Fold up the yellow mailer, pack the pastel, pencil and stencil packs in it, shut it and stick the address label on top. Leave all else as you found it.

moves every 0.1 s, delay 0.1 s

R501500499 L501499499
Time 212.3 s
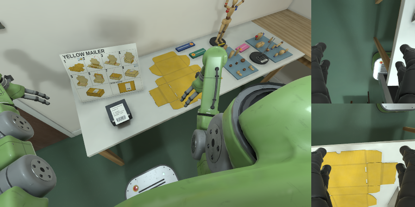C559 R550644347500600500409500459126t518426647i518574647m482574647r482426647e539609276 L341644336500600500591500541126t518574647i518426647m482426647r482574647e394587279 E476559

B500498500
B499492500
B498483501
B496475501
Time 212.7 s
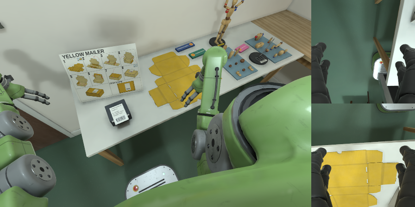C559 R551643348501600500409501459126t518426647i518574647m482574647r482426647e540609276 L342644336501600500591499541126t518574647i518426647m482426647r482574647e395587280 E476559

B495467501
B495460501
B494453502
B493448502
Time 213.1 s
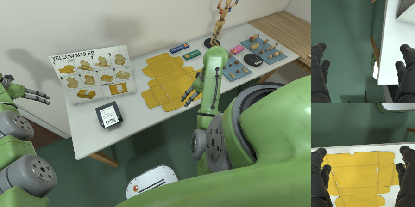C559 R551644348500600500409500459126t518426647i518574647m482574647r482426647e540609276 L342644336500600500591500541126t518574647i518426647m482426647r482574647e395587280 E476559

B492444502
B492441502
B492437503
B492435503
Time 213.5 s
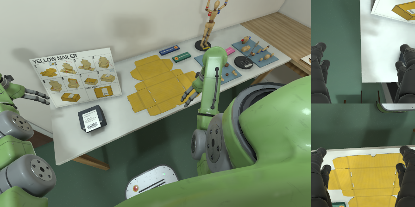C559 R551644347500600500409500459126t518426647i518574647m482574647r482426647e536609275 L342644336500600500591500541126t518574647i518426647m482426647r482574647e391587279 E476559

B492435502
R501500500 B492435502
B491436502
B492439502
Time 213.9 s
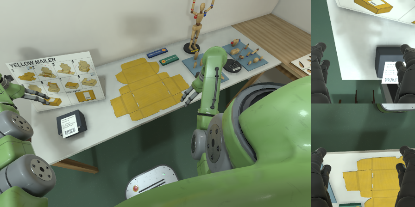C559 R550644347500600500409500459126t518426647i518574647m482574647r482426647e536609275 L341644336500600500591500541126t518574647i518426647m482426647r482574647e390587279 E476559

B492443502
B493447502
B493452502
B495459502
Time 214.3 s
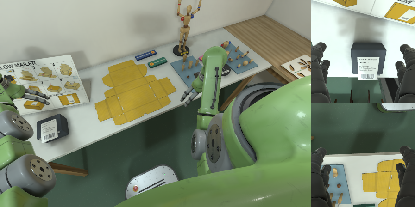C559 R550644347500600500409500459126t518426647i518574647m482574647r482426647e536609275 L341644336500600500591500541126t518574647i518426647m482426647r482574647e391587279 E476559

B496466501
B497473501
B497481501
B498490501
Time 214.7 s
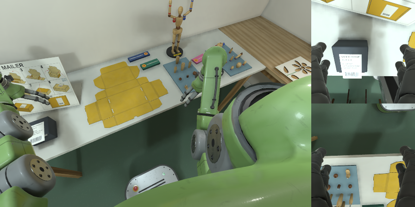C559 R550644347500600500409500459126t518426647i518574647m482574647r482426647e537609275 L341644336500600500591500541126t518574647i518426647m482426647r482574647e392587279 E476559

hold
hold
hold
hold
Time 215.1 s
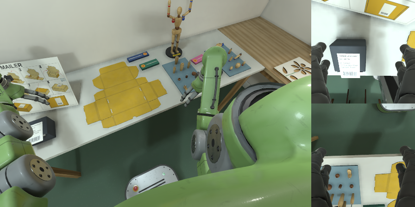C559 R550644348500600500409500459126t518426647i518574647m482574647r482426647e539609276 L341644336500600500591500541126t518574647i518426647m482426647r482574647e394587280 E476559

hold
hold
hold
hold
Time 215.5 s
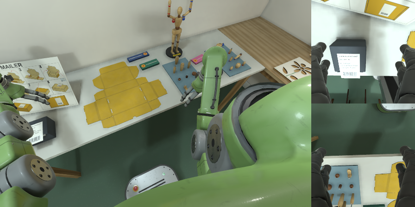C559 R550644347500600500409500459126t518426647i518574647m482574647r482426647e539609276 L341644336500600500591500541126t518574647i518426647m482426647r482574647e394587279 E476559

hold
E501500
E514498
E541494
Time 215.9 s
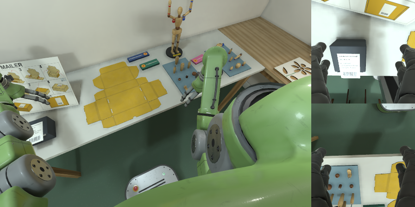C559 R551644347500600500409500460126t518426647i518574647m482574647r482426647e540609276 L342644337500600500591500540126t518574647i518426647m482426647r482574647e394587280 E476559

E570490
E586487
E579488
E552492
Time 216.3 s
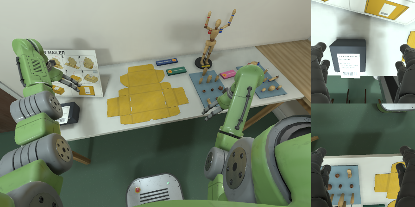C556 R581645327500600500401500487126t518426647i518574647m482574647r482426647e550609262 L377645375500600500599500513126t518574647i518426647m482426647r482574647e411588306 E492556

hold
hold
hold
hold
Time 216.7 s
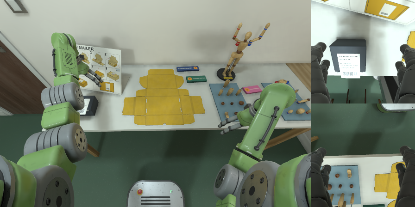C555 R592645315500600500400500500126t518426647i518574647m482574647r482426647e553610254 L397645389500600500600500500126t518574647i518426647m482426647r482574647e422588316 E500555

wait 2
R490517520498497501500 L483492514508502516500
R479535542497495503500 L466482529516504532500
R474537551496494503500e507508535 L467468538521506538500
R473532550497495503500e504502536 L474455541523507537500e513516496
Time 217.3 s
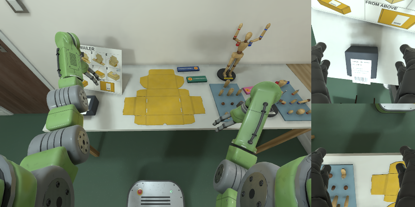C555 R588652324498600497400498496126t518426647i518574647m482574647r482426647e556613261 L389642397478597512597522498126t518574647i518426647m482426647r482574647e426592316 E500555

R472526546498496502500 L483442539525508536500
R470520543499496501500 L493433536526509534500
R469515540500497500500 L505427533526511533500
R469512537500498500500 L514421530526513534500
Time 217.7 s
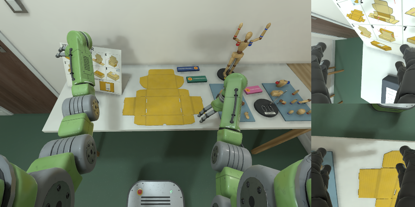C555 R575665343495599490401494490126t518426647i518574647m482574647r482426647e556614276 L380618414438564546573568505126t518574647i518426647m482426647r482574647e433600312 E500555

R469510534500498500500 L527422526524515534500
R470508532 L541423523523517533500
R472505529 L554431519520520531500
R473503526501501499500 L565439516518522531500
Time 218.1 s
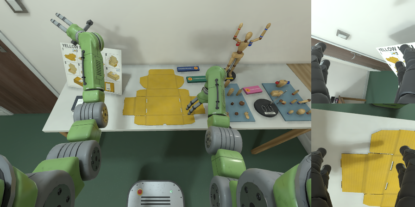C555 R563670359496599489401494487126t518426647i518574647m482574647r482426647e553612289 L391583427433509574537591522126t518574647i518426647m482426647r482574647e440606309 E500555

R475501523502501499500 L575451513515524530500
R479501520503501499500 L580465511511525528500
R485500515503502499500 L571481506507522523500e507507497
R489499510 L560493503503519518500e506503497
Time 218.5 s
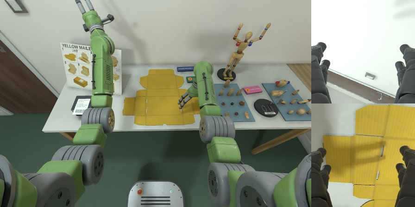C555 R552671370497599490401496488126t518426647i518574647m482574647r482426647e549609298 L422561435466470589506594534126t518574647i518426647m482426647r482574647e446610307 E500555

R491499508502502500500 L553499503501517516500
R493499508503502499500 L548500501501515514500
R495500506 L542508499500514512500
R496499505502502500500 L538511497498513511500
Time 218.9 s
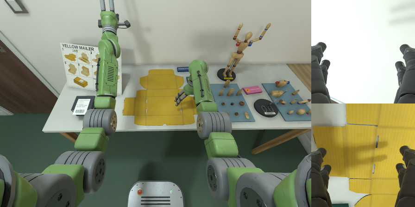C555 R548672374498600493400498491126t518426647i518574647m482574647r482426647e547608301 L447560436497463593492593537126t518574647i518426647m482426647r482574647e448607304 E500555

R497499505502502500500 L537513497497512511500e502473495
R497499505502502499500e499500504 L538513498497512511500e503484501
R497499507503503499500 L547527497494516515500
R498499509505504499500 L561545493490521521500e504486503
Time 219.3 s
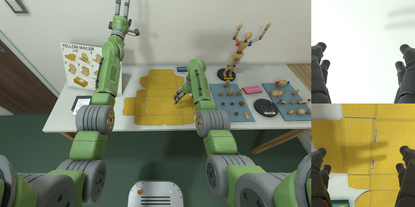C555 R546672378499600495400499494126t518426647i518574647m482574647r482426647e547608303 L464566436519467593484592536126t518574647i518426647m482426647r482574647e449595301 E500555

R499499507504503499500 L563564488485523526500e504499504
R500499503 L555576484481522528500
L542585478478521529500
L529591473475518529500
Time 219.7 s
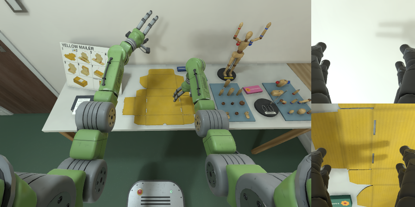C555 R546671381500600500400500498126t518426647i518574647m482574647r482426647e546608303 L490592432554499584461588526126t518574647i518426647m482426647r482574647e451591301 E500555

L514593467473515530500
L502590461473513530500
L494583455472512530500
L490573450471511529500
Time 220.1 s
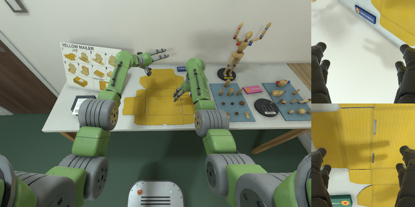C555 R546671381500600500400500498126t518426647i518574647m482574647r482426647e546608303 L498634417559553560429570508126t518574647i518426647m482426647r482574647e453591303 E500555

L484561447472509528500
L478551445474508529500
L473538451478507528500
L471523461482505525500
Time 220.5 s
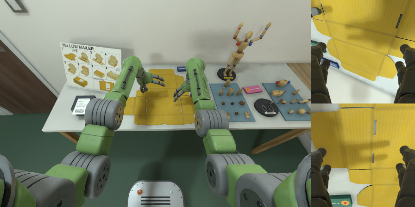C555 R546671381500600500400500498126t518426647i518574647m482574647r482426647e546608303 L491663394533591523406535497126t518574647i518426647m482426647r482574647e457593304 E500555

L472512472486503520500
L476505480491501515500
L484502488495501510500
R499499498 L493500494
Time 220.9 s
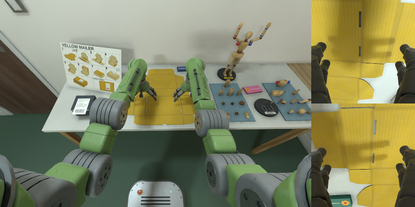C555 R546671381500600500400500498126t518426647i518574647m482574647r482426647e546608303 L478671381504600502400504498126t518574647i518426647m482426647r482574647e460593304 E500555

L499499498499500501500
hold
hold
hold
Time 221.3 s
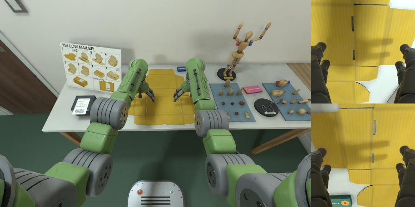C555 R546671381500600500400500498126t518426647i518574647m482574647r482426647e546608303 L476671380500600500400500498126t518574647i518426647m482426647r482574647e460593305 E500555

hold
L500499498
R500498497 L500498497
hold
hold
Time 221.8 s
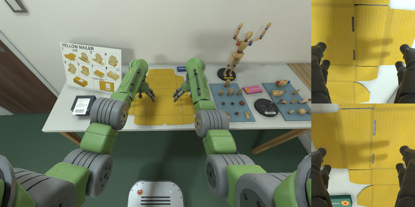C555 R546671380500600500400500498126t518426647i518574647m482574647r482426647e546608303 L476671379500600500400500498126t518574647i518426647m482426647r482574647e460593305 E500555

hold
hold
R498516501 L499516501
R498531503 L498531503
R499529503 L498529502
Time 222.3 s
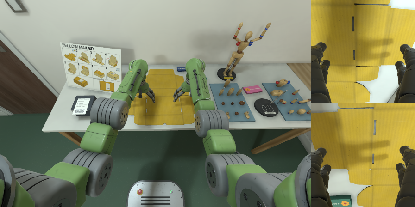C555 R546674381500600500400500498126t518426647i518574647m482574647r482426647e546609304 L476674380500600500400500498126t518574647i518426647m482426647r482574647e460594306 E500555

R499518501 L499518501
R499510498501501500500 L500510498
R500505497 L500505497
hold
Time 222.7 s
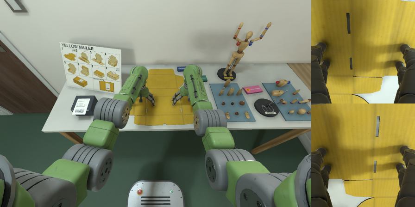C555 R545683382500600500400500498126t518426647i518574647m482574647r482426647e546610304 L476683380500600500400500498126t518574647i518426647m482426647r482574647e461597307 E500555

R500501498
hold
hold
R499502494 L498503494
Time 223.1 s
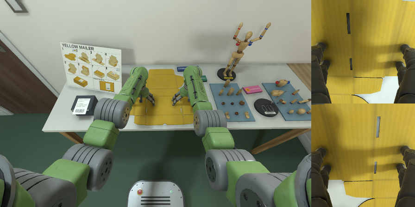C555 R545684382500600500400500499126t518426647i518574647m482574647r482426647e546611305 L476683381500600500400500498126t518574647i518426647m482426647r482574647e461598308 E500555

R498503490 L497504489e498511492
R497504486 L497504486e497515488
R496503484 L496504483
R496503482 L496504481e496516484
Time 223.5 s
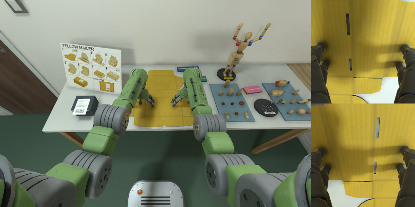C555 R545684379500600501400500499126t518425646i518574646m482574647r482425646e545613302 L475684378500600501400500498126t518574646i518425646m482425646r482574646e460602304 E500555

R496503481 L495504481
R496503480 L495504480
R495503479 L495504478i500502501m500502501
R495503477 L495504477
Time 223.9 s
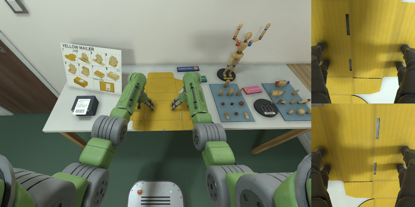C555 R543685372500600501400500499126t518425646i518574646m482574646r482425646e545617295 L473685371500600501400500498126t518574646i518425646m482425646r482574646e458607297 E500555

R495503476t501502500 L495504476
R495503477t501502501r500501501 L495504476e495512480
R495503477 L494504476i500503501
R495503477i500499501r500502501 L494504477t501499501m500502501
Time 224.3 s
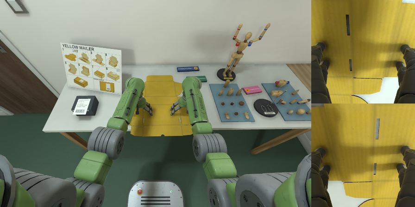C555 R541685363500600501400500499126t519426646i518575646m482574646r482425646e544621286 L472685362500600501400500498126t518575646i518425646m482425646r482574646e456611287 E500555

R495503477 L495504477r500499501
R495503478 L495504477499501500500
R495504478r500502500 L495504478
R495504479t500501500i500498500m500499500 L495504479t500498500i500503501m500502500
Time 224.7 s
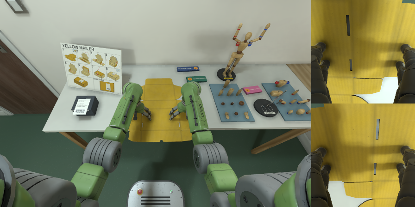C555 R539685354500600501400500499126t519426647i518575647m482575646r482426647e544624278 L470685354500600501400500499126t519575647i518426646m482426647r482575647e454613279 E500555

R496504481 L495504480r500498500
R496503482m500499501 L496504482
R497503484t500502501i500498501 L496504484t500498501m500502501r500498500
R497503486i500498501 L496504485
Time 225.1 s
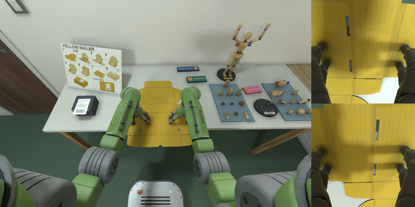C555 R538685347500600501400500499126t519426646i518575646m482575647r482426646e544625269 L468685346500600501400500499126t518575646i518426646m482426646r482574646e453615270 E500555

R497503487m500498501 L497504487i500503502r500498501
Ri500497501 Lt500498501r500498501
Rt500502501 L499504495
Rm500498500r500501501 L499504497
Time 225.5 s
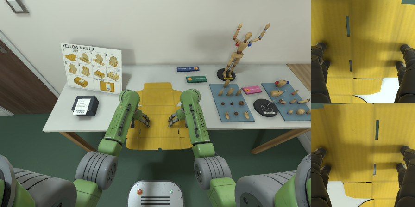C555 R537685344500600501400500499126t518426647i518574646m482574647r482426646e544626267 L467685344500600501400500499126t518574647i518426647m482426646r482574646e452615268 E500555

Lt501497500
R500500497t500504501i500495501m500496500r500505501 L499501497i500504501r500498501
R500481497t500509500i500491500m500492500r500510500 L499482497
R500463498t500512500i500488500m500488500r500512500e500495501 L500464498e500491499
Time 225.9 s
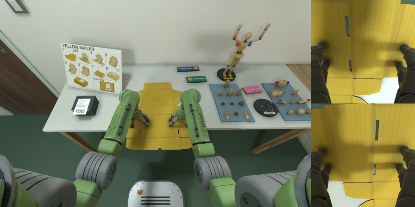C555 R537684343500600500400500499126t518428647i518571647m482571647r482429647e544626267 L467684343500600500400500499126t519572646i518427647m482427647r482573647e452615267 E500555

R500469499t500510499i500489499m500489499r500510499 L500469498t500502500i500499500m500499500r500501500e500494501
Rt500508500i500489500m500489500r500511500 Li500497499
Rt500506500i500488500m500488500r500511500
Rt500505500i500488500m500487500r500512500 L500500500
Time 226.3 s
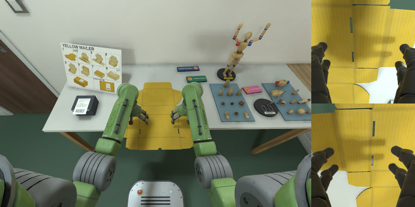C555 R537674343500600500400500499099t518441647i518556647m482557647r482443647e544623267 L467674343500600500400500499126t519574647i518427647m482426647r482574647e452612267 E500555

R500499500t500506500i500488500m500488500r500511500
Rt500507500i500488500m500488500r500512500
Rt500508500i500488500m500488500r500512500
Rt500509500i500488500m500488500r500512500
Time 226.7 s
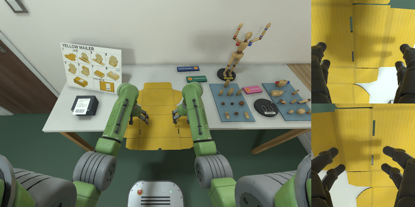C555 R537674343500600500400500499076t518449647i518542647m482542647r482458647e544623267 L467674342500600500400500499126t519574647i518426647m482426647r482574647e452612266 E500555

Rt500509500i500489500m500489500r500512500
Rt500509500i500495500m500495500r500505500
Rt500510500i500496500m500496500r500505500 B494494501
Rt500512500 B483485502
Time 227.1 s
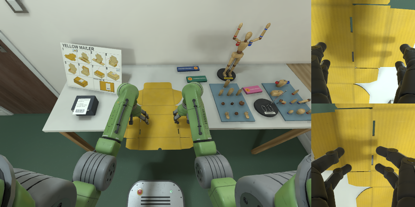C555 R537674343500600500400500499052t518462647i518531647m482531647r482469647e545623266 L468674342500600500400500499126t519574647i518426647m482426647r482574647e453612266 E500555

Rt500511498i500481495m500481495r500519495 B473477503
Rt500502500i500499500m500499500r500501500 B471475502
Rt500501500 B477480502
L500500500 B488490501
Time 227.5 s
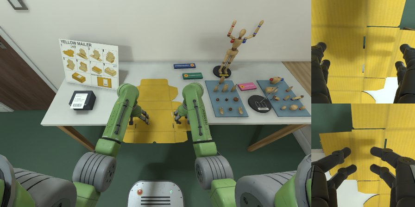C555 R537673343500600500400500499036t518470646i518523645m482523645r482477645e542623269 L467673342500600501400500499126t519574647i518426647m482426647r482574647e450612268 E500555

hold
hold
hold
hold
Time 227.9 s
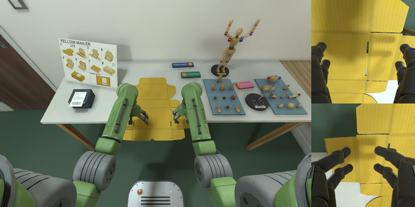C555 R537674343500600500400500498041t518471647i518528647m482529647r482472647e544623267 L467674342500600500400500499126t519574647i518426647m482426647r482574647e453612266 E500555

hold
hold
hold
hold
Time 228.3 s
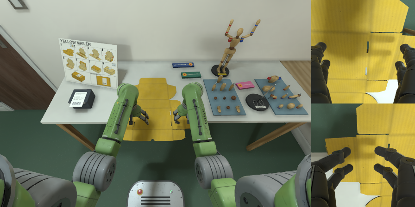C555 R537673343500600500400500499041t518471647i518528647m482529647r482472647e543623268 L467673343500600501400500499126t519574647i518426647m482426647r482574647e451612267 E500555

hold
R501494519501504505500 L520503498511500500500
R504488536502507510500 L540505494521501500500
R506487542504509513500 L538509491519501500500
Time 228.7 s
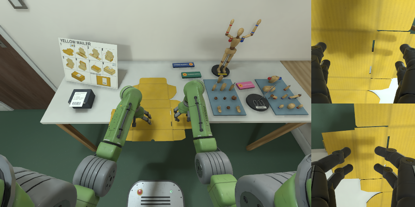C555 R538671351493600501400493504041t518471647i518529647m482529647r482472647e545621274 L476675342500599515400500499126t519574647i518426647m482426647r482574647e453615258 E500555

R506490543506510515500 L525514492512500500500
R504494545507511517500 L513517495
R503496546508512518500 L505516497
R503497545510513520500 L501512498
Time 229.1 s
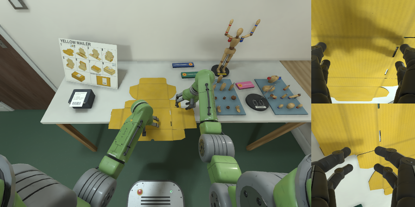C555 R538669369473596511406471516041t518471647i518529647m482529647r482471647e548618285 L482681341499597525400500499126t519574647i518426647m482426647r482574647e452618254 E500555

R503499543512513523500 L499508498
R502504540514514524500e510502506 L499505498t499500500e500511499
R499509537516515525500 L500504498
R496516532517516526500 L500503499
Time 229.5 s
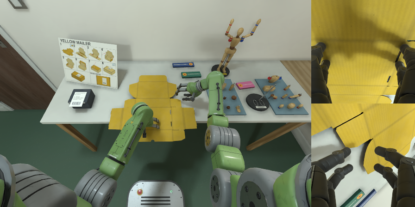C555 R539669388447578534425439525041t518471647i518529647m482529647r482471647e555616291 L482684340500597525400500499126t518574646i518425646m482426647r482574647e451620253 E500555

R495519526517515524500 Li500501500
R497514514511510514500 L499502499
hold
R499500499502501501500
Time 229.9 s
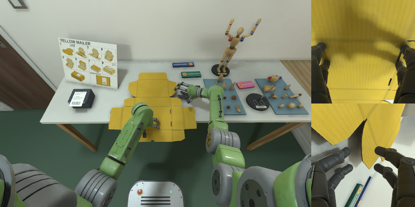C555 R537674398437554555449417522041t518471647i518529647m482529647r482471647e558622290 L482684340500597525400500499126t518574646i518426646m482426647r482574647e451621253 E500555

hold
hold
R484502508 Li500501501
R470504516 Lt501500501
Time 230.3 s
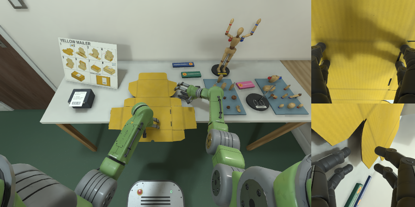C555 R536674399437553556450416522041t518471647i518529647m482529647r482471647e558623290 L483684340500597525400500499126t518574646i518426646m482426647r482574647e451621253 E500555

R469504517
R476503513 L499499500
R486501507 L499490500
L499482504502500500500
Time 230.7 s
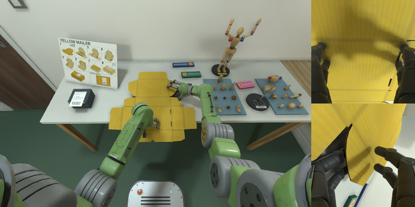C555 R525676405436553556449416522041t518471647i518529647m482529647r482471647e554620296 L483684340500597525400500499126t519574647i518426647m482426647r482574647e452621253 E500555

L498483517507500500500t500500499
R500498499 L495488530512500500500
L494495534515500500500
R499498499 L494501532517500500500
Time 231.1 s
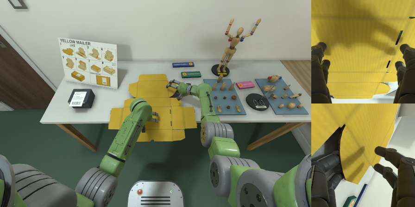C555 R524676406437553556450416522041t518471647i518529647m482529647r482471647e553620297 L481677350500593537400500499126t519574647i518426647m482426647r482574647e452621255 E500555

L496510520513500500500
R499497498 L499516507508500500500
R500496498500499499500 L500513500
R500493498501496497500 L499509498i500501500
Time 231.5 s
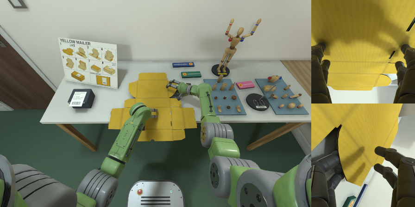C555 R524676406437553556449417522042t518470647i518529647m482529647r482471647e553620297 L480681358500586551400500499126t519575646i518425647m482426647r482574647e452625254 E500555

R501486495503484492500 Lt500498501
R502479492505472488500 Lt500498501
R504476489507466488500
R506476485509464489500t500502500
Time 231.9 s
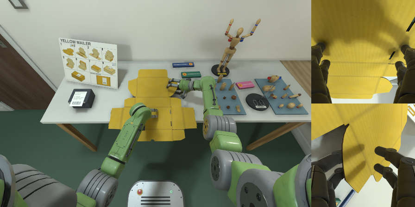C555 R524669403430559540436423500043t518469647i518529647m482529647r482471647e555615303 L480681358500586551400500499126t518575646i518425646m482426647r482574647e451625255 E500555

R507475482510463491500
R508476480511463492500t500504499 Lt501497502i500502501
R508477478513464492500
R508479476514465493500t500505499 Lt501496502
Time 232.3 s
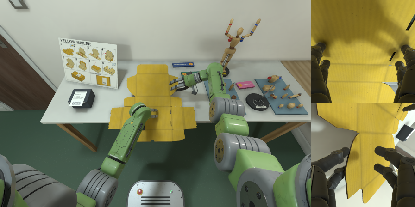C555 R527660394424564511439436452043t518469647i518529647m482529647r482470647e560603314 L480680358500586551400500499126t518576646i518425646m482426647r482574647e451625255 E500555

R507481473516469493500t500504499r500502499
R506483469519473492500t500499500 Li500503501
R505488463523477492500r500505498e492531461 Lt501495501
R504491461525479492500r500507498e492536453
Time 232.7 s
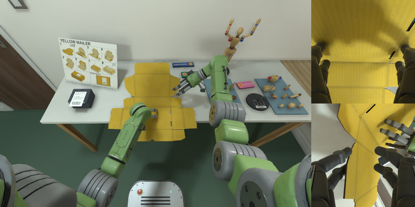C555 R531652379433574498465466413040t518472646i518529647m482529647r482467647e558607304 L480681358500586551400500499126t518575646i518425646m482426647r482574647e451625255 E500555

R504496461526478490500e491533455 Li500504502
R504498462524478487500r500507499e490527457 Lt501495502
R503502457517482486500r500507499e488523457
R502505454509488486500r500507499 Lt501494502i500505502
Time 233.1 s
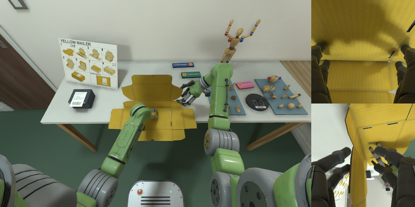C555 R533652362447584508491504400041t518471646i518529647m482529647r482470646e553621284 L480682358500586551400500500126t518575646i518424646m482426647r482574647e451625255 E500555

R501506464503493489500
R500505479500496493500r500506499 Lt501494502i500506502
R499501501498499498500 Li500506503
R498497520496501502500 Li500507503
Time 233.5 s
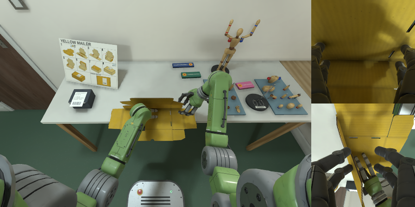C555 R534654352457590508498508400041t518471646i518529647m482529647r482472646e551624276 L480682359500586551400500500126t518575646i518424646m482426647r482574647e452626255 E500555

R498494538493503504500r500502500 L500508500495500500500
R499494548491504505500 L500509502488500500500t501494503
R502497548490505505500r500499500 L499511503480500500500i500508503
R506501543489506504500r500499500 L499512505474500500500t501493503
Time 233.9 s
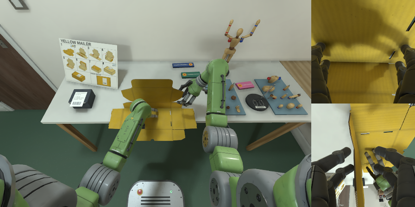C555 R534652368451587500494496400041t518471646i518529647m482529647r482474646e553616292 L480682359500591541400500500126t518575646i518425646m482426647r482574647e453624260 E500555

R512505535490505502500r500499500 L499514505471500500500
R518507529493504500500r500499500 L499514505472500500500i500508503
R527509523499504497500 L499512502482499500500t500492502i500509503
R533509517504503494500r500499500 L499509499494499500500
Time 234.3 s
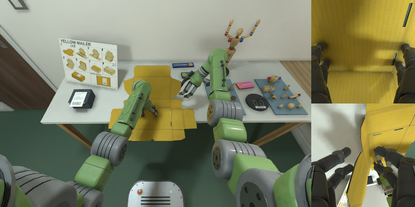C555 R540654382449585491489483402041t518471646i518529647m482529647r482473646e557603311 L480684361500600502400500500126t520575647i518424646m482426647r482574647e459614284 E500555

R523505508505501495500 Li500509503m500501500
Rr500499500 Lt499493502
R500500500501501499500 Lt499493502i500509503m500501500r500499500
R499500501
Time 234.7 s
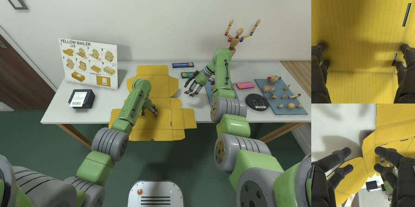C555 R548656385453588495487488402041t518471646i518529647m482529647r482472646e561602313 L480684361500600501400500500126t519574646i518425646m482425646r482574647e459612287 E500555

Lt499493503
R500501499501499499500t500497500i500503500m500503500r500496500
R502508494506495494500t500491500i500509500m500509500r500491500 Lt498494503m500502501
R504516490511490489500t500488500i500512500m500512500r500488500
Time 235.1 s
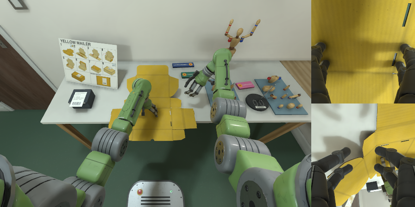C555 R548658384457590498489492401047t518468646i518532647m482532647r482468646e560605310 L480684361500600500400500500126t519574647i518425646m482425646r482574646e459612287 E500555

R504525488512490489500
R501531489509493491500 Li500510503
R499540490505497492500 Li500510504
R495544492502499493500 Lm500502501
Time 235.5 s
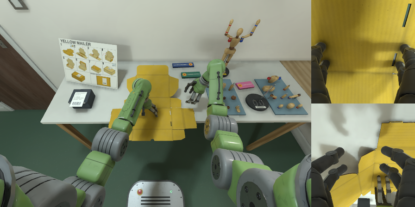C555 R550669381469595506499506400065t518459646i518540647m482541647r482460646e556616303 L480684361500600500400500500126t518574647i518426646m482426646r482574646e459612287 E500555

R485533494499500496500 Lt499493501
R476516495498501498500
R479505492496501500500
R487500485493500502500 Lr500498500
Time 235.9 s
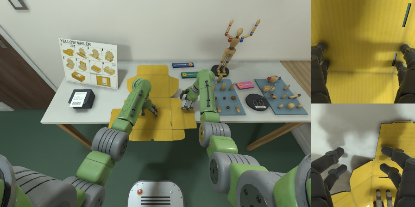C555 R543681378474596504500504400066t518459646i518541647m482541647r482459646e552622298 L480684361500600500400500500126t518574646i518425647m482425646r482574646e459612287 E500555

R493497474493500504500 Lr500498500
R496495465495500504500 L499509497499500500500t499494503r500498501
R495493464500500502500
R489492468504499501500r500502501 Lm500503502
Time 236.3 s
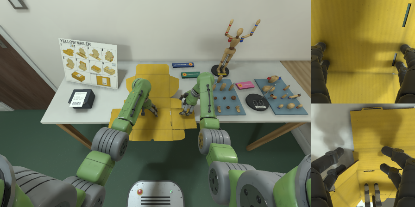C555 R540679366470595498499497400066t518459646i518541647m482541647r482457646e551625293 L480684361500600500400500500126t518574646i518426647m482426646r482575646e459612287 E500555

R478490475505499501500 Li500511503
R468488483505500500500r500503501
R463492493505500497500r500504500 Li500510503m500503501
R464499502504500495500
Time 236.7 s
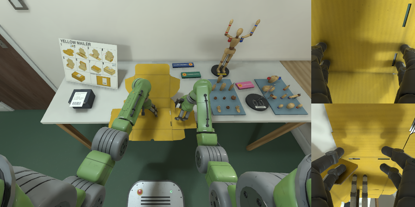C555 R530675357470595506499506400066t518459646i518541647m482541647r482457647e547631279 L480684361500600500400500500126t518574647i518427647m482426647r482574646e459612288 E500555

R469504509503500494500
R473507513502500494500r500502500 Lr500497502
R478510516501500494500 Li500509503
R483513518499500494500
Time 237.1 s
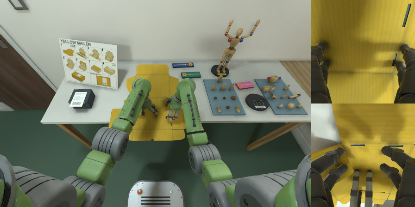C555 R518677361479597509500510400066t518459646i518541647m482541647r482461647e541631279 L480684361500600500400500500126t518574647i518427647m482426647r482575647e459612288 E500555

R489510514499500496500r500499500 Lm500503500
R495504507r500498500 Lr500497501
R502496500 Lt499494502i500508503
R507488495500500502500r500497500 Lm500503501
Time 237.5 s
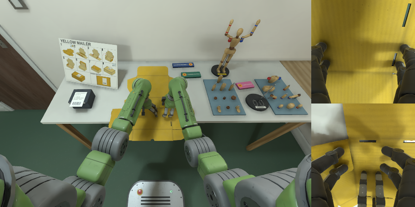C555 R514680365484598508500508400065t518459646i518541647m482541647r482461647e538629285 L480684361500600500400500500126t518574647i518427647m482426646r482574647e459612287 E500555

R512478490500500503500
R515471486500500503500e508501490
R516464482502500501500e507502487 Lm500503502
R514461482505500498500
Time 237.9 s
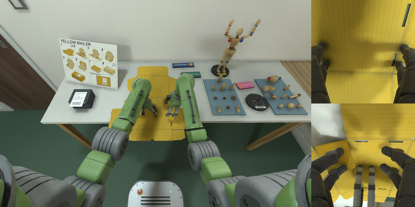C555 R519670361480598510500510400066t518459646i518541647m482541647r482459647e541629282 L480684361500600500400500500126t518573647i518426647m482426646r482574647e459612288 E500555

R508474489 Lt499495501r500497500
R502491496
R500500500499500499500 L499509497
hold
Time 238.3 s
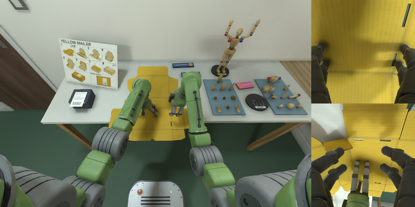C555 R523661357482597514500514401066t518459646i518541647m482541647r482459647e542629278 L480684361500600500400500500126t518573646i518426647m482426647r482574646e459612288 E500555

hold
Lt500495502
hold
Lt500496502r500498502
R500500501
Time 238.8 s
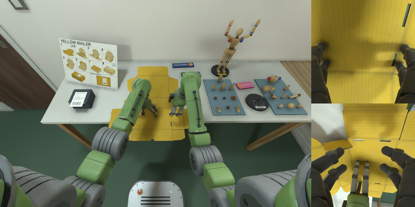C555 R523661357483598513500514401066t518459646i518541647m482541647r482459647e542629278 L480684361500600500400500500126t518574646i518426647m482426647r482574646e459612288 E500555

Li500508503
hold
hold
R493502478505501496500 Lr500497501
R486503456510502492500
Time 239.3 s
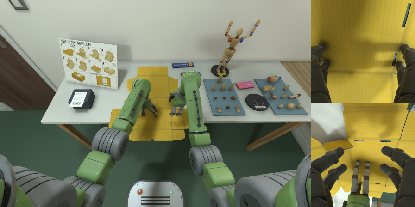C555 R523661357483598513500514401066t518459646i518541647m482541647r482459647e542629278 L480684361500600500400500500126t518574647i518426647m482426647r482574647e459612288 E500555

R485504447512502491500
R486507447512502492500 Li500507503
R489514449513502494500 Lr500497501
R493521453514502495500
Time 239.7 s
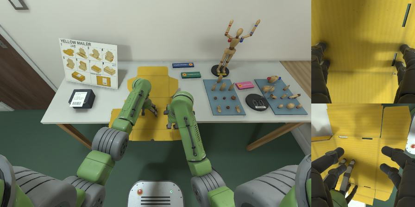C555 R517663337495595530500530405066t518459646i518541647m482541647r482459647e543637253 L480684361500600500400500500126t518574647i518426647m482426647r482574647e459612288 E500555

R497533464513501497500
R500542477511500499500 Li500507502
R500540490506500500500
R500532500502500501500
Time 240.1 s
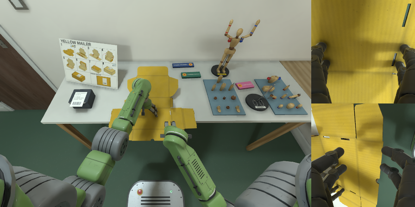C555 R516676322501588548500548412066t518459646i518541647m482541647r482459647e556640229 L480684362500600500400500500126t518574647i518426647m482426647r482574647e459612288 E500555

R500518511
R499505519
R499495518
R499488513
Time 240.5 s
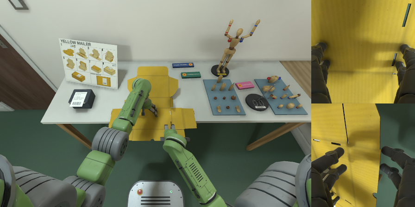C555 R516685325500587550499550413066t518459646i518541647m482541647r482459647e555641229 L480684361500600500400500500126t518574647i518426647m482426647r482574647e459612288 E500555

R500478508 Lt500497501
R499470507i500498500m500498500
R499471511m500496500
R499475516i500496500m500495500 Lt500496502
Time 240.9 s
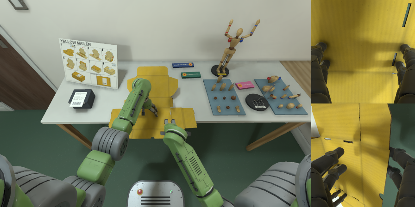C555 R516675330500587550500550413069t518459646i518544647m482544647r482459647e551641234 L480684362500600500400500499126t519574646i518426647m482426647r482574647e459612288 E500555

R499478521i500495500
R499482524i500494500m500493500
R499488527i500493499 Li500506502
R498494528i500493499m500492499 Lm500502500
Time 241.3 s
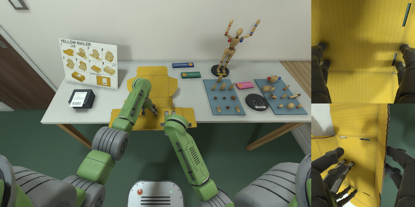C555 R516669337500587550500550413069t518459646i518544647m482545647r482459647e547640241 L480684362500600500400500499126t519574647i518426647m482426647r482574647e459612288 E500555

R498499528i500492499m500491499 Lt499497501
R498502527m500491499 Lr500497501
R499504522m500491499
R499505515i500494500m500491500 Lm500502501
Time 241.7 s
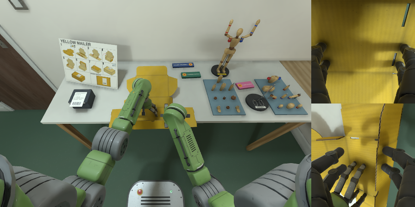C555 R516668348500587549500549413066t518459646i518542646m482543646r482459647e543640251 L480684362500600500400500498126t519573647i518426646m482426646r482574647e459612288 E500555

R499503505i500495500 Lt499498501
R499498495
R499493485i500498500
R499487478499500500500i500503500 Lt499499500
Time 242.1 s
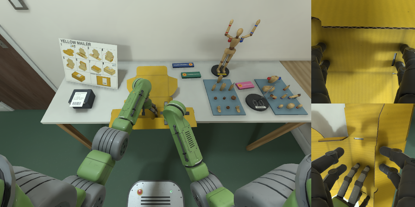C555 R516669350500587550500550413061t518459646i518536646m482538646r482459647e543640251 L480684362500600500400500498126t518574647i518426646m482426646r482574647e459612288 E500555

R499477475492500500500i500504500m500497500 Lm500502502
R499470477487500500500i500504500m500498500e493492517
R499479486490500500500m500499500e494494516
R500493495m500504500e497497507 Li500506503
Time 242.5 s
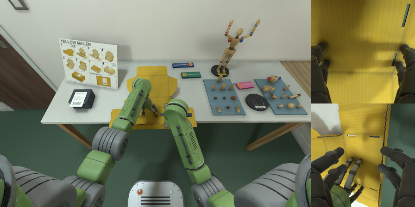C555 R516660341500591541499541409064t518459646i518539646m482536646r482459647e542638253 L480684362500600500400500498126t518574647i518426646m482426647r482574647e459612288 E500555

Rm500505500e499499503 Lm500503501
hold
Lm500503500
R503500501499500501500 Li500506502
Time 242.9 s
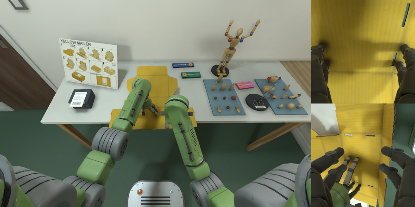C555 R516658339500593537499537407065t518459646i518540646m482540646r482459647e542638254 L480684362500600501400500499126t518574647i518426647m482426647r482574647e459612288 E500555

R521500509494498506500m500501500 Lt500499501
R541501517489495512500
R551503518488494515500
R553506514489495513500 Lm500502501
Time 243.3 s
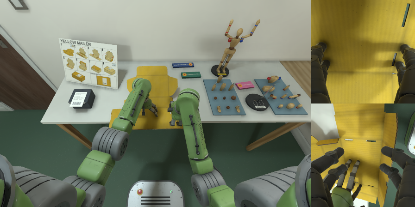C555 R525659343490595529500529404065t518459646i518540646m482540646r482459647e543636259 L480684362500600500400500499126t518574647i518426647m482426646r482574647e460612288 E500555

R551513505493497509500
R545520497496498505500
R528532488 Li500505501
R510540483 Lt499499500m500502501
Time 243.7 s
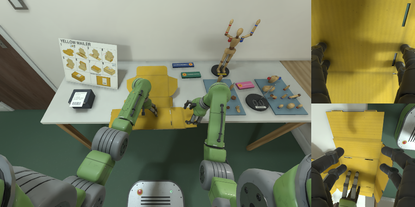C555 R546664345473595516502517402065t518459646i518540646m482541646r482459647e550634265 L480684361500600500400500499126t519574647i518427647m482426646r482574646e459612287 E500555

R492535485
R479522491
R478510501
R483502512 Lt500499500i500505502
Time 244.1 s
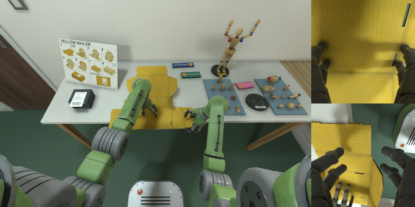C555 R545679340474595516502517401065t518459646i518540646m482541646r482459647e548639257 L480684361500600500400500499126t518574646i518426646m482426646r482574646e459612288 E500555

R488498524
R491495533
R486492532 Lr500497502
R479491525
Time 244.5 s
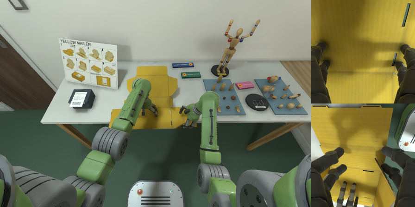C555 R540679349474595516502517401065t518459646i518540646m482543646r482459647e548637265 L480684362500600500400500499126t518574646i518426646m482426646r482574646e459612288 E500555

R471493516m500497500
R464495508m500496500 Lt500499501
R464498499 Lt500498501r500496501
R467501491500500500500 Li500504502
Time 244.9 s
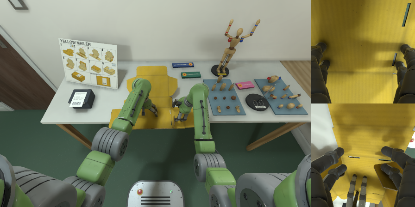C555 R528676357474595516502517401065t518459646i518540646m482542647r482459647e545635273 L480684361500600501400500499126t519574646i518426646m482426647r482574647e459612287 E500555

R473505484497500498500m500498500 Lt499498501i500504503
R479507481494501497500
R486507483494501497500 Lt499498501
R492504489496500498500m500501500
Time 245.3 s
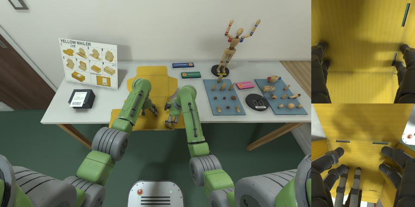C555 R516677351477597512502513401065t518459646i518540646m482539647r482459647e542635270 L480684361500600501400500499126t518574647i518426647m482426646r482574647e459612287 E500555

R499496497500500500500 Lm500502502
R504487503503500502500m500502500 Li500505501
R510477505505499503500
R517469505506499504500m500503500
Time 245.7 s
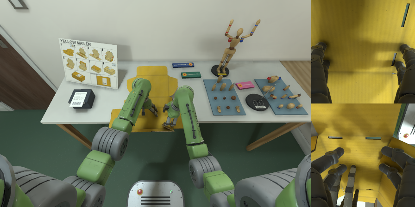C555 R515676349477597511502512401065t518459646i518540646m482539646r482459647e542635269 L480684361500600500400500499126t518573647i518426647m482426647r482574647e459612288 E500555

R526465502
R535467497500502501500m500501500 Lt500498501m500503500
R540480493494510500500 Lr500498501
R541494491489520500500
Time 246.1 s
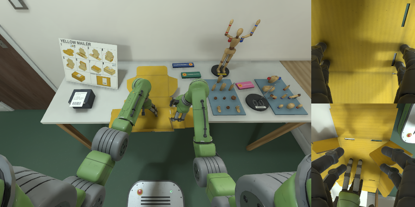C555 R529660350474595516499516401065t518459646i518540646m482541646r482459647e546631269 L480684361500600501400500499126t518574647i518426647m482426647r482574647e459612288 E500555

R534501491485528501500
R525502492482532501500
R520502493481534502500 Lr500497501
R517503494481534503500
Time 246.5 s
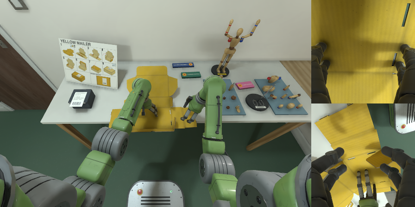C555 R541660346476597506463496407065t518459646i518540646m482541646r482459647e549626270 L480684361500600500400500499126t519574647i518426647m482426646r482574647e459612288 E500555

R517503493482534503500
R518503493482534504500
R521504492483534507500 Lt499498501
R524506491484533509500
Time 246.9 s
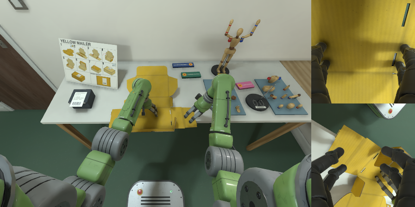C555 R549662342469595492424471442065t518459646i518540646m482541646r482459647e552617273 L480684361500600500400500499126t519574647i518426647m482426646r482574647e459612287 E500555

R530512490487532514500 Lt499499500
R535519488491531518500 Li500504501
R536529487496528522500e525504492 Le500505499
R533534489500523522500
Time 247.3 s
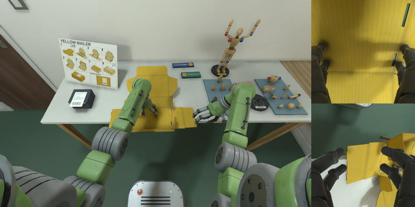C555 R562667338446584494416446491065t518459646i518540646m482541646r482459647e561614273 L480684361500600500400500499126t518574647i518426647m482426646r482574647e459612287 E500555

R520523493501514513500 Lt500499501i500504502
R506508497 Lt500498501m500502501
hold
hold
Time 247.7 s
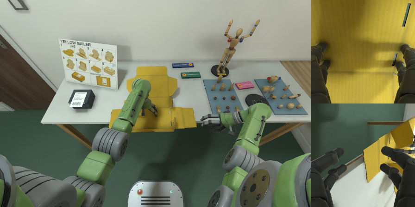C555 R570677335429570509430429509065t518459646i518540646m482541646r482459647e567617271 L480685361500600500400500499126t518575647i518427647m482426647r482575646e458613287 E500555

Lr500496501
hold
R499512496501504503500t500505500i500496500m500495500r500505500
R499534489502510509500
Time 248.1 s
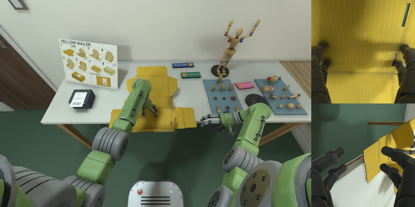C555 R571677335430571508430430509065t518459646i518540646m482541646r482459647e567617271 L480685361500600500400500499126t518574647i518426647m482426646r482574646e459613288 E500555

R498546486503513511500t500501500i500499500m500499500r500501500 Lr500497502
R497545488503513510500t500509499i500486498m500487498r500513498
R493537492502510507500t500501500i500498500m500499500r500502500
R486526500t500509499i500488499m500487498r500513498
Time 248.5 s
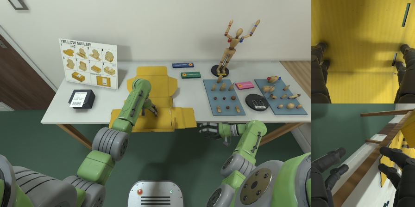C555 R570693331423559523443420517055t518464646i518535646m482536646r482464646e568626266 L480685361500600500400500499126t518574647i518426647m482426647r482574647e459613288 E500555

R480517506t500497501i500505501m500504501r500496501
R477511509
R481500507500499499500m500507501r500493501 Li500503501
R491485504500497500500t500498500
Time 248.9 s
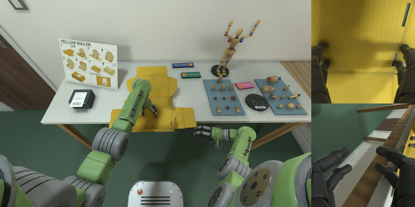C555 R562702333422557526446418518051t518466647i518533646m482532646r482467647e565630266 L480685361500600500400500499126t518574647i518426647m482426647r482574647e459613287 E500555

R497469503500493499500m500503500 Lr500496501
R496458504499487498500
R491452505499482496500
R486449506499478494500m500503500
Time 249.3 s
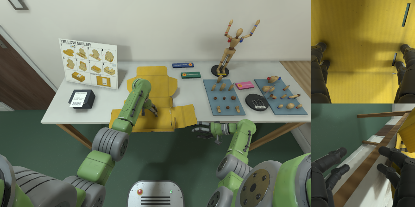C555 R560691334421559517442419513055t518464647i518535646m482535647r482464647e564626267 L480685361500600500400500499126t518574647i518426646m482426647r482574647e459613288 E500555

R478451506500476491500 Lt500498501
R470455506501476486500
R463462505501482482500
R459469502502491479500 Li500503502
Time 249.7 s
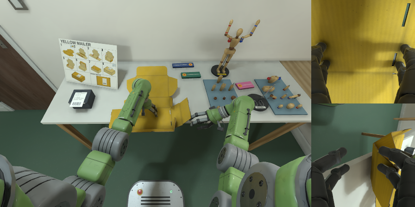C555 R551670336430571492430429491055t518464647i518536646m482536646r482464647e560615273 L480685361500600500400500499126t519574647i518426646m482426647r482574646e459613287 E500555

R457478499504497479500
R455486498504500482500
R464492499503500486500
R481495501502499491500 Li500504501
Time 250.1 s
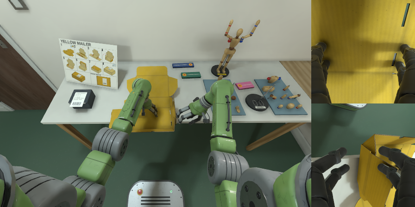C555 R534661337456589491412455483055t518464647i518536646m482536646r482464647e550612266 L480685361500600500400500499126t518574647i518426647m482426646r482574646e459613288 E500555

R505497503501496495500
R530499505500493498500
R545499508500490498500m500501501
R549497511501486497500 Lm500503502r500497502
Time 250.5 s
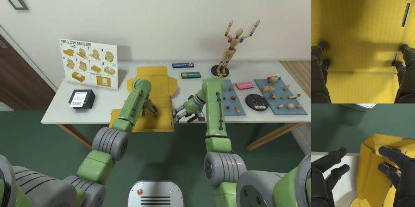C555 R536659338465593491410464477055t518464647i518536646m482537646r482464647e549611268 L480685361500600500400500499126t519574647i518426647m482426646r482574646e459613288 E500555

R545492515504481492500
R536484519508476484500m500499500 Lt499499500
R519483516511471483500e495500508
R498490506512467489500e491505492
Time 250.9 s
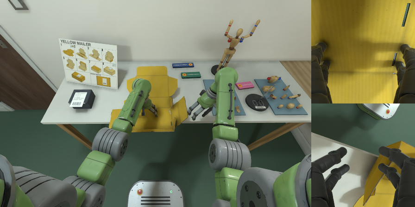C555 R555656344480597489416477451055t518464647i518536646m482537647r482464647e552608277 L480685361500600501400500499126t519574647i518426647m482426647r482574647e459613287 E500555

R483496498513464495500e489512483 Le500503500
R473499495512463498500 Lm500503501
R466500494512464500500 Lm500503500
R460500493512464501500 Lr500497501
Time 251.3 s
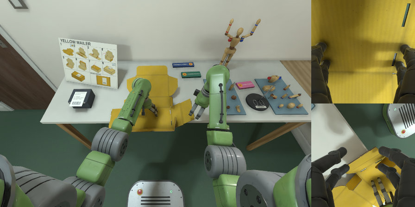C555 R550652345493600502452498413056t518464647i518536646m482537647r482464647e548612271 L480684361500600501400500499126t518574646i518426647m482426647r482574647e459612287 E500555

R454500490512468502500 Lt500498501
R450501487511475502500
R451506482509484502500
R455514476507493502500
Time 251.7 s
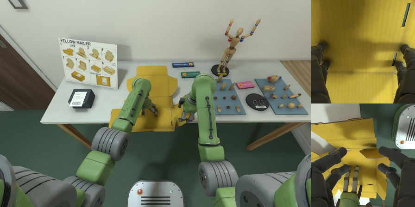C555 R528652341487598517499517401056t518464647i518536646m482537647r482464647e544622258 L480684361500600501400500499126t518574646i518426647m482426646r482574647e459612287 E500555

R460522472505499501500 Lt500497501r500496500
R465526469503500501500
R474522475502500501500
R488511488 Lr500497501
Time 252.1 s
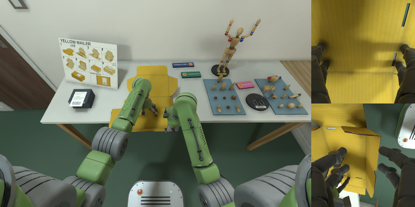C555 R513661330486596523503523403056t518464647i518536646m482537647r482464647e545627247 L480684362500600500400500499126t518574647i518426646m482426646r482574646e459612288 E500555

Lm500503502
hold
Lt500497502r500498502
R500510502t500505500i500495500m500495499r500505500 Lt500496502
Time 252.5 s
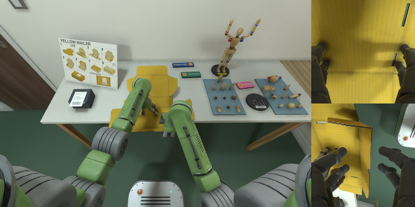C555 R510663327486596524502524403056t518464647i518536646m482537647r482464647e546628244 L480684361500600500400500499126t518574646i518426646m482426647r482573646e459612288 E500555

R500527504
R500531506t500505500i500495500m500495500r500505500
R500521507t500505500i500495500m500495500r500505500 Lt500497501i500504502
R500510506t500505500i500495500m500495500r500505500
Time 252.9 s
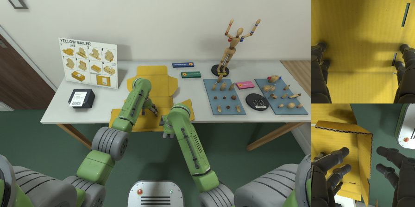C555 R510672329485596523502524403047t518469647i518531646m482532646r482469647e546631245 L480684362500600501400500499126t518574647i518426646m482426647r482573647e459612288 E500555

R500503505500500500500t500505500i500495500m500495500r500505500
R500500505499500500500t500505500i500495500m500495500r500505500 Lr500499501
R499499506t500505500i500495500m500495500r500505500 Lt500498501
R499499505499500500500t500505500i500495500m500495500r500505500 Lr500499500
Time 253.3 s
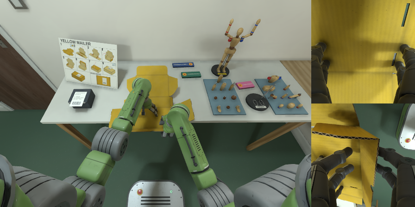C555 R511675331485596523502523403035t518475647i518526646m482527647r482474647e545631247 L480684362500600501400500499126t518574647i518426647m482426647r482573647e459612288 E500555

R499499505498500500500t500505500i500495500m500501500r500505500
R499499505t500505500i500495500m500501500r500505500
R499499504499500500500t500505500i500501500m500502500r500505500 Lt500498500
R500499504498500500500t500505500i500501500r500505500 Li500504501
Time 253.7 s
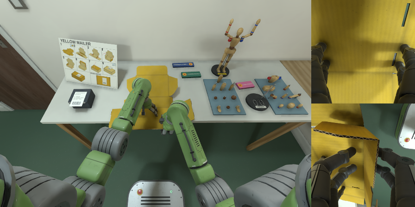C555 R510675334485597521502521402024t518481647i518521647m482525647r482480647e544631250 L480684362500600501400500499126t519574647i518426647m482426647r482574647e459612288 E500555

R500499504t500505500r500505500 Lt500499500
Rt500505500r500505500
R499500501t500505500r500505500 Lm500503500
Rt500505500r500505500
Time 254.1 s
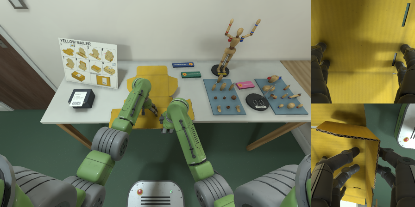C555 R510675335485597519502519402020t518488647i518524647m482526647r482486647e543630252 L480684361500600501400500499126t519574646i518426646m482426647r482574646e459612288 E500555

Rt500505500r500505500 Lt500498501
Rt500505500r500506500 Lm500503501
Rr500506500 Lt499497502
Rt500504498i500491498m500492498r500507497
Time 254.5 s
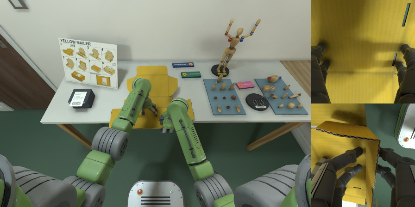C555 R510675335485597519502519402014t518494647i518524647m482526647r482492647e543630252 L480684362500600500400500499126t519574646i518426646m482426646r482574646e459612288 E500555

Rt500511494i500480493m500480494r500516491
Rt500517489i500470487m500471488r500524484 Lm500503502
Rt500515490i500472486m500474488r500522485 Lt500497501
Ri500475487m500478489r500520486
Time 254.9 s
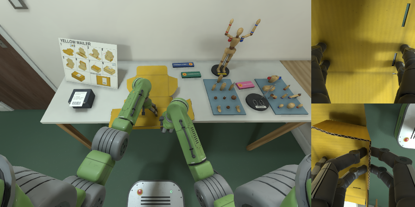C555 R510675335485597519502519402000t518501643i518515645m482516644r482502643e543630252 L480684361500600500400500499126t518574647i518426646m482426646r482574646e459612288 E500555

hold
Rr500519487 Lt500498501
Rt500512492
Lt500498500
R500498502497500499500 Lt500494500i500507501m500506500r500494500
R500498504492500499500 Lt500489500i500512500m500511500r500488500
R499498506489500500500 L498503496t500487500i500513500m500513500r500487500
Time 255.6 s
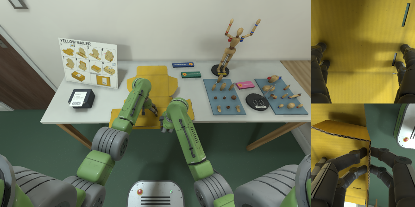C555 R510675335486598517502518402000t518502643i518515644m482515644r482502642e543630253 L480684362500600500400500499126t518574646i518426646m482426646r482574646e459612288 E500555

R499498506489500500500 L499493496t500486501i500515501m500515501r500485501
R499498504492500500500 L500481497t500490501i500515501m500514501r500486501
R500500501496500499500 L500468498t500493500i500514500m500513500r500487500
L497466497501503500500t500495500i500513500m500513500r500487500
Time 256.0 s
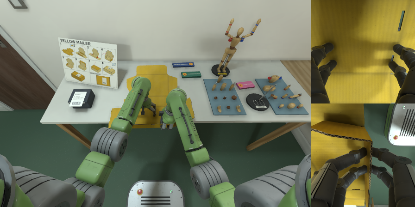C555 R510674337486599502502503400000t518502643i518515644m482515644r482502642e540626262 L480680360500600500400500500102t518560646i518442646m482441646r482558646e459610286 E500555

R500500497500500500500 L492472494501508499500t500495500i500513500m500512500r500488500
L483477492502517499500t500494500i500506500m500506500r500494500
R500500499 L473481490503527498500t500491500i500505500m500505500r500495500
L466484487504533498500t500490500m500504500
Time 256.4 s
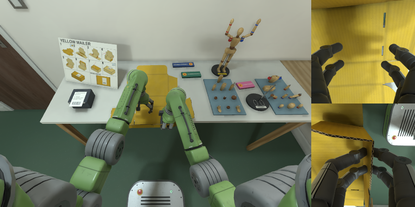C555 R510674337486599501502502400000t518502643i518514644m482515644r482502642e540626263 L476667358501600502401501513081t518553647i518456646m482455646r482544646e457607282 E500555

L463486486504536498500t500496501i500510500m500510500r500490500
L464490486504536498500t500482498i500531494m500531494r500469494
L465494486504534497500t500499500i500499500m500499500r500501500
L466497487503532497500t500500499m500491501
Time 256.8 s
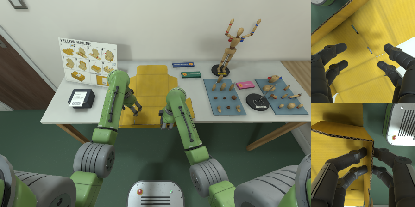C555 R510674337486599501502502400000t518502643i518515644m482515644r482502642e540626263 L461661353508599507421502561057t518541647i518469645m482468646r482531646e450610273 E500555

L467500489503531496500t500505500
L468503489502532495500t500501500
L468505489502532495500
L471506490502529495500
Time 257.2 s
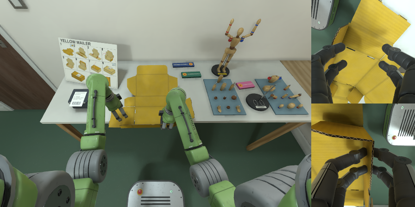C555 R510674337486599501502502400000t518502643i518515644m482515644r482502642e540626263 L446661348518598505459502591065t518541646i518460646m482460647r482540646e444613269 E500555

L476507490501524495500
L483509490500517497500
L492512490500509499500
Rt500512493i500476488r500518489 L499517490499504499500
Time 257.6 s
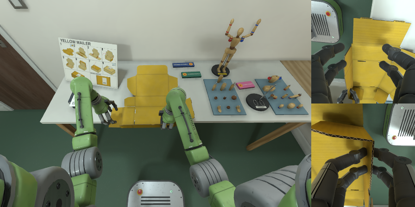C555 R510674337486599501502502400000t518502643i518515644m482515644r482502642e541626263 L436664344526597499495502600066t518541646i518459646m482459647r482541646e440614270 E500555

L502523489
L503525490
L504523492
L511517496499500501500
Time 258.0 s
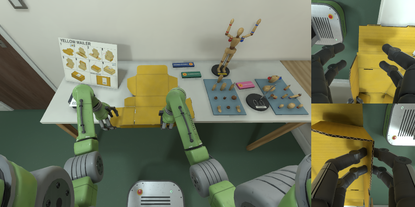C555 R510674337486599501502502400000t518501643i518514644m482515644r482502642e540626263 L436674340527596497498503600066t518541646i518459646m482459647r482541646e441619267 E500555

L523510499
L524503505502500500500
L514499513505499500500
L507497521507499500500
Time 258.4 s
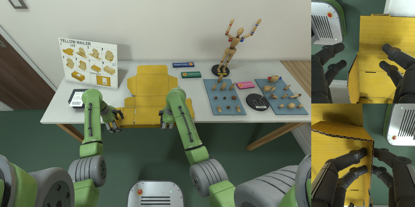C555 R510674337486599501502502400000t518501643i518514644m482515644r482502642e540626263 L444679341526596498498502600066t518541646i518459646m482459647r482541646e443622266 E500555

L507496527509500500500
L512494530510500500500
L519493527510500500500
L527494519508500500500
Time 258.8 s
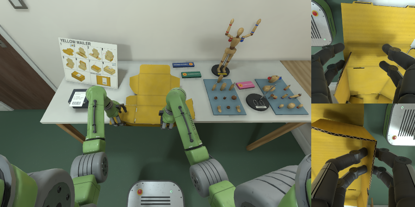C555 R510674337486599502502502400000t518502642i518515645m482515644r482502642e541626263 L447678352526596509498491600066t518541646i518459646m482458647r482541646e443623270 E500555

L534496510505500500500m500502500
L535498502
L532499495501499501500
Rt500511493i500474486m500478489r500519487 L527501490499499501500
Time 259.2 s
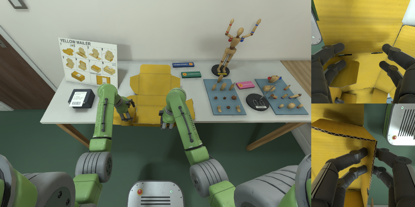C555 R510674337486599502502502400000t518502642i518515645m482515644r482502642e540626263 L460676357526595516498484599066t518541646i518459646m482459647r482541646e447623270 E500555

L522503485495499503500
L516504485493500503500
Ri500475487r500518489 L509502490495500502500m500499500
L502497496499500500500
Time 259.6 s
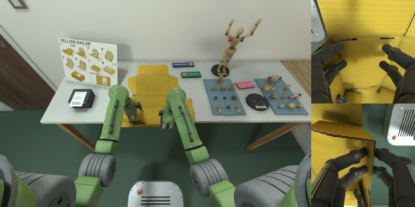C555 R510674337486599502502502400000t518502643i518515644m482515644r482502642e540626263 L470677352522597511498489599066t518541646i518459646m482460647r482541646e450623269 E500555

L496489499503500498500m500498500
L490479502505500497500
L485470504506500497500m500497500
L477466505504500498500
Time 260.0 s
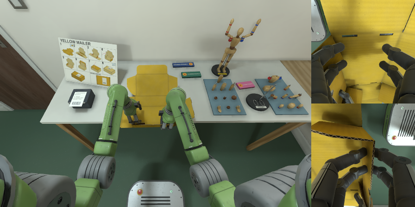C555 R510674337486599501503502400000t518501643i518514644m482515644r482502642e540626263 L469673352524596513498487599066t518541646i518459646m482460647r482541646e449622267 E500555

L468466506502501499500
L472474505m500499500
L486488502m500501500
hold
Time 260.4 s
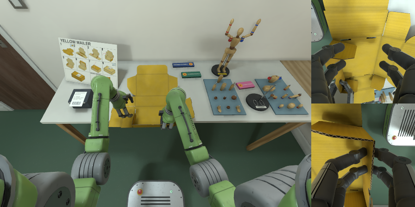C555 R510674337486599501503502400000t518501643i518514644m482515644r482502642e540626263 L458659355526595517498482598066t518541646i518459646m482458647r482541646e446618269 E500555

hold
L501499498
hold
hold
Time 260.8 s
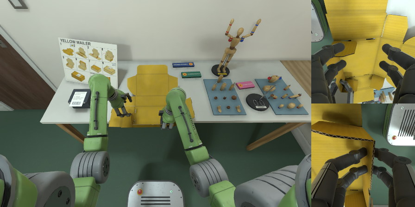C555 R510674337486599501503502400000t518501643i518514644m482515644r482502642e540626263 L457659355526595517498483598066t518541646i518459646m482459647r482541646e446618269 E500555

hold
hold
R501499499
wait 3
Rm500477488r500517489 L485501515498500498500
L469503531495501496500
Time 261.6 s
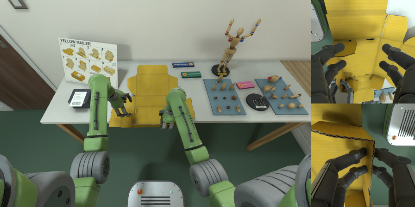C555 R510674337486599501503502400000t518501643i518514644m482515644r482502642e540626263 L457659355526595517498483598066t518541646i518459646m482459647r482541646e446618269 E500555

L463505538495501496500
R500500500 L465510538496501498500
L471519534497500500500
L478528529499500502500
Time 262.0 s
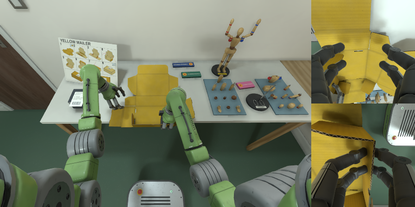C555 R511674337486599501502502400000t518501643i518514644m482515644r482502642e541626263 L443662370531595509499491600066t518541646i518459646m482459647r482541646e439611288 E500555

L485538522500500504500
L493542516500499505500
L509529508499499504500
L521512500498499502500
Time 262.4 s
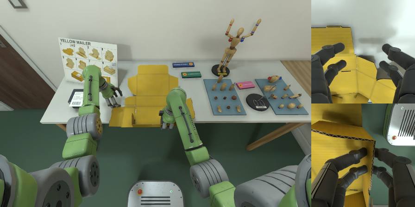C555 R511674337486599502502502400000t518501643i518514644m482515644r482502642e541626262 L436678380528596506499494600066t518541646i518459646m482459647r482541646e435611301 E500555

L520502491496500500500
L513498482494500497500
L507496472494500496500
L504495464496500497500
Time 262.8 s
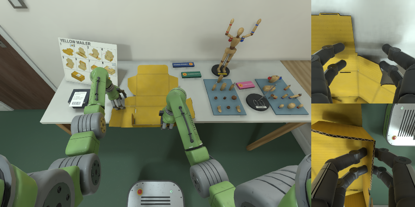C555 R510674336486599501502502400000t518501643i518514644m482515644r482502642e540626262 L443680376529596499499501600066t518541646i518459646m482459647r482542646e438612299 E500555

Rt500511494r500516490 L506493464500500498500
L512491468504500499500r500498500
L523489475505500500500
L533488484505501500500r500497500
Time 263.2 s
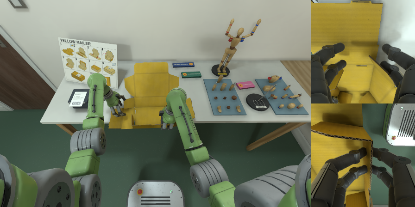C555 R511674336486599501503502400000t518501643i518514644m482515644r482502642e541626262 L446677363531595501498500600066t518541646i518459646m482459647r482543646e440616286 E500555

L537492494505501502500
L536499502505500505500r500497500
L530503509504500506500
L525507513502500506500r500497501
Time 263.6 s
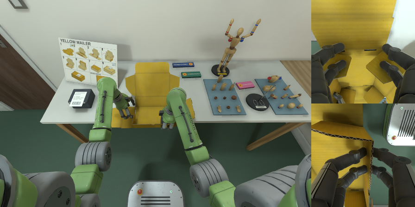C555 R511674337486599501502502400000t518501643i518514644m482515644r482502642e540626263 L460674360527596508498492600066t518541646i518459646m482459647r482541646e446619278 E500555

R500500499 L520510516500500506500
L516512517499500506500r500499501
L510509513499499504500r500501500
L504503506
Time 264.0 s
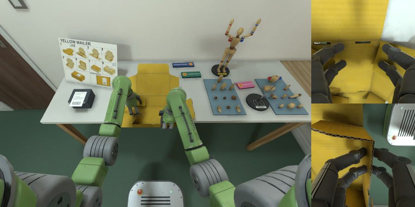C555 R511674337486599502502502400000t518501643i518514644m482515644r482502642e540626263 L469679367518598509499491600066t518541646i518459646m482459647r482538647e451619285 E500555

L498495498r500503500
L492486493501500498500r500503500
L487477488500501496500r500503500
L485470485500501497500r500503500e492498489
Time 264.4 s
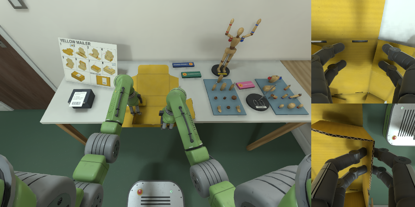C555 R510674337486599502502502400000t518501643i518514644m482515644r482502642e540626262 L469677367517598509498491600066t518541646i518459646m482459647r482539647e451618285 E500555

L485464482503500500500r500502500
L486461481505500502500r500501500
L492474487503500502500r500499500
L498491495
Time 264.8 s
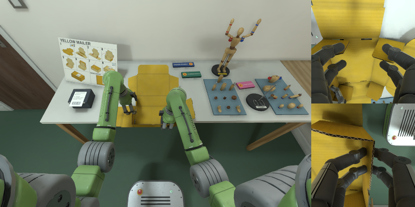C555 R511674337486599501502502400000t518501643i518514644m482515644r482502642e541626263 L462662360519597513499487599066t518541646i518459646m482459647r482542647e449617276 E500555

hold
hold
hold
hold
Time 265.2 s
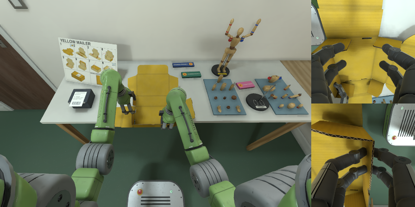C555 R511674337486599501502502400000t518501643i518514644m482515644r482502642e540626263 L462660360518597513499486599066t518541646i518459646m482459647r482541647e448616276 E500555

hold
L500498503498485501500t500497500i500503500m500503500r500497500
L501497509496471501500t500492500i500509500m500508500r500492500
L501496511495466501500t500488500i500512500m500512500r500488500
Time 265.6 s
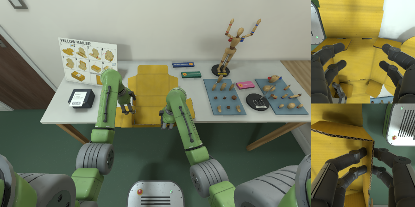C555 R511674337486599502502502400000t518501643i518514644m482515644r482502642e541626263 L462660360516598514490488599065t518541646i518459646m482460647r482540647e449616277 E500555

L501496510495466501500t500488500i500512500m500512500r500488500
L501497509495465500500t500488500i500512500m500512500r500487500
L501498509495465500500t500496499i500506499m500506498r500493498
L501497509495466501500t500485495i500522493m500522492r500477492
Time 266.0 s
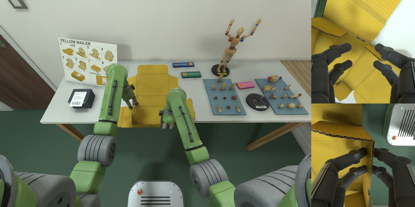C555 R511674337486599501502502400000t518501643i518514644m482515644r482502642e540626263 L462659365508599512442495582037t518526647i518473646m482473647r482527647e450611282 E500555

L501496509495466501500t500497500i500503500m500503500r500497500
L501497510495466501500t500494499i500509498m500509498r500491498
L501497510495466500500t500484494i500521491m500521491r500478490
L500497510495465500500t500503501i500495502m500495502r500506502
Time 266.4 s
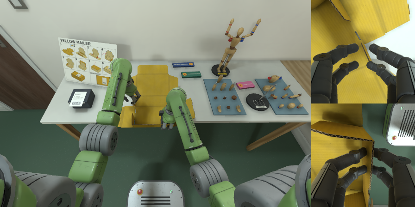C555 R511674337486599502502502400000t518501643i518514644m482515644r482502642e540626263 L462658370502600506409499542018t518518645i518484644m482484644r482515645e452604289 E500555

L500496509495467501500
L500497505497480501500t500511504
Lm500494502
Lt500501501
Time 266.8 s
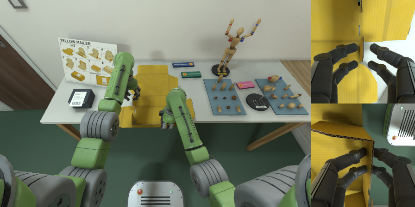C555 R511674336486599501502502400000t518501643i518514644m482515644r482502642e540626262 L462657373500600500400500500023t518520646i518481646m482481646r482519646e453598296 E500555

hold
L500502499
L500511499
L500520498
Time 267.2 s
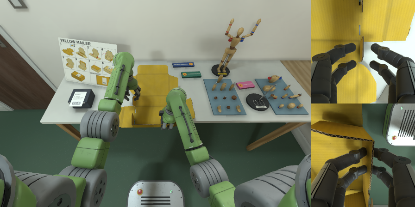C555 R511674337486599502502502400000t518501643i518514644m482515644r482502642e540626263 L462658373500600500400500499026t518521647i518479646m482479646r482521646e453598297 E500555

L499524498
L499523498500499500500
L500514498
hold
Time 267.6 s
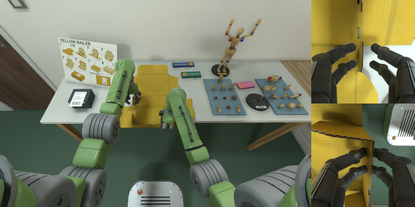C555 R511674337486599502502502400000t518501643i518514644m482515644r482502642e540626262 L461667373500600499400500499026t518521647i518479646m482479646r482521646e453602296 E500555

hold
L500499499
Lm500509500r500490500
Lm500516496r500484496
Rt500512493i500476486r500516491 Lm500516495r500484495
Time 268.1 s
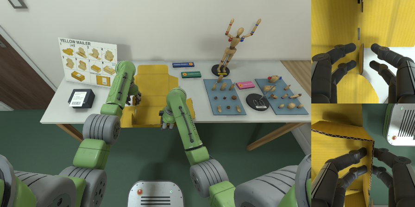C555 R511674337486599502502502400000t518501643i518514644m482515644r482502642e540626262 L462669373500600499400500498026t518521647i518479646m482481647r482519647e453603296 E500555

Lm500514494r500486494
Lm500513495r500488495
Lm500516493r500484493
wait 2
Lr500485492
hold
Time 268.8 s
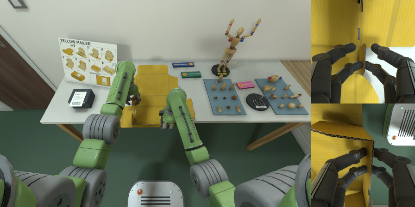C555 R511674337486599502502502400000t518501643i518514644m482515644r482502642e540626262 L462669373500600499400500498026t518521647i518479646m482493644r482507644e453603296 E500555

hold
R500499500497500500500 L500499493
R500499502495500500500 L501499487
R500499503494500500500 L502501485
R500499502494500500500 L501502485
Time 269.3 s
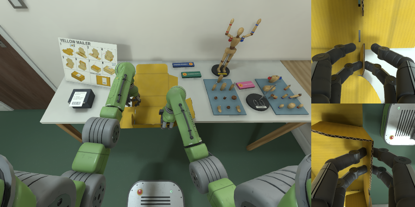C555 R511674337486599497503497400000t518501643i518514644m482515644r482502642e540625265 L462668370500600500400500498026t518521647i518479646m482493644r482507644e453604293 E500555

R500499502494501500500 L501504485
R499500503494501500500 L502506485
R500499503494500500500 L502508486
R500499503494500500500 L501510487
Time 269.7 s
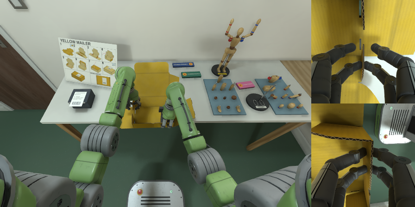C555 R510674339486598486503486401000t518501643i518514644m482515644r482502642e538621273 L462670364500600501400500498026t518521647i518479646m482493644r482507643e453607287 E500555

R500500504494501500500 L501512487
R500500503494501500500 L501514487
R499500503494500500500 L501516488
R500500503495500500500 L501515490
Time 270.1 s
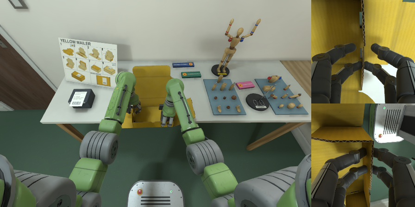C555 R510674340486597478502478402000t518501643i518514644m482515644r482502642e538618278 L463673360500600501400500498026t518521647i518479646m482493643r482507643e453609283 E500555

R500500502497500500500 L501510494
hold
hold
hold
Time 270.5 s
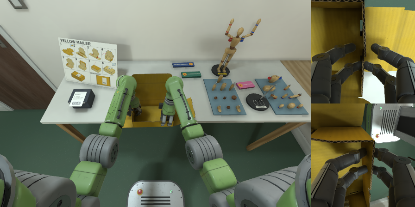C555 R510674340487596475503475403000t518501643i518514644m482515644r482502642e537616281 L463676357500600500400500498026t518521647i518479646m482493644r482507643e453610281 E500555

L499503499t500480496i500514497m500514492
Lt500476494i500516495m500515491r500485492
Li500516494
Lt500490496i500515494m500515492
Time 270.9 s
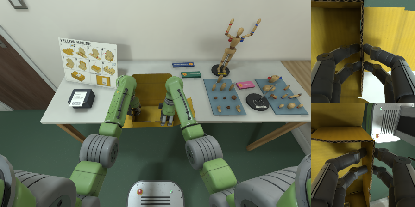C555 R510674340487596475503475403000t518501643i518514644m482515644r482502642e537617281 L463676358500600500400500498000t518504644i518489644m482493643r482506643e453610281 E500555

Lt500486493i500516493
Lt500486492
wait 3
R500498499t500506497i500487495m500488495r500508496 L500503499500500500500
Rt500501500i500499500m500499500r500501500 L500503499501500500500
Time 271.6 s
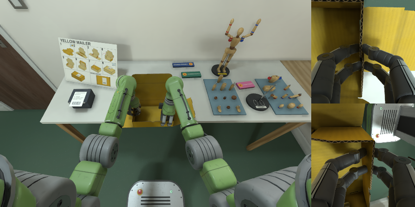C555 R510674340486596475503475403000t518501643i518514644m482515644r482502642e537617281 L463676357500600500400500498000t518502644i518489644m482493643r482506643e453610281 E500555

Rt500499500i500501500m500501500r500499500 L500503499502500500500
R500497500t500498500i500501500m500501500r500499500 L500503499502500500500
R500489500i500501499m500501499r500498499 L500503499502500500500
R501479500500501500500t500497499i500502499m500502499r500498499
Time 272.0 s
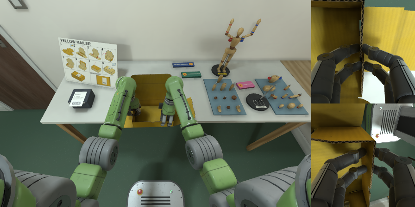C555 R510674340487596475503475403001t518499644i518516645m482518645r482500643e537616281 L463676357500600503400500498000t518502644i518489644m482493643r482506643e452611279 E500555

R503465500501503500500t500485502i500510501m500510501r500484502
R507455501502507500500t500478503i500517502m500517502r500477504 L500503499500500500500
R517459505507519500500t500476503i500520502m500521502r500474504e510478486 Le500502501
R528469508510530501500t500480501i500518501m500519501r500478502
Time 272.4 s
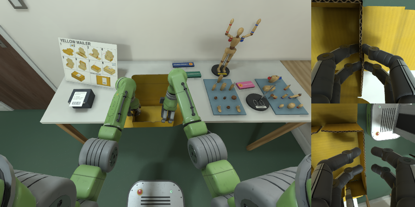C555 R512660341485596477497477403024t518485646i518525646m482526645r482487645e538608280 L463676358500600505400500499000t518502644i518489644m482493643r482506643e452612278 E500555

R536481511508536501500i500510500m500511500r500485501
R540490514504537500500i500504500m500503500e513507492 Le500500502
R539496516497537501500t500498500i500499500m500499500e512503504
R538501516492537504500t500499500i500497500m500497500 Le500503501
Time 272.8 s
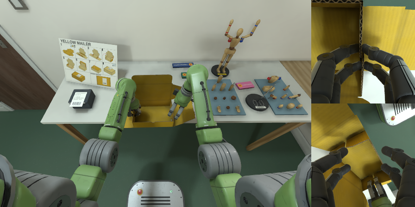C555 R526651347478598499450488414059t518465647i518541647m482543646r482466647e544608273 L463677358500600505400500499000t518502644i518489644m482493643r482506643e452613278 E500555

R537503516490536506500i500496500m500496500r500499500
R537505515488535507500i500496500m500495500
R539505515488535509500m500495500
R542507514488533510500
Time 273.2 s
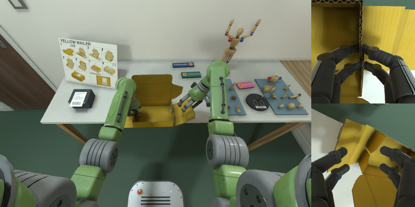C555 R545652354467594498413469463056t518465647i518537647m482539646r482465647e554603282 L463677358500600505400500499000t518502644i518489644m482493643r482506643e452613278 E500555

R546513511490525511500
R546519508494516512500
R539531503497508510500
R528538500500502507500
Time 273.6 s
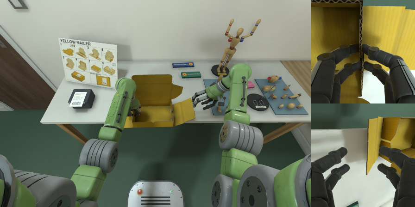C555 R562658359452588498412452497056t518465647i518536647m482536646r482464647e564601288 L463677358500600505400500499000t518502644i518489644m482493643r482506643e452613278 E500555

R515527499501499504500
hold
R498501499
R497500499501500499500
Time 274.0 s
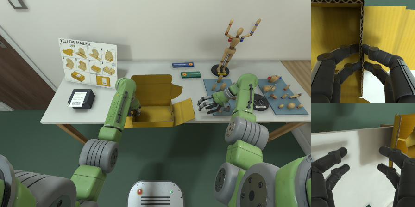C555 R569668359445583498417445499055t518464647i518536647m482536646r482464647e570604291 L463677357500600505400500499000t518502644i518489644m482493643r482506643e451613277 E500555

hold
hold
R490516499500500502500
R478528499500500505500
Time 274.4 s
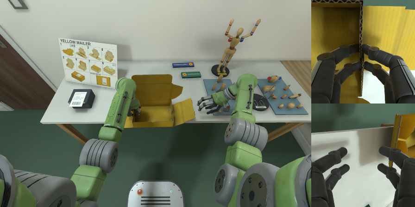C555 R569668359445584499416445499055t518464647i518536647m482536646r482464647e570605291 L463677358500600505400500499000t518502644i518489644m482493643r482506643e452613278 E500555

R469514498500500502500
R463490499500500497500
R463473498501500493500
R464467498501500491500
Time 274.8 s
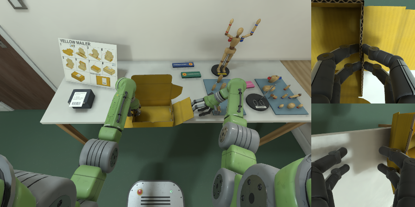C555 R555672359445584499416445499055t518464647i518536647m482536646r482464647e561608286 L463677357500600505400500499000t518502644i518489644m482493643r482506643e452613277 E500555

R463471498500500491500
R463479499499499492500
R465487499499499495500
R468493499500500498500
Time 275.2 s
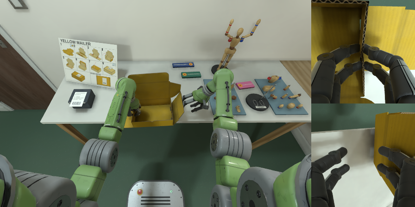C555 R542661359456590499410456499054t518464647i518535647m482535646r482464647e554605283 L463677358500600505400500499000t518502644i518489644m482493643r482507643e452613278 E500555

R472497499
R475499499i500502500m500502500
R477505499
R477510499i500503500
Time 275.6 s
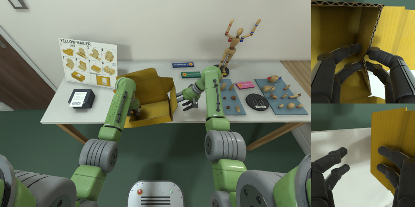C555 R530659358458591499409458499053t518464647i518534647m482534646r482464647e549605282 L463677358500600505400500498000t518504644i518489644m482494642r482508643e452613278 E500555

R478515498m500503501
R477517498500499497500i500506500m500505501
R477518499500500492500m500507501
R477518499500500486500i500511501m500510501
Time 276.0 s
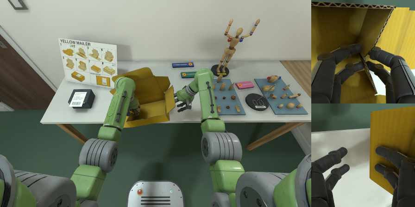C555 R523663359457590500410457498049t518464647i518530646m482530646r482464647e547607282 L462676358500600505400500499000t518506645i518491643m482496641r482512645e451613279 E500555

R480517499500500479500i500512501m500511501
R484515499500500475500i500513501m500512501
R488512500500500475500i500512500m500512500
R493511499500500477500i500509500m500509500 L502505497
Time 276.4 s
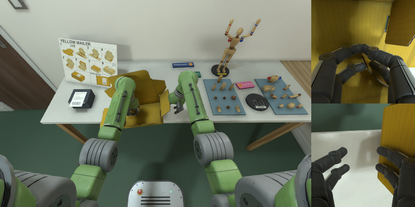C555 R517669358479598500402479498054t518464647i518535647m482535647r482464647e541608282 L462676358500600505400500498000t518502643i518493642m482501639r482514645e452613278 E500555

R498504499501500486500m500498499
Ri500497500m500495500 Lr500483491
Ri500494500m500494500
Ri500493500
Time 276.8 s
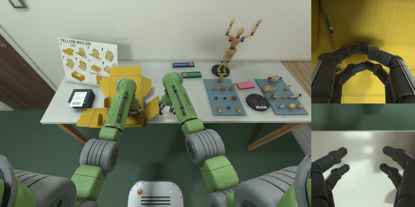C555 R517672358500600500400500498061t518464647i518542647m482539647r482464647e536608283 L463678357500600505400500499000t518502643i518492643m482500639r482509644e453613277 E500555

hold
hold
hold
R500499498 L501499498
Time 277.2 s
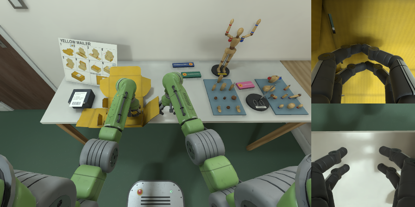C555 R517672358500600500400500498056t518464647i518536647m482536647r482464647e536608283 L463678357500600505400500499000t518502643i518492643m482500639r482509644e452613278 E500555

R501499497 L502498497
hold
hold
hold
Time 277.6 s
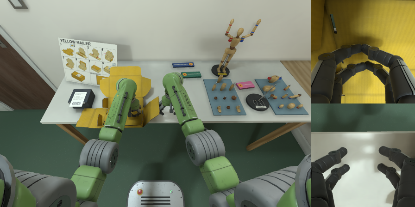C555 R517672357500600500400500498055t518464647i518536647m482536647r482464647e536608282 L464677357500600505400500499000t518502643i518492643m482500639r482509644e452613277 E500555

hold
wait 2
R499499499
hold
hold
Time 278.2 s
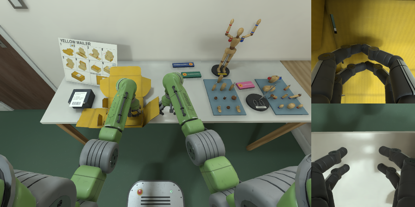C555 R517672357500600500400500498055t518464647i518536647m482536647r482464647e536608283 L464677357500600505400500499000t518502643i518492643m482500639r482509644e452613277 E500555

hold
R496502498500502500500t500505500i500495500m500495500r500505500
R493505496500503500500
R496506497t500505500i500495500m500495500r500505500
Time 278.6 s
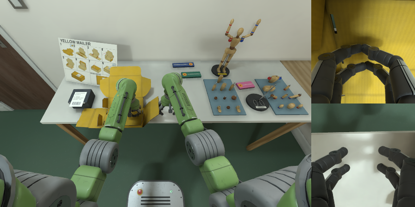C555 R515673357500600500400500500051t518467647i518534647m482534647r482466647e536608283 L464677357500600505400500499000t518502643i518492643m482500639r482509644e452613277 E500555

R500506498t500505500i500494500m500494500r500505500
R503506499t500505500i500494500m500494500r500505500
R504506499t500505500i500494500m500494500r500506500
R504506499t500505500i500494500m500494500r500506500
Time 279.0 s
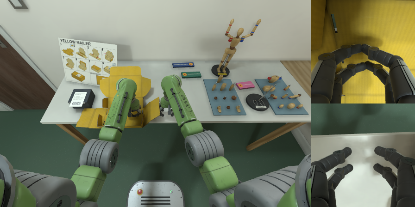C555 R516676357500600500400500501038t518473647i518527647m482527647r482472647e536610282 L464677357500600505400500499000t518502643i518492643m482500639r482509644e452613277 E500555

R503505499t500505500i500494500m500494500r500505500
R503504499t500505500i500494500m500494500r500506500
R503503499t500505500i500494500m500494500r500506500
R504503499t500505500i500494500m500494500r500506500
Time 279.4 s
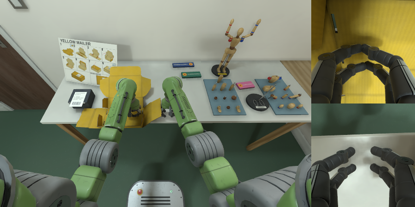C555 R517678357500600500400500501025t518480647i518520647m482520647r482479647e536611282 L464677357500600505400500499000t518502643i518492643m482500639r482509644e452613277 E500555

R504502499t500505500i500494500m500494500r500506500
R503501499t500505500i500494500m500494500r500506500
R503500499t500505500i500494500m500494500r500506500
R503500499t500505500i500494500m500494500r500506500
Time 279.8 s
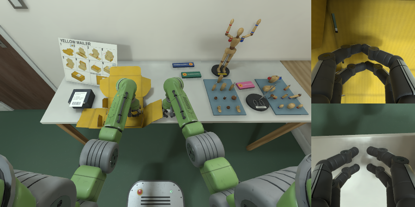C555 R518679357500600500400500501011t518486647i518514647m482513647r482486647e537611282 L464677357500600505400500499000t518502643i518492643m482500639r482509644e452613277 E500555

R503500499t500505500i500494500m500494500r500506500
Rt500505500i500494499m500494499r500506499
R501499499t500505500i500495499m500495499r500506499
Rt500501500i500498499m500498499r500502499
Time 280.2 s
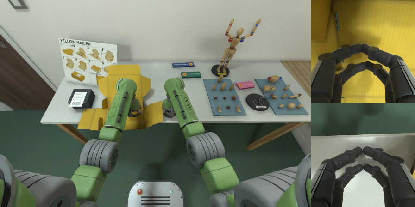C555 R519680357500600500400500501000t518492647i518507647m482507647r482493647e537612282 L464677357500600505400500499000t518502643i518492643m482500639r482509644e452613277 E500555

R500500499t500507497i500489495m500488495r500511495
Rt500516492i500476487m500475487r500524487
Rt500518490i500473485m500472484r500527485
Rt500510494i500484491m500483491r500517491
Rt500503498i500494498m500494497r500506497
Rt500501499i500497499m500496498r500503498
Rm500496498
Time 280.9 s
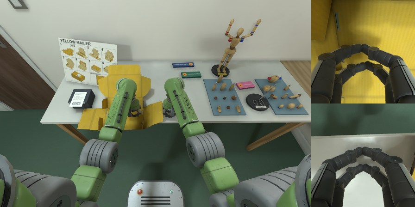C555 R519680357500600500400500501000t518493646i518504646m482505647r482494646e537612282 L464677357500600505400500499000t518502643i518492643m482500639r482509644e452613277 E500555

Rt500502499i500497498m500496498
R501501499
R501502499
R500502499
R500502499m500496498
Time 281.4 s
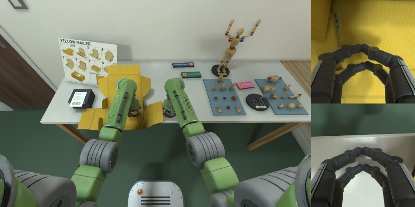C555 R519680357500600500400500501000t518492646i518505646m482506646r482493646e537612282 L464677357500600505400500499000t518502643i518492643m482500639r482509644e452613277 E500555

R500502499
R500501499
hold
hold
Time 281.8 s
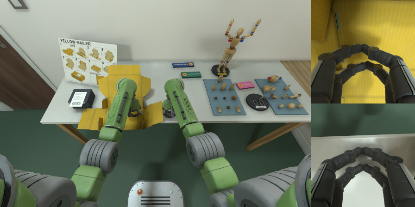C555 R519681357500600500400500501000t518492646i518505646m482506646r482493646e537612282 L464677357500600505400500499000t518502643i518492643m482500639r482509644e452613277 E500555

Rt500502499i500497499m500497498r500503499
R501498499t500497499i500502500m500502499r500498499
Rt500490500i500512501m500512500r500489500
R500499499t500485501i500518501m500518501r500483501
R500499499t500488501
R500498499t500494500
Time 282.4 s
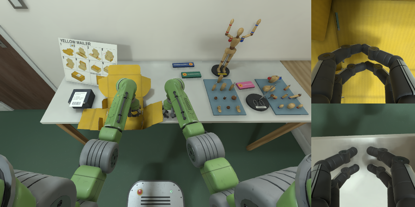C555 R519681357500600500400500501021t518480647i518517647m482518647r482481646e537612282 L464677357500600505400500499000t518502643i518492643m482500639r482509644e452613277 E500555

R500495499m500503500r500498500
R500492499501500500500i500501500
R500490498504500500500m500499500
R500490496509500499500t500501500
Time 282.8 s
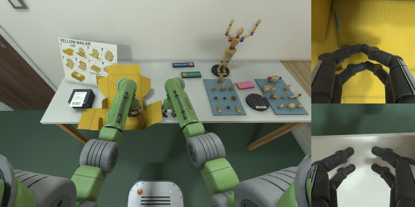C555 R519679357500600501400500501030t518477646i518523647m482524647r482477647e537612281 L464678357500600505400500499000t518502643i518492643m482500639r482509644e452613277 E500555

R500490495516501499500i500499500r500501500
R500489494522501499500m500499500
R500488493528501498500r500501500
R499487492532501497500
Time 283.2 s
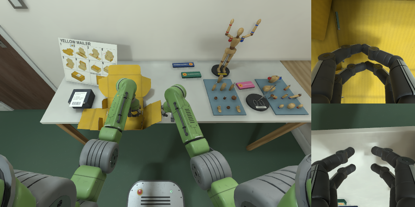C555 R520674356502596528400501502028t518478646i518522647m482522647r482477647e539616267 L464677357500600504400500499000t518502643i518492643m482500639r482509644e452613277 E500555

R499487492535501497500
R500489493533500498500
R499493495521500499500
hold
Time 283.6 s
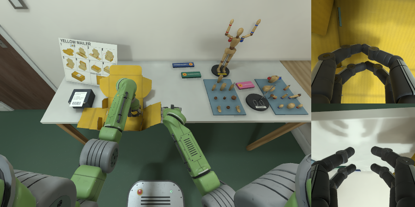C555 R519669354506573568400504504028t518478646i518522647m482522647r482478647e546624243 L464677357500600505400500499000t518502643i518492643m482500639r482509644e452613278 E500555

R500500500502500500500
hold
hold
Rt500502500i500496500m500497500r500503500
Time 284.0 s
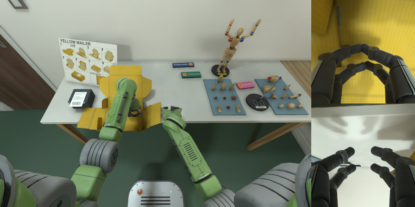C555 R519668354506571571400504504028t518478646i518522647m482522647r482478647e548625239 L464678357500600504400500499000t518502643i518492643m482500639r482509644e452613277 E500555

Rt500504500i500494500m500495500r500505500
Rt500504500i500494500m500495500r500505500
Rt500504500i500494500m500494500r500505500
Rt500504500i500494500m500494500r500505500
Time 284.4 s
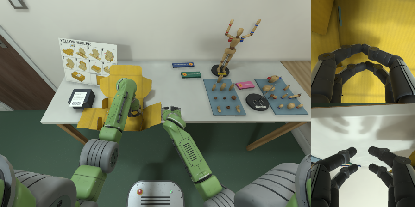C555 R519668354506571571400504504018t518482646i518517647m482518647r482482647e548625240 L464677357500600505400500499000t518502643i518492643m482500639r482509644e452613278 E500555

Rt500504501i500494500m500494500r500505500
Rt500504501i500494500m500494500r500505500
Rt500505500i500494500m500494500r500505500
Rt500506500i500494500m500494500r500505500
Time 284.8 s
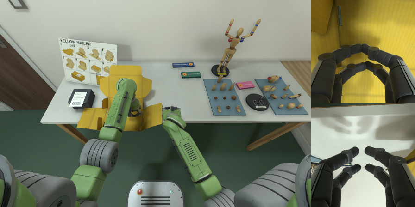C555 R519668354506571571400504504007t518487647i518510647m482511647r482488647e548625240 L464678357500600505400500499000t518502643i518492643m482500639r482509644e452613278 E500555

Rt500506500m500494500r500506500
Rt500506500r500506500
Rt500504498i500494497m500494498r500505498
Rt500511495i500484492m500485492r500515493
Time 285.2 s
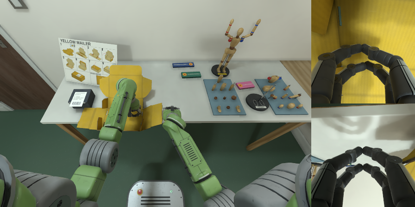C555 R519668354506571571400504504000t518493647i518506647m482506647r482493647e548625240 L464678357500600505400500499000t518502643i518492643m482500639r482509644e452613278 E500555

R500500499t500505498i500493497m500493497r500506497
R500501499499500500500r500506497
R500503500496500500500
R500504501493500500500t500504498m500494497
R500506501489500500500r500506498
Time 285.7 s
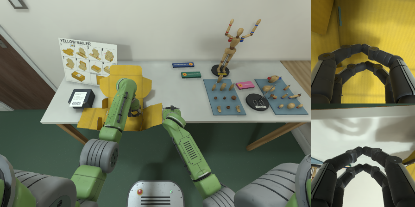C555 R519669355506573568400504504000t518493647i518505647m482505647r482493647e547624241 L464677357500600505400500499000t518502643i518492643m482500639r482509644e452613278 E500555

R500505502487500500500i500494497
R500504502486500500500
R500503502487500500500t500503498m500495497r500505497
R500501501492500500500i500495497
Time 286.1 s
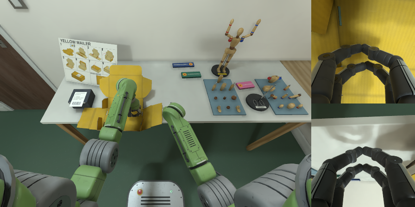C555 R519672355506585552400504503000t518493647i518505647m482505647r482493647e544622249 L464678357500600505400500499000t518502643i518492643m482500639r482509644e452613278 E500555

hold
Ri500495498m500495498r500505498
Ri500495498
R500500499499500500500
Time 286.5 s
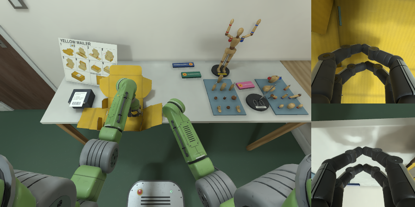C555 R519672355506587548400505503000t518493646i518506647m482505646r482493646e543621252 L464677357500600505400500499000t518502643i518492643m482500639r482509644e452613277 E500555

R500502500494500500500i500495498
R500503502490500500500
R500501501492500500500r500504498
Rt500503498
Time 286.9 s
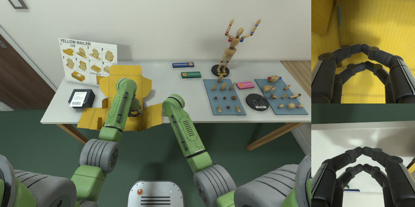C555 R519674356505592540400505503000t518493646i518506647m482506646r482493646e541620257 L464678357500600505400500499000t518502643i518492643m482500639r482509644e452613278 E500555

hold
Ri500496498m500496498
R500499499
Rt500502499
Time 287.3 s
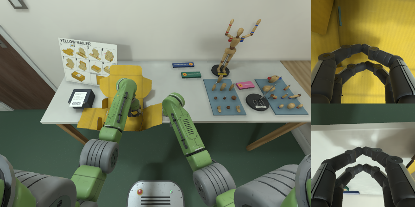C555 R519673355505592539400505503000t518493646i518505646m482505646r482493646e541619258 L464677357500600505400500499000t518502643i518492643m482500639r482509644e452613277 E500555

R500501500498500500500
R500503501493500500500
R500503501492500500500
hold
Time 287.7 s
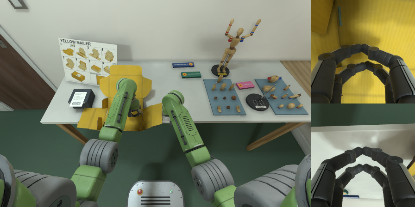C555 R519674356505594533400505502000t518492646i518505646m482506646r482493646e540618261 L464677357500600505400500499000t518502643i518492643m482500639r482509644e452613278 E500555

hold
hold
hold
hold
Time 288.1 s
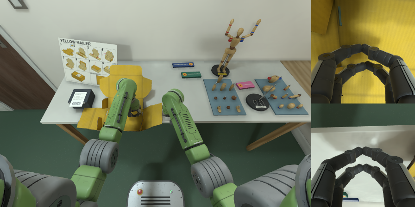C555 R519675356505595531400505502000t518492646i518505646m482506646r482493646e540618263 L464677357500600505400500499000t518502643i518492643m482500639r482509644e452613277 E500555

R508480499t500499499i500500499m500500499r500500499 L487500501499501500500
R514460498500498500500t500487501i500513501m500513501r500487501 L473500503498502500500
R509454490498488498500t500474501i500528501m500528501r500473501e503490497 L468500503498502500500
R502459481496477495500t500473501i500530501m500530501r500471501e502497495 L468500502498502500500e495500504
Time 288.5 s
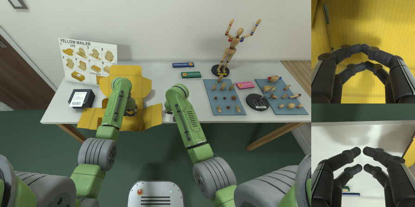C555 R523664355504595531400505499010t518485646i518511646m482512647r482487646e541615262 L456678358500600503400500500000t518502643i518492643m482500639r482509644e451613279 E500555

R498470476497469493500r500480500 L469499502499502500500
R497482476497468494500t500493499m500510499r500491499 L471500502498502501500
R498491484498479496500t500499499i500503499m500503499r500498499 L482500501
R500497494 L494499500
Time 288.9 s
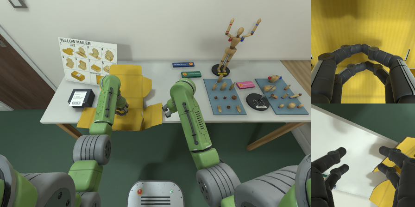C555 R522652346500596528410512458058t518462647i518537647m482537647r482463647e542614257 L443677359500600500400500503000t518502643i518492643m482500639r482509644e446612282 E500555

Rt500501500
Rm500499500
hold
Ri500499500r500501500
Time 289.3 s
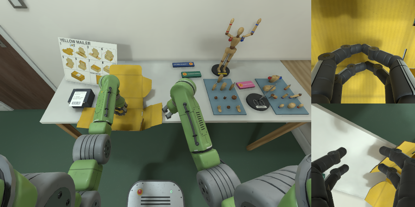C555 R522652345500596528412513455057t518463646i518537646m482537647r482463646e542613256 L443677359500600500400500503000t518502643i518492643m482500639r482509644e446612282 E500555

R497500493500492499500 L500501499t500516503i500491504m500483507r500508502
R492500483501478497500 L501503500t500522503i500485504m500477507r500514502
R488500477501469495500 L501505500t500525503i500479504m500473506r500520503
R487499476501467495500 L501505499t500521501i500479501m500477502r500521502
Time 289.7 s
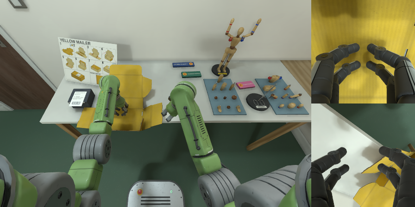C555 R519652341497596528424516437057t518463646i518536646m482536647r482464646e543614253 L443678359500600500400500503020t518519646i518482646m482484645r482517646e446612282 E500555

R488499478501467496500 L500506499t500518500i500481500m500480501r500519501
R489500479501469496500 L500506500t500517500i500482500m500481500r500519500
R490500481501472496500 L500506499t500516500i500482500m500482500r500518500
R490500483501474496500 L500507499t500517500i500482500m500482500r500518500
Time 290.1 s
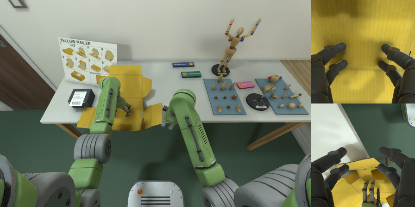C555 R514652332490596527463522410056t518463646i518536646m482536647r482464646e545616247 L443681360500600500400500503067t518542647i518459647m482459647r482541647e446613283 E500555

R492500485501478497500 L500507499t500517500i500482500m500482500r500518500
R494500487500482498500 L501508498t500515500i500480499m500480499r500520499
R495500490500487498500 L504509498500500500500t500517500i500474498m500476498r500523498
R496500495500492499500 L509509498t500510500i500472496m500485499r500515498
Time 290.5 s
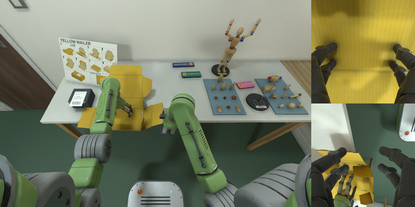C555 R510652326487596525494524403056t518463646i518536646m482536647r482464646e546617244 L443683361501600500400501503105t518563647i518442647m482435647r482565647e446614284 E500555

R499500498500495499500 L513508498t500507499i500477494m500494500r500507499
R500500499 L515506498t500505499i500489496m500501501
L518505497t500502500i500497499r500499501
L520505497i500508503m500501500r500498501
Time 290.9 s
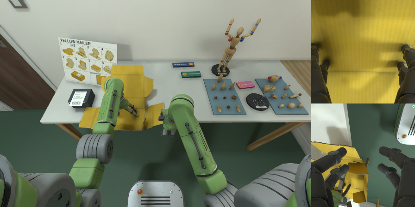C555 R510652325486596524500524403056t518463646i518536646m482536647r482464646e547618243 L449683361500600501400500503126t518577646i518414642m482427647r482577645e448614283 E500555

L522506497499499501500t500498500i500511504r500497501
R501501500 L524506497i500508503r500496502
L524506497t500497501m500499500r500495502
R501501500 L525505497t500496501i500504501
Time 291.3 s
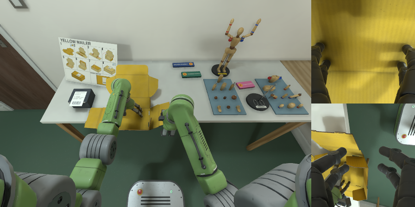C555 R510652325486596524500524403056t518463646i518536646m482536647r482464646e547618243 L457683361501600501400501502126t518577645i518423645m482427647r482577646e450614284 E500555

L526505497499500501500t500496502i500504502m500498500r500494502
R500501499 L527505497i500504502
R500502499 L527505497t500496502i500504502r500494502
L526506497499499500500i500505502
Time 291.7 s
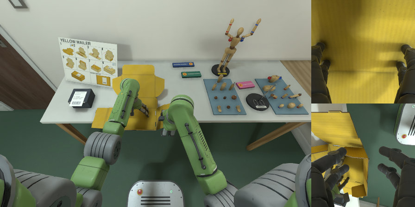C555 R510653325487596524500524403056t518463646i518536646m482536647r482464646e547618243 L468683360500600501400500502126t518575646i518424646m482427647r482575646e454613284 E500555

R500502500 L525506497m500498499r500495502
R500504500 L525505497
R501506500 L524506497t500496502i500505501
R501507500 L522506497t500495502m500497499r500494502
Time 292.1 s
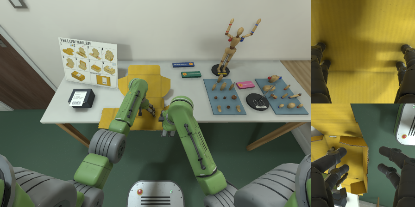C555 R510654325486596524500524403056t518463646i518536646m482536647r482464646e547618243 L478683360501600501400501501126t518575646i518425646m482427647r482575646e458612286 E500555

R500509499 L520505497
R500511499 L519505497i500505502
R501512500 L517505498t500495502m500497499
R501513500 L515505497499499500500r500495502
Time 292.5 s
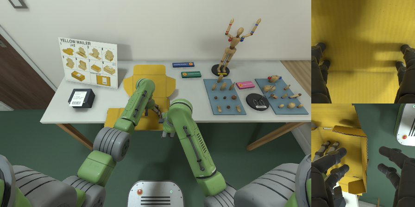C555 R510660325486596524500524403056t518463646i518536646m482536647r482464646e547620242 L487683360500600501400500501126t518575646i518426646m482426647r482574646e462611287 E500555

R500510499 L511505497t500495502
R500505499
hold
L502506497t501495502
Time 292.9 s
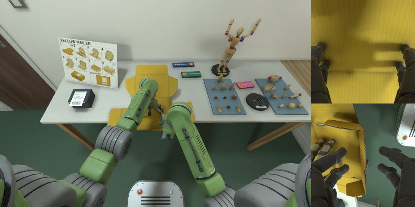C555 R510662325486596524500524403056t518463646i518536646m482536647r482464646e547621241 L489683360500600500400500500126t518575647i518426646m482426647r482574646e463610288 E500555

Lt501494502
R499509502t500505500i500495500m500495500r500505500
R498525508
R498529511t500505500i500495500m500495500r500505500
R499520509t500504500i500495500m500495500r500505500 Lm500497499
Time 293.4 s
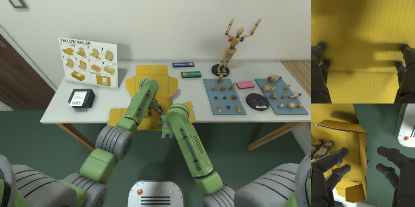C555 R509669327486596524500524403048t518468646i518532646m482533647r482468646e547623242 L489683360500600500400500500126t519574647i518426646m482426647r482574646e463610288 E500555

R500510507t500505500i500495500m500495500r500505500 Li500505503r500495503
R500503505500499500500i500495500m500495500r500505500
R500500503499500500500t500504500i500495500m500495500r500505500
R500500503t500504500i500495500m500495500r500504500 Lr500494502
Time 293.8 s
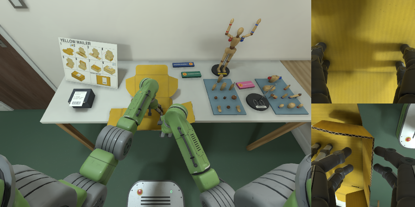C555 R509673330486596523501523403038t518473646i518527646m482527647r482473646e546625245 L489683360500600500400500500126t519574647i518426647m482425647r482574647e463610288 E500555

R500500504499500501500t500504500i500495500m500495500r500504500 L501506497t499495501i500504501
R501500503t500504500i500495500m500495500r500504500 Lt499496501m500499499
R501499502498500500500t500504500i500495500m500498500r500504500 Lr500494501
R500499502t500504500i500495500m500501500r500504500 Lm500500499
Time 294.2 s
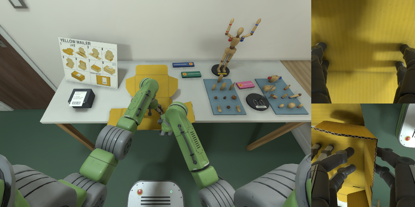C555 R509674331486597521500522402027t518478646i518522647m482522647r482478646e545625247 L489683360500600500400500500126t518573647i518426647m482424646r482574647e463610288 E500555

R500500502499500500500t500504500i500501500m500501500r500504500
R500500501499500500500t500504500i500501500r500504500
R500499501499500500500t500504501r500504501 Lm500501500
Rt500504501r500504501 Lm500501501
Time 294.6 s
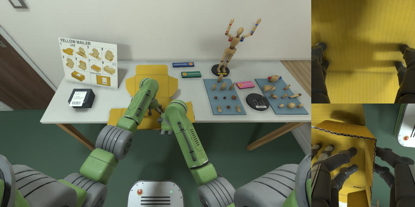C555 R509673332486597519500520402022t518483646i518522647m482523647r482482646e544624249 L489683360500600500400500500126t518573647i518426647m482424645r482573646e463610288 E500555

Rt500505500r500505500 Lt500497501m500501501
Rt500506500r500506500 Li500503501
Rt500506500r500506500 Lm500502501r500496502
Rt500506500r500506500 Lm500502501
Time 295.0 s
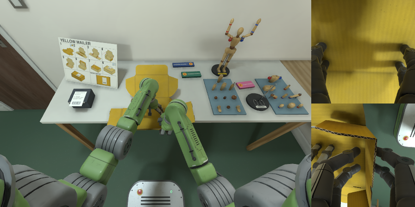C555 R509673332486597519500519402016t518489647i518522647m482523647r482488647e544624249 L489683360500600500400500500126t518574646i518427647m482425646r482573646e463610288 E500555

Rt500506500r500506500
Rt500503499i500495499m500495499r500505498 Lt500497502m500502501
Rt500508495i500484495m500485495r500513493
Rt500514491i500474489m500474490r500522487 Lm500502501
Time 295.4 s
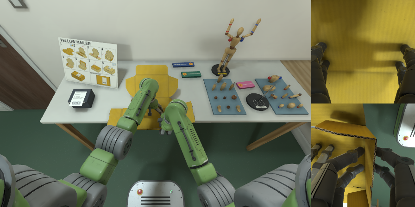C555 R509673332486597519500519402009t518496646i518521647m482522647r482495646e544624249 L489683360500600500400500500126t518574647i518427647m482425646r482574647e463610288 E500555

R500500500t500517489i500470485m500471486r500525483
Rm500476488r500521485
Rt500513492i500475487r500521486 Li500502500m500502501
Lt501497501
Li500501501
R500499501497500500500 Lt500494500i500506500m500507500r500493500
R500499504493500500500 L500504497t500489500i500511500m500512500r500489500
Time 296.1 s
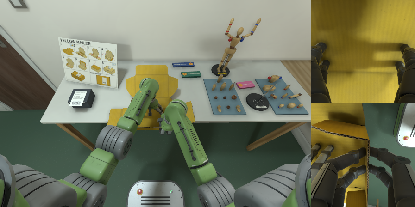C555 R508674332486597519500519402000t518500643i518513645m482514644r482501643e544624249 L489683360500600500400500500126t519574647i518427646m482425646r482574647e463610288 E500555

R500499506490500500500 L500496498t500488500i500513500m500513500r500488500
R500499506489500500500 L500483498t500488501i500514501m500514501r500487501
R500499504491500499500 L500469499t500492500i500513500m500513500r500488500
L499461499t500494500i500513500m500513500r500488500
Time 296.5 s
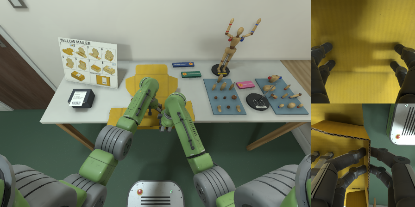C555 R509673334486599504500504400000t518500643i518513645m482514644r482501642e541621259 L489678359500600500400500500104t519561647i518441647m482441647r482560647e463607286 E500555

R500499498499500500500 L498461499t500495500i500512500m500512500r500489500
L495466500t500495500i500513500m500513500r500488500
R500500499 L490471504t500493500i500512500m500512500r500488500
L483475508t500491500i500512500m500512500r500488500
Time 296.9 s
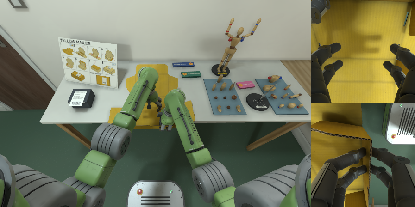C555 R509673334486599502500502400000t518500643i518513645m482514644r482501642e541620260 L488664360500600500400500500084t519555647i518454646m482454646r482547647e462602286 E500555

L478481509t500490500i500512500m500512500r500488500
L477489507t500490500i500512500m500512500r500488500
L477495504t500491500i500512500m500512500r500488500
L477498503t500489500i500510500m500510500r500488500
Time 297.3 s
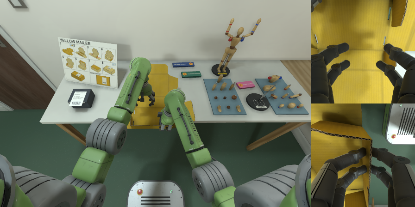C555 R509673334486599502500502400000t518500643i518513645m482514644r482501642e541620260 L480656363500600500400500500058t519543647i518469647m482469647r482533647e460598288 E500555

L476500503t500488500i500505500m500505500r500495500
L475501503t500488500i500503500m500504500r500495500
L473501502t500494500m500501500r500498500
L472502501t500487496i500521493m500521493r500478493
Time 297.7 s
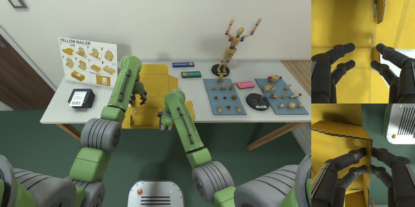C555 R509673334486599502500502400000t518500643i518513645m482514644r482501642e541620260 L469656365500600500400500500035t519529647i518478646m482478647r482523647e456599289 E500555

L478502501t500497500i500501500m500501500r500499500
Lt500494498i500506498m500506498r500494498
L498499499t500501502i500490503m500491503r500510503
Lt500500501
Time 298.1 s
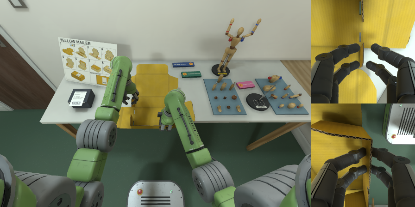C555 R509673334486599502500502400000t518500643i518513645m482514644r482501642e541620260 L461657366501600500400501500018t519520645i518486645m482486645r482514645e452600289 E500555

Li500494502m500494502
L501503503
L501510509500501500500
L500515510
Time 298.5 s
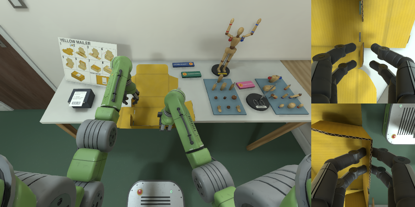C555 R509673334486599502500502400000t518500643i518513645m482514644r482501642e541620260 L461657366500600500400500500025t519521647i518480647m482480647r482521647e452600290 E500555

L500516505
L500516500
Rr500519487 L500516498
L500513498
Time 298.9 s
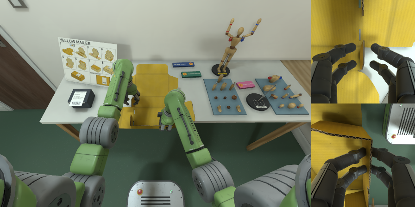C555 R509673334486599502500502400000t518500643i518513645m482514644r482501642e541620259 L461665369500600499400500501026t519521647i518479647m482480647r482521647e452603292 E500555

hold
hold
hold
hold
Lm500515496r500485496
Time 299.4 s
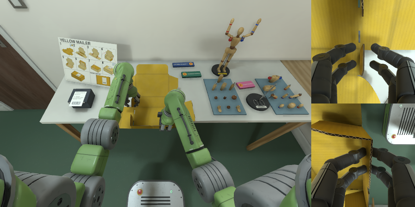C555 R509673334486599502500502400000t518500643i518513645m482514644r482501642e541620260 L461668369500600500400500501026t519521647i518479647m482480647r482521647e452604292 E500555

Lm500516495r500484495
Lm500516495r500484495
Lm500511496r500488496
Lm500514495r500486495
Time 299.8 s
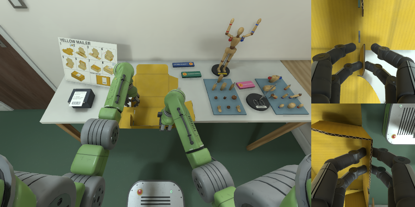C555 R509673334486599502500502400000t518500643i518513645m482514644r482501642e541620260 L461668369500600500400500501026t519521647i518479647m482493643r482507644e453604292 E500555

Lm500514494
Lm500516492
Lm500517491
Rt500512493m500476487r500519488 Lm500517490
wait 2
R500499500498500500500 L501501493
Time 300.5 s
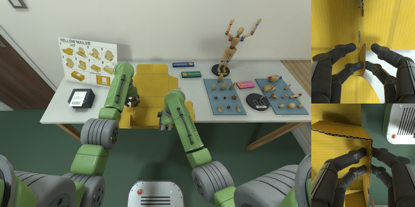C555 R509673334486599502500502400000t518500643i518513645m482514644r482501642e541620260 L461668369500600500400500501026t519521647i518479647m482494643r482508644e452604292 E500555

R500499502496500500500 L501501488
R500499502495500500500 L501502486
R500499502495500500500 L501504487
R500499502495500500500 L501506487
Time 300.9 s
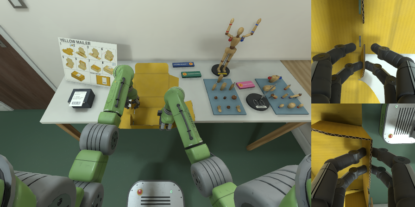C555 R509673335486599495501495400000t518500643i518513645m482514644r482501642e540618265 L461668365500600500400500501026t519521647i518479647m482494643r482508644e452606287 E500555

R500500502494500501500 L501507487
R500500503495500501500 L501508487
R500499503495500500500 L502509488
R500499502495500500500 L502511488
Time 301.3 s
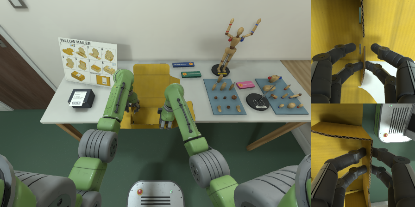C555 R509673336486598487501487401000t518500643i518513645m482514644r482501642e538616270 L461671360500600501400500501026t519521647i518479647m482495642r482508644e452608283 E500555

R500500502495500500500 L501512489
R499500502495501500500 L501513490
R500500503495501500500 L501513491
R500500502 L501510494
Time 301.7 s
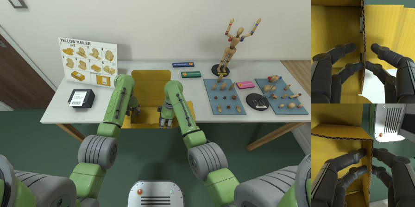C555 R509673337486597481501480402000t518500643i518513645m482514644r482501642e538614274 L462674356500600501400500501026t519521647i518479647m482495642r482509645e452609280 E500555

hold
R500499499
hold
Lt500490500i500509500m500509497r500488494
Lt500476494i500517494m500514493r500483491
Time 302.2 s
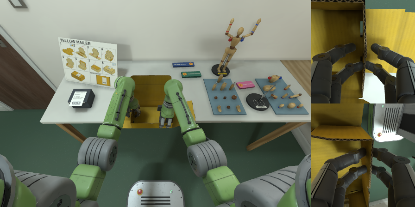C555 R509673337486597479501479402000t518500643i518513645m482514644r482501642e537614276 L462675355500600500400500501026t519521647i518479647m482496642r482509645e452610279 E500555

Lt500479494i500518493m500515492
Li500516493m500516491
Rm500475487r500518489 Lt500488493i500517492m500517490
Lt500485491i500517491
hold
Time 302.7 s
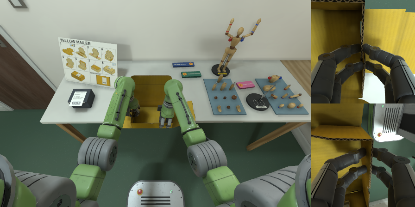C555 R509673337486597479500479402000t518500643i518513645m482514644r482501642e537614276 L462676355500600500400500501000t519504644i518490644m482496641r482509644e452610279 E500555

hold
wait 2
Rt500506497i500487494m500487494r500509495 L500503499
R500498499t500499500i500499500m500499500r500501500 L500504499500500500500
Ri500501500m500501500r500499500 L500504499
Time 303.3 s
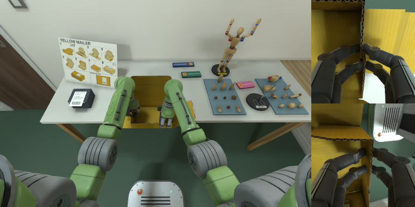C555 R509673337486597479500479402000t518500643i518513645m482515645r482501643e537614276 L462676355500600500400500501000t519504644i518490644m482496641r482509644e452610279 E500555

R500498500t500499500i500501500m500501500r500499500 L500505499
R500490500t500498500i500502500m500501500r500499500 L500506499
R501479500t500498500i500502500m500502500r500498500 L500507499500500500500
R503464500501503500500t500486501i500509500m500510500r500485501e502487500 L500508499
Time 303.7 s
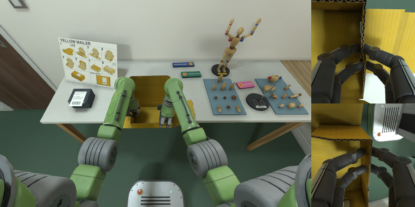C555 R509669337486597479500479402003t518497644i518516645m482517645r482498643e537611276 L462676356500600502400500501000t518503643i518490643m482496641r482509644e452611278 E500555

R508454502502508500500t500479503i500515501m500516501r500478503e504483497 L499509499e500506501
R519459507505520501500t500476502i500520501m500520501r500474503e510487490 Le500507502
R530471511507532501500t500480501i500518501m500518501r500478502e514499484 Le500504502
R538483513505537501500m500511501r500485501e514506487 Le500501501
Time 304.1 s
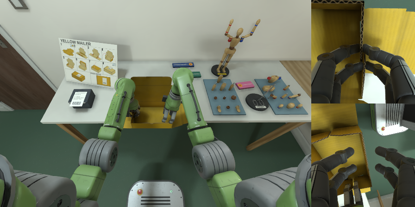C555 R515654340481598489479485403043t518474646i518533646m482534646r482476646e540607274 L462677356500600502400500501000t518503643i518490643m482496641r482509643e452613279 E500555

R541491515501537501500t500494500i500504500m500504500
R540497517496538502500i500499500m500499500e512500505 Le500500502
R538501517491537504500i500497500m500497500
R537503516489536506500t500499500i500496500m500496500
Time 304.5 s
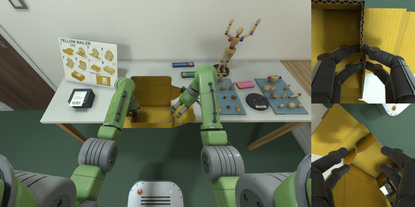C555 R532650347476597500430482431058t518465646i518539647m482540647r482465647e545608272 L462676356500600502400500501000t518503643i518490643m482496640r482509643e452612279 E500555

R538505516488536508500m500496500
R540507516488535510500
R542508515488532511500
R545514510491523511500
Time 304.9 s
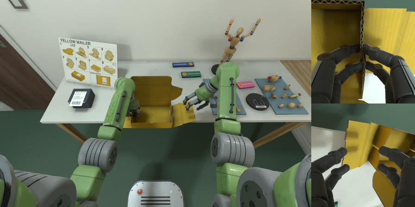C555 R549652353462592498410462481056t518464646i518536647m482537647r482465647e553603279 L462676356500600502400500501000t518503643i518490643m482496640r482509643e452611279 E500555

R545522506495513511500
R538534503498506509500
R528540501500502507500
R515528500
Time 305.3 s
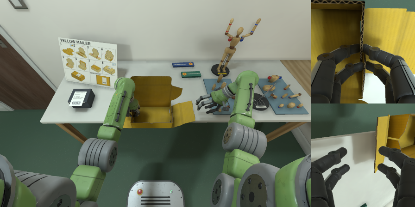C555 R567663356447585499415447501055t518464646i518536647m482536647r482465647e565604287 L462676356500600502400500501000t518503643i518490643m482496640r482509643e451611279 E500555

hold
hold
R497499499501499499500
hold
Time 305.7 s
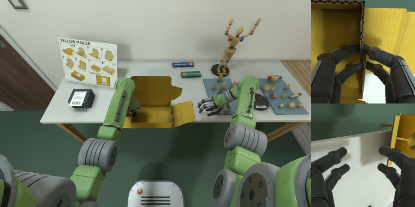C555 R569668356445584500416445501055t518464646i518536647m482536647r482465647e568606288 L462676356500600502400500501000t518503643i518490643m482496640r482509643e451611279 E500555

R499502500
R498511500500500498500
R496518499500500497500
R493517498500500497500
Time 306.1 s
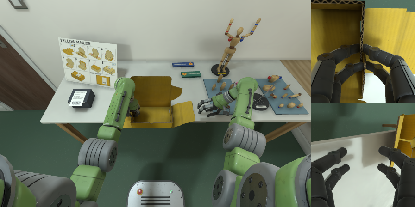C555 R569671356447585500415447500055t518464646i518536647m482536647r482465647e568608288 L462676356500600502400500501000t518503643i518490643m482496640r482509643e451611279 E500555

R492512499
R488507500500500501500
R484504500500500503500
R484501500500500507500
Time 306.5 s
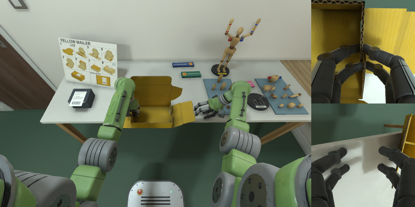C555 R565676355447585500415447500055t518464646i518536647m482536647r482465647e566611287 L462676356500600502400500501000t518503643i518490643m482496640r482509643e451611279 E500555

R485499500500500510500
R485496500500500511500
R484493500500500511500
R482487500500500507500
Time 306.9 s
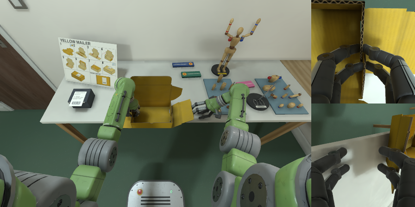C555 R558675355435576500424435500055t518464646i518536647m482536647r482465647e566611287 L462676356500600502400500501000t518503643i518490643m482496640r482509643e451611279 E500555

R481483500500500503500
R487488500
hold
hold
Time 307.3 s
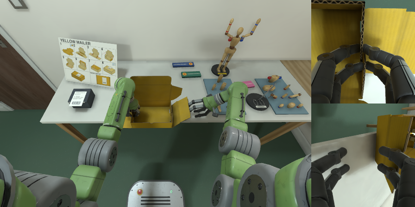C555 R552670355432573500427432500055t518464646i518536647m482536647r482465647e564609286 L462676356500600502400500501000t518503643i518490643m482496640r482509643e452611279 E500555

hold
hold
hold
R498500501
hold
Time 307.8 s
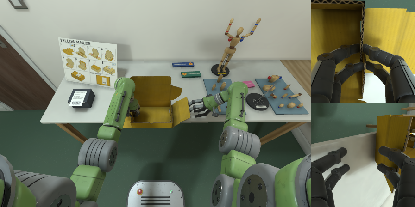C555 R552670355432573500427432500055t518464646i518536647m482536647r482465647e564609286 L462676356500600502400500501000t518503643i518490643m482496640r482509643e451611279 E500555

hold
hold
R490490501500500494500
R481481502500500488500
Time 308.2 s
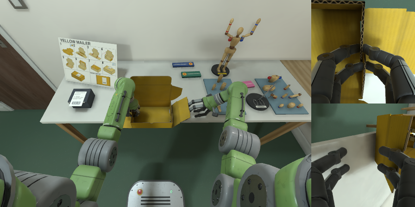C555 R550668355434575500425434500055t518464646i518536647m482536647r482465647e562609285 L461676356500600502400500501000t518503643i518490643m482496640r482509643e451611278 E500555

R475478501500500486500
R473480500500500486500
R472485500500499487500
R470489501500499490500
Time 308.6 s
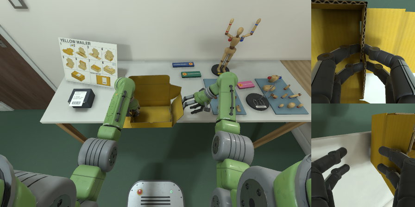C555 R542661356450586500414450500055t518464646i518536647m482536647r482465647e556607282 L462676356500600502400500501000t518503643i518490643m482496640r482509643e452611279 E500555

R471493501500500494500i500501500
R473496500500500496500
R477499499 Lm500507499
R480500499m500502500 Lm500510498
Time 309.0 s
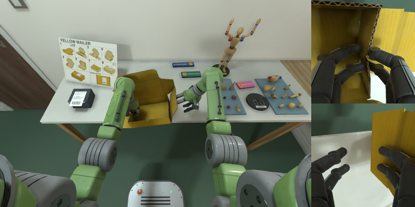C555 R530658356458591500409458500055t518464646i518536647m482535647r482465647e550606280 L461676356500600502400500501000t518504644i518490643m482498639r482511644e452611279 E500555

R481504500 Lm500510499
R482509500 Lm500510499
R487509499 Lm500511497
Ri500506501m500507501 L503508498m500513494
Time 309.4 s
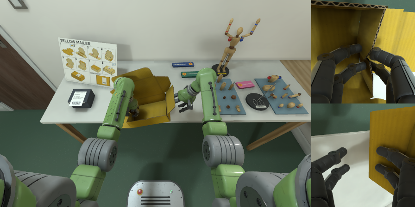C555 R524659356456590501410456499050t518464646i518531646m482531646r482465647e547606280 L461676357500600502400500501000t518505644i518490643m482500642r482514645e451611279 E500555

Ri500508501m500509501
Ri500509501m500510501
R493505499i500510502m500511502
R498503499i500512502m500513502
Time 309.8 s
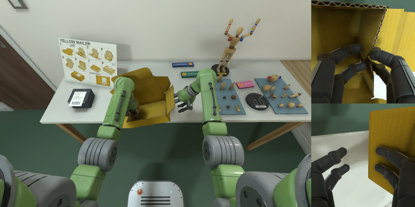C555 R524659356455589501411455499050t518464646i518530645m482530646r482465647e547606279 L461676356500600502400500501000t518505644i518491643m482501641r482515646e451611279 E500555

R504501499i500513502m500514502
R508500499i500513501m500514501
R511500499i500511501m500512501
R514502500m500510500
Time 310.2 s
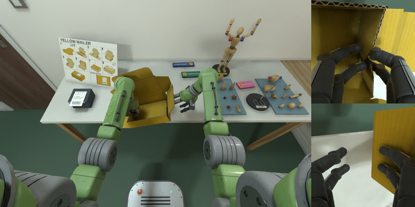C555 R528659356457590500410457500059t518464646i518539647m482539647r482465647e549606279 L462676356500600502400500501000t518505644i518491643m482501642r482514645e452611279 E500555

R516503500500500501500i500505500m500506500
R518504500500500503500i500502500 Lm500502496
R519505500500500504500i500495499m500500499
R521507500500500506500i500493499m500498499 Li500517492m500504495r500480491
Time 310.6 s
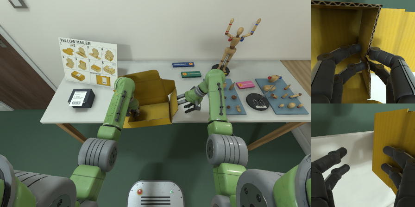C555 R534660356454589500411454500063t518464646i518544647m482543647r482465647e551606280 L462677356500600502400500501000t518504644i518490643m482498641r482511644e452611278 E500555

R523509500500500508500i500493499m500497499 Lm500511493r500484493
R526514500500500511500m500497500 Li500518491m500515492r500486494
R529518500500500512500m500497500 Lm500513495
R533522499500500508500m500496500
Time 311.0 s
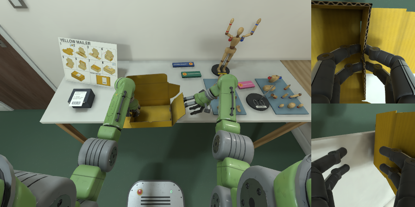C555 R545666356442582500418442500056t518464646i518537646m482540646r482465647e557607282 L462677356500600502400500501000t518503643i518490643m482495640r482508643e452611278 E500555

R537523499
R541515500500500497500
R542502500500500493500
R530483499501500493500e508493502
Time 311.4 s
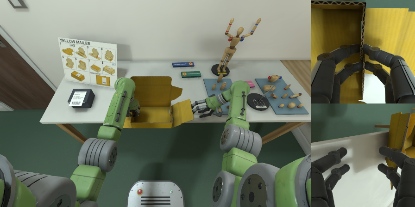C555 R562673356440580499420440500056t518464646i518536646m482537646r482465647e566609287 L462677356500600502400500501000t518503643i518490643m482495641r482508643e451611278 E500555

R513469499500500494500e501489498
R494462501 Le500505502
R478462503500500500500
R464473506500500502500
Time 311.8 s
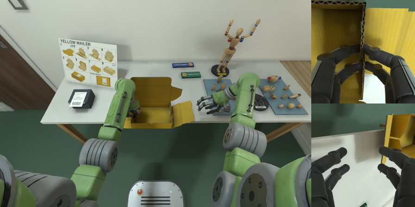C555 R565661356445584500416445500056t518464646i518536646m482537646r482465647e567605287 L462678356500600502400500501000t518503643i518490643m482495641r482508643e451613278 E500555

R458486508500500503500
R472494505
R490497502
hold
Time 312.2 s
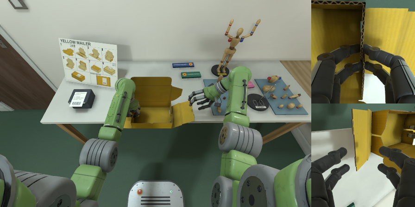C555 R553655359443582500418443500056t518464646i518536646m482537646r482465647e562602286 L462678356500600502400500501000t518503643i518490643m482495641r482508643e452613278 E500555

hold
R478499501 L499507498500500500500
R457498504500501500500 L499507498501500500500
R462498512 L498507497501500500500
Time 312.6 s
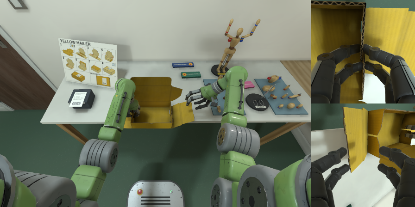C555 R546655359443582500418443500056t518464646i518536646m482536646r482465647e560603286 L462678356500600503400500501000t518503643i518490643m482495641r482508643e451613278 E500555

R477498520 L498508497501500500500
R489499529 L499508498501500500500
R495499532 L500508497501500500500
R497499523
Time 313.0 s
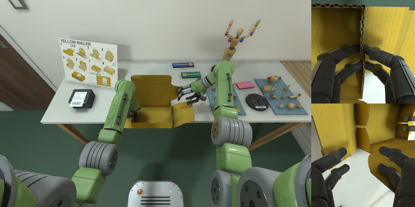C555 R537655370443582500418443500056t518464646i518536646m482536646r482465647e557602292 L462678356500600506400500501000t518503643i518490643m482495641r482508643e452614276 E500555

R499499510 L499508497
R503499496
R507499486
R514500477
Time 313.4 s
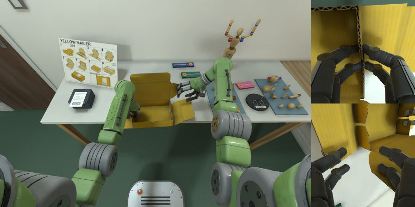C555 R538654372443582500418443500056t518464646i518536646m482537646r482465647e557600297 L462678356500600507400500501000t518503643i518490643m482495641r482508643e451615275 E500555

R522501472
R534503474499500498500
R543505478499500497500
R546510482499500497500
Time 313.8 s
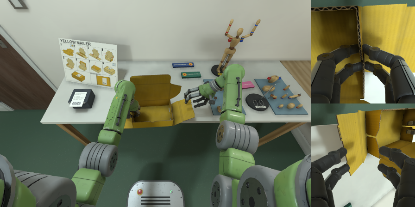C555 R553656360445583501417445501056t518464646i518536646m482537646r482465647e561602287 L462678356500600507400500501000t518503643i518490643m482495641r482508643e451615276 E500555

R545515485500500497500
R536527488
R525538491
R509540495499499498500
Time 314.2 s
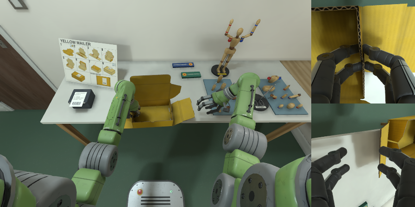C555 R568665355446584501416446501056t518464646i518536646m482536646r482465647e566605286 L462678356500600507400500501000t518503643i518490643m482495641r482508643e451615276 E500555

R496533499500500497500
R493519500
hold
hold
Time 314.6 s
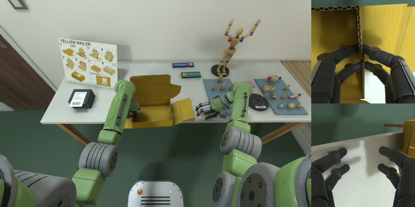C555 R568676354448586500414448501056t518464646i518536646m482536646r482465647e567611286 L462678356500600507400500501000t518503643i518490643m482495641r482508643e451615275 E500555

hold
hold
R499500500
R495501503500498500500 L499508497500500500500
R489502510500495502500 L498508497501500500500
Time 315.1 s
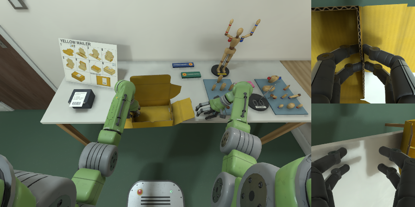C555 R568677355448586500414448501056t518464646i518536646m482536646r482465647e566611286 L462678356500600507400500501000t518503643i518490643m482495641r482508643e451615276 E500555

R485502513500495505500 L498507497502501500500
R483500512500497508500 L499507497503501500500
R483497507499499510500 L499507496503500500500
R482494504499500511500e503499508 L499507496503500500500
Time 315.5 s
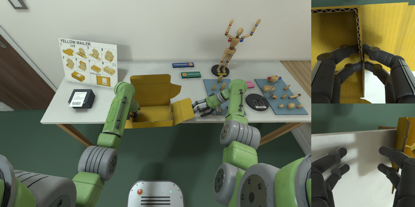C555 R561677360441581497420441496056t518464646i518536646m482536646r482465647e567610292 L462678356500599512400500501000t518503643i518490643m482495641r482508643e451616273 E500555

R481489502500500510500e499502502
R479484499 L499507497
R479480498500500499500
R480480498500500494500
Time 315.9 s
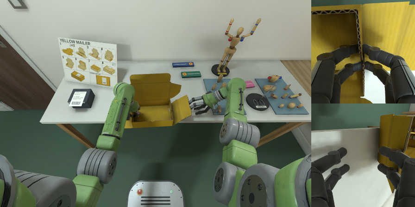C555 R553671360433574496426433496056t518464646i518536646m482536646r482465647e567608293 L462677356500599514400500501000t518503643i518490643m482495641r482508643e451616271 E500555

R484485499501500493500
R492493499
hold
R500499500500500500500
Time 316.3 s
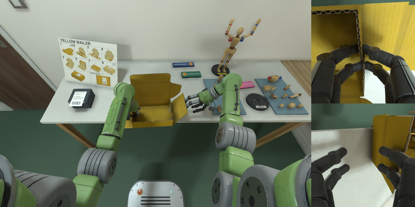C555 R548666360438579497421438496056t518464646i518536646m482536646r482465647e562607289 L462677356500599514400500501000t518503643i518490643m482495641r482508643e451616271 E500555

hold
hold
hold
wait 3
R487490499500500492500
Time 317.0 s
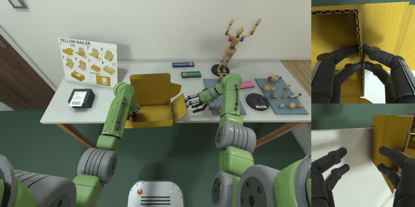C555 R548666360438579497421438496056t518464646i518536646m482536646r482465647e562607289 L462677356500599514400500501000t518503643i518490643m482495641r482508643e451616271 E500555

R474481499501500485500
R471482498501500486500
R474488498500500490500 L499507497500500500500
R478493499500499494500
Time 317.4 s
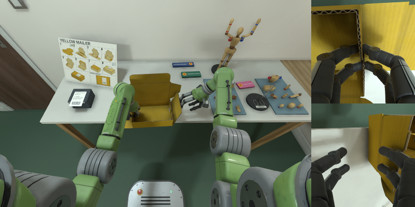C555 R541660360452588498413452495056t518464646i518536646m482536646r482465647e555606285 L462677356500599514400500501000t518503643i518490643m482495641r482508643e451616271 E500555

R482496499500499496500
R489498499
L499507497
hold
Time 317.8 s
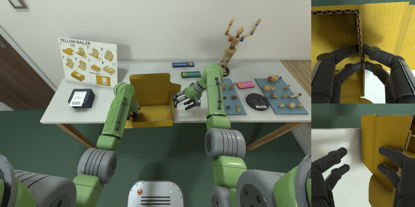C555 R533658359458591498409458495055t518464646i518536646m482536646r482465647e551605284 L462677356500599514400500501000t518503643i518490643m482495641r482508643e451616271 E500555

Rm500500501
R498500499
R489500499
R480501499
R477504499
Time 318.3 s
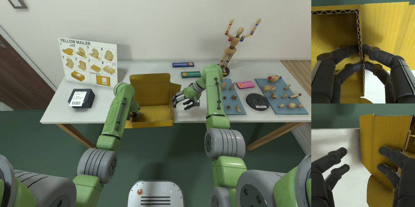C555 R531658359458591498410458495055t518464646i518535646m482536647r482465647e550606284 L462677356500599514400500501000t518503643i518490643m482495641r482508643e451616271 E500555

R477507498
R479511498m500503500
R481514498500500499500i500502501
R483514499501500494500m500505500
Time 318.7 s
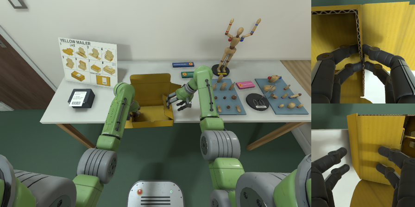C555 R522661359458591498409458495054t518464646i518534646m482533647r482465647e547607284 L462677356500599514400500501000t518503643i518490643m482495641r482508643e451616271 E500555

R484514498501500488500m500506500
R487513498501500482500
R491511499501500478500m500501500
R494510500501500478500m500498500
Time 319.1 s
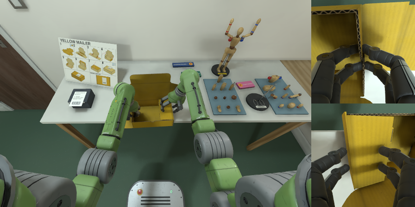C555 R516667359473596498404473494055t518464646i518535647m482538647r482465647e541609283 L462677356500599514400500501000t518503643i518490643m482495641r482508643e451616271 E500555

R496510500502500481500i500502500
R498507499501500488500
hold
hold
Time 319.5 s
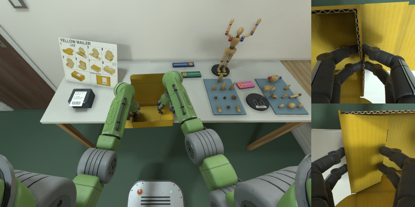C555 R515671359499600500400499494057t518464646i518537647m482536646r482464647e535609284 L462677356500599514400500501000t519503643i518490643m482495641r482508644e451616271 E500555

R501504500i500497500m500497500
R502507500i500495500m500495500
R503508500
R504508500i500499500m500499500
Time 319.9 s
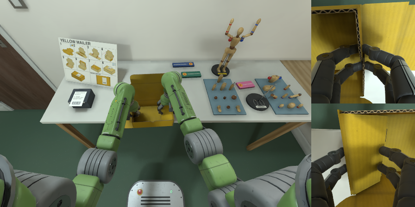C555 R515672359500600500400500494055t518464646i518535647m482535646r482464647e535610285 L462677356500599514400500501000t519503643i518490643m482495641r482508644e451616271 E500555

R504507500t500506499i500492498m500492498r500510498
R504507500m500492499
R504507500t500506500i500491499m500491499r500509499
R504506500t500505500i500492499m500492499r500506499
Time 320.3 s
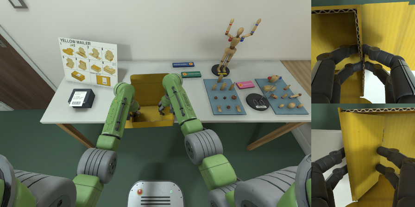C555 R517675359500600500400500494047t518468645i518531646m482531646r482470646e536611285 L462677356500599514400500501000t519503643i518490643m482495641r482508644e451616271 E500555

R504505499t500505500i500492499m500492499r500506499
R504504499t500505500i500492499m500492499r500506500
R504503500t500504500i500492499m500492499r500506500
R504502500t500504500i500493499m500492499r500505500
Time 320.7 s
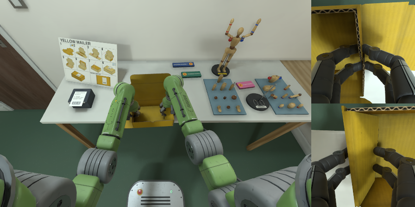C555 R518678359500600500400500494035t518474646i518525645m482525646r482476645e536612284 L462677356500599514400500501000t519503643i518490643m482495641r482508644e451616271 E500555

R504501500t500504499i500492499m500492499r500506499
R503500500t500505499i500491498m500491498r500507498
R503500500t500506499i500490498m500490498r500508498
R504499500t500506499i500489497m500489497r500509498
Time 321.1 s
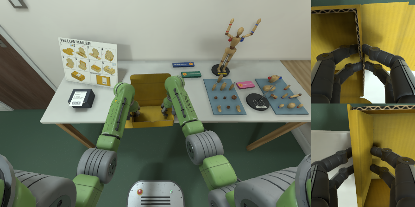C555 R520679359500600500400500494024t518480645i518519645m482519645r482482645e537613284 L462677356500599514400500501000t519503643i518490643m482495641r482508644e451616271 E500555

Rt500506499i500489497m500489497r500510498
R501499500t500507498i500489496m500489496r500510497
R500500500t500507498i500489496m500489496r500511497
Rt500507498i500489496m500489496r500512496
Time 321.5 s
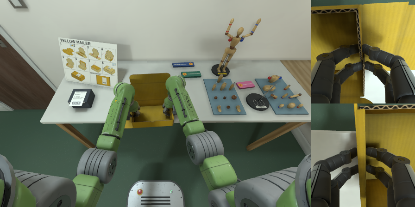C555 R521679359500600500400500494007t518487644i518510643m482510643r482488643e537613284 L462677356500599514400500501000t519503643i518490643m482495641r482509644e451616271 E500555

R499500499t500507498i500488495m500488495r500513495
Ri500487495m500487495r500514495
Rt500508497i500486494m500486494r500516494
R499500500t500509496i500485493m500485493r500517492
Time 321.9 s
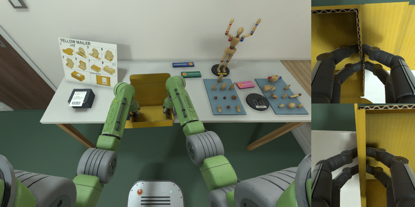C555 R521679359500600500400500494004t518488644i518509643m482509644r482489644e537613284 L462677356500599514400500501000t519503643i518490643m482495641r482509644e451616271 E500555

Rt500510495i500484492m500484492r500518491
Rt500511495i500483492m500483492r500520491
Rt500512495i500482491m500482491r500520490
R499500499t500512494i500481490m500481490r500521489
R499502499t500509496i500486493m500485493r500517492
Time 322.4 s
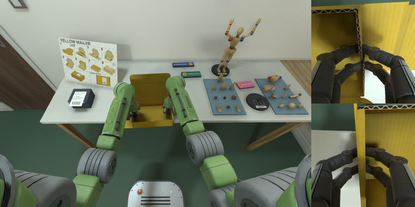C555 R521679359500600500400500494004t518489644i518509644m482509644r482489644e537613284 L462677356500599514400500501000t519503643i518490643m482495641r482509644e451616271 E500555

R499503500t500507497i500489495m500489495r500514494
R499503500t500505498i500491496m500491496r500511495
R499504499500500500500t500504498i500493497m500493497r500510496
R499505499t500504499i500494498m500494498r500509497
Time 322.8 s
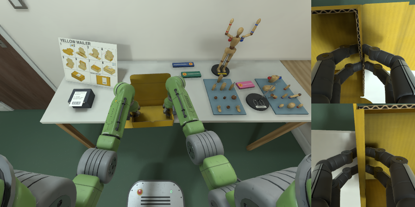C555 R521679359500600500400500494004t518488644i518509644m482509644r482488644e537613284 L462677356500599514400500501000t519503643i518490643m482495641r482509644e451616271 E500555

Rt500503499i500495498m500495498r500508497
Ri500496498
Rt500503499i500496499m500496498r500507498
Ri500497499
Rt500502499m500497499r500506498
R499504499t500501500i500499500m500499500r500502500
R499503499t500499500i500501500m500500501r500499500
Rt500499500m500501500r500499500
Rt500498500i500502500m500502500r500498500
R500501499t500498500i500502500m500503500r500498500
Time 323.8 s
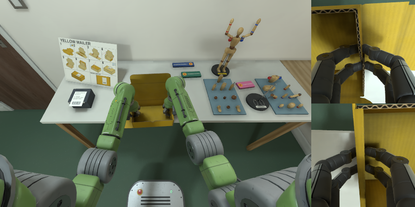C555 R520680359500600500400500494008t518486645i518510644m482510644r482486644e537613284 L462677356500599514400500501000t519503643i518490643m482495641r482509644e451616271 E500555

R501499499t500496500i500504500m500504500r500497500
R501496499r500497500
R501493499501500500500t500499500i500502500m500502500r500499500
R500491499505500500500i500501499m500501499
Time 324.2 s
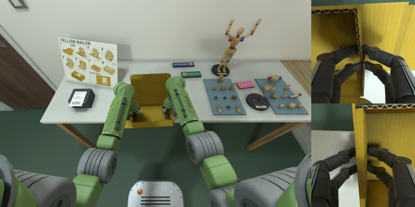C555 R521679359500600500400500494017t518482645i518515644m482515645r482483645e537613284 L462677356500599514400500501000t519503643i518490643m482495641r482509644e451616271 E500555

R500490498509501500500
R500490496515501500500i500499499m500499499
R501489494522500499500i500497499m500498499
R501489493528501499500m500497499
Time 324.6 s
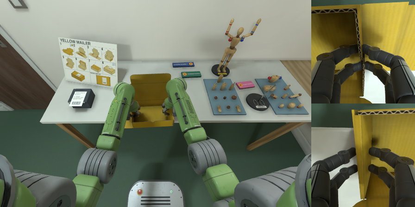C555 R521675359500599514400500495019t518483645i518518644m482517644r482483645e539616275 L462677356500599514400500501000t519503643i518490643m482495641r482509644e451616271 E500555

R500488493532501500500i500496499m500498500
R500488493534501500500i500495499
R500488493533501500500i500494499
R500493495522500500500i500494499
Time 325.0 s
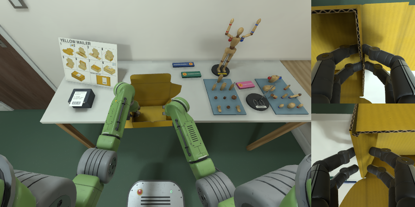C555 R521669357501583556400503498019t518483645i518518644m482515644r482483645e544625250 L462677356500599514400500501000t519503643i518490643m482495641r482509644e451616272 E500555

R500498498i500494499
Rt500501500i500494498
hold
hold
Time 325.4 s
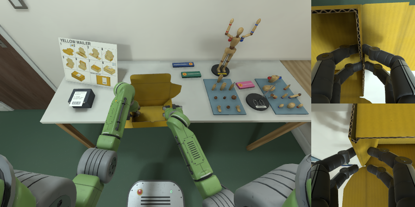C555 R520667356501571571400503498016t518482645i518515644m482515644r482483645e547627240 L462677357500599514400500501000t519503643i518490643m482495641r482509644e451616272 E500555

Rt500496502i500503502m500503503r500498502
Ri500505502m500501503r500500502
Ri500505502m500499502r500501502
Rt500499500m500496500r500504500
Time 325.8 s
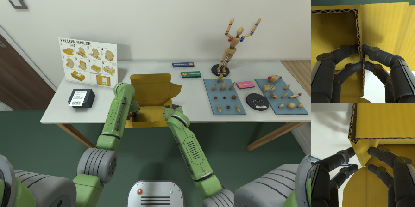C555 R521667356501571571400503498021t518480646i518517645m482517646r482482646e547627240 L462677357500599514400500501000t519503643i518490643m482495641r482509644e451616272 E500555

Rm500495500r500505500
Rm500495500r500505500
Rm500495500r500505500
Rm500495500r500505500
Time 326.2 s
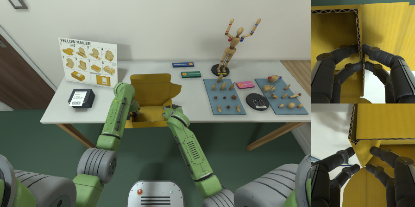C555 R521667356501571571400503498025t518479647i518520646m482512647r482486647e547627240 L462677356500599514400500501000t519503643i518490643m482495641r482509644e451616272 E500555

Rm500495500r500505500
Rm500495500r500505500
Rr500505500
Rt500506498i500492498m500492496r500508496
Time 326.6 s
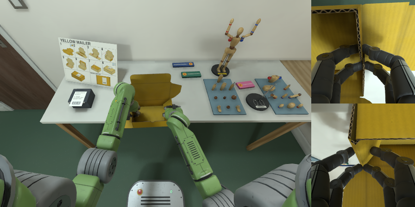C555 R521667356501571571400503498025t518479646i518520646m482506647r482492647e547627240 L462677356500599514400500501000t519503643i518490643m482495641r482509644e451616272 E500555

hold
hold
Rt500504499i500492497m500491496r500508496
Rt500505499i500491497m500490496r500510496
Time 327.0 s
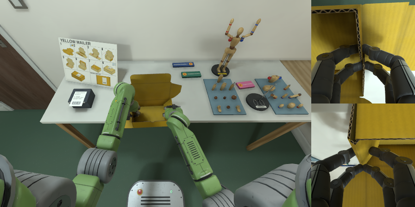C555 R521667356501571571400503498019t518483645i518518646m482505646r482493646e547627240 L462677356500599514400500501000t519503643i518490643m482495641r482509644e451616272 E500555

Rt500505499i500490497m500489495r500511495
Rt500506498i500489496m500487494r500513494
Rt500507497i500488496m500486493r500514493
Rt500507498i500490497m500486494r500514494
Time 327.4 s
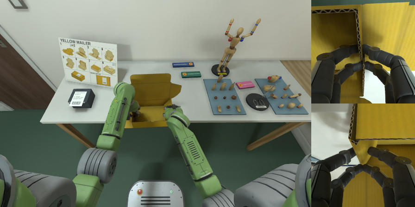C555 R521667357501571571400503498015t518484645i518515645m482505646r482493646e547627240 L462677356500599514400500501000t519503643i518490643m482495641r482509644e451616272 E500555

R500501500
R500503501496500499500
R500505502492500499500i500491497m500486493r500515494
R499507502489500499500t500508497i500488495m500483491r500518492
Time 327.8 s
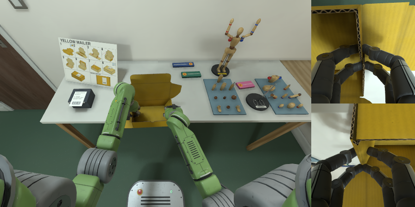C555 R521668357501572569400504498011t518486645i518514645m482504646r482493646e547627242 L462677357500599514400500501000t519503643i518490643m482495641r482509644e451616272 E500555

R499509502487500499500t500509496i500485494m500480489r500520490
R499511503485500499500t500511496i500482492m500478488r500524488e492498525 Le500502498
R500513503485500499500t500512495i500484492m500476486r500526486
R500514501489500500500t500513494i500484492m500475485r500526485
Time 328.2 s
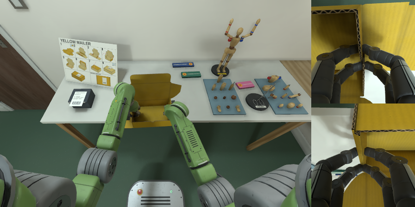C555 R520668359503584555400505498004t518487645i518508644m482504646r482493646e543624254 L462677357500599514400500501000t518503643i518490643m482495641r482509644e451616273 E500555

Rt500514493i500484491m500473484r500528484
Ri500483490m500472483r500529483
Rt500515492i500482490r500530483
R501515500495500499500
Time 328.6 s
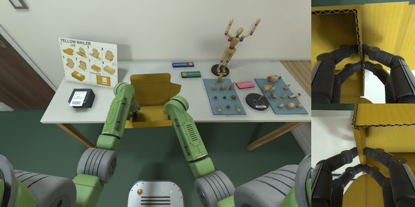C555 R520668359502586552400504497003t518487645i518507643m482504646r482493646e543624254 L462677357500599514400500501000t518503643i518490643m482495641r482509644e451616273 E500555

R500517501490500499500
R500519502485500499500
R500519502487500500500
R501520501
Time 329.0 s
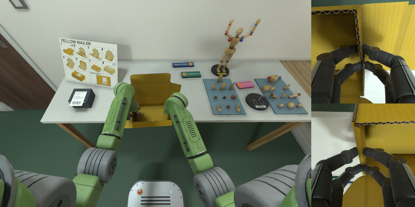C555 R520667359503589546400505497003t518487645i518507643m482504646r482493646e542623259 L462677357500599514400500501000t518503643i518490643m482495641r482509644e451616273 E500555

hold
hold
R500523501489500499500
R500524502485500499500
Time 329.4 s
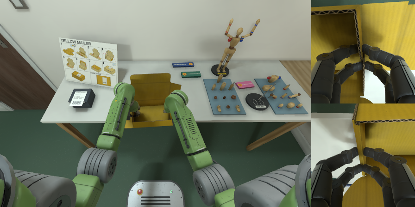C555 R520667360503590543400505497003t518487645i518507643m482504646r482493646e541622260 L462677357500599514400500501000t518503643i518490643m482495641r482509644e451616273 E500555

R501525502487500500500
hold
hold
R501516500i500483490r500530484
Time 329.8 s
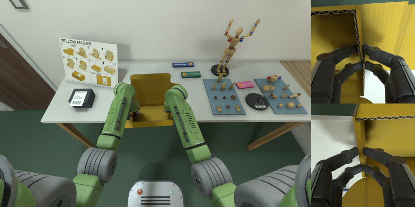C555 R520667360503593537400505496003t518487645i518506643m482504645r482492645e540620265 L462677358500599515400500501000t518503643i518490643m482495641r482509644e451616274 E500555

R501508500t500510495i500490494m500482490r500520490
R501504500494499500500t500499499i500504500m500502498r500501498
R501501500495499500500t500492501i500514503m500516501r500487501
R500502501493500499500t500491502i500515503m500519502r500484502
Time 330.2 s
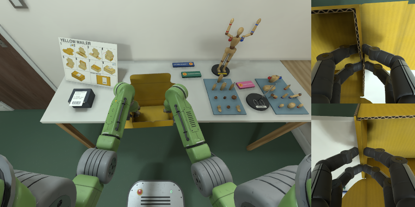C555 R521667358503594534400505495007t518486645i518509644m482505644r482492645e540619264 L462677356500599514400500501000t519503643i518490643m482495641r482509644e451616271 E500555

R500502501492500499500t500492502i500514503m500517502r500483502
R500504502491500499500t500497501i500510502m500507501r500493501
R499508502491500497500r500499500
R499513503490501494500
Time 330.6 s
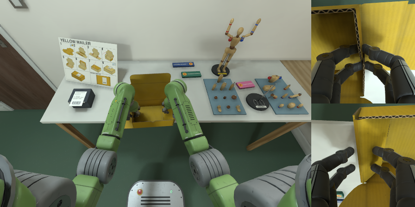C555 R521668359505597522400506495032t518477647i518526647m482522646r482476647e539617270 L462677356500599514400500501000t519503643i518490643m482495641r482509644e451616271 E500555

R498517503489501493500t500501500
R498521503488501491500i500498500
R499523502489501490500i500497499
R499514502493501493500i500495499m500499500
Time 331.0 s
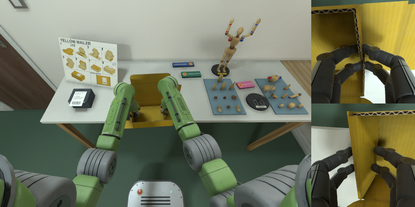C555 R520677359519598503402519494032t518478647i518526647m482523647r482477646e533613284 L462677356500599514400500501000t519503643i518490643m482495641r482509644e451616271 E500555

R500505501
hold
hold
hold
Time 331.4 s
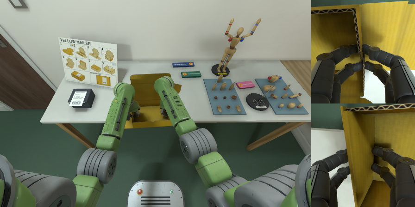C555 R520678359521598501402521494029t518478647i518523647m482523647r482478646e532612286 L462677356500599514400500501000t519503643i518490643m482495641r482509644e451616271 E500555

Rt500504500m500499500r500503500
R500501499t500506500i500499500r500505500
Rt500506500i500499500m500499500
Rt500506500i500499500m500499500r500505500
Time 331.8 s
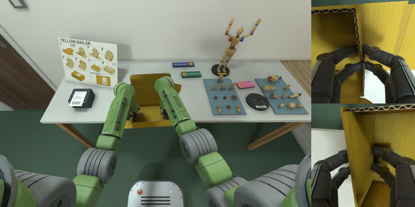C555 R520679359521598501402521494024t518483647i518523647m482523647r482481647e532612286 L462677356500599514400500501000t519503643i518490643m482495641r482509644e451616271 E500555

Rt500506500i500500499m500499500r500505500
Rt500504500i500500499r500505500
Rt500500499r500505500
Rt500500499i500501501r500505500
Rt500509497i500493499m500491498r500508497
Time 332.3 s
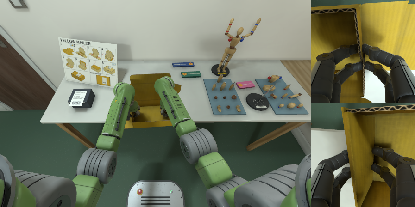C555 R520679359521598501402521494021t518486648i518523646m482523647r482486647e532612286 L462677356500599514400500501000t519503643i518490643m482495641r482509644e451616271 E500555

Rt500521491i500476491m500474490r500524488
Rt500530484i500462480m500461479r500537476
Rt500527482i500466480m500464478r500536474
Rt500524484i500470482m500467480r500533476
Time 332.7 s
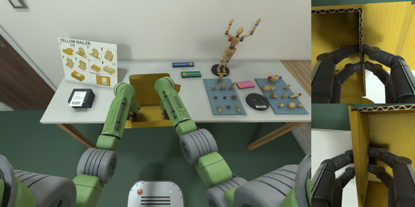C555 R521679359521598501402521494003t518494644i518513643m482513644r482494644e532612285 L462677356500599514400500501000t519503643i518490643m482495641r482509644e451616271 E500555

Ri500470483m500468481r500532477
hold
R497500500
R497500499
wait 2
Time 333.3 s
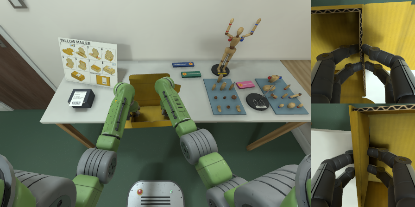C555 R521679359521598501402521494002t518494644i518513643m482513644r482494644e532612285 L462677356500599514400500501000t519503643i518490643m482495641r482509644e451616271 E500555

hold
R497500500
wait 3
Rt500518490i500477489m500475487r500526484 L499508498499500500500t500492496i500512496m500502500r500491497
Rt500513493i500485494m500483492r500519489 L499508498497500500500
R497500500t500509496i500490497m500488495r500514493 L499509498496500500500i500512495
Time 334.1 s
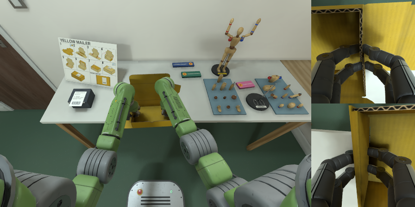C555 R521679359521598501402521494003t518494644i518513643m482513644r482494644e532613285 L462677356500599514400500501000t519503643i518490643m482495642r482509644e451616271 E500555

Rt500507497i500494498m500491497r500511495 L499509498497500500500r500493497
R498501500t500506497i500497499m500494498r500509496 L499509498497500500500m500505498
R498502500t500505498i500498500m500496499r500507497 L499509498496500500500t500495497i500507497m500503498r500497499
R498503500t500504498i500499500m500497499r500506497
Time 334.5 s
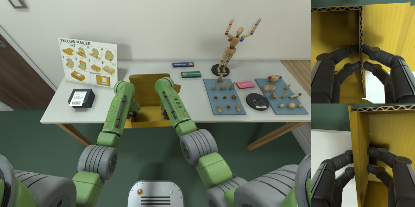C555 R521679359521598501402521494005t518493645i518514644m482514644r482493644e532612285 L462677356500600510400500501000t518503643i518489643m482492643r482507643e451615274 E500555

Ri500500501m500498499r500505497
R498504500t500503499i500501501r500505498
R498505500i500501500m500499500r500504498
Rt500503499r500504499
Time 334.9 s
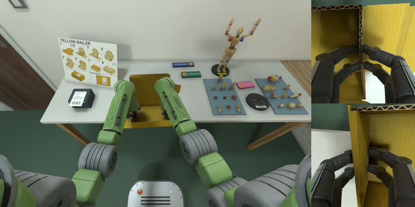C555 R521680359521598501402521494006t519493645i518515645m482514644r482492644e532613285 L462677356500600508400500501000t518503642i518489642m482492642r482507643e451614275 E500555

Rt500503499m500500501
Rr500504499
hold
Rt500505498i500498499m500496498r500506497
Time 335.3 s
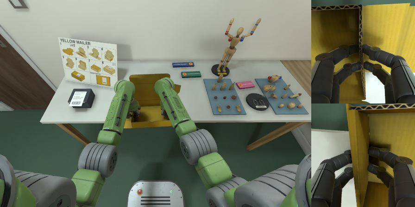C555 R521680359521598501402521494007t519492646i518516644m482515645r482492645e532613285 L462677356500600507400500501000t518503642i518489642m482492642r482507643e451614275 E500555

Rt500511495i500489496m500487495r500515493
R498503499t500516491i500481492m500480490r500523488
Rr500522488
R498503499t500515492m500481491
R498505499
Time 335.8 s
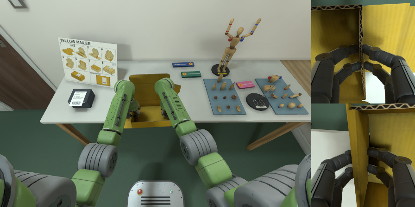C555 R521680359521598501402521494003t519494645i518513643m482513644r482493644e532613285 L462677356500600507400500501000t518503642i518489642m482492642r482507643e451614275 E500555

R498506499
R498508499i500484493
R498510499
R498512499i500482492m500480491
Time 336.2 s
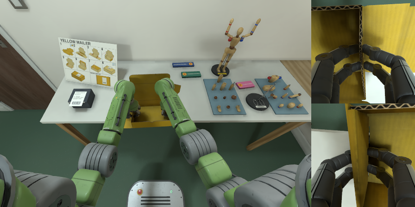C555 R521681359521598502402521494003t519494645i518513643m482513643r482493644e532613286 L462677357500600508400500501000t518503642i518489642m482492642r482507643e451614276 E500555

R498513499
R498514499
hold
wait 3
R499507499t500508496i500491497m500490496r500511495
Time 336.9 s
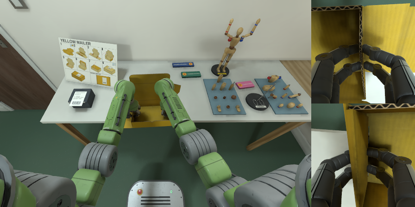C555 R521681360521598502402521494003t519493645i518512642m482512643r482493643e532613286 L462677357500600508400500501000t518503642i518489642m482492642r482508643e451614276 E500555

R499501499t500501500i500499500m500499500r500501500
R498498499t500499500i500501500m500501500r500499500
R499496499500500501500t500499500i500501500m500501500
R499495498502499503500i500501499m500501499r500500499
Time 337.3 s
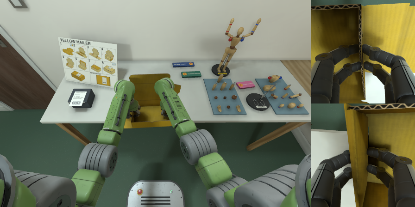C555 R520680358520598501402521494007t519490646i518514643m482514644r482490644e532613285 L462677356500600507400500501000t518503642i518489642m482492642r482507643e451614275 E500555

R500495496505499505500
R501496494507499508500t500501499
R501497493509498512500r500502499
R501498492512498515500t500501499m500499500
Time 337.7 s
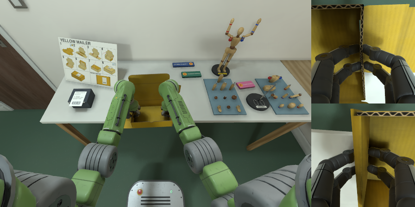C555 R520678357511599510401511493010t519490645i518516643m482515643r482488644e535615279 L462678356500600507400500501000t518503642i518489642m482492642r482508643e452614275 E500555

R502499491513498516500t500501499i500498500r500503499
R502500490515497519500r500504499
R501500490515496519500i500497499
R500499493510498512500t500502499r500506498
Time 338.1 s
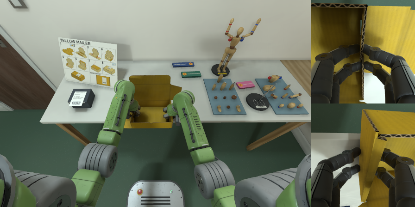C555 R520678354481593532402484488011t519490645i518516643m482514643r482487645e544623257 L462678356500600507400500501000t518503642i518489642m482492642r482508643e451614275 E500555

Ri500496499
Rm500499500r500507497
Ri500496499r500507497
Rt500496502i500505503m500505504r500499501
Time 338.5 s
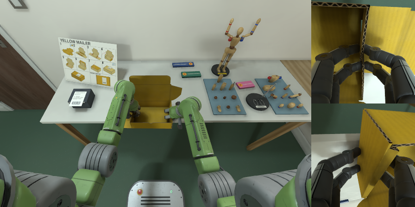C555 R520678353477591535403481487009t519490645i518515643m482514643r482488645e544623255 L462678356500600507400500501000t518503642i518489642m482492642r482508643e451614275 E500555

Ri500507503m500502503r500497501
hold
Rm500497501
Rm500496500r500499500
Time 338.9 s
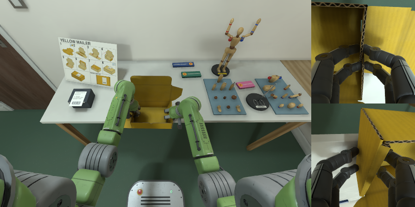C555 R520678353477591535403481487020t519486647i518522646m482517646r482483646e544624255 L462678356500600507400500501000t518503642i518489642m482492642r482508643e451614275 E500555

Rt500502499i500497499m500498499r500503499
Rt500507498i500491498m500493497r500510497
Rt500510496i500486496m500488495r500515495
Rt500510496i500487496m500487495r500515495
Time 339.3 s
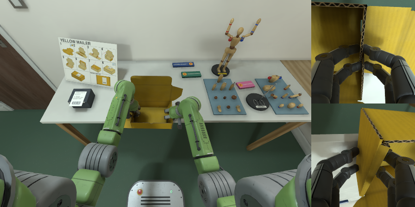C555 R520678353478591535403481487015t519488646i518519645m482514646r482485646e544624255 L462678356500600507400500501000t518503642i518489642m482492642r482508643e451614275 E500555

Rt500509496m500489495r500514494
Ri500496499m500491497r500512495
R498500499
hold
Ri500495498m500491496
hold
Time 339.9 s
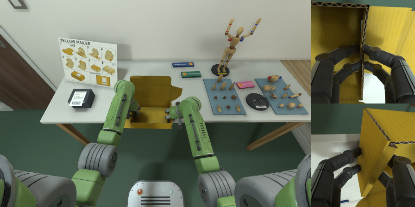C555 R521678353478591535403481487006t519491645i518513644m482510645r482489645e544624255 L462678356500600507400500501000t518503642i518489642m482492642r482508643e451614275 E500555

hold
L499505498t500498499i500504499m500502499r500498499
L499502498t500501500i500501500m500501500r500499500
L499497499i500499500m500499500r500501500
L500488499t500501500i500498500m500498500r500502500
L500473499t500501500i500498500m500498500r500502500
L501461499t500502500i500497500m500497500r500503500
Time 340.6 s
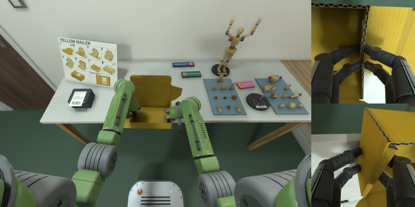C555 R520678353478591535403481487006t519492644i518514644m482510645r482489645e545623254 L462675355500600507400500501002t518505643i518487642m482491642r482509644e452613274 E500555

Rt500505498 L504460499500500497500i500498500m500499500r500502500
Rm500490495 L510466501500500493500t500507502i500497502m500498502r500504501
L524476504500499483500t500509503i500497503m500496503r500505502
L538485506500499473500t500509503m500494503r500506502
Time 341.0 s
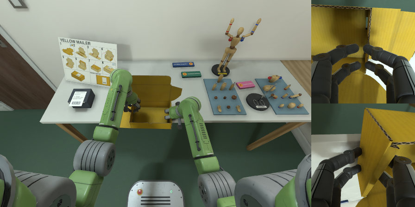C555 R520678353478591535403481487006t519492645i518514644m482511645r482489645e545623254 L466658356508599508400508501010t518510644i518484644m482488643r482513644e451606276 E500555

L545490507500499469500t500506502i500499502m500495503
L547493508501499470500t500504501i500499501m500496502r500503501
L549496508501498473500
L549499507501498477500
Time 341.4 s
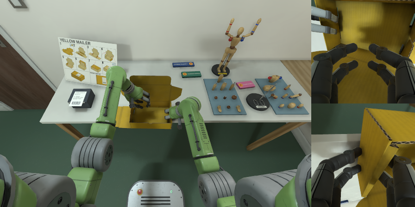C555 R520678353478591535403481487006t519492645i518514644m482511645r482489645e545623254 L484654359544589508411545500020t518518646i518482646m482483646r482518646e450606277 E500555

L550500508501498479500m500499500
L550501508502497481500
L550501508502497483500
L550501508502497484500
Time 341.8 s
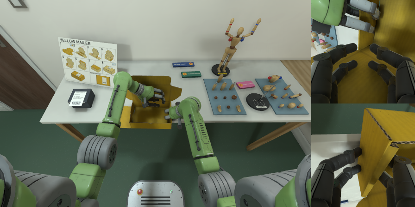C555 R520678353478591535403481487006t519492645i518514644m482511645r482489645e545623254 L506653363569571511429570497021t518519646i518482646m482481647r482518646e452610279 E500555

L550500508501497486500
L546500508501496489500
L530500505
L511501501501499498500r500501500
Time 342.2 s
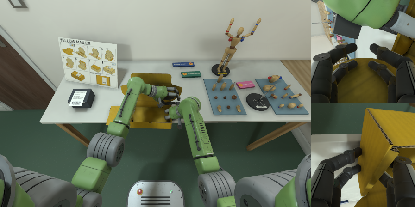C555 R520678353478591535403481488006t519492644i518514644m482511645r482489645e545623254 L527653367582556515444583495021t518519646i518482646m482482646r482518646e457613283 E500555

L501500499
hold
hold
L501503496500505500500
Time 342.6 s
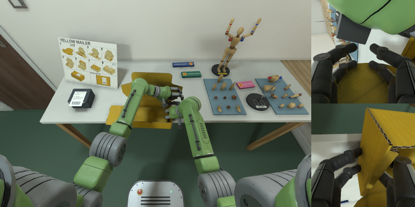C555 R520678353478591535403481488006t519492644i518514644m482511644r482489645e545623254 L530653367582555516445584495021t518519646i518482646m482481646r482519646e458613283 E500555

L502506493500509500500r500500501
L502507494500508500500
L501508496
L500509498
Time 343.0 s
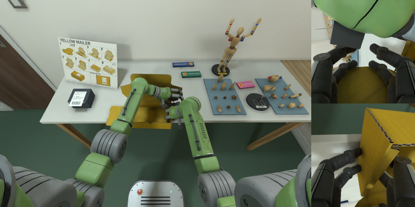C555 R520678353478591535403481488006t519492644i518514644m482511644r482489645e544623254 L531655365583555508445584500021t518519646i518482646m482481646r482519647e459613286 E500555

R500499499501500500500 L499508498501501500500
L499507499
L500507499500500500500
L500507499
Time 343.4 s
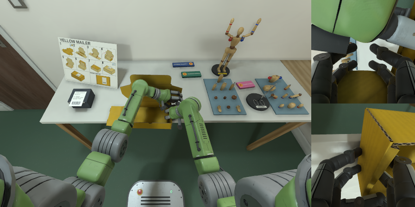C555 R520678353478591535403481487006t519492644i518514644m482511645r482489645e545624254 L531659365584555507445584502021t518519646i518482646m482481646r482519647e459614286 E500555

L500507499
Rm500489495r500511495 L499507499
L500508499t500503501r500503500
Lr500504500
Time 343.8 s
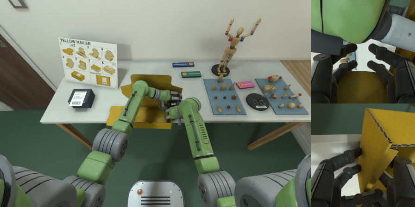C555 R521678353478591535403481487006t519492645i518514644m482511645r482489645e545624255 L531661365583555508445583502019t518516646i518482646m482481646r482516646e459614287 E500555

Lt500505501r500505500
Lt500505502r500507501
Lt500506501r500508501
L500507498t500506502r500509502
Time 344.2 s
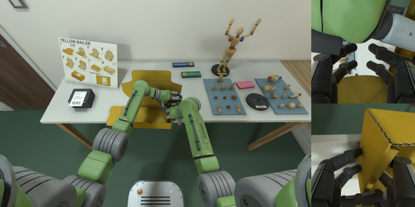C555 R521678353478591535403481487006t519492645i518514644m482511645r482489645e545624255 L531661366583556508444583501020t519517646i518482646m482481646r482515645e459614288 E500555

Lt500506502
Lr500509502
Lt499506501r500510502
L499509498
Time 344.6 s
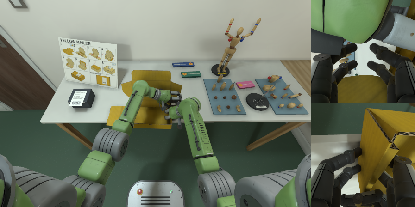C555 R520678353478591535403481487006t519492645i518514644m482511645r482489645e545624255 L531661366583556508444583501021t519519647i518482646m482481646r482516646e459614288 E500555

L499511498
L499512498r500510501
L499514498
L500515498t500506501r500511502
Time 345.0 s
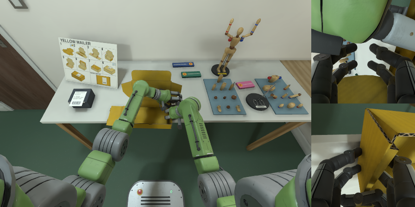C555 R520678354478591535403481487006t519492645i518514644m482511645r482489645e545624255 L531661366582556508444583501021t518518647i518482646m482481646r482516646e459614288 E500555

Rt500504499 L500516498r500512502
R499498500 Lr500513502
Ri500494498 Lt500507501
Rt500505498r500512495 Lr500514502
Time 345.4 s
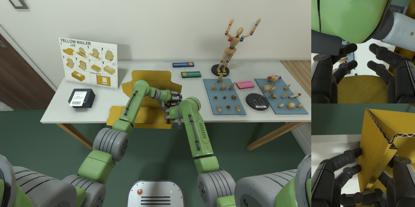C555 R520678354478591536403481487006t518492645i518514644m482511645r482489645e545624256 L531661367582557508443582501020t518518646i518482646m482481646r482516646e459614289 E500555

Lt500508501
L500516498t500508502r500515503
L500517497
L499519497t499509502r500515502
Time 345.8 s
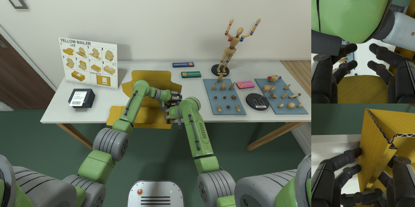C555 R520678354478591536403481487006t518492645i518514645m482511645r482489645e545624256 L531661367582557508443582501020t519518646i518482646m482481646r482517646e459614289 E500555

L499520497r500515502
L500522497r500516502
L500523497
L500525497t499509502r500517502
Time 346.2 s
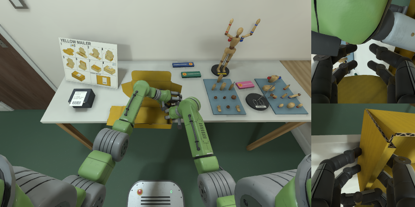C555 R520678354478591536403481487006t518491645i518514645m482511645r482489645e545624256 L531662367581557509442582501020t519518646i518482646m482481646r482516646e459614289 E500555

Ri500495498 Lt499510502r500518502
L500524497
Lt499512503r500520503
Lr500521503
Rt500504498i500496499m500492497r500510496 Lr500522503
R500499501t500502500i500499500m500497499r500503499 L499523497499502494500t500512502
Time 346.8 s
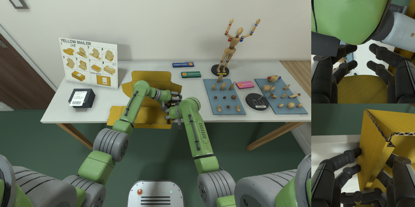C555 R520678354478591536403481487006t518491646i518514645m482510645r482489645e545624256 L531662367581558509442581501020t518518647i518482646m482481646r482515646e460615289 E500555

Rt500499500i500501500m500501500r500499500 L499523497499502493500r500523503
R500500502t500499500r500499500 L499523496499503492500
Rt500499499i500501499m500501499 L498523496499503492500t499512502r500524502
Ri500501500 L498523496499502493500r500524502
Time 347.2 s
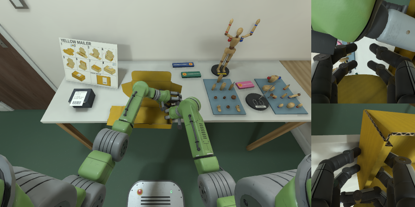C555 R520678354478591536403481487010t518489646i518515645m482512645r482486646e545624256 L531661367584554509446584502021t518518647i518482646m482481646r482517647e459615289 E500555

Ri500501500 L498523496498501493500r500524502
Rr500500499 L498522496498502493500
Ri500499500 L498522496498502493500t500512502r500525502
Ri500497500
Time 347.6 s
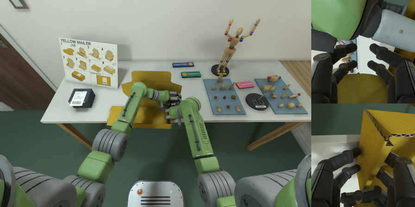C555 R520678354478591536403481487010t518489645i518516645m482513645r482487645e545624256 L530661367586551509449586502021t518518647i518482646m482481646r482517647e458616289 E500555

Ri500496500 L498523496t500512501
Lr500526501
Ri500496499 Lt500513501
Lr500527502
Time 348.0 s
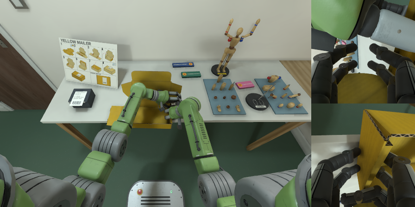C555 R520678354478591536403481487009t518489645i518514645m482513645r482486645e545624256 L530661367587549509450587502021t518518646i518482646m482481646r482517646e458616289 E500555

Ri500496499
Rt500502501i500502501m500500502r500502501 L499517496498501498500
Ri500503501 L500507496498501501500t499513502r500527502
R500502502t500503501m500499502r500502501 L500497495498500503500t500506501i500501500m500502500r500514502
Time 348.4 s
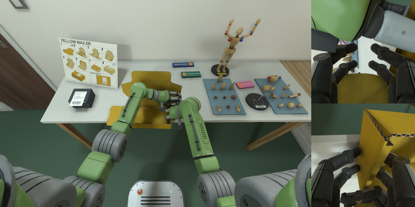C555 R520678354478591536403481487009t518490646i518515646m482513646r482487646e544624256 L531660366586551509449586502025t518522647i518482646m482481646r482520647e458616288 E500555

Rt500504501m500496501r500503501 L499488496499500502500t500491498i500508498m500509497r500492498
Rt500504500m500500499r500504500 L497481496500500501500t500481495i500515495m500516494r500478493
Rt500499500m500500499r500505500 L495477497t500481494i500517493m500517493r500472490
Rt500504498i500496499m500493497r500504498 L485482496500500501500t500502501i500493502m500492503r500502501
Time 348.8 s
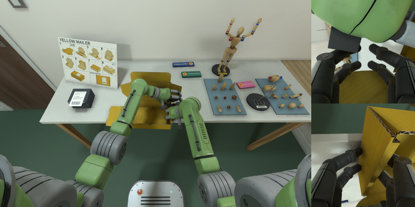C555 R520678352478591535403481487008t518493647i518518647m482514647r482489647e545624254 L530655364583555509445583501006t518514644i518491643m482492643r482512644e458614284 E500555

Rt500508496i500487495m500484494r500510495 L470488496500500502500
Rt500514494i500481493m500478491r500517491 L458494495500501507500i500487505
Rt500514493i500481492m500478490r500519490 L451498493500503513500
R500500500500499500500 L449500491500504517500
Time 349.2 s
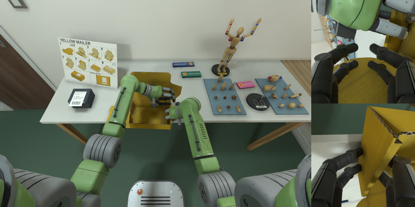C555 R520678353478591535403481487004t518494646i518515646m482512646r482491646e545624254 L513650362577563508436577502021t518519646i518482647m482482647r482518647e453612281 E500555

L448501490500504518500m500499500
R500499500500498500500 L447502489500504516500
R500499500 L448502489500505513500
R500500501500498501500 L448503488499505510500
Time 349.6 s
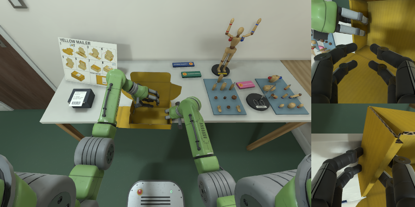C555 R520678353477591535403481485004t518495646i518515646m482511646r482491646e545624255 L492651358563578505422562506022t518519646i518482647m482481647r482519647e450609279 E500555

R500500501500497501500 L447504487498505508500
L448505487498505507500
L448505486499505506500
L448505484498505505500
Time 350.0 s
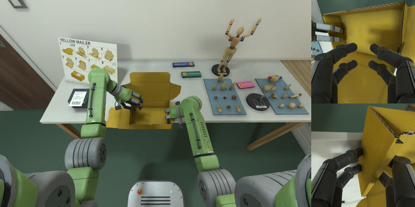C555 R521678353476591534403481483004t518495646i518515646m482511646r482491646e545624255 L467653352553585499416553512022t518519646i518482647m482481647r482519647e443607276 E500555

L448507484498505504500
L449507485498505504500
L449509484498505504500
L450510484498504503500
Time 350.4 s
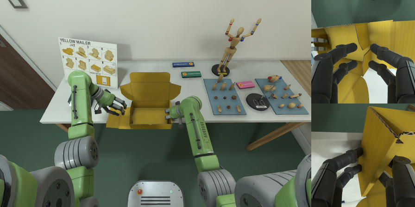C555 R521678354476591534403481483004t518495646i518515646m482511646r482491646e545624256 L447656347549587494414549516022t518519646i518482647m482481647r482519647e438605276 E500555

L450511484498503503500
L451516484499500500500
L453522485499493494500
L458528486499485486500
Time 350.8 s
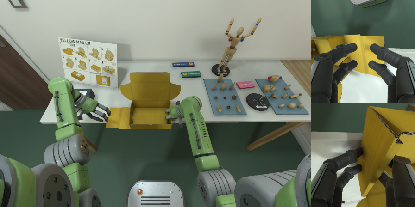C555 R521678354476591534403480483004t518495646i518515646m482511646r482491646e545624255 L425663340550586492415550515022t518519646i518482647m482481647r482519647e431605277 E500555

L465533488499478479500
L476528491499480481500
Rr500518492 L489513495500489491500
hold
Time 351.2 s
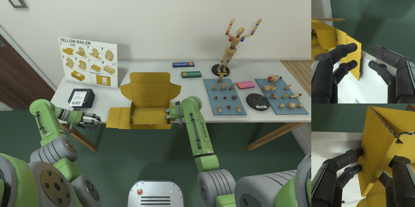C555 R521678353476591534403481483004t518495646i518515646m482511646r482491646e546624255 L412674336571570507430571493022t518519646i518482647m482481647r482519647e419611276 E500555

hold
hold
hold
hold
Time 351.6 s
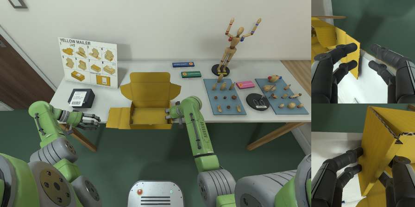C555 R520678354476591534403481483004t518495646i518515646m482512646r482491646e545624256 L412674336570571507430571493022t518519646i518482647m482481647r482519647e418611276 E500555

hold
R501499499
hold
hold
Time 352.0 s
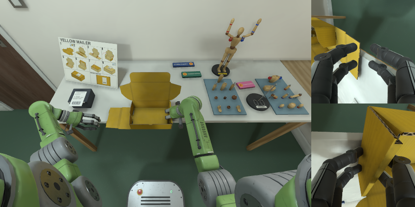C555 R521678354476591534403481483004t518495646i518515646m482512646r482491646e545624255 L412674336570571507430571493022t518519646i518482647m482481647r482519647e418611276 E500555

hold
R498499500487504493500t500510495i500486495m500483493r500513494 L501519491501493495500t500503500i500497500m500497500r500503500
R495498501475509486500t500503498i500495498m500494498r500505498 L501538483502486490500t500508500i500491500m500491500r500509500
R492498501475510484500t500499500i500501500m500501500r500499500 L501543482503485490500t500513500i500486500m500486500r500514500
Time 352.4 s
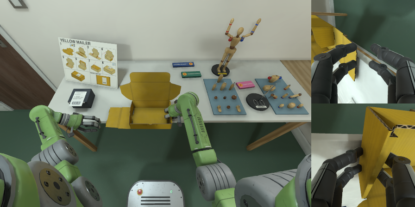C555 R520678354483596523402485489005t518494646i518515646m482511646r482491646e544622260 L412680334573567513434574488025t518521646i518480647m482480647r482520647e418613275 E500555

R490500500480508486500i500501500m500501500r500498501 L501537487503487492500t500513500i500486500m500486500r500514500
R487501500488504491500t500499500i500502500m500502500r500498501 L503529491501491494500t500509500i500490500
R485502500496501495500t500498500i500503500m500502500r500498500 L506521495501495497500
R489505499499500497500t500493500i500506500m500506500r500494500 L513515500
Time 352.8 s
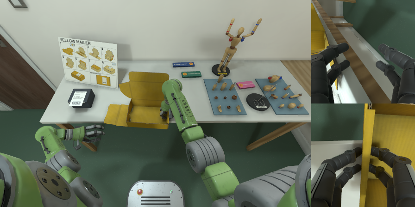C555 R516679353502600500400502500009t518492647i518517646m482514647r482489647e537613278 L413695329577557527446582481054t518535646i518466647m482466647r482534647e418622268 E500555

R493506499t500485500i500511500m500511500r500488500 L519512504
R497507500t500482499i500516500m500515500r500481499 L521509507
R499506501t500482500i500518500m500517500r500482500 L519504508
R501507499t500483500i500519500m500518500r500482500 L511494506500501500500
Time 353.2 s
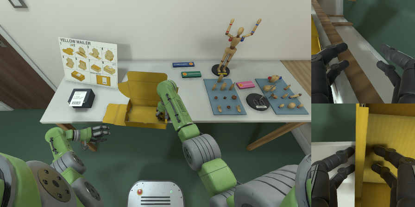C555 R513681354504600500400504500039t518475646i518530646m482526647r482474646e534613281 L421700332577557528446582481056t518536646i518464647m482465647r482535647e421626268 E500555

R501506499t500487500m500513500r500488500 L504481503500504500500
R500506498t500492500i500513500m500513500 L502467502500509501500
Ri500512500m500511500r500497500 L504458503499513502500
R501506498i500511500m500510500 L508452505499518504500e501478513
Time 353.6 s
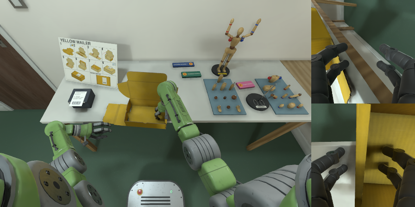C555 R512682355503600500400503500067t518460647i518543646m482538646r482460646e534614281 L423690334578558521443581486056t518536646i518464647m482465647r482535647e422623270 E500555

Ri500509501m500509501e499505500 L514450506499522506500
Ri500507501 L522453507500524510500
L530458507500524514500
Ri500503501m500503501 L537464505500516518500
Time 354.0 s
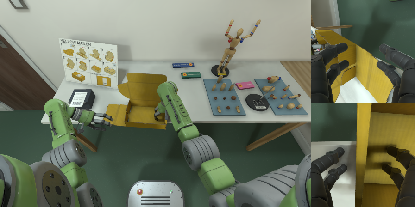C555 R513684355502600500400502500075t518459647i518550646m482545646r482460646e535616281 L430671336573569496432573505056t518536646i518464647m482465647r482535647e425613275 E500555

Ri500502501m500502501 L540470503502507520500
Ri500501501 L533479502503502517500
Ri500500501m500501501 L523487506503499513500
Rm500500501 L512495517501494509500
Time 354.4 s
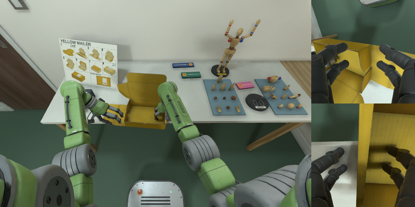C555 R512684355501600500400501500075t518459647i518551646m482546646r482460646e534616281 L444661338550586492415551514056t518536646i518464647m482465647r482535647e437608271 E500555

Ri500498501m500499501 L505499526500490506500
Rm500498501 L503499528500490504500
Ri500498501 L506499523501491502500
Ri500498501m500499501 L514499513501494501500
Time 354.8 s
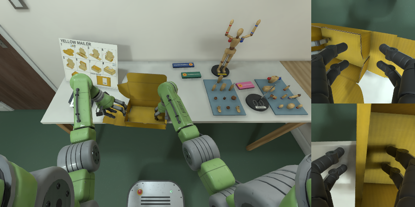C555 R512684354501600500400501500073t518459647i518549647m482544647r482460646e535616281 L447660350543590499410543501056t518536646i518464647m482465647r482535647e440609276 E500555

Ri500498501m500499501 L521500504
Ri500497501m500498501 L524503500
L524506500
L522510499
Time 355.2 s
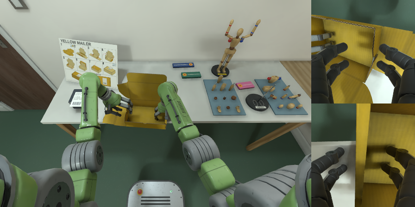C555 R512684355501600500400501500073t518459647i518549647m482543647r482460646e535616281 L456661351542591500409542500056t518536646i518464647m482465647r482535647e442609275 E500555

L519513499500500501500
Ri500496500m500497500 L516514500500500505500e508510498
Re498500500 L515514499500500511500e510509499
L513515498500500517500e513507499
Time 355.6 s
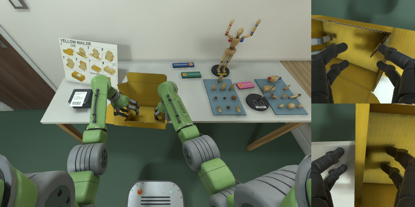C555 R512683355501600501400501500072t518459647i518548647m482543647r482460646e535615281 L463665351537593500407537500054t518534646i518464647m482465647r482535647e445611275 E500555

Ri500496501e499499501 L510511500500500522500t500502501e515504501
L507510500500500522500
Rm500497500 L505508500501500519500
Ri500495501 L503505499501500512500
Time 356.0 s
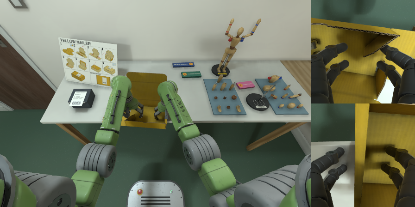C555 R512682355501600500400501500073t518459647i518548647m482543647r482460646e534614281 L466671351507600500400507500057t518538647i518464647m482465647r482535647e451614275 E500555

Lt501499500
hold
Ri500494500 Lt501498499
Lt500498499
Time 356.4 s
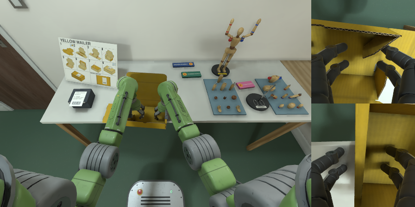C555 R512682354501600500400501500073t518459647i518548647m482542646r482460646e535614281 L466671351500600500400500500057t519537647i518464647m482465647r482535647e453614275 E500555

hold
Ri500494501m500497501 L501500500
hold
Ri500493501 Lt500498500
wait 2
L499503507500505500500t499500500i500505500m500505500r500495500
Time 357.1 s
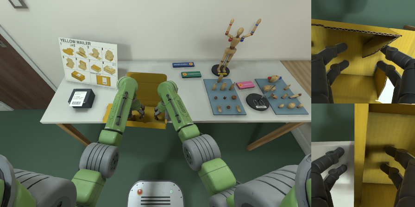C555 R512682355501600500400501500072t518459647i518548647m482541647r482460646e535614281 L466672351500600500400500500056t519536646i518464647m482465647r482535647e453614275 E500555

L497506514500509500500t500501500
Ri500493500m500498500 L497507511500506500500t500501500i500505500m500505500r500495500
L498506504500502500500i500505500m500505500r500495500
Ri500492500 L497506499i500506500m500505500r500495500
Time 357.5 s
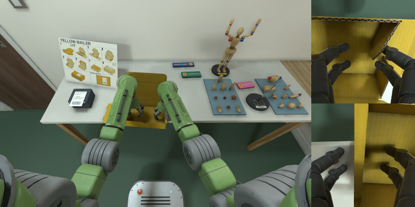C555 R512682354501600500400501500072t518459647i518547647m482541647r482460646e535614281 L465674355500600500400500508052t519536646i518468647m482469647r482531647e453615279 E500555

L497506499i500506500m500505500r500495500
L498506500i500506500m500505500r500495500
Ri500493501 L498505500i500506500m500505500r500495500
L497505500i500506500m500505500r500495500
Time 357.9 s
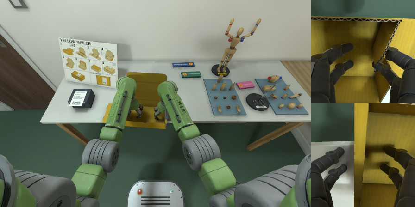C555 R512683355501600500400501500071t518459647i518546646m482542646r482460646e535614281 L463677355500600500400500509045t519536646i518476647m482475647r482525647e453616279 E500555

Rm500498501 L497504500i500506500m500505500r500495500
L498502500i500506500m500505500r500495500
Ri500494501 L498502500i500506500m500505500r500495500
L497502499i500506500m500505500r500495500
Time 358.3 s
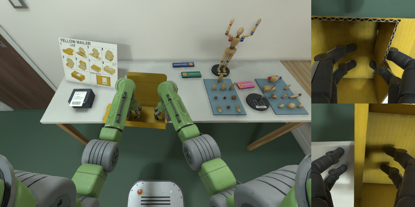C555 R512682355501600500400501500071t518459647i518546647m482542647r482460646e535614281 L462678355500600500400500509038t519536646i518482647m482480647r482520647e452616279 E500555

L497501500i500506500m500505500r500495500
L497500500i500506500m500505500r500495500
Rm500499500 L498499500i500506500m500505500r500495500
L499499499i500506500m500505500r500495500
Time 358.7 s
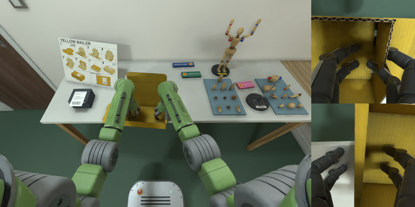C555 R512682355501600500400501500071t518459647i518546647m482542647r482460646e535614281 L461679355500600500400500509031t519536646i518489647m482486647r482514647e452617279 E500555

L499500499i500505500m500506500r500495500
Lm500506500r500495500
L501500500m500505500r500495500
L501500500t500489498i500515492m500513493r500486493
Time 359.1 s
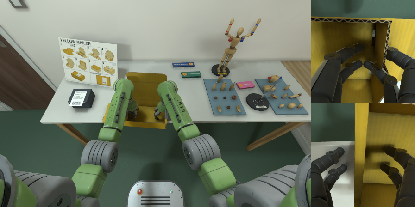C555 R512682355501600500400501500071t518459647i518546647m482542647r482460646e535614281 L460679355500600500400500509025t519536646i518495647m482492647r482508647e452617278 E500555

Lt500498500i500501499m500503499r500497499
Ri500495500 Lt500496501r500498500
Lt500497501i500493503m500502500
hold
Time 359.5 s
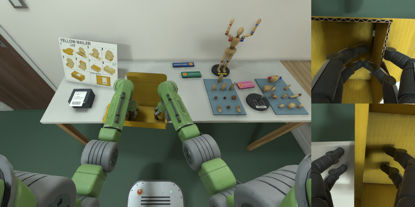C555 R512682355501600500400501500071t518459647i518546647m482542647r482460646e535614281 L460679355500600500400500509016t519532646i518500645m482493647r482507647e452617279 E500555

Lt500494500
Lt500495500
Lt500495500
Lt500494500
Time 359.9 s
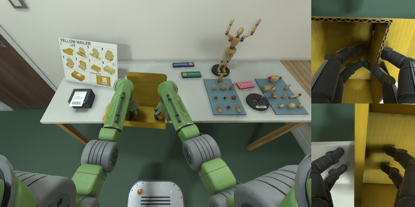C555 R512683355501600500400501500071t518459647i518546646m482542646r482460646e535614281 L460679355500600500400500509013t519526647i518496646m482493647r482507648e452617279 E500555

Lt500494500
L501501500t500494500
L501502500t500494500
Ri500495501 L501502499t500494500
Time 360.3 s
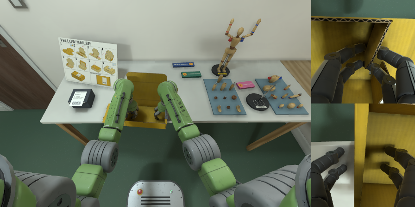C555 R512683355501600500400501500071t518459647i518546646m482542646r482460646e535614281 L460679355500600500400500509007t519519647i518496646m482493647r482507648e452617279 E500555

L501502499t500494499
L500502500t500497499i500502499m500505498r500495498
L500502500t500490495i500515492m500517491r500482491
L501502499t500484492i500524486m500526485r500474485
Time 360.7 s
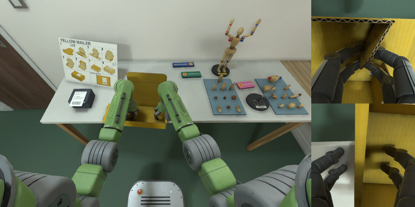C555 R512682355501600500400501500071t518459647i518547646m482542647r482460646e534614281 L460680355500600500400500509002t519513647i518496646m482493647r482507648e452617279 E500555

Lt500487494i500519489m500523487r500477487
Lt500489496i500515492m500519490r500481490
Lt500491496i500513493m500517491r500483491
Li500512494m500516492r500484492
R503506498500499497500 L501501498500498500500t500492497i500511495m500515493r500485493
R503506498500497497500 L501501495500497500500i500510495m500514493
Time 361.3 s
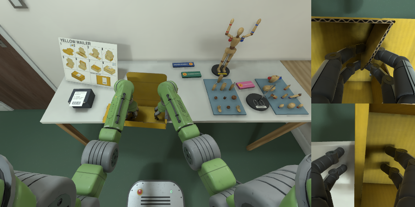C555 R512682355501600500400501500071t518459647i518547647m482542647r482460646e534614281 L460681355500600500400500509000t518513646i518498645m482494647r482505647e452617279 E500555

R503507498500496498500i500495501 L501501492500496500500t501493497r500486493
R503507499500495498500 L500501491500495500500
R503507499500495497500 L500501491500495500500
R503507499500496497500 L501501492500495500500
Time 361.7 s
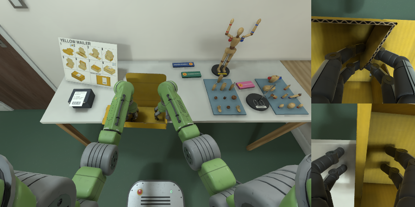C555 R512683355501600501400501493072t518459647i518547647m482542647r482460646e534615281 L460681353500600500400500502000t518513646i518498645m482494647r482505647e451618275 E500555

R503507499500497497500 L501501494m500513494
Ri500494501 Lr500487494
L500501499499499500500
Li499510496
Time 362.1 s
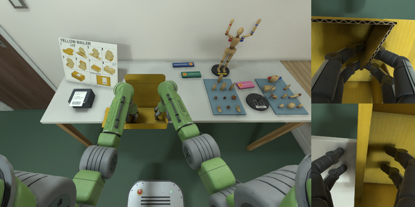C555 R512683355501600500401501489072t518459647i518547647m482542647r482460646e534615282 L461681351500600500400500499000t518513646i518498645m482494647r482505647e451618274 E500555

hold
Lt500494498i500509496m500512494r500488494
L500500498t500497499i500504498m500505498r500494498
L499500497t500501500i500500499m500499500r500501500
Rm500498501 L497499497i500499500
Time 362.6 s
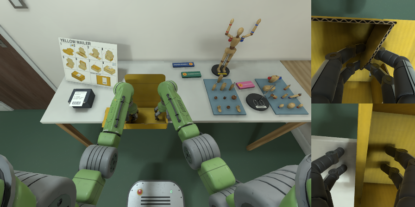C555 R512683355501600500401501489072t518459647i518547647m482542647r482460646e534615282 L460681351500600500400500498000t518513646i518497646m482494647r482506647e451618274 E500555

Ri500493501 L496496498t500502500i500499500m500499500r500502500
L496489499t500502500i500498500m500498500r500502500
L496480500t500504500i500496500m500496500r500504500
L495469500t500508500i500486500m500488499r500513499
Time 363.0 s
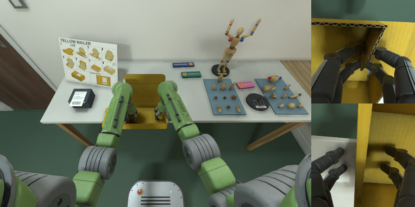C555 R512682355501600501401501489072t518459647i518547647m482542647r482460646e535615282 L459679350500600500400500498004t518516646i518496646m482492647r482508647e451617274 E500555

L494460500500501500500t500508500i500486500
L491463500t500504501i500489501
Rm500499500 L487474499499502500500t500499500r500503500
Ri500493500 L475487495499504495500t500497500r500501500
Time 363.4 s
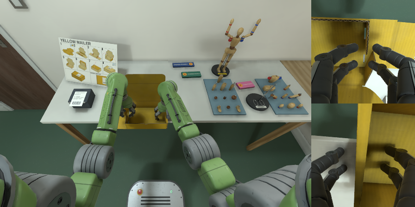C555 R512682355501600501401501489072t518459647i518547647m482542647r482460646e534615282 L455662350500600500400500499026t518524647i518482646m482481646r482520647e449610274 E500555

L461496489498506488500t500497500
L452501484498507484500i500499500
L450503483498508482500
L451504483498507481500
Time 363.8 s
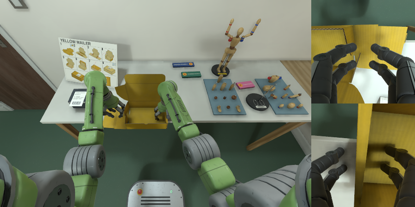C555 R512683355501600501401501489072t518459647i518547646m482542646r482460646e534615282 L441660346516599498402516507024t518521647i518481647m482480646r482520647e443609272 E500555

L451505483498506480500
L453510483499500479500
Ri500493501 L455517484499493478500
L461526486499484478500
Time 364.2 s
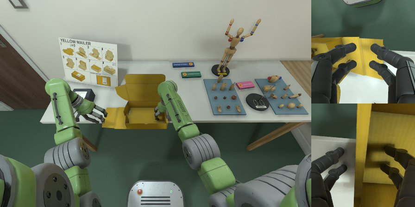C555 R512683355501600501401501489071t518459647i518547646m482542646r482460646e535615282 L420663338545589494412546513024t518520647i518480647m482480646r482520647e430606275 E500555

L468533488499476479500
L481525492500481486500
L493511496500491495500
Ri500494501m500500501
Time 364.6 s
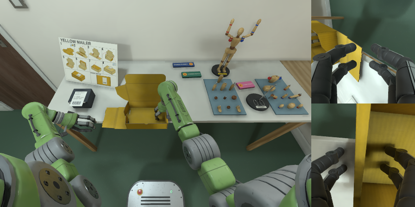C555 R513683355501600501401501489071t518459647i518546646m482541646r482460646e535615282 L407674334570571509430571491025t518520647i518480647m482480646r482520647e416610276 E500555

hold
Rm500500501
hold
hold
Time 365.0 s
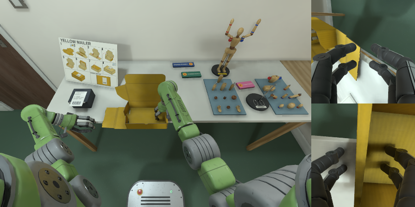C555 R512682355501600501401501489072t518459647i518547647m482542647r482460646e535615282 L406675334570571510430571490025t518520647i518480647m482480646r482520647e416610275 E500555

L502500501
hold
hold
hold
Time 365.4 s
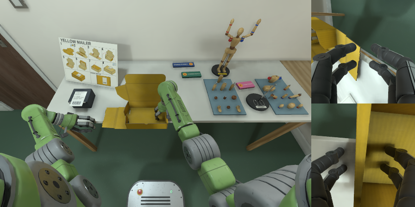C555 R512682355501600501401501489071t518459647i518547647m482541647r482460646e535615282 L406675334570571510430571490025t518520647i518480647m482480646r482520647e416611275 E500555

L516499516500503505500
L532499531499506510500
Ri500494501m500501500 L540498535499507512500
L541498533499506512500
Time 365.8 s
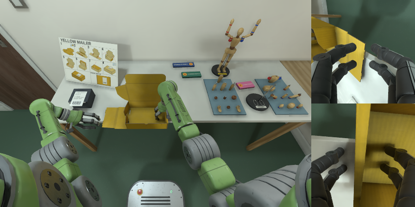C555 R513682356501600501401501489071t518459647i518546647m482541647r482460646e535615282 L413675341565576506425565493025t518520647i518480647m482480646r482520647e420611278 E500555

L543499529500505511500
L545499523500504509500
L546499514500503506500
L546499506500501504500
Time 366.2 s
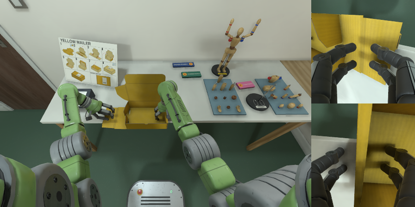C555 R512682355501600500401501489072t518459647i518547647m482542647r482460646e535615282 L431675353552586500415552499025t518520647i518480647m482480646r482520647e430612283 E500555

L546501501500500503500
L543501500
L533501500501500501500
L521501500
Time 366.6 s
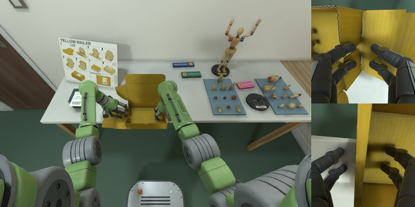C555 R512682355501600500401501489072t518459647i518547647m482542647r482460646e534615282 L450675354547588500412547500024t518520647i518480647m482480646r482520647e439614280 E500555

L506500499
L492499499500500499500
L476498499500500498500
L463497498500500497500
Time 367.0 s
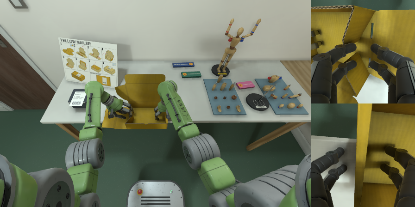C555 R512682355501600500401501489072t518459647i518547647m482542647r482460646e534615282 L452675354547588500412547500024t518520647i518480647m482480646r482520647e439614279 E500555

L456497496500500497500
L453498493500499496500
L454500486500497494500
L456501479500496492500
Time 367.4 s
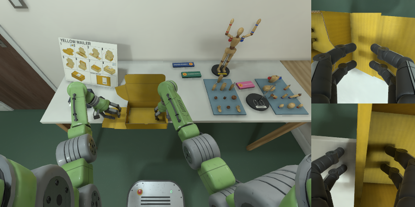C555 R512682355501600500401501489072t518459647i518547647m482542647r482460646e535615282 L435674353552585501415552499024t518520647i518480647m482480646r482520647e432612281 E500555

L458501474500495491500
Re499502499 L459501470501494491500e478503489
L460501468501494490500e477502489
L464502470500494490500e476497492
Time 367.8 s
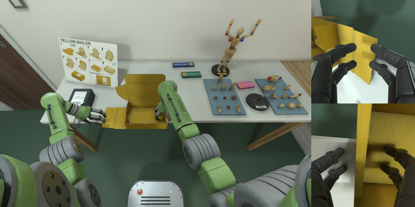C555 R512682355501600500401501489071t518459647i518547647m482542646r482460646e535614282 L416674342563577506423563494024t518520647i518480647m482480646r482520647e423612277 E500555

L479501481500496494500e484496496
Re499505500 L495500493500499498500e495500499
L501499500
hold
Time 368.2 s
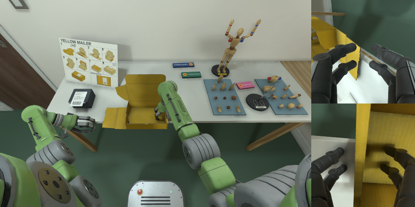C555 R513683356501600500401501489071t518459647i518546647m482541646r482460646e535615282 L406675334570570511430571490024t518520647i518480647m482480646r482520647e417612275 E500555

Ri500493500 L501503500500499500500t500503500i500497500m500497500r500503500
L501523494501493495500t500508500i500491500m500491500r500508500
L501542490502488490500t500513500i500486500m500486500r500513500
L503548490503487489500t500512500i500487500m500487500r500513500
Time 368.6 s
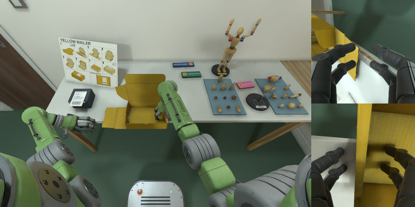C555 R512682355501600501401501489071t518459647i518547646m482542646r482460646e535615282 L406681332573566516435575486035t518526647i518475647m482475646r482525647e414617273 E500555

Ri500493501m500501501 L505543493503488491500
L511531499502493495500
L518520505
Ri500494501 L522513508500499501500
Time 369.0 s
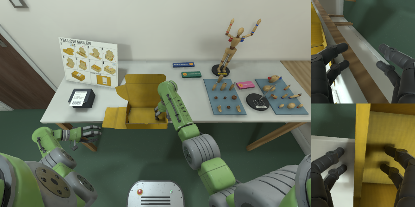C555 R513682355501600501401501489071t518459647i518546646m482541646r482460646e535615282 L409696331578557528447582481055t518535647i518465647m482465646r482535647e413623272 E500555

L523507509
L513492507500502501500
L504478504500505501500
L503464503500510501500
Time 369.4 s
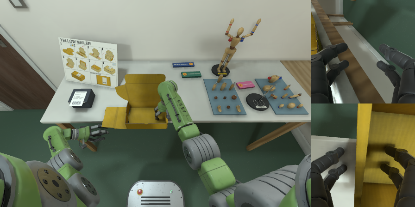C555 R512682355501600501401501489072t518459647i518547646m482542647r482460646e535615282 L416699334577557527446582481055t518535647i518464647m482464646r482536647e418625272 E500555

L506454504499515502500
L511449505499520505500
L517449507499523508500
L526454507499524512500
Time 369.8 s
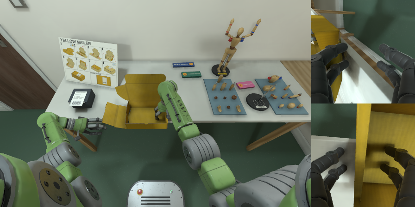C555 R512682356501600501401501489071t518459647i518547647m482542647r482460646e535615282 L419680335578561511439579493055t518535647i518464647m482465646r482536647e419616275 E500555

Rm500502501 L531460507500522514500m500498501
L521476504501514509500
L508491502500505503500
Lm500498500
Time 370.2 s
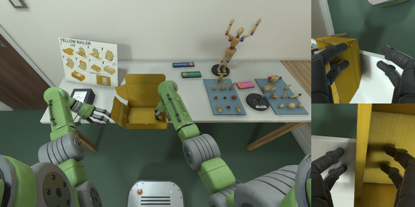C555 R512682355501600501401501489072t518459647i518547647m482542647r482460646e534615282 L428665337566574490427567512055t518535647i518464647m482465647r482536647e426606279 E500555

L500500500
Ri500493501m500501500
hold
L505498500501500502500
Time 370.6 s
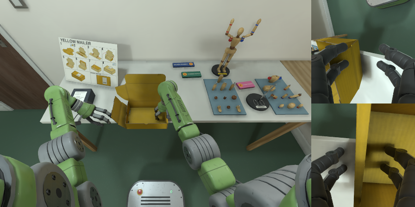C555 R512682355501600501401501489071t518459647i518546647m482541647r482460646e535615282 L429665337566574489427567512055t518535647i518464647m482464647r482536647e427605279 E500555

L519490500502501509500
L531483501502500516500
L528485504502499516500
L519491509502497512500m500499499
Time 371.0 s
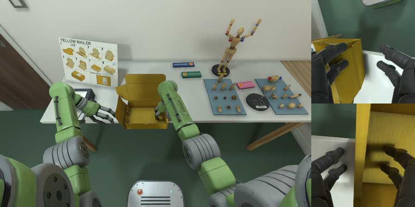C555 R513682355501600500401501489071t518459647i518546647m482541646r482460646e535614282 L435661338556582490419557514055t518535647i518464647m482464647r482536647e434605274 E500555

Rm500502500 L510496519501494507500
L504498526501490505500
L503499526501490504500
L506500521500492503500
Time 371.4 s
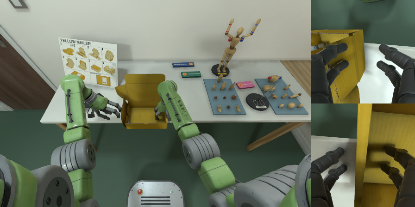C555 R512682356501600500401501489072t518459647i518547647m482542647r482460646e534614282 L440659345545589496411545507055t518535647i518464647m482464646r482536647e437606275 E500555

L515499512500495502500
L523500504m500499501
L525503501
L524507500m500500501
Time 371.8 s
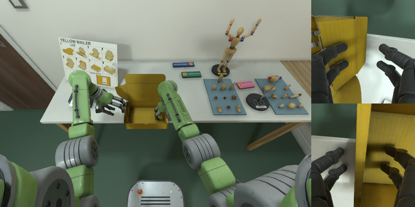C555 R512682355501600500401501489071t518459647i518547647m482542646r482460646e535614282 L446659351542591500409542500055t518535647i518464647m482463646r482536647e439606277 E500555

Rm500501501 L522511500
L520514500
L518514500500500505500i500497501m500496501
L516514499500500511500m500495501
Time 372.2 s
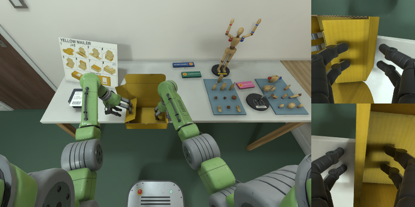C555 R512682355501600500401501489071t518459647i518546647m482542647r482460646e535614282 L455663352542591500409542500054t518535647i518466646m482467646r482536647e442609276 E500555

L514513499500500518500i500499500
Ri500494500 L510513499500500523500m500496500
L507511500500500523500
Rm500501500 L504509500500500520500
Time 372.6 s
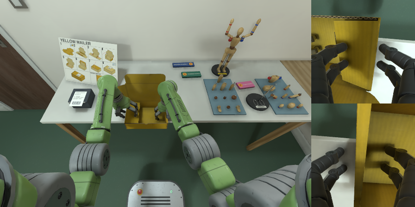C555 R512682356501600501401501489071t518459647i518547647m482542647r482460646e534615282 L459669352519598500402519500056t518535647i518464647m482463647r482536647e448612275 E500555

L502505500500500512500m500501500
Li500501500m500502500
hold
Rm500500501 Lm500502500
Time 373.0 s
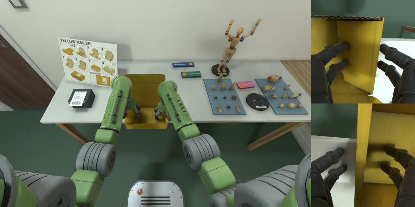C555 R512682355501600501401501489072t518459647i518547646m482543646r482460646e534615282 L460671352500600500400500500056t518536647i518464646m482462647r482536647e451612275 E500555

L500501500t500497500i500503500m500503500r500497500
Ri500494501 L500504500t500495500i500505500m500505500r500495500
Rm500499501 L500507500t500495500m500505500r500495500
L498508500t500494500i500505500m500506500r500495500
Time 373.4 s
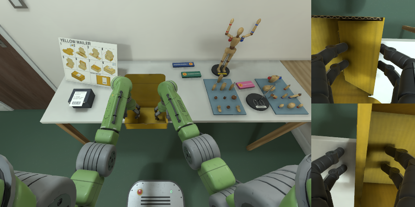C555 R512682356501600501401501489071t518459647i518547646m482543647r482460646e534615282 L460672352500600500400500500051t518532647i518465647m482464647r482533647e451613275 E500555

L497508500t500499500i500501500m500502500r500499500
L497507500t500494498i500509498m500509498r500492498
L497506499
L497507499t500494499i500509499m500510498r500491499
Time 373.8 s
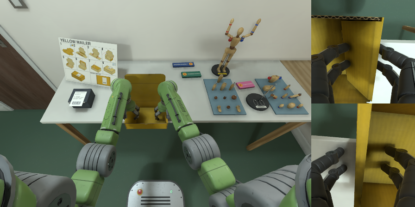C555 R512682356501600501401501489071t518459647i518547646m482542647r482460646e534615282 L458675352500600500400500500042t518528646i518469646m482469646r482528646e451614275 E500555

L497507500r500494499
Rm500498500 L497505500t500497500
L497504500t500494499i500508499m500508499r500493499
Ri500494501 L497504500t500494499i500509498m500509498r500492499
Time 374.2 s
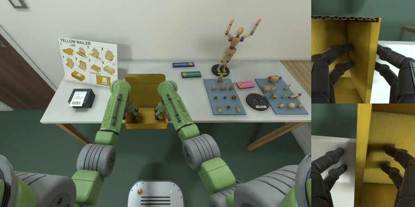C555 R512682355501600501401501489071t518459647i518547646m482542647r482460646e534615282 L457678352500600500400500500032t518523645i518475645m482474646r482522645e450615275 E500555

L497503500t500494499i500509498m500509498r500493499
L497501500t500494499i500509498m500510498r500492498
L497500500t500494499i500510498m500510498r500491498
L497500500t500494499i500512497m500512497r500491498
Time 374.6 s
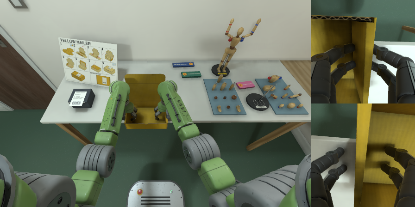C555 R512682355501600501401501489071t518459647i518547646m482542646r482460646e534615282 L456679352500600500400500500022t518517645i518479645m482479645r482516644e450615275 E500555

L496500500t500494498i500513496m500513496r500490497
Li500515495m500515495r500490496
Rm500497501 L497501499t500494497i500517494m500516494r500489496
Lt500493497i500518493m500518493r500488495
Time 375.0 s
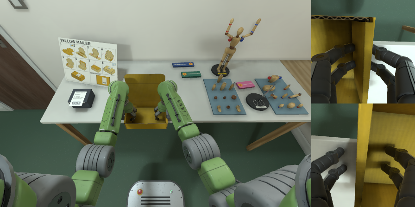C555 R512682355501600501401501489072t518459647i518547647m482543646r482460646e534614282 L455679352500600500400500500020t518515645i518479645m482479645r482515644e449615275 E500555

L497502500t500492497i500519493m500519493r500487495
Ri500493501 Li500520492m500520492r500486494
Lt500491496i500521492m500521492r500485494
Lt500490496i500523491m500522491r500484493
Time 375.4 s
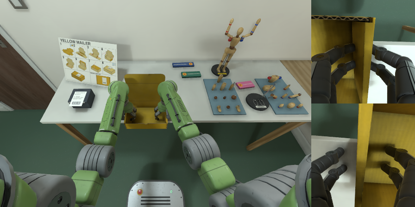C555 R512682356501600501401501489072t518459647i518547647m482543647r482460646e534615282 L455679352501600500400501500019t518514644i518480645m482480645r482514644e449616275 E500555

Rm500496500 Lt500489495m500523490r500482492
Lt500488495i500524490m500524490r500481492
Li500524490m500523490r500481491
Lt500489495r500481491
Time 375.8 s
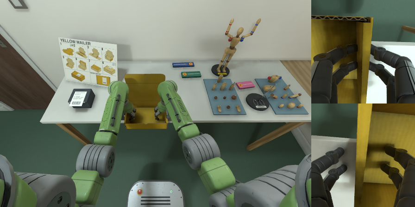C555 R512682356501600501401501489071t518459647i518546647m482542647r482460646e534615282 L454679352500600500400500500008t518511643i518487643m482487643r482511643e449616275 E500555

Lt500486494i500520491m500519492r500479490
Li500521491m500520491r500478490
L501500500t500489496i500517493m500517493r500482492
Ri500495501m500498500 L501502500t500492497i500513494m500513495r500486494
L501503499t500494498i500510496m500510497r500489496
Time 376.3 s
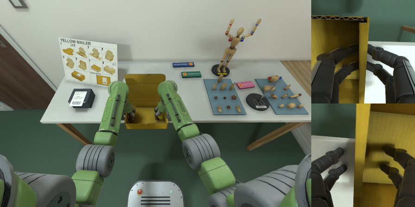C555 R512682356501600501401501489070t518459647i518546647m482541647r482460646e534615282 L454679352500600500400500499004t518509643i518489643m482489643r482509643e450616275 E500555

L501504499t500496499i500508497m500508498r500492497
L501505500t500497499i500506498m500506498r500493497
L501506499i500505498m500505498r500494498
Ri500496501 L501506499t500498499i500504499m500504499
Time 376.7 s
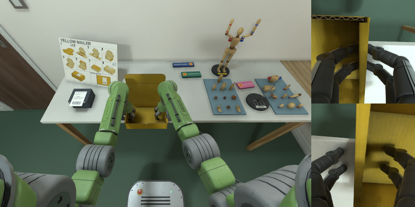C555 R512682356501600501401501489071t518459647i518546647m482541647r482460646e534615282 L454679352500600500400500499005t518510644i518489644m482489644r482509643e450616275 E500555

Rm500499500 Lr500495498
Li500504499m500503499r500496499
Lt500498500i500503499
hold
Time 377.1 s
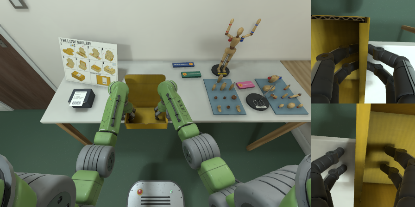C555 R512682356501600501401501489071t518459647i518546647m482541647r482460646e534614282 L454680352500600500400500499006t518510644i518488644m482488644r482510643e450616275 E500555

Rm500499500
R503504498t500496500i500500501m500504500r500496500 Lt500496499i500505499m500504499r500493498
R503485498i500501501m500505500 L501503499t500491495i500512495m500511495r500486494
R502462498i500501501r500496500 L501502499i500513495m500512495e500505500
R500446499i500502500m500502500 L501501499500500500500m500513495r500486494e500506500
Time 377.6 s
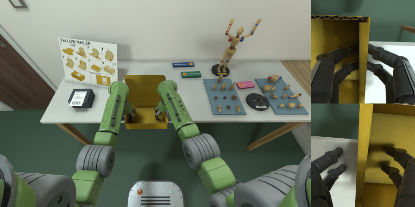C555 R513680355502600500401502489074t518456647i518547647m482543647r482457646e534614281 L454680352500600500400500500005t518510644i518489644m482489644r482509643e449616274 E500555

R501445501500499499500i500501499 L500500499
R509451513499491501500i500499499 L500500500m500512495
R516462523499485503500i500497499 L500500501
R513478517499489503500 L500500505
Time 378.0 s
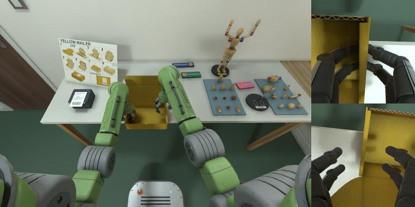C555 R515657359502600500402502481076t518455647i518547647m482545647r482455646e535603286 L454681352500600500400500499005t518510644i518489644m482489644r482509643e450618275 E500555

L500500509
R500499499500499500500 L500499512
L500499516
L500500520
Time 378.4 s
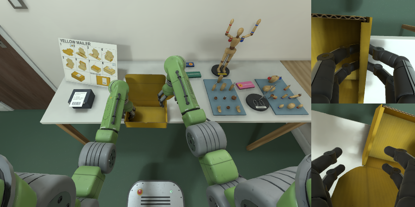C555 R517653361500600500403500474074t518455647i518546646m482545647r482455646e535601287 L454681355500600500400500500005t518510644i518489644m482489644r482509643e449617278 E500555

L500500524
L500500527
L501500526
L501499516501500500500
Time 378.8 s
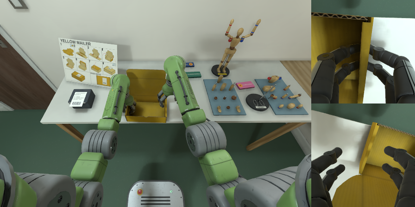C555 R517653361500600500403500474074t518455647i518546646m482545647r482455646e535601287 L454681366500600500400500500005t518510644i518490644m482488644r482508643e450614289 E500555

hold
hold
hold
hold
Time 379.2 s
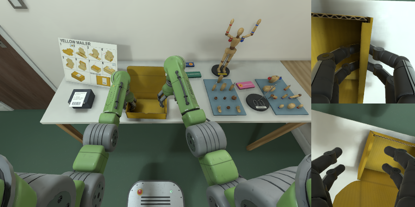C555 R517654361500600500403500474074t518455647i518546646m482545647r482455646e535601286 L454681370500600500400500500005t518510644i518490644m482488644r482509643e450613292 E500555

hold
L499499499
hold
L500499498
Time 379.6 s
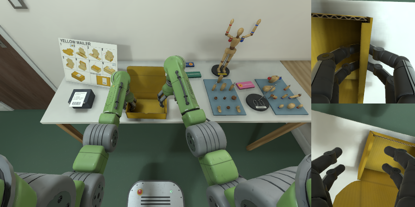C555 R517653361500600500403500474074t518455647i518546646m482545647r482455646e535601287 L454681370500600501400500500005t518510644i518490644m482488644r482509643e450613292 E500555

hold
hold
R513500510500485500500t500497500i500502500m500502500r500497500 Lt500493497i500509496m500510496r500490495
R525502520500470500500t500492500i500507500m500508500r500492500 L500498499t500498499i500503499m500503499r500496499
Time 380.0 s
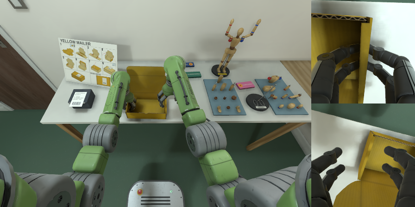C555 R517653361500600500403500474074t518455647i518546646m482545647r482455646e535601287 L454681370500600501400500500005t518510644i518490644m482488644r482509643e450613292 E500555

R528502524501465500500i500507500e508507522 Lt500501500i500499500m500499500r500501500e500498502
R528502523501464500500 L501496500t500501500i500499500m500499500r500501500
R527501521501464500500 L501478499t500502500i500498500m500498500r500502500
R526500521501464500500 L500458499t500502500i500498500m500498500r500502500
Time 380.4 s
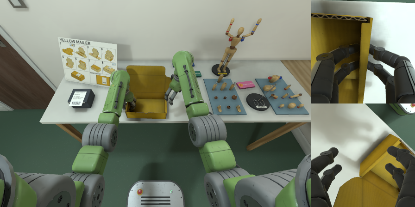C555 R528654371500600499427499431088t518448647i518552646m482552647r482448646e539602295 L454679370500600500400500500008t518512644i518488644m482487644r482510644e450611292 E500555

R526501521501464500500 L500448498t500506500i500494500m500494500r500507500
R527501521501465500500 L498448497t500513502i500487502m500487502r500515502
R528502522501465499500 L489459493499501500500t500519502i500481502m500481502r500520502
R526502522501467499500 L478473487499503500500t500521502i500479502m500479502r500522502
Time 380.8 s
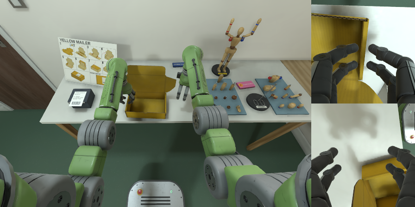C555 R540654381499600499474499404089t518447647i518552646m482553647r482448646e543601304 L454659370500600501400500500021t518519645i518482645m482480645r482517644e450603291 E500555

R516500513501479500500 L465484480499504500500t500519501i500480501m500480501r500521501
L456489476499505500500m500488500
L452492473499505500500
L451494472499505500500i500497500
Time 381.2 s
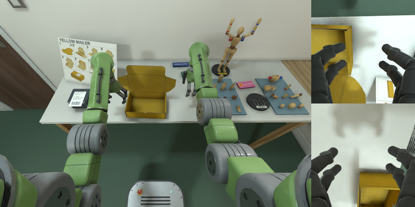C555 R547655387499600499506499400089t518447647i518552646m482553647r482448646e546599309 L440650362500600501400500506068t518543647i518458647m482457647r482542647e444601285 E500555

L452496473499505500500m500499500
L453498474499505500500i500499500
L453498474500505501500
L452498474500506501500
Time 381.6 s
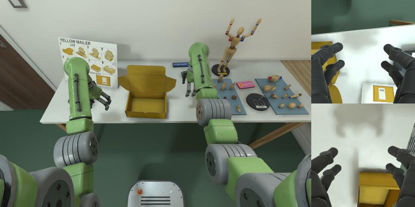C555 R547655387500600500505500400089t518447647i518552646m482553647r482448646e547600310 L419648351501600500401501513073t518544647i518456647m482455647r482544646e438602278 E500555

L453498473499506501500
L453498473499505501500
L453499474500505501500
L456499476500505500500
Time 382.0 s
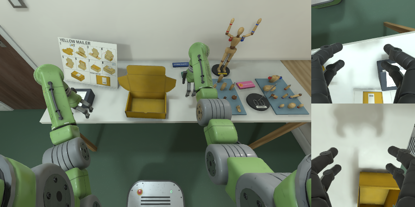C555 R547655387500600500505500400089t518447647i518552646m482553647r482448646e547600310 L398648340500600500402500522073t518544647i518455647m482455647r482545646e432604273 E500555

L474500484
L492499494
hold
hold
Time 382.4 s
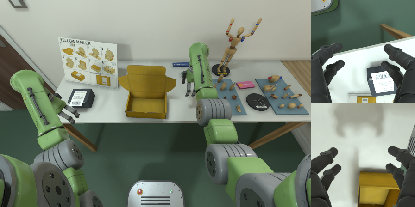C555 R547655387500600500505500400089t518447647i518552646m482553647r482448646e547600310 L385648333501600500403501526073t518544647i518455647m482455647r482545646e428604271 E500555

L502499499500500501500
L501499499
B502499500
B508497500
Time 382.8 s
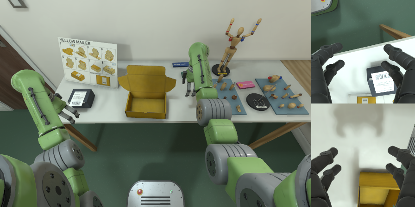C555 R547655387500600500505500400089t518447647i518552646m482553647r482448646e547600310 L385648333500600500403500526073t518544647i518455647m482455647r482545646e428604271 E500555

B516493500
B525488500
B533485500
B539482499
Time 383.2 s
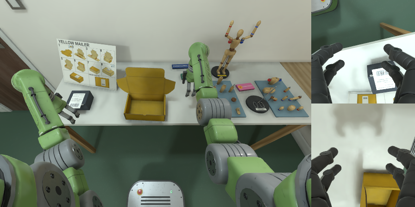C555 R548654388500600500505500400089t518447647i518552646m482553647r482448646e548600312 L386648334500600500403500526073t518544647i518455647m482455647r482545646e429604274 E500555

B543480499
B547478500
B549477500
B550477500
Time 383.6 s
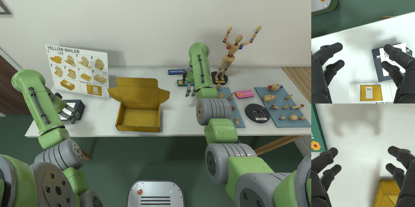C555 R547655387500600500505500400089t518447647i518552646m482553647r482448646e547600310 L385648333500600500403500526073t518544647i518455647m482455647r482545646e428604271 E500555

B550477499
B548478499
B544480500
B538482500
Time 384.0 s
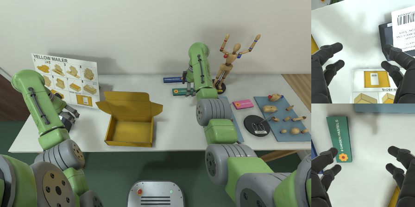C555 R547655387500600500505500400089t518447647i518552646m482553647r482448646e547600310 L385648333500600500403500526073t518544647i518455647m482455647r482545646e428604271 E500555

B532485500
B525489500
B517492500
B508496500
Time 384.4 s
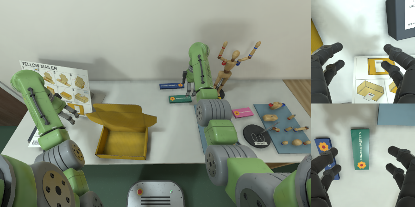C555 R547655386500600500505500400089t518447647i518552646m482553647r482448646e546600308 L385648332500600500403500526073t518544647i518455647m482455647r482545646e427604270 E500555

hold
hold
hold
hold
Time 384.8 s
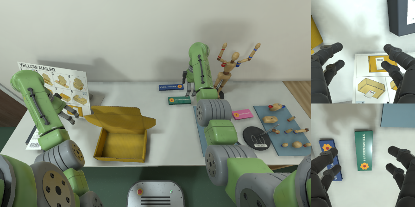C555 R547655387500600500505500400089t518447647i518552646m482553647r482448646e547600310 L385648333500600500403500526073t518544647i518455647m482455647r482545646e428604271 E500555

hold
hold
hold
hold
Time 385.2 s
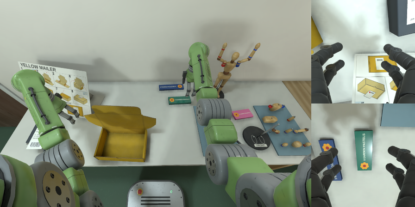C555 R547655387500600500505500400089t518447647i518552646m482553647r482448646e547600310 L385648333500600500403500526073t518544647i518455647m482455647r482545646e428604271 E500555

hold
R499501498
R491513497
R483525496
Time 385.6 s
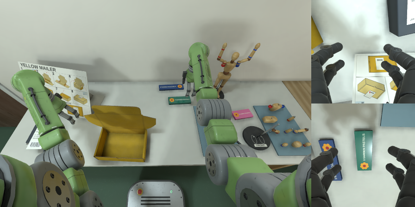C555 R547655387500600500505500400089t518447647i518552646m482553647r482448646e547600310 L385648333500600500403500526073t518544647i518455647m482455647r482545646e428604272 E500555

R479530495
R480528495
R487518496
hold
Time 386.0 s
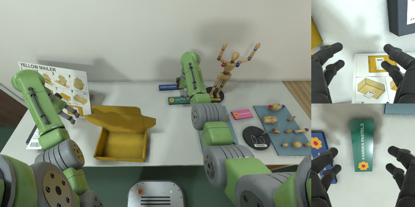C555 R539667385500600499505499400089t518447647i518552646m482553647r482448646e543605308 L385648333500600500403500526073t518544647i518455647m482455647r482545646e428604271 E500555

hold
hold
hold
hold
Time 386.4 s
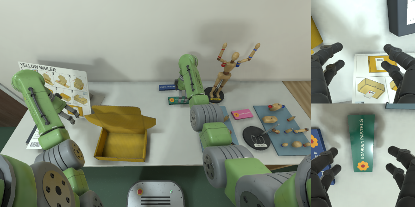C555 R537669385500600500505500400089t518447647i518552646m482553647r482448646e542606308 L385648333500600500403500526073t518544647i518455647m482455647r482545646e428604271 E500555

hold
R501499499
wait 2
R501499498
hold
R501503499t500509500i500494500m500495500r500505500
R501510499
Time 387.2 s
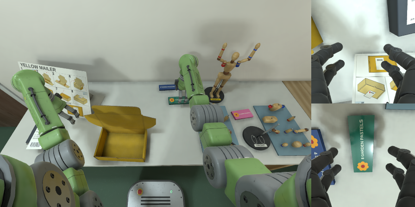C555 R538669385500600500505500400088t518448647i518552646m482553647r482448646e542606308 L385648333500600500403500526073t518544647i518455647m482455647r482545646e428604271 E500555

R501515499t500506500m500495500r500506500
R500515499t500500499i500495500m500495500r500506500
R500516499t500499500i500495500m500495500r500505500
R501519498i500495500m500495500r500505500
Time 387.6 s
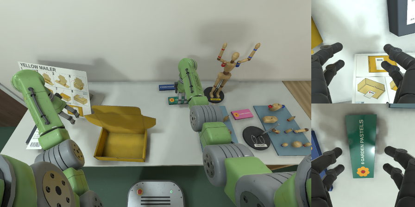C555 R538675385500600500505500400074t518455646i518545646m482546647r482455646e542607308 L385648333500600500403500526073t518544647i518455647m482455647r482545646e428604271 E500555

R501517498t500502500i500495500m500495500r500505500
R500511499501500500500t500504500i500495500m500495500r500505500
R500504499t500505500i500495500m500495500r500505500
Rt500505500i500495500m500495500r500505500
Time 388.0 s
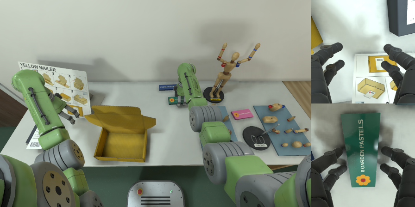C555 R538682385500600500505500400066t518457646i518539646m482541647r482460646e542609309 L385648333500600500403500526073t518544647i518455647m482455647r482545646e428604271 E500555

R501499499t500505500i500495500m500495500r500505500
Rt500505500i500495500m500495500r500505500
Rt500505500i500495500m500495500r500505500
Rt500505500i500499500m500495500r500500501
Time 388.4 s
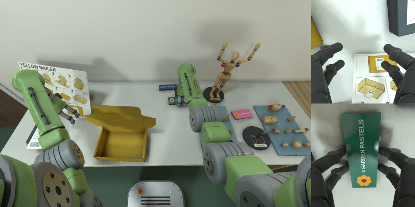C555 R538682385500600500505500400055t518463646i518534646m482535647r482465646e542609309 L385648333500600500403500526073t518544647i518455647m482455647r482545646e428604271 E500555

Rt500501500m500499500r500501500
Rt500503499i500494499m500494499r500507499
Rt500507499i500488498m500489498r500513497
Rt500510498i500485497m500485497r500515497
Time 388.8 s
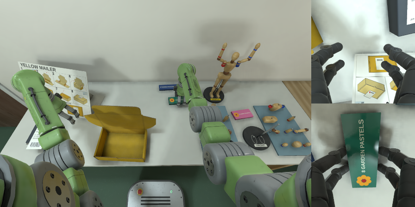C555 R538682385500600500505500400053t518465646i518534646m482534647r482466647e542609309 L385648333500600500403500526073t518544647i518455647m482455647r482545646e428604271 E500555

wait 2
R501478495
R501458488501501500500
R502458473502503500500
R503468458502504500500
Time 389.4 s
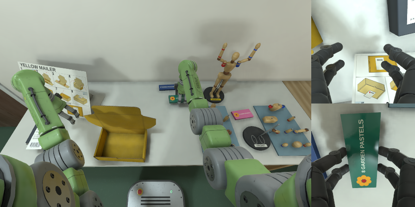C555 R538671382500600502504502400051t518466646i518533646m482533647r482466646e543611301 L385648333500600500403500526073t518544647i518455647m482455647r482545646e428604271 E500555

R503476450503504500500
R502482448503504500500
R501486447504503500500
R498488446505502500500
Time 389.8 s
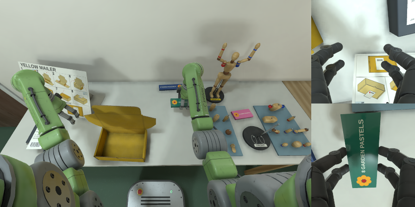C555 R539662364500600507499507400051t518466646i518533646m482533647r482466646e543617285 L385648333500600500403500526073t518544647i518455647m482455647r482545646e428604272 E500555

R495490446506502500500
R493491446506502500500
R491492446507502500500e504511443 Le500499501
R488493447507501500500
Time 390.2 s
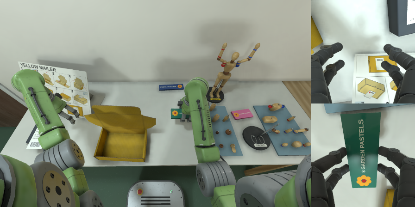C555 R536658342501598518495518402051t518466646i518533646m482533647r482466646e544623259 L385648334500600500403500526073t518544647i518455647m482455647r482545646e428604272 E500555

R485494447505500500500
R482495449503500500500
R475496454
R467496459500500500500
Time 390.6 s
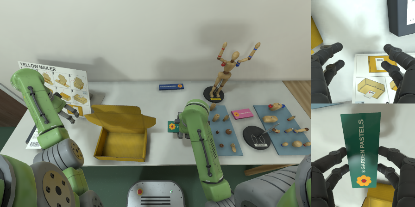C555 R530654320502596527495527404051t518466646i518533646m482533647r482466646e549624235 L385647334500600500403500526073t518544647i518455647m482455647r482545646e428603272 E500555

R461497465
R456498470500500501500
R452499479499500501500
R449499486498500501500
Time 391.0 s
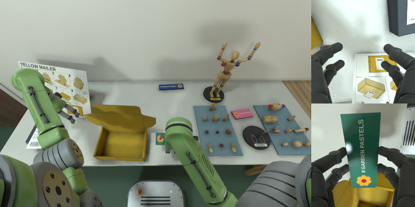C555 R513653305502596528495528404051t518466646i518533646m482533647r482466646e556621231 L385647334500600500403500526073t518544647i518455647m482455647r482545646e428603272 E500555

R447499491496500501500
R447499494494500501500e467496529 Le500499500
R446499497493500501500
R447499499493500502500
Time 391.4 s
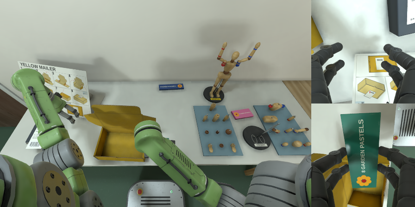C555 R490653301502597523494523403051t518466646i518533646m482533647r482466646e547618243 L385647334500600500403500526073t518544647i518455647m482455647r482545646e428603272 E500555

R448500501492500502500
R447502504490500502500
R448503506489499502500
R452504507490499502500
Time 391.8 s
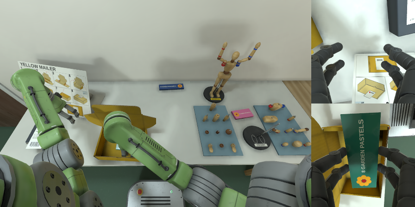C555 R464654302501600508494508401051t518466646i518533646m482533647r482466646e523611258 L385647334500600500403500526073t518544647i518455647m482455647r482545646e428603272 E500555

R470502505494500502500
hold
hold
R502499498
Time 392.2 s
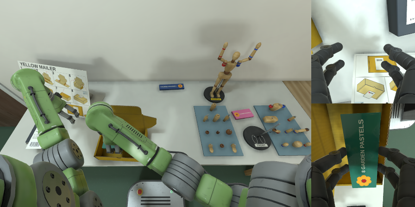C555 R454655303501600500494500400051t518466646i518533646m482533647r482466646e518609262 L386647333500600500403500526073t518544647i518455647m482455647r482545646e429603271 E500555

R501503500
R501519508
R502536514500501500500
R502545510
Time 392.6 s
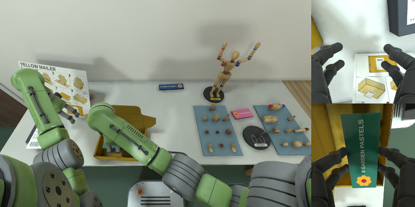C555 R454659305500600501494501400051t518466646i518533646m482533647r482466646e517611263 L385647334500600500403500526073t518544647i518455647m482455647r482545646e428603272 E500555

R501545503
R502534499
R502521498
R501511499
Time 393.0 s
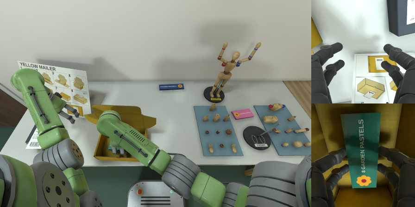C555 R454677307500600500493500400051t518466646i518533646m482533647r482466646e518618263 L386647334500600500403500526073t518544647i518455647m482455647r482545646e429603272 E500555

R501507499
R500503500
hold
hold
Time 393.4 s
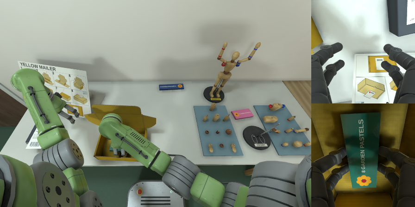C555 R454681307500600500493500400051t518466646i518533646m482533647r482466646e518620263 L386647334500600500403500526073t518544647i518455647m482455647r482545646e428603272 E500555

hold
Rt500504499i500493499m500493499r500507499
R501499499t500501500i500499500m500500501r500501500
Rt500499500i500501500m500501500r500499500
R501495499t500499500i500502500m500502500r500499500
R501475498t500498500i500502500r500498500
R501453496t500497500i500503500m500502500r500497500
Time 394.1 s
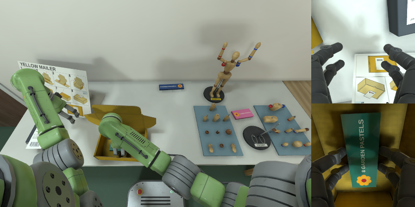C555 R454679307500600500493500400055t518464646i518535646m482536647r482464647e518620263 L386647334500600500403500526073t518544647i518455647m482455647r482545646e428603272 E500555

R506445491502500499500t500492500i500509500m500508500r500492500
R514447486506501499500t500487500i500514500m500514500r500487500e510485488
R532461485511503499500t500486500i500516500m500516500r500485500e527497478
R549477487515506499500r500489500e544507470
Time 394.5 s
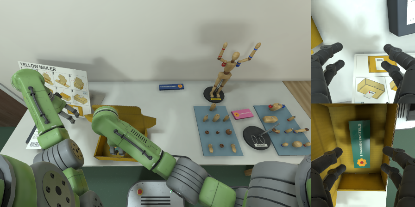C555 R458657303500600508492507401076t518453646i518545647m482545647r482455647e521613260 L386647334500600500403500526073t518544647i518455647m482455647r482545646e429603272 E500555

R559489490515508500500e550513468 Le500500501
R562495494512510501500
R563497498509513501500
R561498502507515503500
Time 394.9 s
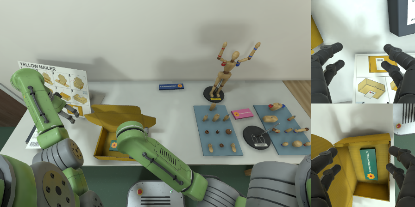C555 R483652301500596527479527406091t518447646i518554647m482553647r482447647e541617247 L385647334500600500403500526073t518544647i518455647m482455647r482545646e428602272 E500555

R559499511505516504500
R556498522504518505500
R553498530503520505500
R551498535501521506500
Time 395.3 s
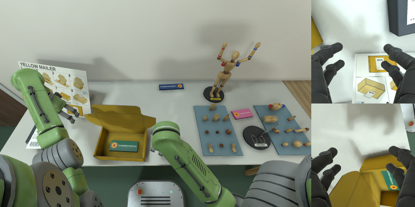C555 R507651308501594534454530416091t518447646i518554647m482554647r482447647e555619234 L385647334500600500403500526073t518544647i518455647m482455647r482545646e428602272 E500555

R550498538500522506500
R548497539499523505500
R545497542497526504500
R543497545495527504500
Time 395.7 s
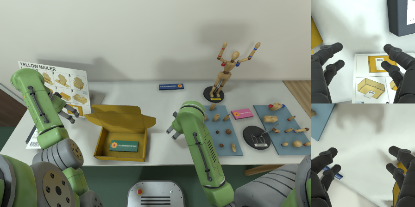C555 R528650325503595531427523436091t518446646i518554647m482554647r482447647e549620235 L385647334500600500403500526073t518544647i518455647m482455647r482545646e428603272 E500555

R543497546494528504500
R545497544494530504500
R550497537495532504500
R555498530497534504500
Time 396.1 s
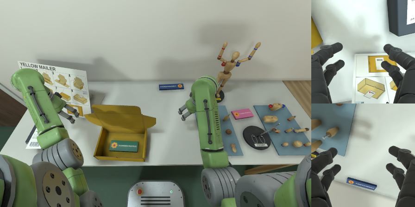C555 R547649343507598519405512471091t518446646i518554647m482554647r482447647e546615256 L385647334500600500403500526073t518544647i518455647m482455647r482545646e428603272 E500555

R557499524498536504500
R558499520499538504500
R558499516500539503500
R559499514500539503500
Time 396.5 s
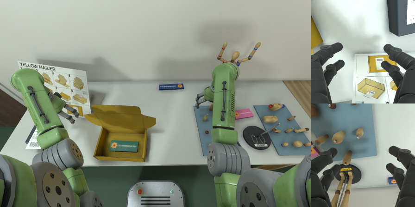C555 R571649353508599510403505524091t518446646i518554647m482554647r482447647e551608272 L385647334500600500403500526073t518544647i518455647m482455647r482545646e428603272 E500555

R561499511500538503500
R562499508500536503500
R562500504499533503500
R562502501499531503500
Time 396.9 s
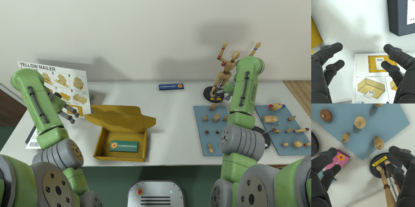C555 R601650358506600504434501575091t518446646i518554647m482554647r482447647e566599286 L385647333500600500403500526073t518544647i518455647m482455647r482545646e428602271 E500555

R563504500500530503500
R563507500500529503500
R562509499500527503500
R558508498500524502500
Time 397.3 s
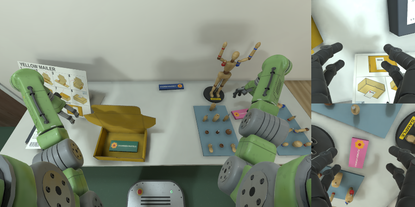C555 R624652358501600500467500594091t518446646i518554647m482554647r482447647e578594293 L385647333500600500403500526073t518544647i518455647m482455647r482545646e428602271 E500555

R536504498500515501500
R513500498
hold
hold
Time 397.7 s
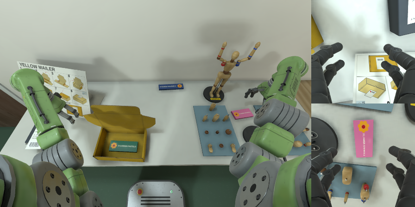C555 R636654358499600500484500599091t518446646i518554647m482554647r482447647e588588297 L385646333500600500403500526073t518544647i518455647m482455647r482545646e427602271 E500555

hold
hold
R500500500
R499500500
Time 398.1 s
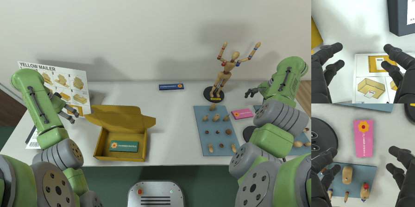C555 R636654358500600500484500599091t518446646i518554647m482554647r482447647e589588297 L385647333500600500403500526073t518544647i518455647m482455647r482545646e428602271 E500555

hold
hold
hold
R498521499t500509500i500495500m500496500r500504500
R496543499
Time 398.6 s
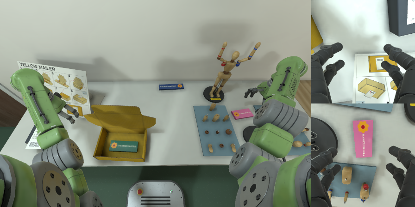C555 R636654358500600500484500599091t518446646i518554647m482554647r482447647e589588297 L385647333500600500403500526073t518544647i518455647m482455647r482545646e428602271 E500555

R496549498t500506500i500495500r500504500
R497543499t500501500i500495500m500496500r500505500
R498534499501499499500t500499500i500495500m500496500
R498525499i500495500m500496500r500505500
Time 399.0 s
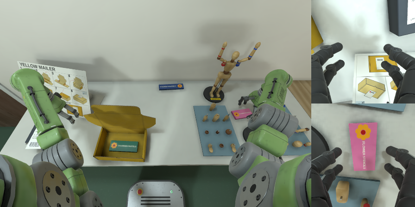C555 R635673358499600500484500599077t518454646i518548646m482550647r482451647e589596298 L385647333500600500403500526073t518544647i518455647m482455647r482545646e427602271 E500555

R499514499t500501500i500495500m500496500r500505500e500512501 Le500499501
R499506499t500502500i500495500m500496500r500505500e500509501 Le500498501
R499503498t500503500i500495500m500496500r500505500e500503500
Rt500504500i500495500m500495500r500505500e501499501
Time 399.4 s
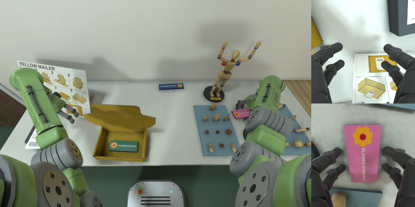C555 R635680358500600500483500599071t518455646i518542646m482545647r482457647e589600298 L385646333500600500403500526073t518544647i518455647m482455647r482545646e428601271 E500555

Rt500505500i500495500m500495500r500505500
Rt500505500i500495500m500495500r500505500
Rt500505500i500495500m500495500r500505500
Rt500505500i500495500m500495500r500505500
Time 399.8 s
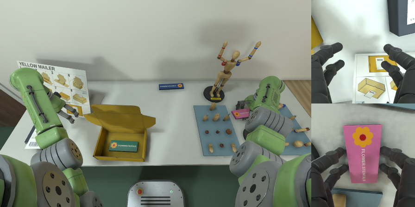C555 R635681358500600500483500599060t518460646i518537647m482539647r482463647e589600298 L385646333500600500403500526073t518544647i518455647m482455647r482545646e428601271 E500555

Rt500505500i500499500m500495500r500501500
Rt501500500m500495500
Rt500503500i500494499m500495499r500506499
Rt500506499i500488498m500490498r500512498
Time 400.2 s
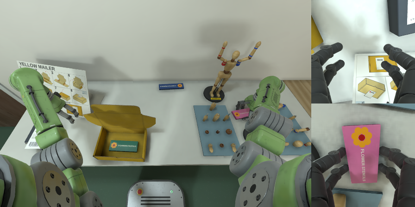C555 R635681358500600500483500599056t519464647i518535647m482536647r482464647e589600298 L385646333500600500403500526073t518544647i518455647m482455647r482545646e428601271 E500555

Rt500510498i500485497m500487497r500516497
Rt500510498m500487497
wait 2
R499498499
R499497498
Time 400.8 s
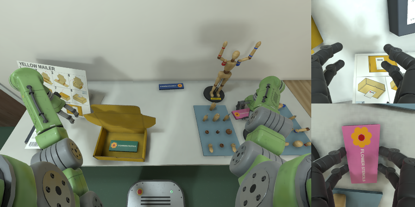C555 R635681358500600500483500599052t519465646i518533646m482534646r482466647e589600298 L385646333500600500403500526073t518544647i518455647m482455647r482545646e428601271 E500555

R499498498
hold
hold
hold
R499476499
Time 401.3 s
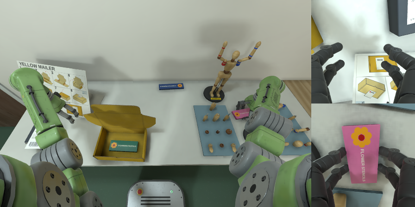C555 R635680358500600500483500599052t519465646i518533646m482534646r482466647e588600298 L385646333500600500403500526073t518544647i518455647m482455647r482545646e428601271 E500555

R499453499
R496443499e496484497
R490446498
R477454497500498500500
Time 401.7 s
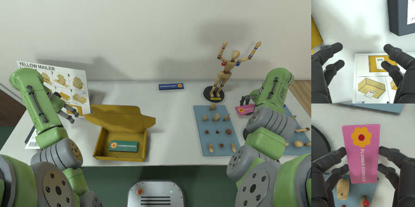C555 R634663358501600501483499599052t519465646i518533646m482534646r482466647e586595295 L385646333500600500403500526073t518544647i518455647m482455647r482545646e428601271 E500555

R464466497499494500500
R453477497499484499500
R447486497500475497500
R445492496501469496500
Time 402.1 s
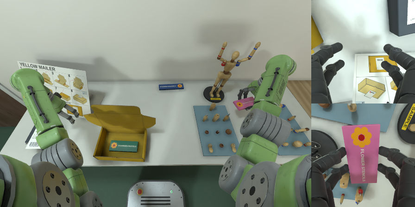C555 R620650357502600501472500596052t519465646i518533646m482534646r482466647e577595292 L385647333500600500403500526073t518544647i518455647m482455647r482545646e428602271 E500555

R444495496501466496500
R444498494501466496500
R445499492501466496500e472518480 Le500499501
R446499490500465497500
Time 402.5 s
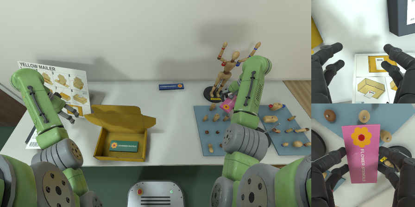C555 R597648356508600506430502572052t519465646i518533646m482534646r482466647e563602283 L385647333500600500403500526073t518544647i518455647m482455647r482545646e428602271 E500555

R447500486500463497500
R448500483500463497500
R448500480500462497500
R449500478501463496500
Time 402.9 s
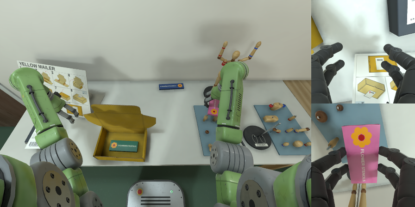C555 R574647351510599511404506526052t519465646i518533646m482534646r482466647e552608271 L385646333500600500403500526073t518544647i518455647m482455647r482545646e428600271 E500555

R451500475502465496500
R455500470503467496500
R458501465504469496500
R461502460504471496500
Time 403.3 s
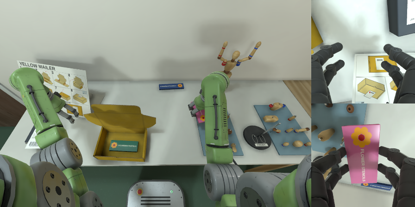C555 R553647341509598520404514474052t519465646i518533646m482534646r482466647e547614256 L385646334500600500403500526073t518544647i518455647m482455647r482545646e428601272 E500555

R464502457505472496500
R466503457505473496500
R465503457504474495500
R462502461503476495500
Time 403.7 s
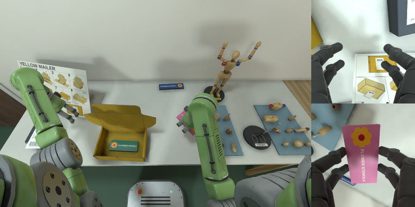C555 R536648324506595531424524439052t519465646i518533646m482534646r482466647e548618235 L385646334500600500403500526073t518544647i518455647m482455647r482545646e428601272 E500555

R458502465501477495500
R456503468499478495500
R454503471498480495500
R452502474498481495500e505497509 Le499504501
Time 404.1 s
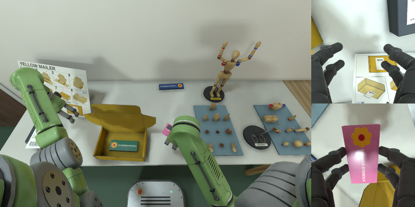C555 R518649309503594535451531418052t519465646i518533646m482534646r482466647e557618228 L385646334500600500403500526073t518544647i518455647m482455647r482545646e428601272 E500555

R450502478497483495500
R448502486496485495500
R446501493495487496500
R445501498493488497500
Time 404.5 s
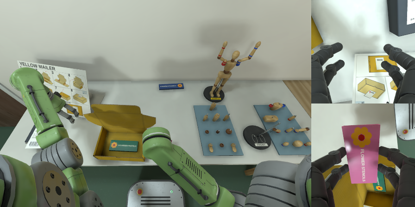C555 R496651300502595532476531408052t519465646i518533646m482534646r482466647e554616238 L385646334500600500403500526073t518544647i518455647m482455647r482545646e428602272 E500555

R445501501491490499500
R446501504490492500500
R447502505488494501500
R447505507485497502500
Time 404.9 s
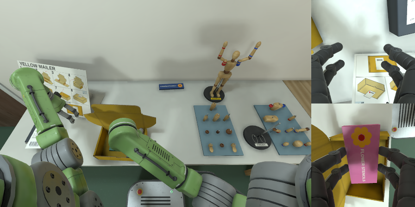C555 R473652301503598520491520402052t519465646i518533646m482534646r482466647e535612250 L385646334500600500403500526073t518544647i518455647m482455647r482545646e428602272 E500555

R451506509485499503500
R470503506490500502500
hold
R501499499
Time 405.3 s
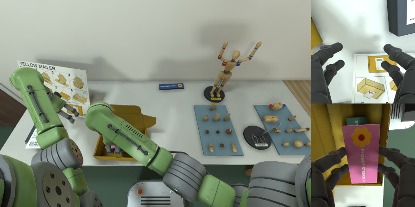C555 R454654303502600500494500400052t519465646i518533646m482534646r482466647e517606262 L386646334500600500403500526073t518544647i518455647m482455647r482545646e429602272 E500555

R502498498501500502500
R501499499
hold
hold
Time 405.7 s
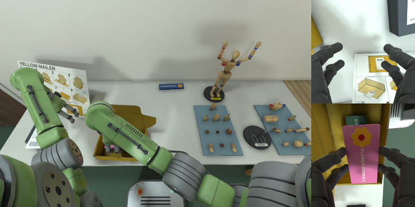C555 R453654303500600500494500400052t519465646i518533646m482534646r482466647e517606262 L386646334500600500403500526073t518544647i518455647m482455647r482545646e428602272 E500555

hold
R502499499
R503500499i501487497m501488498r501515497
hold
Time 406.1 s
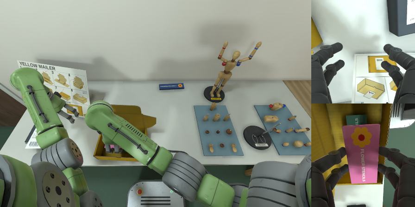C555 R454654303500600500494500400052t519465646i518533646m482534646r482466647e518606262 L386646334500600500403500526073t518544647i518455647m482455647r482545646e429602272 E500555

hold
hold
R501517507i501487498m501488498r501515497
R502534513
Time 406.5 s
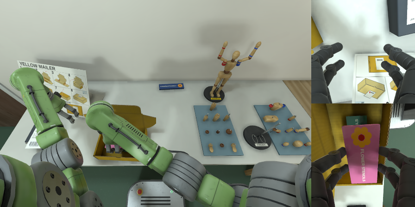C555 R454654304500600500494500400052t519465646i518533646m482534646r482466647e517606262 L386646334500600500403500526073t518544647i518455647m482455647r482545646e428602272 E500555

R502539510
R501536504i501486497m501488498r501515497
R501527500i501486497m501488498r501514497
R501517499i501486497m501488498r501514497
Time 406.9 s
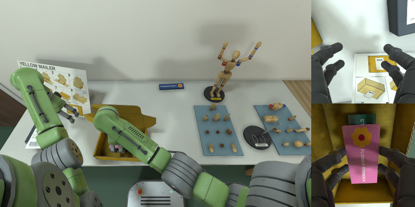C555 R454670307500600500494500400052t519465646i518533646m482534646r482466646e517613264 L386646334500600500403500526073t518544647i518455647m482455647r482545646e428602272 E500555

R501510499i501486497m501488498r501514497
R501506499i501486497m501488498r501514497
Ri501486497m501488498r501514497
Ri501486497m501488498r501514497
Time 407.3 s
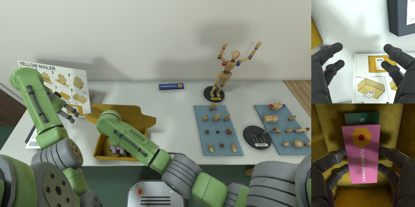C555 R454676308500600500494500400052t519465646i518533646m482534646r482466646e517616264 L386646334500600500403500526073t518544647i518455647m482455647r482545646e428602272 E500555

Ri501486497m501488498r501514497
Ri501486497m501488498r501514497
Ri501486497m501488498r501514497
Ri501486497m501488498r501514497
Rt500505499i501493499m501494499r501507499
R501499499t500499500i500499500m500499500r500501500
R501498499i500501500m500501500r500499500
Rt500499500i500501500m500501500r500499500
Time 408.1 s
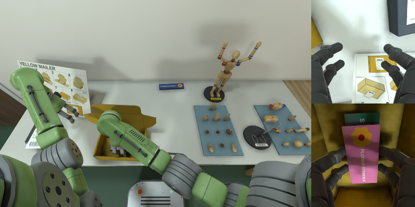C555 R454676308500600500494500400055t519463646i518535646m482536647r482464647e518616263 L386646334500600500403500526073t518544647i518455647m482455647r482545646e428602272 E500555

R501486498t500498500i500502500m500502500r500498500
R501463497t500497500i500503500m500503500r500498500
R506450492503500500500t500492500i500510500m500509500r500491500
R518450483507500499500t500487500i500514500m500513500r500487500
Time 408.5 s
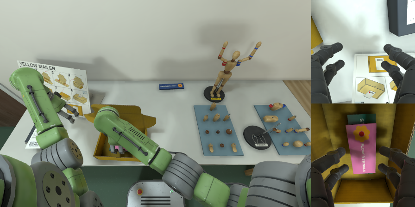C555 R455662306499600502494502400063t519459646i518539647m482539647r482461647e519611262 L386646334500600500403500526073t518544647i518455647m482455647r482545646e429602272 E500555

R534462481512501499500t500489500i500513500m500513500r500487500e529501476 Le500499501
R550478487515503499500
R559492492515505499500
R562496495513506499500m500501500
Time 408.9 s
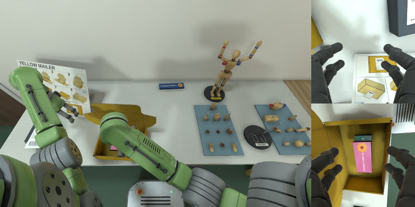C555 R470651302500598520491520402086t519449646i518551647m482551647r482449647e531612253 L386645334500600500403500526073t518544647i518455647m482455647r482545646e428600272 E500555

R563498499511507500500
R562498504508508501500
R560498512506509501500
R556497523505509502500
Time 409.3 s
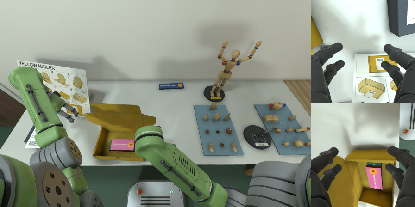C555 R500649304501594535478534409087t519448646i518551647m482552647r482448647e555617236 L385645334500600500403500526073t518544647i518455647m482455647r482545646e428600272 E500555

R552497532504509502500
R551498536503508501500
R549498538501507501500
R548498539500506501500
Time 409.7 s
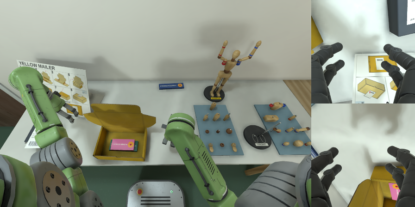C555 R519648317502593538468536413087t519448646i518551647m482552647r482448647e554619231 L385645334500600500403500526073t518544647i518455647m482455647r482545646e428600272 E500555

R546497541498504501500
R545497543495504501500
R547497543494504501500
R550497539493503501500
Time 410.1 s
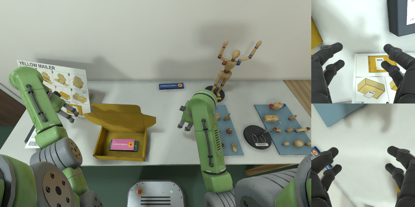C555 R538648335501595532461530413087t519448646i518551647m482552647r482448647e547619242 L385645334500600500403500526073t518544647i518455647m482455647r482545646e428600272 E500555

R554498529493503500500
R559498516494503500500
R562498507494502500500
R563499503494502499500
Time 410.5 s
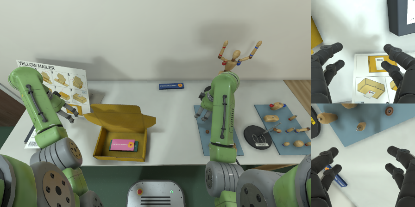C555 R562647345501598521458520412087t519448646i518551647m482552647r482448647e549614260 L385645334500600500403500526073t518544647i518455647m482455647r482545646e428600271 E500555

R562500502494502499500
R562501502494502499500
R563501501495501498500
R562501499495501498500
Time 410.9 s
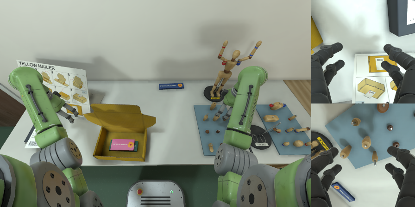C555 R589647347501599512456511411087t519448646i518551647m482552647r482448647e557610271 L385645334500600500403500526073t518544647i518455647m482455647r482545646e428600272 E500555

R549501498496501498500
R524500498
hold
hold
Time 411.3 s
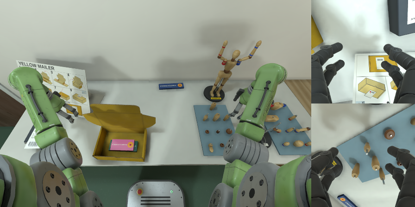C555 R605648346503600507455508411087t519448646i518551647m482552647r482448647e566607277 L385645333500600500403500526073t518544647i518455647m482455647r482545646e427600271 E500555

hold
hold
hold
B500500507
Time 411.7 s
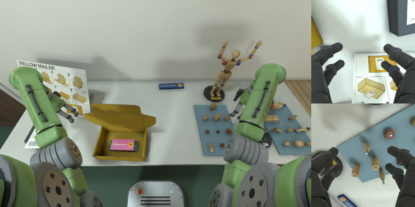C555 R605648346504600507455508411087t519448646i518551647m482552647r482448647e566608277 L385645334500600500403500526073t518544647i518455647m482455647r482545646e428600272 E500555

B500500520
B500500535
B500500548
B500500558
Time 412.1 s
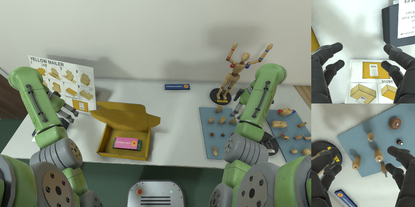C555 R605648346503600507455508411087t519448646i518551647m482552647r482448647e566608276 L385645334500600500403500526073t518544647i518455647m482455647r482545646e428600273 E500555

B500500566
B500500570
B500500572
B500500571
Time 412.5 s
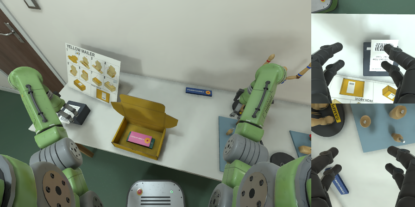C555 R605648346504600507455508411087t519448646i518551647m482552647r482448647e567608275 L385645333500600500403500526073t518544647i518455647m482455647r482545646e429600273 E500555

B500500568
B500500561
B500500552
B500500540
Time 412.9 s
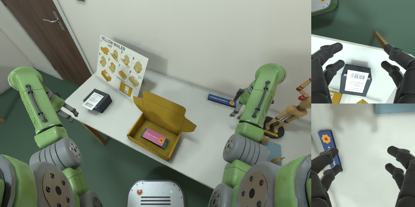C555 R605648346504600507455508411087t519448646i518551647m482552647r482448647e567608276 L385645333500600500403500526073t518544647i518455647m482455647r482545646e429600273 E500555

B500500527
B500500512
hold
hold
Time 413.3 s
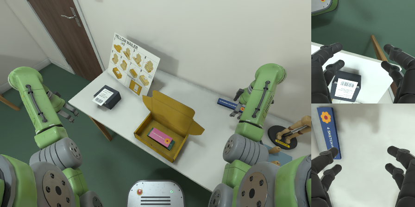C555 R605648346504600507455508411087t519448646i518551647m482552647r482448647e566608277 L385645334500600500403500526073t518544647i518455647m482455647r482545646e428600272 E500555

R513507517499501501500t500504500i500496500m500496500r500504500 B500500500
R524516534498503501500i500495500
R528522540t500508500i500490500m500490500r500510500
R526527537500502500500t500499500i500499500m500499500r500501500
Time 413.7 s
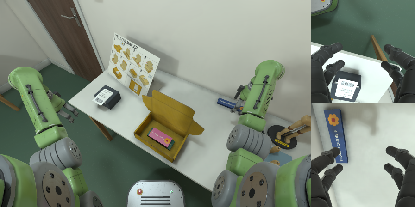C555 R611653356502600505453505412080t519452646i518548647m482549647r482451647e571606286 L385645334500600500403500526073t518544647i518455647m482455647r482545646e428600272 E500555

R521531532t500502500i500495500m500495500r500505500
R516533526t500498500i500503500m500502500r500498500
R510530516m500502500r500498500
R505527508
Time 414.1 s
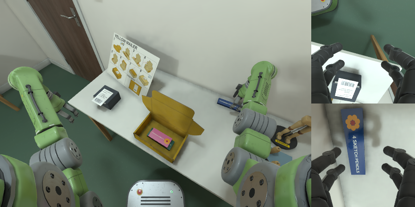C555 R620667368501600504451504413076t519453646i518545647m482545647r482455647e579603298 L385645333500600500403500526073t518544647i518455647m482455647r482545646e428600271 E500555

R502524504501500499500
R500521502
R500517501
R500513500
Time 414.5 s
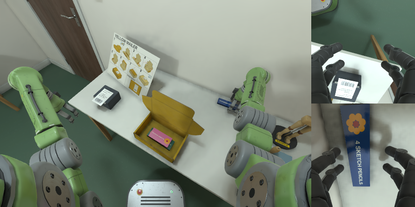C555 R621677371502600504451505413078t519452646i518547647m482547647r482453647e581604302 L385645333500600500403500526073t518544647i518455647m482455647r482545646e428600271 E500555

R500507499
hold
hold
hold
hold
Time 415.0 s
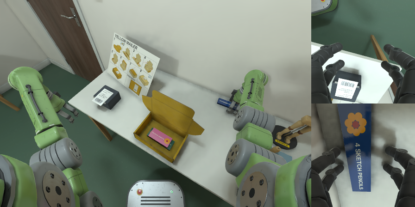C555 R621680371502600505451505413078t519452646i518547647m482547647r482453647e581604302 L385645333500600500403500526073t518544647i518455647m482455647r482545646e428600271 E500555

R499500499
R498500499
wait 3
R500499499t500505500i500495500m500495500r500505500
hold
Rt500505500i500495500r500505500
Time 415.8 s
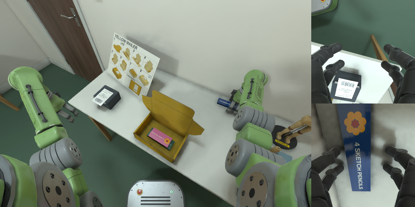C555 R621680371502600504452505413077t519453647i518546647m482547647r482454647e581604302 L385645333500600500403500526073t518544647i518455647m482455647r482545646e428600271 E500555

Rt500505500i500495500m500495500r500505500
Rt500505500i500495500m500495500r500505500
Rt500505500i500495500m500495500r500505500
Rt500505500i500495500m500495500r500505500
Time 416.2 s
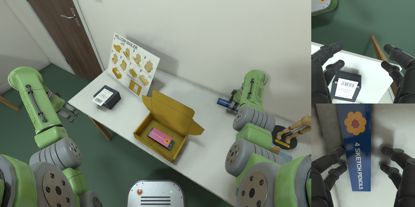C555 R621680371502600505451505413062t519461647i518539647m482540647r482461647e581604302 L385645333500600500403500526073t518544647i518455647m482455647r482545646e428600271 E500555

Rt500505500i500495500m500495500r500505500
Rt500505500i500495500m500495500r500505500
Rt500505500i500495500m500495500r500505500
Rt500505500i500495500m500495500r500505500
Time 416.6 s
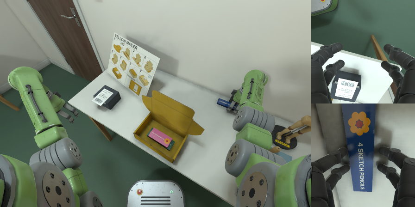C555 R621680371502600505451505413052t519466647i518534647m482535647r482466647e581605302 L385645333500600500403500526073t518544647i518455647m482455647r482545646e428600271 E500555

R499500499t500505500i500495500m500495500r500505500
Rt500505500i500495500m500495500r500505500
Rt499500500i500499500m500495500r500506500
Rt500502499i500496499m500497499r500503499
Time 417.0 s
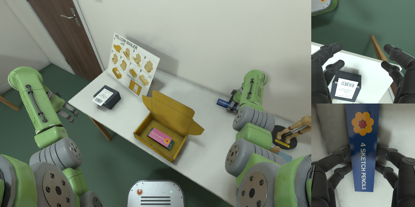C555 R621680371502600505451505413043t518471647i518530647m482530647r482471647e581604302 L385645333500600500403500526073t518544647i518455647m482455647r482545646e428600271 E500555

Rt500506498i500491498m500492498r500508498
Rt500510497i500486496m500487496r500513496
R500499499t500510498i500486497m500486497r500514497
Rr500513497
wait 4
R499476499
R499454498
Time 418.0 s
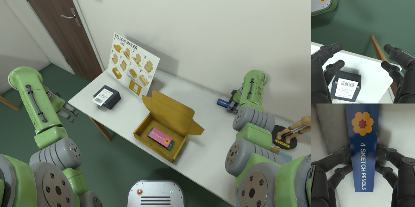C555 R621680371502600505451505413040t518472646i518529646m482529646r482472646e581604302 L385645333500600500403500526073t518544647i518455647m482455647r482545646e428600271 E500555

R500445498
R499447497
R494452490499505501500
R488462480499511501500
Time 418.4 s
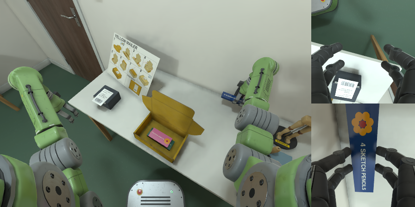C555 R621659371503600505451506413040t518472646i518529646m482529646r482472646e580599301 L385645333500600500403500526073t518544647i518455647m482455647r482545646e428600271 E500555

R482474468499518502500
R476484458498524502500
R473491453498527502500
R473494452498528503500
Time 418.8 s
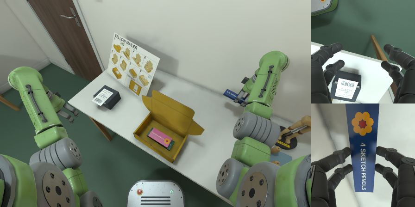C555 R614647358503600504431505428040t518472646i518529646m482529646r482472646e574599290 L385645333500600500403500526073t518544647i518455647m482455647r482545646e428600271 E500555

R473496453497528503500
R475498457497526503500e480503466
R484499473498516502500e489504481
Re497501495
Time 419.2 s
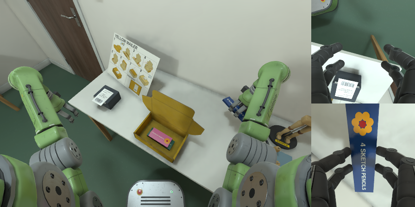C555 R602645339501600502408502461040t518472646i518529646m482529646r482472646e564601274 L385645334500600500403500526073t518544647i518455647m482455647r482545646e428600272 E500555

hold
R501501499
hold
B496505494
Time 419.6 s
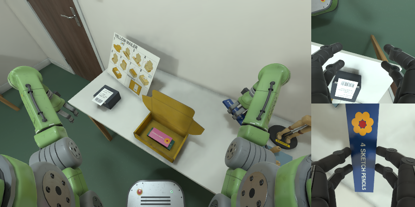C555 R601645336500600500406500466040t518472646i518529646m482529646r482472646e563601272 L385644334500600500403500526073t518544647i518455647m482455647r482545646e428600271 E500555

B490513483
B483522470
B476530459
B471538450
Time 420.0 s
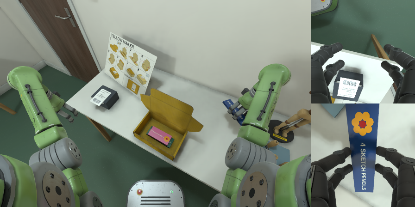C555 R600645336500600500406500466040t518472646i518529646m482529646r482472646e560600267 L384644333499600500403500526073t518544647i518455647m482455647r482545646e425600269 E500555

B467544442
B464549436
B462552432
B462553430
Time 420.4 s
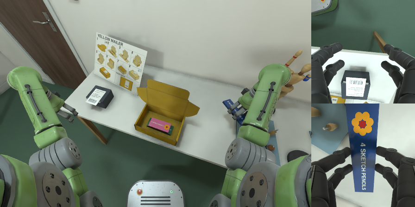C555 R600644336500600500406500466040t518472646i518529646m482529646r482472646e562601272 L385644333500600500403500526073t518544647i518455647m482455647r482545646e427600272 E500555

B463551432
B464549435
B467545440
B470539448
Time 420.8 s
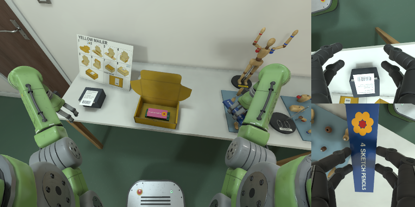C555 R601644337500600500406500466040t518472646i518529646m482529646r482472646e563601273 L385644334500600500403500526073t518544647i518455647m482455647r482545646e428600273 E500555

B475532457
B481524467
R502501501 B488515478
B495506491
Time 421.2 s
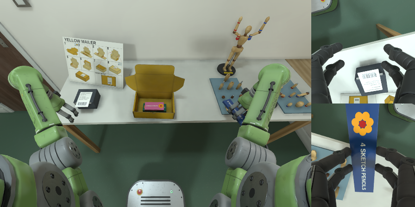C555 R601644337500600500406500466040t518472646i518529646m482529646r482472646e564601273 L386645334500600500403500526073t518544647i518455647m482455647r482545646e429600273 E500555

hold
hold
hold
hold
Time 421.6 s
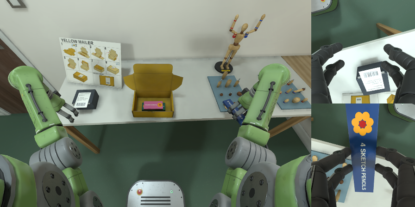C555 R601645337500600500406500466040t518472646i518529646m482529646r482472646e563601272 L385644334500600500403500526073t518544647i518455647m482455647r482545646e428600272 E500555

hold
hold
hold
hold
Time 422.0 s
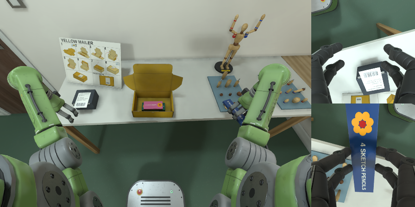C555 R601644337500600500406500466040t518472646i518529646m482529646r482472646e563601272 L385644334500600500403500526073t518544647i518455647m482455647r482545646e428600272 E500555

hold
R480501505500494500500e493508500 Le500499501
R458501509501487500500
R450502511501484499500
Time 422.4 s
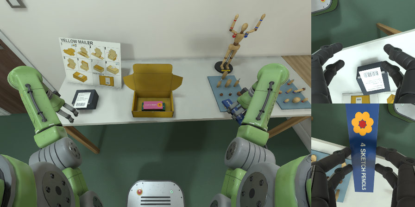C555 R597644338500600500407500462040t518472646i518529646m482529646r482472646e561601272 L385644334500600500403500526073t518544647i518455647m482455647r482545646e427599272 E500555

R450501512501484499500
R450502512500485500500
R451503512500485501500
R452503513501484501500
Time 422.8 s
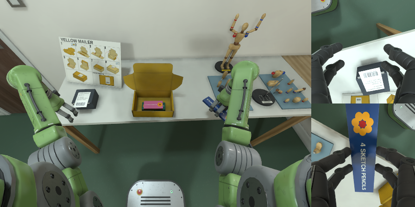C555 R576645343501600501419502442040t518472646i518529646m482529646r482472646e555603271 L385644334500600500403500526073t518544647i518455647m482455647r482545646e428599272 E500555

R452502512501483500500
R452502512501484500500
R452502512501484500500
R452502512501484501500
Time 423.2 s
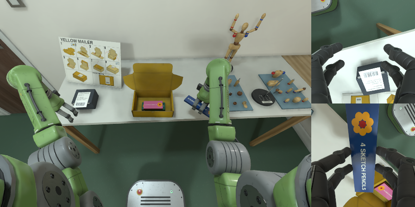C555 R554646349502600502436503424040t518472646i518529646m482529646r482472646e548604273 L385643334500600500403500526073t518544647i518455647m482455647r482545646e428599272 E500555

R451502512501484501500
R452503511501484500500
R453502511501484500500
R453502512501484500500
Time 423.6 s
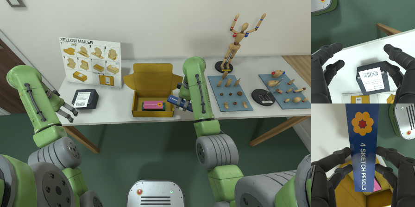C555 R533648355501600503456504410040t518472646i518529646m482529646r482472646e542604279 L385643334500600500403500526073t518544647i518455647m482455647r482545646e428599272 E500555

R452502512501484500500
R452502512501485501500
R452502512501485501500
R453502512501485500500
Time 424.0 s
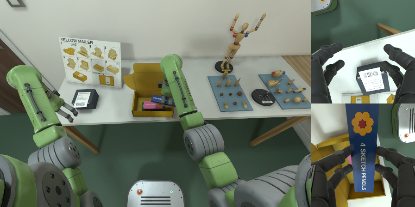C555 R511649361501600504479504402040t518472646i518529646m482529646r482472646e533603286 L385643333500600500403500526073t518544647i518455647m482455647r482545646e428599271 E500555

R456501511501486500500
R473500506501491501500
hold
hold
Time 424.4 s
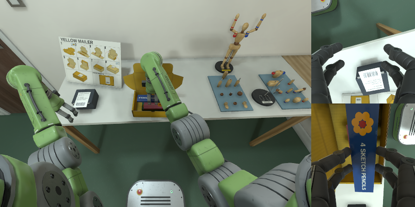C555 R493650365501600504498504400040t518472646i518529646m482529646r482472646e524601293 L386644333500600500403500526073t518544647i518455647m482455647r482545646e429599271 E500555

R503499499
hold
R501502501
R501516509i499486497m499487497r499513497
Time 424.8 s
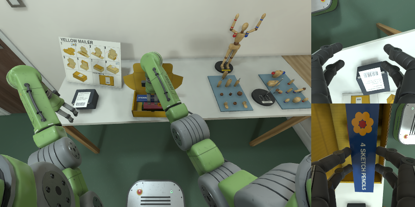C555 R493650366500600505499505400040t518472646i518529646m482529646r482472646e524601293 L385643333500600500403500526073t518544647i518455647m482455647r482545646e428599271 E500555

R501529516
R502535512
R502534504
R501525499
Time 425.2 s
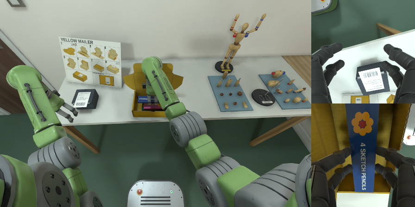C555 R494663370500600504498504400040t518472646i518529647m482529646r482472646e524606296 L386644333500600500403500526073t518544647i518455647m482455647r482545646e428599271 E500555

R501516498
R501509498
R501505499i499486497m499487497r499513497
Ri499486497m499487497r499513497
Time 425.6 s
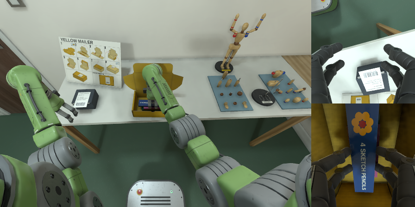C555 R494669371500600505498505400040t518472646i518529647m482529646r482472646e524608296 L385643333500600500403500526073t518544647i518455647m482455647r482545646e428599271 E500555

Ri499486497m499487497r499513497
R501499499i499486497m499487497r499513497
Ri499486497m499487497r499513497
Ri499486497m499487497r499513497
Ri499486497m499487497r499513497
Ri499486496m499487497r499513497
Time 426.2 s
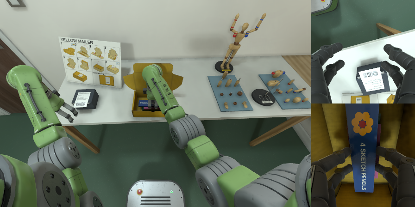C555 R494670371500600505498505400040t518472646i518529647m482529646r482472646e524608296 L385643333500600500403500526073t518544647i518455647m482455647r482545646e428599271 E500555

R502499498i499486496m499487497r499513497
Ri499486496m499487497r499513497
Ri499487497m499487497r499513497
Ri499487497m499487497r499513497
Ri499487497m499487497r499513497
Rt500505499i499493499m499494499r499507499
R501498499t500499500i500499500m500499500r500501500
Ri500501500m500501500r500499500
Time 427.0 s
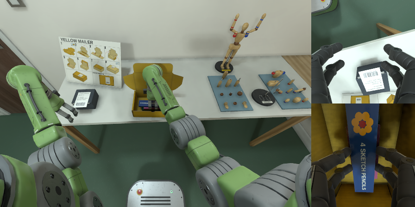C555 R494670370500600505498505400041t518472647i518529647m482529647r482472647e524608296 L385644333500600500403500526073t518544647i518455647m482455647r482545646e428599271 E500555

Rt500499500i500501500m500501500r500499500
R501493499t500498500i500502500m500502500r500498500
R501482499t500497500i500502500m500503500r500498500
R501470499t500492500i500508500m500508500r500492500
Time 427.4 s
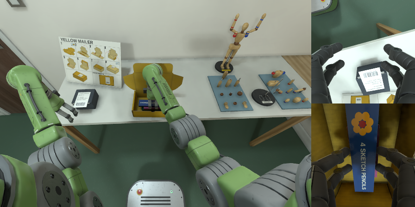C555 R494668370500600505498505400046t518469647i518531647m482531647r482469647e524608296 L385644333500600500403500526073t518544647i518455647m482455647r482545646e428599271 E500555

R501460499i500506500m500506500
R501465499
R501482499
hold
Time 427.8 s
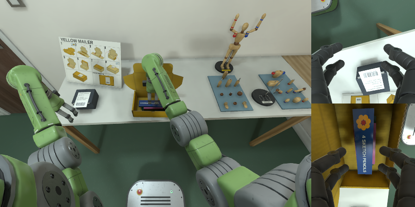C555 R494654370500600505498505400059t518462647i518537647m482537647r482463647e524602296 L385643333500600500403500526073t518544647i518455647m482455647r482545646e428599271 E500555

hold
hold
hold
R508479493504500500500t500506500i500494500m500494500r500506500 L523499507500511500500t500495500i500505500m500505500r500494500
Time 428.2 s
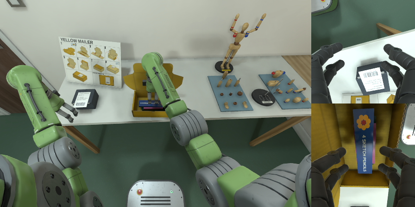C555 R494654370500600505498505400059t518462647i518537647m482537647r482462647e524601296 L385644333500600500403500526073t518544647i518455647m482455647r482545646e428599271 E500555

R515457488508500500500t500511500i500489500m500489500r500511500 L544499515500522500500t500489500i500511500m500511500r500489500
R517448489509501500500t500503499i500495499m500495499r500505499 L553498518500522500500t500488500i500512500m500512500r500488500
R514448493508501500500t500507499i500489498m500489498r500511498 L553498519500518500500t500488500i500512500m500512500r500488500
R508447497506501500500t500504500i500496500m500496500r500504500 L551500520500513500500t500498500i500503500m500503500r500498500
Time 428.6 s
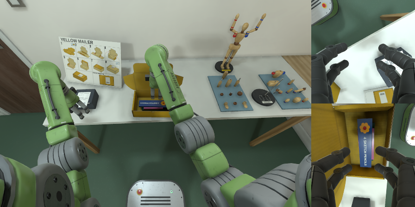C555 R499636367500599516498516401044t518469646i518530647m482530646r482470646e527600290 L403643340500600500414500551052t518533647i518466647m482465647r482534647e434599272 E500555

R503447502505500499500t500502500i500497500m500497500r500503500 L549501521500508499500t500492498i500511498m500511498r500490498
R500448508504500499500t500506499i500492499m500493499r500508499 L549500522501503499500t500496500i500504500m500504500r500496500
R499450515503500500500t500501500i500498500m500499500r500501500e493470519 L549499523501498499500t500495499i500506499m500506499r500494499
R499456524502500500500t500504499i500494499m500495499r500505499 L549500523500491500500t500490498i500513497m500513497r500487497
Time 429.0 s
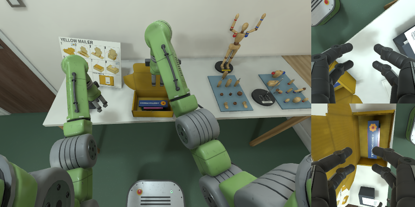C555 R500613370501597524497524403031t518475646i518522646m482523646r482477646e527589290 L425644350500600500420500559036t518526646i518474646m482474646r482527646e440599275 E500555

R499465533t500498501i500504501m500504501r500496501 L548500524500484500500t500501500i500500501m500500501r500500501
R501480538497500500500 L544501523501479499500i500497501m500497501
R502492540493500500500i500505501m500504501 L539501520501478499500r500506502
R502497533493500501500 L540502520501477500500
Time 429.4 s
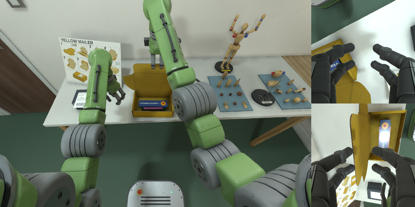C555 R499602385501598520498520402034t518474647i518524647m482525646r482475646e523575304 L445645360499600499407500537033t518525646i518476646m482476646r482524647e446595283 E500555

R501499515497500501500 L544503521501474500500
R501500502 L541512517501476499500
L529528507501487499500
L515532500501496500500
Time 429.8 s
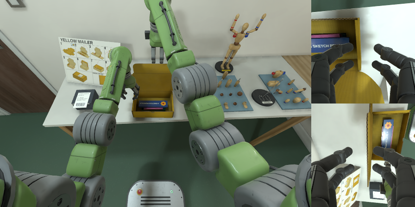C555 R500601391501599515498515401035t518474647i518526647m482526646r482474647e522566312 L462649368500600499400500504036t518526646i518474646m482474646r482526647e453592291 E500555

L505519498
hold
hold
hold
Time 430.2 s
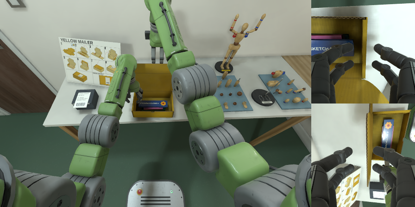C555 R500602391500599515498515401035t518474647i518526647m482526646r482474647e523567312 L465657368499600500400499503036t518526646i518474646m482474646r482526647e455596292 E500555

R499512496498500500500t500505500i500495500m500495500r500505500 L499510498t500496500i500505500m500505500r500495500
R498526493497499500500 L498520498500499500500
R499530494497499500500t500505500i500495500r500505500 L498523498t500496500r500495500
R500526496t500505500i500495500m500495500r500505500 L499520499t500496500i500505500m500505500r500495500
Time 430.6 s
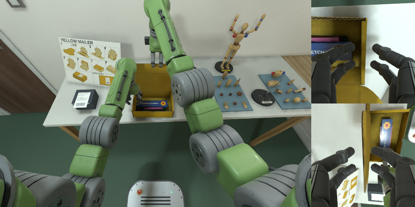C555 R499609390500599512498512401027t518478647i518522647m482522646r482478647e522570312 L464662368500600500400500502029t518523646i518478646m482478646r482522647e454599291 E500555

R500515497t500505500i500495500m500495500r500505500 L500512499t500496500i500505500m500505500r500495500
Rt500505500i500495500r500505500 Lt500496500i500505500r500495500e499510500
Rt500505500i500495500m500495500r500505500 Lt500496500i500505500m500505500r500495500e499508500
Rt500505500i500495500m500495500r500505500 Lt500496500i500505500m500505500r500495500
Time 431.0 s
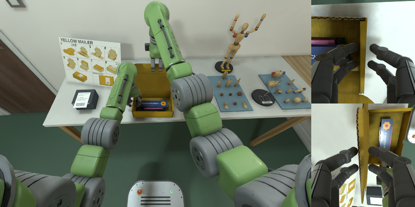C555 R499614389500599512498512401014t518485647i518516647m482516646r482484647e523575311 L464667368500600500400500502017t518517646i518484646m482484646r482516647e454603291 E500555

Rt500505500i500495500m500495500r500505500 Lt500496500i500505500m500505500r500495500
Rt500505500i500495500m500495500r500505500 Lt500496500i500505500m500505500r500495500
Rt500505500i500494500m500495500r500505500 Lt500496500i500505500m500505500r500495500
Rt500505500i500494500m500495500r500505500 Lt500496500i500500499m500501500r500499500
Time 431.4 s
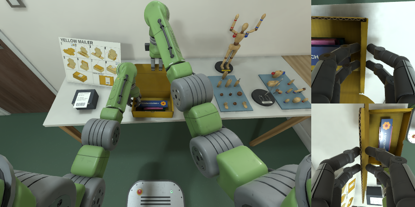C555 R499614389500599512498512401004t518491647i518511647m482511647r482489647e523575311 L464667368500600500400500502009t518513646i518488647m482488647r482512647e454603291 E500555

Rt500505500i500494500m500495500r500505500 Lt501500500i500502499m500501499r500497499
R501500498502500500500t500500499i500499500m500495500r500505500 Lt501496498i500508497m500508497r500491496
R500502493510500500500t500505497i500492496m500494497r500506497 Lt500492496i500515494m500515494r500485493
R500503487519500500500t500509495i500486493m500489494r500512494 Lt500489495i500518492m500518492r500481491
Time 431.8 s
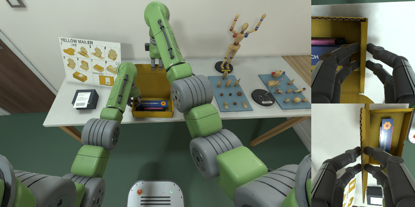C555 R499614389500599515498515401001t518492647i518509648m482508647r482492648e523575311 L464667368500600500400500502006t519511646i518489647m482489647r482511647e454603291 E500555

R500505484524500500500t500513494i500482491m500485492r500517491 Lr500482492
R500507484526500500500i500483492r500517491
R500510486528500499500i500484492
R500513489528500499500m500487494
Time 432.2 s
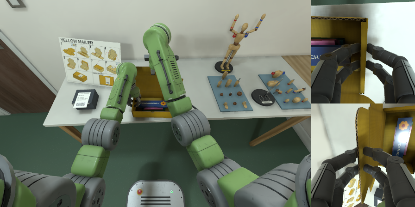C555 R499615384500587550498550413000t518492647i518506646m482506646r482492647e524598295 L464667368500600500400500502005t518511646i518490646m482490646r482510647e454603292 E500555

R501517493528500499500i500485493
R501521497529500499500
R501526499529500499500i500485493m500487494
R501529500528500499500
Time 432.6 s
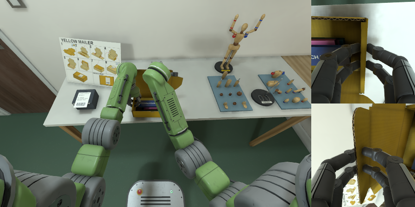C555 R499618383501557582498582443000t518491647i518504645m482504645r482491647e529620277 L464667369500600500400500502005t518511646i518490646m482490646r482510647e454603293 E500555

R502530501528500499500
R502528502529500499500
R501523500523500499500
R500514499511499499500i500484491m500486492r500517492
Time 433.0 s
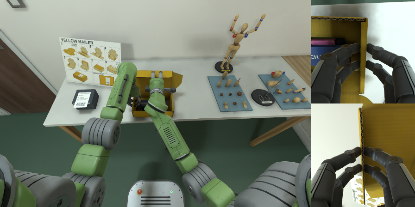C555 R499628384502520598499598480000t518492647i518505646m482506646r482492646e536635260 L464667369500600500400500502005t519510646i518490646m482490646r482510647e454603292 E500555

hold
hold
R501499498490501500500t500510496i500487493m500488494r500513495 Lt500493497i500513495m500513495r500487494
R501495496481501500500t500503499i500495498m500496498r500504498 L501498499t500498499i500504498m500504498r500495498
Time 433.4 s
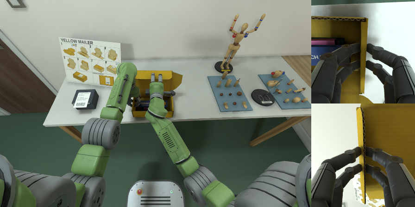C555 R499629384502515599500599485000t518492647i518506646m482506646r482492646e537637258 L464667369500600500400500502005t519511646i518490646m482490646r482510647e454603292 E500555

R501490493479500500500t500499500i500501500m500501500r500499500 Lt500501500i500499500m500499500r500501500
R501486490480499500500t500499500m500501500r500499500 Lt500501500i500499500m500499500r500501500
R500480484481499500500t500498500i500501500m500501500r500498500 Lt500502500i500499500m500498500r500502500
R501476479483500500500t500498500i500502500m500502500r500498500 Lt500502500i500498500m500498500r500502500
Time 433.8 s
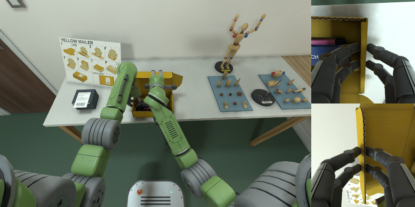C555 R499624380502543590500590457001t518490647i518508647m482508646r482490646e534631263 L464667368500600500400500502009t518513646i518488647m482488647r482513647e454603292 E500555

R505476473484499501500t500495500i500507500m500506500r500495500 Lt500505500i500494500m500494500r500507500
R512479470485497503500t500490500i500512500m500512501r500490500e502488505 L500496498t500511501i500489500m500489500r500511500
R530489479487494505500t500488500i500514500m500514501r500488500 L500481498t500509501i500490500
R545499490488493506500r500491500 L499465499501501500500t500505500
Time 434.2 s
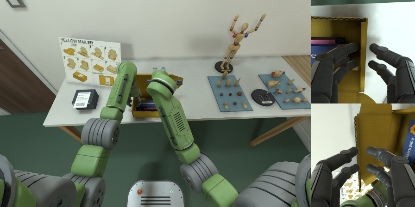C555 R503616369497562578499578438017t518482647i518516647m482516647r482483646e533624266 L464665368500600500400500502024t518521647i518481647m482480647r482520647e454602292 E500555

R553504496488493506500t500496499m500506500 L495455500504510499500
R553506499488493508500 L489455499508519498500
R551511502483496511500 L483462499511527498500t500501500
R547514505478500514500 L480470500513532498500e488510486
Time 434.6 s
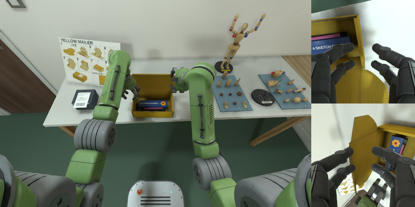C555 R524619367482574564498565424031t518476646i518523647m482524647r482476647e542622266 L460647369503600509402501522031t518523646i518476647m482476647r482524647e452597288 E500555

R542516509474504517500 L479476501513535497500
R537518513471505518500 L479481502513535497500
R524514519474501515500 L482485502512532497500
R512508525478496514500 L484487502511529497500
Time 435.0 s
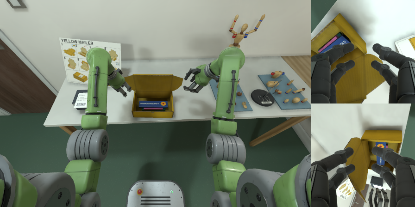C555 R542628373460587529483524404031t518476646i518524647m482524647r482476647e554605286 L451637370518595525429494571032t518524647i518476647m482476647r482524647e445603282 E500555

R503503528483491512500 L485488503509527497500
R496498531490488508500 L486489504508526497500
R492496532495487506500 L487490503508525496500
R491496524498490504500 L490490509505525495500
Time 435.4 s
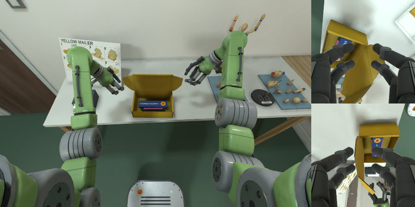C555 R542628384447584506495504400031t518476646i518524647m482524647r482476647e559592303 L446632372531591528458487590032t518524647i518476647m482476647r482524647e440603283 E500555

R494497510500495501500 L493489519501529493500
R497500501 L497490527498526492500
L502493529496517492500
L506496529494511493500e490471547
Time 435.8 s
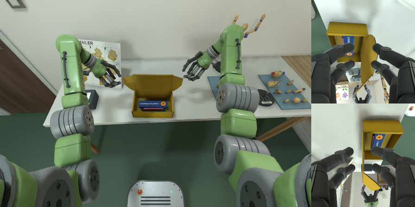C555 R541627388444583501502502400031t518476646i518524647m482524647r482476647e561585312 L444628381549586512493490599032t518524647i518476647m482476647r482524647e433594297 E500555

L508497527494508494500
L505498515496504497500
L502498504
hold
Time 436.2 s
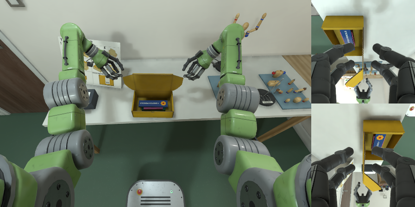C555 R541626388444583501502503400031t518476646i518524647m482524647r482476647e560584311 L447626389556583500504498600032t518524647i518476647m482476647r482524647e430580313 E500555

L501499497
hold
hold
hold
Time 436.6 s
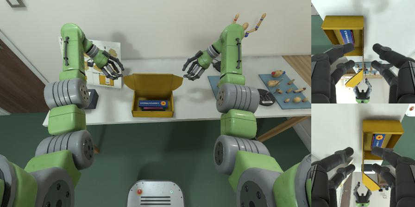C555 R541626388444583501502503400031t518476646i518524647m482524647r482476647e560584312 L447626390556583501503497600032t518524647i518476647m482476647r482524647e430581314 E500555

R499500499
hold
hold
hold
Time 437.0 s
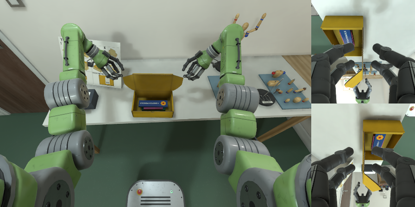C555 R540626388444583501502503400031t518476646i518524647m482524647r482476647e560584312 L447626390556583501503497600032t518524647i518476647m482476647r482524647e430581314 E500555

R492513498502498500500t500504500i500495500m500495500r500505500 L510513495502496500500t500495500i500505500m500505500r500494499
R483526497503497500500 L520527493503492500500
R480530497502498500500t500504500i500495500m500495500r500505500 L522531494502494499500t500495500i500505500m500505500r500494500
R483524498t500504500i500495500m500494500r500505500 L518524498t500495500i500505500m500506500r500495500
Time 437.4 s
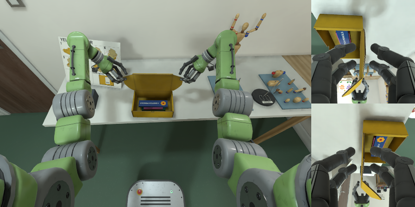C555 R536634388444583502504505400024t518479646i518520647m482520647r482480647e558589311 L452634388556583507496495600024t518520646i518480647m482480647r482520646e433589309 E500555

R490514499t500504500i500495500m500495500r500505500 L510515500t500495500i500505500m500505500r500495500
R497505499t500504500i500495500m500494500r500505500 Lt500495500i500505500m500506500r500495500
Rt500504500i500494500m500494500r500505500 Lt500495500i500505500m500506500r500495500
Rt500504500i500495500m500494500r500505500 Lt500495500i500505500m500506500r500495500e501504501
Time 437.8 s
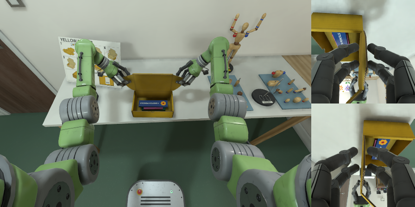C555 R532640388445583502505505400014t518484646i518514647m482514647r482485647e556594310 L456639389556582507495494600012t518514647i518486647m482486647r482514647e435594308 E500555

Rt500504501i500494500m500494500r500505500 Lt500495500i500506500m500506500r500495500
Rt500504501i500494500m500494500r500505500 Lt500499500i500506500m500506500r500495500
Rt500505500i500494500m500494500r500505500 Lt500501500i500506500m500505500r500495500
R500499498500502500500t500506499i500499499r500500499 L501499497500498500500t500499499i500502499m500502499r500498499
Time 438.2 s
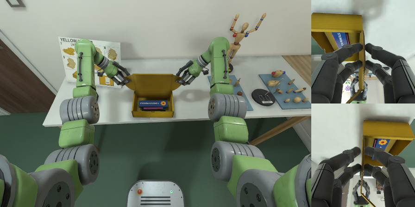C555 R532639388445583502505506400003t518489647i518509648m482507647r482490647e556594310 L456639389556582508495494600002t519510647i518492647m482492647r482509647e435595308 E500555

R499500492501512501500t500506500m500498499r500500499 L502500492501488499500t500494498i500506497m500508496r500493497
R498501486502523502500t500504498i500491496m500492496r500508496 L503501486502476498500t500489496i500512494m500514493r500486493
R497501481502528503500t500507496i500484493m500486493r500515494 L504501481503471498500t500488495i500515492m500517491r500483491
R496501481502529503500t500510494i500480491m500482490r500519492 L506501481503470497500r500484492
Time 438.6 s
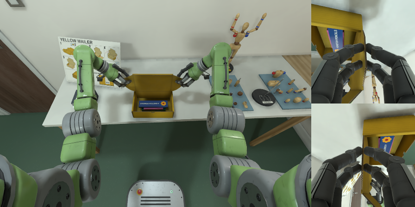C555 R532640385445582517481507402000t518492647i518507646m482506647r482491646e555601301 L456640385554581523471492595000t518509646i518495646m482493647r482508646e436602299 E500555

R495501485502529503500t500512494i500484493r500517493 L507501486502470496500i500513493m500517491
R493501488502528503500i500486494m500482491r500516493 L508501489501471496500i500512494
R491501490501528503500i500487494 L509501491501471497500t500488495
R491501491501529504500 L510501493500470497500
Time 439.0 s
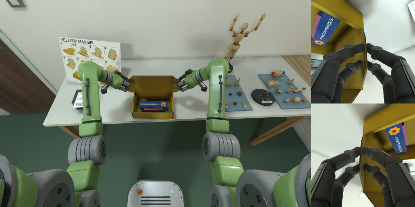C555 R530640380455579541442509419000t518491647i518504646m482506647r482492646e551613284 L458640381541578546433492574000t518509646i518495645m482494646r482507646e442613281 E500555

R490501492501530504500 L512501495500470496500
R490501494500529503500 L512501496500470496500
R489501496500529503500 L513500497500470496500
R488500497500529504500 L513500498500470497500
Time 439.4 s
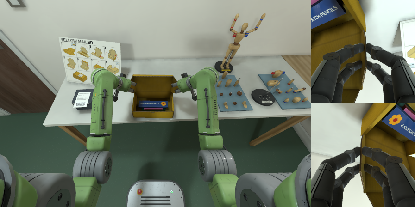C555 R527640378474578557412506452000t518491647i518504646m482506647r482492646e546619271 L462640379520578560407496537000t518509646i518495645m482493647r482507646e447618270 E500555

R487500498500529504500 L513500497500470497500
R487500498500529503500 L513501495503473496500
R488500496501527503500 L508508487513483496500
R488501493504524504500 L503514479522494497500
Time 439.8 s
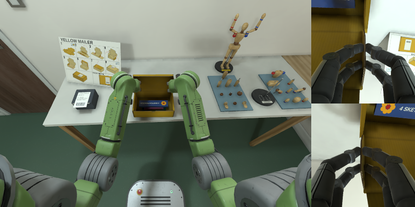C555 R522641377497577563400502493000t518491647i518505646m482506647r482492646e541619267 L467641378498575566400500497000t518508646i518495645m482493647r482507646e452618266 E500555

R492507486513515503500t500514493i500487494r500514493 L499519476526499499500
R497514479522506501500 L499522478526500500500
R501517478526501500500 L499522482524501500500
R502518482525500499500 L499520486521501500500
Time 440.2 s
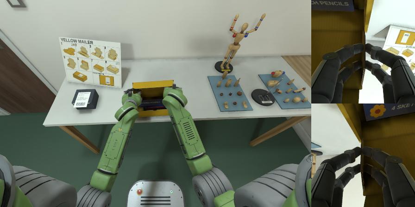C555 R520644372508560580401497512000t518491647i518505647m482506647r482492646e542625256 L467647370497546589400504495000t518508646i518495645m482493647r482507646e448628244 E500555

R501518486522500499500 L499519490518501501500
R500516488519499499500 L499517494515501501500r500487493
R500515491516499499500 L499512497509501500500
R500513493513499499500
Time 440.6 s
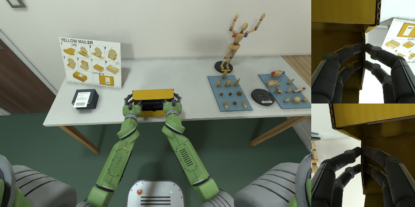C555 R520651366507529595401495509000t518492646i518505647m482505647r482492646e549635237 L467653367499523597400505498000t518508646i518494646m482493646r482507646e443635233 E500555

R500508496508499499500 L499502500
hold
hold
hold
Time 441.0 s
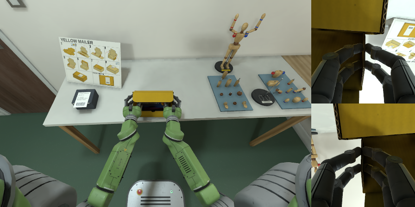C555 R520654365507523597400495508000t518492646i518505646m482506647r482492646e550636235 L467653367499522597400504498000t518508646i518494646m482493646r482507646e443635232 E500555

Rm500481490
hold
R500498500
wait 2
Lt500488494r500487494
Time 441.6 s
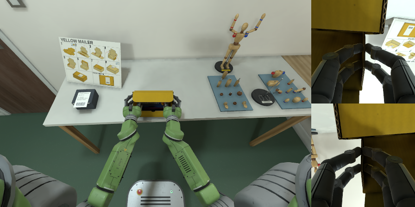C555 R520653365507523597400496508000t518492646i518505646m482506647r482492646e550636235 L467653367499522597400504498000t518508646i518494646m482493646r482507646e444635232 E500555

hold
Rt500510495i500490495m500485492r500512495
R501499499t500503499i500497499m500495498r500504499
R501499498t500499500i500501500m500501500r500499500
Rt500499500i500501500m500501500r500499500
R500499497t500499499i500502500m500501499r500498499
R501498491500499500500t500499499i500503500m500502499r500498499
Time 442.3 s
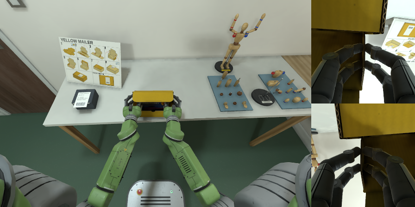C555 R520653365507523597400496508001t518489647i518507647m482508648r482490647e550636235 L467653367499522597400504498000t518508646i518494646m482493646r482507646e444635232 E500555

R502496482500499499500t500495499i500507500m500507499r500495499
R506495470497498496500t500489500i500513500m500513500r500489500
R511495462493497492500t500484500i500517500m500517500r500485501
R518493467484498486500t500484500i500518500m500517500r500483500
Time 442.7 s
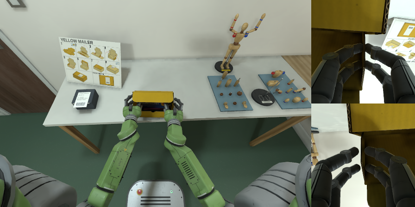C555 R521652357506525597400498506014t518483646i518513646m482514647r482485646e554634228 L467653367499522597400504498000t518508646i518494646m482493646r482507646e444635232 E500555

R523493477477500479500t500492500m500512500r500489500
R524495489475500474500
R524496498476501472500
R523496504477501471500
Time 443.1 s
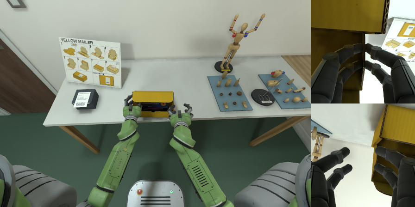C555 R532650347517552584406533499045t518469646i518530647m482530647r482469646e554626227 L467653367499522597400504498000t518508646i518494646m482493646r482507646e443635233 E500555

R522495506477499470500e483499535
R516488507477493474500e483497534
R509478510477487481500
R503465513480483488500
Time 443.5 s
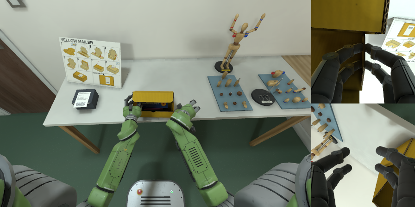C555 R540648348535565568424562481045t518469646i518531646m482531647r482469646e549625237 L467653367499522597400504498000t518508646i518494646m482493646r482507646e443635232 E500555

R498456514483482493500
R495455516483480497500 Le500504500
R491461517480477498500e488477550
R482474516477475499500e488478556
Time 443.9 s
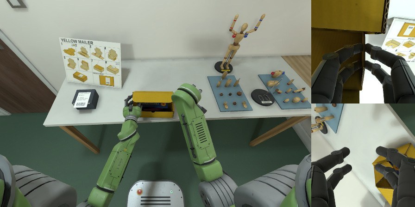C555 R540632354527578557443560444045t518469646i518531646m482531647r482469646e543617253 L467654367499522597400504498000t518508646i518494646m482493646r482507646e444636233 E500555

R473486514475474501500e488474555 Le500500500
R464493511474475502500e488464550 Le500502500
R458494509473476503500
R457495508474479504500e484455547 Le500502501
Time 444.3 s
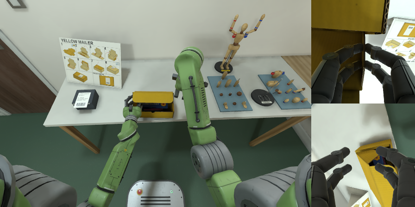C555 R528625360509595531471532410045t518469646i518531646m482531647r482469646e538606276 L467654366499522597400504498000t518508646i518494646m482493646r482507646e443637232 E500555

R458497509475482504500
R462503511478488504500
R468509511481495503500
R477516508485499502500
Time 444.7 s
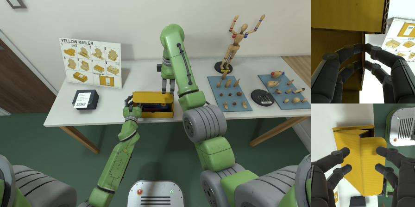C555 R510625363501600495496495400045t518469646i518531646m482531647r482469646e531586296 L467654366499522597400504497000t518508646i518494646m482493646r482507646e444638232 E500555

R486522506489500501500 Lt500487494i500512495r500488495
R493524501493501501500
R498521497496501500500
R500514496
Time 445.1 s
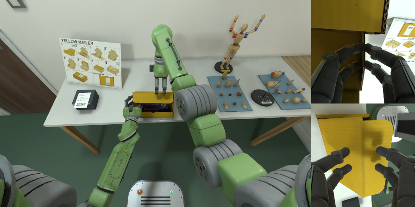C555 R503633365500597476498476403045t518469646i518531646m482531647r482469646e526581307 L467654366499522597400504498000t518508646i518494646m482493646r482507646e444638231 E500555

R500506497
hold
Li499513494
hold
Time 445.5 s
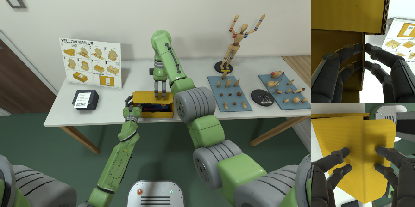C555 R503637365500597474497474403045t518469646i518531646m482531647r482469646e526583307 L467655366499522597400504498000t518508646i518494646m482493646r482507646e443638232 E500555

hold
L500499499t500491496i500510496m500512495r500491497
L500499498t500497499i500503499m500504499r500497499
Lt500501500i500499500m500499500r500501500
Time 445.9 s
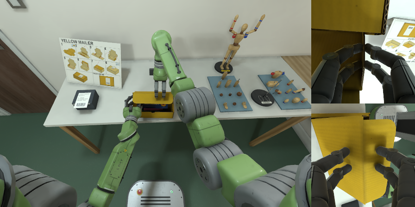C555 R503637364500597474497474403045t518469646i518531646m482531647r482469646e526583307 L467655366499522597400504498000t518508646i518494646m482493646r482507646e443638232 E500555

L500499495t500501500i500499500r500501500
L501495478500501501500t500501499i500498499m500499499r500502499
L502492460498503505500t500501499i500497500m500498499r500502499
L501492462490505515500t500505499i500492500m500493499r500507499
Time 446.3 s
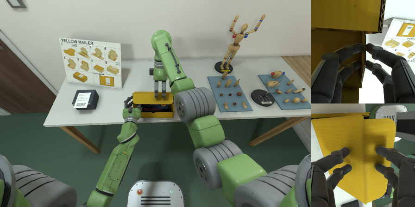C555 R503637364500597474497474403046t518469646i518531646m482532647r482469646e526583307 L467654362499523597400504498003t518511647i518493646m482491647r482509647e442637227 E500555

Rm500498500 L500495474482507524500t500512500i500487500m500488500r500512499
L500497485478508529500t500516501i500483501m500484501r500516501
L499498492477509530500t500517501i500481501m500482501r500518501
L496498498477509531500t500517500i500481500m500481500r500518500
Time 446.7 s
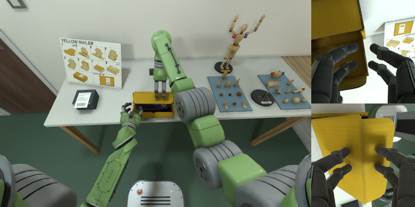C555 R503637365500597474497474403046t518469646i518531646m482531647r482469646e526584308 L467652350497544590404473510026t518522646i518480646m482480646r482521646e439630223 E500555

L490496503479509532500t500513500i500485500m500485500r500514500
L475494512482509531500
L461493520484509529500i500496500
Rm500498499 L461494525484512526500
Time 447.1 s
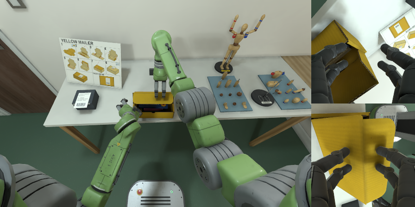C555 R503637364500597474497474403046t518469646i518531646m482532647r482469646e526583307 L460652351483565574429440536062t518539647i518461647m482462647r482538646e444627234 E500555

R501501498501500500500m500498499 L469494526483516522500
R500509490507499500500 L484497522482518512500
R500518481513499500500m500498500 L498500517481518502500
R500522475516499500500 L505501514480519497500
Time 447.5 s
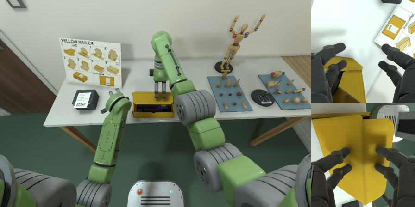C555 R503639363500598479497479402046t518469646i518531646m482531646r482469646e527587303 L447651361477576561460436565064t518540647i518460647m482460647r482539646e449625250 E500555

R500523477517500500500e508543454 L507502514477521492500e500491526
R500523482516500500500 L508505515474522487500e494475562
R500519488515500499500m500500501 L509507516472522485500e491467568
R499514492514500499500m500501500r500502500 L511508515474520485500e490463563
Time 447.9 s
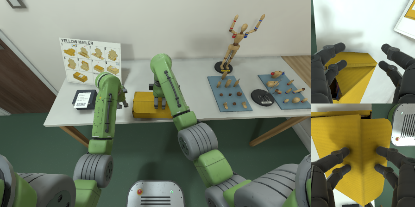C555 R503648356500600503498503400046t518469647i518531646m482530646r482467647e530606285 L450653368502594535480466592064t518540647i518460647m482460647r482539646e448617272 E500555

R495503494515500500500m500501500r500502500 L513514510480515488500
R490490495518500500500 L515516506487510491500
R483477495520500499500 L514520501493505495500
R478469495520500499500 L511521498498502498500
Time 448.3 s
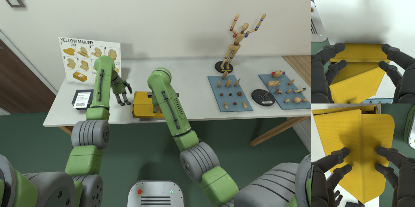C555 R500649353500596527498527404046t518469647i518531646m482531646r482469647e532617271 L456658371524597501500498600064t518540647i518460647m482460647r482540646e445604293 E500555

R484478497513500500500 L507515498
R494492499r500499500
R500500501501500500500 Lr500501501
hold
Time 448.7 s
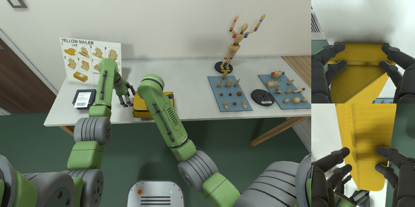C555 R494640354501589545498545411046t518469647i518531646m482531646r482469647e531619268 L459663373527596500502500600064t518540647i518460647m482460646r482540646e446606297 E500555

hold
hold
hold
R502500500 Lm500502502r500503502
R502501501
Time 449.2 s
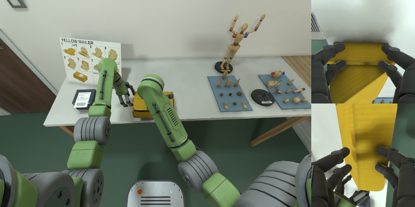C555 R494640354501589546498546411046t518469647i518531646m482531646r482469647e531619268 L459663373527596500502500600064t518540647i518460647m482459646r482539646e445605296 E500555

R502501501
Rm500500501
Lr500504501
Lm500502501
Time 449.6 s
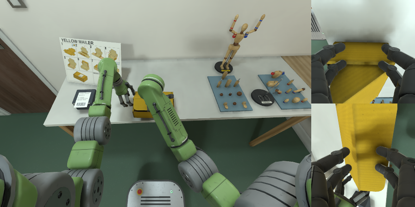C555 R494640354501589546498546411046t518469647i518531646m482531647r482469647e531619268 L459662373527596500502500600064t518540647i518460647m482459647r482539647e445605296 E500555

hold
Lr500505501
R502504501
R502512502
R502517504 Lr500506501
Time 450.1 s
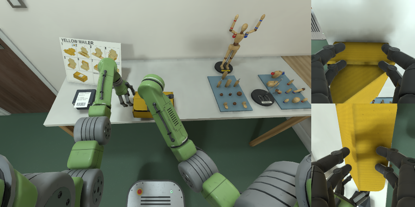C555 R494641354501589546498546411046t518469647i518531646m482531647r482469647e531619268 L459662373527596500502500600064t518540647i518460647m482459647r482539647e445605296 E500555

R502516507m500500499 Lm500502501
R502513510
R501511511 Lm500502501r500506501
R501509512m500499500
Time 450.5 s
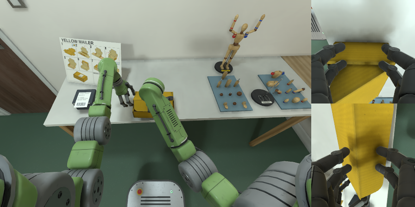C555 R495647357501589545498545411046t518469647i518531646m482531646r482469647e531621269 L459662373527596500502500600064t518540647i518460647m482460647r482539647e445605297 E500555

R502508511 Lr500506501
R502509509
R501512505
R500512502503501500500m500498500 Lm500498501r500502501
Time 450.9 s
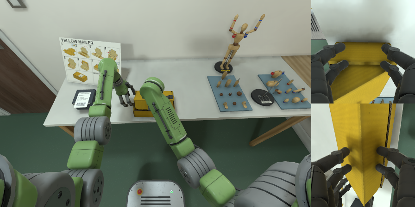C555 R495651361501589545498545411047t518469647i518532646m482532646r482469647e531622271 L459662373527596500502500600064t518540647i518460647m482463647r482543647e445605296 E500555

R500512500504501500500m500497500 Lm500497501
R500511499505500500500i500498501 Lm500496501r500501501
R500511497507500500500 Lm500495501r500500501
R499508497507500501500m500497501
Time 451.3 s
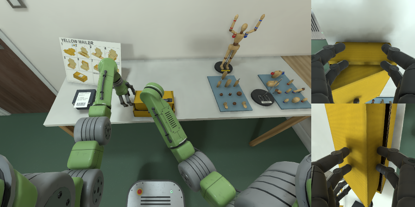C555 R495656361502587550498550413047t518469647i518532647m482532646r482469647e532626266 L459662373527596500502499600064t518540647i518460647m482463646r482543647e445606296 E500555

R500504498i500497500m500497501 Lm500494501r500499501
R500501500502500500500m500497501 Lm500494501
Rm500497500 Lm500493501r500498500
Lm500493501
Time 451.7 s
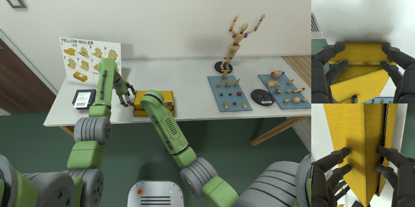C555 R495657360502584554498554416046t518469647i518531647m482531647r482469647e533627264 L459662373527596500502499600064t518540647i518460647m482463646r482542647e445606296 E500555

Lm500492501r500498500
R501500500495500501500
R502499500484499501500 Lm500492501r500497501
R502498499476499500500i500498499r500501500 Lm500491501
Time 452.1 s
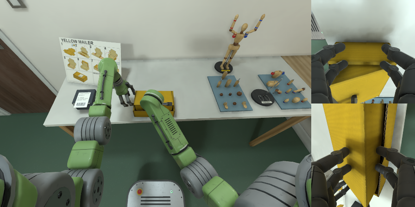C555 R495657359501586552498552414046t518469647i518531647m482531647r482468647e533627265 L459662373527596500502499600064t518540647i518460647m482462646r482542646e445605296 E500555

R502499497471499500500
R502501495470499500500i500499499m500498499 Lm500490501r500497500
R502502494472500500500i500501500m500501500r500504500 Lr500497500
R501505494475500500500m500502500
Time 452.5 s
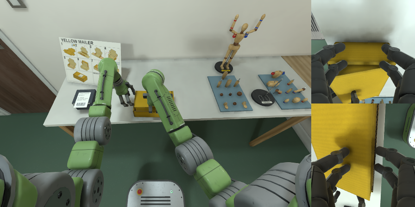C555 R495658356500600509499509400044t518469647i518529646m482529647r482465647e527610285 L459662373527596500502499600064t518540647i518460647m482461646r482540647e445605295 E500555

R501509496479500500500r500506500
R501510497485500500500 Lr500497501
R501506497492500500500i500501500r500504500 Lm500490502
hold
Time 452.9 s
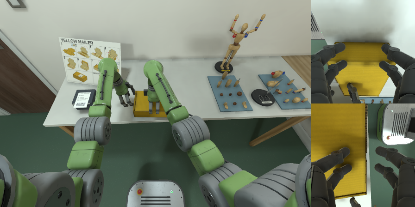C555 R495661354500599483499483401045t518469647i518530646m482530647r482470647e525603294 L459662373527596500502499600064t518540647i518460647m482461646r482541646e445605295 E500555

R501500497501500500500r500501500
R501492497505500500500r500498500
R500477498510500501500 Lm500489501
R500473497511500501500 Lr500496500
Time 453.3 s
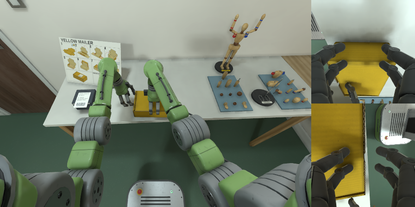C555 R496659354500599484499484401045t518469646i518531646m482530647r482472647e525603292 L459662373527596500502499600064t518540647i518460647m482461647r482541647e445605295 E500555

R501485497506500500500
Rr500499500 Lm500489501
R500500501
R500500501500500500500 Lr500498500
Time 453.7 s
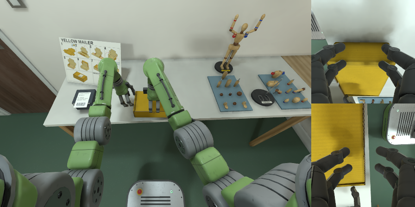C555 R495652354500600495499495400045t518469646i518531646m482531647r482470647e526604288 L459662373527596500502500600064t518540647i518460647m482459647r482539647e445605296 E500555

Ri500499500m500499500r500501500 L501499496t500495500i500505500m500502500r500494500
Rt500508498i500489498m500488497r500512497 L501478496500500502500m500504500
Rt500501500i500499500m500498500r500502500 L495464496501498502500t500495500i500505500m500504499
Rt500507499i500491498m500490498r500510498 L480470494500493502500t500495500i500505500m500505500r500495500
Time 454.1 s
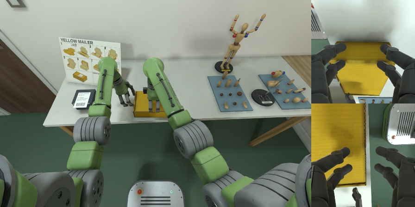C555 R495652353500600494499494400041t518471646i518528646m482528646r482472646e527603287 L459659371527596499502500600057t518537647i518463647m482459647r482535647e446604294 E500555

Rt500498501i500503501m500504501r500496501 L466485491498488501500t500495500i500505500m500505500r500495500
Rt500499501 L456493489498485501500t500494500i500505500m500505500r500495500
L451497488498483502500t500494500i500505500m500505500r500495500
L450498487497482502500t500494500i500505500m500505500r500495500
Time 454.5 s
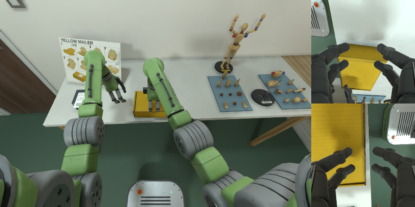C555 R495652353500600495499495400037t518473646i518526646m482526646r482474646e526603287 L446650369525597502486502599046t518531647i518469647m482464647r482529647e441600291 E500555

L451498487497483502500t500494500i500506500m500505500r500495500
L452499486498483502500t500494500i500505500m500505500r500495500
R494494497503500500500 L452498484498483502500t500494500i500505500m500505500r500495500
R478483492509500500500 L452498483497482502500t500494500i500506500m500505500r500495500
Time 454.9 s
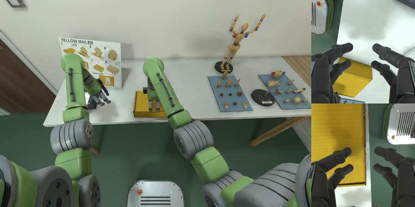C555 R495652353500600494499494400039t518472647i518528646m482528646r482472646e527603287 L424650363522598505460504592032t518523647i518475647m482470647r482524647e434599287 E500555

R465474488514499500500 L453497481497482503500t500494500i500506500m500505500r500495500
R461471487516499500500 L454497478498482503500t500494500i500506500m500505500r500495500
R461471487516500500500 L456497475498482502500t500494500i500506500m500505500r500495500
R462471487516499501500 L459497472497482502500t500494500i500506500m500505500r500495500
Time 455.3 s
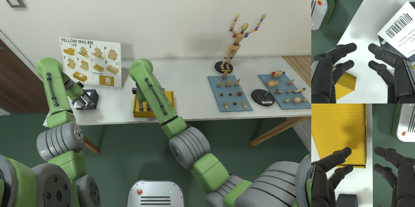C555 R482643350500599513500513401039t518472647i518528646m482528646r482472646e522604280 L402649355517598506436506577018t518515647i518481647m482475647r482518647e427598283 E500555

R462471488516499501500 L461497470497482502500t500494500i500506500m500505500r500495500
R462472488515499501500 L462496468498482503500t500494500i500506500m500505500r500495500
R461472488515499500500 L463497465497482503500t500495500i500506500m500505500r500495500
R461471488516499500500 L465497463497482502500i500506500m500505500r500495500
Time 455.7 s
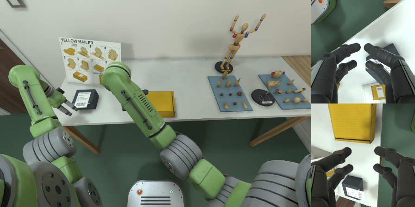C555 R465630346499593536501536407039t518472647i518528646m482528646r482472646e515604274 L384648343513599507418507556003t518508647i518488647m482481647r482512647e422598277 E500555

R462471488516500501500e488498494 L467496461497482502500i500506500m500505500r500495500e492505486
R462472487516499501500 L469496459497482502500m500506500r500495500
R462472487516499500500 L471496459497481502500i500504499m500506500
R462471488516499501500 L473497457497481502500t500498499m500506500
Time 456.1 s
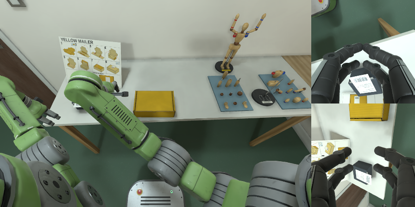C555 R448617342499582557502557418039t518472647i518528646m482528646r482472646e506602269 L369646326509599506405506531000t518506648i518493648m482487647r482506647e419598271 E500555

R462472488516499501500 L476497455497481502500m500506500
R462472488516499501500 L477496454497481502500t500497499i500504498m500502499r500498499
R470478490513499501500 L479497454497481502500t500495498i500507497m500504498r500495498
R486488494 L482497453497481502500
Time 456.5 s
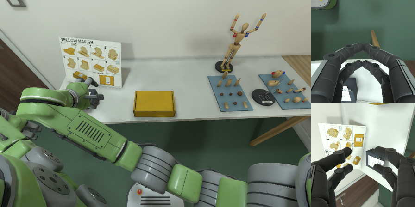C555 R430604338498566575502575434039t518472647i518528646m482528646r482472646e495598265 L357645307504600505400504502000t518506648i518493648m482492647r482506647e418597263 E500555

R498497498502500500500 L484496452497481502500i500507497m500504498r500495498
L486496451497481502500
Re499505500 L490497460497484502500r500495498e495520490
L495498479t500496498
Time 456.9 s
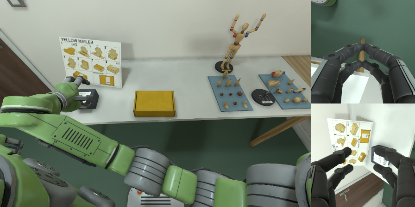C555 R426601337498562579502579438039t518472647i518528646m482528646r482472646e493597264 L349644286501600502404502473000t518506647i518493648m482492647r482505647e418598256 E500555

hold
hold
L502499500500500500500t500496498m500505498
hold
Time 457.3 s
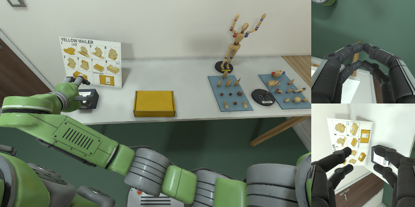C555 R426601337498562579502579438039t518472647i518528646m482528646r482472646e492598264 L347644281500600500406500466000t518506647i518493647m482492647r482504647e417602255 E500555

hold
R502498498
Li500506497
R501499498 Lt500497498
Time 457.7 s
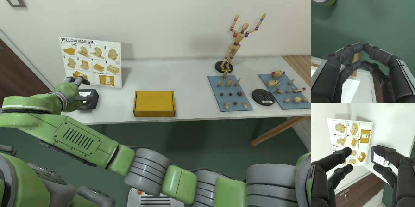C555 R426601337498562579502579438039t518472647i518528646m482528646r482472646e492598264 L347644281500600500406500466000t518506647i518493647m482492647r482504647e417602255 E500555

hold
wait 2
Li500505498 B503506500
B509517500
Lt500497498m500504498 B515530501
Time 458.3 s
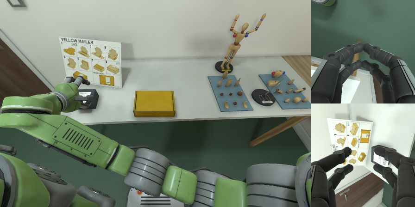C555 R426601337497562579502579438039t518472647i518528646m482528646r482472646e491598264 L347643282500600500406500466000t518506647i518494647m482492647r482504647e416602256 E500555

B520539501
B522543501
L497503502i500504498 B522541501
B518535501
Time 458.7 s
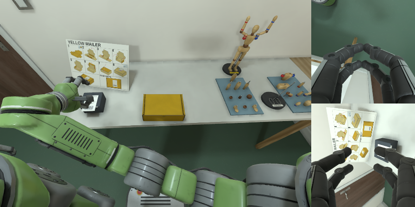C555 R426601337498562579502579438039t518472647i518528646m482528646r482472646e492598264 L347644281500600500406500466000t518507646i518494647m482491647r482504647e417602256 E500555

B513525500
Li500504498 B506512500
hold
hold
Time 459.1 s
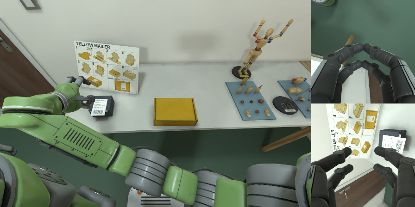C555 R428601336498562578502579438039t518472647i518528646m482528646r482472646e495598262 L349644281500600500406500466000t518506646i518494647m482491647r482504647e420602254 E500555

Lr500496498
Lt500498499
hold
Lm500504498
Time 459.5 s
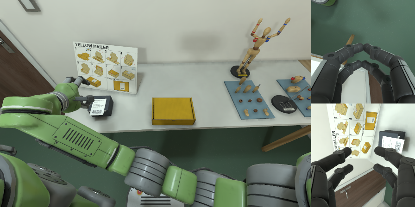C555 R426600337497562579502579438039t518472647i518528646m482528646r482472646e491598264 L347643282500600500406500466000t518506646i518494647m482491647r482504646e416602256 E500555

Lt500497498
hold
hold
R498517499501500500500 L481493498500498500500
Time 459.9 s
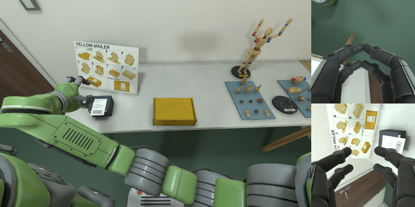C555 R427601337498562579502579438039t518472647i518528646m482528646r482472646e493598263 L347644281500600500406500466000t518507646i518494646m482491646r482504646e417602255 E500555

R492535501 L458489498500497500500t500498499
R489542502501500500500 L449487498500497500500r500497498
R489541501502500500500 L449487497500496501500i500503498
R492541500 L451485497500496501500
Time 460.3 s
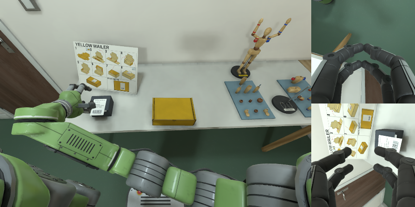C555 R423615337498561579502579439039t518472647i518528646m482528646r482472646e493604263 L330640281501600500407501462000t518507646i518494646m482491646r482504646e399595259 E500555

R494540499502499501500 L452483496500497502500
R494540500 L452483497501497502500m500503498
R493541500502500501500 L455486498501496502500
R491540501 L472491498
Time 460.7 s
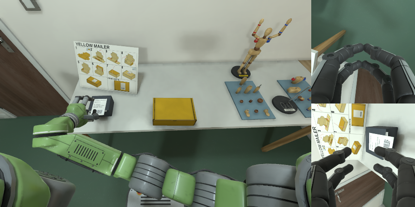C555 R420631338497559581502581441039t518472647i518528646m482528646r482472646e494608262 L311634280501600500409501458000t518507646i518494646m482491646r482504646e384586261 E500555

R491537500501499500500
R497522499
R501506499
R502499499 L502497499
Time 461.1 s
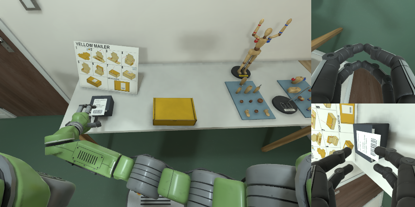C555 R417646338497557582503582443039t518472647i518528646m482528646r482472646e492611262 L304633280500600500410500456000t518507646i518494646m482491646r482504646e379582261 E500555

hold
hold
hold
hold
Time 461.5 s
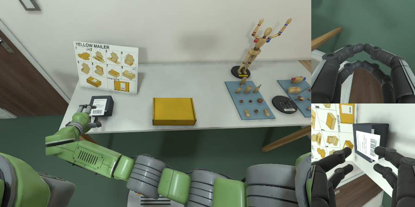C555 R416646338497557582502582443039t518472647i518528646m482528646r482472646e492611262 L304632280500600500410500456000t518507646i518494646m482491646r482504646e378582261 E500555

hold
R501498500 L503498499t500497499
hold
Li500504499
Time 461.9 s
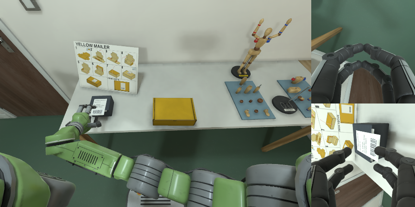C555 R416646339497558582502582443039t518472647i518528646m482528646r482472646e492611262 L304632280500600500410500456000t518507646i518494646m482491646r482504646e379582261 E500555

L502499499
hold
R501510500504500500500t500505500i500495500m500495500r500504500
R500530501510500501500
R500540504511500501500t500506500r500504500 Lm500504499
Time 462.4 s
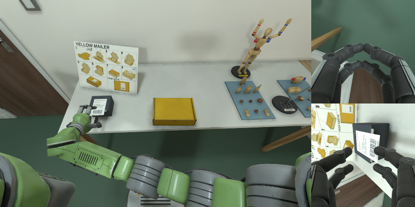C555 R416650339497554584502584446035t518475647i518526646m482526646r482474646e492611262 L304632280500600500410500456000t518507646i518494646m482491646r482504646e379582261 E500555

R500534508509500501500t500506500i500495500m500495500r500504500
R500522513506500501500t500505500i500495500r500504500 Lt500498499
R500511516t500505500m500496500r500504500
R501503513t500505500i500495500m500496500r500504500
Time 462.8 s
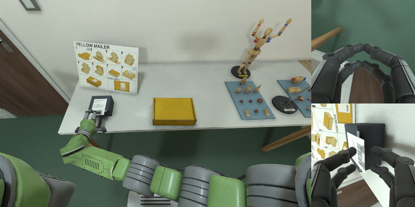C555 R415663345497544590501590456021t518483647i518520646m482520646r482479646e488613264 L304632280500600500410500456000t518507646i518494646m482491646r482504646e379582261 E500555

R502499506t500505500i500495500m500496500r500504500
Rt500505500m500496500r500504500
Rt500505500i500495500m500495500r500504500
Rt500505500i500495500r500504500
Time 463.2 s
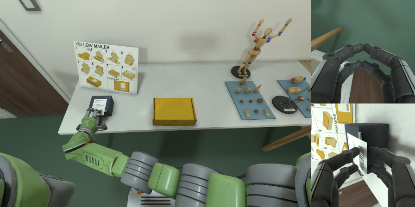C555 R415663347497544590501590456011t518488647i518515646m482516646r482483646e487612265 L304632280500600500410500456000t518507646i518494646m482491646r482504646e379582261 E500555

Rt500505500i500495500m500495500r500504500
Rt500505500i500495500m500495500r500504500
Rt500501500i500495500m500495500r500504500
Ri500495500m500495500r500504500
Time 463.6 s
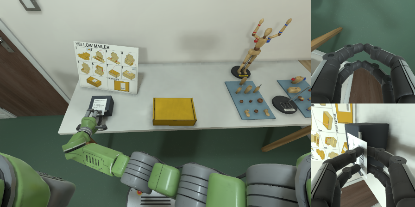C555 R415663347497544590501590456001t518493647i518510647m482510647r482488646e487612265 L304632280500600500410500456000t518507646i518494646m482491646r482504646e379582261 E500555

Ri500494500m500495500r500504500
Rm500496500r500505500
Ri500499499r500505500
R502498499t500505498i500496498m500496498r500503499
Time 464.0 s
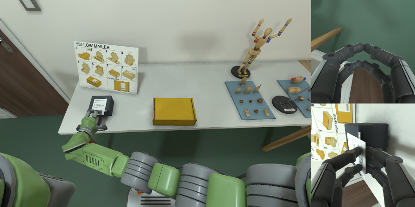C555 R415663347497544590501590456000t518491648i518507648m482507647r482491647e487612265 L304632280500600500410500456000t518507646i518494646m482491646r482504646e379582261 E500555

R502496498t500508496i500490495m500491495r500507496
R502494496t500511495i500485493m500486493r500511494
R502492493r500512494
R502489488500499500500
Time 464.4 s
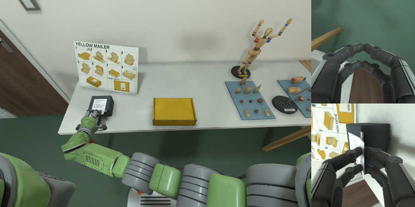C555 R416661346497544590501590456000t518493647i518505646m482505646r482493646e488613264 L304632280500600500410500456000t518507646i518494646m482491646r482504646e379582261 E500555

R502485486i500488495m500489495
R503482483501499500500
R504479480501498500500
R510473480501494500500
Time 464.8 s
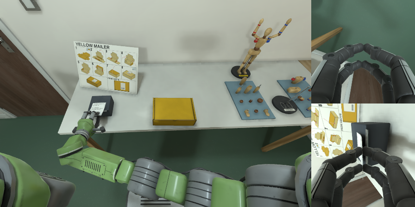C555 R416655340495544590502590456000t518493647i518505646m482504646r482493646e492615261 L304632280500600500410500456000t518507646i518494646m482491646r482504646e379582261 E500555

R520464481503490500500
R521467485503491500500
R512482492502496500500
R503495498 Li500503499
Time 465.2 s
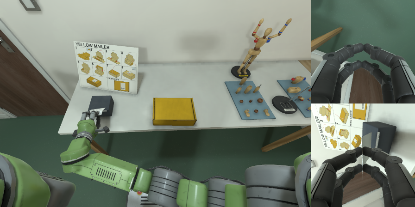C555 R422642333484541590507591459000t518493647i518505646m482504646r482493646e505621256 L304632280500600500410500456000t518507646i518494646m482491646r482504646e378582261 E500555

R499500500501500500500
hold
hold
R520497502502500501500 L519501520500507500500
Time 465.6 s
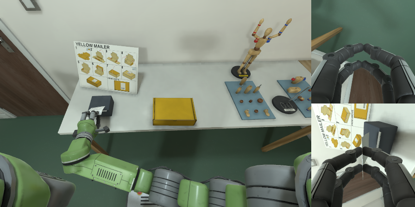C555 R422642333484541590508591460000t518493647i518505646m482504646r482493646e507622255 L304632280500600500410500456000t518507646i518494646m482491646r482504646e379582261 E500555

R537496505503499501500 L535504541500514500500
R543497507503499501500 L542505549499516500500
R541497509504500501500 L542504549500516500500
R539498509504501501500 L541506548500516500500m500503499
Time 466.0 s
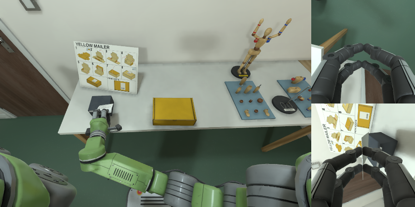C555 R436641335482537591507593464000t518493647i518505646m482504646r482493646e518626253 L317634297499600500403499474000t518507646i518494646m482491646r482504646e386587267 E500555

R539499509504501501500 L540507546500516499500
R538498509504501500500 L541506544501516499500
R539499509503502500500 L543504544501516499500
R540499510503502500500 L545504544500517500500
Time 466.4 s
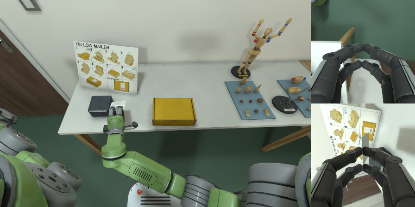C555 R453640340483532593506595468000t518493647i518505646m482504646r482493646e532630250 L335637318500600500400500499000t518507646i518494646m482491646r482504646e398591275 E500555

R540499511503502500500 L545504544500517500500
R539500512503503500500 L545503544500516499500
R538501513503503500500 L544503544500516499500
R537502514503503500500 L544504543501517500500
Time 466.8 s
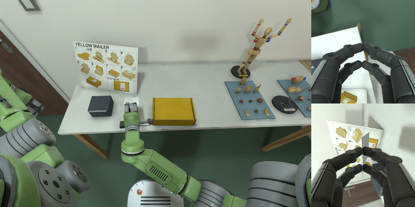C555 R469640345486529595505596472000t518493647i518505646m482504646r482493646e542631246 L354639338500600499403500524000t518507646i518494646m482491646r482504646e406593283 E500555

R537502514503504500500 L545503542501517500500
R537502515503504501500 L548502540501517499500
R537502516503504501500 L550502538501517499500
R536503517503505500500 L552503534500517500500t500497499
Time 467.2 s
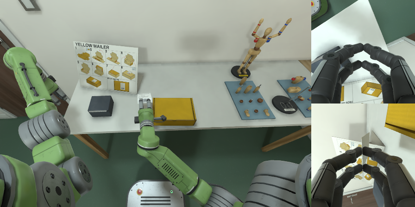C555 R486641352490525596503597475000t518493647i518505646m482504646r482493646e549631241 L375641356500600500412500548000t518507646i518494646m482491646r482504646e415594292 E500555

R535504517502506500500 L553503531500518500500
R535504518502506500500 L556503528501518500500
R532504517503505500500 L557503525501518500500
R521502511502504500500 L559503523500518499500i500504498
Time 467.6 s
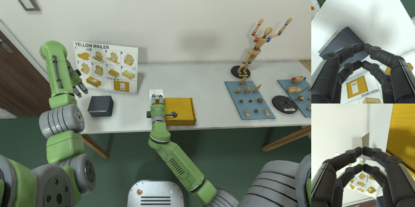C555 R502643361499521598501598479000t518493647i518505646m482504646r482493646e550632238 L402643371499600500431499573000t518507646i518494646m482491646r482504646e428595300 E500555

L559502521500518499500
L559502519501518500500
Rt500510495m500490495r500512493 L560503517501518500500
L561502515500518499500
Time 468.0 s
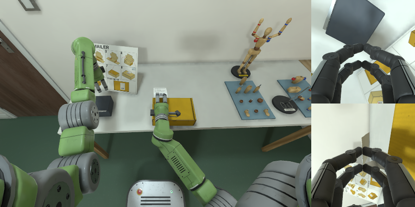C555 R504643362500521598500598479000t518493647i518505646m482504646r482493646e550632238 L424644379499600500451500587000t518507646i518494646m482491646r482504646e436595304 E500555

L562502513500518499500
L562502511501518500500t500498499
L557502508500517500500
L535501503500511499500
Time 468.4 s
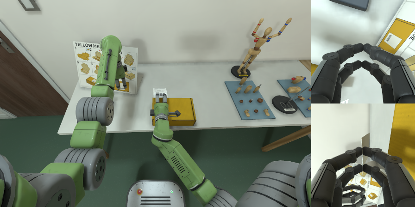C555 R504643362501521598500598479000t518493647i518505646m482504646r482492645e550632238 L451646385499600500476500597000t518507646i518494646m482491646r482504646e448594308 E500555

L512500500
hold
hold
hold
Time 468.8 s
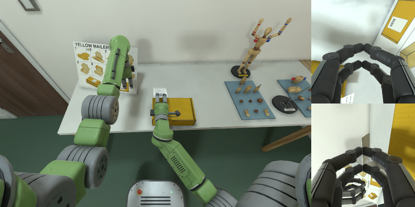C555 R504643362500521598500598479000t518493647i518505646m482504646r482492645e550632238 L457646386500600500483500599000t518507646i518494646m482491646r482504646e452594309 E500555

hold
L499499499
R500500499
L499499499i500503499
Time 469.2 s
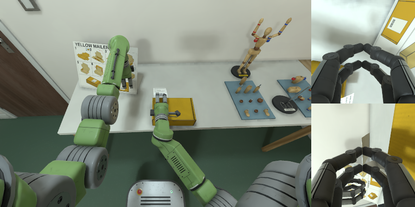C555 R504643362500521598500598479000t518493647i518505646m482504646r482492645e549632238 L457646386500600500483500598000t518507646i518494646m482491646r482504646e452594309 E500555

hold
hold
hold
Lm500504499 B498497500
B490487499
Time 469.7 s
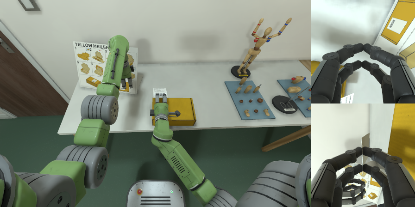C555 R504644362500521598500598479000t518493647i518505646m482504646r482492645e550632238 L457646386500600500483500598000t518507646i518494646m482491646r482504646e452594309 E500555

B480474498
Lm500504498 B473464497
B470461496
B472463496
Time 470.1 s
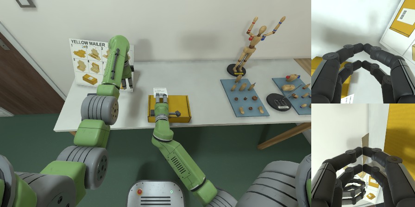C556 R505644361501521598501598479000t518493647i518505646m482504646r482492645e552632236 L458647385501600500483500598000t518507646i518494646m482491646r482504646e454594307 E500555

B478470497
Ri500488494m500491496r500512495 B487482499
hold
Lm500503499
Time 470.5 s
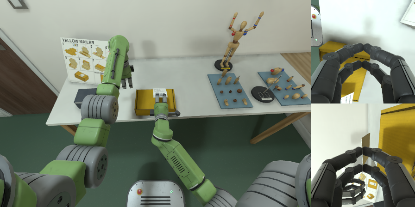C555 R502643363500520598500598480000t518493647i518505646m482504646r482492645e546633241 L455645387499600500483500598000t518507646i518494646m482492646r482504646e448594312 E500555

hold
hold
hold
hold
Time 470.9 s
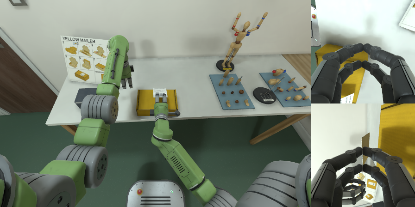C555 R505644362501521598501598479000t518493647i518505646m482504646r482492646e551632237 L457647386500600500483501598000t518507646i518494646m482491646r482504646e453594308 E500555

hold
hold
hold
Lt500497499
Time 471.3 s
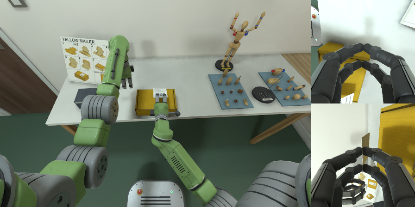C555 R504643362500521598500598479000t518493647i518505646m482504646r482492646e549632239 L456646386500600500483500598000t518507646i518494646m482491646r482504646e451594310 E500555

R499504499498500500500 L510499499500501500500
R499514498493500500500 L530499499500504500500
R499521499488500500500 L545500499500506500500
R500520501486500500500 L550501500500506500500i500504498
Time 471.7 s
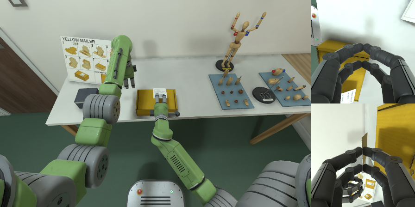C555 R504647362500525597500597475000t518493647i518505646m482504646r482492646e549632239 L463646386500600500485500599000t518507646i518494646m482491646r482504646e455593310 E500555

R499516502484500500500 L549502500500506500500
R499513503482500500500 L549503500501506500500
R499509503482500500500 L545505499501506500500
R499506503483500500500 L540506498500505499500
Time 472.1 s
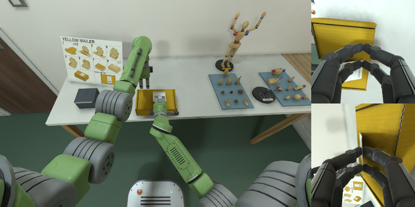C555 R503656363501550586500586450000t518493647i518505646m482504646r482493646e544628245 L487648386499600500496500600000t518507646i518494646m482491646r482504646e467590312 E500555

R500505502486500500500 L533507497500503499500
R500503502490500500500 L524509497501502499500t500498499
R499502501493500500500 L517513496
R499500500495500500500 L513518496502500500500
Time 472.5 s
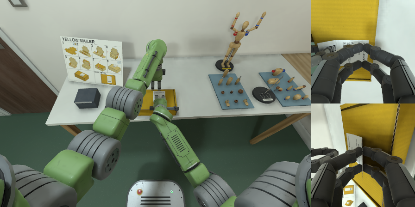C555 R503659364501564576500576435000t518493647i518505646m482504646r482493646e542626250 L499651386500600500500500600000t518507646i518494646m482491646r482504646e472589313 E500555

R500501499497500500500 L508519496
L503516496
L501512497
L500509497
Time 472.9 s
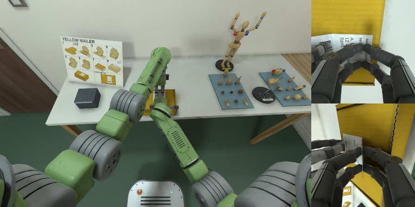C555 R503659364500568573500573432000t518493647i518505646m482504646r482493646e541625252 L503659385500600501500499600000t518507646i518494646m482491646r482504646e475593312 E500555

L499508497t500496499i500506498m500506498r500494498
L499509497t500491497i500513495m500512495r500488495
L499510497t500488495i500517492m500516492r500484492
hold
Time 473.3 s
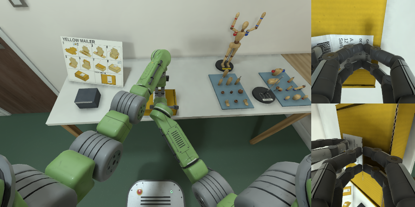C555 R503659365501568573500573432000t518493647i518505646m482504646r482493646e541625252 L503660385500600502500498600000t518506646i518494646m482492646r482504646e475594312 E500555

Li500517492m500516493
L499510496t500488495
Li500518492
R500497499500499501500t500506497i500494497m500495498r500507497
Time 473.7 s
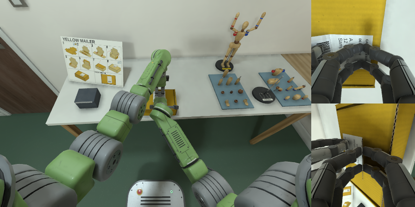C555 R503659365501568573500573432000t518493647i518505646m482505646r482493646e541625253 L503660385500600503500497600000t518505646i518494646m482492646r482503645e475594312 E500555

R500496500500498502500t500501500i500499500m500499500r500501500 L499511496
R500494500500498502500t500499500i500501500m500501500r500499500 L499512496t500488495r500484492
R500494500500498502500t500498500i500501500m500501500r500498500 L499513496
R500496500499498503500t500497500i500501499m500501499r500498500 L499513496499500499500
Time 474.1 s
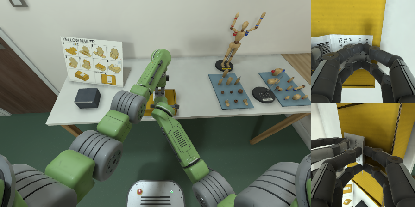C555 R503658365496568573500573432000t518492647i518508648m482507647r482491646e541625252 L503660386500600503500497600000t518505646i518494646m482492646r482503646e475593313 E500555

R500497499498497503500t500497500i500501499m500502499r500497500 Lt500488495
R501497499498497503500t500494500i500506498m500507499r500494500
R501497499498497503500i500506498m500508500 Li500519492
R501498498497497503500i500505498m500508500r500497500
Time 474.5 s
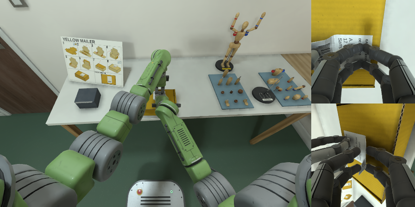C555 R503657365490570571500571430013t518486647i518515647m482514646r482486646e542624252 L503660386500600503500497600000t518504646i518494646m482492646r482503646e475594313 E500555

R501498497497497504500i500503498m500505500
R501498496497497504500i500501498
R501498496496497504500i500499498m500499500
R501498495495497504500m500497500
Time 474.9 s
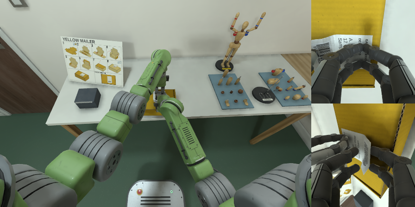C555 R503657364483572567499568427017t518485647i518518647m482519646r482485646e543624252 L503660386500600503500497600000t518504646i518494646m482492646r482503646e475594312 E500555

R501498494495496504500i500498498
R501497494495496504500i500498498
R502497493494496504500i500498498
R501498493495497504500i500498498m500499500
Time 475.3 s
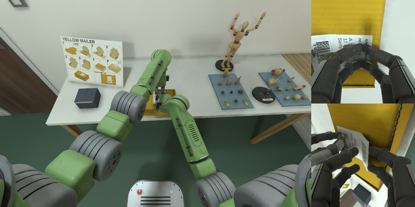C555 R503657362473575560500562422014t518485647i518515646m482516646r482485646e543623252 L503660386500600503500497600000t518504646i518494646m482492646r482503646e475594312 E500555

Ri500499500
Ri500500501
hold
Ri500500501
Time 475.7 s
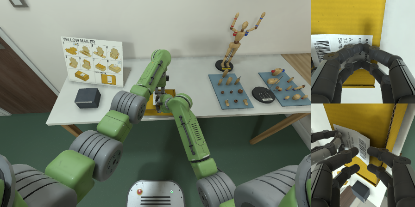C555 R503657362471576558500561421014t518485647i518515646m482515646r482485646e543622253 L503660386500600503500497600000t518504646i518494646m482492646r482503646e475594313 E500555

hold
hold
R501500501
hold
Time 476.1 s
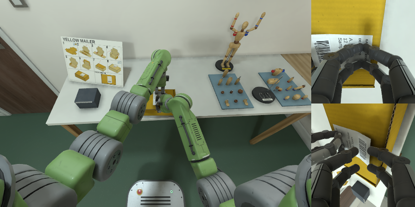C555 R503657362471576558500561420014t518485647i518515647m482515646r482485646e543622253 L503660386500600503500497600000t518504646i518494646m482492646r482503646e475594313 E500555

hold
R500501501499500500500
R499501500
R499500499499500500500
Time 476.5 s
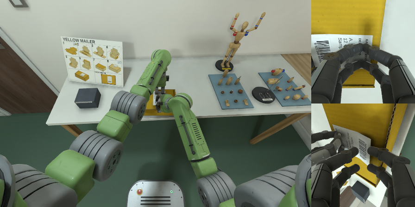C555 R504657362471577557500560420014t518485647i518515647m482515646r482485646e543622253 L503660386500600503500497600000t518504646i518494646m482492646r482503646e475594313 E500555

R499499498498500500500
R499500497
R499500496498500500500
R499498496
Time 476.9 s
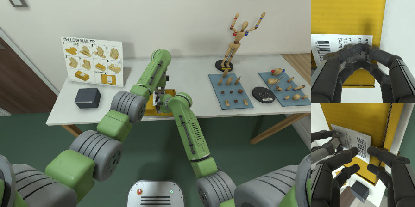C555 R503657360471578556500558419014t518485647i518515647m482515646r482485646e543622253 L503660386500600503500497600000t518504646i518494646m482492646r482503646e475594313 E500555

R499497495498501499500
R500494494497502498500
R499492494497501497500
R499495496
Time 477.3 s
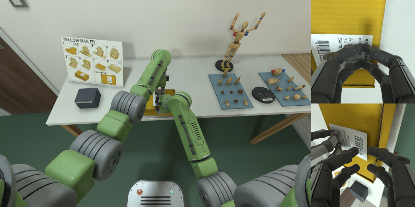C555 R503654358473580554499556417014t518485647i518515647m482515646r482485646e543621253 L503660386500600503500497600000t518504646i518494646m482492646r482503646e475594313 E500555

hold
hold
hold
R500493496 Lt500490496i500516493m500514494r500487494
R501487492500501500500 L499510496t500500498i500504497m500504497r500499497
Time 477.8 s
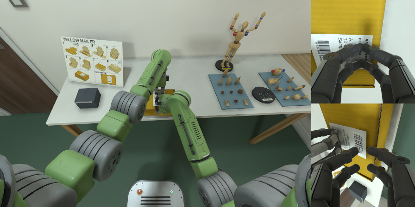C555 R503654357474581553500555416014t518485647i518515647m482515646r482485646e543620253 L503660386500600503500497600000t518504646i518494646m482492646r482503646e475594313 E500555

R504488494499502500500 L499502496t500511500i500492500m500493500r500511500
R510493498498503498500 L498493496t500514501i500487501m500489501r500515501
R525496504496507496500 L498486495t500513502r500513502
R539498508494510494500 L498485491500501500500t500506501r500508501
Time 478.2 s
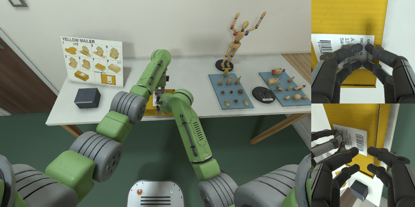C555 R505649354477582552498554416014t518485647i518515647m482515646r482485646e543618250 L503659384500600502500498600009t518513646i518489646m482487646r482511646e474594311 E500555

R545498510494512494500e499498517 L499490480i500497500
R546499511493513493500e499499521 L500494471
R545499513492513493500 L499498469e495519478
R544499516492512495500 L499500473
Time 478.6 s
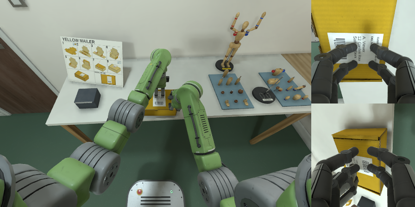C555 R524650358492588547488546412014t518485647i518515647m482515646r482485646e543618257 L503656377500600502501498600022t518519647i518481647m482482647r482519647e473598304 E500555

R543497520490511497500 L500509481
R542493523489511500500 L500515490
R540491527487510503500 L499517496
R536490526487509505500 L500515498
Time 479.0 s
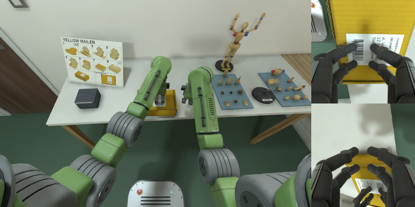C555 R544649367503594533474533409014t518485647i518515647m482515646r482485646e545612272 L503659369500600502501498600022t518519647i518481647m482482647r482519647e471605297 E500555

R522492516492505503500 L500511499
R507496504 L499511498t500501500
L499512497
hold
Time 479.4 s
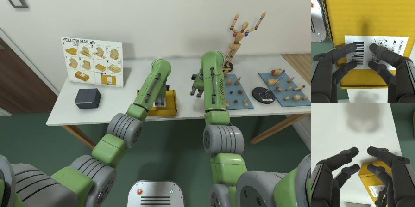C555 R554646374500598520465519408014t518485647i518515647m482515646r482485646e549603286 L503662369500600503501497600021t519518646i518481646m482481646r482518646e471607297 E500555

Lr500501501
hold
Lt500501501
Li500500501
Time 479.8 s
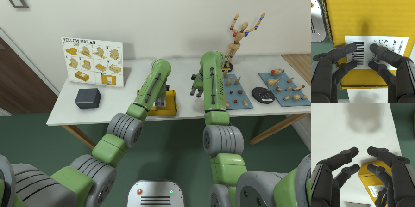C555 R554646374500598521465520408014t518485647i518515647m482515646r482485646e549603287 L503662370500600503501497600021t519518646i518481646m482481646r482518646e471607298 E500555

L499508497t500505501i500497501m500496501r500505501
L499489497i500496501
L497469498499499500500t500506501i500495501m500495501r500506501
L485461502500497500500t500502500i500498500m500498500r500502500
L471470502500495500500t500499500m500500499r500499500
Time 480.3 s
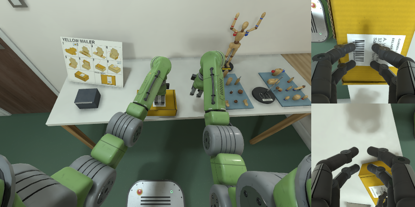C555 R554646374500598521465519408014t518485647i518515647m482515646r482485646e549603285 L502656368500600502501498600029t519523647i518478647m482478647r482523647e471604296 E500555

L459480504499492499500i500501500m500501500
L451488506499491500500
L448494507499491500500
L448496508499490500500
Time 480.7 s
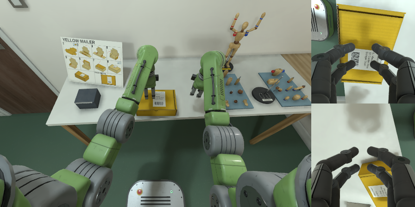C555 R554646374500598521465520408014t518485647i518515647m482515646r482485646e549603286 L486646371500600502490498599028t519522647i518478647m482478647r482522647e464600298 E500555

L448496508499490500500
L449497507500490501500
L449498506500490501500
L452499506500491500500
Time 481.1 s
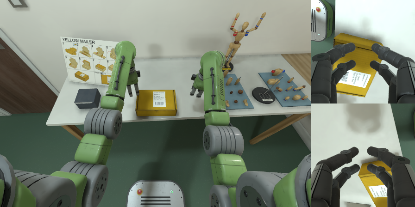C555 R554646373500598521465520408014t518485647i518515647m482515646r482485646e549603285 L463645375500600500475500597028t519522647i518478647m482478647r482522647e454599299 E500555

L471499503500495500500
L490500500
L500499499
hold
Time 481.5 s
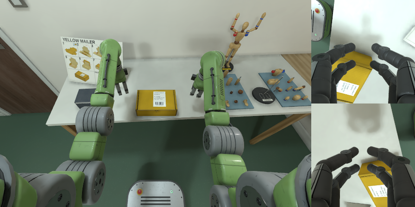C555 R554646373500598521465520408014t518485647i518515647m482515646r482485646e549603285 L450645377501600500467500594028t519522647i518478647m482478647r482522647e449598301 E500555

hold
hold
hold
L501500498
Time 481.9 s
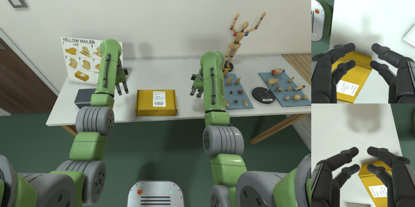C555 R554646373500598521465520408014t518485647i518515647m482515646r482485646e549603285 L450645377500600500467500594028t519522647i518478647m482478647r482522647e448598301 E500555

hold
hold
hold
hold
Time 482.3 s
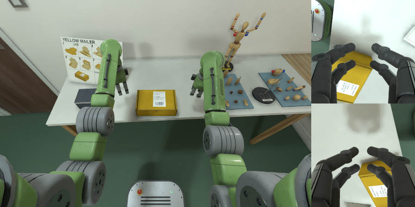C555 R554646373500598521465520408014t518485647i518515647m482515646r482485646e549603285 L451645376500600500467500594028t519522647i518478647m482478647r482522647e449598300 E500555

hold
hold
hold
hold
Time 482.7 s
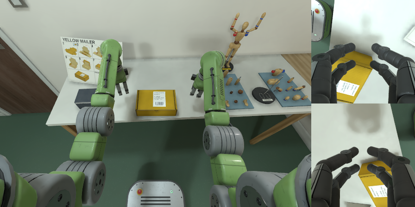C555 R554646373500598521465520408014t518485647i518515647m482515646r482485646e549603285 L451645376500600500467500594028t519522647i518478647m482478647r482522647e449598300 E500555

hold
hold
hold
hold
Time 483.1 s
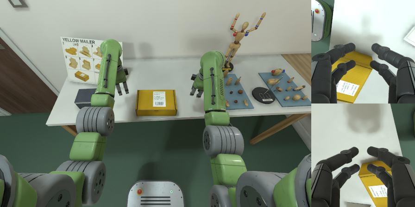C555 R554646373500598521465520408014t518485647i518515647m482515646r482485646e549603285 L451645376500600500467500594028t519522647i518478647m482478647r482522647e449598300 E500555

done
